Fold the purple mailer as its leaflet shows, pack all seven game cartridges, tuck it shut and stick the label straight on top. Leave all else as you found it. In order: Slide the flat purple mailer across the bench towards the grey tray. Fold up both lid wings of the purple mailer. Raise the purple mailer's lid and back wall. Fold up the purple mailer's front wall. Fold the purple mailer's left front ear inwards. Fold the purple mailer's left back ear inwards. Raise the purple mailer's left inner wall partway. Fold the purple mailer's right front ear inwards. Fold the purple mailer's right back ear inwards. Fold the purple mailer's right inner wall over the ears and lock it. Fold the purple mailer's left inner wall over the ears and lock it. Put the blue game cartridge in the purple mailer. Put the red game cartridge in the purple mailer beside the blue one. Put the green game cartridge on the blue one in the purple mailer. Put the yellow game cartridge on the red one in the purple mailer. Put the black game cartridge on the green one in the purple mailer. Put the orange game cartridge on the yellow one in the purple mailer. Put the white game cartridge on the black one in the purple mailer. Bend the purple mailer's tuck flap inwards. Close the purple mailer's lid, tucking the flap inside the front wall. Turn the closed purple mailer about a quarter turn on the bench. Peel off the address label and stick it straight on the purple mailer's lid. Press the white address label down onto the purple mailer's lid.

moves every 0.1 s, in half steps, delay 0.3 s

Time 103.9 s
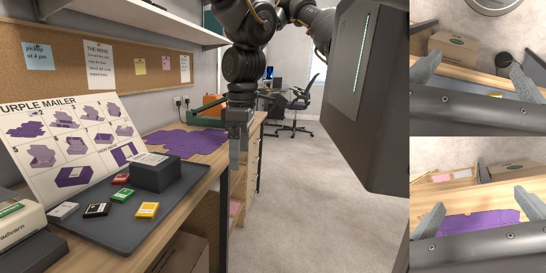C517 R540553470500600500464500407110e582438478 L519550369500600500465500406110e483446332

hold
R500496500 L500496500
R500486500e500486500 L500486500e500486500
R500472500e500472500 L500474500e500474500
R501460498e500462500 L501460498e500462500
R501450498e503454499 L501452498e501454498
R501444498e505448497 L500444500e501446496
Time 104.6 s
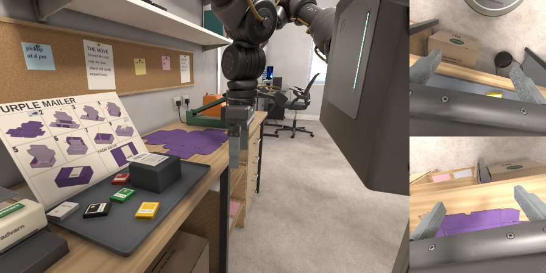C517 R540551470500600500464500407110e582437477 L519548370500600500465500406110e483445332

R500450500e501452498 L500448500e501450498
R500456500e498456499 L501454498e500454500
R500458500e498458499 L501458498e500458500
R500456500e500458500 L500458500e500458500
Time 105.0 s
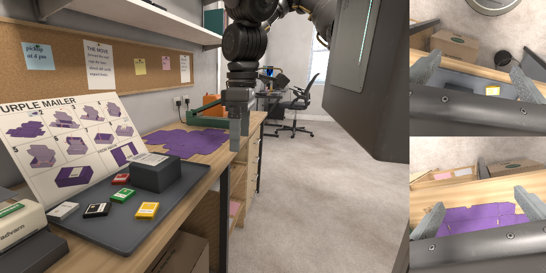C517 R540541469500600500464500407110e583428477 L519538370500600500465500407110e483435332

R501456498e500456500 L500456500e500458500
R501456498e500458500 L500458500e500458500
R500458500e500458500 L500458500e500458500
R500460500e499460502 L500460500e499458502
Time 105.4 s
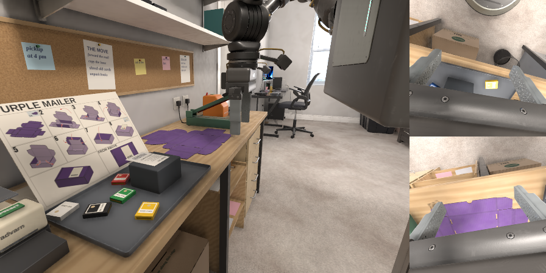C517 R540532470500600500464500407110e583418477 L519529370500600500465500406110e483426332

R500458500e497458501 L500458500e499458502
R500456500e498456499 L501456498e500456500
R500456500e500456500 L501456498e500456500
R501464498e495462503 L501464498e499462504
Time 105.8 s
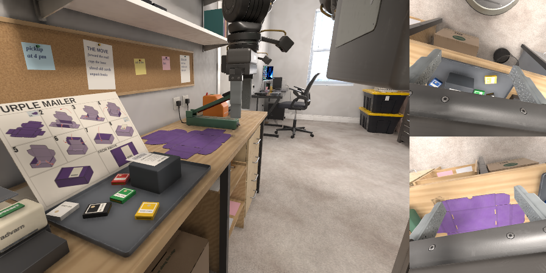C517 R540523470500600500464500407110e583410477 L519520370500600500465500407110e484417332

R501476498e494472504 L500476500e498474506
hold
hold
hold
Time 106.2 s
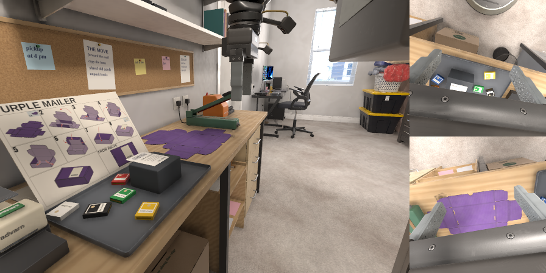C517 R540515469500600500464500407110e583401477 L519512369500600500465500407110e483408332

hold
hold
hold
L500500500500498500500
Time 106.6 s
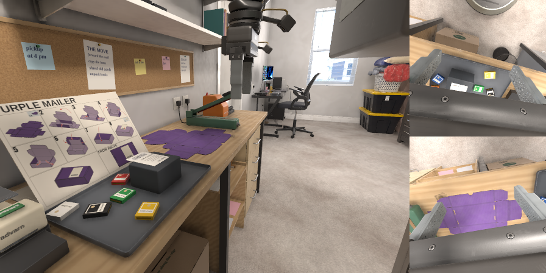C517 R540515470500600500464500407110e582399478 L519512370500600500465500407110e483407333

L498498499500494500500
L498498499501490498500
L496498499503484499500
L494498500503480499500
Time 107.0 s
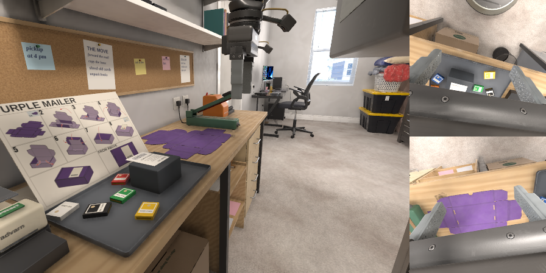C517 R540514469500600500464500407110e582399478 L519511369500600500465500406110e483407332

L492496499503474497500
L492496499503468497500
L492496499503462497500
L490496499504458495500
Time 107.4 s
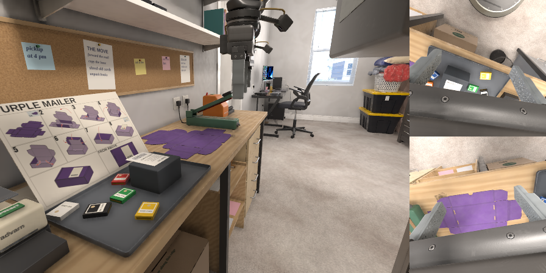C517 R540514469500600500464500407110e582399478 L518511370501600501477502403110e482408331

L487494500504454495500
L484494499504448495500
L482496498504442493500
L482496496503438490500
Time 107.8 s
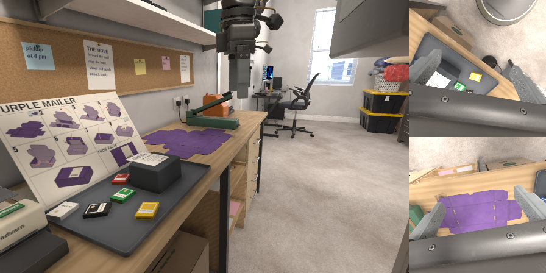C517 R540514470500600500464500407110e582399478 L516510370503600505505504400110e478409328

L480496496503434490500
L480496496503432490500
L478496495502428488500
L475496492502424486500e470526461
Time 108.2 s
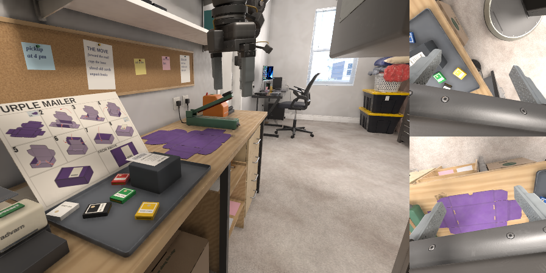C517 R540514470500600500464500407110e582399478 L512509369506599509546505411110e473411322

L473498491500420485500e467528458
L472498489500416485500e470528457
L470500488501416484500e474524456
L469500486499414483500e475522454
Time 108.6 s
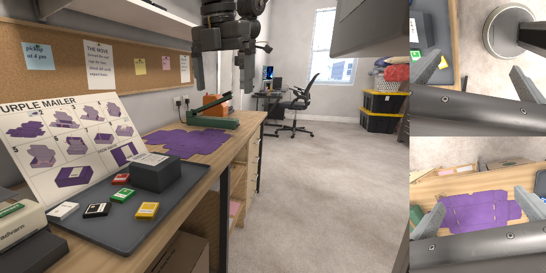C517 R540514470500600500464500407110e582399478 L507509368508599514585500447110e467415315

R500498500 L469500486498410480500e473526452
L468502483498408479500
L466504481498408479500
L467506479497408478500
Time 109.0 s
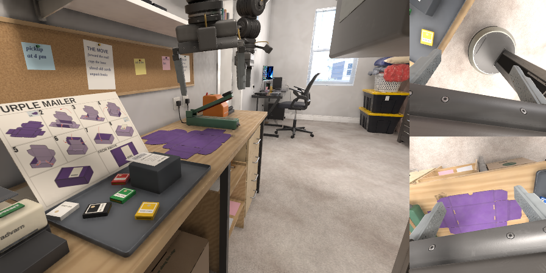C517 R540514470500600500464500407110e582399478 L501508366510598520599489506110e462420306

L466506476497406476500
L466506474497406476500
L467508473495406475500e485532447
L467510473496406473500e487538448
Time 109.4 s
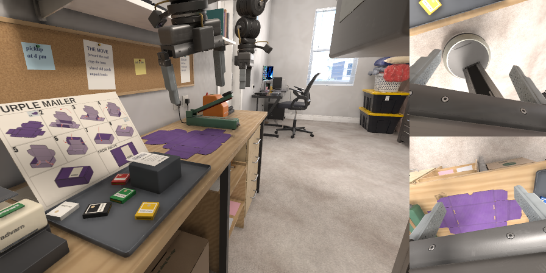C517 R540514470500600500464500407110e582399478 L494509362511596525572475565110e457426295

L465510470496406473500e489536444
L466510468496410473500
L469512467496412473500
L471512466496412473500
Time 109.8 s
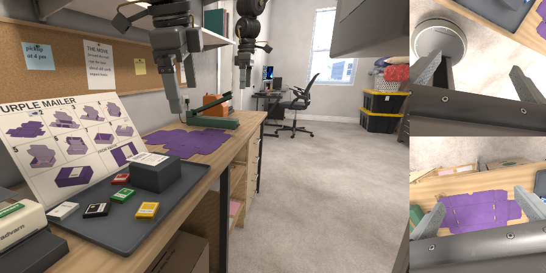C517 R540514470500600500464500407110e582399478 L487511356510595530510469595110e454432284

L471512466497414476500
L471512466497418476500
L474514464497420476500e503528453
L476512465497424476500e503528453
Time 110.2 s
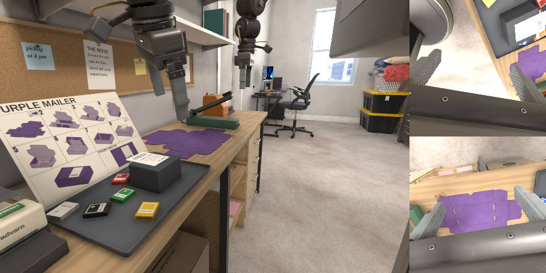C517 R540514470500600500464500407110e582399478 L481513349508594533446476581110e453438273

Re497498501 L477512465497426478500e505524458
L478512464497428478500
L479514466498432480500
L481510467498438480500
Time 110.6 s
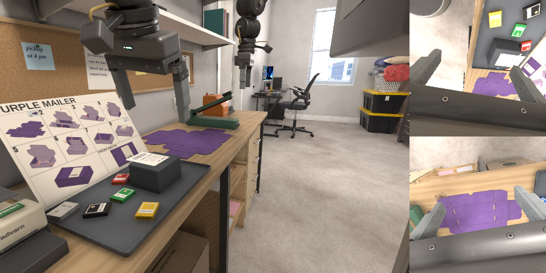C517 R540514470500600500464500407110e582399478 L475516342505594535408490539110e453443262

L485510468499442483500
L484510470499446485500
L486510472499450485500
L489510475500456487500e508518475
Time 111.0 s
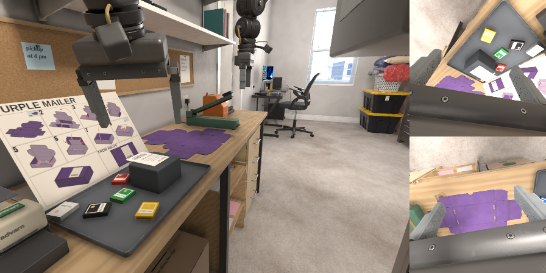C517 R540514470500600500464500407110e582399478 L471519335502594534400505492110e454447254

L491508476499460489500
L492506479499466489500
L493504483501472492500
L496504486500478494500
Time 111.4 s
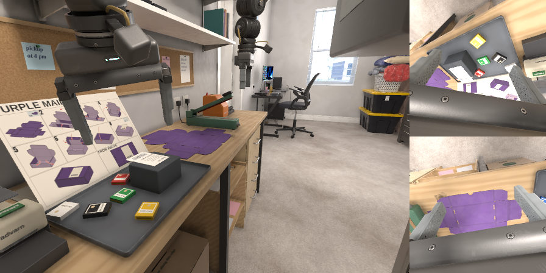C517 R540514470500600500464500407110e582399478 L468521330499594534410514459110e456449248

L497504489499482496500
L496502492499486496500
L497502495
hold
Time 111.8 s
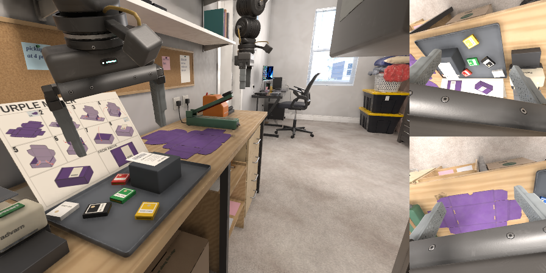C517 R540514469500600500464500407110e582399478 L467522326498594534421519442110e457451244

L500500500500500500500
hold
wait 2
R501500503
R506498508499502502500
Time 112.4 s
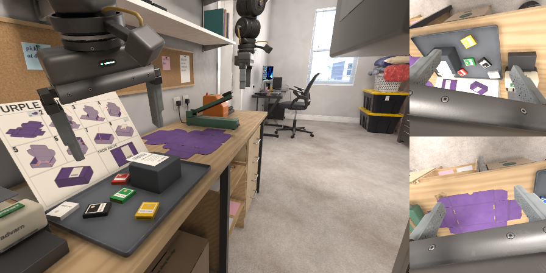C517 R540514470500600500464500407110e582399478 L467522325498594533424520438110e458451243

R511496512501506503500
R513494517501508504500
R517494520501510504500
R520494523500510506500
R524496524500512506500
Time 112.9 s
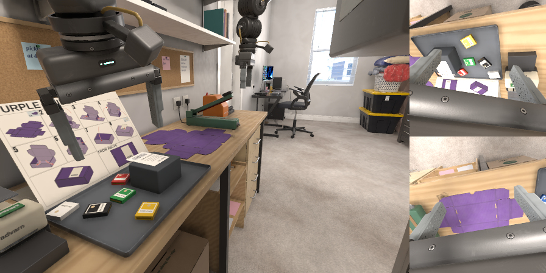C517 R541514471499600500462500408110e585399478 L466522325498594533424520438110e458451243

R528500524499514508500
R529504522497514510500e569528507
R528508517495514509500e572538511
R526514510495514509500e570546510
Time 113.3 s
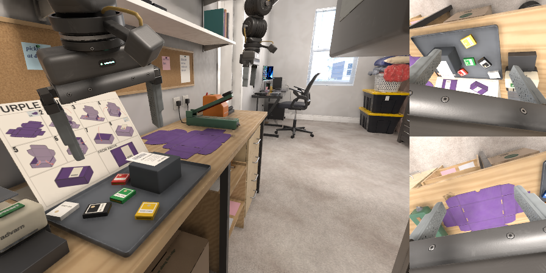C517 R546513476494600500455498411110e594401480 L466522325498594534424520438110e458451243

R520520504493512510500e566552511
R516526497490512512500e564562510
R506530487490510512500e555572511
R499536477488506511500e547578511
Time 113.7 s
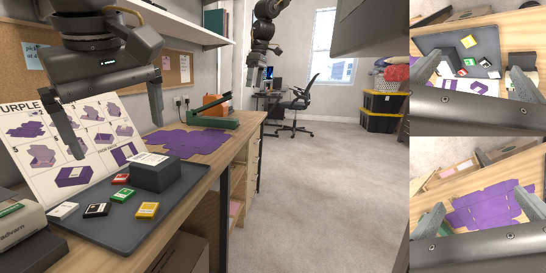C517 R551515479487599498446491416110e609408481 L467522325498594534424520438110e458451243

R489540469486502512500e532588510
R477542461486498512500e522592511
R463540450486494512500e505594512
R454538441484492512500e488594511
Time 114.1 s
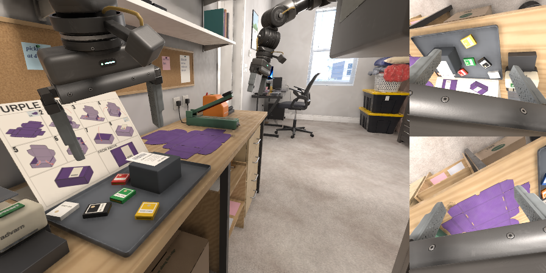C517 R552522476478597490443479421110e621423484 L467522325498594534424520438110e458451243

R443532436486488512500
R436528431488482511500e460588512
R431518427490478512500e444580510
R425510426493476510500e432566510
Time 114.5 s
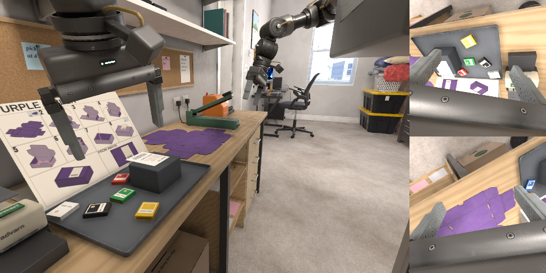C517 R544530466471593478449466421110e623442486 L467522325498594533424520438110e458451243

R427506426495474509500e424556507
R424498428499472510500e414540506
R429492427501470509500e405528503
R433486428504470508500e403518501
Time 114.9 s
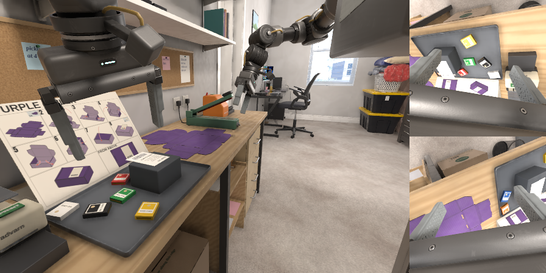C517 R530534451468589468465457417110e612458488 L467522325498594533424520438110e458451243

R439482428504472506500e401512496
R443480429507472504500e397500492
R452480432510476503500e399488489
R456478435513478504500e398480484
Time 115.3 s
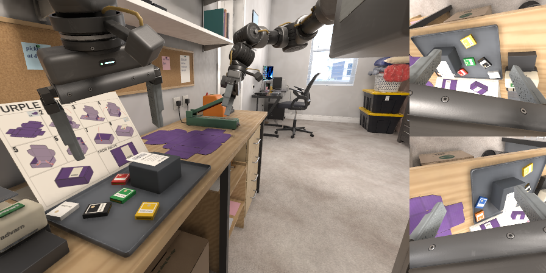C517 R515532436470588462486457411110e593465489 L467522325498594533424520438110e458451243

R464478440514480502500e405472482
R470478448514482502500e412470478
R476480457514486502500e420470474
R481482462514488502500e430470476
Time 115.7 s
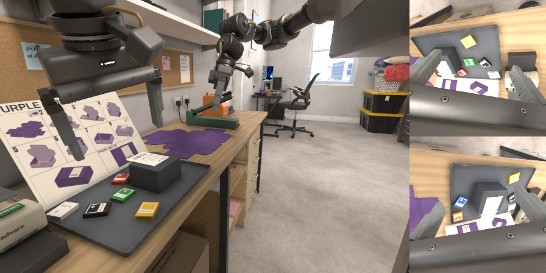C517 R505528422474590464502464407110e572463486 L467522325498594533424520438110e458451243

R484484470514490502500e442466479
R486486477512492502500e450466480
R490490484508494501500e465474485
R493492489506496502500
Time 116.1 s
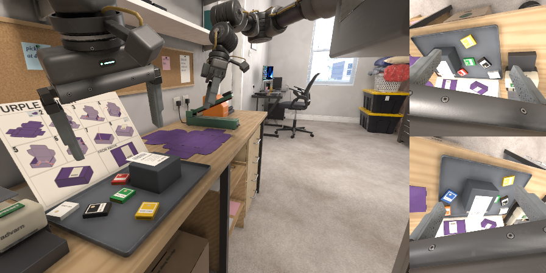C517 R500524413476593471513473404110e555457482 L467522325498594533424520438110e458451243

R497494495504498501500
R499498497
hold
hold
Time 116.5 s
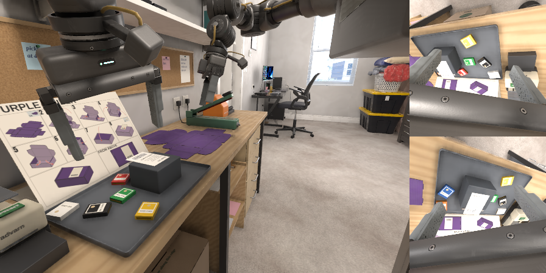C517 R498522410476594476516479404110e547452478 L466522325498594534424520438110e458451243

hold
B500500499
B500500495
B500500489
R502500501 B500500482
B500500476
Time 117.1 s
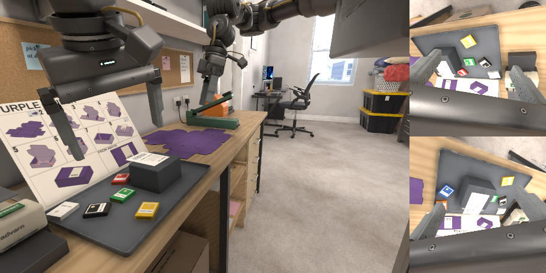C517 R498522410476594476516480403110e546451478 L466522325498594533424520438110e458451243

B500500470
R501500503 B500500464
B500500458
L501500503 B500500453
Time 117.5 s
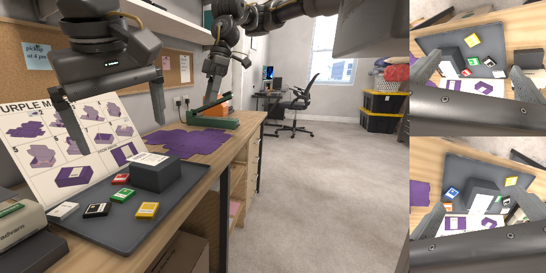C517 R502521414475594477512480403110e553451479 L466522331499594534421520442110e454451249

R502500501 B500500447
B500500443
B500500438
B500500434
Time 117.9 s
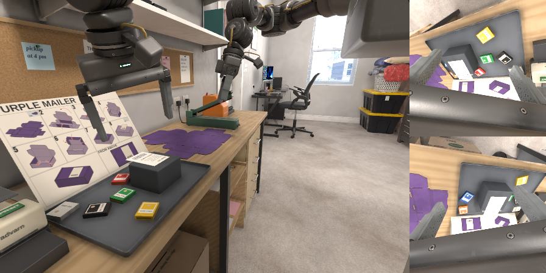C517 R513522424473594480500480402110e572451483 L468522346504594533415520452110e445451266

B500500429
R502498501 B500500425
B500500422
B500500421
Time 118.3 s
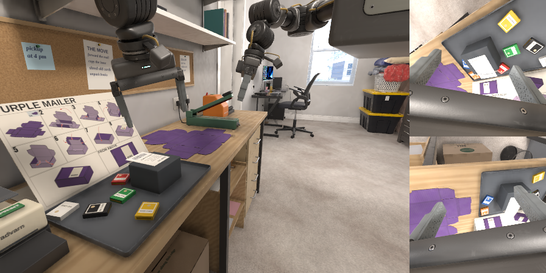C517 R532522436470594486482480404110e600451483 L473522367510594532407520468110e436451293

L502498501 B500500417
R501500498 B500500416
B500500414
B500500413
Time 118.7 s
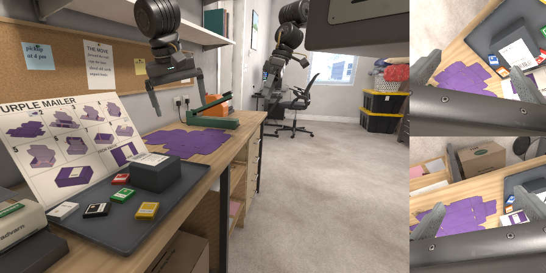C517 R558521446467594493461480410110e635451476 L485522392517594529403520490110e432451329

B500500413
B500500414
B500500413
B500500416
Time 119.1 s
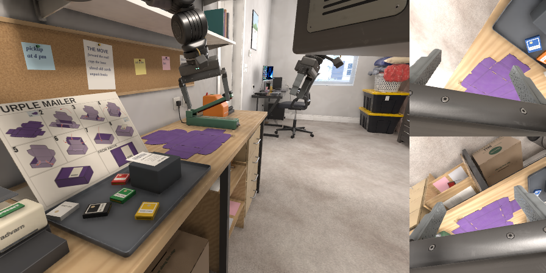C517 R588522449466594502439480423110e671451458 L504522416524594524403520515110e437451368

B500500417
B500500418
B500500421
B500500424
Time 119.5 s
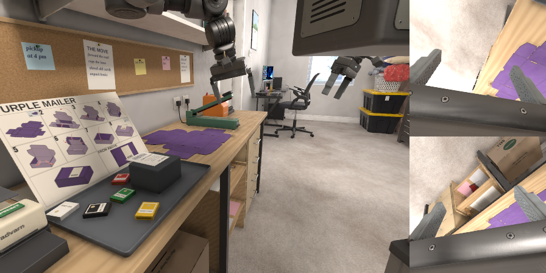C517 R619522445468594510422479441110e701451433 L529522434529594517410520539110e452451404

B500500427
L498500499 B500500431
B500500435
B500500440
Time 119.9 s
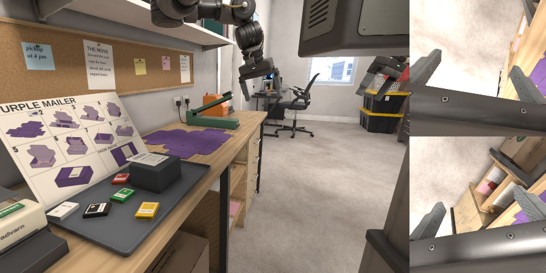C517 R645522434471594517410479461110e722451403 L556522445532594510422520559110e473451434

B500500445
B500500451
L498500499 B500500456
R497500501 B500500461
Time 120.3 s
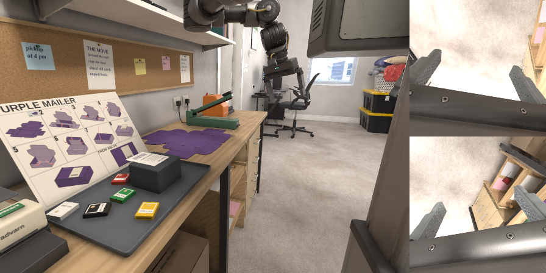C517 R665522420475594523404479479110e734451375 L579522449533594504435520573110e496451454

B500500468
B500500474
B500500480
L497500501 B500500486
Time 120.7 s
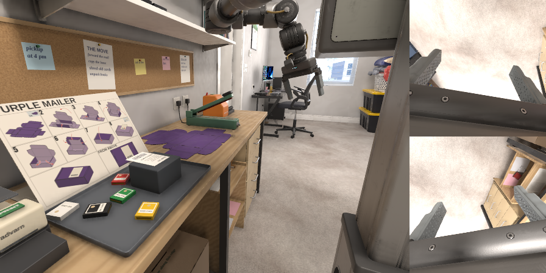C517 R676522409478594526402479492110e739451355 L595522449533594499446520581110e514451465

R497498501 L496500501 B500500493
B503500498
B512500500
B524500500
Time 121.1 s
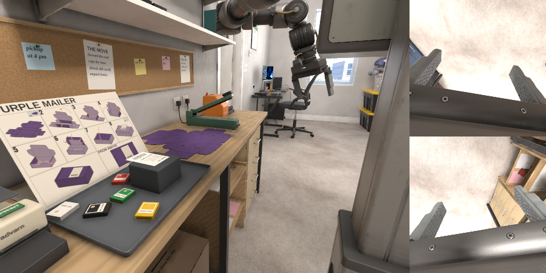C517 R681522403480594527402479499110e740452345 L602522448533594497451520585110e522451470

B536500500
B547500500
B556500500
B562500500
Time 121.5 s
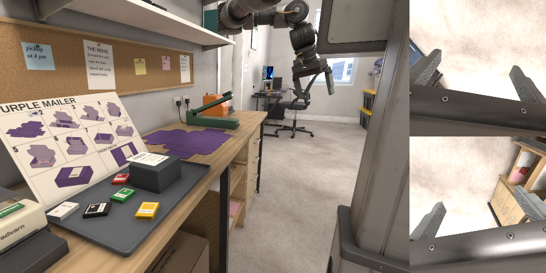C517 R683521406480594528402480499110e743451349 L604521451534594497451520585110e525451474

B564500500
B564500499
B560500499
B555500499
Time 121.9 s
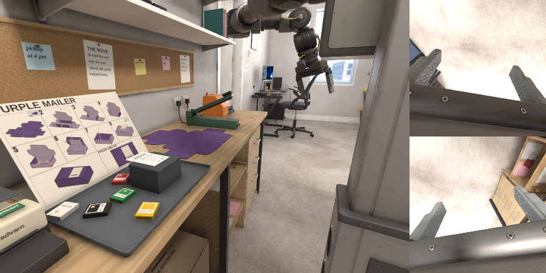C517 R695521427480594527402480499110e754451369 L617522472533594497451520585110e537451494

B548500499
B539500499
B526500500
R497498495 B512500500
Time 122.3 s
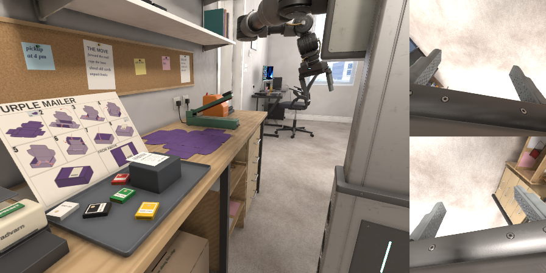C517 R709522450480594527402479499110e767451391 L630522495533594496451520585110e550451516

B504500502
B501500507
B502500514
B504500521
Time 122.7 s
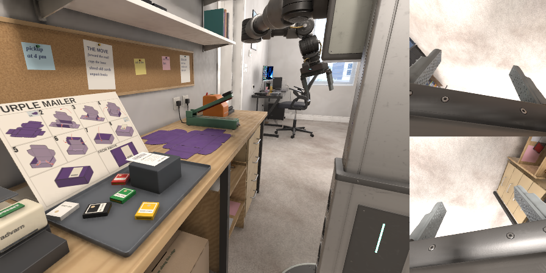C517 R715522460480594527402479500110e773451401 L637523506533594496452520585110e556451527

B506500528
R498502506 B507500534
B508500539
L497498497 B509500545
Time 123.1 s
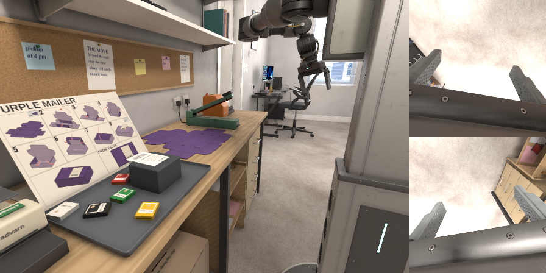C517 R712521463479594527402480496110e773451408 L632522506533594498449520583110e552451525

B510500551
B511501557
B513501562
L497500501 B514501565
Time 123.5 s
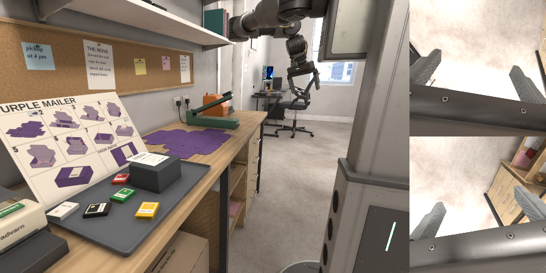C517 R704521477476594524403480485110e771452428 L620522510533594502439520577110e538451520

B515501569
R498498499 B515501574
B516501577
L498500499 B517501580
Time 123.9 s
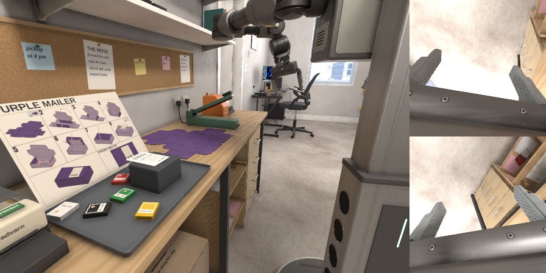C517 R689522495472594519408479468110e763452460 L600522513533594508427520565110e517451508

B517501582
R500500500500498500500 B517502585
R498500499 B518502585
B518502585
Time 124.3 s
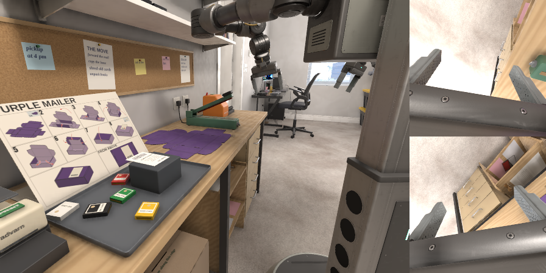C517 R665521514469594513417480448110e746451496 L574522511530594515414520547110e495451488

B518502585
B518502586
B518502584
B517502583
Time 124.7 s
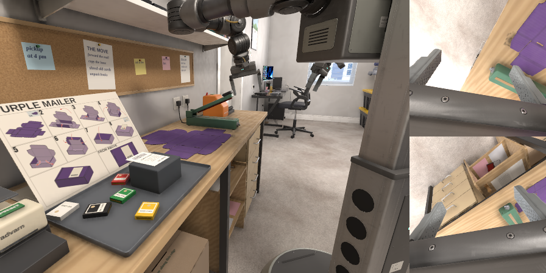C517 R633522529466594504434479428110e716452532 L547522502525594522405520523110e476451460

B517502581
B517502580
B516502577
B515502573
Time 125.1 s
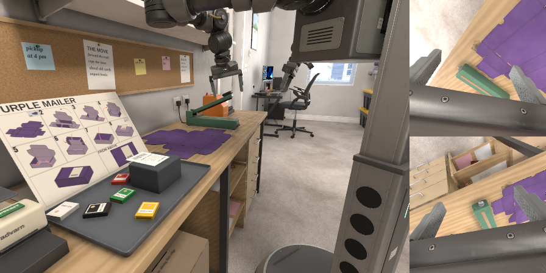C517 R600522535467594495454479414110e679452558 L523522487519594528402520498110e465451428

B514501570
R503498499 B513501565
B513501561
B512501557
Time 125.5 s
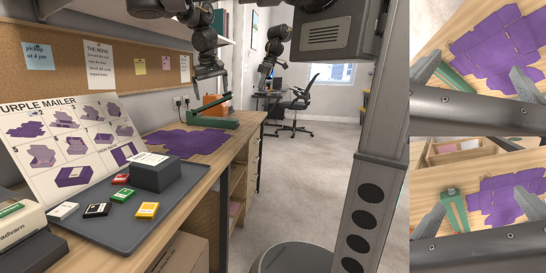C517 R568522532469594488476479405110e640452574 L504522468512594531405520476110e462451397

B510501552
B509501546
R502500501 L502500501 B508501540
B507501534
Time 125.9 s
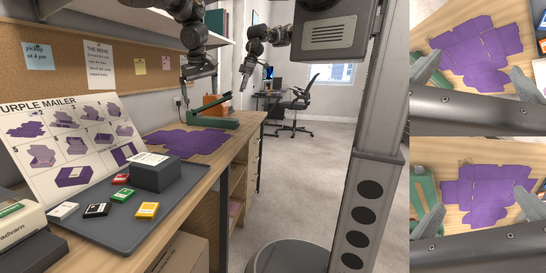C517 R545521525471594482493480402110e608451580 L493522451506594533411520459110e465451373

B506501528
R502500501 B504501522
R502500501500502500500 B503501516
R504498501 L501498503 B502501509
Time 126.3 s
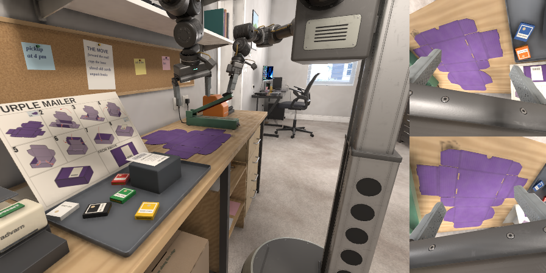C517 R530522518474594479505480402110e585452580 L488522438502594534417520448110e469451358

hold
hold
L502500501
hold
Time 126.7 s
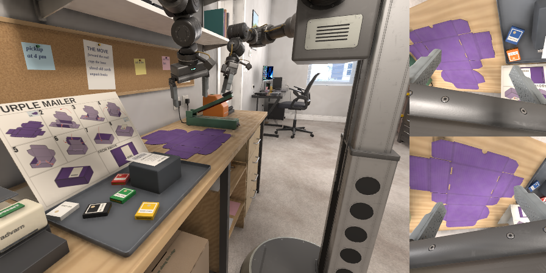C517 R524522515475594478509480403110e577451579 L486522433500594534420520444110e471451352

hold
hold
hold
hold
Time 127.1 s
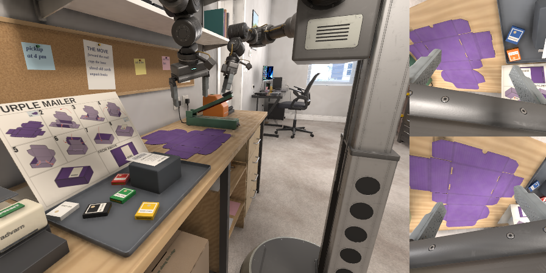C517 R524521516475594478509480403110e577451579 L486522434500594534420520444110e471451352

R480534498504500499478 L489534520491490495500 B500500500
R458566493511500497460 L478568541483480488500
R444586492514500496460 L470588553478476484500
R440586496514500496460 L466586552480476485500
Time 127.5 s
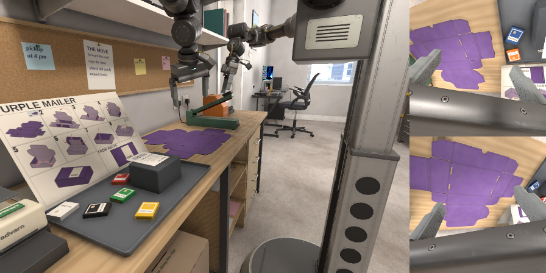C517 R524522515475594478509480403110e577451579 L486522433500594533420520444110e472451352

R446586493514500496460 L472584550479474487500
R449582490514500496460 L476582549479474487500
R451580490515500499460e446540445 L476580549479476487500
R448582492515500499460e447538441 L475582551479476487500
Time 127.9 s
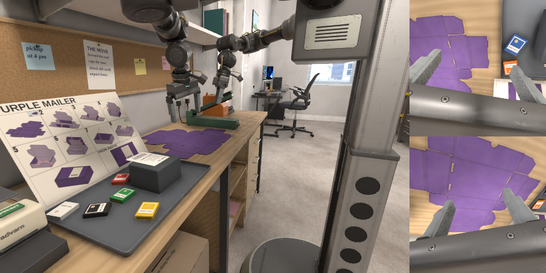C517 R513539514478597487509488401070e566460572 L480540444507598519433519428110e469459369

R444584492513500498466e451538438 L473584552479476487500e528526622
R447578494513500498500 L476580549479476487500e536514629
R470548497509500499500 L481546532487484494500e527502586
R490518497 L493514515496494499500
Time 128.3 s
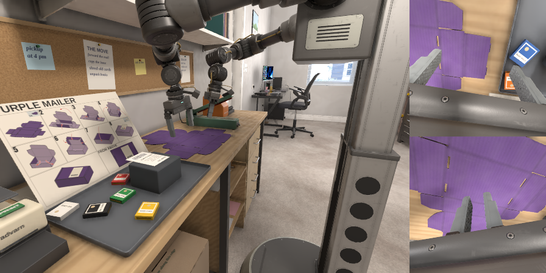C517 R502556512480598496509498400013e554469561 L475557454515599506448512415110e472468391

hold
hold
hold
R499526508 L494518500500500500487
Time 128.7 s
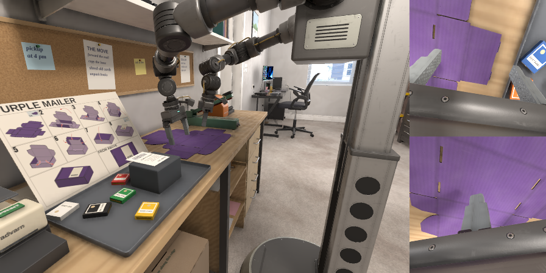C517 R497564512482598501509503400000e548474552 L472565460519598499457508410110e477469409

R503550516 L489534501500500500473
R507562519 L490542499
R505558516 L490542499500498500468
R505548510 L488542498
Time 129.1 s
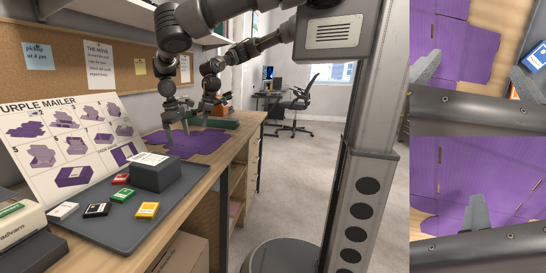C517 R497568512482598501509503400000e549475552 L472567459519598500457508410109e477470409

R501536503 L489538496
R500526500 L492524498
R500520500 L498510499
R500514500
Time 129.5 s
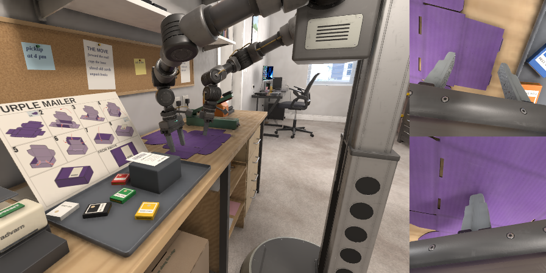C517 R498579515482598501509503400000e551482551 L469576459520598500458508410070e481476413

R501514498
hold
hold
hold
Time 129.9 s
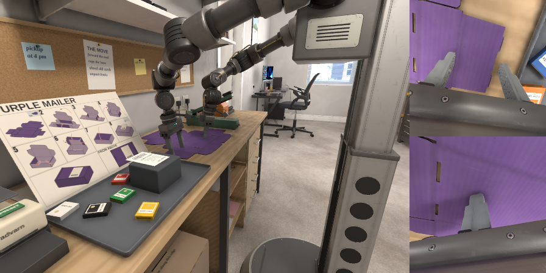C517 R498582515481598501509503400000e552484550 L469578459519598500457508410070e482478415

hold
R501514498500498500500
L496502501
hold
hold
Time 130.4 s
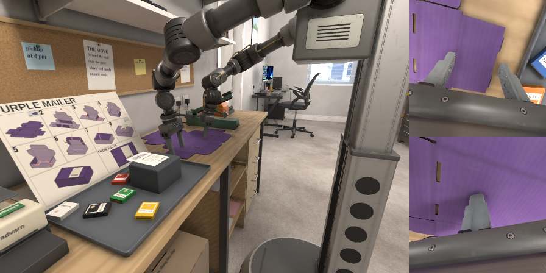C517 R498582515481598501509503400000e552485550 L469578459519598500457508410070e482478414

hold
L499508502
L499516504
L501518504
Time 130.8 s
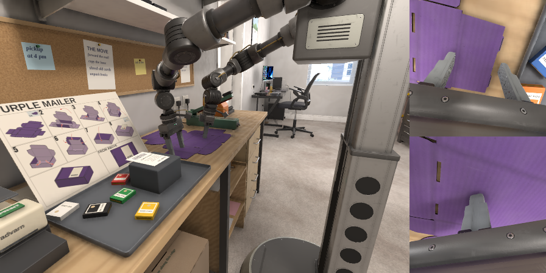C517 R498582515481598502510503401000e552485550 L469578459519598500457508410070e482478415

L500514506
L500510506
L501506509
hold
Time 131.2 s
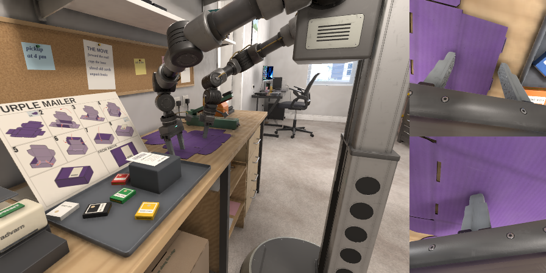C517 R498582515481598502510503401000e552485550 L469581459519598500457508410070e484480416

L502502507
L500498506
L499494504
L499490504
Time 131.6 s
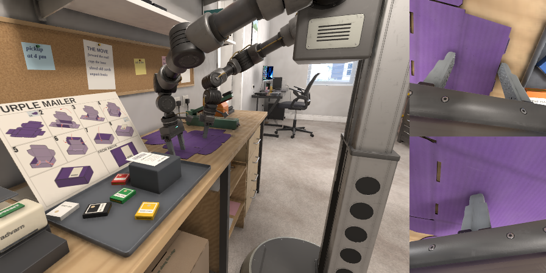C517 R498582515481598502510504401000e552485550 L469581460519598499458508410070e485480418

L499488504
L498494499
L495502496
L496510494
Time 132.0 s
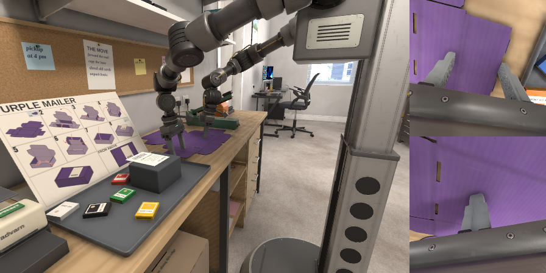C517 R498582515481598502510504401000e552485550 L470580461519598499458508410070e485480418

L497514497
L501512503
L503506509
L501496509
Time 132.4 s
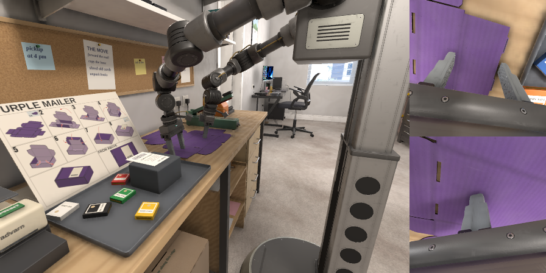C517 R498582515481598502510503401000e552485550 L469580460519598500457508410070e484479417

L500488506
L500480506
L501472509503500499500
L504466514504500499500
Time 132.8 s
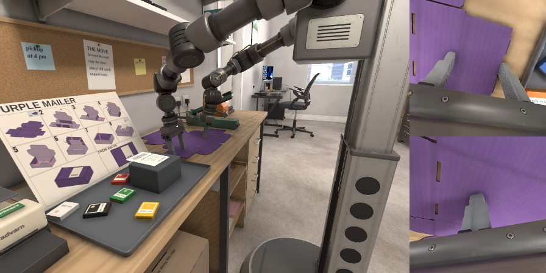C517 R498582515481598502510503401000e552485550 L470581461519598499457508410071e485480418

L505462516505500497500
L508462521508500496500
L509464524510500495500e482474484
L512468529510500495500
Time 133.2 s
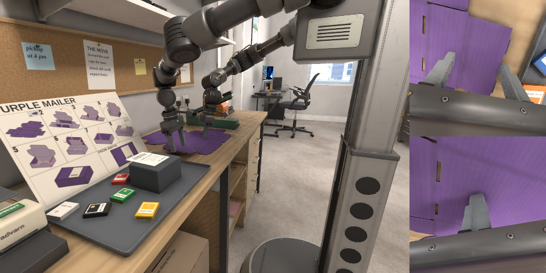C517 R498582515481598502510504401000e552485550 L470575461519598501458509410071e482477415

L512476529510500495500
L512490527
L509506518503500499478
L501518504496500501500
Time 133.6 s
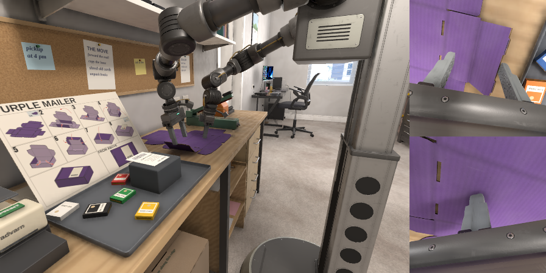C517 R498582515481598502510504401000e552485550 L472567465521598506458514410071e479472412

L488522490490500505460
L490516493488500505460
L494510498490500505460
L499506504495500503462
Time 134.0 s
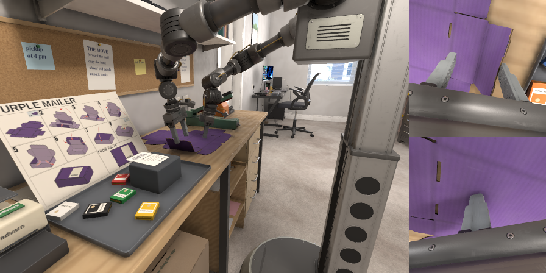C517 R498582515481598502510504401000e552485550 L473568467521598505458514410059e480472414

hold
hold
hold
hold
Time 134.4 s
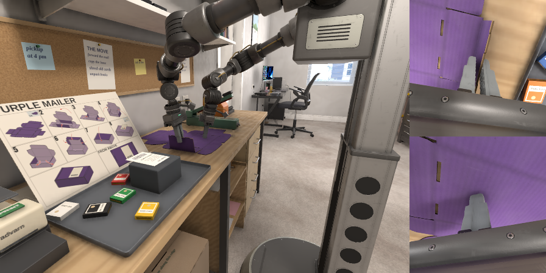C517 R498582515481598501510503401000e552485550 L472570466519598499458507410004e482473419

R500486500
R503460497498502499500e496472513 L499504496
R509456486496508501500 L509502480497500501500
R519472473492514499500 L519500460
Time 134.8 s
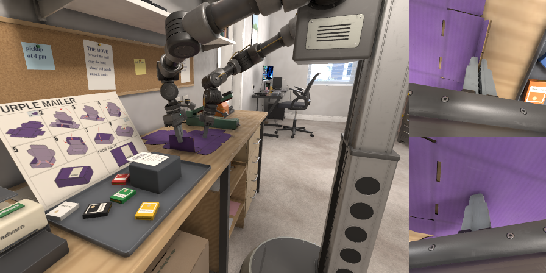C517 R498582515481598501510503401000e552485550 L472570467519598500458508410002e482473418

R528486459490518499500 L527500441495500503500
R528488450490520499500 L531500434493500502500
R530490445490520499500 L535500431491500503500
R530490445489518501500 L535500431489500503500
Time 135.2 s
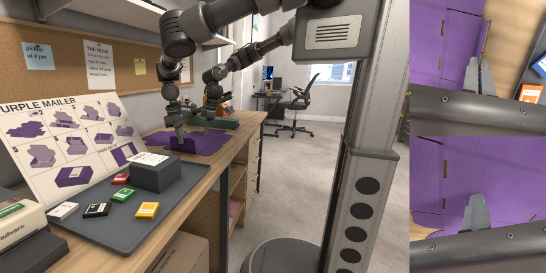C517 R500575511481598499503499400000e552481552 L474570461518598499458507410002e480473413

R533490443489518501500 L536502432486500506500
R532490447490518499500 L535502436484500505500e493496477
R527490454490518499500 L532500445483500507500e495488496
R522490463492518499500 L525500454480500508500e500490513
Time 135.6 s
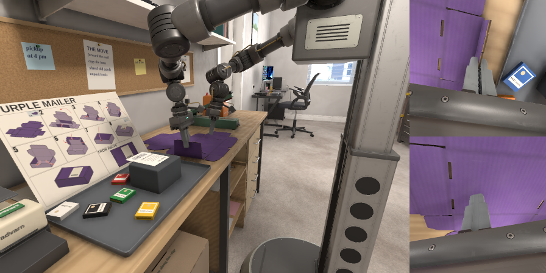C517 R507572500481598494489492401000e553484552 L481570447515599493459500409002e476474400

R515494480494512500500 L516502476480500508500
L508502494483500507500
L501504498500500500500
L498504493518502491500
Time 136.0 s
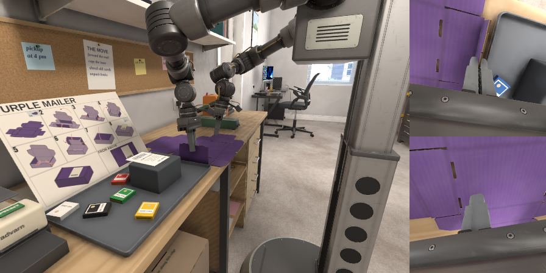C517 R512570491480598490477486404000e554487550 L487570437510598481460487409002e474473398

L495504488528500486500
L494504486530500484500
L495504488532500485500
L497502491530500486500
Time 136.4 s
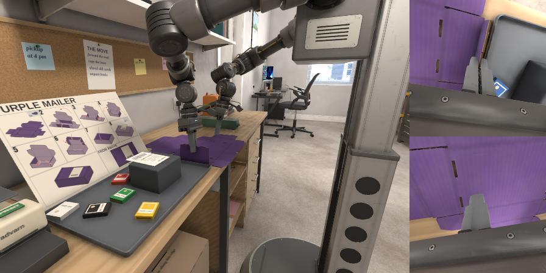C517 R512570491480597489476485404000e554488551 L487571436512598485459491409002e474473397

L497502491530498486500
L495502488530498486500
L494502487530500486500
L494500487530500486514e511506432
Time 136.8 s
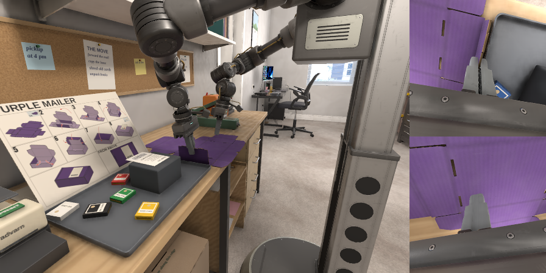C517 R512570491480597490476485404000e554488551 L486571434521598506459514410002e473475378

L495502488530500484500e514508437
L495502488530498486520
L495496488524498491500
L492486485517500493500
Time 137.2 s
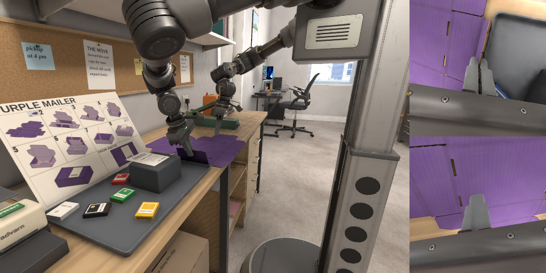C517 R512570491480597490476485404000e554487551 L485571431531591527462537416007e474477363

L490472480510500495500
L489462475
L493472483
hold
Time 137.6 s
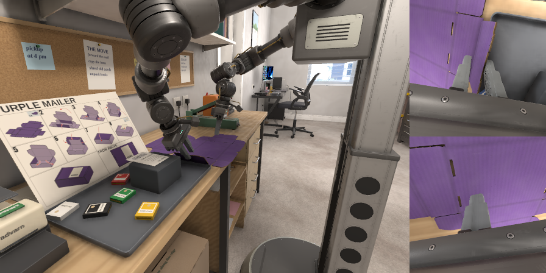C517 R512570491480597490476485404000e554487551 L484570428537584540465552422022e477478352

hold
hold
R470492535504504499500 L469500530492498512496
R442484570508508496500e485464508 L441500561481496526491
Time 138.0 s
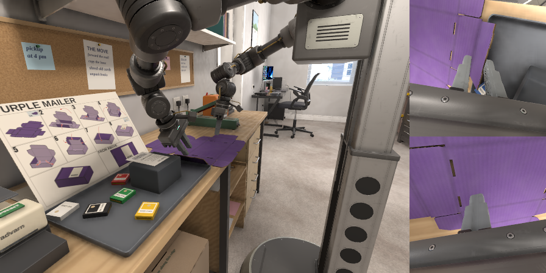C517 R512570491480597490476485404000e554488551 L483565425537583541466553423022e477475348

R426480588509510497500e479454506 L424500581478496531500
R428486588509508497500 L422504580478496531497
R428498586509508497500 L419512571477494533500e483482618
R431510583509510497500 L418524560477494533500
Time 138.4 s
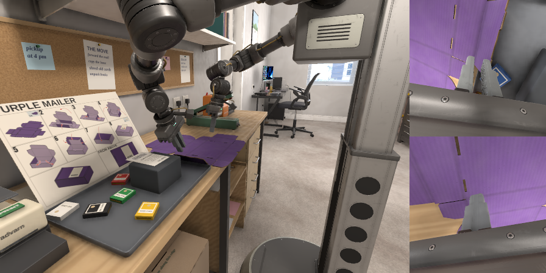C517 R505568500481598494472489405000e553484551 L475565433527590535462543418013e475474355

R432526581511512497500 L416532553477494533500
R432536581511510499500 L416538551477496533490
R434542582511510497500 L415542550477496533500
R439542579511510497500e455504423 L420542548478496531500
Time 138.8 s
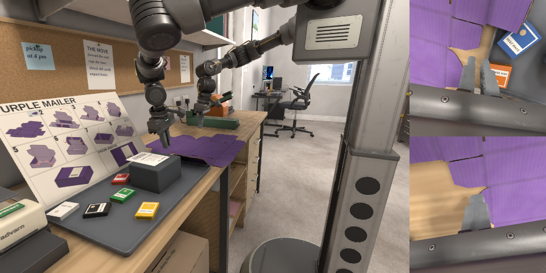C517 R490569518483599501466496406000e549479550 L458569447506598520458521412010e472471379

R459536548e466506435 L450534530486496523500
R481528519e486512460 L482526511
R500526500 L497526497
R501522496 L501524498
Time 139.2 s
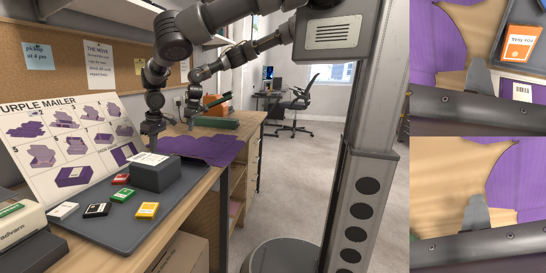C517 R477577534486599509459503409000e541480538 L442577457486599505458499409000e478476405

R501516498 L500518500
hold
hold
hold
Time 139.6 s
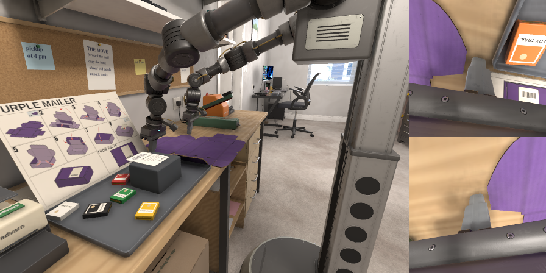C517 R476582534486598510459503409000e539483531 L441582457483598504459497409000e482480411

hold
R500502500
R500504500
hold
hold
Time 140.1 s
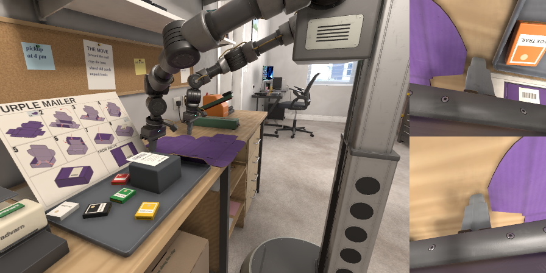C517 R476582534485598510459503409000e539483531 L441582457482598504459497409000e482480412

R497504495 L501504504
R494504492 L503504509
R494504487 L506504514
R492504485 L506502514
R494500487 L505498510
R496494492 L501494504
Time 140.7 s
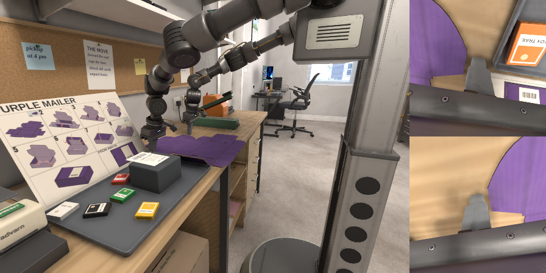C517 R476582534486598510459504409000e539483530 L441582458482598504459496409000e482480412

R497488495 L498486499
R499480497 L501480503
R499478496497500503500 L503478505503500499500
R498476493492500504500 L504476508506500496500
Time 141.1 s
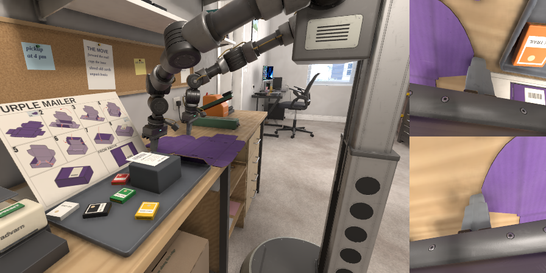C517 R475582533486598510459503409000e538483529 L442582460482598504459497409000e482480413

R495476490 L507476511506500496500
R494478487 L506480513
R497496491 L504498508
R502516501 L500514500
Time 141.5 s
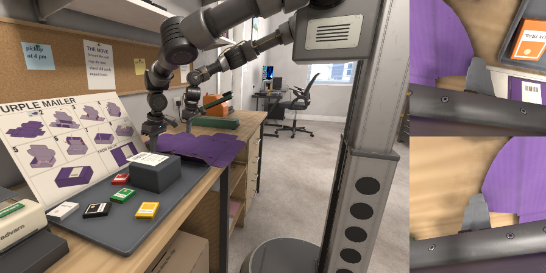C517 R475578532485598509459501409000e539481534 L442578460483598505459498409000e480477411

R506528508502500501500 L499526491499502502500
R506528513505500497500 L495528488495500503500
R505524510 L497526489
R499518502 L501518498
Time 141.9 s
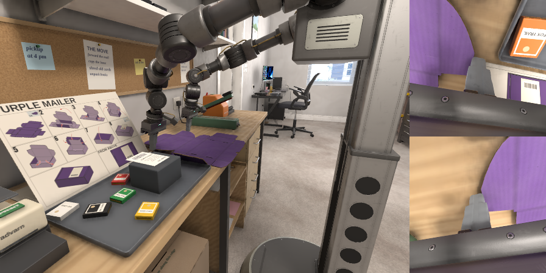C517 R475577532484598508459501409000e539480534 L442577460484598506459499409000e480477410

R497512495495500503500 L503510505505500497500
R495504488490500505500 L506504513510500495500
R497496491487500506500 L505494510514500494500e483490474
R495486488486500506500 L505486510514500494500
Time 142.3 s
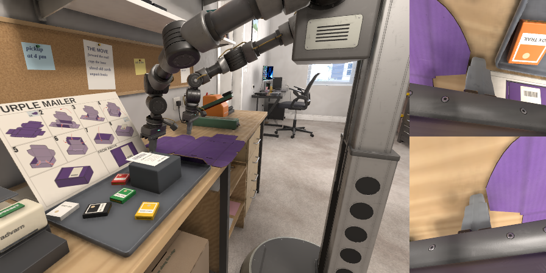C517 R476582534486598510459503409000e539483530 L441582458483598504459497409000e482480412

R492476485485500508500 L505476512516500495500
R490472478482500509500 L508472520517502493500
R488470471480500508500 L512468529520502492500
R486470464478498510500 L518470537522502490500
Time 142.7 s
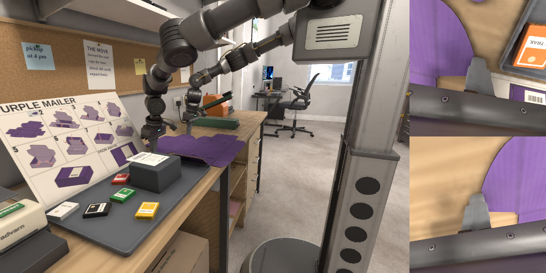C517 R475581532482598502459495409000e541483535 L442581460486598512459505409000e480479408

R482474458478498510500e509492518 L520476542522500490500
R481484454479498508500e506498508 L523484547520500490500
R480492452481498507500e503506499 L523494547518502491500
R482498463484500505500e503508497 L515496538515500492500
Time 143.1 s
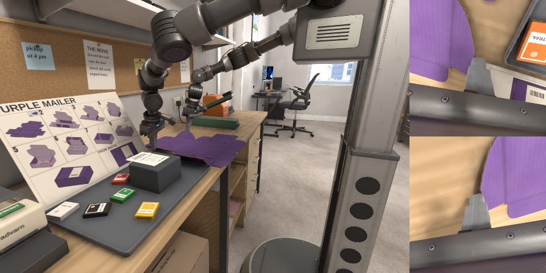C517 R474575529476597492459482410000e544481542 L443575462491597523460517410000e476476400

R484498464488500505500 L516498536512500495500
R487504462492500504500 L518504535508500496500
R486512464 L516512535
R485520468 L514518534
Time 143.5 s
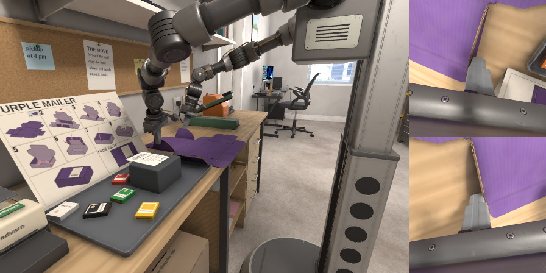C517 R470573521472594480461469413000e545482543 L447572471497594535461531413000e476477399

R486526472 L514524530
R489528475 L512526523
R493522483 L506524514
R495516490 L505518510
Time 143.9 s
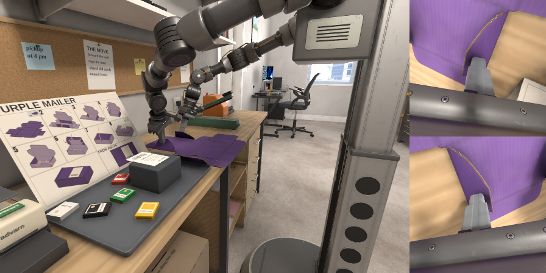C517 R467575514470593477461466414000e543484538 L450574478498593537461534414000e479480405

R499512497 L503512505
hold
R503490505 L497490495
R508474515 L494474486
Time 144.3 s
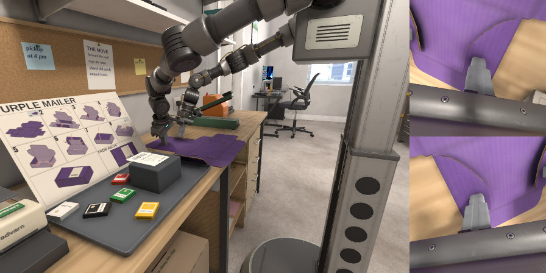C517 R465579511470592476461466414000e541486532 L452579481498593538461534414000e482483410

R513464531504500499500 L486464470497500503500
R518466542508500496500 L482468458492500504500
R520474548513500494500 L478476451488500505500e479466472
R521486547514500494500 L478486451486500506500
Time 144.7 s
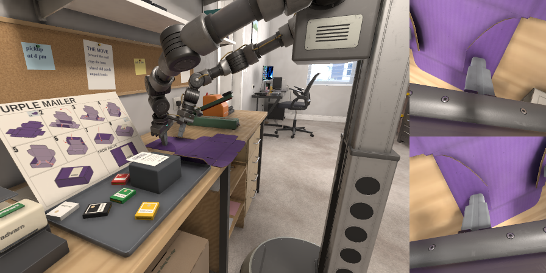C517 R466577512470592476461466414000e542486534 L451577480498593538461534414000e481482408

R515494532510500495500 L486494466
hold
hold
R500500500
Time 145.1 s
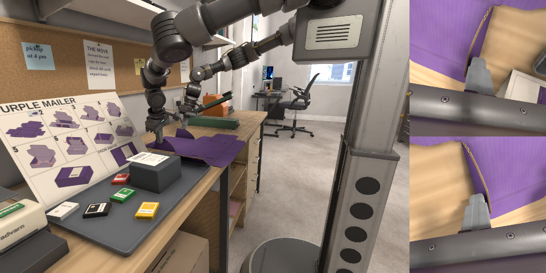C517 R470572521473595484460474412000e544481542 L447572471495595531460526412000e477476402

hold
hold
hold
R500498500 L502498501
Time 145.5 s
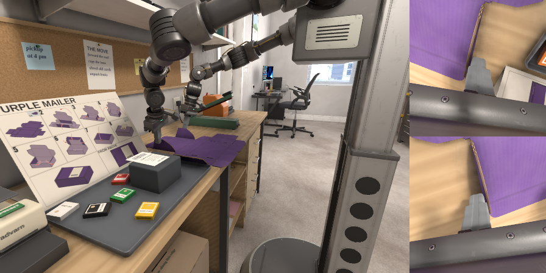C517 R471572522474596485460476412000e544481542 L447572469494595529460525412000e476476401

hold
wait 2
R535474495499498497500e520480542 L499476496497500503500
R566452483499498496500 L500454494494500506500
R572464458504498506500 L504456499493500510500
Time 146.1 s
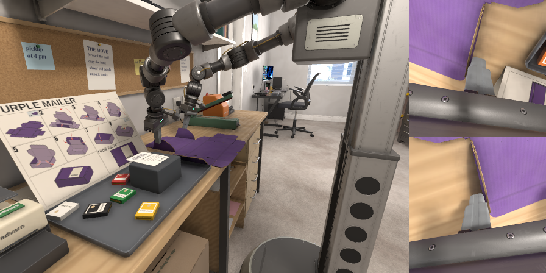C517 R471572522474596485460476412000e544481542 L447572469494595529460525412000e476476401

R560496429509496518500 L512480508491500510512
R551516411511496525500 L512496523486498512500
R546516408513496525500 L509502532482498515534
R546516410513498525500e512542487 L507504525488500513500
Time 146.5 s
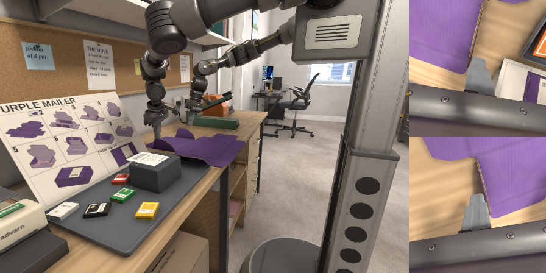C517 R480565519474596486461477411000e550478552 L447565469490596526459520411000e474471399

R548516410513496525500e507544477 L503504509
R548516410513496525500e506548468 L501518498
R547514406515496526500e501550458 L501534496
R547514406514496528500e494546452 L501544498
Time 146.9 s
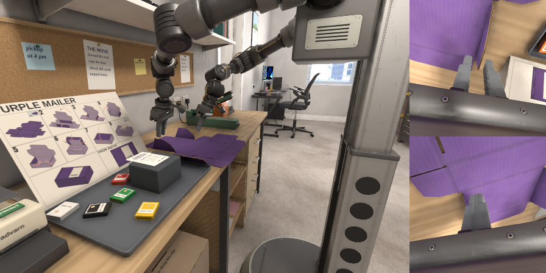C517 R490569501458591494467479408000e556487553 L449565474481597517458508409028e477470409

R546514410514498528500e480532443 L499544502
R549514413513498525500e458512428 L501544503
R547516418514498523500 L502540501
R529526448510498516500 L501526498
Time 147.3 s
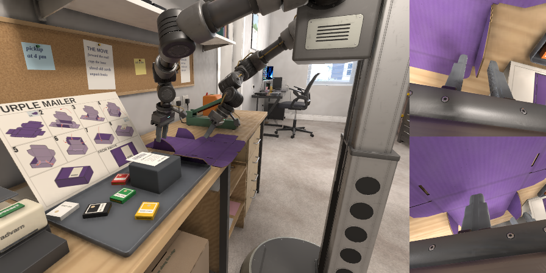C517 R500572481442582501473483405000e556496545 L449571474481597516458507409034e479474411

R509534480504498508500
R498530499
R499522502
R502516501
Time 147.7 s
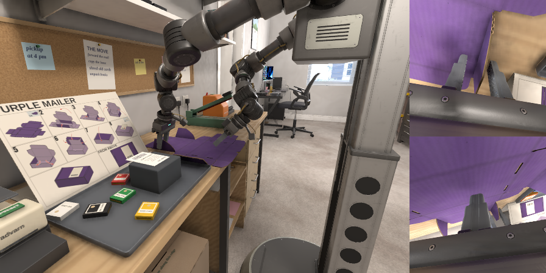C517 R509576466430571507477487404000e547498529 L449579474481597516458507409034e482479414

R503514499
hold
hold
hold
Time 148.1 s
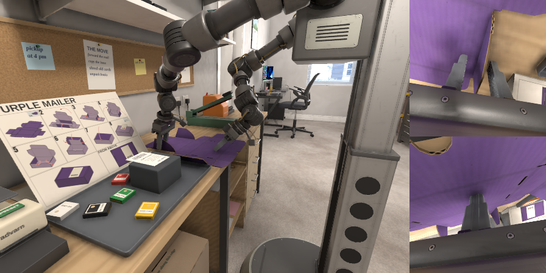C517 R508580466429570507477487403000e544496525 L449579474481597516458507409034e482479414

hold
hold
hold
hold
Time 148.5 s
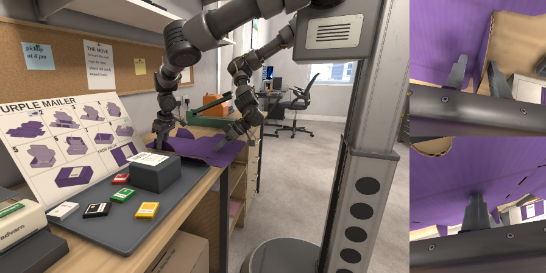C517 R509580466428569507477487403000e543496524 L449579474481597517458507409034e482479414

L496500499
hold
hold
hold
L499502502500500500496
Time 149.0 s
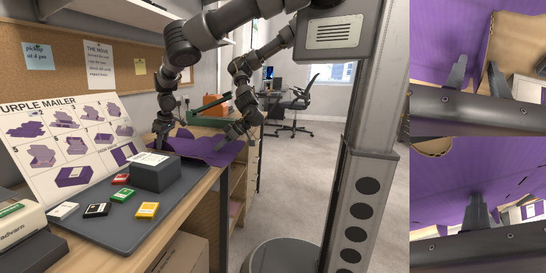C517 R509580466428569507477487403000e543496524 L449579474480597517458507409034e482479414

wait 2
L498500499500500500496
hold
L498500499500500500496
hold
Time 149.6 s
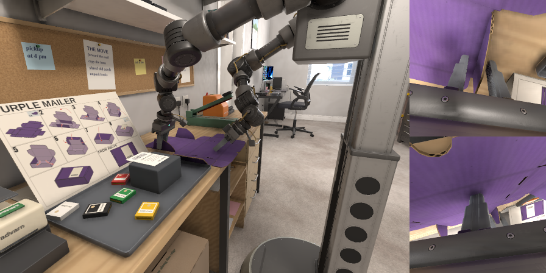C517 R509580466428569507477487403000e543496524 L449579474480597517458507409030e483480414

L498500499500500500496
hold
L498502499500500500496
L500502500
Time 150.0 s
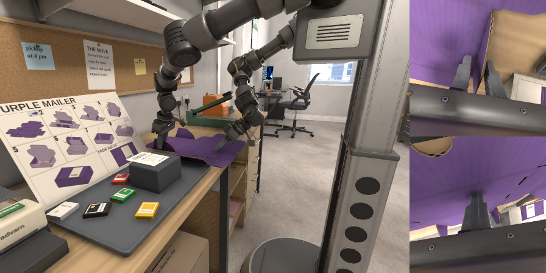C517 R509580466428569507477487403000e543496524 L449579474480597517458507409022e482479414

L500502500501500498496
hold
L498500499498500499497
hold
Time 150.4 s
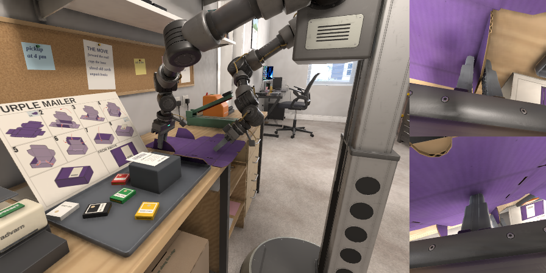C517 R509580466428569507477487403000e543496524 L449579474480597517458507409014e482479413

L499500502500500500497
hold
hold
L500494500503500503500
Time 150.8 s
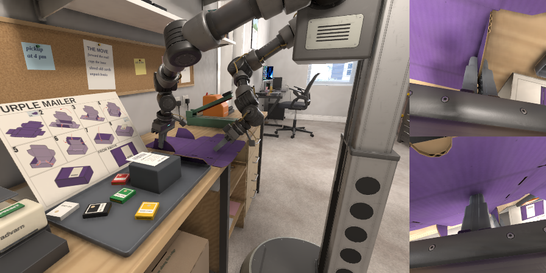C517 R509580466428569507477487403000e543496524 L449579474481597516458507409004e483479414

L503478499506500506500
L513460494512502510506
L523440488517506512500e460466416
R500514500 L540430481519510514500e462462410
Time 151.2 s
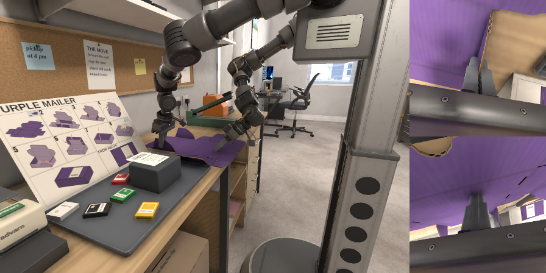C517 R509580466428569507477487403000e543496524 L449578474480597517458507409002e482479413

L552428477517510518500e471466415
R500514500 L564436472517512520506e479476422
L571448468515514519500e487486431
L576462466512514521500e493498443
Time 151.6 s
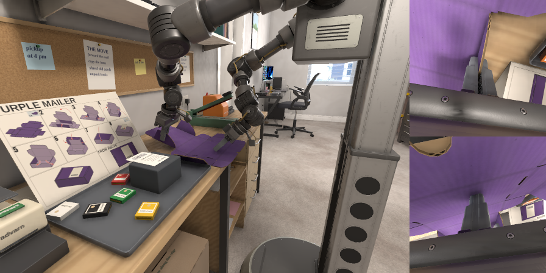C517 R509580466429570507477487403000e543496524 L453567472470591528455512412003e475474397

L581474463508514520500e499508456
L583490464507516519500e505516466
L581504465503516518500e507524473
L546512481500510506500e505520483
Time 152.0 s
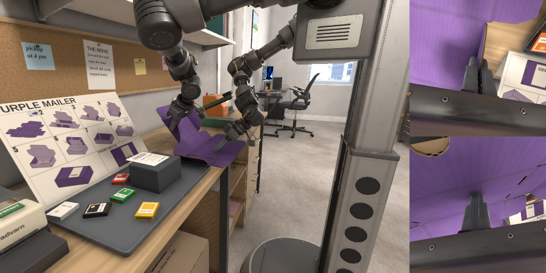C517 R509580466429570507477487403000e543496524 L465555465457580541445512417003e471470383

L484514512498500487500
L434518536496492472500e495482515
L419524543493490468500e495480528
L426530541495490469500e500490534
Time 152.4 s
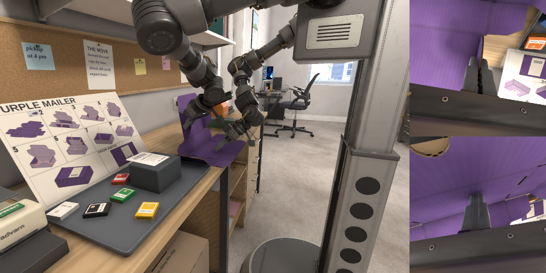C517 R509580466428569507477487403000e543496524 L479552458449572547437506422003e472473378

L432538537495490471500
L451534528495492477527
L474520517
hold
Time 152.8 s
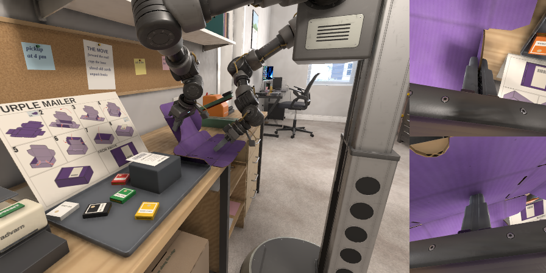C517 R509580466428569507477487403000e543496524 L465557465463584540444514418003e471470383

L498502499
hold
hold
L500490494
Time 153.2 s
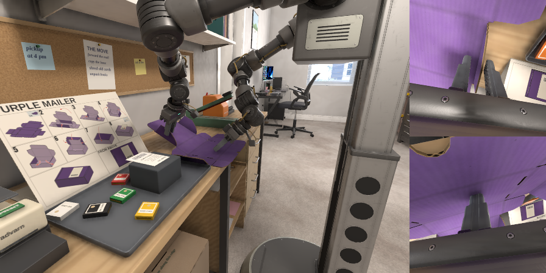C517 R509580466428570507477486404000e543496524 L459561469470588536448517416030e472471388

L505470483
L511454472
L512448468e489460469
L507460477
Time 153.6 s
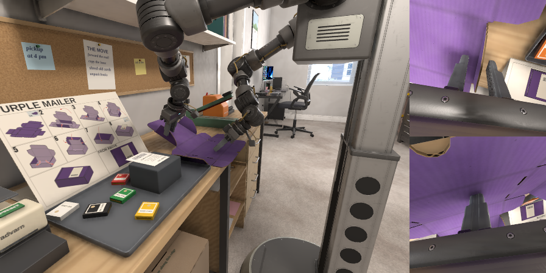C517 R509580466428570507477487404000e543496524 L459560468470588536448517416030e472471387

L503480490
hold
hold
hold
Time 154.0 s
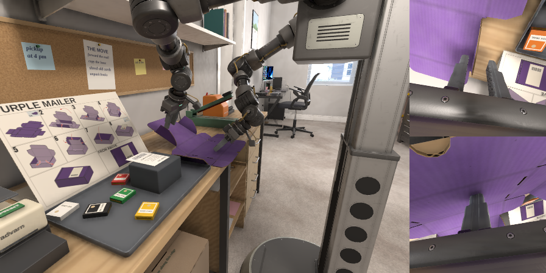C517 R509580466428569507478487403000e543496524 L462550463469588537448517416030e470464381

hold
hold
L489518494511496491490
L478532489523492482480
L473542481529492476500
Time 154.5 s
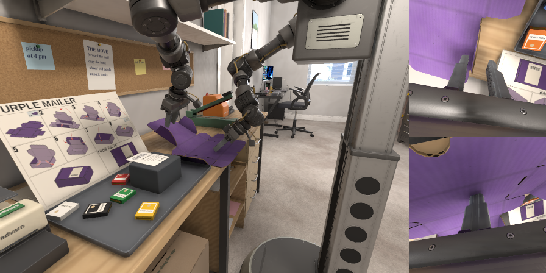C517 R509580466428569507478487403000e543496524 L462550462470588537448517416030e470463381

L470540482529492476485
L471538485528492478500
L475540488530492478500
L488550498532496479500e522552469
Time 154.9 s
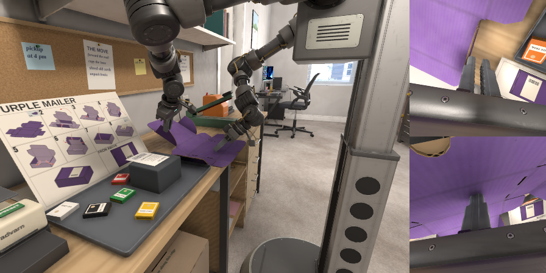C517 R509580466428570507478487403000e543496524 L458556460479585548456535418003e471469371

L499564508531500481500
L508570520533502481500
L514568528531502483500
L525548546523502488500
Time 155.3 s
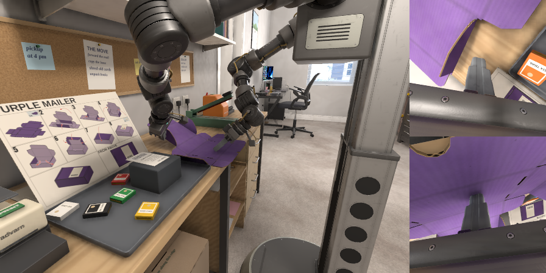C517 R509580466428570507477487403000e543496524 L454565458489576564466558426000e475479362

L539522561513502494500
L540492551504506495500
L538474527497510491500e485478514
L541460505494518486500
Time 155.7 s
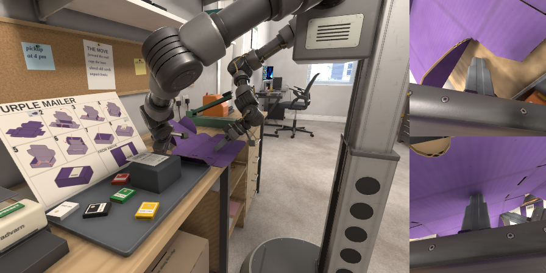C517 R509580466429570507477487403000e543496524 L458576466497564577472574438000e481493365

L547456490492524480500
L554456482490526478500
L557458478490524478500
L562468478493520483500
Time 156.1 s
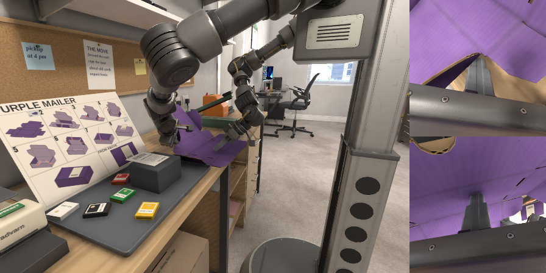C517 R509580466428570507477487403000e543496524 L466571469509565575472574439000e480491368

L563480474495514488500e494480479
L561492473
L555502473
L550512476
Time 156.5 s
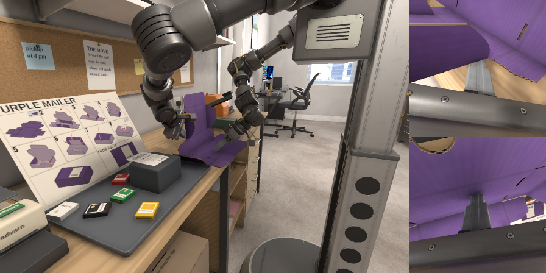C517 R509580466429570507477487404000e543496524 L478563465528567569472574439000e476483366

L542516480
L535518484
L522514490
L487498506499502497500
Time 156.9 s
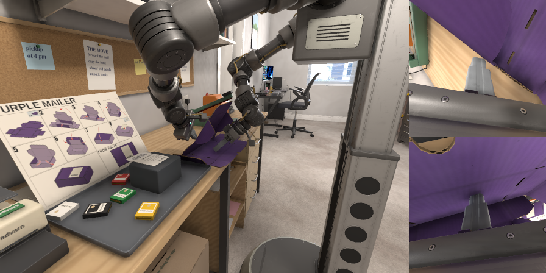C517 R509580466429570507477487403000e543496524 L488564460530567568472574439000e477484360

L455482521
L429484532e482476544
L421498536499498502500
L421518536503488509500
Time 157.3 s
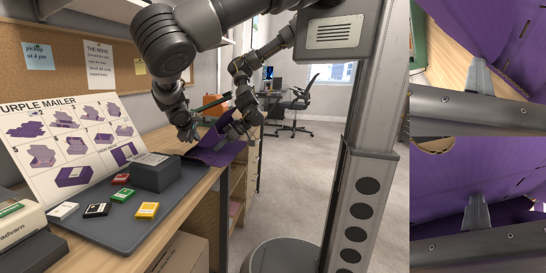C517 R509580466428569507477487403000e543496524 L489564460530567568472575439000e478485359

L426530529507480517500
L438528497506482514500
L447514470505488510500
L450510453502492507500
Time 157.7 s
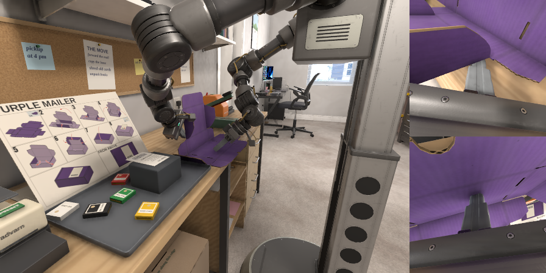C517 R509580466429570507478486404000e543496524 L474565467524567570473574439000e476483367

L456508448501496504500e500490468
L476492444499512504500e491470474
L494476439494526504500
L506466437491534503500
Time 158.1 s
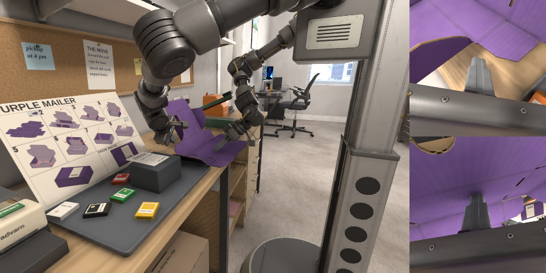C517 R509580466428570507477487403000e543496524 L463568461514566574472574439000e478486364

L509470440491534501500
L506480462494522500500
hold
L500500500
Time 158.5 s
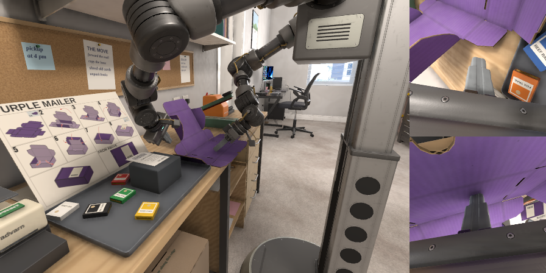C517 R509580466428570507477487403000e543496524 L462563448525569568459571442000e476478359

hold
hold
hold
hold
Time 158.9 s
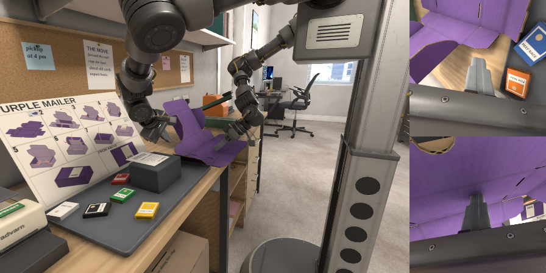C517 R509580466428570507477487403000e543496524 L463561445529571565456570444000e474474358

L499504502
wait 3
R499508502 L498496499
R499496502e504488501 L498484499e500480500
R499478502e503470499 L497466501e499462502
R499456502e501456503 L499450502e499452502
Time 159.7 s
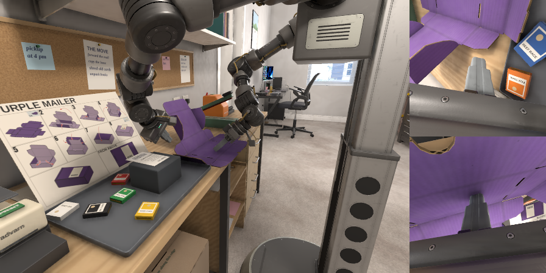C517 R509580466428570507478487403000e543496524 L463562445529571565456570444000e474474358

R504444499e505456510 L502444501e499450497
R504444499e504456508 L502446501e499450497
R500454500e500456500 L502454501e500456500
R496460501e499456497 L500462500e501460503
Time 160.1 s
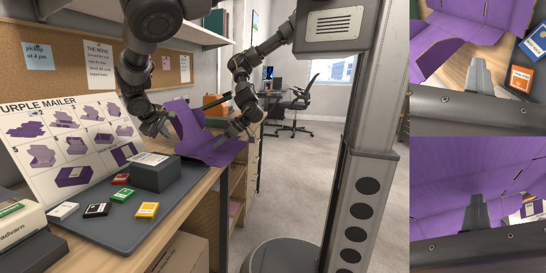C517 R508576466429570507478487403000e544491524 L463555445529571565456570444000e474468358

R498470499e497456491 L498472499e503464505
Re497474491 L500486500
hold
hold
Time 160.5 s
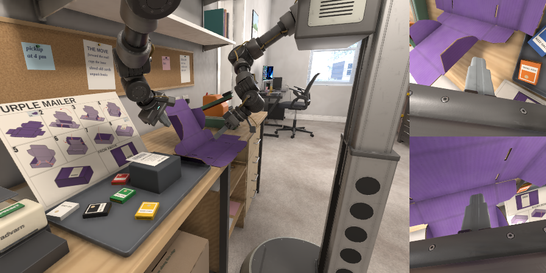C517 R508565466429571507478487403000e544482525 L463545445529571565456570444000e474458357

R499498502
hold
hold
R500510513492492491500 L525508493498514512500
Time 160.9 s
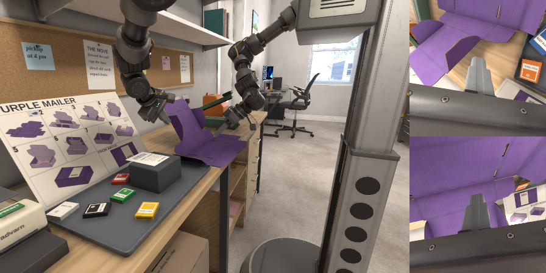C517 R509564466429571507478487403000e544479524 L463543445529571565456570444000e474455358

R500520527487486481500e510478556 L550516489495526522500
R499524537483482476500e524482575 L562520488494530525500
R501524536483480476500e535490574 L564520489492530525500
R501522536482480477500e535490568 L565520487492532525500
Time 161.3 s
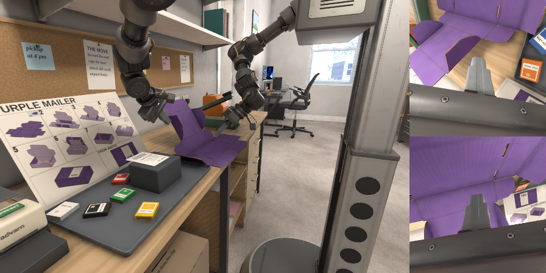C517 R509564466431572504479486403000e543477525 L464544444529572563452568445000e474455358

R502524534480480477500e537494560 L563520487494532525500
R500522534483480476500e534496551 L559520485494530525500
R499522535483480476500e529496541 L561520486494530525500
R501522536483480476500 L561522486492532525500
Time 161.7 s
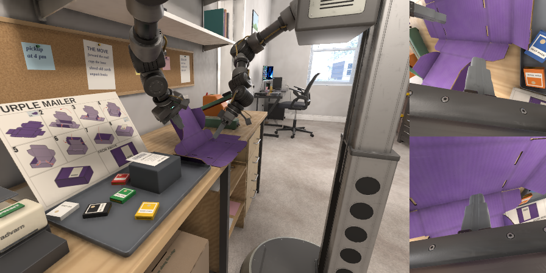C517 R508569474444582487489477403000e549475540 L477548442528580553430555455000e473453358

R502522534482482477500 L560520490492532525500
R502524521488488486500 L561522494493532523500
R502528507 L563526499491532520500
R503526499 L564534510489532520500e499518569
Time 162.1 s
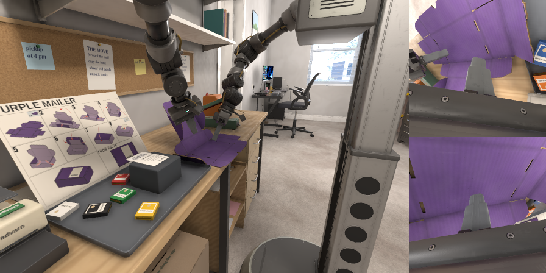C517 R508574481462587469497466406000e555474548 L490552439524587544413539470000e473453360

R501520498 L565538519490534518500e501520589
R502516501 L565540525488536517500e507526597
R501516503 L567540526486536517500e517540592
L567540528486534517500e527550586
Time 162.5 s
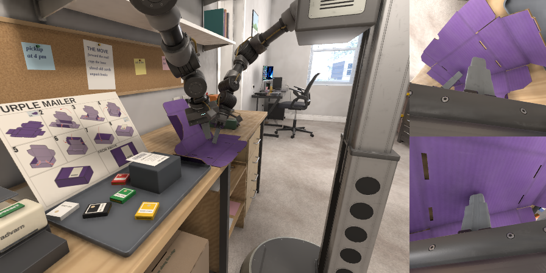C517 R509579484470588463500461408000e556475548 L503558439518592534403523490000e473456369

R501510503 L567542526487534515500e533546593
L563540526489534515500
L563540526488536517500
L563540526488536517500e556548594
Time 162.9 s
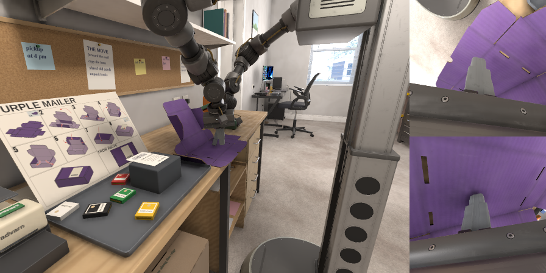C517 R509581483469587462500461408000e556476547 L517566444514597521402511514000e476463388

L559540525487532515500e562550581
L539538517493520510500
L515536507
L498540499
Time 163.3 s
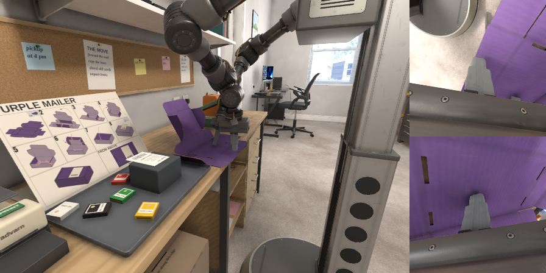C517 R509581483469587462500461408000e556476547 L530575450507599510407502538000e485472408

L496536499e514528488
L498524499e510522488
Le504510495
L499500502500500500500
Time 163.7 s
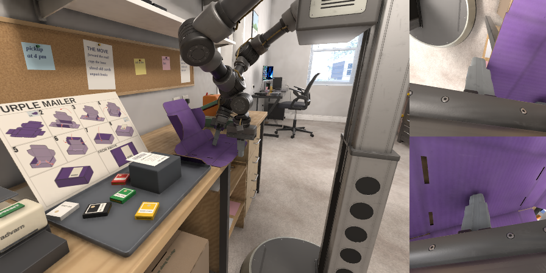C517 R509581483469587462500461408000e556476547 L535583452503600507411500546000e492479414

hold
hold
hold
hold
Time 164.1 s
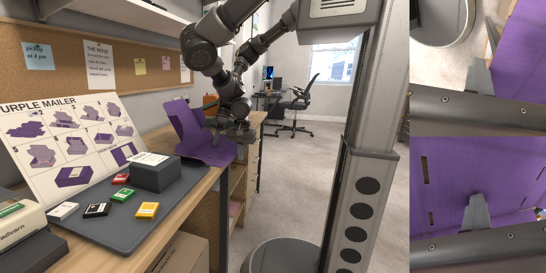C517 R509581483469587462500461408000e556476547 L535586452503600507411500546000e494482412

hold
L500498500
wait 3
L493502502
L490502505
L489500507
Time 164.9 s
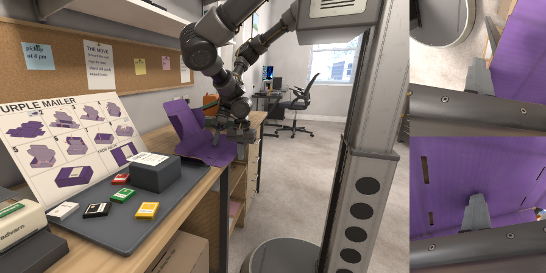C517 R509581483469587462500461408000e556476547 L535585452503600507411500546000e494481413

L492496506
L495492503
L496488501
L495486503
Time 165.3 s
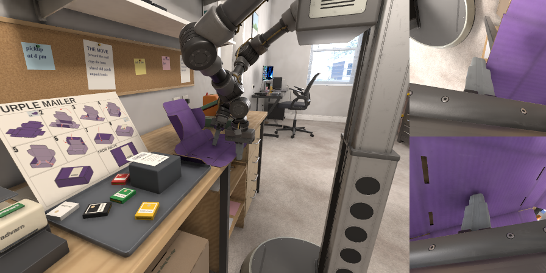C517 R509581483469587462500461408000e556476547 L534586452503600506411500546000e493481413

L493484502
L492480504
L492476504
L489472507503500499500
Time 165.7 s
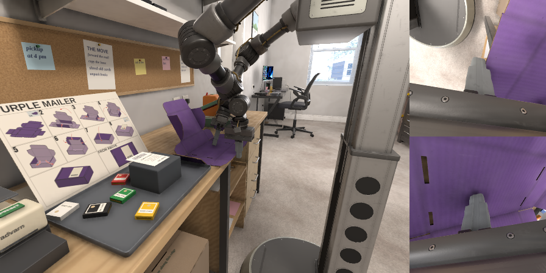C517 R509581483469587463500461408000e556476547 L533583452503600506411500546000e492480413

L486470510
L481468515507500498500
L476468517509500497500
L469468519512498495500
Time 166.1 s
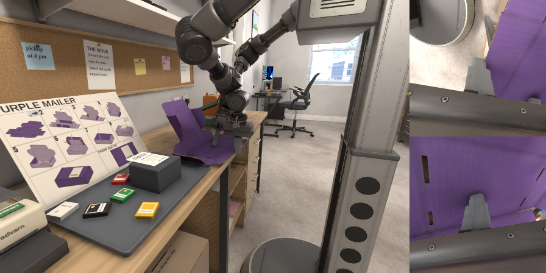C517 R508581484469587463500461408000e556476547 L532579453504600507411500546000e490477412

L461470523514498494500
L455478528514498494500
L449486528514500496500e478478470
L448498525514498496500e483486474
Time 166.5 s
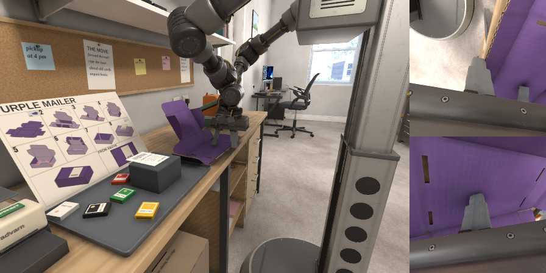C517 R508581484468587463500461408000e556476547 L528572455507599512411501546000e486473409

L452506520509498497500e489494475
L457512516507498498500e495502482
L462514515504500499500
L472518510503500499500
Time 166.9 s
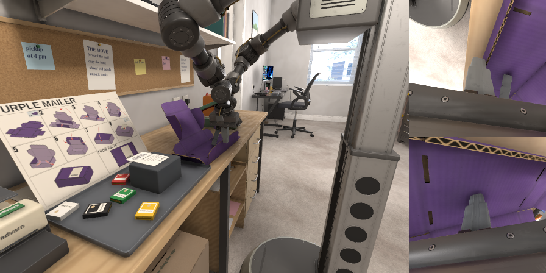C517 R508581484468587463500461408000e556476547 L519569460511597522411500546000e481468402

L479518508
L484516505
hold
L509496490
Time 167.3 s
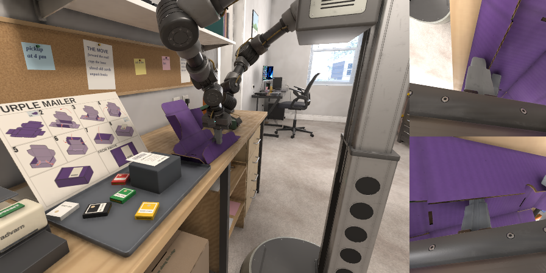C517 R508581484468587463500461408000e556476547 L513571463513596525411500546000e481469400

L531484481
L545482479503500499500
L550490480508500496500
L555502478513500494500e503522463
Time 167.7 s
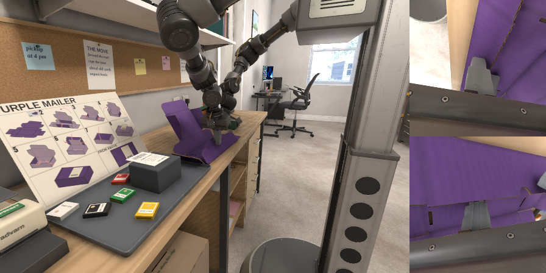C517 R508581484469587463500461408000e556476547 L514571462513596525411500546000e481469400

L557510474515500492500e506528454
L537508482
L515504492
hold
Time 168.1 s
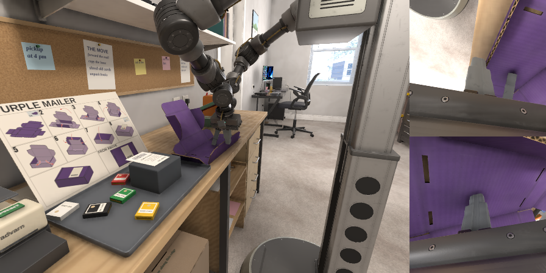C517 R508581484469587463500461408000e556476547 L524570458516594530411500546000e481472394

hold
hold
L491498482504484495500
L481498462505468491500
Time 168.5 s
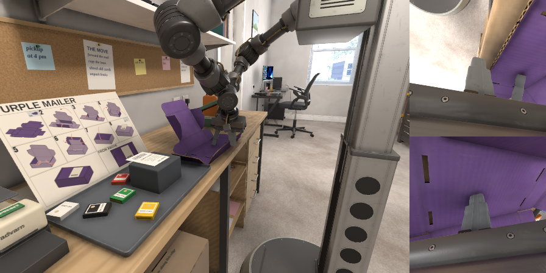C517 R508581484469587463500461408000e556476547 L528571456517593533411500546000e482474391

L476498450506460487500
L475496452506460487500
L477496455506462487500
L476496457506462489500e507500420
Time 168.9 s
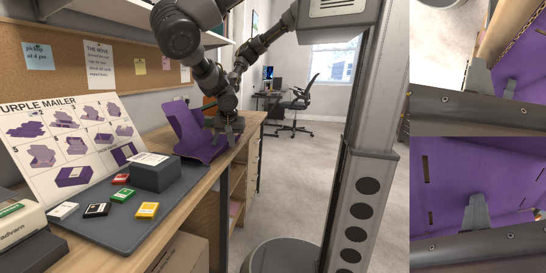C517 R508581484469587463500461408000e556476547 L525571452515592537406503533000e481475383

L476498457506462489500
L478500457506462489500
L480508464506460489500
L485514474505460491500
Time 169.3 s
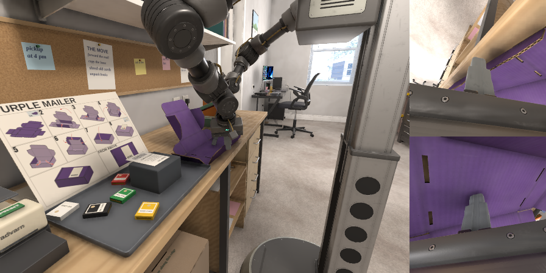C517 R508581484469587463500461408000e556476547 L520570442512589545401510506000e482476365

L486518479505460491500
L486518479505460491500
L486518479505460491500e524516466
L486516477505460491500
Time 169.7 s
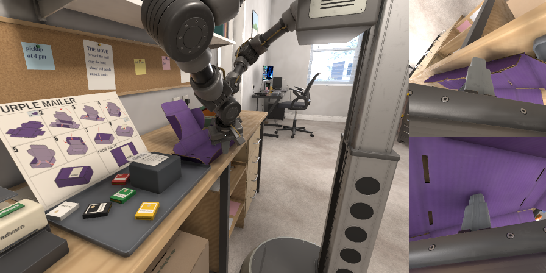C517 R508581484469587463500461408000e556476547 L517571435505586550404518478000e486478352

L486516477504460493500
L483518480504464493500
L482518496504476495500
L475514513
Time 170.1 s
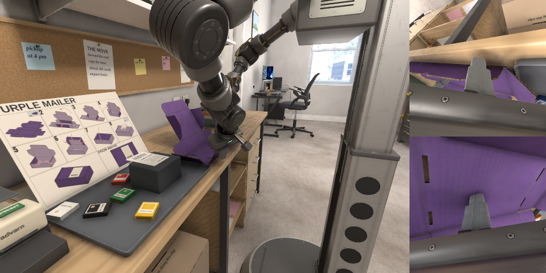C517 R508581484469587463500461408000e556476547 L514575431495585553415525453000e492482345

L466500521
L460488521
L459480523498502499500e472476521
L462480528497504497500e469476530
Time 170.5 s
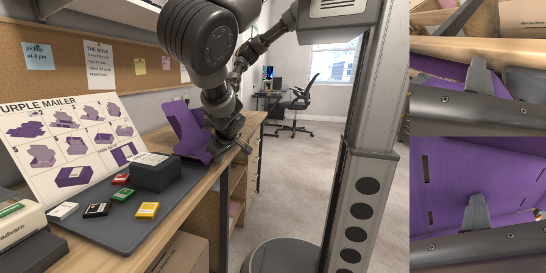C517 R508581484469587463500461408000e556476547 L509578431490584554424528442000e495485342

L464480539497504495500e469478536
L474482548497502495500e473486544
L487484559497502495500
L501490561497502495500
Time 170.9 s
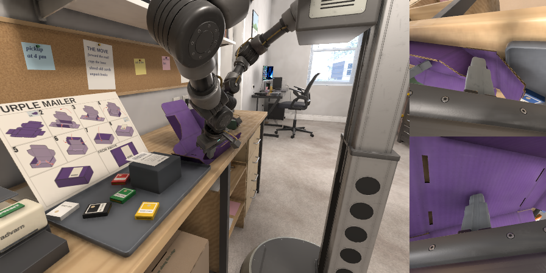C517 R508581484469587463500461408000e556476547 L501574435492585553423528443000e490481347

L515498559497502495500
L523504552497504495500
L532512544
L537516535499502497500e507518542
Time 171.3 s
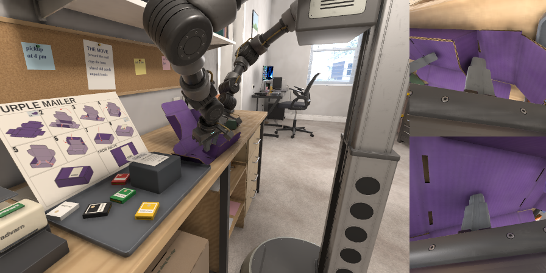C517 R508581484469587463500461408000e556476547 L500572447496586552423530444000e486480357

L541518522
L530512510
L495498490
L455482475
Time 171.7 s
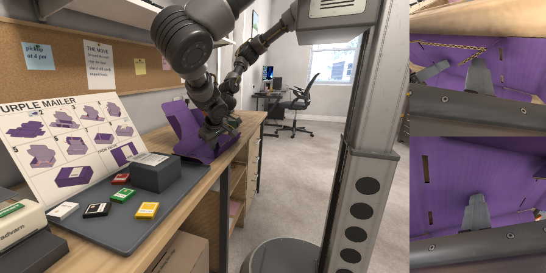C517 R508581484469587463500461408000e556476547 L506574455499586550423531445000e487483366

L442478458501498503500
L456486446503496505500
L473498433504496506500e503482432
L484506426503498505500
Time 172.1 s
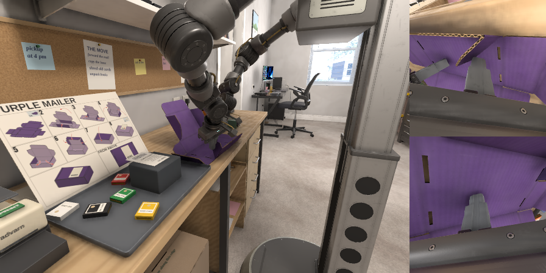C517 R508581484469587463500461408000e556476547 L503573453499586550423531444000e486483366

L491506449
L496502480
hold
hold
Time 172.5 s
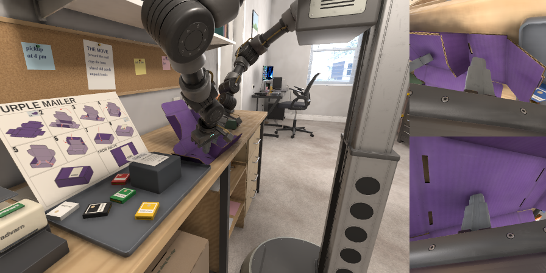C517 R508581484469587463500461408000e556476547 L498572439494585552423529443000e486479353

hold
L460500502492502491500
L418500505485504481500
L396498511481506475500
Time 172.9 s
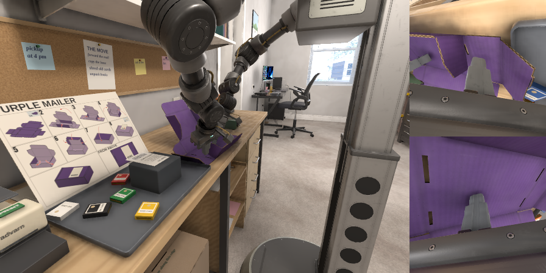C517 R508581484469587463500461408000e556476547 L498573438494585552423530443000e487478350

L400500512479506474500e461460584
L402502519481504479500e469470597
L403506528485502482500
L411514535488502486500
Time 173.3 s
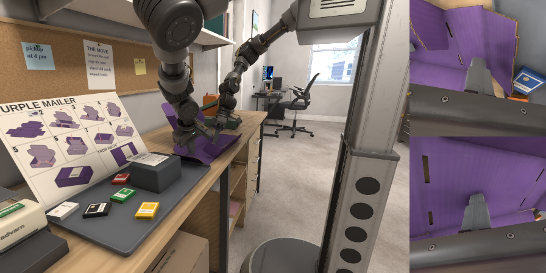C517 R508581484469587463500461408000e556476547 L483573439507590543425534443000e482473358

L421522542491502489500e511506638
L457526556498502493500
L496526566503502497500
L533516536503500497500
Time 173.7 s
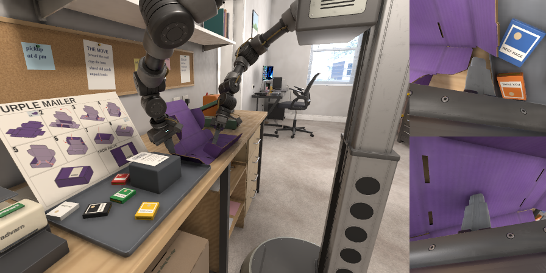C517 R508581484469587463500461408000e556476547 L464575445520592534429538441000e478469379

L549494497
L551476472503494505500
L552472477505490510500
L553474492507486511500
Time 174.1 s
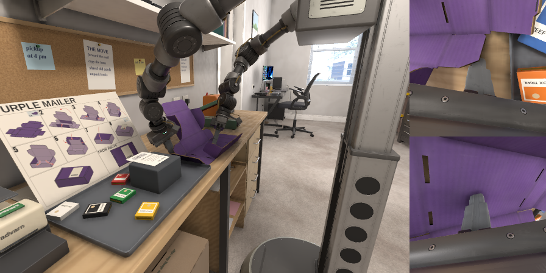C517 R508581484469587462500461408000e556476547 L464578455524591535430541442000e482473397

L556476509509484511500
L553480523509484511500
L548488532507486511500
L539498542507486511500e511520506
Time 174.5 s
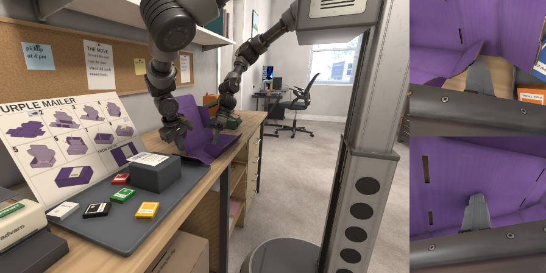C517 R508581484469588463500461408000e556476547 L475573451514591540432538438000e479471378

L532506550508486509500e515524519
L520516557508486509500e517530531
L509524557506488508500e521532540
L497526549504492506500e516526541
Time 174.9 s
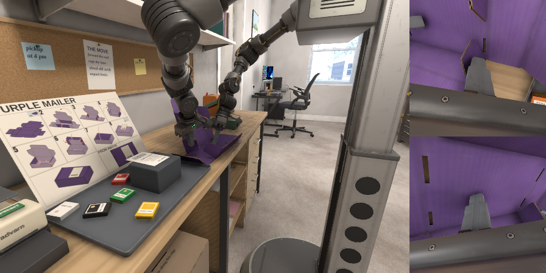C517 R508581484469587463500461408000e556476547 L484571458502589545436536432000e481475373

L489520534
L496500494501502498500
L504474453497506497500
L497470432494512492500
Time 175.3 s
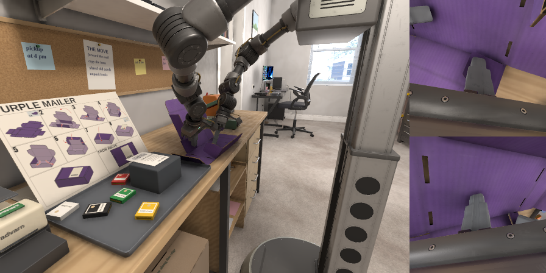C517 R508581484469587463500461408000e556476547 L486575469495587549439536429000e484480381

L480480431493516489500
L459494437492516487500
L445506442491514489500e485470489
L456508461494510492500e490480499
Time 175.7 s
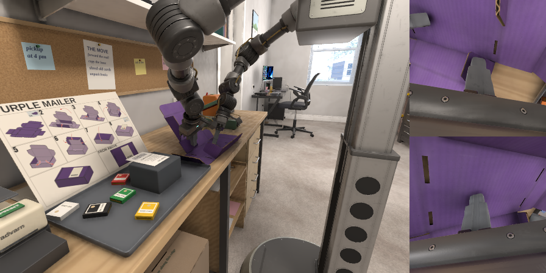C517 R508581484469587463500461408000e556476547 L485571460501589547437536432000e482478375

L481504481e496490501
hold
hold
hold
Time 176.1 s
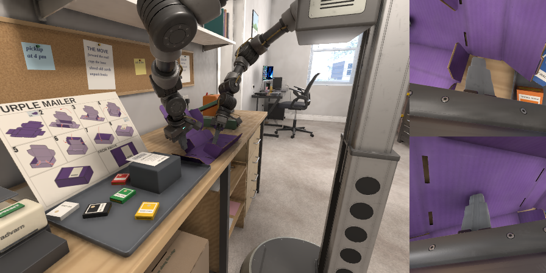C517 R508581484469587463500461408000e556476547 L477572450510590542433538436000e479472371

L508488488492496493515
L519476474481490486531
L525470468476488482500
L524472464476488482540
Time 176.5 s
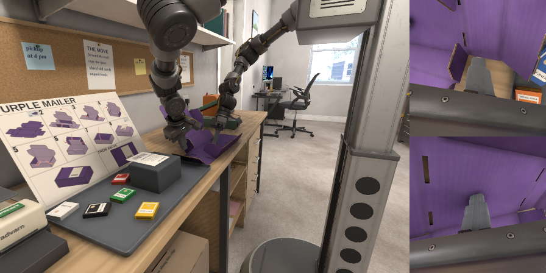C517 R508581484469587463500461408000e556476547 L477572449511590541434538435000e479472371

L514480456476488484531
L505492445473488485531
L498498441473488485500
L497500444475488486500
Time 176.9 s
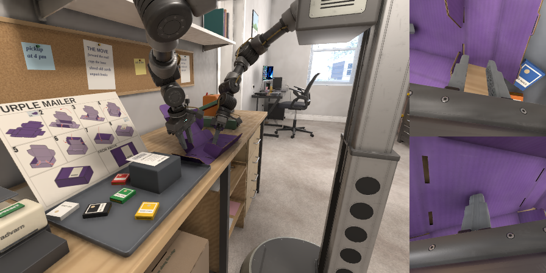C517 R508581484469587463500461408000e556476547 L482566442519594529444534425036e477467372

L499514464484492491500e496494511
L500530487e503508518
L499538497e507520517
L501534504500502500486
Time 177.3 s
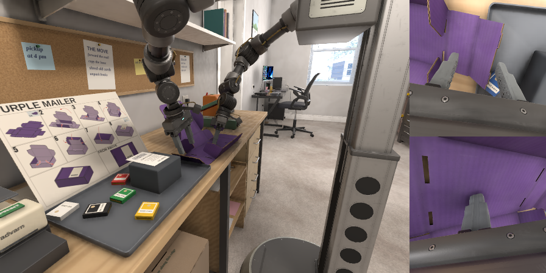C517 R508581484469587463500461408000e556476547 L482565431526596514454525415060e476465372

L509514518
L516492530
L510486526
L506494513
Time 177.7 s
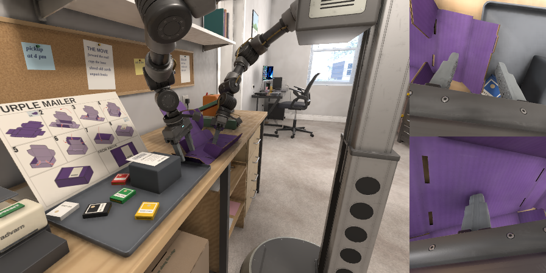C517 R508581484469587463500461408000e556476547 L482572431527595513454524415060e477467375

hold
L500502500500500500460
L498500499500500500460
L500500500500500500468
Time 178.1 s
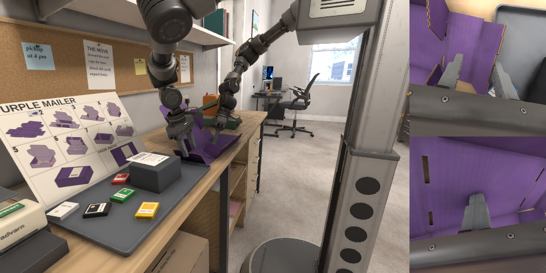C517 R508581484469587463500461408000e556476547 L484570435526596513453524415046e477467378

hold
L499502502
hold
hold
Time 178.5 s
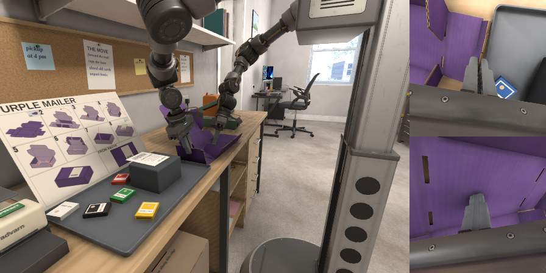C517 R508581484469587463500461408000e556476547 L484570435526596513453525415003e477467377

hold
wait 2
L499488502496500501500
L501474504493500502500
L503468509492500504500
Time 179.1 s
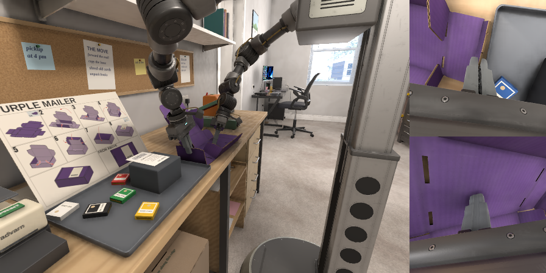C517 R508581484469587463500461408000e556476547 L484570435527595514454525415002e477468377

L506466513492500504500
L509466518492502504500
L510466522495502503500
L513470525495500503500
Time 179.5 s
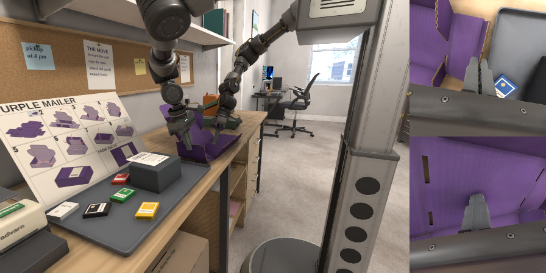C517 R508581484469587463500461408000e556476547 L484566436525596510454521414002e476465379

L514472530495500503500
L517476533495500503500
L518478535495500503500
L519484538495502503500
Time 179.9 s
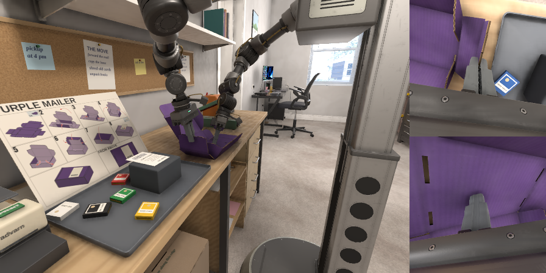C517 R508581484469587463500461408000e556476547 L487560440522597506453516413002e475462383

L519488540495502503500e505490550
L520494542495500503500e508492553
L519498538496500501500
L505500512501500498500
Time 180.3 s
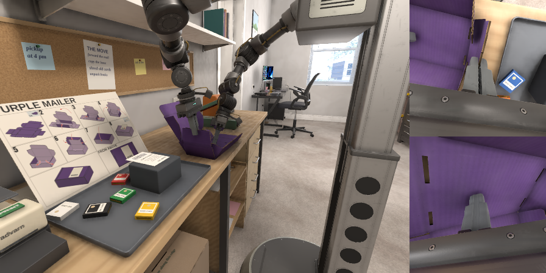C517 R508581484469587463500461408000e556476547 L490556446520598501453511412002e475460391

L489502482508500496500
L477506459513500492500
L475510454518500491500
L475518454520500490500
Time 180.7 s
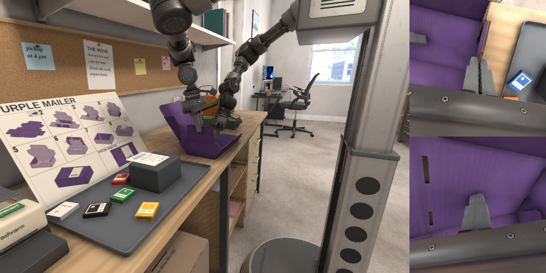C517 R508581484469587463500461408000e556476547 L493555452518598498453507412002e477459400

R504506501 L477522459521500488500
R504488501 L483520469521500488500
R507466504503500499500 L490514478520498490500
R515438526511496499500e495446536 L502506482513492494500
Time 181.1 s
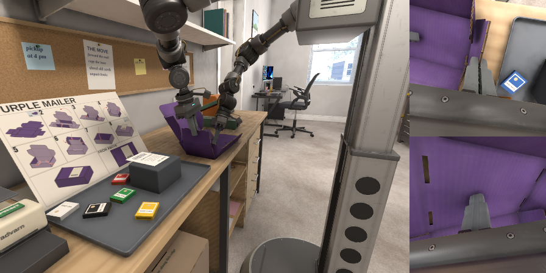C517 R508581484469587463500461408000e556476547 L488557443524597509453519414002e474461384

R530422550518494502500e498426552 L512502483505486497520
R551424563519498506500e519430565 L512498489
R565438561515502507500 L508496496500494500524
R546462540509504505500 L501486496
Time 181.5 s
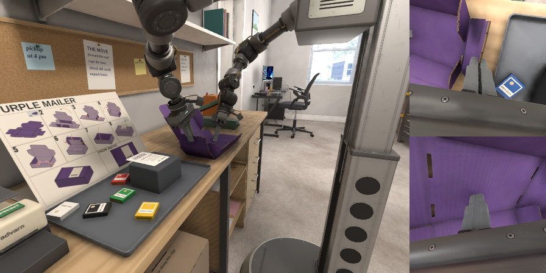C517 R510575486470589465501464407000e556471551 L486560438531593522457534416002e475464371

R518488516 L497476491500500500500
L492466485e491470482
L489462482
L494472487
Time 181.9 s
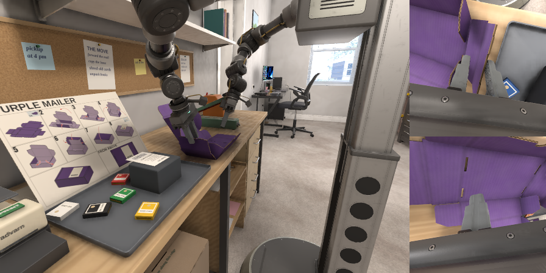C517 R520562497466591475502474403000e561460563 L488558436530593524461534414026e476464367

hold
hold
hold
hold
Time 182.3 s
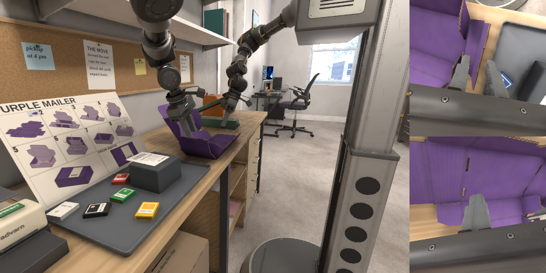C517 R520562497466591475502474403000e561460563 L486552433529593524461535415026e474459363

hold
hold
hold
hold
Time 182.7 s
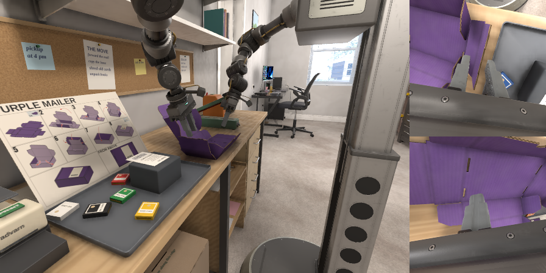C517 R520562497466591475502474403000e561460563 L486551434530593524461534415026e474459363

R538496519498502506500e559520533 L507502517504504514487
R576496533496506511500e605530559 L514504536507508530474
R602506537496508513500e625534561 L520502548509510537500
R600516528495506515500e633544545 L523500553507512536500
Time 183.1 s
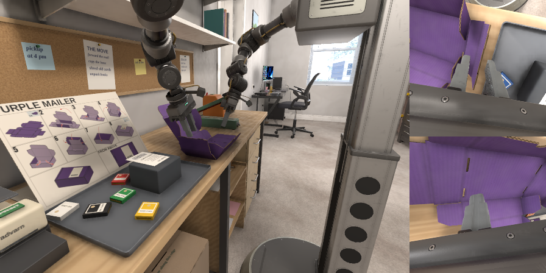C517 R520562497466591475502474403000e561460563 L487551433530593524461534415026e474459363

R592534515496506513500e633560524 L523510558504516533500
R576550499498506512500 L528522564499522529500
R543566476501504509500 L532532571496522524500
R513572460 L534538576494520519500
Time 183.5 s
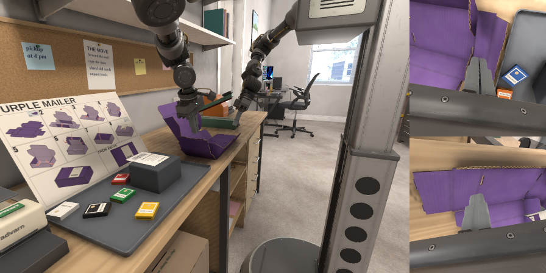C517 R537563503457587475500472404000e584467573 L490552442510596527448529419000e475461367

R498548468501500504500 L537548575492514512500
R498518487499500502500 L534558570491508508500e535536600
L529580553e543546577
L518588535e542550545
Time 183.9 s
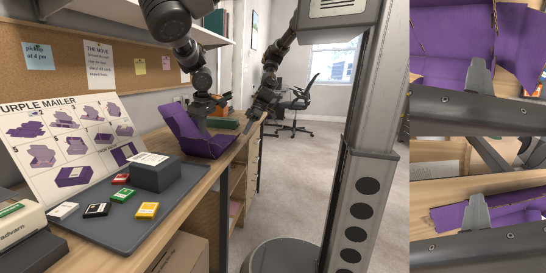C517 R548575499452584476499472404000e597481570 L496558456497597525433516428000e477467386

L508574513e532542519
L501548503
L498528499
L500518500
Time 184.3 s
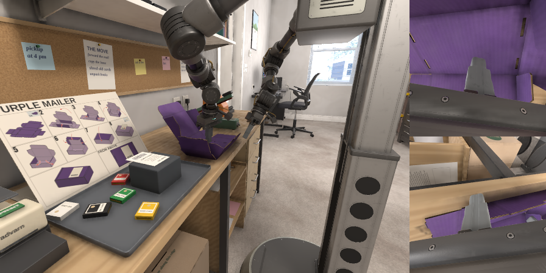C517 R547577498451584476499472404000e597484568 L502573468495598521430511430000e485476402

L500516500
L501514498
hold
L501510498
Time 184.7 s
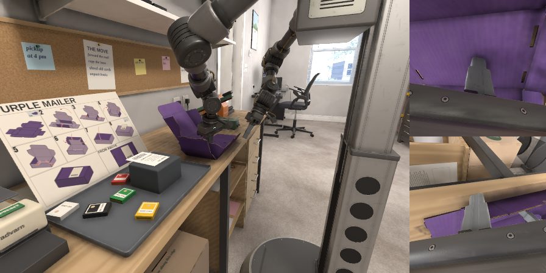C517 R547577498451584476499472404000e597484568 L502581469495598521430511430000e489480403

hold
hold
hold
R486506506
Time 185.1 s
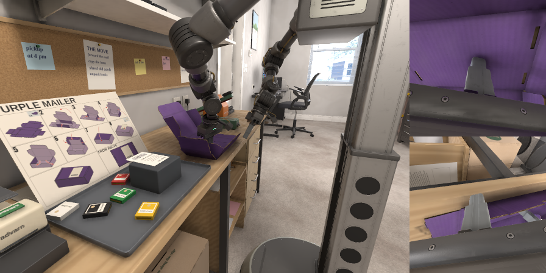C517 R547577498451584476499472404000e597484568 L502581469494598521430511430000e489481403

R472512510
R461502517
R462486521e474476509
R458476520499498497500
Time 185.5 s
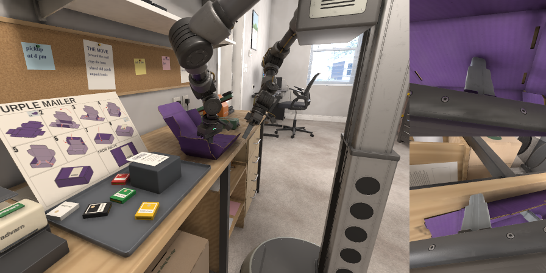C517 R546578498451584476499472404000e597484568 L502581469494598521430511430000e489481403

R455476515
R450478505497498495500
R446480491498498493500
R445484474498496493500
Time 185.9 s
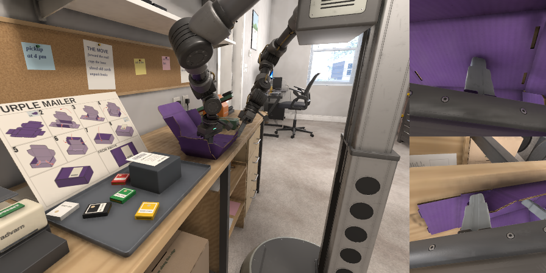C517 R538575502452584475500471404000e592480569 L502581469494598521430511430000e489480403

R451490461497496495500e443496475
R463498452497496495500e447504468
R472504449497498495500e454510466
R484512446e465518464
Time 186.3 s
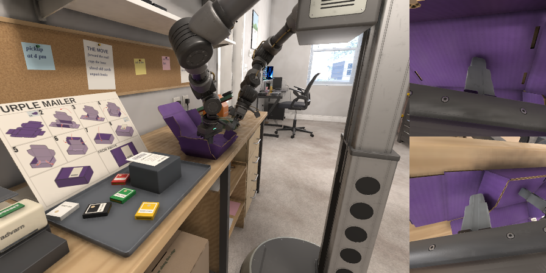C517 R528572499456585472501470405000e583476567 L502581469494598521430511430000e489480403

R493518449499498497500
R506520456
R509514471
R503496511
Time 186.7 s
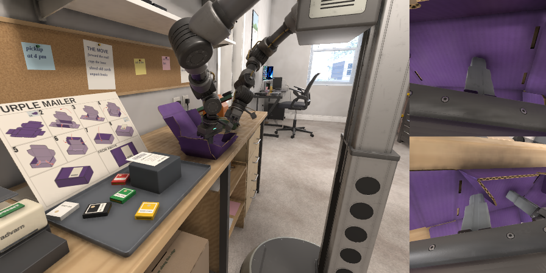C517 R523573489458586471501468405000e573478561 L502581469494598521430511430000e489481403

R495480549501502503500
R501478570
R517486566501502504500e538474544
R537498562503502505500e550482541
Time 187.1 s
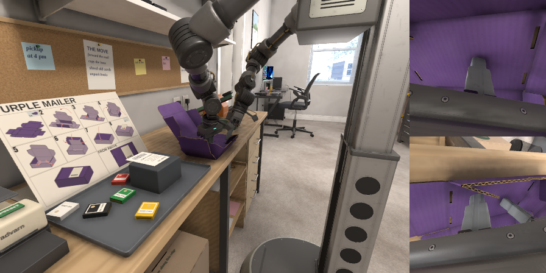C517 R523574486459586470501468405000e572481558 L502581469494597522430511430000e489480403

R548506560503504505500e559490538
R534506538
R512504516
hold
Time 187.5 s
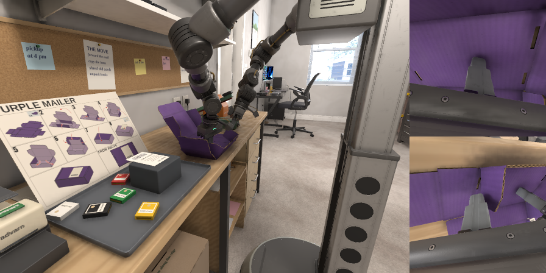C517 R528572500456586473501470405000e580476567 L502581469494598521430511430000e489480403

hold
hold
hold
R471500531497496489500
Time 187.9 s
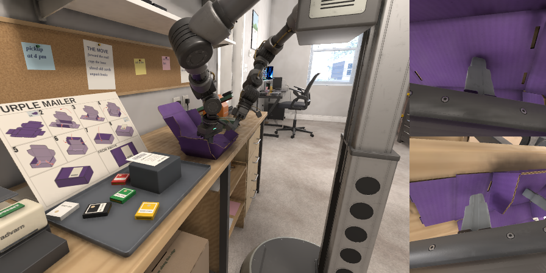C517 R531573503455585473500470405000e586475570 L502581469494598521430511430000e489481403

R445500560495494475500
R427498577493494468500
R430502574493496468500e428458483
R423504570494498473500e424470469
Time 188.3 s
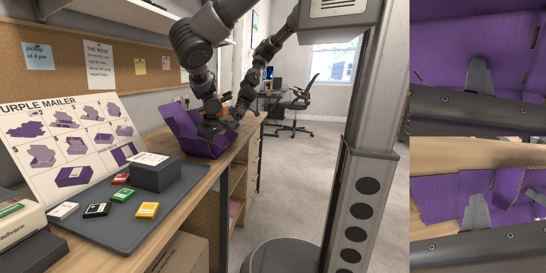C517 R528572507459587471500469405000e584474570 L502581469494598521430511430000e489481403

R419508562495498477500e421488452
R412516552495496482500e419504432
R411522535494496486500e417520412
R428532496494498494500e434536412
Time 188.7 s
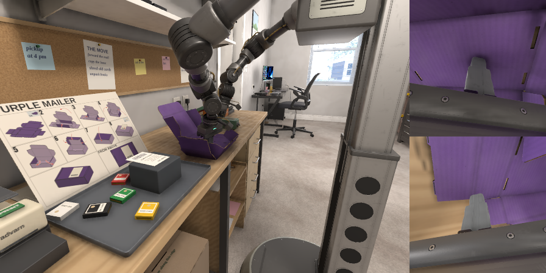C517 R513573522478592466496464407000e570466567 L502581469494598521430511430000e489481403

R454534460494500500500
R498514453
R536486467
R549470478502506507500
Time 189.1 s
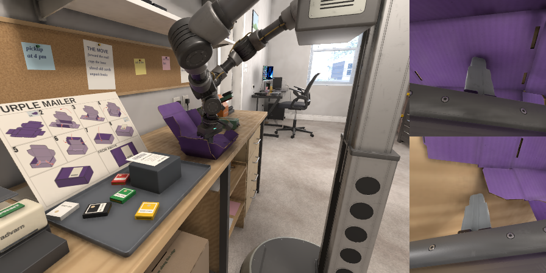C517 R497578525486591461495460409000e554469551 L502581469495598521430511430000e489481403

R545470472505512510500
R534470460505516512500
R521470448505516512500e532494531
R509480444505516512500e517502512
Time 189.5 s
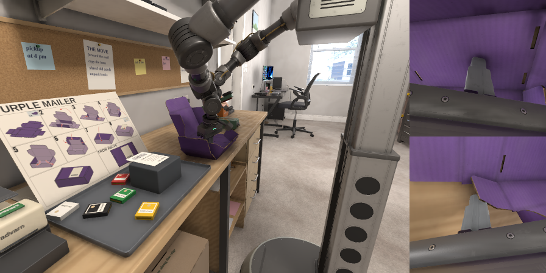C517 R503576518482591462494460408000e558469555 L502581469494598521430511430000e489481403

R499490445504514514500e507512498
R489500444502514513500
R478508445503514511500
R465520451503512511500
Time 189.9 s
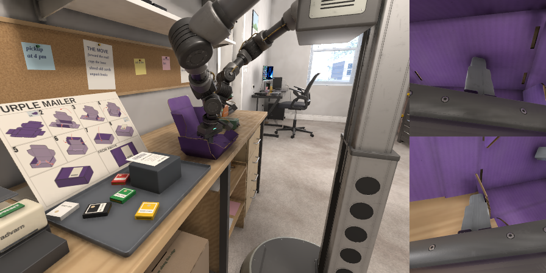C517 R507570508470590468487463408000e565469562 L502581469494598521430511430000e489481403

R458528459503510509500
R461528477
R474518490
R509494511499498497500
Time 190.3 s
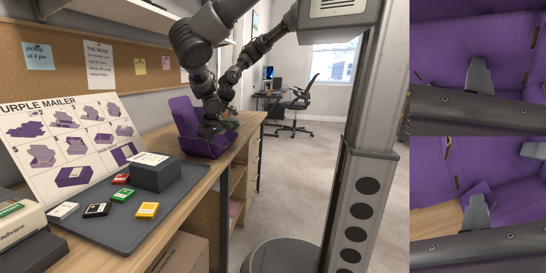C517 R502573497460588474481464409000e564475557 L502581469494598521430511430000e489481403

R542470526497494495500e521468545
R549468549497488491500e525456554
R539480561495484488500e519458546
R524498575494484486500e514468534
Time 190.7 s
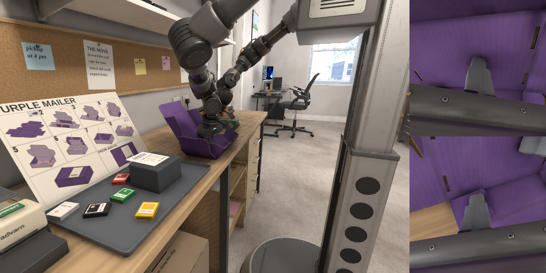C517 R500574496460588474481464409000e562478552 L502581469495597522430512430000e489481403

R513510578496486486500e508476521
R504510554
R502504521499496497500
hold
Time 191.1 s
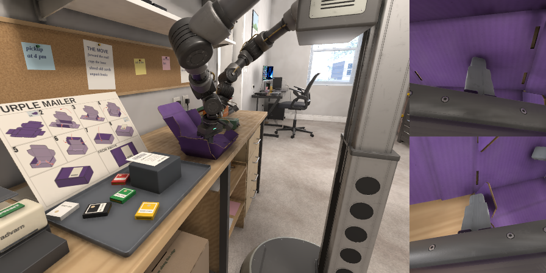C517 R508571509470590468487463408000e566470562 L502581469494598521430511430000e489481403

hold
hold
hold
hold
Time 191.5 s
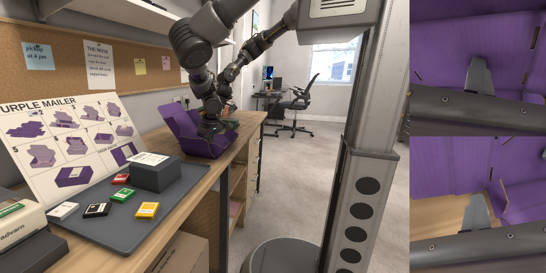C517 R508572514472590466489462408000e567468563 L502581469494598521430511430000e489481403

R496502501
hold
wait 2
R532502519509510490518
R561504532516520482535
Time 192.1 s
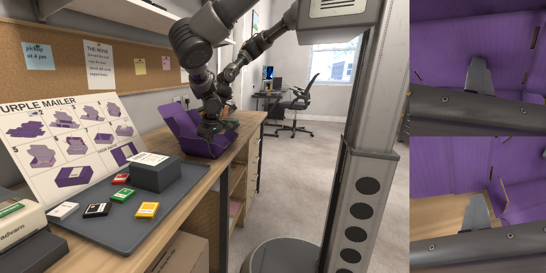C517 R508572514472590466489462408000e567468563 L502581469494598521430511430000e489481403

R563510533517520474500
R550516522512516468540
R535518515510514463539
R531518514510512461540
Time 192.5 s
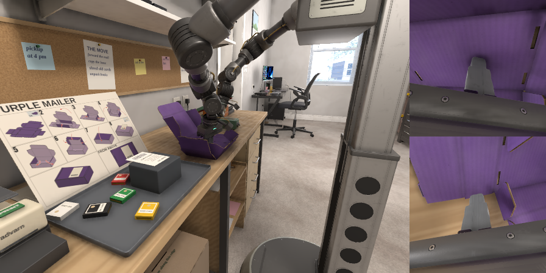C517 R514572517476593473481468407000e569467565 L502581469494598521430511430000e489481403

R532518512510512461528e451502457
R532516512509510465500e455502458
R518510508505506478500
R507504504501502490500
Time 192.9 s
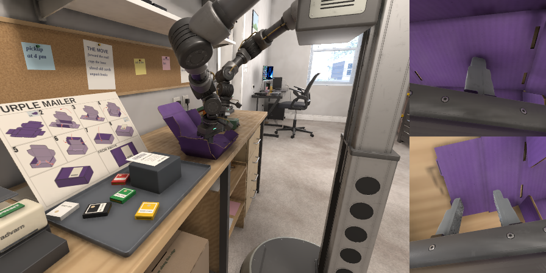C517 R523575521497598482465482408056e563467561 L502581469494598521430511430000e489481403

hold
R500500500
hold
hold
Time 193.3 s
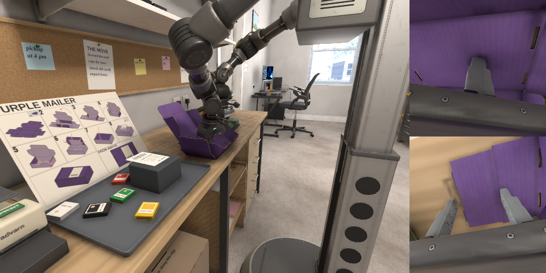C517 R527578523512598486458492409070e557467555 L502581469494598521430511430000e489481403

R498512499
R499522497
R499522496
R497516497
R496508494
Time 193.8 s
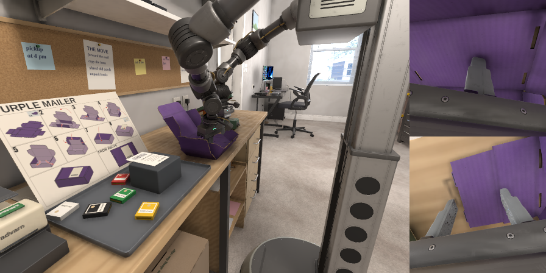C517 R527578523512598486458492409070e557468555 L502581469494598521430511430000e489481403

R496504494
R496502492
hold
R497498497
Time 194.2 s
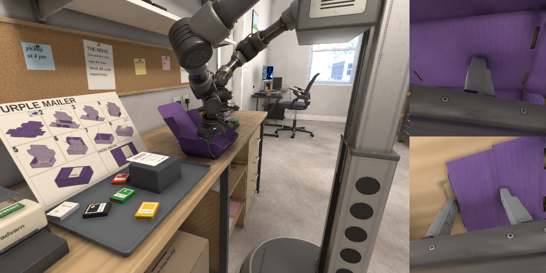C517 R527581522513598486458492409070e557470553 L502581469494598521430511430000e489481403

R497494497
R497488497
R497486497
R499492502
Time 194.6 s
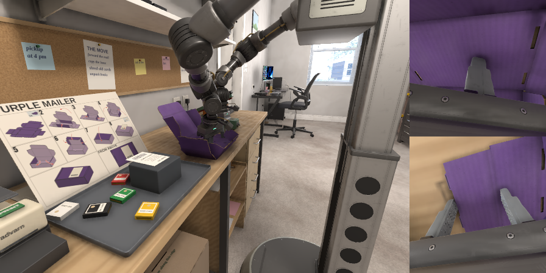C517 R526581521513598486458493409070e556470552 L502581469494598521430511430000e489481403

R500502506
R502512507
R501516503
R499510497
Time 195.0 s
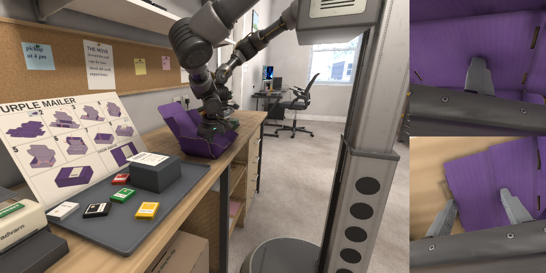C517 R526579521513598486458493409070e556469553 L502581469494598521430511430000e489481403

R496502492
R496496492
R497488495
R497478495
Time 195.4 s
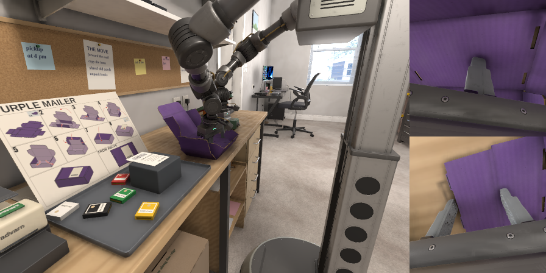C517 R527581522513598486458492409070e557471552 L502581469494598521430511430000e489481403

R496470492497500501500
R494466487495500503500
R492464485495500503500e500474515
R490462480493500502500
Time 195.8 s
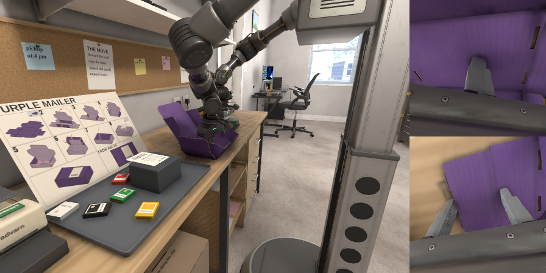C517 R526579521513598486459493409071e557469553 L502581469494598521430511430000e489481403

R489462475491500503500
R488468473488500505500
R488474471488500505500
R490490474
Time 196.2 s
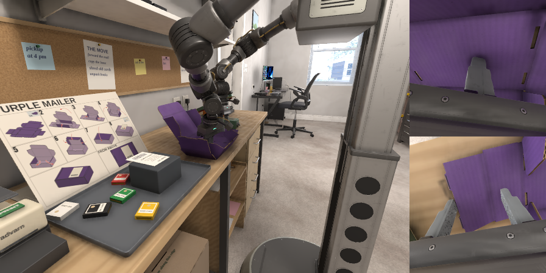C517 R526572519511598484459490410071e557464556 L502581469494598521430511430000e489480403

R492506479497500501477
R497516497505500497500
R502520513510500495460
R502516513512500495460
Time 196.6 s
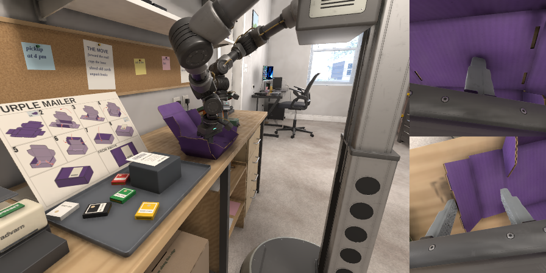C517 R524567515509597478459484410071e557462558 L502581469494598521430511430000e489480403

R499510504510500495460
R497504497505500497469
R497502497
hold
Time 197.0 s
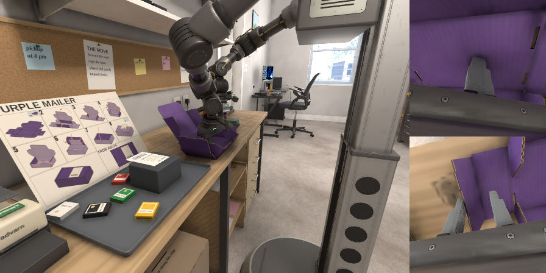C517 R524570516511598484459490410031e555464555 L502581469494598521430511430000e489480403

hold
hold
R499490502
R499478497503500499500
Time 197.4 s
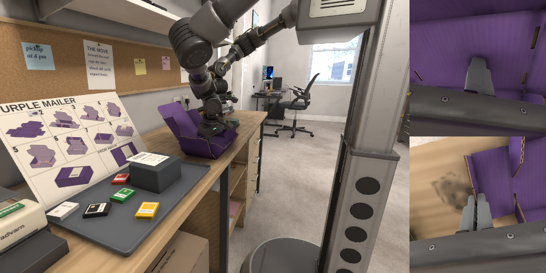C517 R524570515512598486458492409002e554464553 L502581469494597522430511430000e489480403

R496470494
R495468490
R492466487e485476500 L501510498
R490468484e484476497
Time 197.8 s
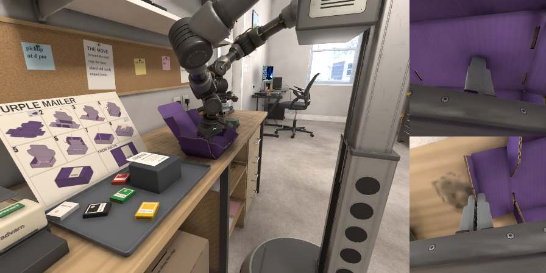C517 R523568515512598486458492410002e554463554 L502581469494598521430511430000e489480403

R490470480
R487472475
R486474470
R485478468
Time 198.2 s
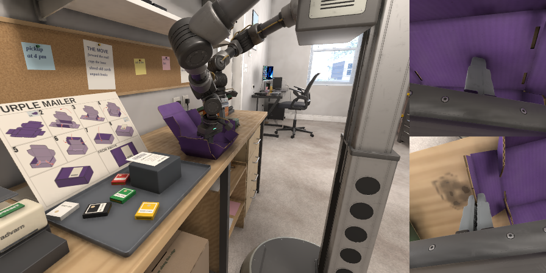C517 R522562512513598486458493410002e552459554 L502581469494598521430511430000e489481403

R483480467
R482484465
R481490462
R482496465
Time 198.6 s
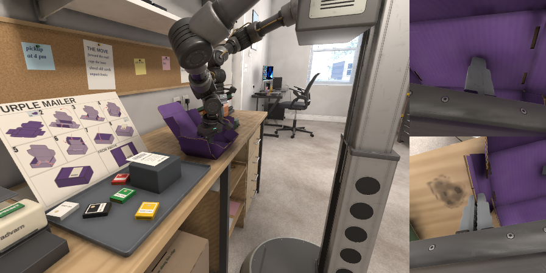C517 R520557506513598487458493410002e548457551 L502581469494598521430511430000e489481403

R494498492495498503500
R508498521490498505500
R518502542485500508500e548498561
R521508547480500508500e555502564
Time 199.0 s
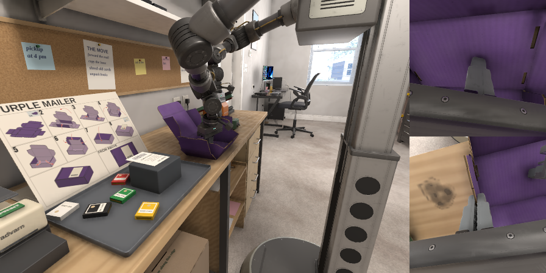C517 R517555499513598488458494409002e544457546 L502581469494598521430511430000e489481403

R520514548480500510500e560508561
R520522544478500510520e564514556 L501506498
R514520534478500510500 L501482498
R511510525480500508524 L501454496500502500500
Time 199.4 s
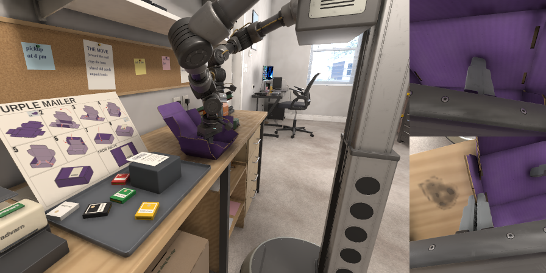C517 R519556505509597479459484410002e552457555 L502581469495598521430511430000e489480403

R509494518488500505500 L497434491504516499500e467458479
R508480513 L495434484506528500510e460450468
R507464511 L493442477507536498509e462452461
R508460515501502503491 L491452474506538500525e469458459
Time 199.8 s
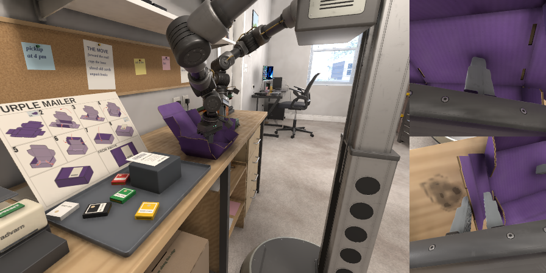C517 R522559512503593464461468414026e564460565 L502577468495598521429511430000e487479402

R508474520508504509500 L488464473508538502500e474464456
R510494522515508518489 L490472474508538502533
R512506521520510523500 L490476474508538502500
R510508520521510526490 L488476473507536504540
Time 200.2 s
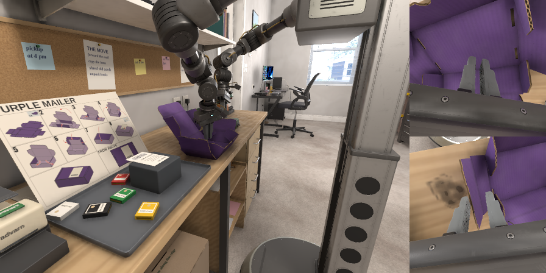C517 R524553515501593463461466414021e567456569 L501565464500596527415514449008e480469395

R510506520524510524500 L486478472507536504540
R508506520522508522500 L488480473507538504540
R505502512512506514500 L489490475504538506540
R503502505504502506500 L492498480500536506540e493482496
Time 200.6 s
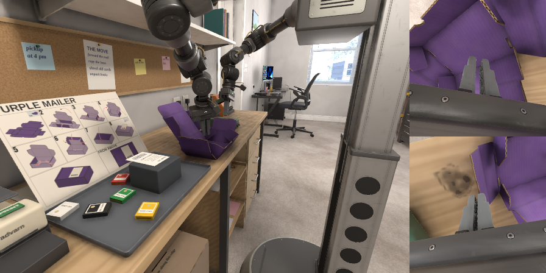C517 R526553520485596475460471413000e575456574 L499560459505595531404514474008e476463386

L493506483497536510540e494482506
L492508485497536510540e496484513
L492508485497536510532
L492508485497536510531
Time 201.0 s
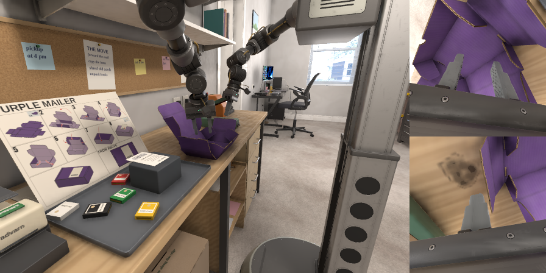C517 R527554523474596486459476412000e580458576 L496557454510594532401510501050e474459381

L493508483496538511500
L495508484497534510500
L497504491498522506500
hold
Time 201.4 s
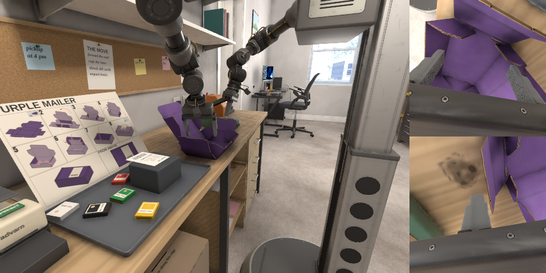C517 R527554523474596486459476412000e579458575 L495559451511596527404504526108e473456383

hold
hold
hold
hold
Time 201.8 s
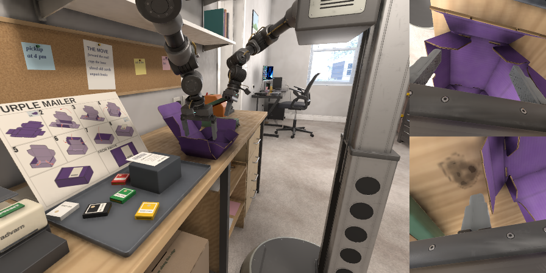C517 R527554523474596486459476412000e579458575 L494560449511597524409500542110e473455384

R503498499
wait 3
R500516500 L501508503
R499532497 L503518503
R499542497 L503520503
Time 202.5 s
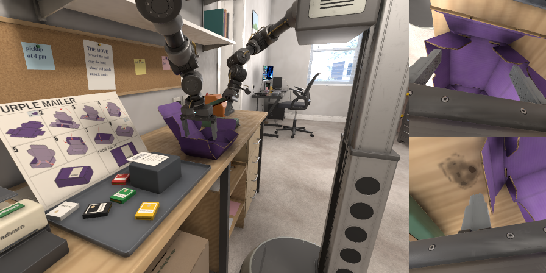C517 R527554522474596486459476412000e580458575 L494560449511597524409500542110e473455385

R499538497 L502518501
R501524498 L499514502
L499514502500500500491
R500500500 L502514501
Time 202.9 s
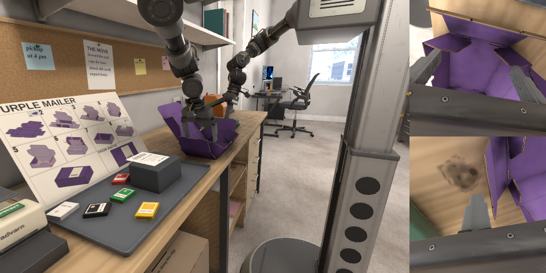C517 R527559522475596486459476412000e579461574 L494562449511597524409500542110e473457385

L504520501500500500476
L501520503503500497500
L501516503506500496486
L501520503508500494500
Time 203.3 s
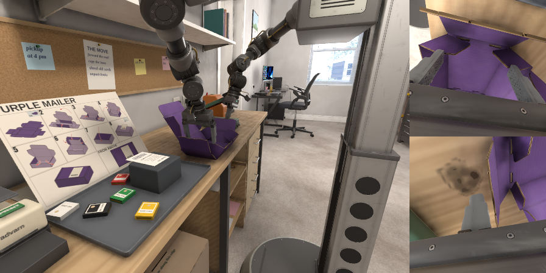C517 R527562522474596486459476412000e579463573 L494564450510596524409499542101e474459386

L501518503508500494490e503512490
Re497496501 L501520503508500496500
L501520503506500496493
L502522501506500496500
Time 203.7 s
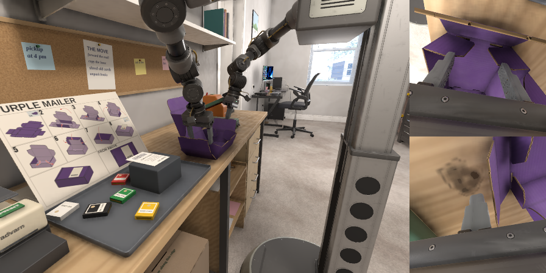C517 R527562522474596486459476412000e579463573 L495565450512595528409499542071e474460383

R496502499499500502510 L503520499505500497496
R490504484497502510500 L501522498
R486506472495504517519 L501522498
R485502468491506522500
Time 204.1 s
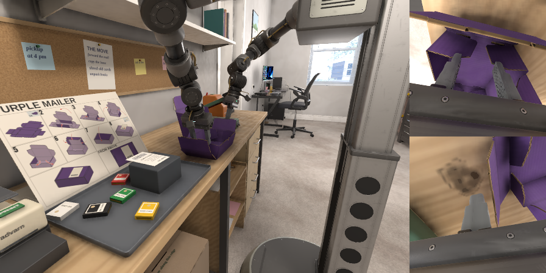C517 R527562522474596486459476412000e579463573 L495566451515593534409499542051e475461381

R486498472488506524509
R485496474486506523500
R484498472486506525508e537526501
R483500469486506525500
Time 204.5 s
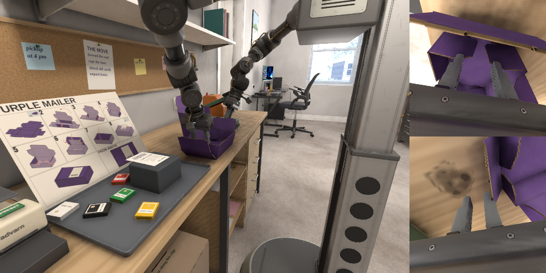C517 R525563517464592483460469414019e583467573 L495567451515592536409499542045e475462380

R484500472486508523507
R485502474486508523500
R486504477486508523505
R486506479487508521500
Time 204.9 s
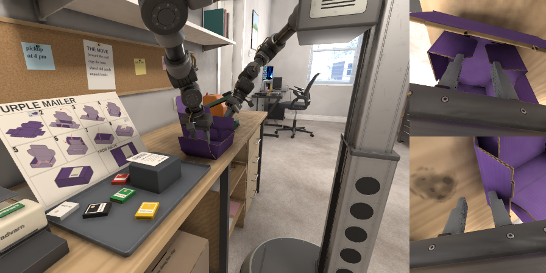C517 R523562512448583477463454419035e591472574 L495567452515592536409499542045e475462380

R486506477488508517505
R486508477489508515500
R485510474489506515500
R481514462494506513500
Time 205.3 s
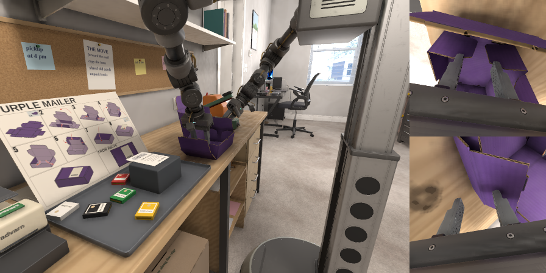C517 R520562507435571473466441426047e597480571 L495567452515592536409499542045e475462380

R477518453499506508500e481540460
R481514462
hold
hold
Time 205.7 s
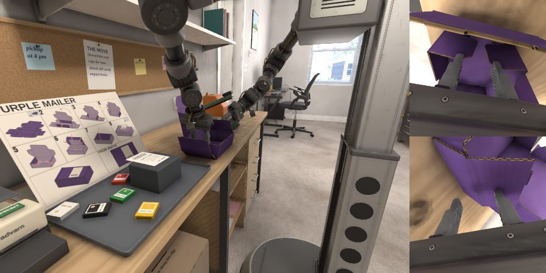C517 R518564501426562473469433432052e600488566 L495567452515592536409499542045e475462380

hold
hold
R494506498509500497500
R490508497516502495503 L500522494496500499497
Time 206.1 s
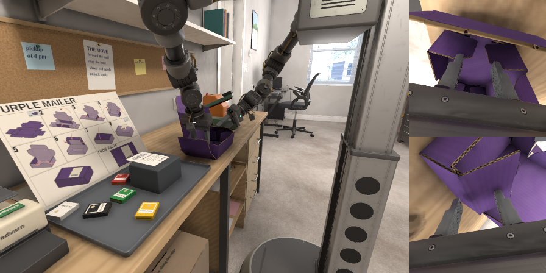C517 R516565497425561474469433433052e597491562 L495567452515592536409499542045e475462380

R489508496521502494500
R488508498521504494503
R490508499523504495500 L499520496497500501500
R490510499523502493500 L499520496497500501497
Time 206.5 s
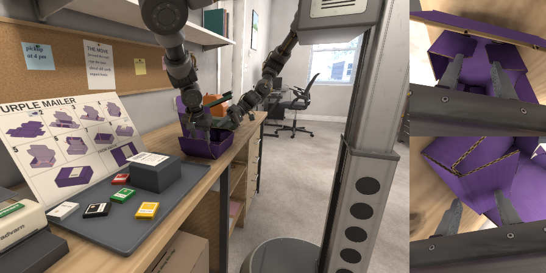C517 R516566496426563478468437429052e596491561 L495567452515592535409499542042e475462380

R489510501523502493500
R487510500523502493497
R489516503523502493500e470508476
R491518503526502491500e466508474
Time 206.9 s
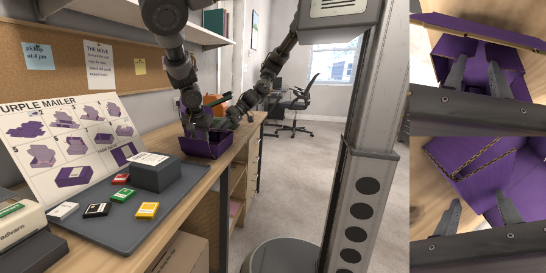C517 R514567496428568490464450421055e592493558 L495568451516592535409499542036e475463380

R492520504526502490500
R492522504527502488492 L499518496497500501495
R494530506531500487500
R494536506534500486492 L499518496498500499493
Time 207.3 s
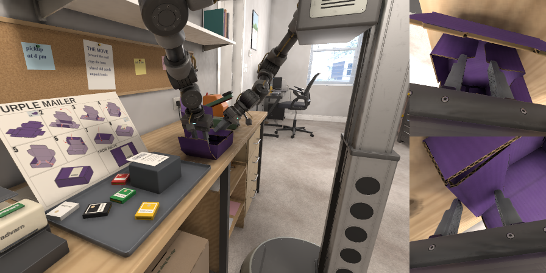C517 R513569496431572502461465415052e587495553 L495568451516592535409499542035e475463380

R496534507535500484493
R499526504530500484500
R501518503520500490500
R501508503
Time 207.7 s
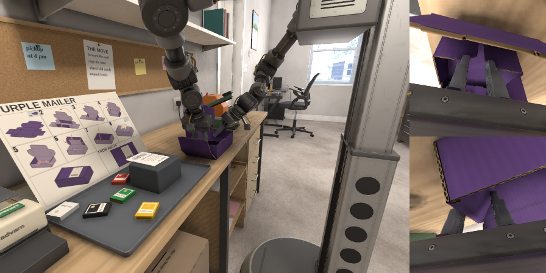C517 R512574497437576518459487410037e581498546 L495568451515592535409499542027e475463381

L501514496
hold
R499502502500502500497
R499502504
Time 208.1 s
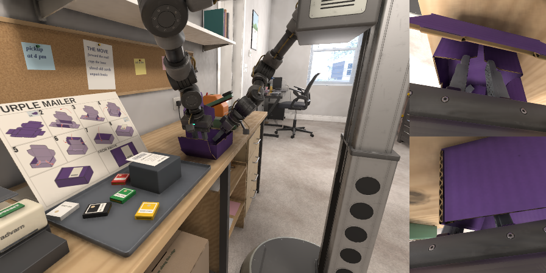C517 R512577497442576529459504409038e577500541 L495568451516592535409500542027e475463380

R501500509503500499488
R504496514503500499490
R504496514503500499490
R505494516503500499490
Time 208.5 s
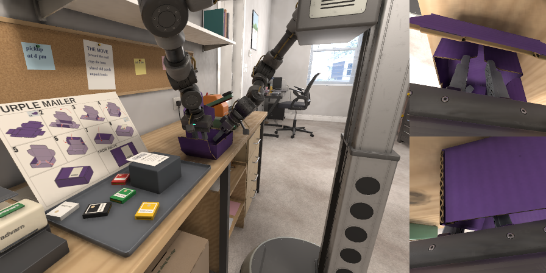C517 R512578498442576529458503409035e577500541 L495568451516592535409499542027e475463380

R504498514503500497490
hold
hold
R499502504503502499493
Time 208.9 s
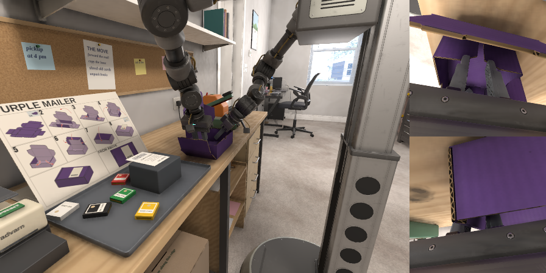C517 R513576499442576529459503409019e578498543 L495568451516592535409499542027e475463380

R499502504503502499493
R497502501503500499495
R497502501503500499495
hold
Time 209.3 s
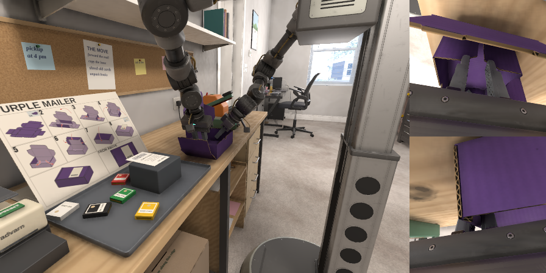C517 R513576500443576529459504409009e578498543 L495568451515592535409499542027e475463380

hold
R499506502503502499506 L503514497497500501497
R499512502
R499518502 L501514496498500499496
R497518501 L501514496498502499496
R497522501505500497500e492504487
R497528501505500497506 L499514497498500499496
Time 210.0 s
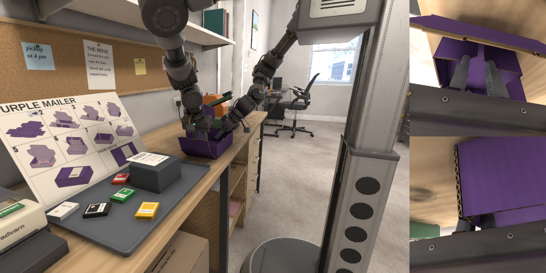C517 R513577501442576529459503409009e579499543 L495569451515593535409499542024e475463381

R498532499
R499532502 L497514497498500499496
R499532502
R497534501
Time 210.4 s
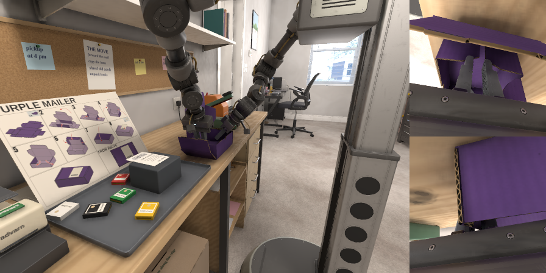C517 R513578501442576529459503409010e578498543 L495569451516592535409499542016e475464381

R497532501
hold
hold
R497520501506502502492 L493486496
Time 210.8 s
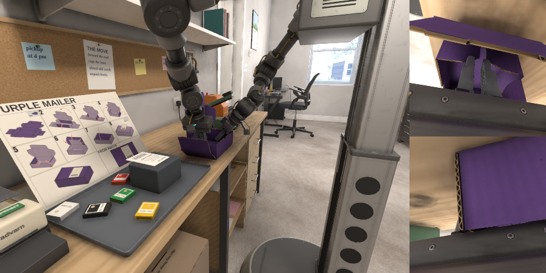C517 R513579500443577528459503409010e580500542 L496569451516592535409500542012e475464381

R497512501 L490464491498498499497
R497510501 L488452484497484497500
L488458473493470496496
L485462468492462493500
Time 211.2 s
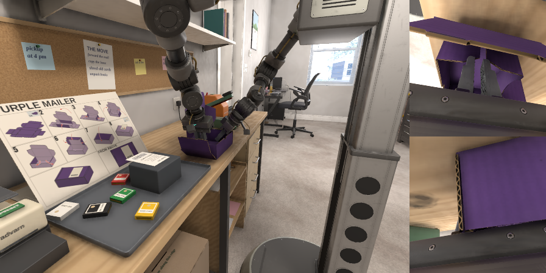C517 R513580500444578528459503409010e580500543 L495568450516593534409500542012e475463380

L483466467492462493497e491470468
L483466469492462493500
L483468469492462493500
L484476470494462492500
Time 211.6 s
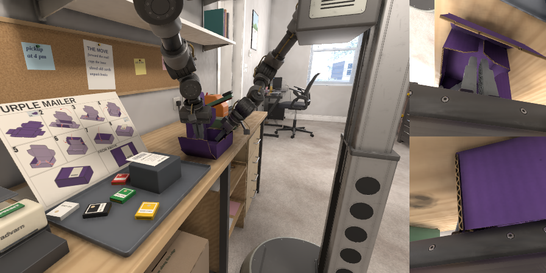C517 R513580500444578528459502409009e580500543 L493559446512594533403504525006e473458373

L488486473494462492500
L488496477496462492500
L489502482498460493500
L489506482498460493500
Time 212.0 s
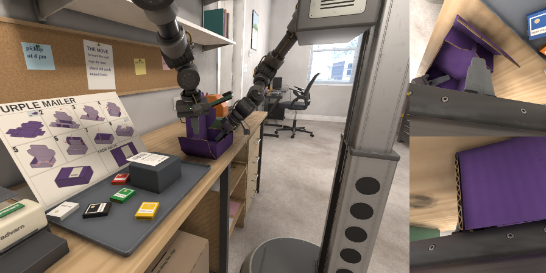C517 R513580500444578528459502409009e580500543 L490553439508595531400509498000e472453367

L491506482501462492500
L489506482501462492500e505502478
L490506480498462493500
L490506480498460493500
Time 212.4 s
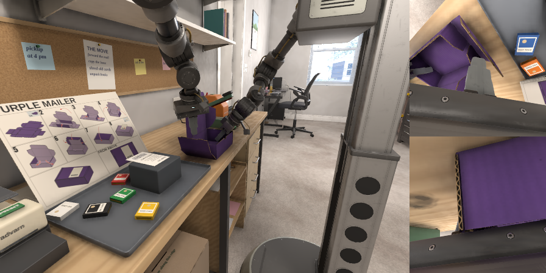C517 R513580500444578528459502409009e580500543 L488552435504595531406514470000e473454361

L490506480498460493500
L492508480501462492500
L489506482500462494500
L489506482498462493500
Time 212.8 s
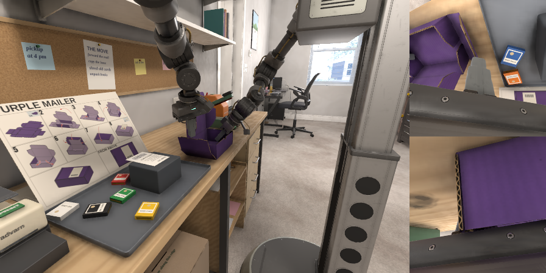C517 R513580500444578528459502409009e580500543 L486553431500595531418518445000e474454357

L492506480499462491500
L490506480501460492500
L492506480500462494500e504500487
L494504487499476496500e501498496
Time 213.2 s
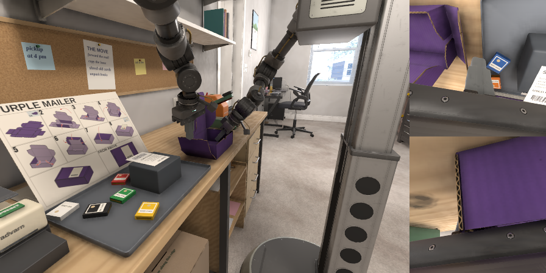C517 R513580500444578528459502409009e580500543 L484554427497595530438522425000e476456353

hold
hold
hold
hold
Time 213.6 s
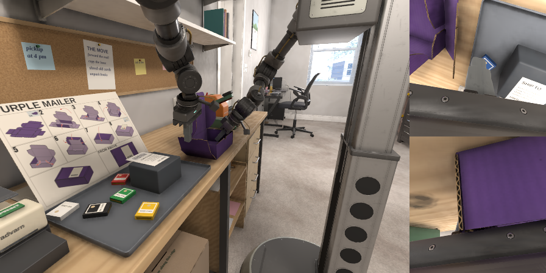C517 R513580500444578528459502409009e580500543 L483555423494596529459524412000e477457350

hold
L497502501
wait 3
L503514511
L507528519
L509534524
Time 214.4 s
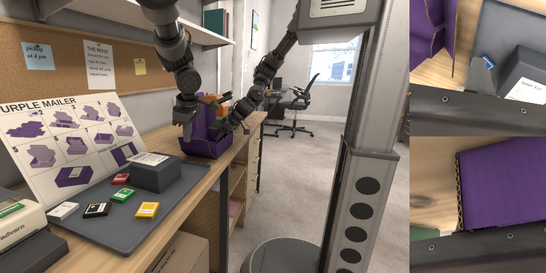C517 R513580500444578528459502409009e580500543 L482555423494596529459524412000e477457350

L509532526502500501510
L512524529509498505500
L511512531516496509519
L512504527522494509500
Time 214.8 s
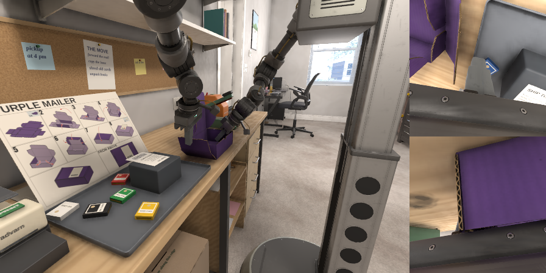C517 R513580500444578528459502409009e580500543 L484559426494596529459524412000e477460353

L512498527525494506509
L510494526528494505500
L512494529528494505507e522524471
L510498528528492505500
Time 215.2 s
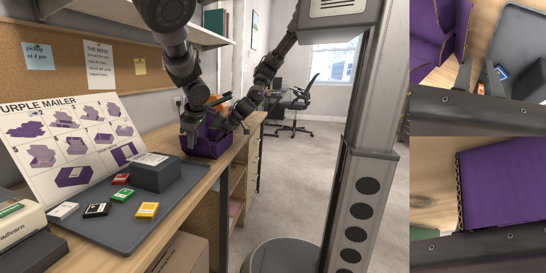C517 R513580500444578528459502409009e580500543 L486563432489592538460531414019e480466353

L510500528528492505507
L510504526526492504500
L511504525526492504505
L511504525524492504500
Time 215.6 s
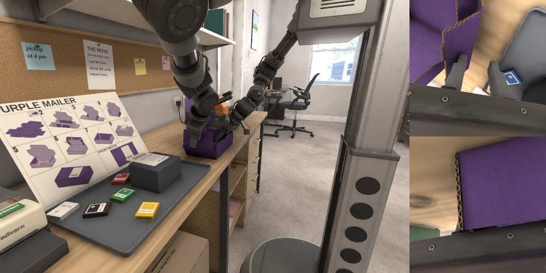C517 R513580500444578528459502409009e580500543 L489561438484583554463545419035e484472346

L510506522522492503506
L510508522520492502500
R497510501508500502500 L512510527518494502500
L520516544511494504500
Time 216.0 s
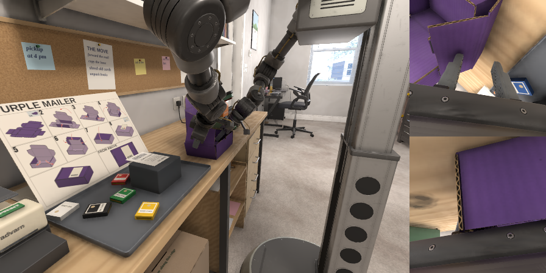C517 R513580500444578528459502409009e580500543 L491562443478571566466558426046e491479343

L523520553504496506500e517542545
L517516539e509528538
L508506520500500500500e502510520
hold
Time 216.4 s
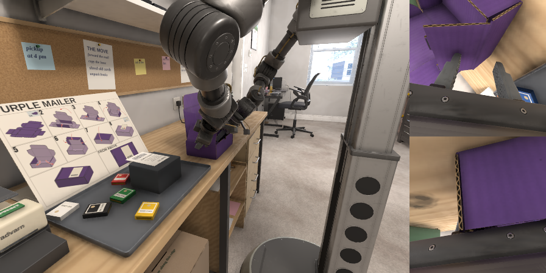C517 R513580500444578528458502409009e580500543 L493563448472562574469567432053e496487345

hold
hold
L499504504492500506500
L498506508484498510500
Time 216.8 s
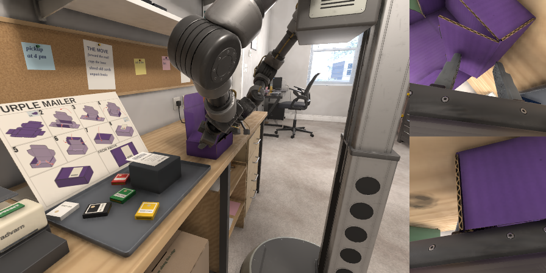C517 R513580500444578528458502409009e580500543 L496565453470561574469567432053e498491349

L495508509481498513500
L495508509481498513500
L494508506481498513500
L494508506481496513500
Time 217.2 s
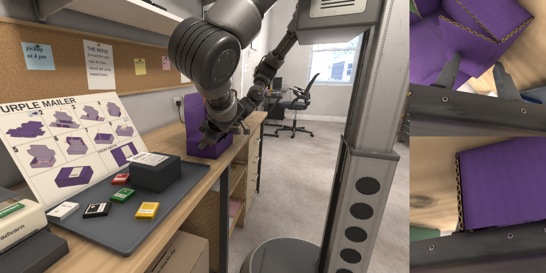C517 R513580500444578528458502409009e580500543 L496566453468563570467562429053e498491351

L492510506481496513500e498508533
L494510506481498513500
L492512506479498514500
L494518504477498514497
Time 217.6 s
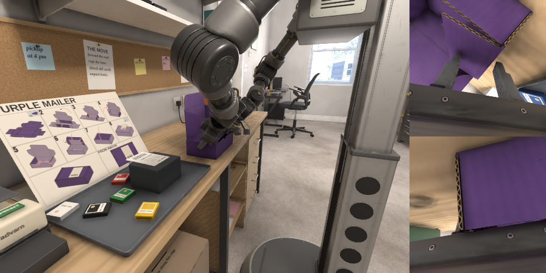C517 R513580500444578528458502409009e580500543 L495567455461569561463549421053e498493356

L494518504475498511500
L493518502475498513500
L494526500470500514492e503510549
L494534498466500514488
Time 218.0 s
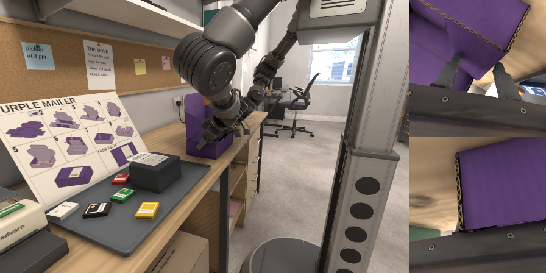C517 R513580500444578528458502409009e580500543 L494569456453572551460534415053e498495363

L492534498466500514500
L494530500470500514497
L497518497480500508500
L497508495491500503490
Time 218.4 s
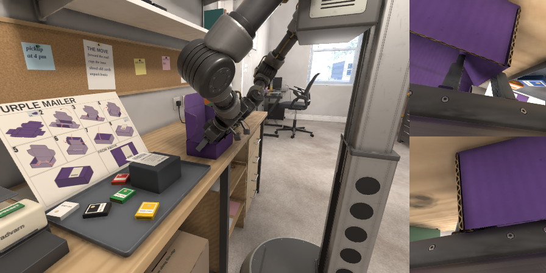C517 R513580500444578528458502409009e580500543 L493573456445576535459512410038e499497372

L496502492
L495500490497500501490
L492496487496498501490
L490494486494498500490
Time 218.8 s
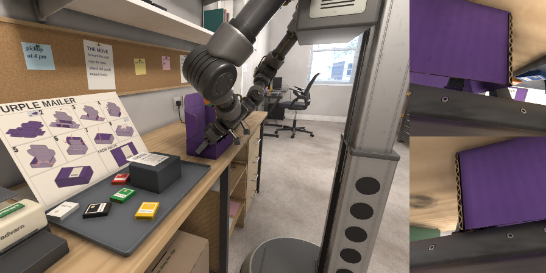C517 R513580500444578528458502409009e580500543 L492577455440576524458496409029e501499378

L493494489496498501490
L496498492495498503500
hold
L496498499497498501493
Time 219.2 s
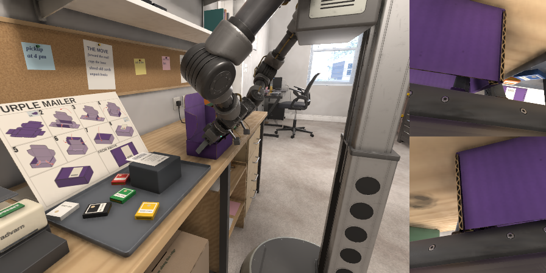C517 R513580500444578527459502409009e580500543 L491577453441577525457497410018e500498376

L496498499498498499493
L497500501497498501495
L498500499497498501495
L498500499496498501495
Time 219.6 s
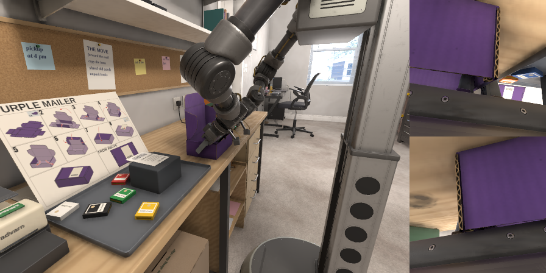C517 R513579500443578527459502409009e580500543 L491576452440576524458495409010e499498376

hold
hold
hold
L498500499495498503500
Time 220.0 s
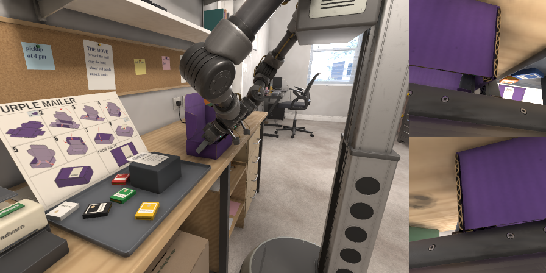C517 R513579500443578527459502409009e580500543 L491576452441577525458496409009e499498375

hold
hold
R497510503508502501506 L498508499495498503506
L498514499
L498516499
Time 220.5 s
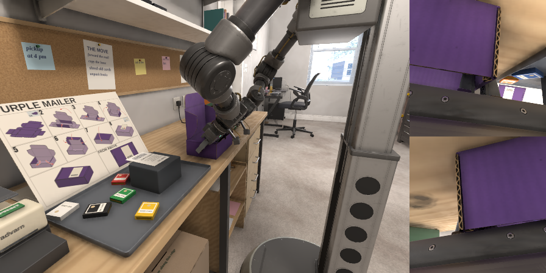C517 R513579500443578527459502409009e580500543 L491576452441577525458497409009e499498375

L498520499
L498526499495498503506
L498530499
L498532499496500501500
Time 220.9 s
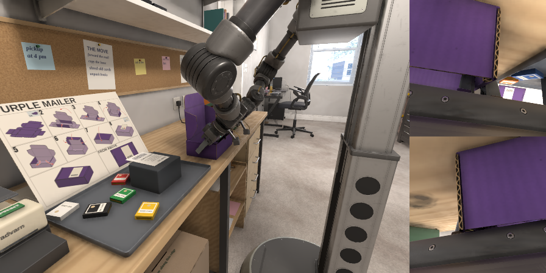C517 R513580500444578528459503409010e580500542 L491577452441577525458496409010e500499375

L498530499494500500506
L498532499
L498532499
hold
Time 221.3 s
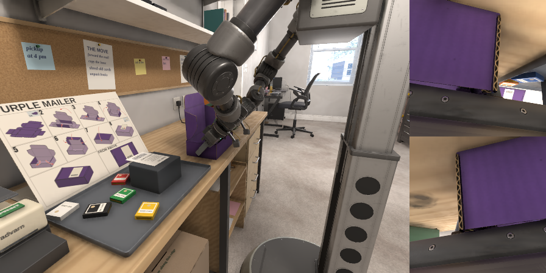C517 R513580500444578528459503409010e580500542 L491579452440576525458497409011e501499376

hold
hold
R497510503508502502522 L496528501498498508492
R497506503 L496520501
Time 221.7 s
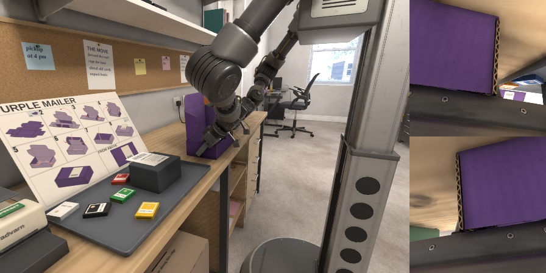C517 R513580500444578528459503409010e580500542 L491580452442578524458496410010e502501375

R496500501505502504500 L497512501
R494498500503502505500 L497506501
R498490499496500507500 L497500501
R513460494487500508500
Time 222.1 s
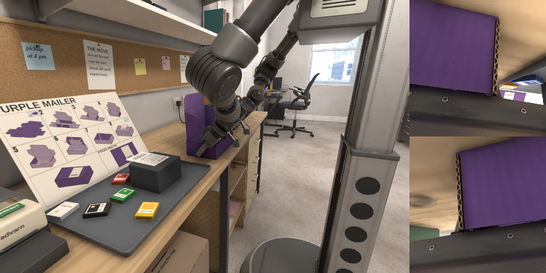C517 R513579500444578528459504409018e580500542 L491580452442578524458496410010e502501374

R531432489479500506500e515466553 L497500501
R537426491478496503500
R532436493479488502505 L495502496
R521460498484478499500 L488504479
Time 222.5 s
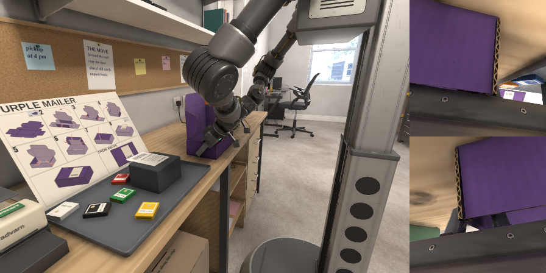C517 R514576500442577525459499409032e580498545 L491579453442577525458497409009e501500375

R516480503487472496506 L478504457e483484482
R513490504490468493500 L473506445e479480472
R513490504492466491504 L473506447495500503523e481482473
R513490504492464491500 L482504465e490488484
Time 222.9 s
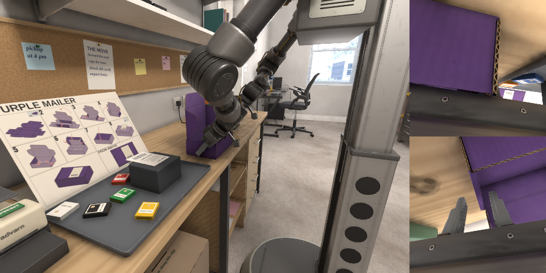C517 R521563498440579509466485407037e588493557 L491579451441577524458497409009e501499374

R515490505490466493503 L492502485e496496501
R517490507490466493500 L499500497499500504500
R518490508490466491503 L503494499504500499500
R517488507490466491500 L515468492514500490500
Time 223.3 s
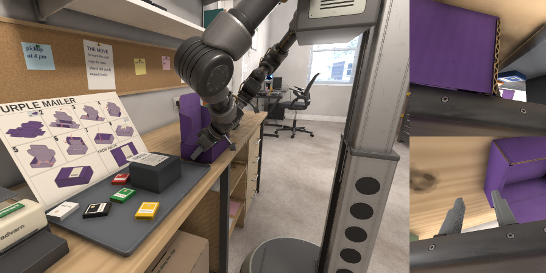C517 R523561499444582490488481403044e593486565 L486579442441577524459497409010e497496367

R513488504492466493517 L526440483519502479500
R501490498495464496500 L530426478523504474500e498470403
R490490493496462499520 L531426476521508473509e499462405
R482490492498462499500 L525436474514518477500e492452420
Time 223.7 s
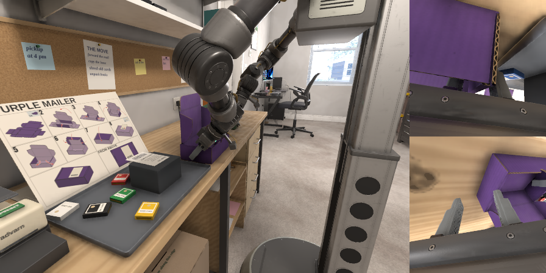C517 R527558501453584472510474404050e594478571 L487576442443578527459501409032e497494364

R479490493498462499519 L519446468505528483516e483442434
R480492491497462501500 L513452464500534485500
R483492495497464501500 L513456464500534485500
R491494495500478500500 L510474476499522489500
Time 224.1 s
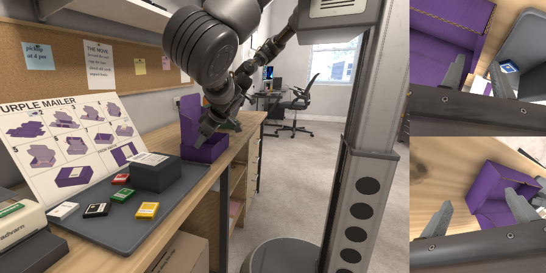C517 R526556500464583459534471411084e589473572 L493562436460582541455521413041e496487345

L507490490
L504500499
hold
hold
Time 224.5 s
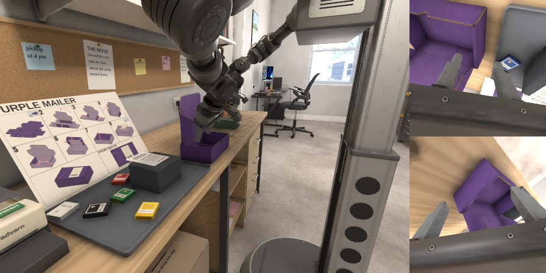C517 R522554498474583450554470421100e582470571 L495553430476584548440526424051e492475336

hold
hold
R499502497
hold
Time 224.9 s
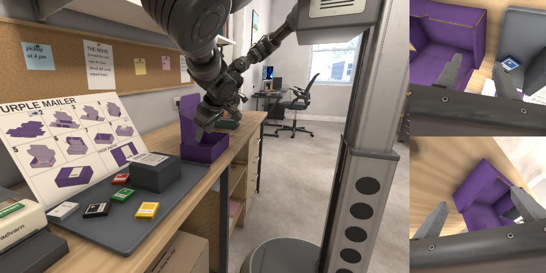C517 R522554498474583450554470421100e582470571 L496553430477585548440526425051e491475336

hold
hold
L491500482497514503500
L482500463494530504503
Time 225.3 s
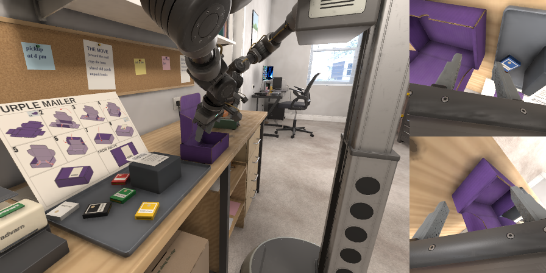C517 R522555498474583451554470421100e582470571 L496553430477585548440526424051e491475336

R500500500 L477500453492536506500
L478502457492536506500
L479506474492538506500
L481510494492538506500
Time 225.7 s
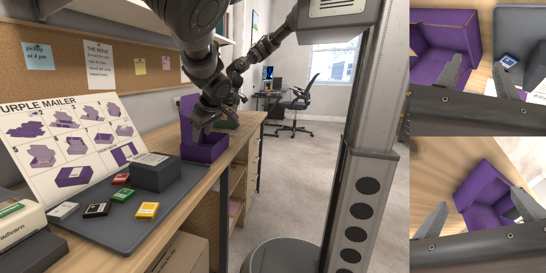C517 R522555498474583451554470421100e582470571 L493553425481586548430522432051e491472333

L479512506492536506500
L478514510492536506503
L478514510492538506500e474490534
L479514508492538506500
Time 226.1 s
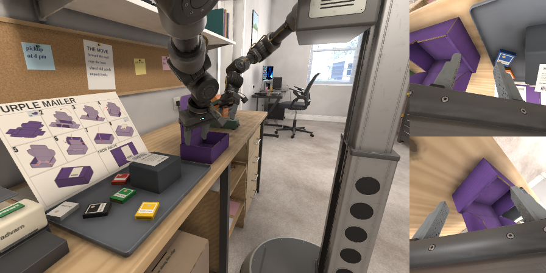C517 R522555498474583451554470421100e582470571 L489555421490588547413516452054e490467330

L479512506491536508500
L479514506491536508500
L479514508492536506500
L477514507492536506504
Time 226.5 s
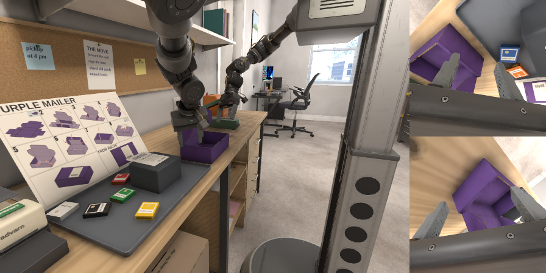C517 R522555498474583451554470421100e582470571 L485558423498590544403509477057e485465336

L477512507492536506500
L479514508492538506500
L479514508491538508500
L479514508491536508500e480486550
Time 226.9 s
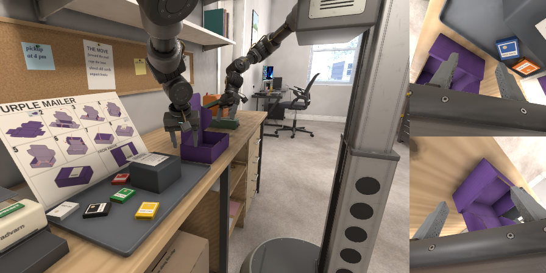C517 R522555498474583451554470421100e582470571 L480560424505592538400504502061e482464344

L477512507491536508500e482488551
L475512507492536506504
L477514505490536505500
L477514505492536506505
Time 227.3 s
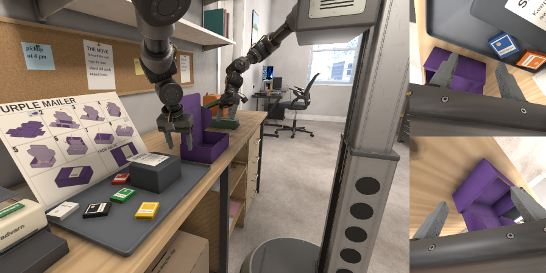C517 R522555498474583451554470421100e582470571 L476563426509595530404500528061e478463353

L477512507491536508500
L477514505491536508500
L475512507491536508500
L475514505492536506500
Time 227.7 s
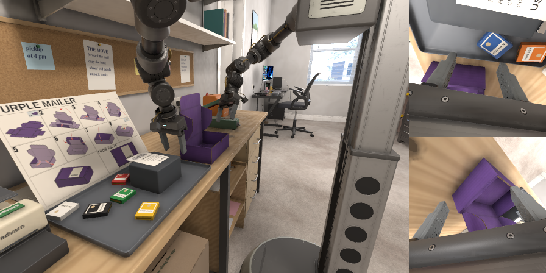C517 R522555498474583451554470421100e582470571 L471566427512597522415499553066e475461363

L475512507492538506503
L477512505492534506500
L484506503494522504500
hold
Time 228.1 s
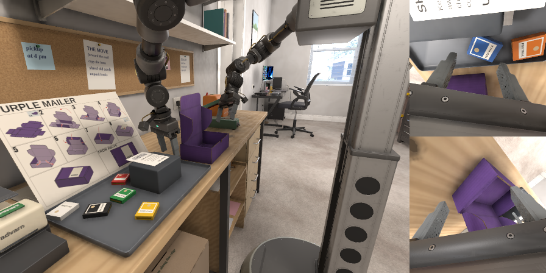C517 R522555498474583451554470421100e582470571 L466569428513598513432499573069e474461374

L500500500
hold
hold
hold
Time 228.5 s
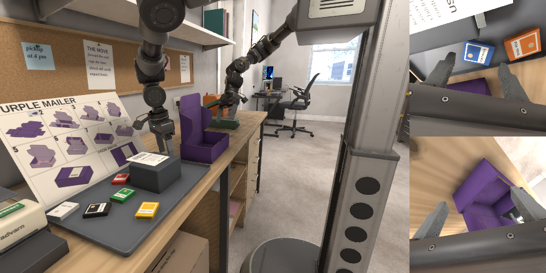C517 R522555498474583451554470421100e582470571 L463570429512599508442500582069e474460381

hold
R501500503 L503500499
L504500499
hold
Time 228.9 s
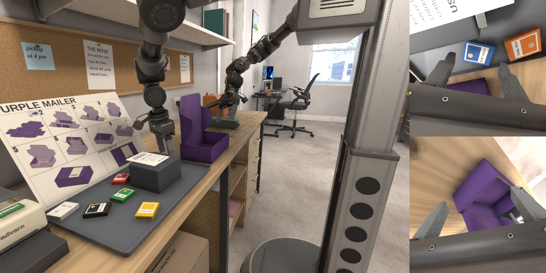C517 R522555498474583451554470421100e582470571 L463570429512599508442500582069e474460381

L500500500
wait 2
L500524500500498500500
L497546501
L500550500
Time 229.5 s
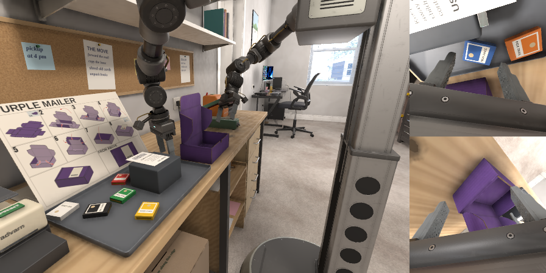C517 R522555498474583451554470421100e582470571 L463570429511599508442500581069e474461381

L497538501
L498524499
L501514498
L500504500
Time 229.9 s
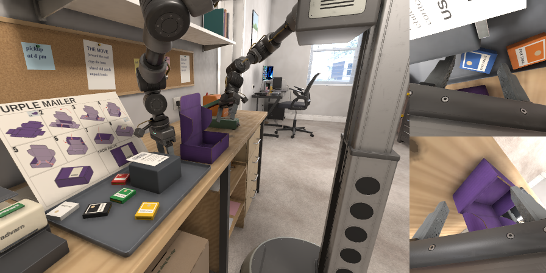C517 R522555498474583451554470421100e582470571 L463577429512599508441500581069e476466384

hold
hold
L500500500499500502495
hold
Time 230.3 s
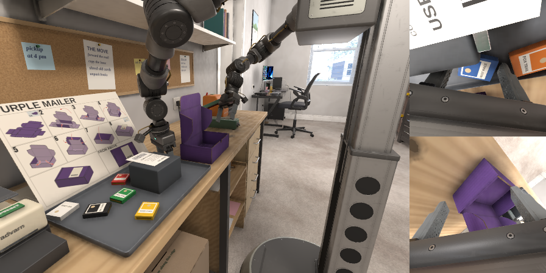C517 R522555498474583451554470421100e582470571 L463581429512599508441500581069e478468385

L500500500500500500495
L500500500500500500495
hold
L502500501500500500495
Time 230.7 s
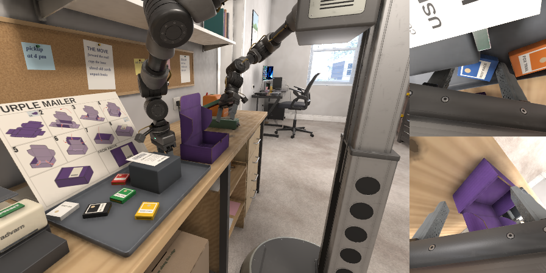C517 R522555498474583451554470421100e582470571 L463581429511599508441500581063e478468385

hold
L500500500500500500496
hold
hold
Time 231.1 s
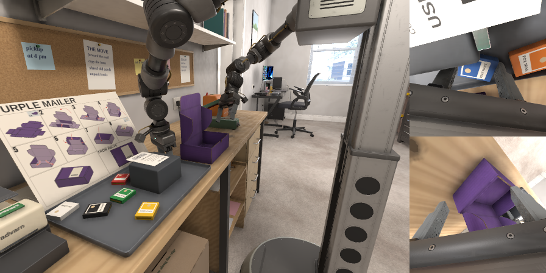C517 R522555498474583451554470421100e582470571 L463581429511599508441500581056e478468386

L501500498500500500505
hold
L500496500
L500480500e491480495
L503460499500498500500
L518442491500490500500
L539432483501482498500
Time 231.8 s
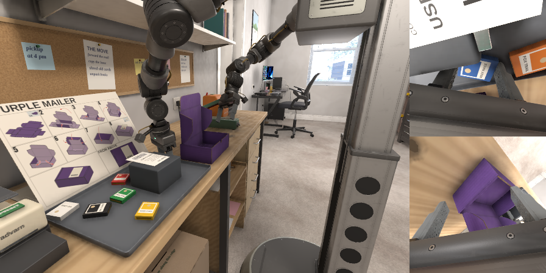C517 R522555498474583451554470421100e582470571 L463581429511599508441500581055e478468385

R501498498 L562436471501472498500
L576448466501466498500
L586458462501462498500e502486427
L587460465500462500500
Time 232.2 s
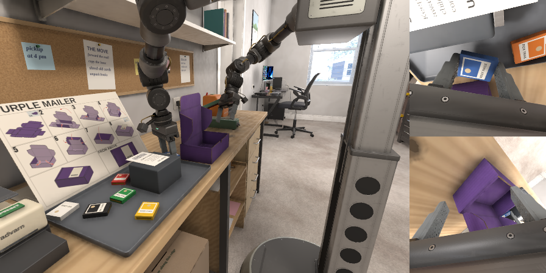C517 R522555499474583450554470421100e582470571 L467570428510599509436500577055e474461377

L582464486500464500500
L576472512499466497500
L565486552499474497500
L552498586500484500500
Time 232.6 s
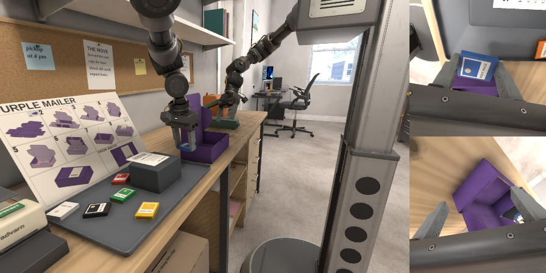C517 R522555498474583451554470421100e582470571 L483560420507599512418499558055e474457361

L544504604e500520611
L541504608500498500500
L541504608
L542504606
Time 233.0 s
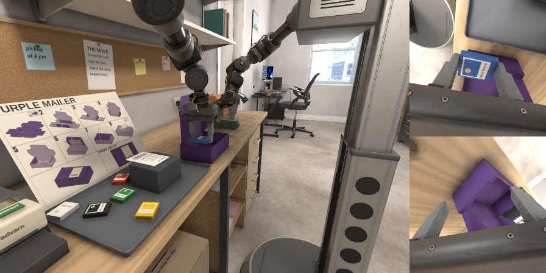C517 R522555498474583451554470421100e582470571 L497557429505599513409499541055e474460369

L540504605500500500500
L532508603e532510605
L502532591e532514584
L470560568e532524557
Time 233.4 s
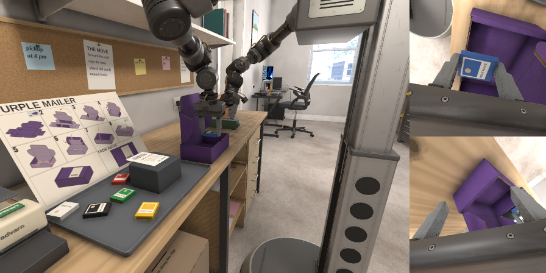C517 R522555498474583451554470421100e582470571 L505558451505599513409500541055e477464392

L465588537
L477598514
L492576499
L497544497
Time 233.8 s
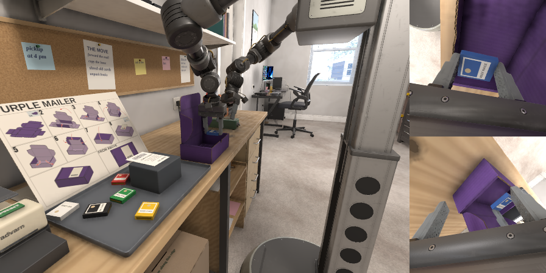C517 R522555499474583450554470421100e582470571 L506564470506599512409500540055e484468410

L501522498
L500512500
hold
L499502497
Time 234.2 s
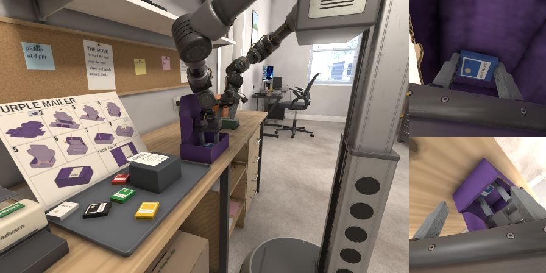C517 R522555498474583451554470421100e582470571 L504580472506599513409500540055e490476413

hold
hold
hold
L500500500500500500511
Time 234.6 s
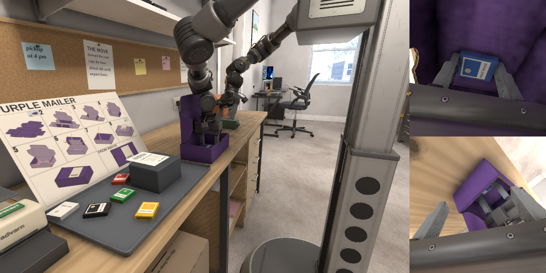C517 R522555498474583451554470421100e582470571 L504581472505599513409500541055e491477413

hold
hold
hold
L503476499
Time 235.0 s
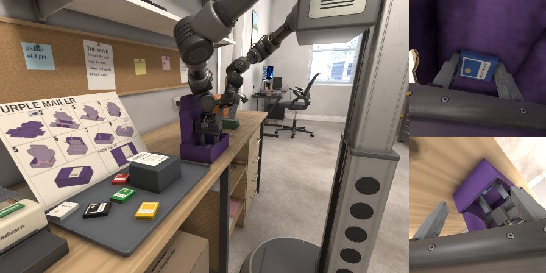C517 R522555498474583451554470421100e582470571 L504581472505599513409500541061e491477413

L504434499
L511406491e459446483
L522404476e459446476
L523424455
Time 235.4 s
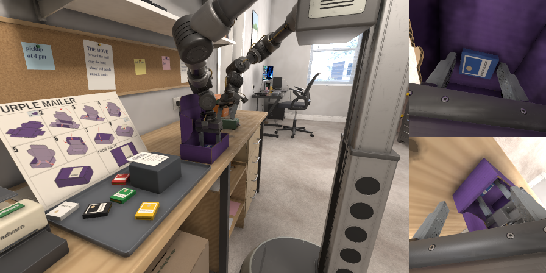C517 R522555498474583451554470421100e582470571 L504578471505599513409500540066e490477412

L514448431
L496470413
L477486400
L466494397
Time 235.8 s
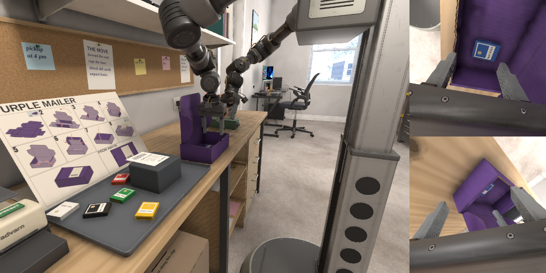C517 R522555498474583450554470421100e582470571 L507560465505599513409499540066e482467407

L462496395e479480395
L461496397e485478395
L464496396e492478393
L462498402497508501500e498478403
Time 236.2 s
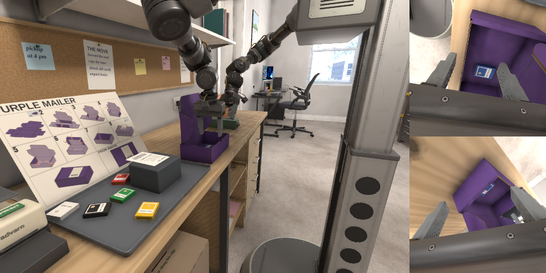C517 R522555498474583451554470421100e582470571 L503557445505599513409499540066e476464388

L460498414496522505500e499474424
L457500432496534507500
L452500453494538506500
L446500472493538508503
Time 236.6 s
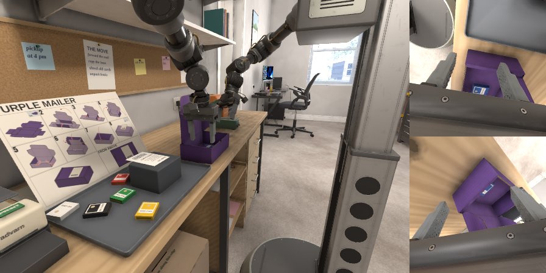C517 R522555498474583451554470421100e582470571 L495557425505599512410499544066e474459367

L444500484493538508500
L443500488495538509500
L445500489495538509500
L445500489495540509500
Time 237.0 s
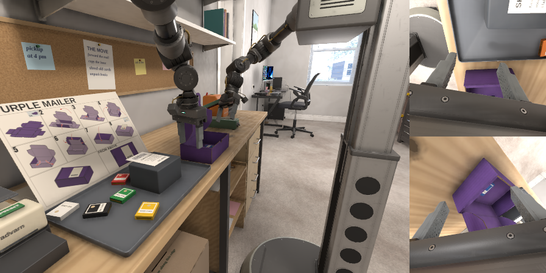C517 R522555498474583451554470421100e582470571 L484557416502600507425497567066e474455359

L444500491495538509500
L442500490495538509500
L442498490495538509500e493482515
L443498488493538508503
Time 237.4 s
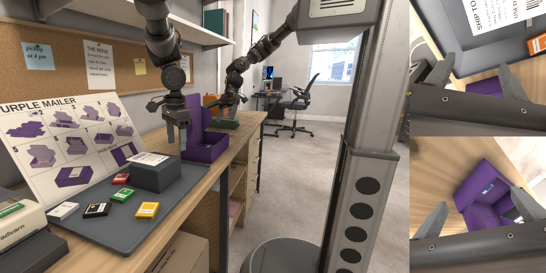C517 R522555498474583451554470421100e582470571 L473557413497600504447496585069e473452361

L442498490495538509500
L444500491495538509500
L445500489495538509500
L435502486495534509500
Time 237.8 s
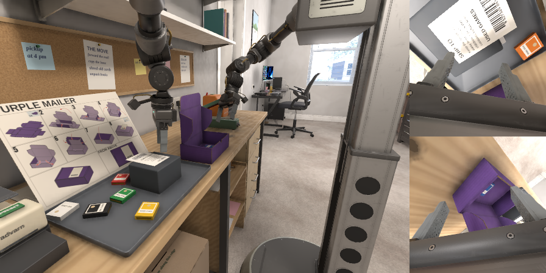C517 R522555498474583451554470421100e582470571 L461556411492600501472497596072e471448363

L423508478496524505500
L410512471499512504500
L400516466499504502500
L417536469e507540525
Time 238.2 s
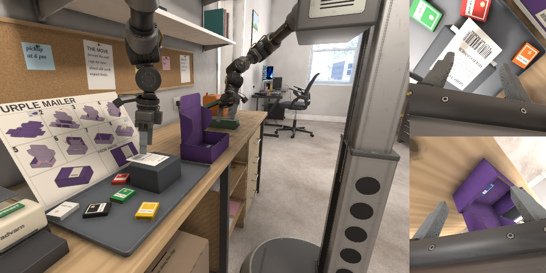C517 R522555498474583451554470421100e582470571 L448557408487599500497499600072e471446364

L451568482
L484574491
L498540499
hold
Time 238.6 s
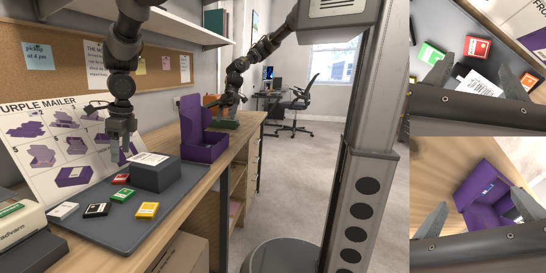C517 R522555498474583451554470421100e582470571 L430563402486599500501500600072e471450368

L502500501
L500500500
hold
L500504500
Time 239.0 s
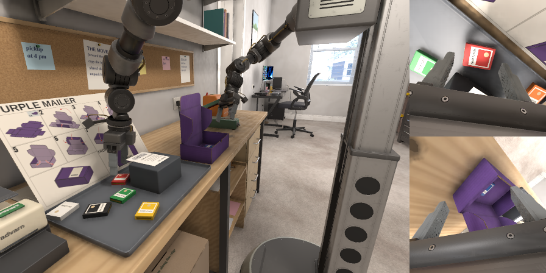C517 R522555498474583451554470421100e582470571 L429570402486599500501500600072e473459373

L504522501
L505542504500498500500
L505548504
L501538503
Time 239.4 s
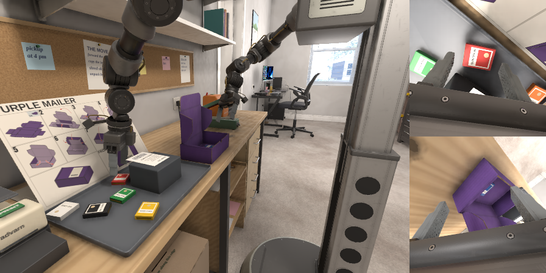C517 R522555498474583451554470421100e582470571 L429571402486599500501500600072e474459373

L502524501
L503514499
L500506500
hold
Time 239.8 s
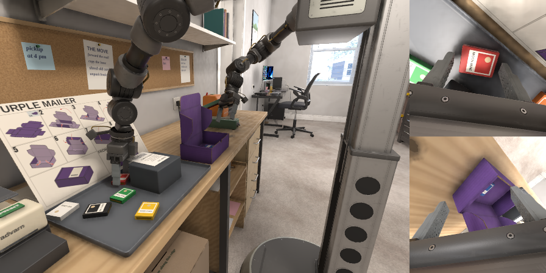C517 R522555498474583451554470421100e582470571 L430580403486599500500500600072e476466378

hold
L500500500500500500495
hold
hold
L501500498500500500495
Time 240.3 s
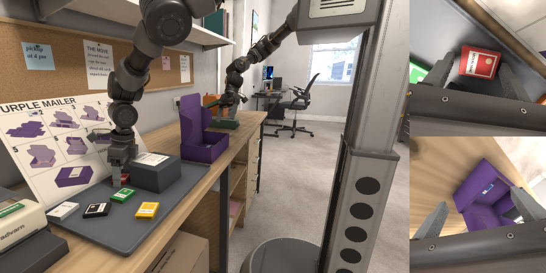C517 R522555498474583451554470421100e582470571 L430581402486599500500500600072e477468379

hold
L500500500500500500495
hold
L500498500500500500495
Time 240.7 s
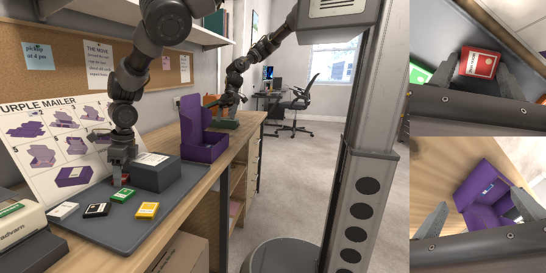C517 R522555498474583451554470421100e582470571 L430581402486599500500500600062e477468379

hold
hold
hold
L500500500500500500495
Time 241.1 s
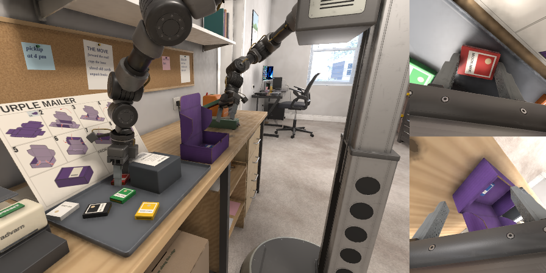C517 R522555498474583451554470421100e582470571 L430581402486599500500500600056e477468379

hold
L497490501
L491470501
L485444501
L485422501
L489408501
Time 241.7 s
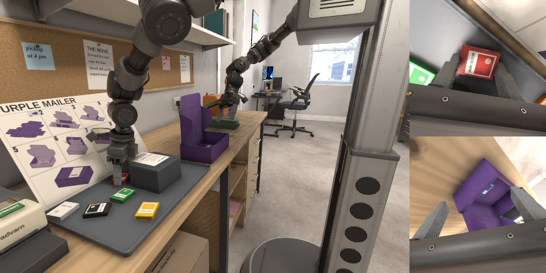C517 R522555498474583451554470421100e582470571 L430580402486599500500500600055e477468378

L501406498
L532426506
L570462523
L600488536e498484479
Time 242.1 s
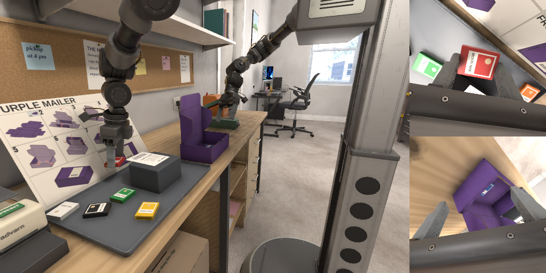C517 R522555498474583451554470421100e582470571 L427564403486599500500500600055e473456372

L607498539e501496492
L596498535500492500500e500500500
L577502529501476498500
L562502524501464498500
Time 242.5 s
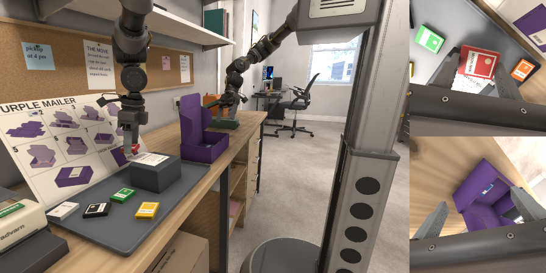C517 R522555498474583451554470421100e582470571 L442556408486599500500500600055e471448365

L555502520501460498500
L557502520498462499500
L556500522498462499500
L557500520500460500500
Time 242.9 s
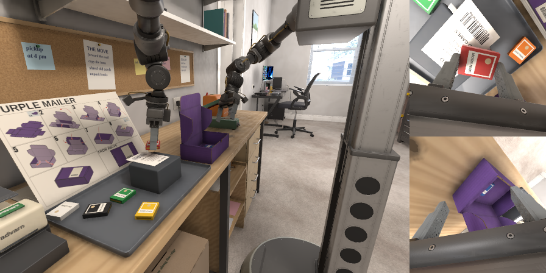C517 R522555498474583451554470421100e582470571 L457556413486599498482499598055e471449366

L557500520500460500500
L557500520500460500500
L556502522500460500500
L556502522500460500500
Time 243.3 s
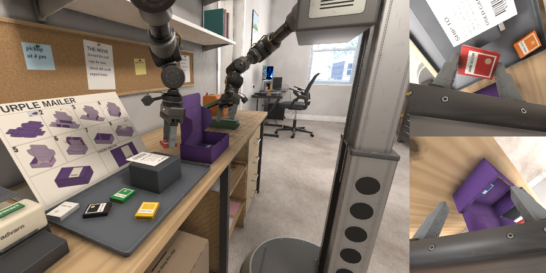C517 R522555498474583451554470421100e582470571 L469556417487599494455499589055e472453370

L556500522500460500500e504510541
L557500520498460499500e501496551
L556500522498462499500e502496553
L558500523501462498500e504494554
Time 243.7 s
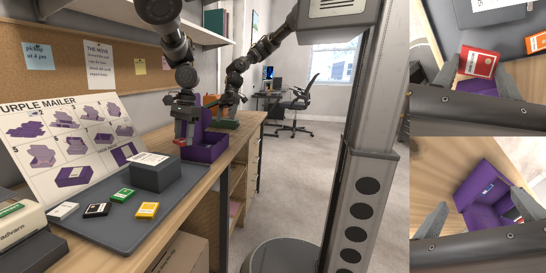C517 R522555498474583451554470421100e582470571 L480556422489599491432499573055e473457377

L558500521500460500500e506500548
L551502537500466500500e510502560
L546506567e518498588
L537506596500494500500e527494607
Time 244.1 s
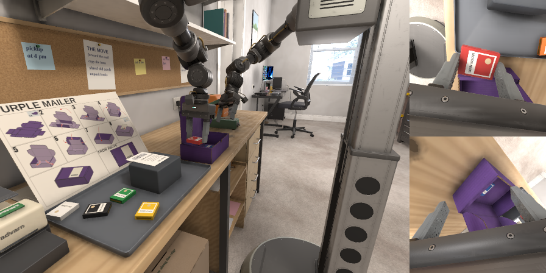C517 R522555498474583451554470421100e582470571 L492556426492599488414499551055e473457387

L535506608e537504606
L514522599e540516586
L483548581
L463576551
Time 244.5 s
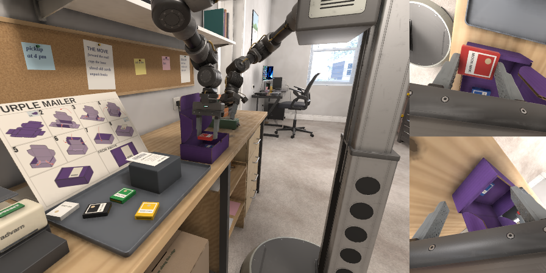C517 R522555498474583451554470421100e582470571 L501558441494599487409500541055e477457404

L469598524
L484592505502500501500
L496560499
L498530499
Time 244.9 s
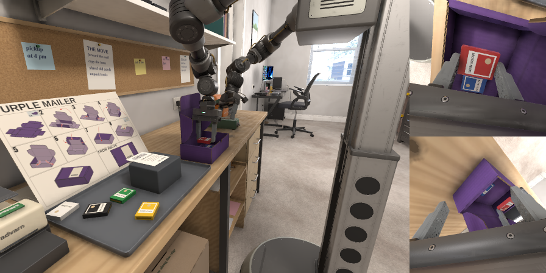C517 R522555498474583451554470421100e582470571 L498569456494599487409500540055e485462419

L501516498
L501510498
hold
hold
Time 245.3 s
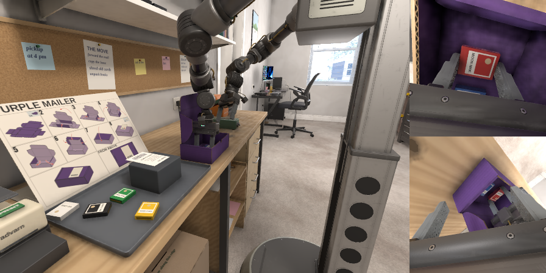C517 R522555498474583451554470421100e582470571 L497580456494599487409500540055e491471420

hold
hold
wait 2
L499498497
hold
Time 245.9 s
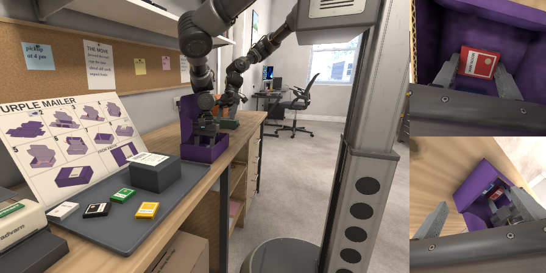C517 R522555498474583451554470421100e582470571 L497581456494599487409500541055e492472420

hold
hold
L500500500500500500511
hold
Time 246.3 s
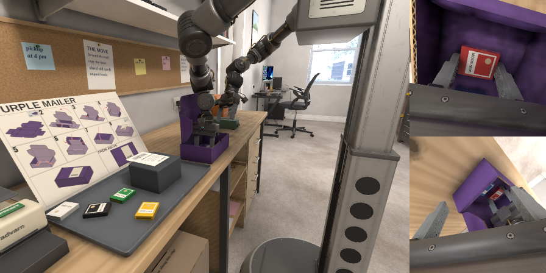C517 R522555498474583451554470421100e582470571 L497581456494599487409500540055e491472420

hold
hold
L502478501
L504442499
L508416494
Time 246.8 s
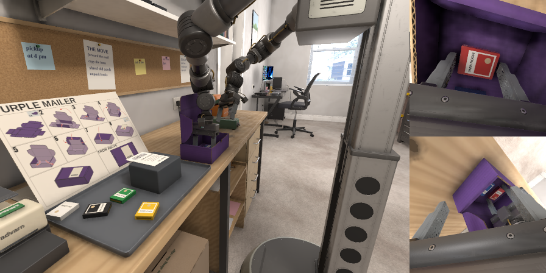C517 R522555498474583451554470421100e582470571 L496581456494599487409500540066e491472420

L513412485
L522424469
L527440450e469464467
L516460432e467458460
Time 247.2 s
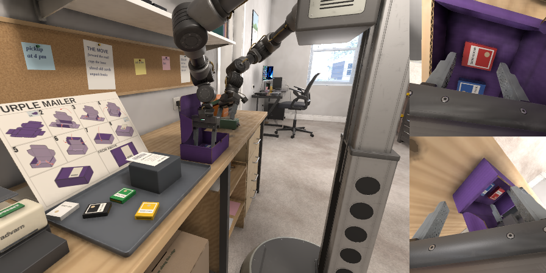C517 R522555498474583451554470421100e582470571 L497571456494599488409499541066e487466418

L493478416e465464445
L477488409e465474426
L472494405e469484414
L467494407501500498500
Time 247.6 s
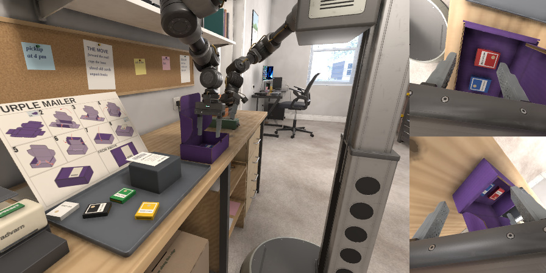C517 R522555498474583450554470421100e582470571 L502558447494599488409499541066e480458411

L458498407506500496500
L444500413510498495497
L430500425514498494500
L418500434514498494500e499476380
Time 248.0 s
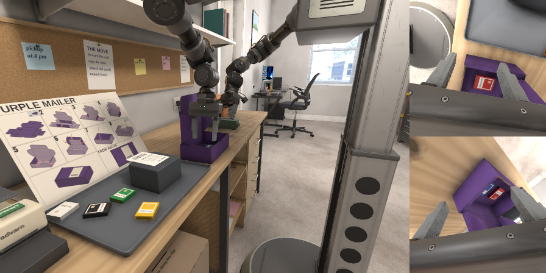C517 R522555498474583451554470421100e582470571 L496556428494599488409500541066e473453395

L413500437516498495500e506474391
L416500440516500495500
L416498440517500493500
L415498439515498492497
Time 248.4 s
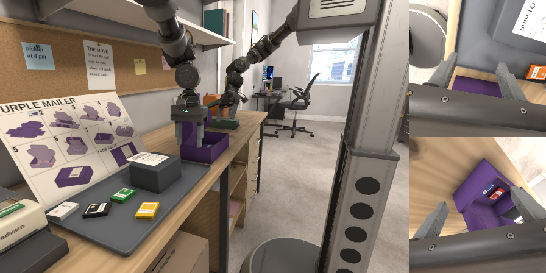C517 R522555498474583451554470421100e582470571 L482556412498600496408500540063e471449368

L415500437514498494500
L418504436512498495500
L419510432
L419514430502500501500e501502498
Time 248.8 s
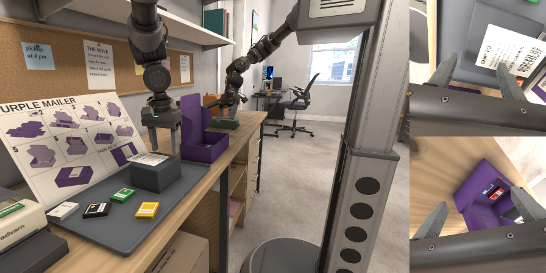C517 R522555498474583451554470421100e582470571 L465556399503600507408500539063e474446350

L421516431
L436534444
L465568470
L490572491
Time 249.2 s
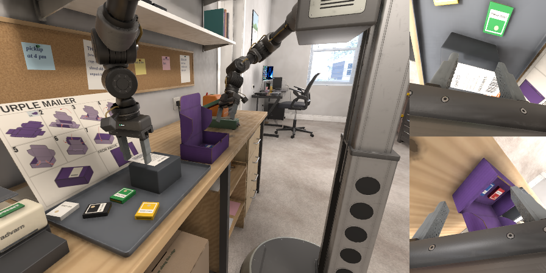C517 R522555498474583451554470421100e582470571 L448558386506599513408500539060e476446345

L500542500
hold
hold
hold
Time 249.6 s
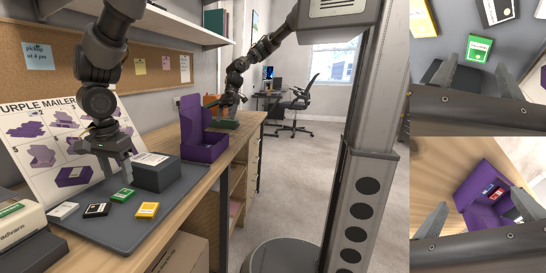C517 R522555498474583451554470421100e582470571 L439569378506599513408500539060e476455351

hold
hold
hold
L500500500
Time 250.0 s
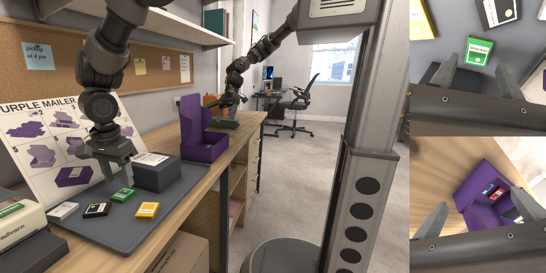C517 R522555498474583451554470421100e582470571 L439570378505599513408500539060e476456351

hold
hold
L503524503
L504546508500498500500
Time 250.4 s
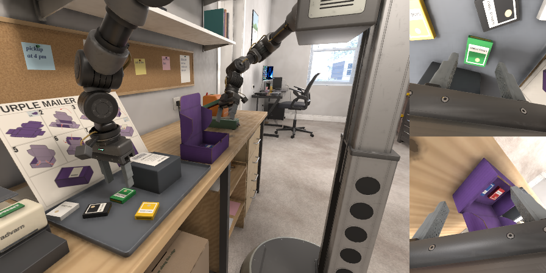C517 R522555498474583451554470421100e582470571 L439570378505599513408500538060e476456351

L504550506
L499536504
L500524500
L500514500
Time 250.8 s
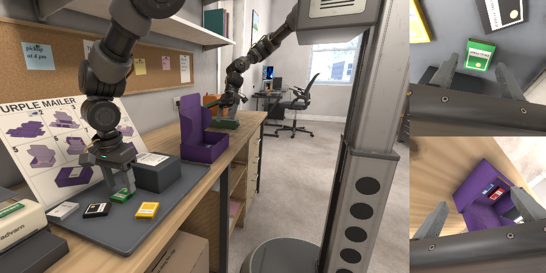C517 R522555498474583451554470421100e582470571 L440576379505599513407500538060e477460354

hold
L500502500
hold
L502500501500500500495
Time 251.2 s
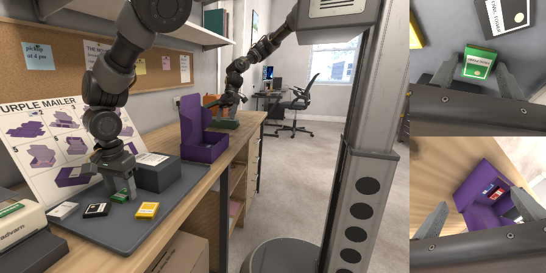C517 R522555498474583451554470421100e582470571 L440581379505599513407500538060e478465357

hold
hold
L500500500500500500495
hold
L500500500500500500495
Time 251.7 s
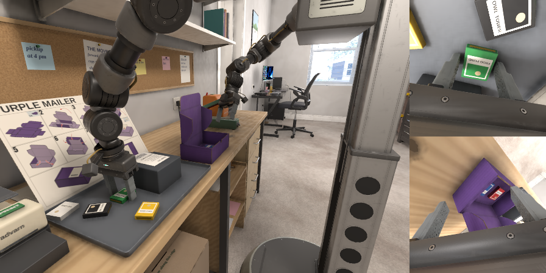C517 R522555498474583451554470421100e582470571 L440581379505599513407500538055e478465357

hold
L500498500500500500495
hold
L500500500
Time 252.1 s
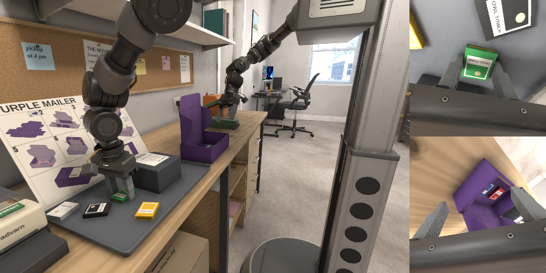C517 R522555498474583451554470421100e582470571 L440581379505599513407500538045e478465358

hold
L500500500500500500495
L500496500
L500480500
L500458500
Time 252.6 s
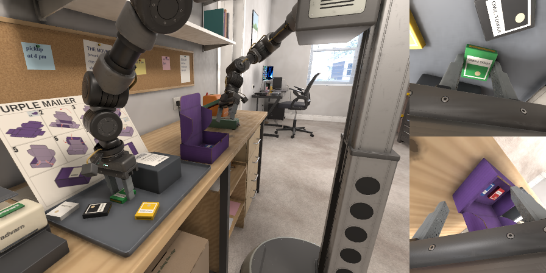C517 R522555498474583451554470421100e582470571 L440581379505599513407500538043e478465358

L500424500
L505402504e487416450
L525410521e491422455
L550436541
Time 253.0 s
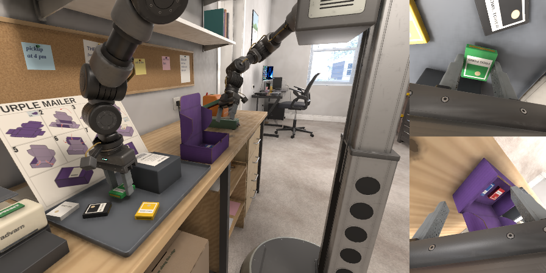C517 R522555498474583451554470421100e582470571 L440575379505599513407499538043e477462355

L569460560
L582474570
L590488573
L593494572e495502517
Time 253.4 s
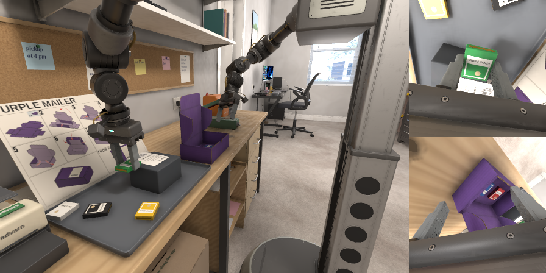C517 R522555498474583451554470421100e582470571 L446559385504599513407499538043e475447346

L595498570501502498500
L594498568
L596500568500504500500
L593500570
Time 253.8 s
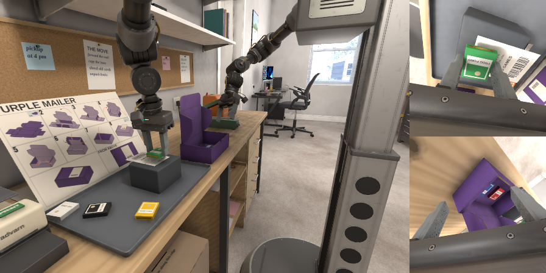C517 R522555498474583451554470421100e582470571 L464557399505599513407499538043e475446346

L592500574e489520568
L584500577501502498500
L572500590
L558502601
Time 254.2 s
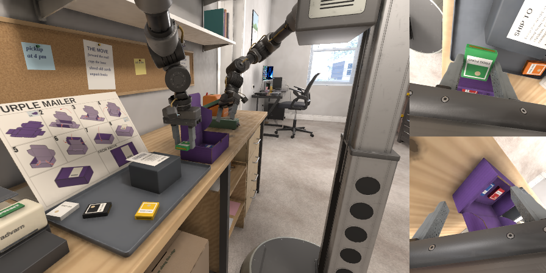C517 R522555498474583451554470421100e582470571 L484557414505599513408499539043e474450354

L547502608e504520619
L543504608e510516619
L541504610e517514617
L541504608
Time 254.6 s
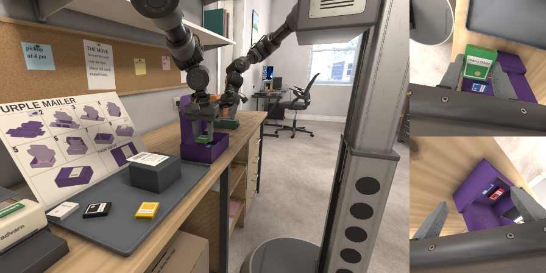C517 R522555498474583451554470421100e582470571 L498557433506599513408500540043e472455373

L541502610
L534508605
L505526590
L472548567
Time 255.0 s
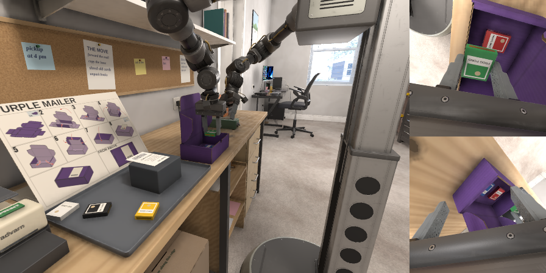C517 R522555498474583451554470421100e582470571 L506558455506599513408500540043e476458397

L465574537
L477586514e533546521
L489568501
L494538498
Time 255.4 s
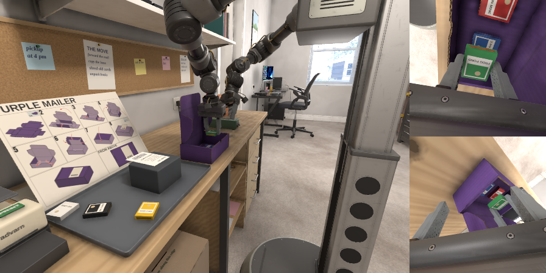C517 R522555499474583451554470421100e582470571 L506565473506599513408501540043e483463413

L499520497
L501512498
L501506498
hold
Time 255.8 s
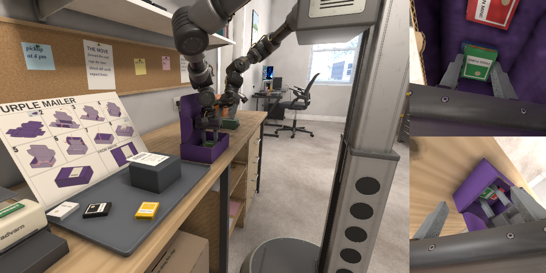C517 R522555498474583451554470421100e582470571 L504577473506599513408500540043e488470416

hold
hold
L500500500
L500500500500500500511
hold
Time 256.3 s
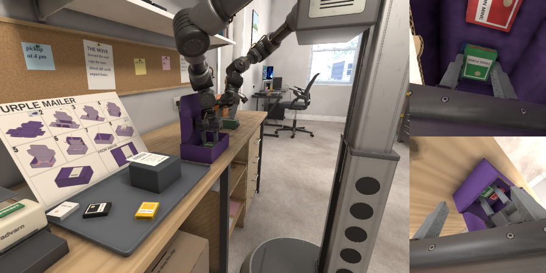C517 R522555498474583451554470421100e582470571 L504578473506599513408500540043e489472416

hold
hold
L500492500
L503458499
L508422494
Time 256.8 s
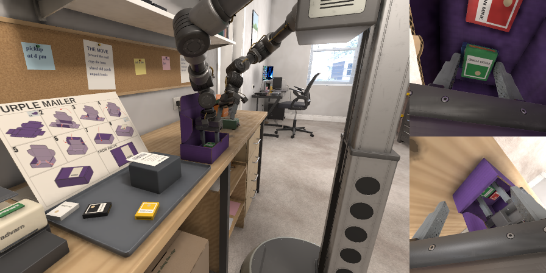C517 R522555498474583451554470421100e582470571 L504578473506599513408500540054e489472416

L522412478
L532422458e465454472
L521446435
L497470417
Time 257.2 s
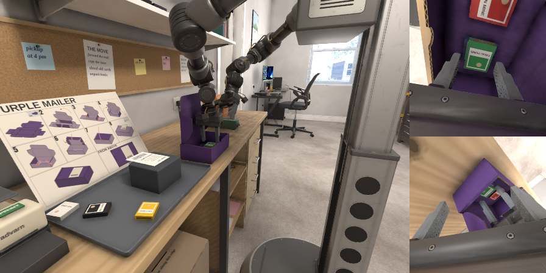C517 R522555498474583451554470421100e582470571 L505570473505599513408500540054e486467415

L477488407
L468494402
L465496400e475482406
L465496400
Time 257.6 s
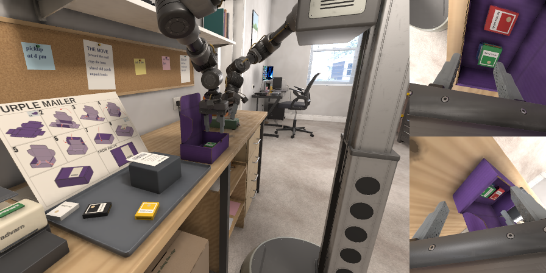C517 R522555499474583450554470421100e582470571 L508558461505599513408499540054e478460404

L464496402
L462496402
L456498400500492500500
L449500398498484499503e506480395
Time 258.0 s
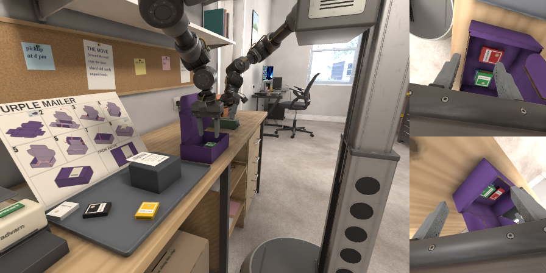C517 R522555498474583451554470421100e582470571 L501557441505599513408500540054e473457384

L445500396498478499500e511474394
L444500398500478500500e518476397
L445500396500476500500e525478397
L445500396500476500500e529478404
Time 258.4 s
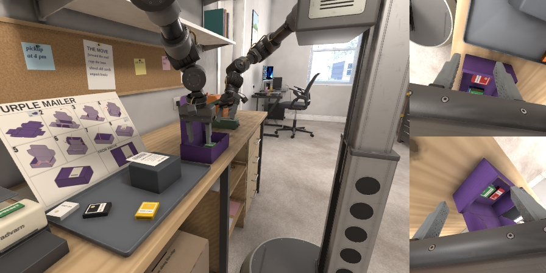C517 R522555498474583451554470421100e582470571 L492557420505599513406500535057e473453362

L444500398499478502500
L442500398499480502503
L444504398500484500500
L446510399500490500500
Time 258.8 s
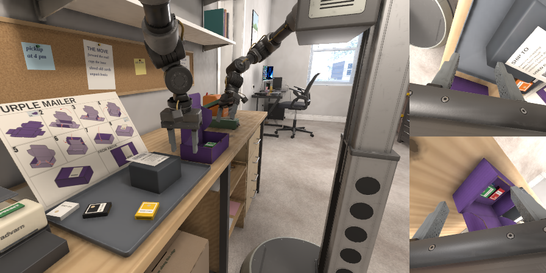C517 R522555498474583451554470421100e582470571 L481557399503599514402500519057e477448341

L444514398e524488457
L449522404
L464552436
L483578467
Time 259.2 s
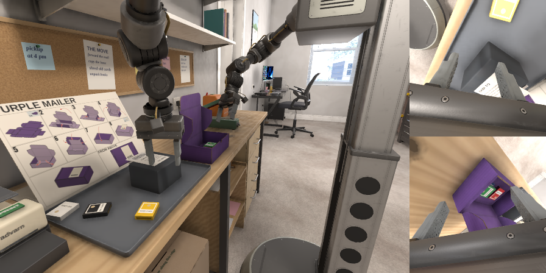C517 R522555498474583451554470421100e582470571 L469558378501599514400500508060e484446326

L495560490
L498524499
hold
hold
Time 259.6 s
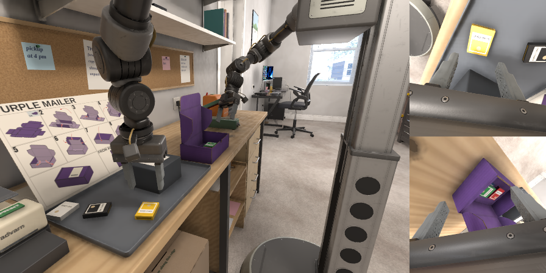C517 R522555498474583451554470421100e582470571 L461568363501599514400500508060e486449325

L502498501
hold
L499504502
L501524504
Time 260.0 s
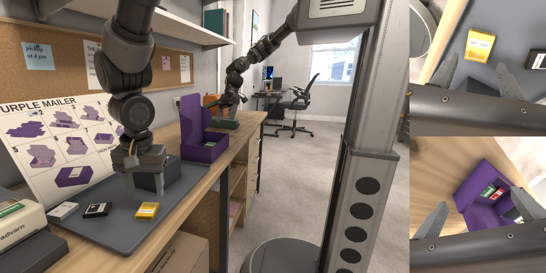C517 R522555498474583451554470421100e582470571 L461571363501599514400500508060e486452326

L504542508
L503546505
L501536503
L501524498
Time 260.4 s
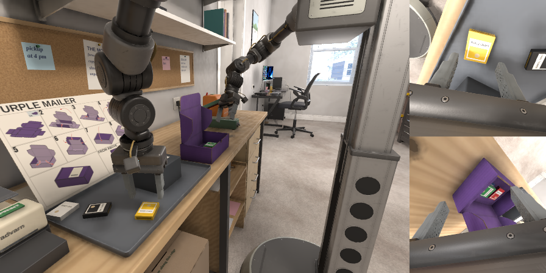C517 R522555498474583451554470421100e582470571 L461572364501599514400500508060e486453327

L500514500
hold
hold
hold
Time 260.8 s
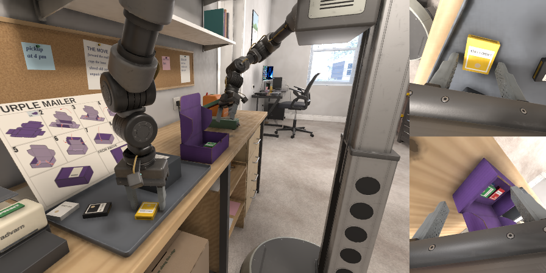C517 R522555498474583451554470421100e582470571 L461580364501599514400500508060e486459331

L500500500500500500495
hold
hold
L501500498500500500495
hold
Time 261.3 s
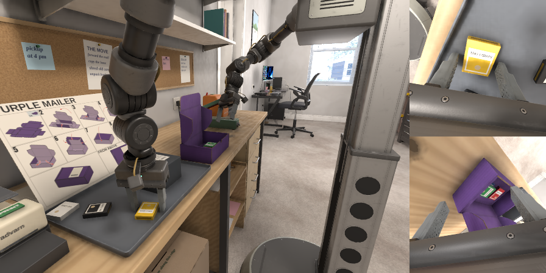C517 R522555498474583451554470421100e582470571 L461581364501599514400500508060e486459331

L500500500500500500495
hold
L500500500500500500495
hold
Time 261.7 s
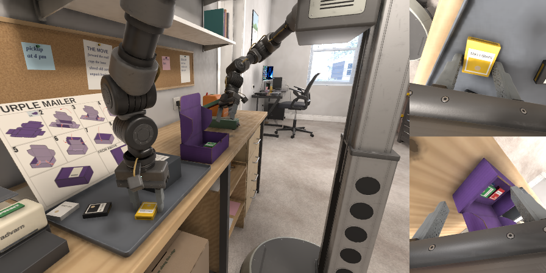C517 R522555498474583451554470421100e582470571 L461581364501599514400500508050e486459331

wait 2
L500498500500500500495
L500488500
L500470500e497474489
L500444500e499456477
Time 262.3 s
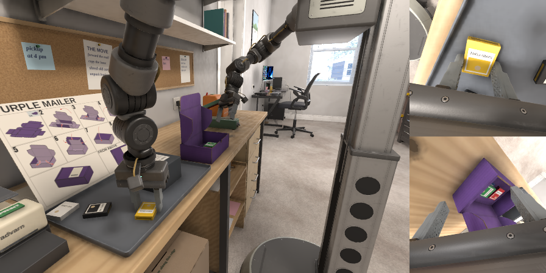C517 R522555498474583451554470421100e582470571 L461581364501599514400500508044e486459331

L502416501e503440463
L508406513e505440464
L520422536e503454478
L533448561e493476502
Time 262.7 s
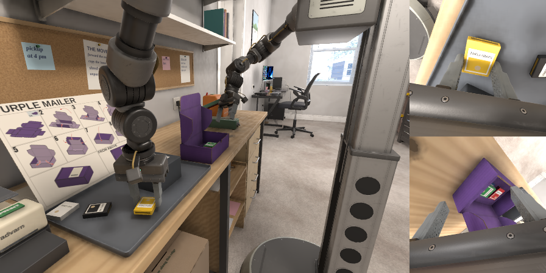C517 R522555498474583451554470421100e582470571 L461575364501599514400500508043e485455329

L543468583e481492526
L548482593501504498500
L552490599500508500500
L555494597500512500500
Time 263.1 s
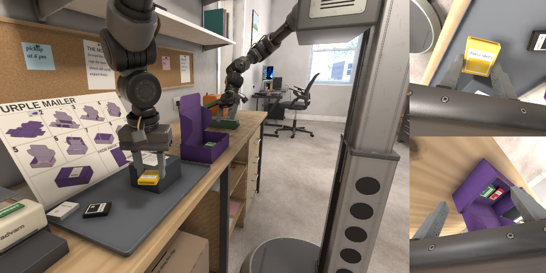C517 R522555498474583451554470421100e582470571 L465559371500599514400499507043e486445324

L553496597500516500500
L552498599501520498500e467516584
L553500597501520498500e469514591
L553500597500520500500
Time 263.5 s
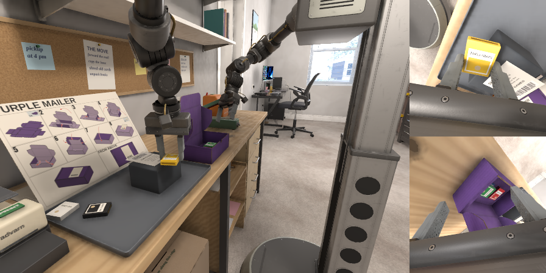C517 R522555498474583451554470421100e582470571 L475557390501599514401499512043e480447334

L553500597500522500500
L554500599500522500500
L555500597500520500500
L550502600500516500500e496516612
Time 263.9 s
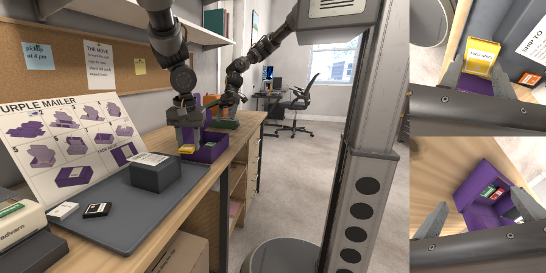C517 R522555498474583451554470421100e582470571 L486556410503599513403500526043e474451352

L541504601e502514612
L535506606e510516612
L534508605e518520607
L514518595e521520591
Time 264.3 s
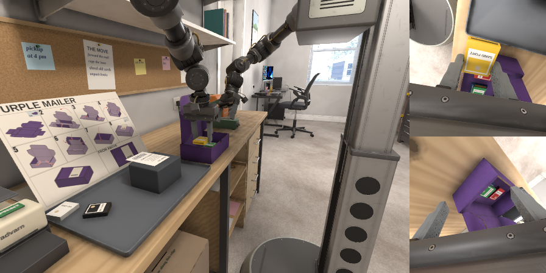C517 R522555498474583451554470421100e582470571 L497557430505599513408500539043e472455373

L481538578e522524568
L465562550
L471582524
L485580508
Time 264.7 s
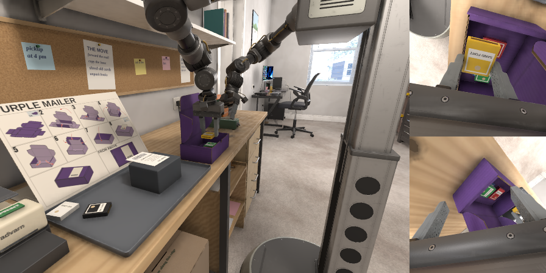C517 R522555498474583451554470421100e582470571 L503559452506599512408500540043e475459395

L494554500
L499528497
L501514498
L501510498
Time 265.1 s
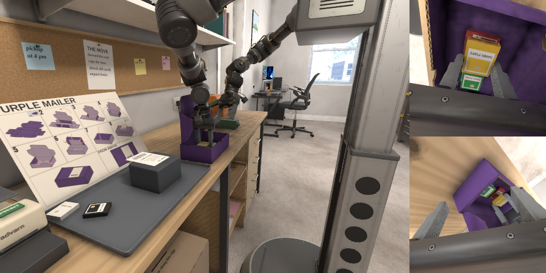C517 R522555498474583451554470421100e582470571 L498574459506599512408501540043e481468402

hold
hold
hold
hold
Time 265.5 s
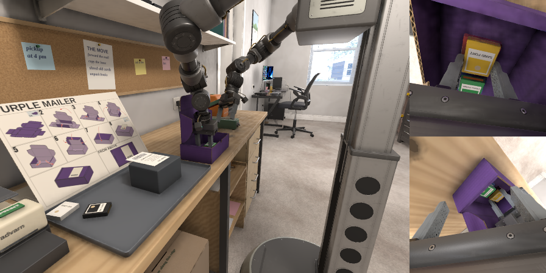C517 R522555498474583451554470421100e582470571 L498578459505599513408500540043e483471403

hold
hold
L501498498
hold
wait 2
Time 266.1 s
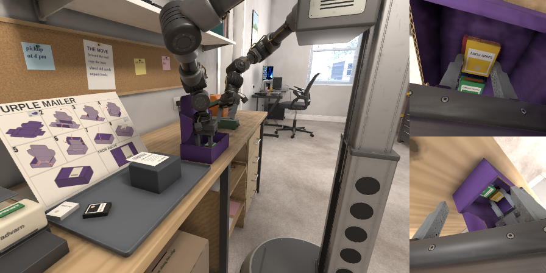C517 R522555498474583451554470421100e582470571 L498578459505599513408500540043e483471402

L500500500500500500511
hold
hold
hold
L503476499
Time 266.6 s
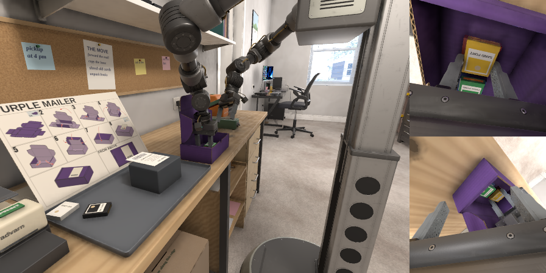C517 R522555498474583451554470421100e582470571 L498578458505599513408500540043e482471402

L507432498e475454492
L517406487e466438481
L534410465e468444469
L530434438
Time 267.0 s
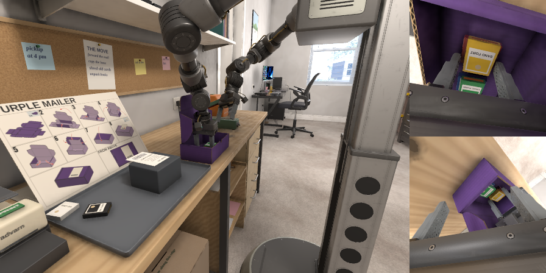C517 R522555498474583451554470421100e582470571 L498577458506599513408500540054e482470402

L505462413
L480482397
L470490392
L461494393500496500503e492478388
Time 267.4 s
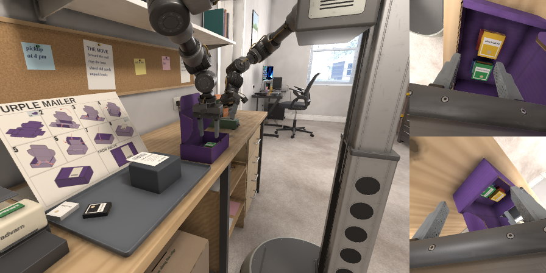C517 R522555498474583450554470421100e582470571 L503559452505599513408499540054e475459395

L451496396500486500500e498476388
L438498405500476500506e504476394
L425500413498472499500
L416500421500472500503
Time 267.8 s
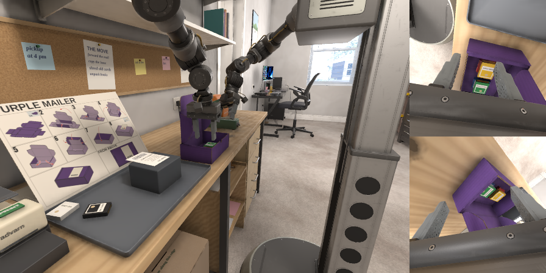C517 R522555498474583451554470421100e582470571 L497556431505599513408499539054e472455373

L413500424500470500500
L414500422500470500503
L416500423500472500500e515484446
L414500422500472500504e515484452
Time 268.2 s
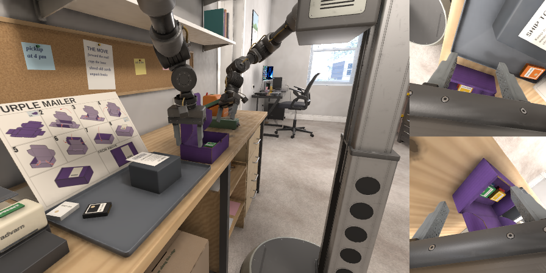C517 R522555498474583451554470421100e582470571 L483556412503599514402500522063e474451353

L414500422500472500500e512486462
L416502421500472500500e509490471
L416502423499476502500e510494476
L416504423499484502500e506500487
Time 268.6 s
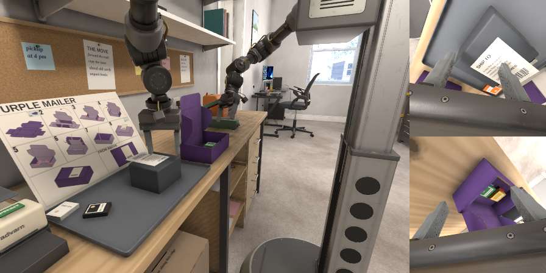C517 R522555498474583451554470421100e582470571 L465556396500599514400500501070e477447341

L419510419
L421514418500498500503
L421514420
L435532435
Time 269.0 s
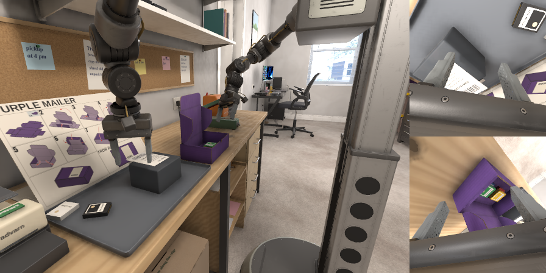C517 R522555498474583451554470421100e582470571 L447557380498599514401500485070e479446336

L462566463
L486572485
L499542497
hold
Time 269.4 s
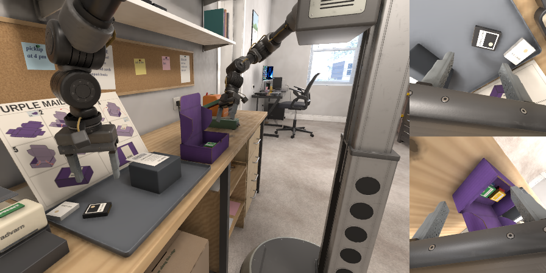C517 R522555498474583451554470421100e582470571 L431561364498599514401501484073e478451340

L502500501
hold
L500504500
L501524504
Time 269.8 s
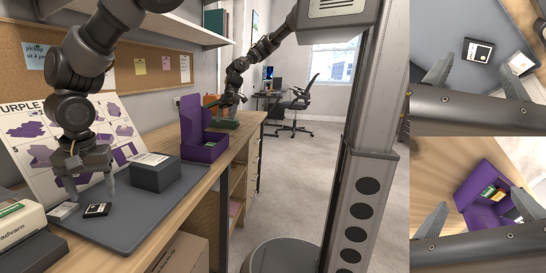C517 R522555498474583451554470421100e582470571 L429570362498599514401500484073e479459346

L501544509
L502548507
L501538503
L500524500
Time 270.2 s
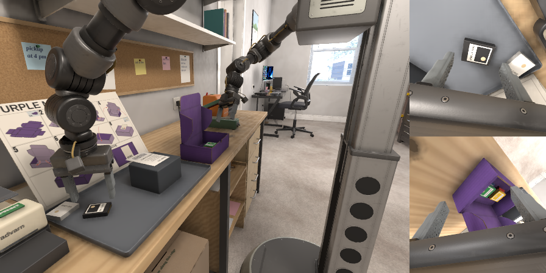C517 R522555498474583451554470421100e582470571 L430572362498599514401500484073e479461348

L500514500
hold
hold
hold
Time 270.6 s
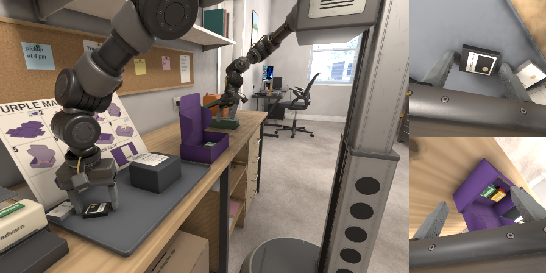C517 R522555498474583451554470421100e582470571 L430580363498599514401500484073e480469354

L501500498500500500495
hold
hold
hold
L502498501500500500495
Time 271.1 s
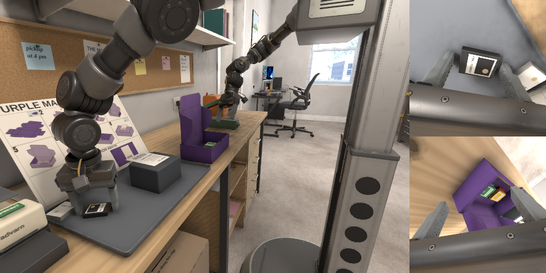C517 R522555498474583451554470421100e582470571 L430581363498599514401500484073e481470355

hold
L500500500500500500495
hold
L500500500500500500495
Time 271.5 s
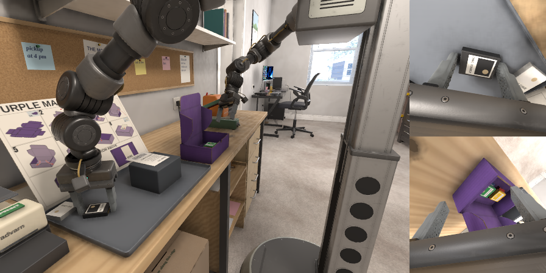C517 R522555498474583451554470421100e582470571 L430581363498599514401500484063e481470355

hold
L500500500500500500496
hold
L500500500500500500495
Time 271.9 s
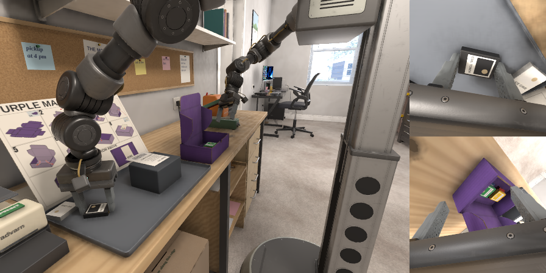C517 R522555498474583451554470421100e582470571 L430581363498599514401500484056e481470355

hold
L500488500
L502470501
L500442500
L500412500500500500500e485414441
L512404510e491408436
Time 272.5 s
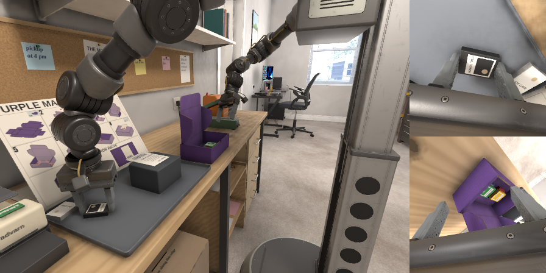C517 R522555498474583451554470421100e582470571 L430580363498599514401500484055e480469354

L531422529e499426445
L553450551
L567470566
L577484575501502498500
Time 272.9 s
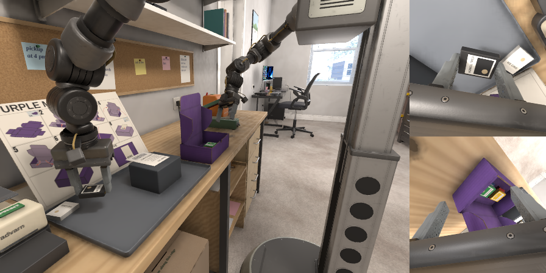C517 R522555498474583451554470421100e582470571 L430565364497599514401499484055e478454343

L580488578501504498500
L583490577500510500500e496494507
L583494577500520500500
L585498576501526498500
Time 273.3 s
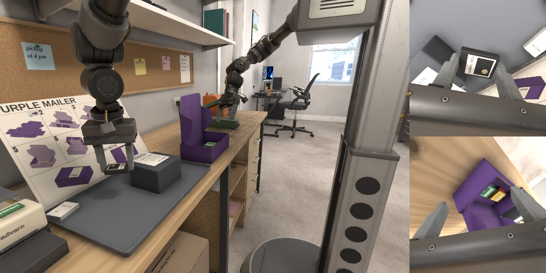C517 R522555498474583451554470421100e582470571 L443558376497599514401499484055e479447336

L588502574501528498500
L586500574500530500500
L586500574500530500500e483512553
L586500574501530498500e481508559
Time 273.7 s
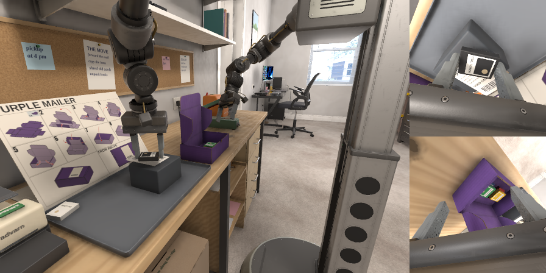C517 R522555498474583451554470421100e582470571 L460556392499599514400500496055e478447339

L584500573501528498500
L581500576500528500500
L577500581500528500500
L569500587500524500500
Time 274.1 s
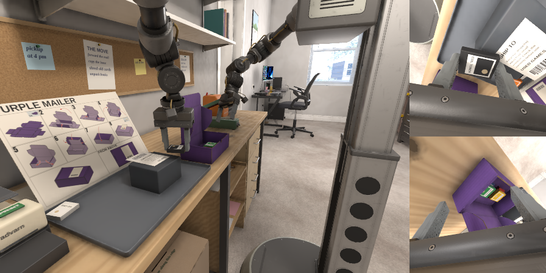C517 R522555498474583451554470421100e582470571 L478556407502599514402500517055e475450349

L556500594500518500500e493516607
L545502601500510500500e499514613
L540502605e508516614
L540504603500502500500e516518608
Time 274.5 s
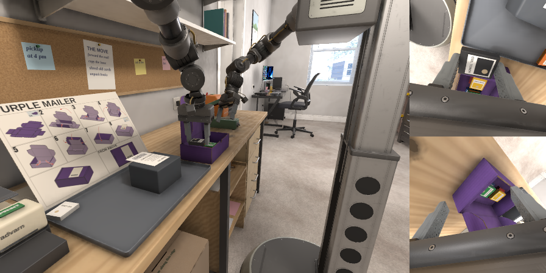C517 R522555498474583451554470421100e582470571 L494556424505599513407500536055e473454366

L540504603e522516608
L540504605e527514605
L540504605e534514603
L520514595e536516585
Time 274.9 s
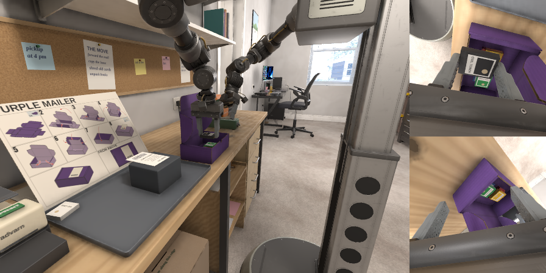C517 R522555498474583451554470421100e582470571 L503557445505599512408500540055e474458389

L489532572e530518558
L468552547
L469566526
L480562510
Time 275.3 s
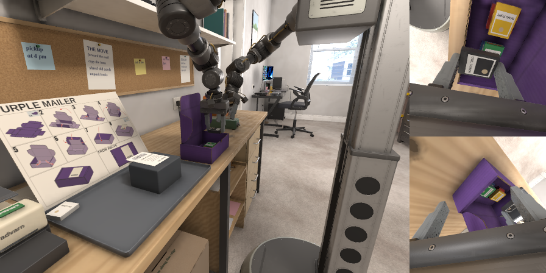C517 R522555498474583451554470421100e582470571 L510559466505599512409500541055e481461410

L491546503
L498528499
L501516498
hold
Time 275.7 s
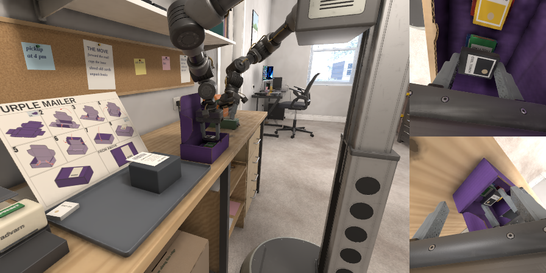C517 R522555498474583451554470421100e582470571 L504571473506599512409500541055e486468415

L500502500
hold
hold
hold
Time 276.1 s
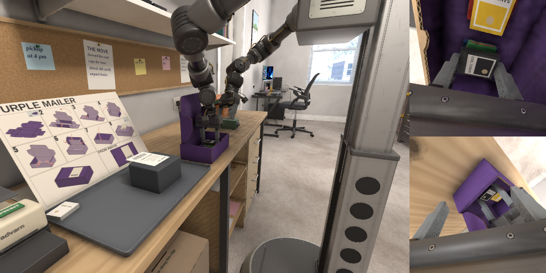C517 R522555498474583451554470421100e582470571 L504575473505599513409500541055e488470416

L501500498500500500511
hold
hold
L500500500
L503478499
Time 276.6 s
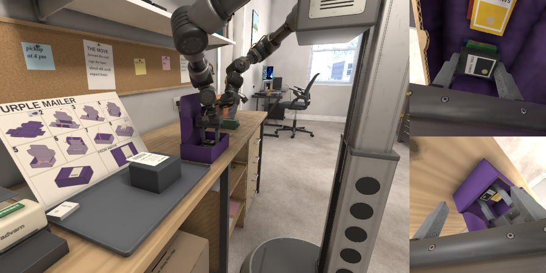C517 R522555498474583451554470421100e582470571 L504575473505599513409500541056e488470416

L507440498
L518418485e468448483
L533424462e467454473
L530446438e468468456
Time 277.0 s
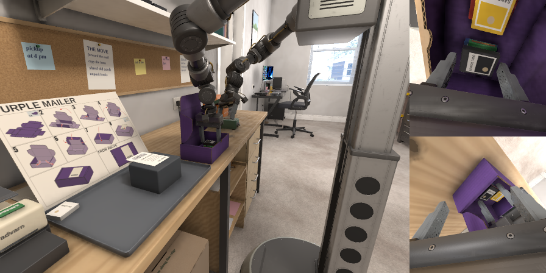C517 R522555498474583451554470421100e582470571 L505572473505599513409500541066e487470415

L503470419e467482433
L475488408e466484416
L465498405
L465498405
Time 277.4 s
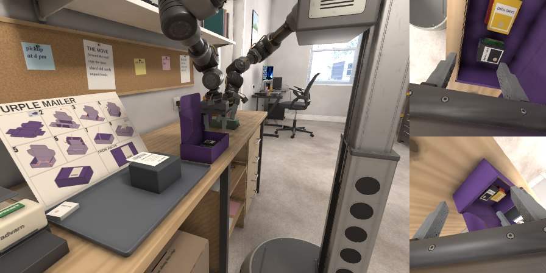C517 R522555498474583450554470421100e582470571 L510558464505599513409499541066e481461410

L467496406
L467494406
L467496406e489480402
L462498408500498500495e495478404
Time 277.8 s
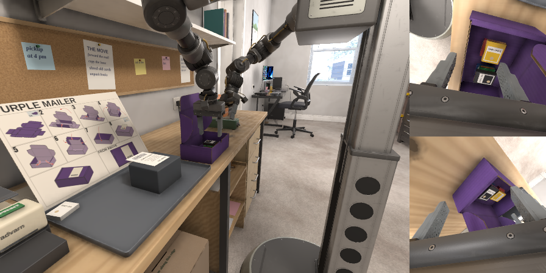C517 R522555498474583451554470421100e582470571 L503557445505599513409499541066e474458391

L455498410500496500500e501478406
L445506436500494500500
L430516484501494498495
L417524524498494499495
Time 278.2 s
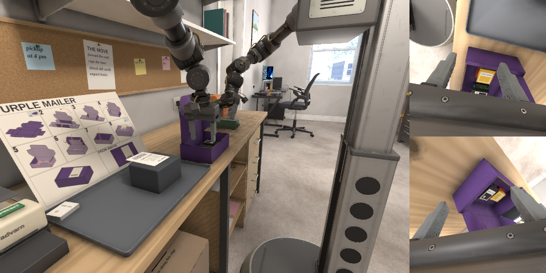C517 R522555498474583451554470421100e582470571 L495556426505599513408499540066e472455371

L411526541498494499495
L413526543500494500495
L411526541502492501495e499510556
L413526537499492502495
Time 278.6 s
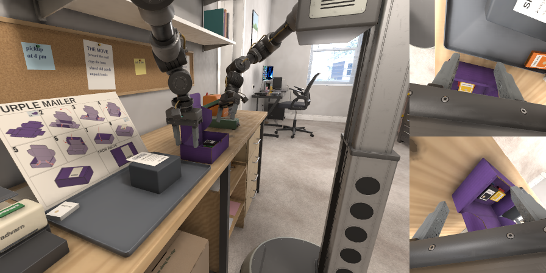C517 R522555498474583451554470421100e582470571 L480560423505599513407500536054e473454364

L413526537499494502495
L412526539499494502495
L411528541499494502495
L431522532499494502495
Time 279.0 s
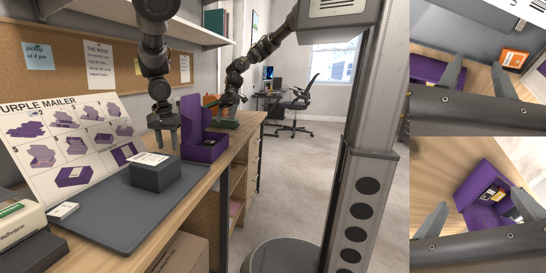C517 R522555498474583451554470421100e582470571 L462566431505599513405500531044e472456376

L465510518501496503495
L491502501501498503495
L499500496500500500495
L501500498500500500495
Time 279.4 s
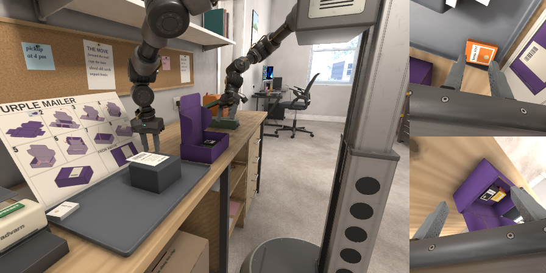C517 R522555499474583451554470421100e582470571 L446570439504599513404500528034e476462392

L500500500500500500495
L501500503500500500495
L500500500500500500495
L500498500500500500495
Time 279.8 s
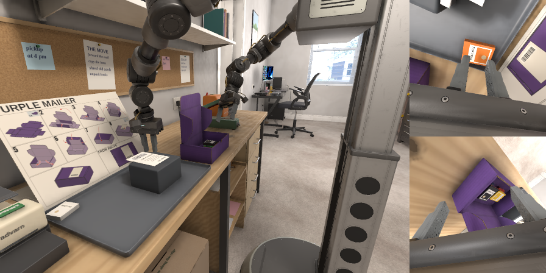C517 R522555498474583451554470421100e582470571 L446570439504599513404500527024e477463394

L501498498500500500495
L500500500500500500495
L500500500500500500496
L500500500500500500497
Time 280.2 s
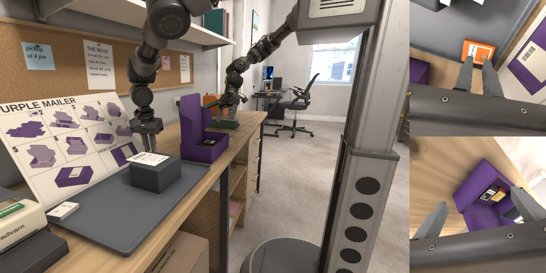C517 R522555498474583451554470421100e582470571 L446570439504599513404500527014e476462394

hold
L500500500500500500497
hold
hold
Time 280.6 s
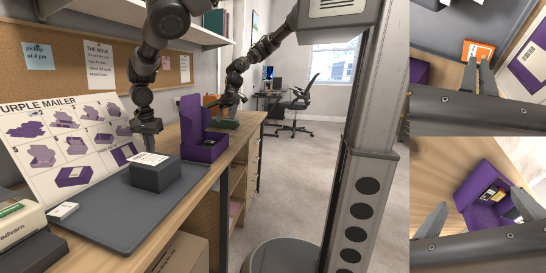C517 R522555498474583451554470421100e582470571 L446570439504599513404500527007e476462394

L503514503
L507534511
L507540511
L504530506499500502500
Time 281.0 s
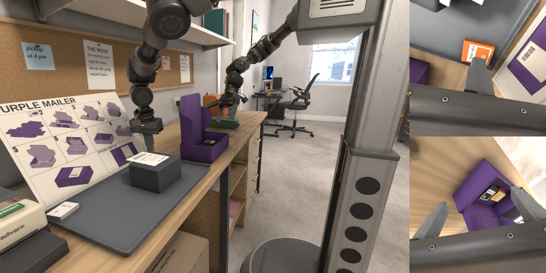C517 R522555498474583451554470421100e582470571 L446571439504599513404500527000e477463394

L499518502
L500514500
L503508497
L509504490
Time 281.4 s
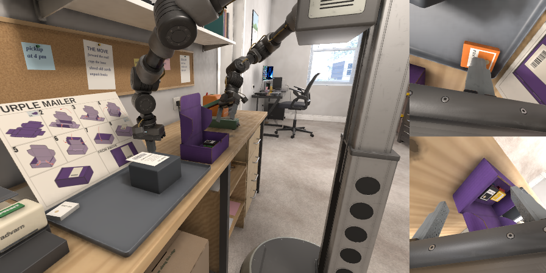C517 R522555498474583451554470421100e582470571 L447577440504599513404500527000e480468398

L514504488
L515504486
L512504489
L507504492
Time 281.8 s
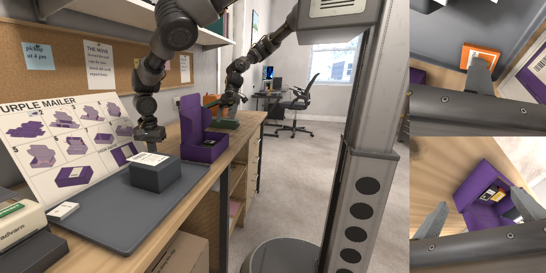C517 R522555498474583451554470421100e582470571 L448578439503599513404499528000e480469398

L503496497
L503482497500500500540
L499466497500500500540
L498456493500500500540e478460476
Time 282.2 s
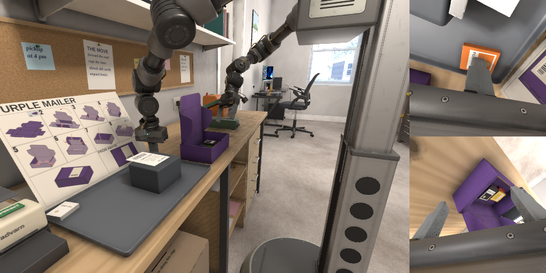C517 R522555498474583451554470421100e582470571 L450578438503599513404499528000e479468394

L499464496500500500540
L501482496501500498540
L502496501501500498540
L498500499500500500527
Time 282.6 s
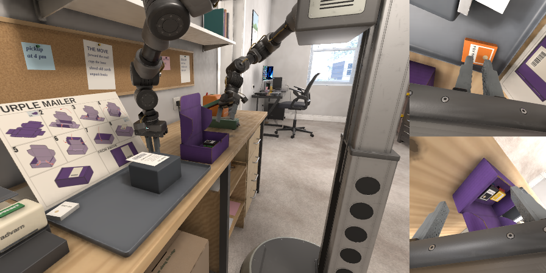C517 R522555498474583451554470421100e582470571 L450572437503599513404499528024e476463390

hold
hold
hold
L502522501
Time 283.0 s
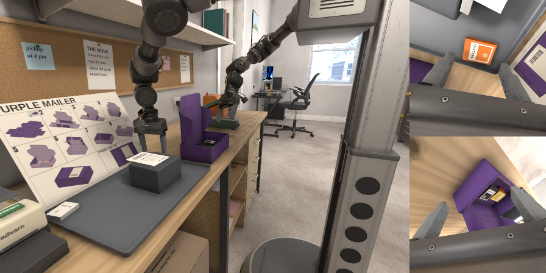C517 R522555498474583451554470421100e582470571 L450570437503599513404499528072e475461389

L500544500
L502550501
L497538501
L500524500
L500514500
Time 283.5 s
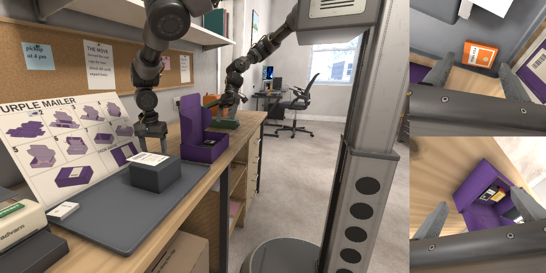C517 R522555498474583451554470421100e582470571 L450575437503599513404500528072e477465391

L500504500
hold
hold
L500500500500500500495
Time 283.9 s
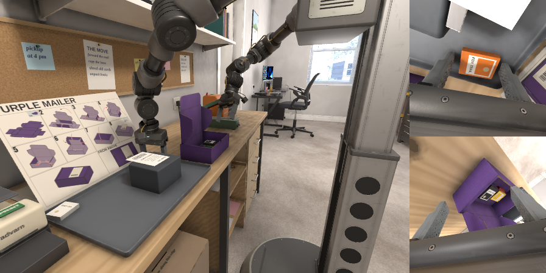C517 R522555498474583451554470421100e582470571 L450581437503599513404500528072e480470394

hold
hold
L501500498500500500495
hold
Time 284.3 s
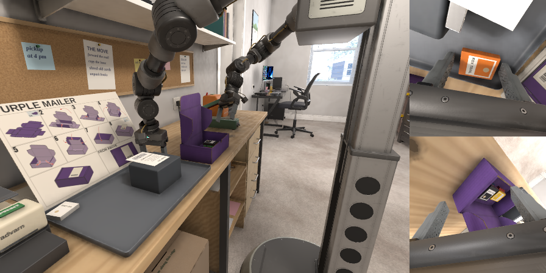C517 R522555498474583451554470421100e582470571 L450581437503599513404499528071e480470395

L500500500500500500495
L500500500
L500500500500500500495
hold
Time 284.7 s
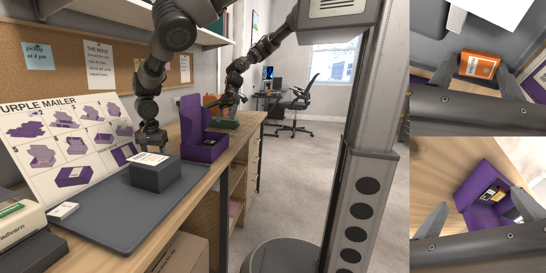C517 R522555498474583451554470421100e582470571 L450581437503599513404499528057e480470394

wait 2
L500500500500500500495
L500496500
L500480500
L503460499
L518444491500502500500
L538438481
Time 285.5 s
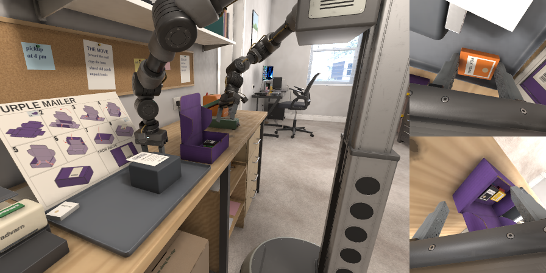C517 R522555498474583451554470421100e582470571 L450581437503599513404499528055e480470394

L562446471501506498500e475452427
L581460463501508498500
L593470458501508498500
L593470458501506498500
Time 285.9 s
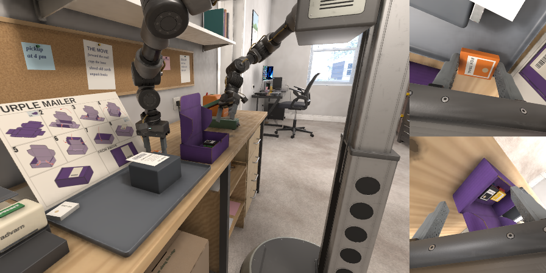C517 R522555498474583450554470421100e582470571 L453571435503599513404499528055e475462385

L591468458501506498500
L591470458498508499500e501482452
L589472464498508499500e500484466
L587474477501508498500
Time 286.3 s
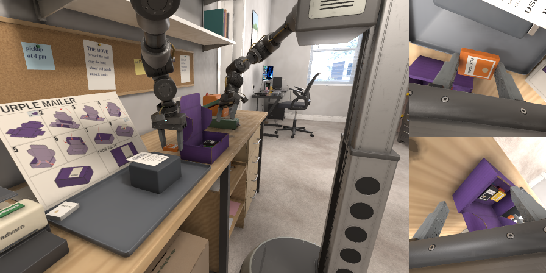C517 R522555498474583451554470421100e582470571 L471563427504599514406499533055e473456370

L574484519501506498500
L557496564498506499500
L544504594
L534506603e503518608
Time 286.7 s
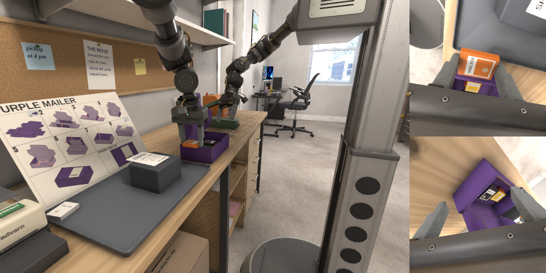C517 R522555498474583451554470421100e582470571 L489557420504599513408499538055e473453361

L532508603e508514606
L528510597e514516599
L502524578e518520575
L475542557e518524548
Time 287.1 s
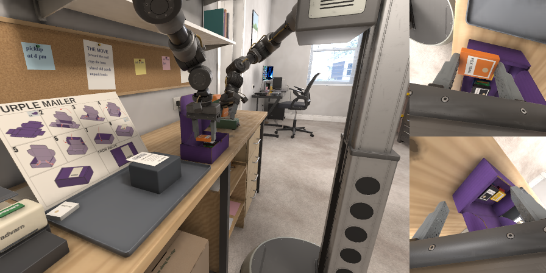C517 R522555498474583451554470421100e582470571 L499557436505599512409500541055e473457379

L467560538e520534529
L474568521e521540519
L487556508502500501500e518532510
L496536501
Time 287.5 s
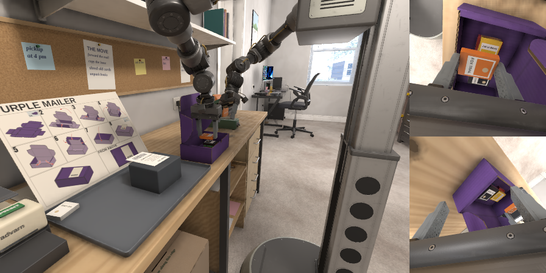C517 R522555498474583451554470421100e582470571 L500562453505599512409500541055e476461396

L501518498
L501512498
hold
hold
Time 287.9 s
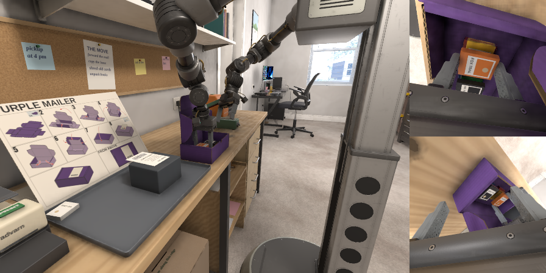C517 R522555498474583451554470421100e582470571 L496574456505599513409500541055e480468399

hold
hold
L500500500500500500511
L500500500
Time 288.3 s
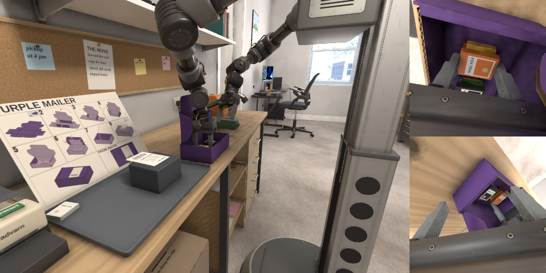C517 R522555498474583451554470421100e582470571 L496575456505599513409500541055e481469399

hold
hold
L503492499
L505458497
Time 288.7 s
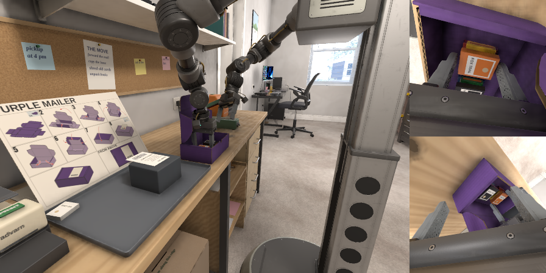C517 R522555498474583451554470421100e582470571 L496575456505599513409500541066e481469399

L511422491
L526416471
L536434446e474460456
L517460421e477470434
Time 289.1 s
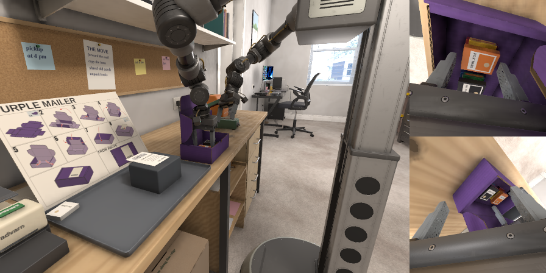C517 R522555498474583451554470421100e582470571 L497570455505599513409499541066e480467398

L489480404e482476412
L472492399e487480397
L469494400500498500495e493482397
L469496419500484500500e500488410
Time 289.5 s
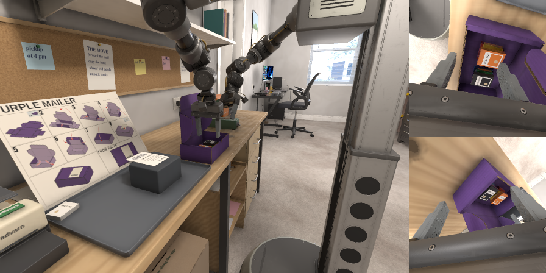C517 R522555499474583450554470421100e582470571 L501558443505599513409499541066e474459389

L469496440502470501500e505492420
L469500452502462501495e509498433
L468500454504460501500e510496436
L461500458504460501495
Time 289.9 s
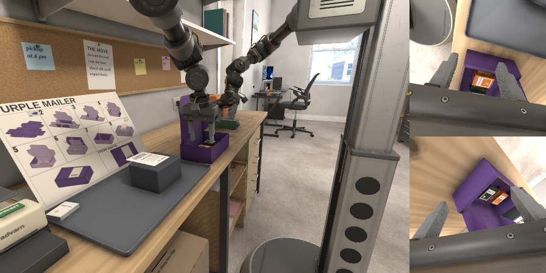C517 R522555498474583451554470421100e582470571 L495556425504599514406499534061e473455368

L453500462504462501500
L447500468504462501495
L447500468501460503500
L447500468501460503495
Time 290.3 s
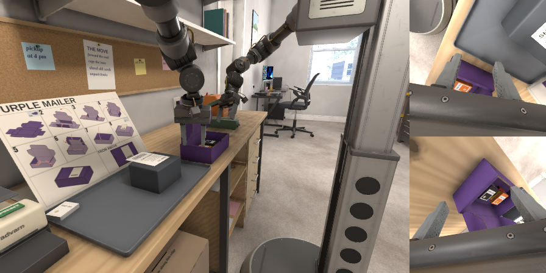C517 R522555498474583451554470421100e582470571 L487556416499599516400498506051e474454355

L449500469504462501500
L447500468504462501495
L447498468503462503500
L448500466503460503495e507492477
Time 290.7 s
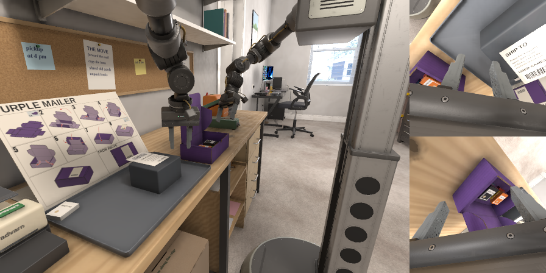C517 R522555498474583451554470421100e582470571 L476556409493598517402497478041e477453347

L448500466504460501500
L450498467504462501495
L450500467503462503500
L448500466503460503495
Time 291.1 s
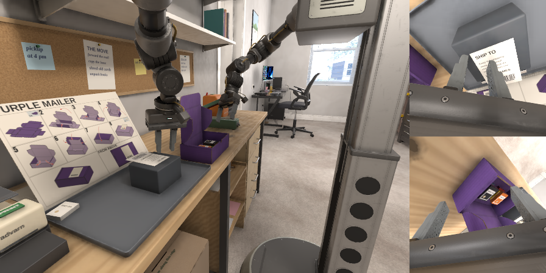C517 R522555498474583451554470421100e582470571 L465556402487598517412496452031e479452341

L448500466504460501500
L448498466504462501495
L450498467501462503500
L448498466501462503495
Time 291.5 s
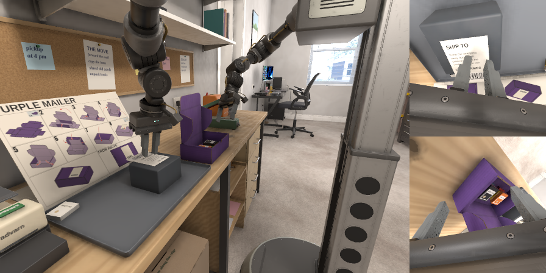C517 R522555498474583451554470421100e582470571 L455556396481597515429497429021e480452337

L448500466503462503500e497496503
L448500465504460501497e496498505
L448500465504462501500
L440502458501472503497
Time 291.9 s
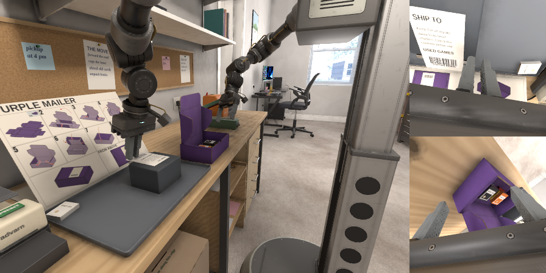C517 R522555498474583451554470421100e582470571 L444556389477597511452498413011e481452335

L429506448499482502500
L420510441500492500500
L414512435
L409510435
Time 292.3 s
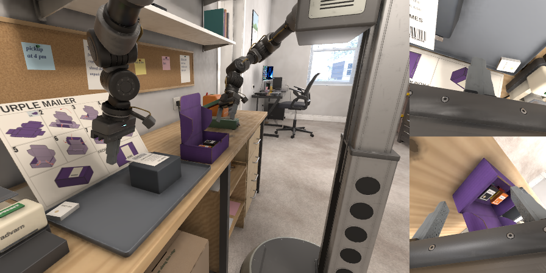C517 R522555498474583451554470421100e582470571 L432557381474596507473499404000e481452336

L415516437
L444546459
L473574481
L493560496
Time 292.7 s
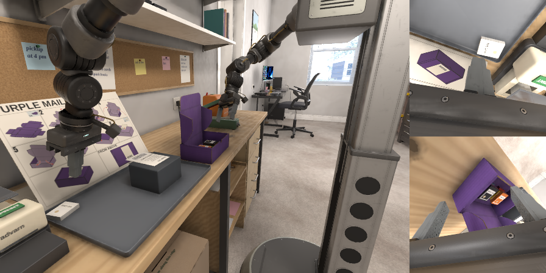C517 R522555498474583451554470421100e582470571 L414559367474596507475500403000e479455342

hold
hold
hold
hold
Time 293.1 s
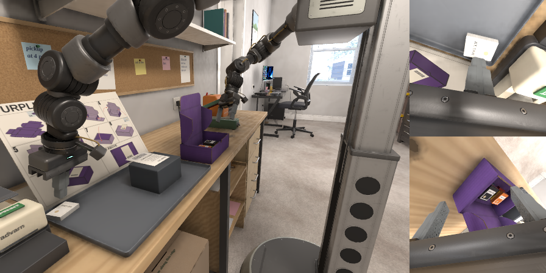C517 R522555498474583451554470421100e582470571 L408570363474596507475500403000e479467358

hold
L501502503
L501502503
hold
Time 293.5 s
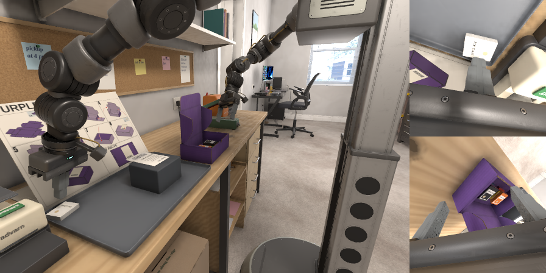C517 R522555498474583451554470421100e582470571 L408570363474596506475500403000e479467358

hold
L504520501502500507500
L505538504504500514500
L504538501503500511500
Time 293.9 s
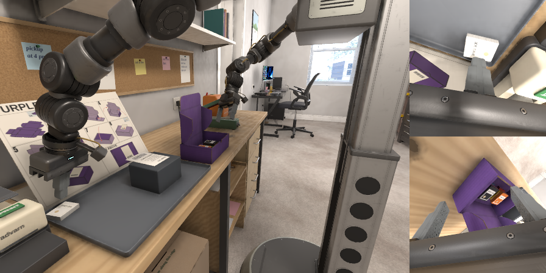C517 R522555498474583451554470421100e582470571 L408570363474596506475500403000e479468358

L500524500
L500516500
L503512503
L510508507
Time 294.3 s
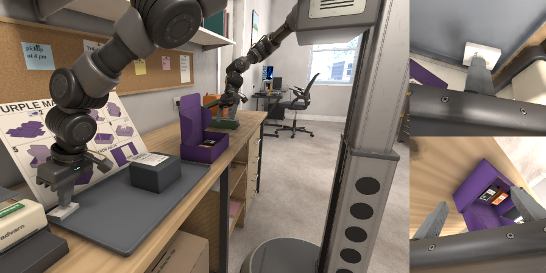C517 R522555498474583451554470421100e582470571 L409576364468594508475500403000e481472356

L519506514
L524506516e500484468
L524506518e502484473
L517506512e502492486
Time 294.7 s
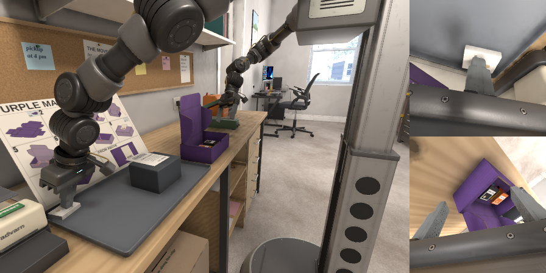C517 R522555499474583451554470421100e582470571 L410578365467594508475499403000e482474357

L508504507
L503492503
L502478501501500498540
L495462496498500493540
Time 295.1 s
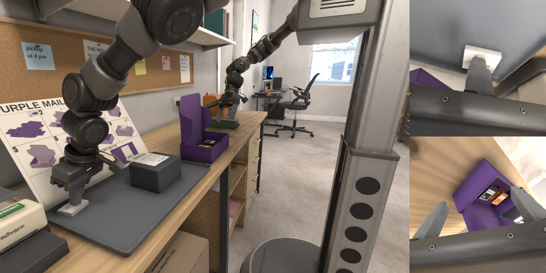C517 R522555498474583451554470421100e582470571 L413578367467594508475499403000e482471352

L494458492498500487540
L494470498497500489540
L500488500497500495540
L502500501500500500528
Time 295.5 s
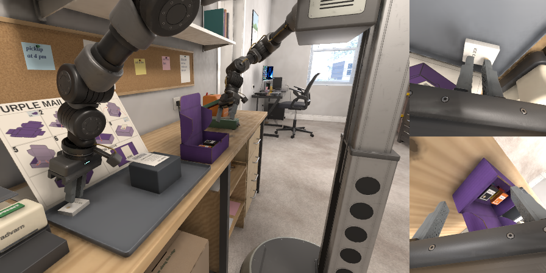C517 R522555498474583451554470421100e582470571 L413573367470595507475499403022e481467349

L501500498500500500500
hold
hold
hold
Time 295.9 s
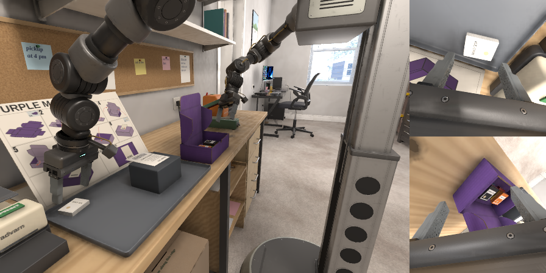C517 R522555499474583451554470421100e582470571 L413570367473596506475500403072e479465351

L500522500
L499544497502500501500
L501550498
L498538499
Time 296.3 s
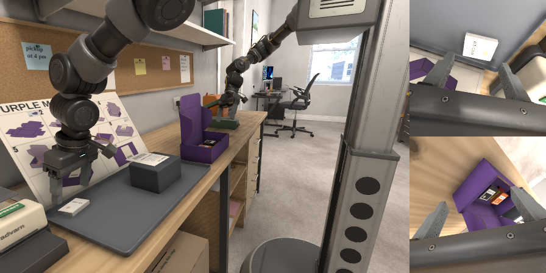C517 R522555498474583451554470421100e582470571 L413570367473596506475499403072e479465351

L499524502
L500514500
hold
hold
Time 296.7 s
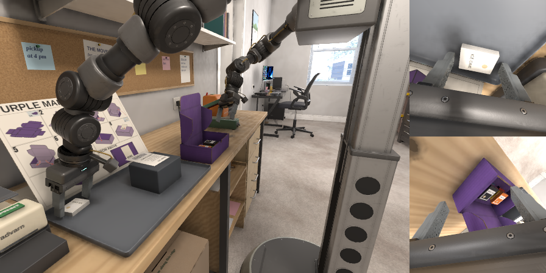C517 R522555498474583451554470421100e582470571 L413580367473596507475500403072e481473360

L501500498
L500500500500500500495
hold
hold
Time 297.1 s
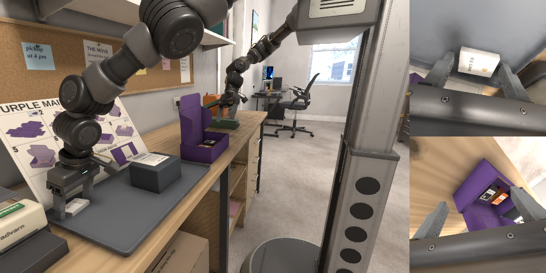C517 R522555498474583451554470421100e582470571 L413581367473596507475500403072e482476364

L500500500500500500495
L500500500500500500495
L502500501500500500495
L502500501500500500495
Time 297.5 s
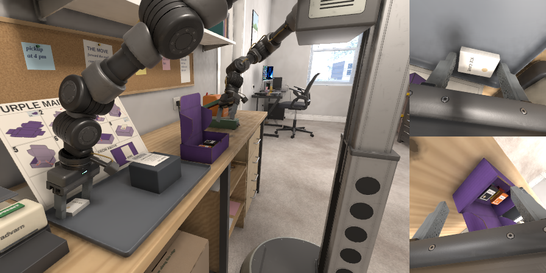C517 R522555498474583451554470421100e582470571 L413581367473596507475500403064e482476364

L500500500500500500495
L501500498500500500495
hold
L500500500
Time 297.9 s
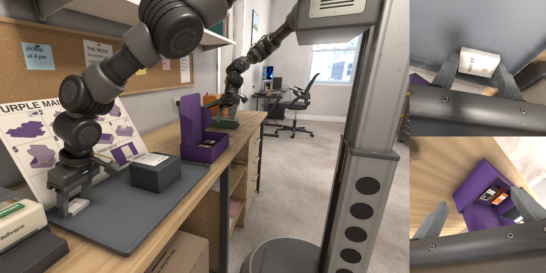C517 R522555498474583451554470421100e582470571 L413581367473596507475500403056e482476364

hold
L500500500500500500505
hold
L500490500
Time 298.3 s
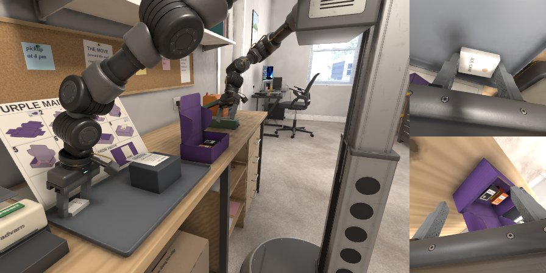C517 R522555498474583451554470421100e582470571 L413581366473596507475500403055e482476364

L500472500
L501466498
L500478500
hold
hold
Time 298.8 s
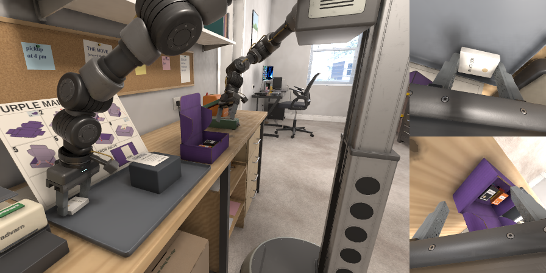C517 R522555498474583451554470421100e582470571 L413578367473596507475500403055e481473360

hold
L500452500
L506410502e486418420
L527404515
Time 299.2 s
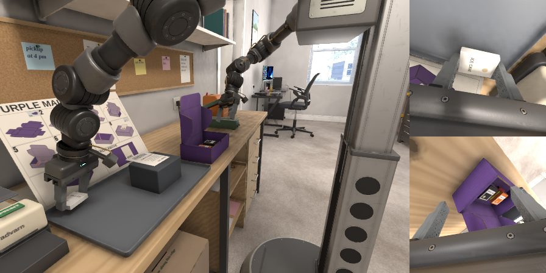C517 R522555498474583451554470421100e582470571 L413576367473596507475500403055e481470356

L555438537
L574464557
L586478567
L591486569501502498500
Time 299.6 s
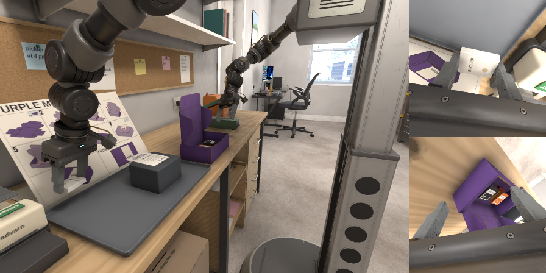C517 R522555498474583451554470421100e582470571 L414563368473596507475500403055e479458344

L587490563501508498500e504494489
L573494553500520500500e499492496
L562498543500534500500
L554500536501540498500
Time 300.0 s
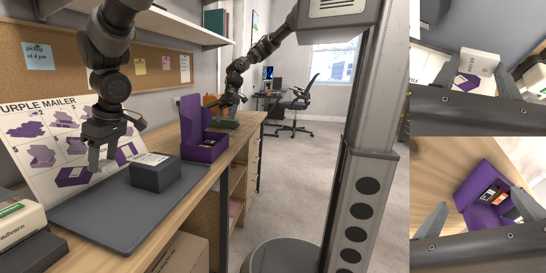C517 R522555498474583450554470421100e582470571 L431557380473596507475500403055e482455336

L552502534501542498500
L550500533500540500500
L552500534500540500500
L552498534500540500500
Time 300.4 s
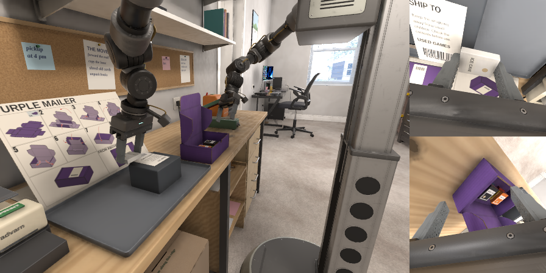C517 R522555498474583451554470421100e582470571 L445556390475596512456500410055e482454334

L552500534501542498500
L552500534501542498500
L550500533500540500500
L550500533500540500500e494500513
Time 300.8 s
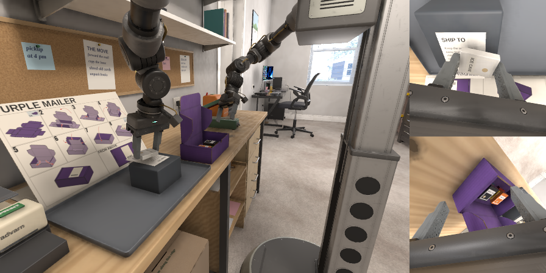C517 R522555498474583451554470421100e582470571 L455556397479596518432499427055e482454334

L552500534500540500500e491496516
L552498534501540498500
L553500532501540498500
L553500532500542500500
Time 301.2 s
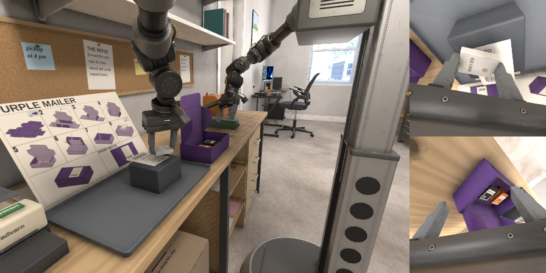C517 R522555498474583451554470421100e582470571 L466556403486596523413500450055e482455335

L553500532500542500500
L551498531500540500500
L552500534500540500500
L550500533500540500500
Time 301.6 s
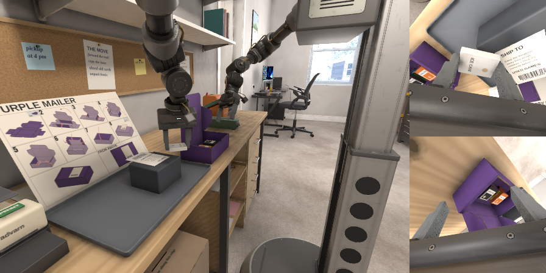C517 R522555498474583451554470421100e582470571 L477556410494596527403500477055e480455339

L550500535501540498500
L544498541501542498500e484502550
L537500550500540500500e482502562
L534500559500534500500e483504572
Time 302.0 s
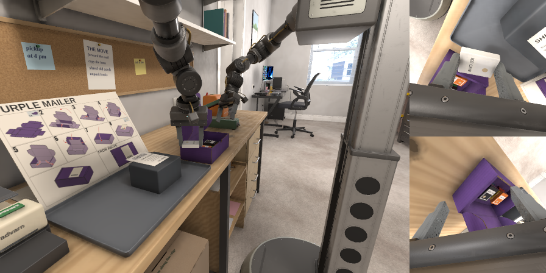C517 R522555498474583451554470421100e582470571 L487556417501596527400500506055e478457345

L536502570500528500500
L537502587500516500500
L539502603
L541504610
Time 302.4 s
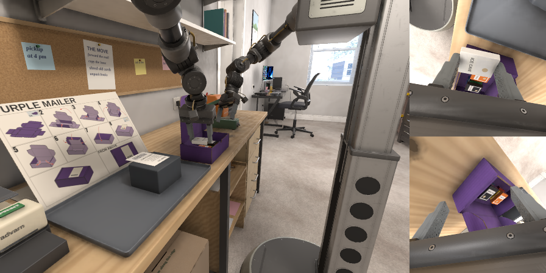C517 R522555498474583451554470421100e582470571 L496556427510596526406500534055e475458357

L542504610e511518617
L542504610e517514617
L535506606e524514609
L509520583
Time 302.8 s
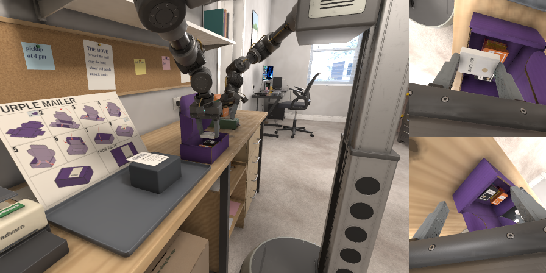C517 R522555498474583451554470421100e582470571 L503557447512596525409500540055e475462378

L482534557
L468546534
L470550522
L482544511
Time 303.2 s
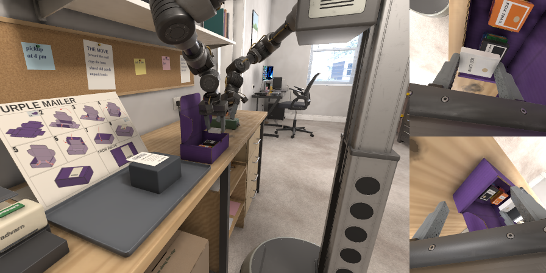C517 R522555499474583451554470421100e582470571 L510559468511596525408501540055e479466399

L495530503
L501518498
L501510498
L500506500
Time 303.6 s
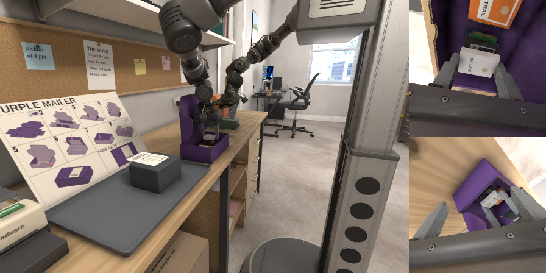C517 R522555498474583451554470421100e582470571 L504569473512596525408501540055e483471404

hold
L500500500
hold
hold
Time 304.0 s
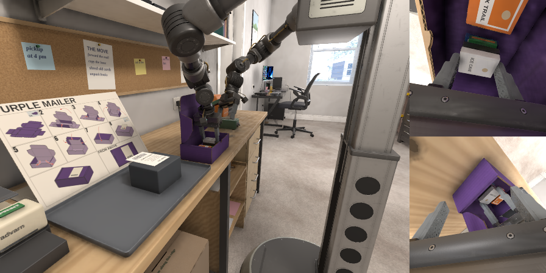C517 R522555498474583451554470421100e582470571 L504572473511596525408500540055e484472404

hold
hold
L499498497
hold
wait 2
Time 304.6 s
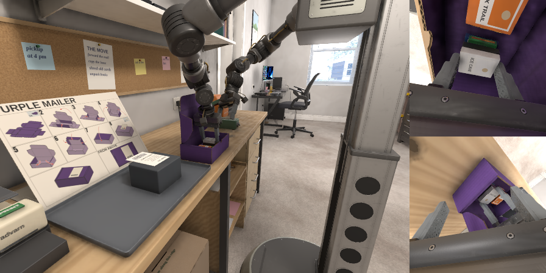C517 R522555498474583451554470421100e582470571 L504572473511596525408500540055e484472404

R493504496504488506500 L500500500500500500511
R486510491509476511500 L500492500500500500504
R480512489510470514500e465494485 L502454494502500501500
R481512488510470514500 L504412489504500499487e464446476
R483512488510470514500 L505390483505500497500
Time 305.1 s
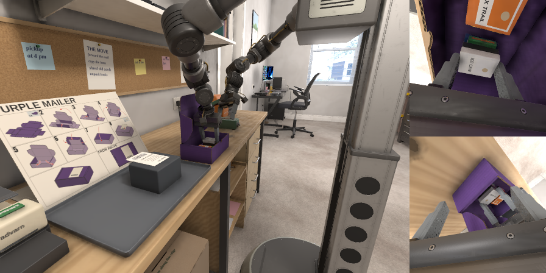C517 R522555498474583451557472423100e581470570 L504572473511596525408500540055e484472404

R485512489511470512500 L507388479505502497487
R483510493511470512500 L500386487506502496500
R482512490510470514500 L492386498506500496487
R483514488510470514500 L484386503508500496500e476424478
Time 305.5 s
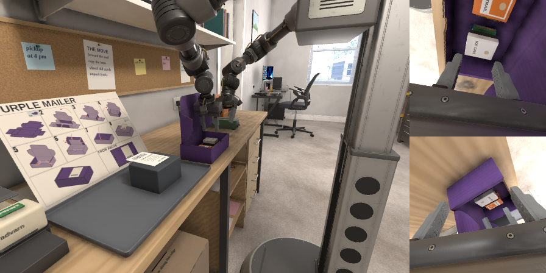C517 R518558496477584451575483435100e574470567 L505557471512595528408500540049e478464399

R482510490511472512500 L479388508508500496488
R489506494508482509500 L465398516508500496500
L449416521506500496489
L426440529506500496500
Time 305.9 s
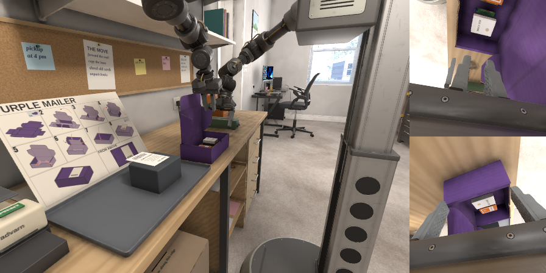C517 R514560494479586453588495452100e568469563 L504534470513594532408499540024e472450393

L413458535508500496500
R500500500 L438478524
L476492509
hold
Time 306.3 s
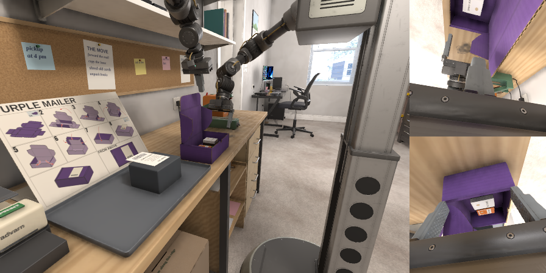C517 R513561493479586454591500459100e566469562 L493516474516592537408500540000e470438390

hold
hold
hold
hold
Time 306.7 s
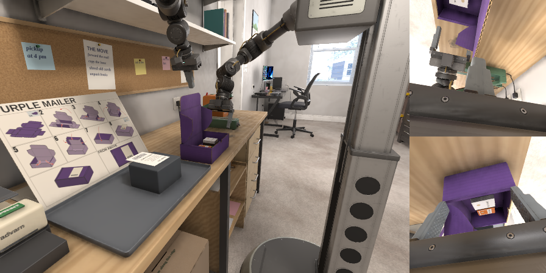C517 R513561493479586454591500459100e566469562 L485513477517591539409500540000e470437390

L498502499
L500502500
hold
hold
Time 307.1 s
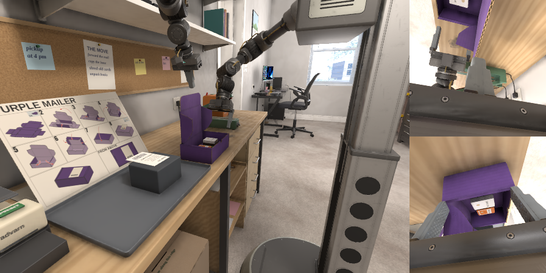C517 R513561493479586454591500459100e566469562 L486513477517591539408500540000e470437390

hold
R497514489500502500500 L501512503500502500500
R496526480500504500500 L501522504500504500500
R497528482 L501526503e502510507
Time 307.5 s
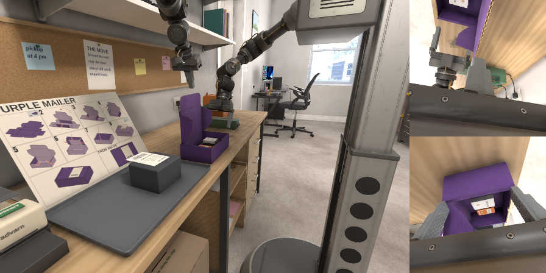C517 R513561493479586454591500459100e566469562 L486513477517591539408500540000e470437390

R499520496 L500522500e501506503
R501514498 L500516500
R501512498 L500512500
R499510497 L502508501
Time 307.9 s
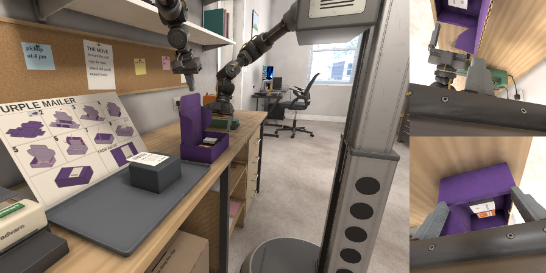C517 R512565490479586454591500458100e565472559 L486517478518591538409500542000e470439392

R501512498 L504510499
L514510494
L527510488
L536514484
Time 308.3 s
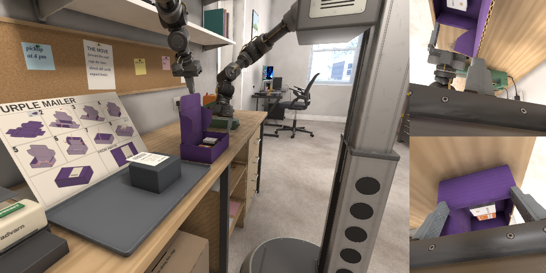C517 R512567490479586454591500458100e565474558 L486519477517591539409500542000e470439392

L539520483
L537526482
L535534484
L530544486
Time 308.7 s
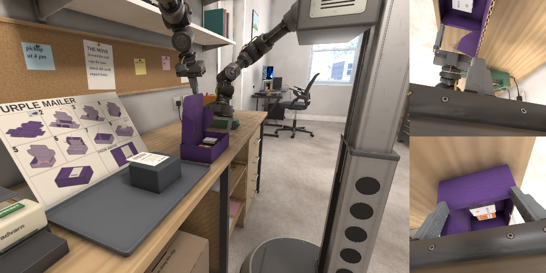C517 R512567490479586454591499458099e565474558 L490520475517591539409499542000e470441390

L523554488
L515562492
L510560495
L503546497
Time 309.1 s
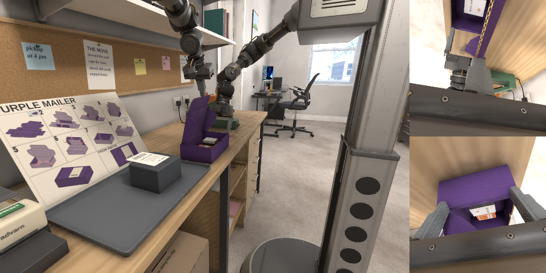C517 R512567490479586454591500458099e565474558 L498522472518590539409500542000e470444388

L498536499
L496530501e504512506
L496524501
L493496502
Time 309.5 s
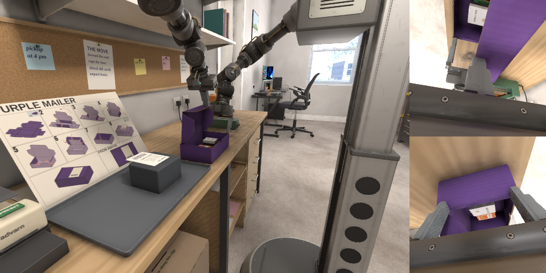C517 R512567490479586453591499458099e565474558 L501533471518591538409500542000e472452388

L491464503
L484442505
L479438508499500497540
L470448514497500495540
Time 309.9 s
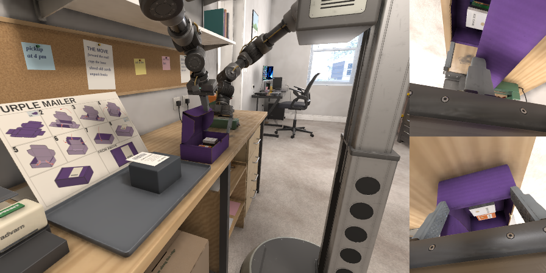C517 R512567490479586453591499458099e565474558 L500536471518591539409500542000e472453388

L467464517497500491540
L477482512496500492540
L491494503499500496540
L498500499501500498540
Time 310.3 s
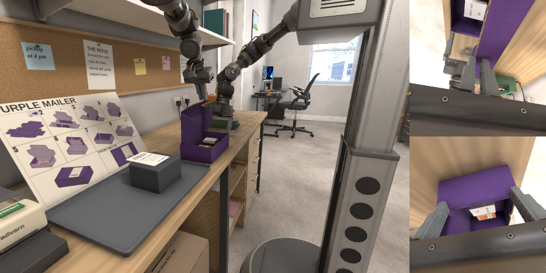C517 R512567490479586454591499458099e565474558 L496524473519591538409501542016e471445389

L498502499500500500529
hold
hold
hold
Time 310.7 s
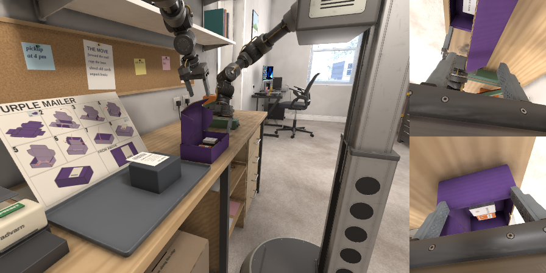C517 R512567490479586453591499458099e565474558 L494522474522590537409505542074e470443390

hold
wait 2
L498538499
L499576497e509544505
L501598496e513556506
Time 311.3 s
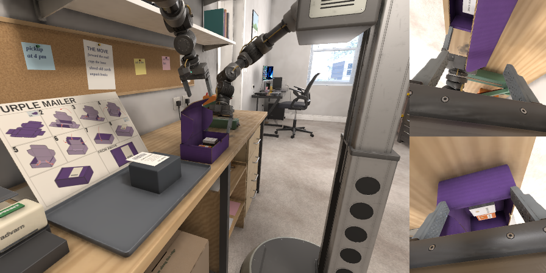C517 R512567490479586453591499458099e565474558 L494522474522591536409505542088e470443390

L503588497500498500500e515554507
L520558490e510538495
L536522484
L542506480
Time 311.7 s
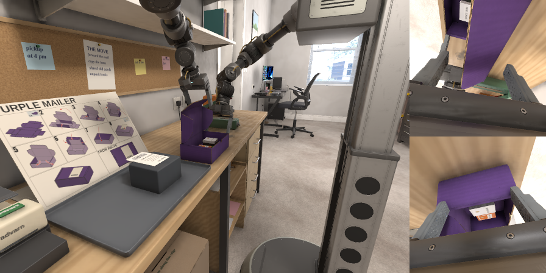C517 R512567490479586453591499458099e565474558 L494534474522591536409505542088e472450391

L540506481
L537510482
L535514484
L532518485
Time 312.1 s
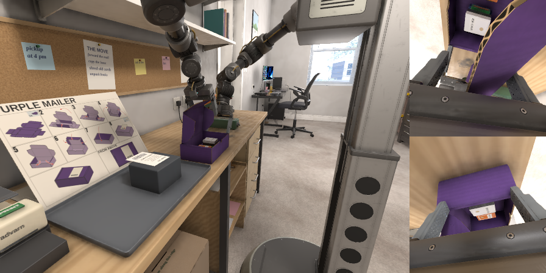C517 R512567490479586453591499458099e565474558 L500542471522591536409505541089e473456390

L530520486
L527518488496500492500
L527520488493500483500
L522518490492500480500
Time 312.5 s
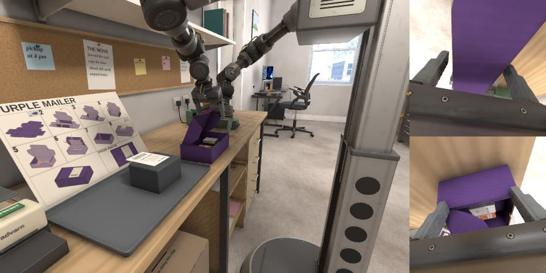C517 R512567490479586453591499458099e565474558 L507544468521591537409505541089e474459387

L517516493493500483500
L514514494492502485500
L512512495494502487496
L505512497497500495500
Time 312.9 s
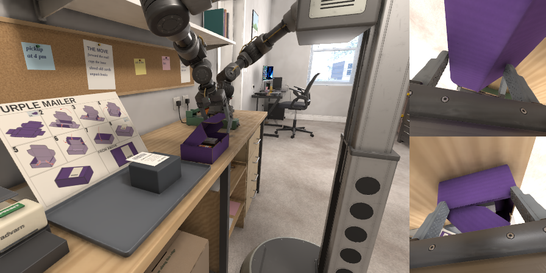C517 R512567490479586453591499458100e565474558 L512547466528590534409513540089e475462387

L497512501503500503484
L492512504507500511500
L492510504507500517491
L492512504511500525500e501504492
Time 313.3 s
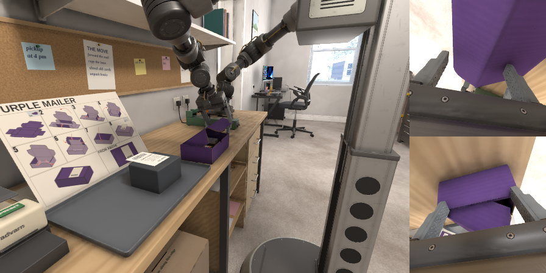C517 R512567490479586453591499458100e565474558 L514550465534589531411521540085e476464388

L495512503514500530496
L493510502515500532500
R500510500 L493508502515500532494
L491508503515500532500
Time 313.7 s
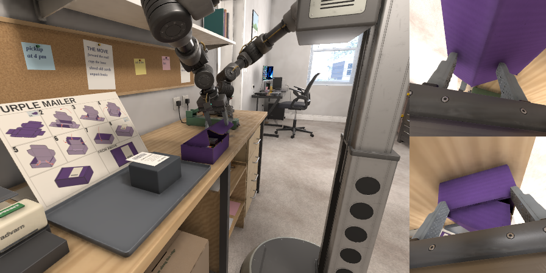C517 R512567490480586453591499458100e565474558 L513552465524590536409508541064e477465387

L491508503515500532494
L491510503514498534500
L490510505514498534494
L490508505515500532500e517532480
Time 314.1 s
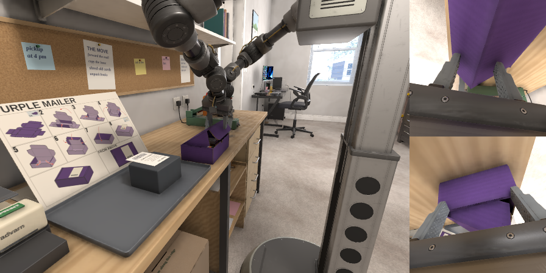C517 R512567490480586453591499458100e565474558 L512553466504589545410483541054e478469383

L489506507515500532493e518530483
L489506507514500530494
L492506506512498527496
L492510504512498523500
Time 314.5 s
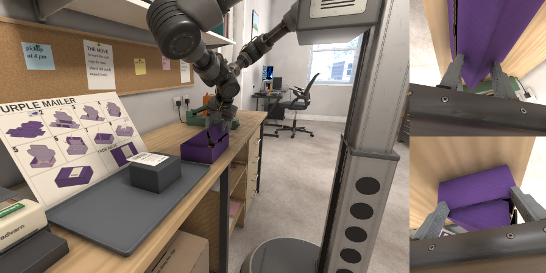C517 R512567490479586453591499458100e565474558 L511555466484583554417460538043e481476379

L496512501510500520500e524536504
L496516501509500518500e528540503
L498516499506500514500e530540503
L498514499505498512500e527532502
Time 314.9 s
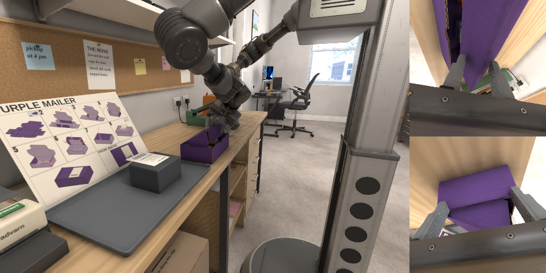C517 R512567490479586453591499458100e565474558 L510556466470574560426442534035e485482378

L498514499e522526497
L496510499501500504500
L494504500501500503500
hold
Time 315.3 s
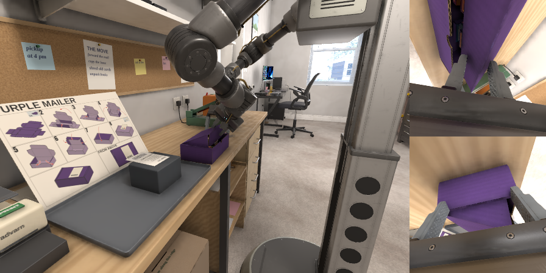C517 R512567490479586453591499458100e565474558 L511559466463568563432434531034e490489378

hold
L503512499496500492514e504504482
L510520495493500483528e506506468
L516524495488500473500e500498466
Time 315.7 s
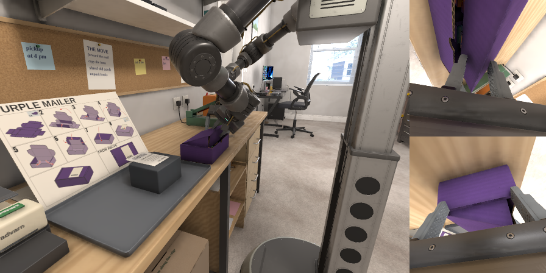C517 R512567490479586453591499458100e565474558 L511559466462567564433432531035e492491378

L520524492485500468522e492490479
L515524492484500464500
L512516495484500464500
L508514494484500465500
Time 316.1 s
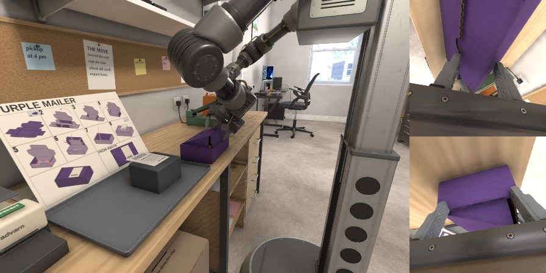C517 R512567490479586454591499458100e565474558 L514562465469573561426441533062e492491373

L504512495484500470500
L501512496488500477500
L501510498492500485500
L500512500
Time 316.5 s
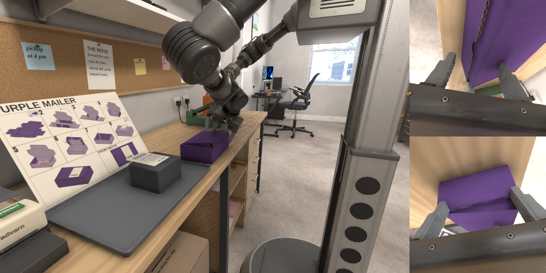C517 R512567490479586453591499458100e565474558 L516565464487584553415463538068e490489372

L500510500
hold
hold
hold
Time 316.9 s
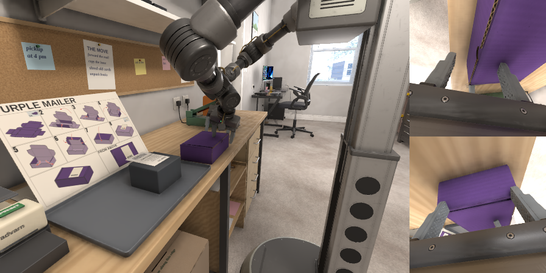C517 R512567490479586453591499458100e565474558 L517567463497588548412475540068e489487375

hold
Re496504501 Le494500504
R500508500e497508503 Le491506503
Re498514508 L500500500e489512503
Re499518508 L497498501e489516503
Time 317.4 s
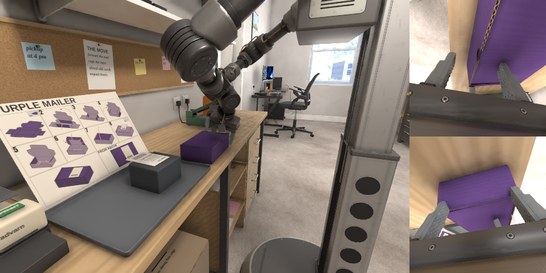C517 R512567490479586453591499458100e565474558 L517568463497588548412475540068e489488375

Re499520510 Le486518504
Re499520510 Le486518506
Re499522510 Le485518508
Re499522510 Le485518508
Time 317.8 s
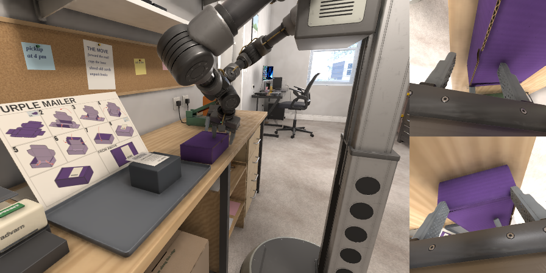C517 R512567490479586453591499458100e565475560 L517568463497588548412475540068e487490375

Re497520510 Le485518508
R500510500e498518508 L500502500e486516510
Re498518506 Le489512509
Re499516502 L499502502e491508508
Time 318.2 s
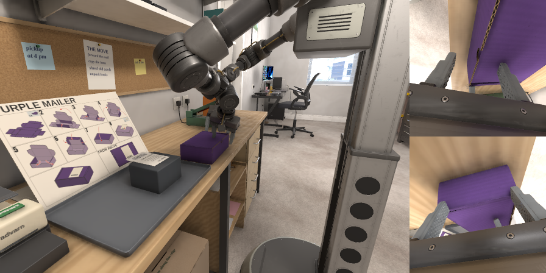C517 R512567490479586453591499458100e564479562 L517568463497588548412475540068e484494376

Le494506504
hold
hold
hold
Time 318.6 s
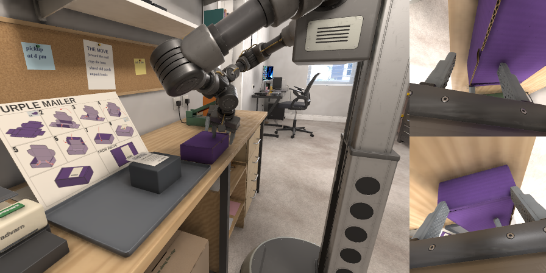C517 R512567490479586453591499458100e564481564 L517568463497588548412475540068e482497378

hold
R500502500 L498476499
R500492500 L496450494
R500478500 L484432470
R500466500504500501500 L471432447500500500481
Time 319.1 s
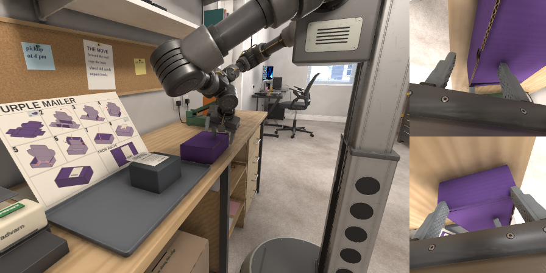C517 R512567490479586453591499458100e564482564 L517568464497588548412475540068e482497378

R498474493514500496500 L445446449501492496500
R494486487526500491500 L419464466503484490460
R490496484531500487500 L399478482504478487462
R489498488533500488500 L390482490504476487460e496466442
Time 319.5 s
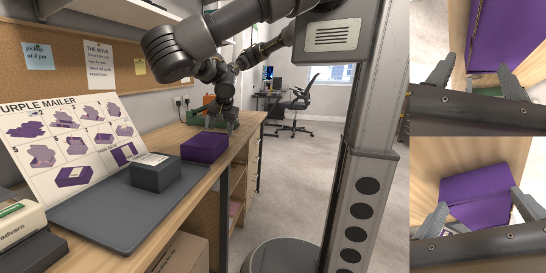C517 R512563490479587455591500458100e564479565 L514556458497588548412475540068e477488375

R491498489533500488500 L391484494504476487466e496468455
R493496489533500489500 L399484495506476487500e499474464
R493496489533500489500 L438488497504484493500
R493496489531500489500 L473494498
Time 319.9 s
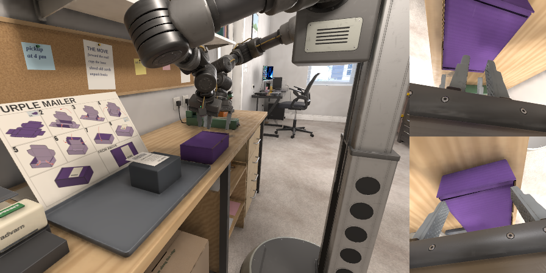C517 R511562487485595473591502458100e551474556 L495550453497587550405482526019e475480361

R496510492521500492500
R499522497 L502502501500500500500
R502524501
R501518503
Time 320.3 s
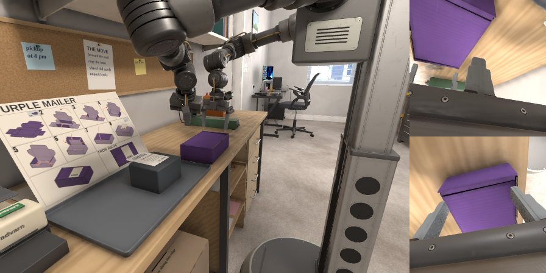C517 R509561485493600495591504458100e538469540 L481548452497586551402487515000e475476356

R502516501
R501514498
R501514498
R500512500
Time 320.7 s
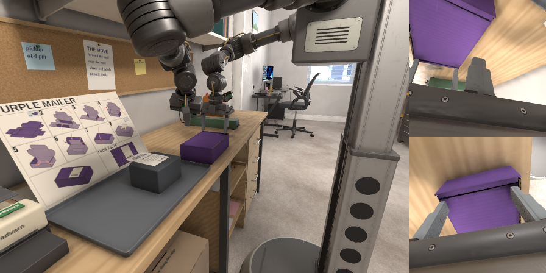C517 R509565485494600499591505458100e536471536 L481548453497586551402487515000e475476356

hold
hold
hold
R490510505501488503500e497494497
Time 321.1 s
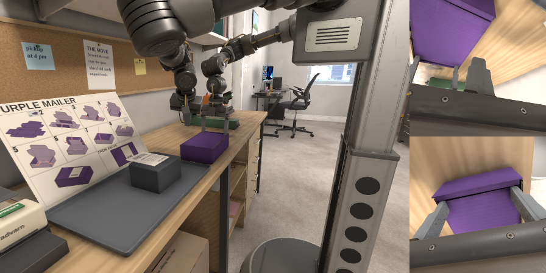C517 R509567485495600498591504459100e536472535 L481548452497586552402487515000e475476356

R481508507501476503500
R475510511501468503500
R475510511499466502500 L497500501
R478510510499466502500
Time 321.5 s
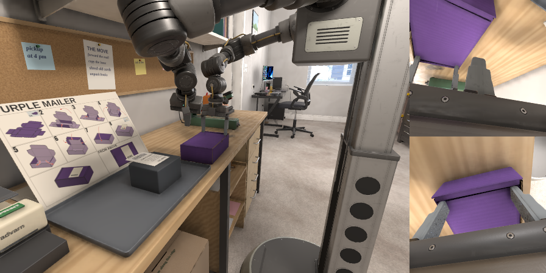C517 R509567485495600498592504461100e536471535 L481548452496586551402487515000e475476356

R479510508499464502500
R479510508501462503500
R478510510501462503500
R478510510499460502500
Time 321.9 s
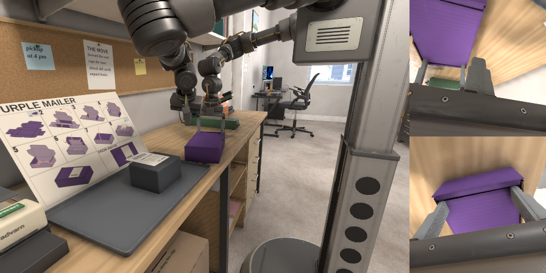C517 R504567486496600497598504483100e535469534 L481548452496586552402487515000e475476356

R478510510499460502500
R479510508499460502500
R480510508499458502500
R480510510499458502500
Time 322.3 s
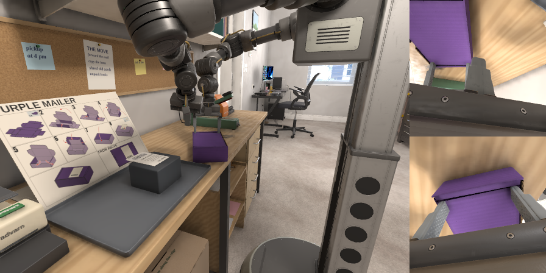C517 R500567488497600496600504509100e534467533 L481548452496586552402487515000e475476356

R478510510499458502500
R479510508499460502500e489488482
R479510508499460502500e491488482
R479510508499458502500
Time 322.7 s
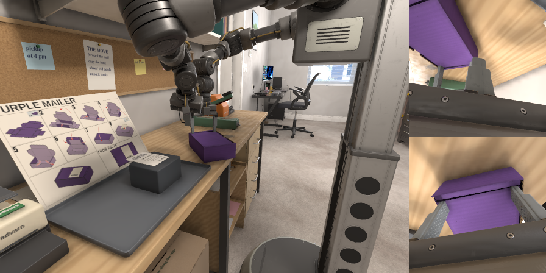C517 R496567489498600495593504537100e532465531 L481548452496586552402487515000e475476356

R479510508499458502500
R479510508499460502500
R479510508499460502500
R479510506499460502500
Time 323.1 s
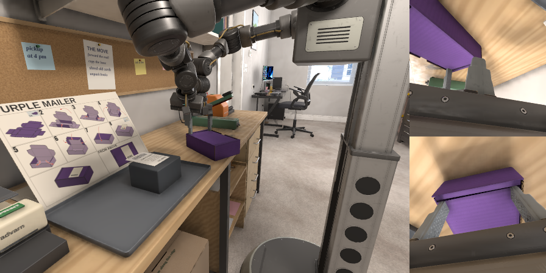C517 R492567490499600495579504561100e530462527 L481547452496586552402487515000e475476356

R481510507497462501500
R481510507497464501500
R481510507497464501500e497512489
R481510507499464502500e501520492
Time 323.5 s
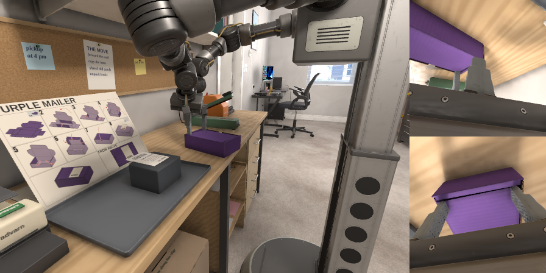C517 R489567492500600495559504581100e529460523 L481547452496586551402487515000e475476356

R483510507498464499500e501522490
R486510506498466499500e501520490
R488508505497470501500e500514494
R491506501499480502500e501510496
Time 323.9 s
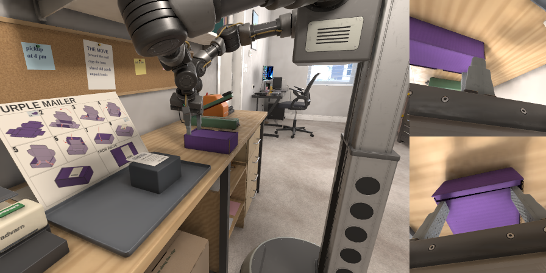C517 R485567493502600495537504593100e528461520 L481548452496586552402487515000e475476356

R496500501
R498484499
R497464503496500501492
R491440514488498511500
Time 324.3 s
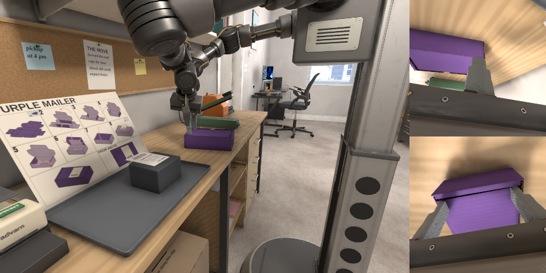C517 R483567494503600496518504598100e528463518 L481547452496586552402487515000e475476356

R486430525479494520483
R481448534473492525500
R480474536473492525491
R479492533473494525500
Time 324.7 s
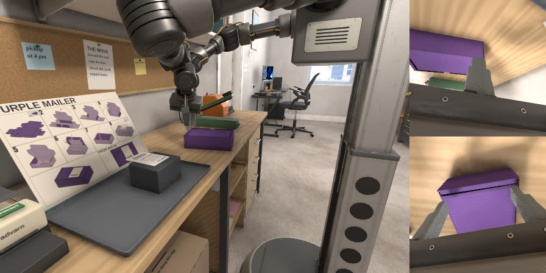C517 R482560495500600492516508598098e529458524 L481548452497586552402487515000e475476356

R478494531472494527491
R480492531471492526500
R481492532471492526491
R481492534472494527500
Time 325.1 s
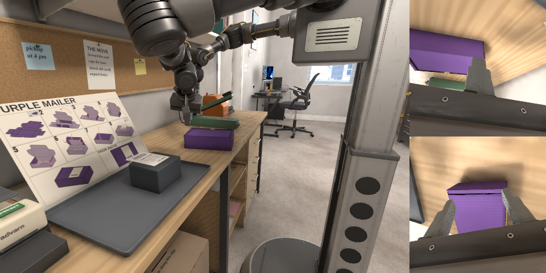C517 R478553502484595474508528596074e538456544 L481548453497586551402487515000e475476356

R481492534472494527491
R481490534472494527500
R481490534472492527492
R483490534472492527500
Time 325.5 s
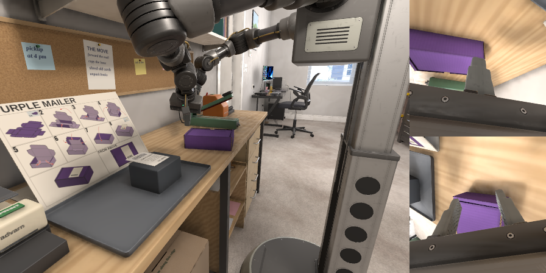C517 R473551508469583455496547588056e548462556 L481548452496586551402487515000e475476356

R483488534472494527491
R483490534472494527500
R483490532475494526500
R489494520484496516500
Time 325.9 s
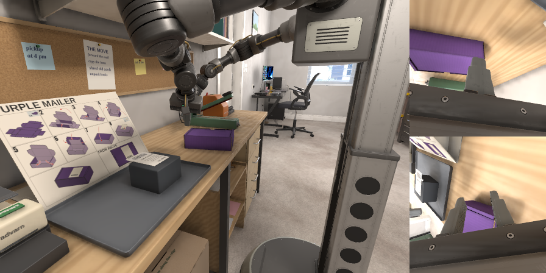C517 R469549515457566438481561577039e556470562 L481548452497586551402487515000e475476356

hold
hold
hold
hold
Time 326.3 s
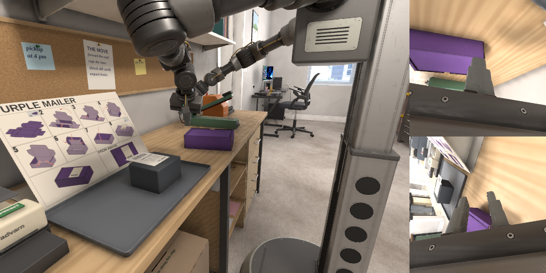C517 R466547522451548427468568566030e559479561 L481548453497586551402487515000e475476356

hold
hold
B500500506
B499500518
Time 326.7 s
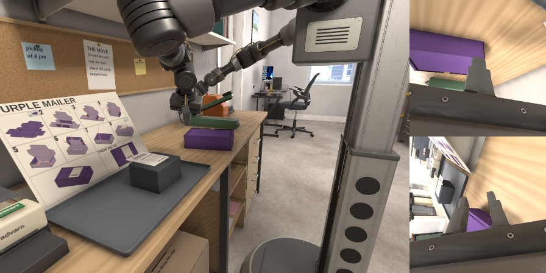C517 R466547521451547427468568566030e559479561 L481548452497586551402487515000e475476356

B498500532
L499500496 B497500544
R498498493 L500500494 B496500554
B495500563
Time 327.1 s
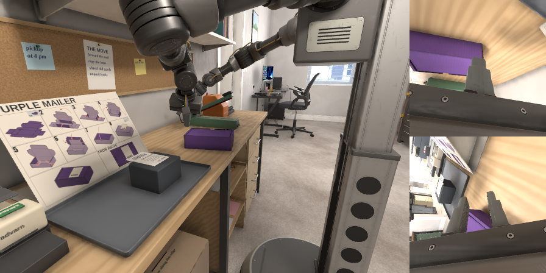C517 R464547517453547425466568564030e556479560 L480548449495586551402487512000e477476354

B495500569
L501500498 B495500574
B495500577
B495500579
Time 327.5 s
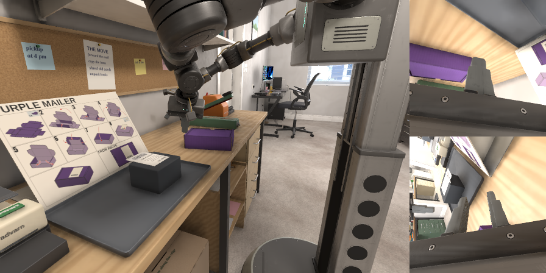C517 R452547491466547418456568558030e538479550 L480548426486586550401487495000e491476334

R501500498 B495500576
B495500572
B495500567
L501498503 B496500557
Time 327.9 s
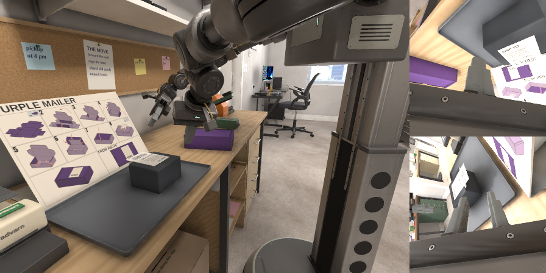C517 R444547453486547413444568546030e514479531 L486548397476586545405487473000e517476309

B496500547
R499500504 B497500536
B498500524
R500500506 L499500504 B499500511
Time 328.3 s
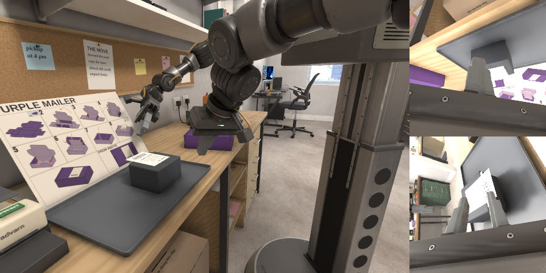C517 R444547421502547412436568535030e497479510 L496548374467586540411487455000e544476293

R500500506
hold
hold
hold
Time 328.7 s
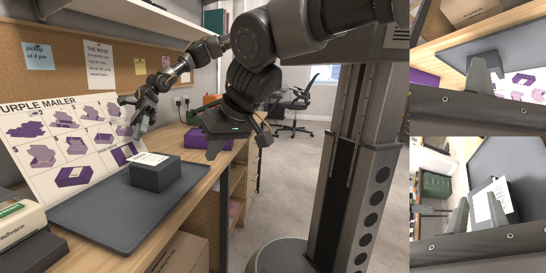C517 R445547412507547412434568531030e492479501 L500548367465586538414487450000e556476289

hold
R480528508500502500500
R463556518500504500500
R474576515500504500500
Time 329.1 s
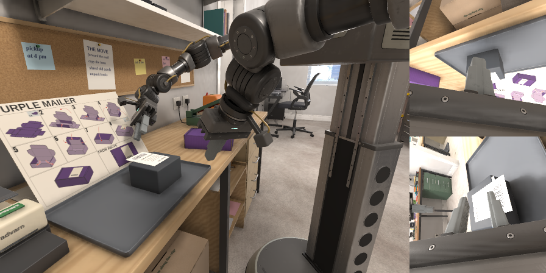C517 R445547412507547412434568531030e492479501 L500548368465586538414487450000e555476289

R492576504
R511552493
R518520489
R520502490
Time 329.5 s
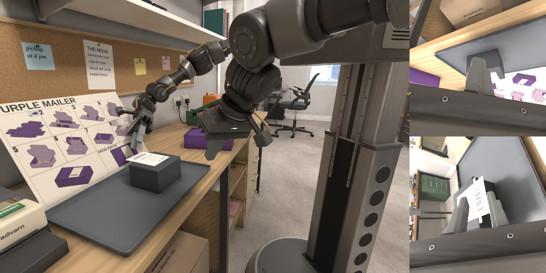C517 R440558415506547412435568532030e494486493 L500548368465586538414487450000e555476289

R521498492
R517486493 L500500500
R515476492
R510476495
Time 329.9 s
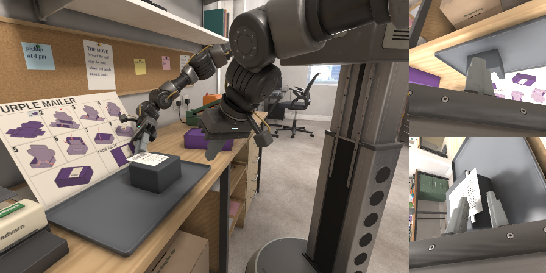C517 R444563413505547412435568533030e496491490 L500548368465586538414487450000e555476289

R510482495
hold
R508498496
hold
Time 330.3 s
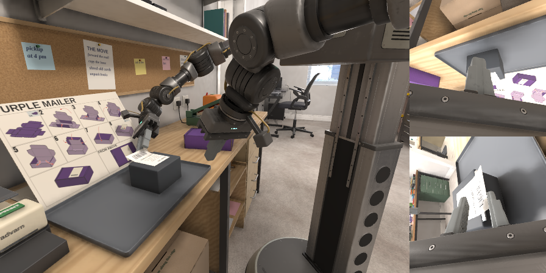C517 R446559412504547412434568533031e495488496 L500548368465586538414487450000e555476289

R505502497500498500496
hold
hold
hold
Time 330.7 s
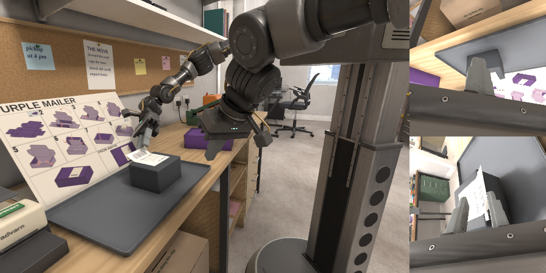C517 R446558412504547412434568533030e495487498 L500548368465586538414487450000e555476289

R505502497501498498473
hold
hold
hold
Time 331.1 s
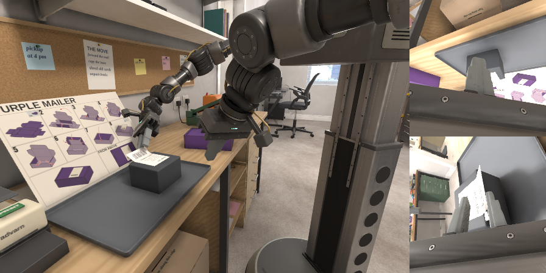C517 R446558412505547412434568533020e495487498 L500548368465586538414487450000e555476289

R502500501
hold
hold
hold
hold
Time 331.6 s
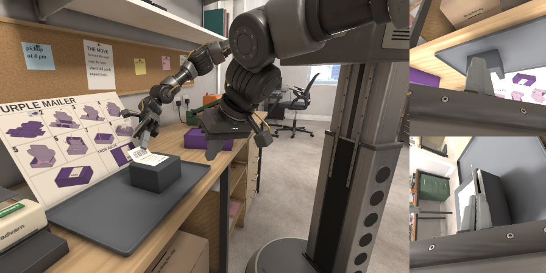C517 R447558412505547412434568533000e495487497 L500548367465586538414487450000e556476289

L502498501
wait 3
R504490499
R505480497
R509472497
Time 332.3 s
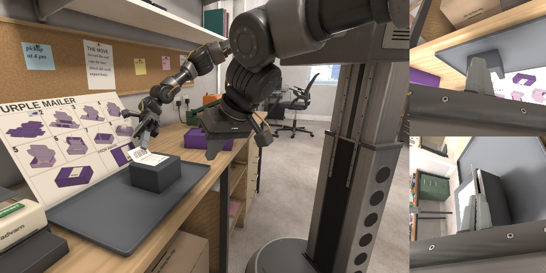C517 R447558412505547412434568533000e495487497 L500548367465586538414487450000e555476289

R510464495
R513456494
R513448492
R509444497
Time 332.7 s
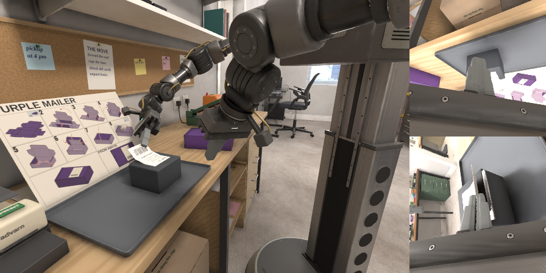C517 R447555411505547412434568533000e494484500 L500548368465586538414487450000e555476289

R502438501
R497436503
R497438503
R497460501
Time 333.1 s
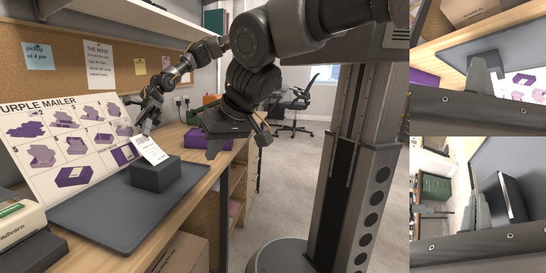C517 R450545410505547412434568533000e493478506 L500548367465586538414487450000e556476289

hold
hold
hold
hold
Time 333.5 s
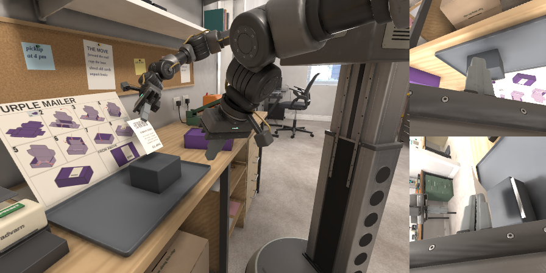C517 R449534411505547412434568533000e492471510 L500548367465586538414487450000e556476289

R503500499
hold
hold
R501500498
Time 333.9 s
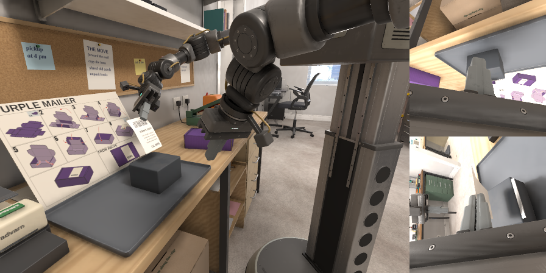C517 R449534410506547412434568533000e492471510 L500548367465586538414487450000e555476289

hold
hold
hold
B500500498
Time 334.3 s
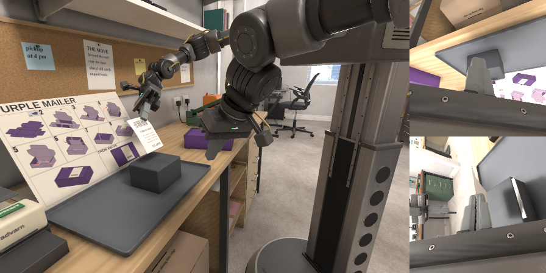C517 R449534410506547412434568533000e492471510 L500548368465586538414487450000e555476289

B500500489
B500500475
R499500504500502500500 L499500504 B500500461
R499500508 B500500450
L500498506 B500500440
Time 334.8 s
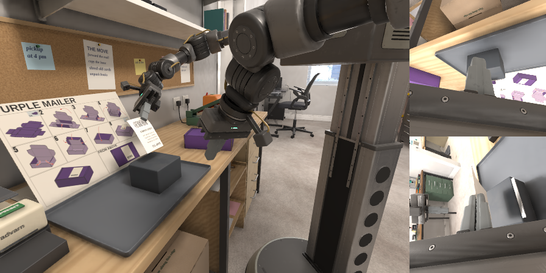C517 R449534412505547412435568533000e492471511 L499548368465586538414487451000e554476289

R501498504 B500500433
B500500428
L500500500 B500500424
B500500423
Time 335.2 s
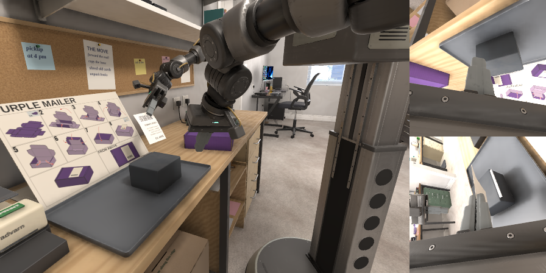C517 R449534436491548412440568543000e506471528 L492548386471586543408487464000e535476299

B500500425
B500500428
B500500436
B500500444
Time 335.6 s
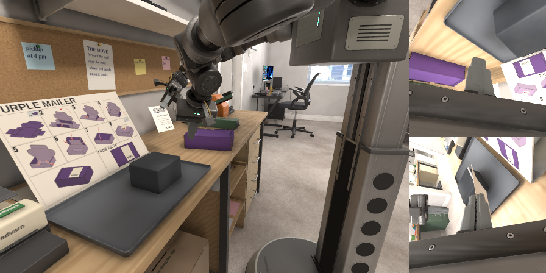C517 R455534472472547416451568555000e531471549 L486548413481586548402487485000e509476320

B500500455
R499500496 B500500466
L499500496 B500500479
hold
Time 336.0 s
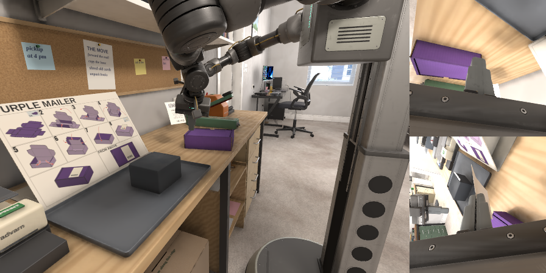C517 R466534502457547423463568563000e556471563 L486548439491586551401487504000e490476342

R497500495 L499500496
hold
hold
hold
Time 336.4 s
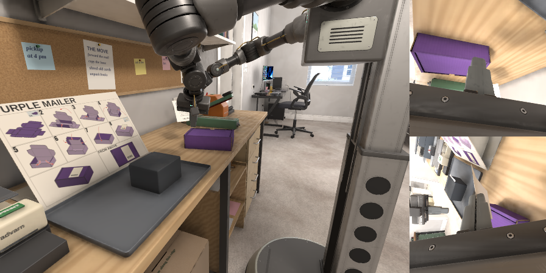C517 R472534512451547427467568566000e566471566 L487548448495586551401487511000e484476351

hold
R524498485500514500500 L500516525500502500500
R545498464500528500500 L497534549500504500500
R560496458500536500500 L498544565500506500500
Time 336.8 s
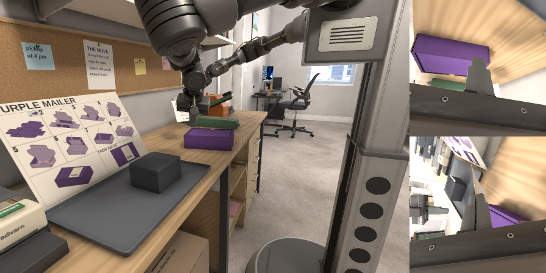C517 R472534511451547427467568566000e565471566 L487548447495586551401487511000e484476351

R561494461499536502500 L499540561
R561492461499536502500 L500524538500502500500
R560496458500534500500 L500510513
R558494458500534500500
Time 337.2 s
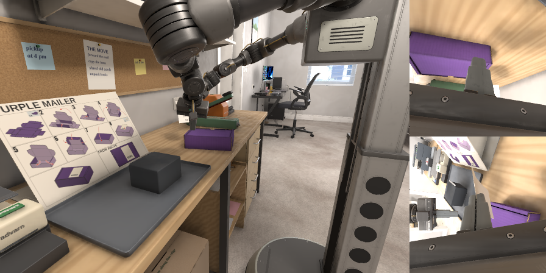C517 R479534505441548435478568570000e574473572 L486553455496586551402487514000e484481359

R558496458500534500500e522536497
R561496459497536501500e518546489
R558502464499534502500e516564478
R545528472500526500500
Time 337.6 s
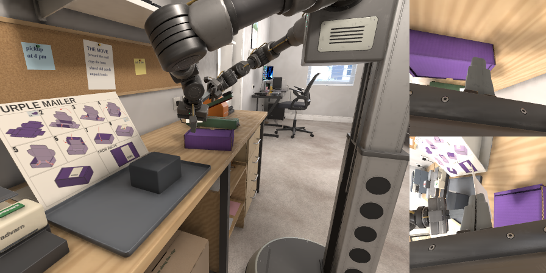C517 R491532497426547452496568573000e584479575 L486557460497586551402488514000e484483364

R526550483500516500500
R511542493500508500500
hold
hold
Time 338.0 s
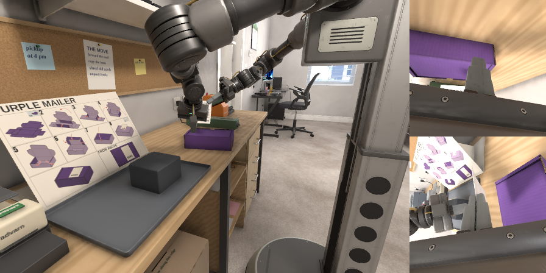C517 R503534490417547470512568572000e587491571 L486557460497586551402487514000e484483364

hold
hold
hold
R499500502
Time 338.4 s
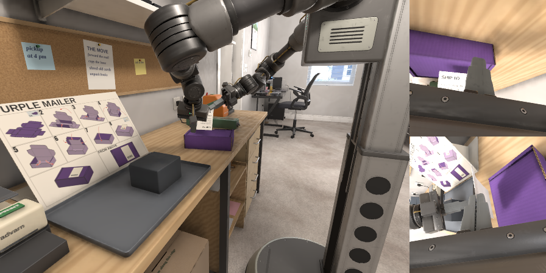C517 R504539489416547473515568572000e589497568 L486557460497586551402487514000e484483364

hold
hold
hold
R502518501 L504500508
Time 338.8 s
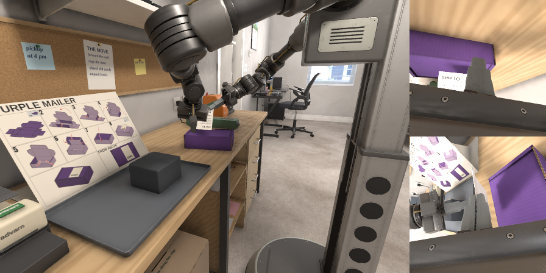C517 R504539489416547473515568572000e589497568 L486557460497586551402487514000e484483364

R501536503 L506500514
R501536503 L507500519
R501524503 L507498519
R502518507 L509498518
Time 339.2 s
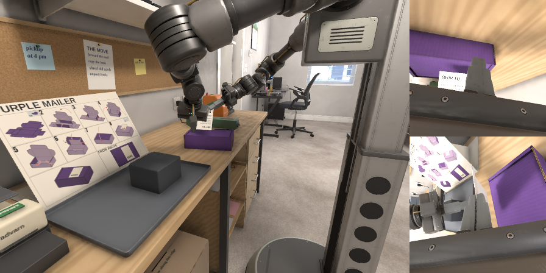C517 R504540489416547473515568572000e590497568 L486557460497586551402487514000e484483364

R503516511 L510500516
R505518518 L509500518
R505522523 L508500520
R505528523 L507500519
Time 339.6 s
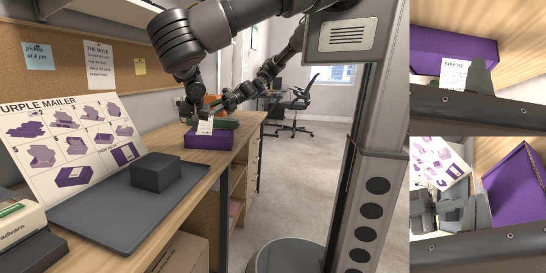C517 R504546490416547473515568572000e591500567 L488556464497586551402487514000e484484368

R505532523 L508500515
R505532518e509504499 L505500510
R503532516e505504497 L504500508
R501530509e504508495 L513506525
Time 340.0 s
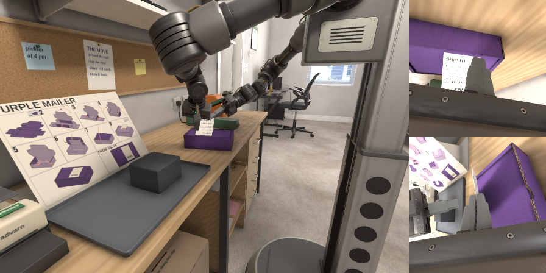C517 R505551494416547473515568572000e594501568 L490557468497586551402487515000e484485371

R502530507e504512493 L528512551e506508554
R503524505e502510492 L535516568
R503520505e500508494 L534516565
R501512503 L523522541
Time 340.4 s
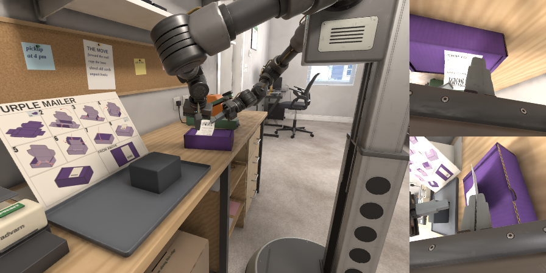C517 R506557497416547473515568572000e596502568 L491557471497586551402487514000e485485375

R499506497 L508524513
R499502496 L501522498
L499518496
L501514498
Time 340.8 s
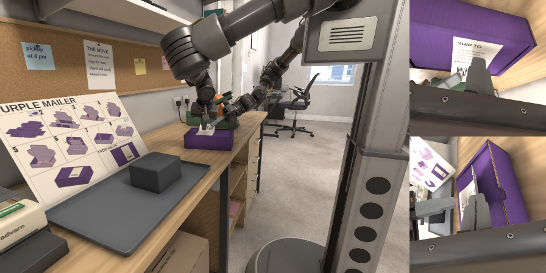C517 R506562498416547473515568571000e597503566 L497561483497586551402488515000e487488387

L500512500
L499508502
hold
hold
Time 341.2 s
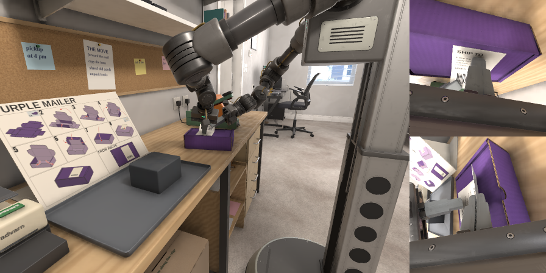C517 R506562498416547473515568572000e596504566 L497565483497586551402488514000e488491387

R500496500499500502514
R500494500
hold
R499492502
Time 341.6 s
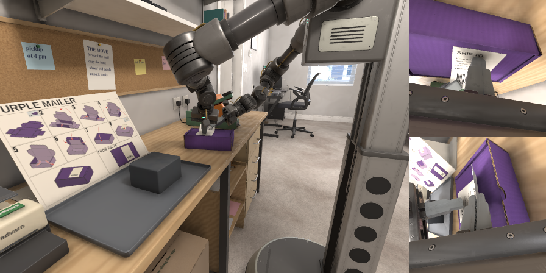C517 R506562498416547473515568572000e596504566 L498565483497586552402487514000e488491387

R502484513
R504474527
R505470529
R506468533500500500519
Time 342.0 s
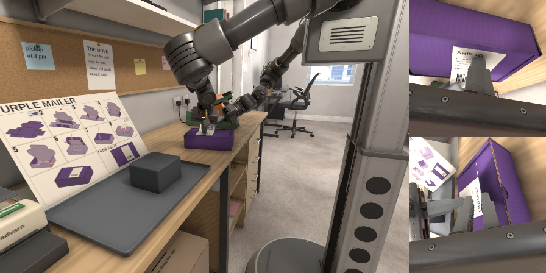C517 R506561498416547473514568572014e596503566 L498565483497585552402487514000e488491387

R516462549
R529452566500500500523 L499506497
R548442561 L499496497
R559430546500500500523e564432544 L501486504
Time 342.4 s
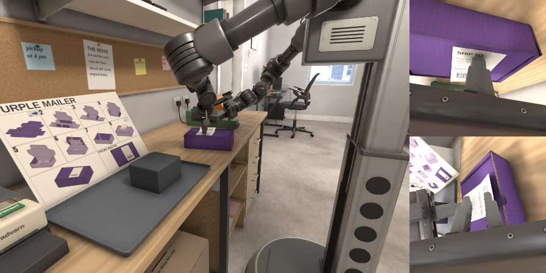C517 R507555503416546473514568572028e600498571 L498565483497585552402487514000e488491387

R566426531 L505486535
R562426528 L513494563
R540454519 L513510552
R516484509 L505520523499500502500
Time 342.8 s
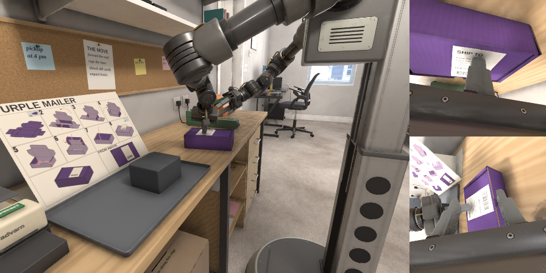C517 R516544515416547473515568572065e611486580 L498564483497586551402488514000e488491387

L499518502
L497506495
L497494495
L499482502
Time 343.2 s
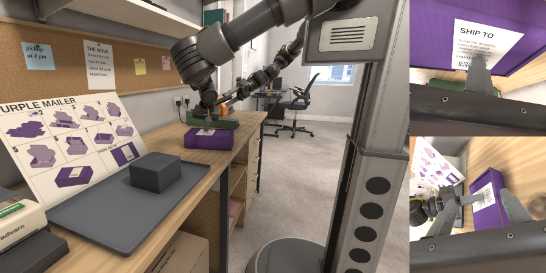C517 R525534519416546473515568572070e621477584 L500565493496586551402487515000e491492397

L507484538e503486537
L513498565e517492564
L513514552
L506522521
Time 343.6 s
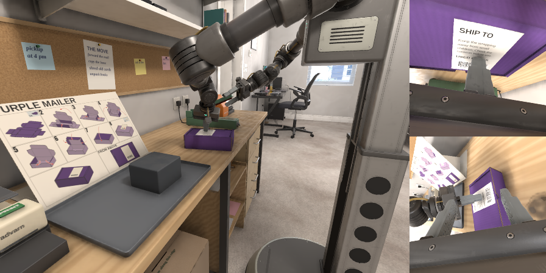C517 R525534519416547473515568572070e621478584 L499564492496586551402487515000e490491397

L500518500
L499504496
L499492496
L499474497
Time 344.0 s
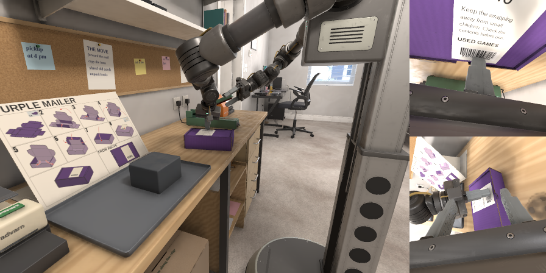C517 R525534519416546473515568572070e621478584 L501566502496586551402487515000e494491406

L498442499
L499416491500500500535
L491410462e464448468
L484420432500500500540e460450441
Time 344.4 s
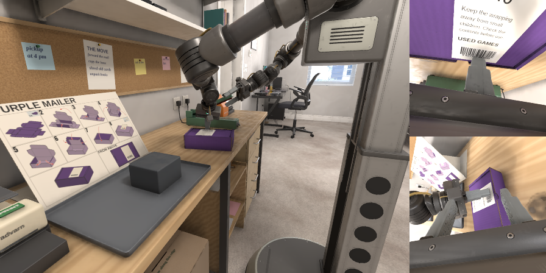C517 R525534519416547473515568572070e621478584 L501564502496586551402487515000e493490406

L479426416500500500540e461452425
L482434419499500497540
L489456448499502497540
L496484480498502499527
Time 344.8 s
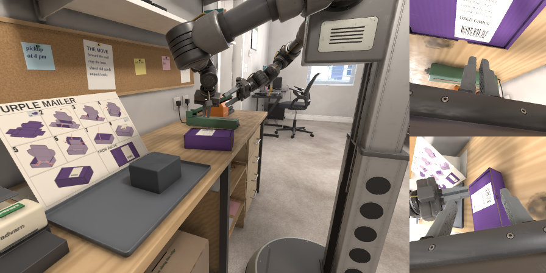C517 R525534519416546473514568572070e621478584 L500547495495586552402486514015e486481399

L501498498
L500502500500500500500
L500500500
hold
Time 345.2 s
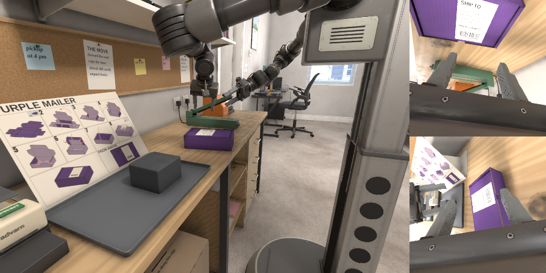C517 R525534519416547473515568572070e621477584 L497537484496586551402487515071e482475389

hold
hold
hold
hold
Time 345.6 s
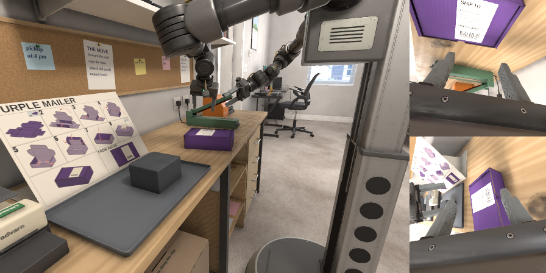C517 R525534519416547473515568572070e621477584 L497538484496586551402487515071e482475389

hold
hold
hold
hold
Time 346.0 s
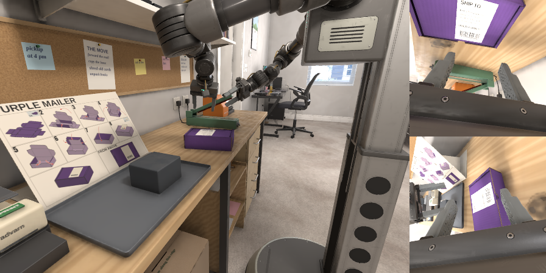C517 R525534519416546473515568572070e621477584 L497538484496586551402487515071e482475389

hold
hold
hold
hold
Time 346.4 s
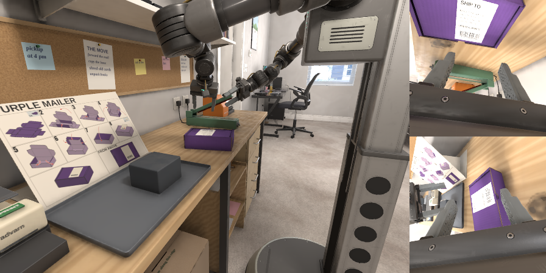C517 R525534519416546473515568572070e621477584 L497538484496586551402487515071e482475389

hold
hold
hold
hold
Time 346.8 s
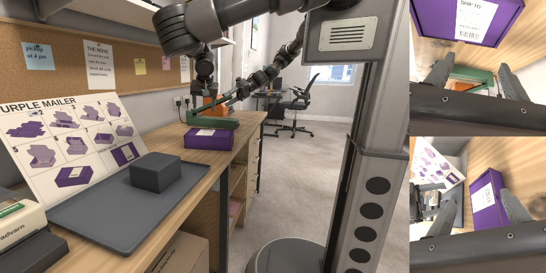C517 R525534519416546473515568572070e621477584 L497538484496586551402487515071e482475389

done
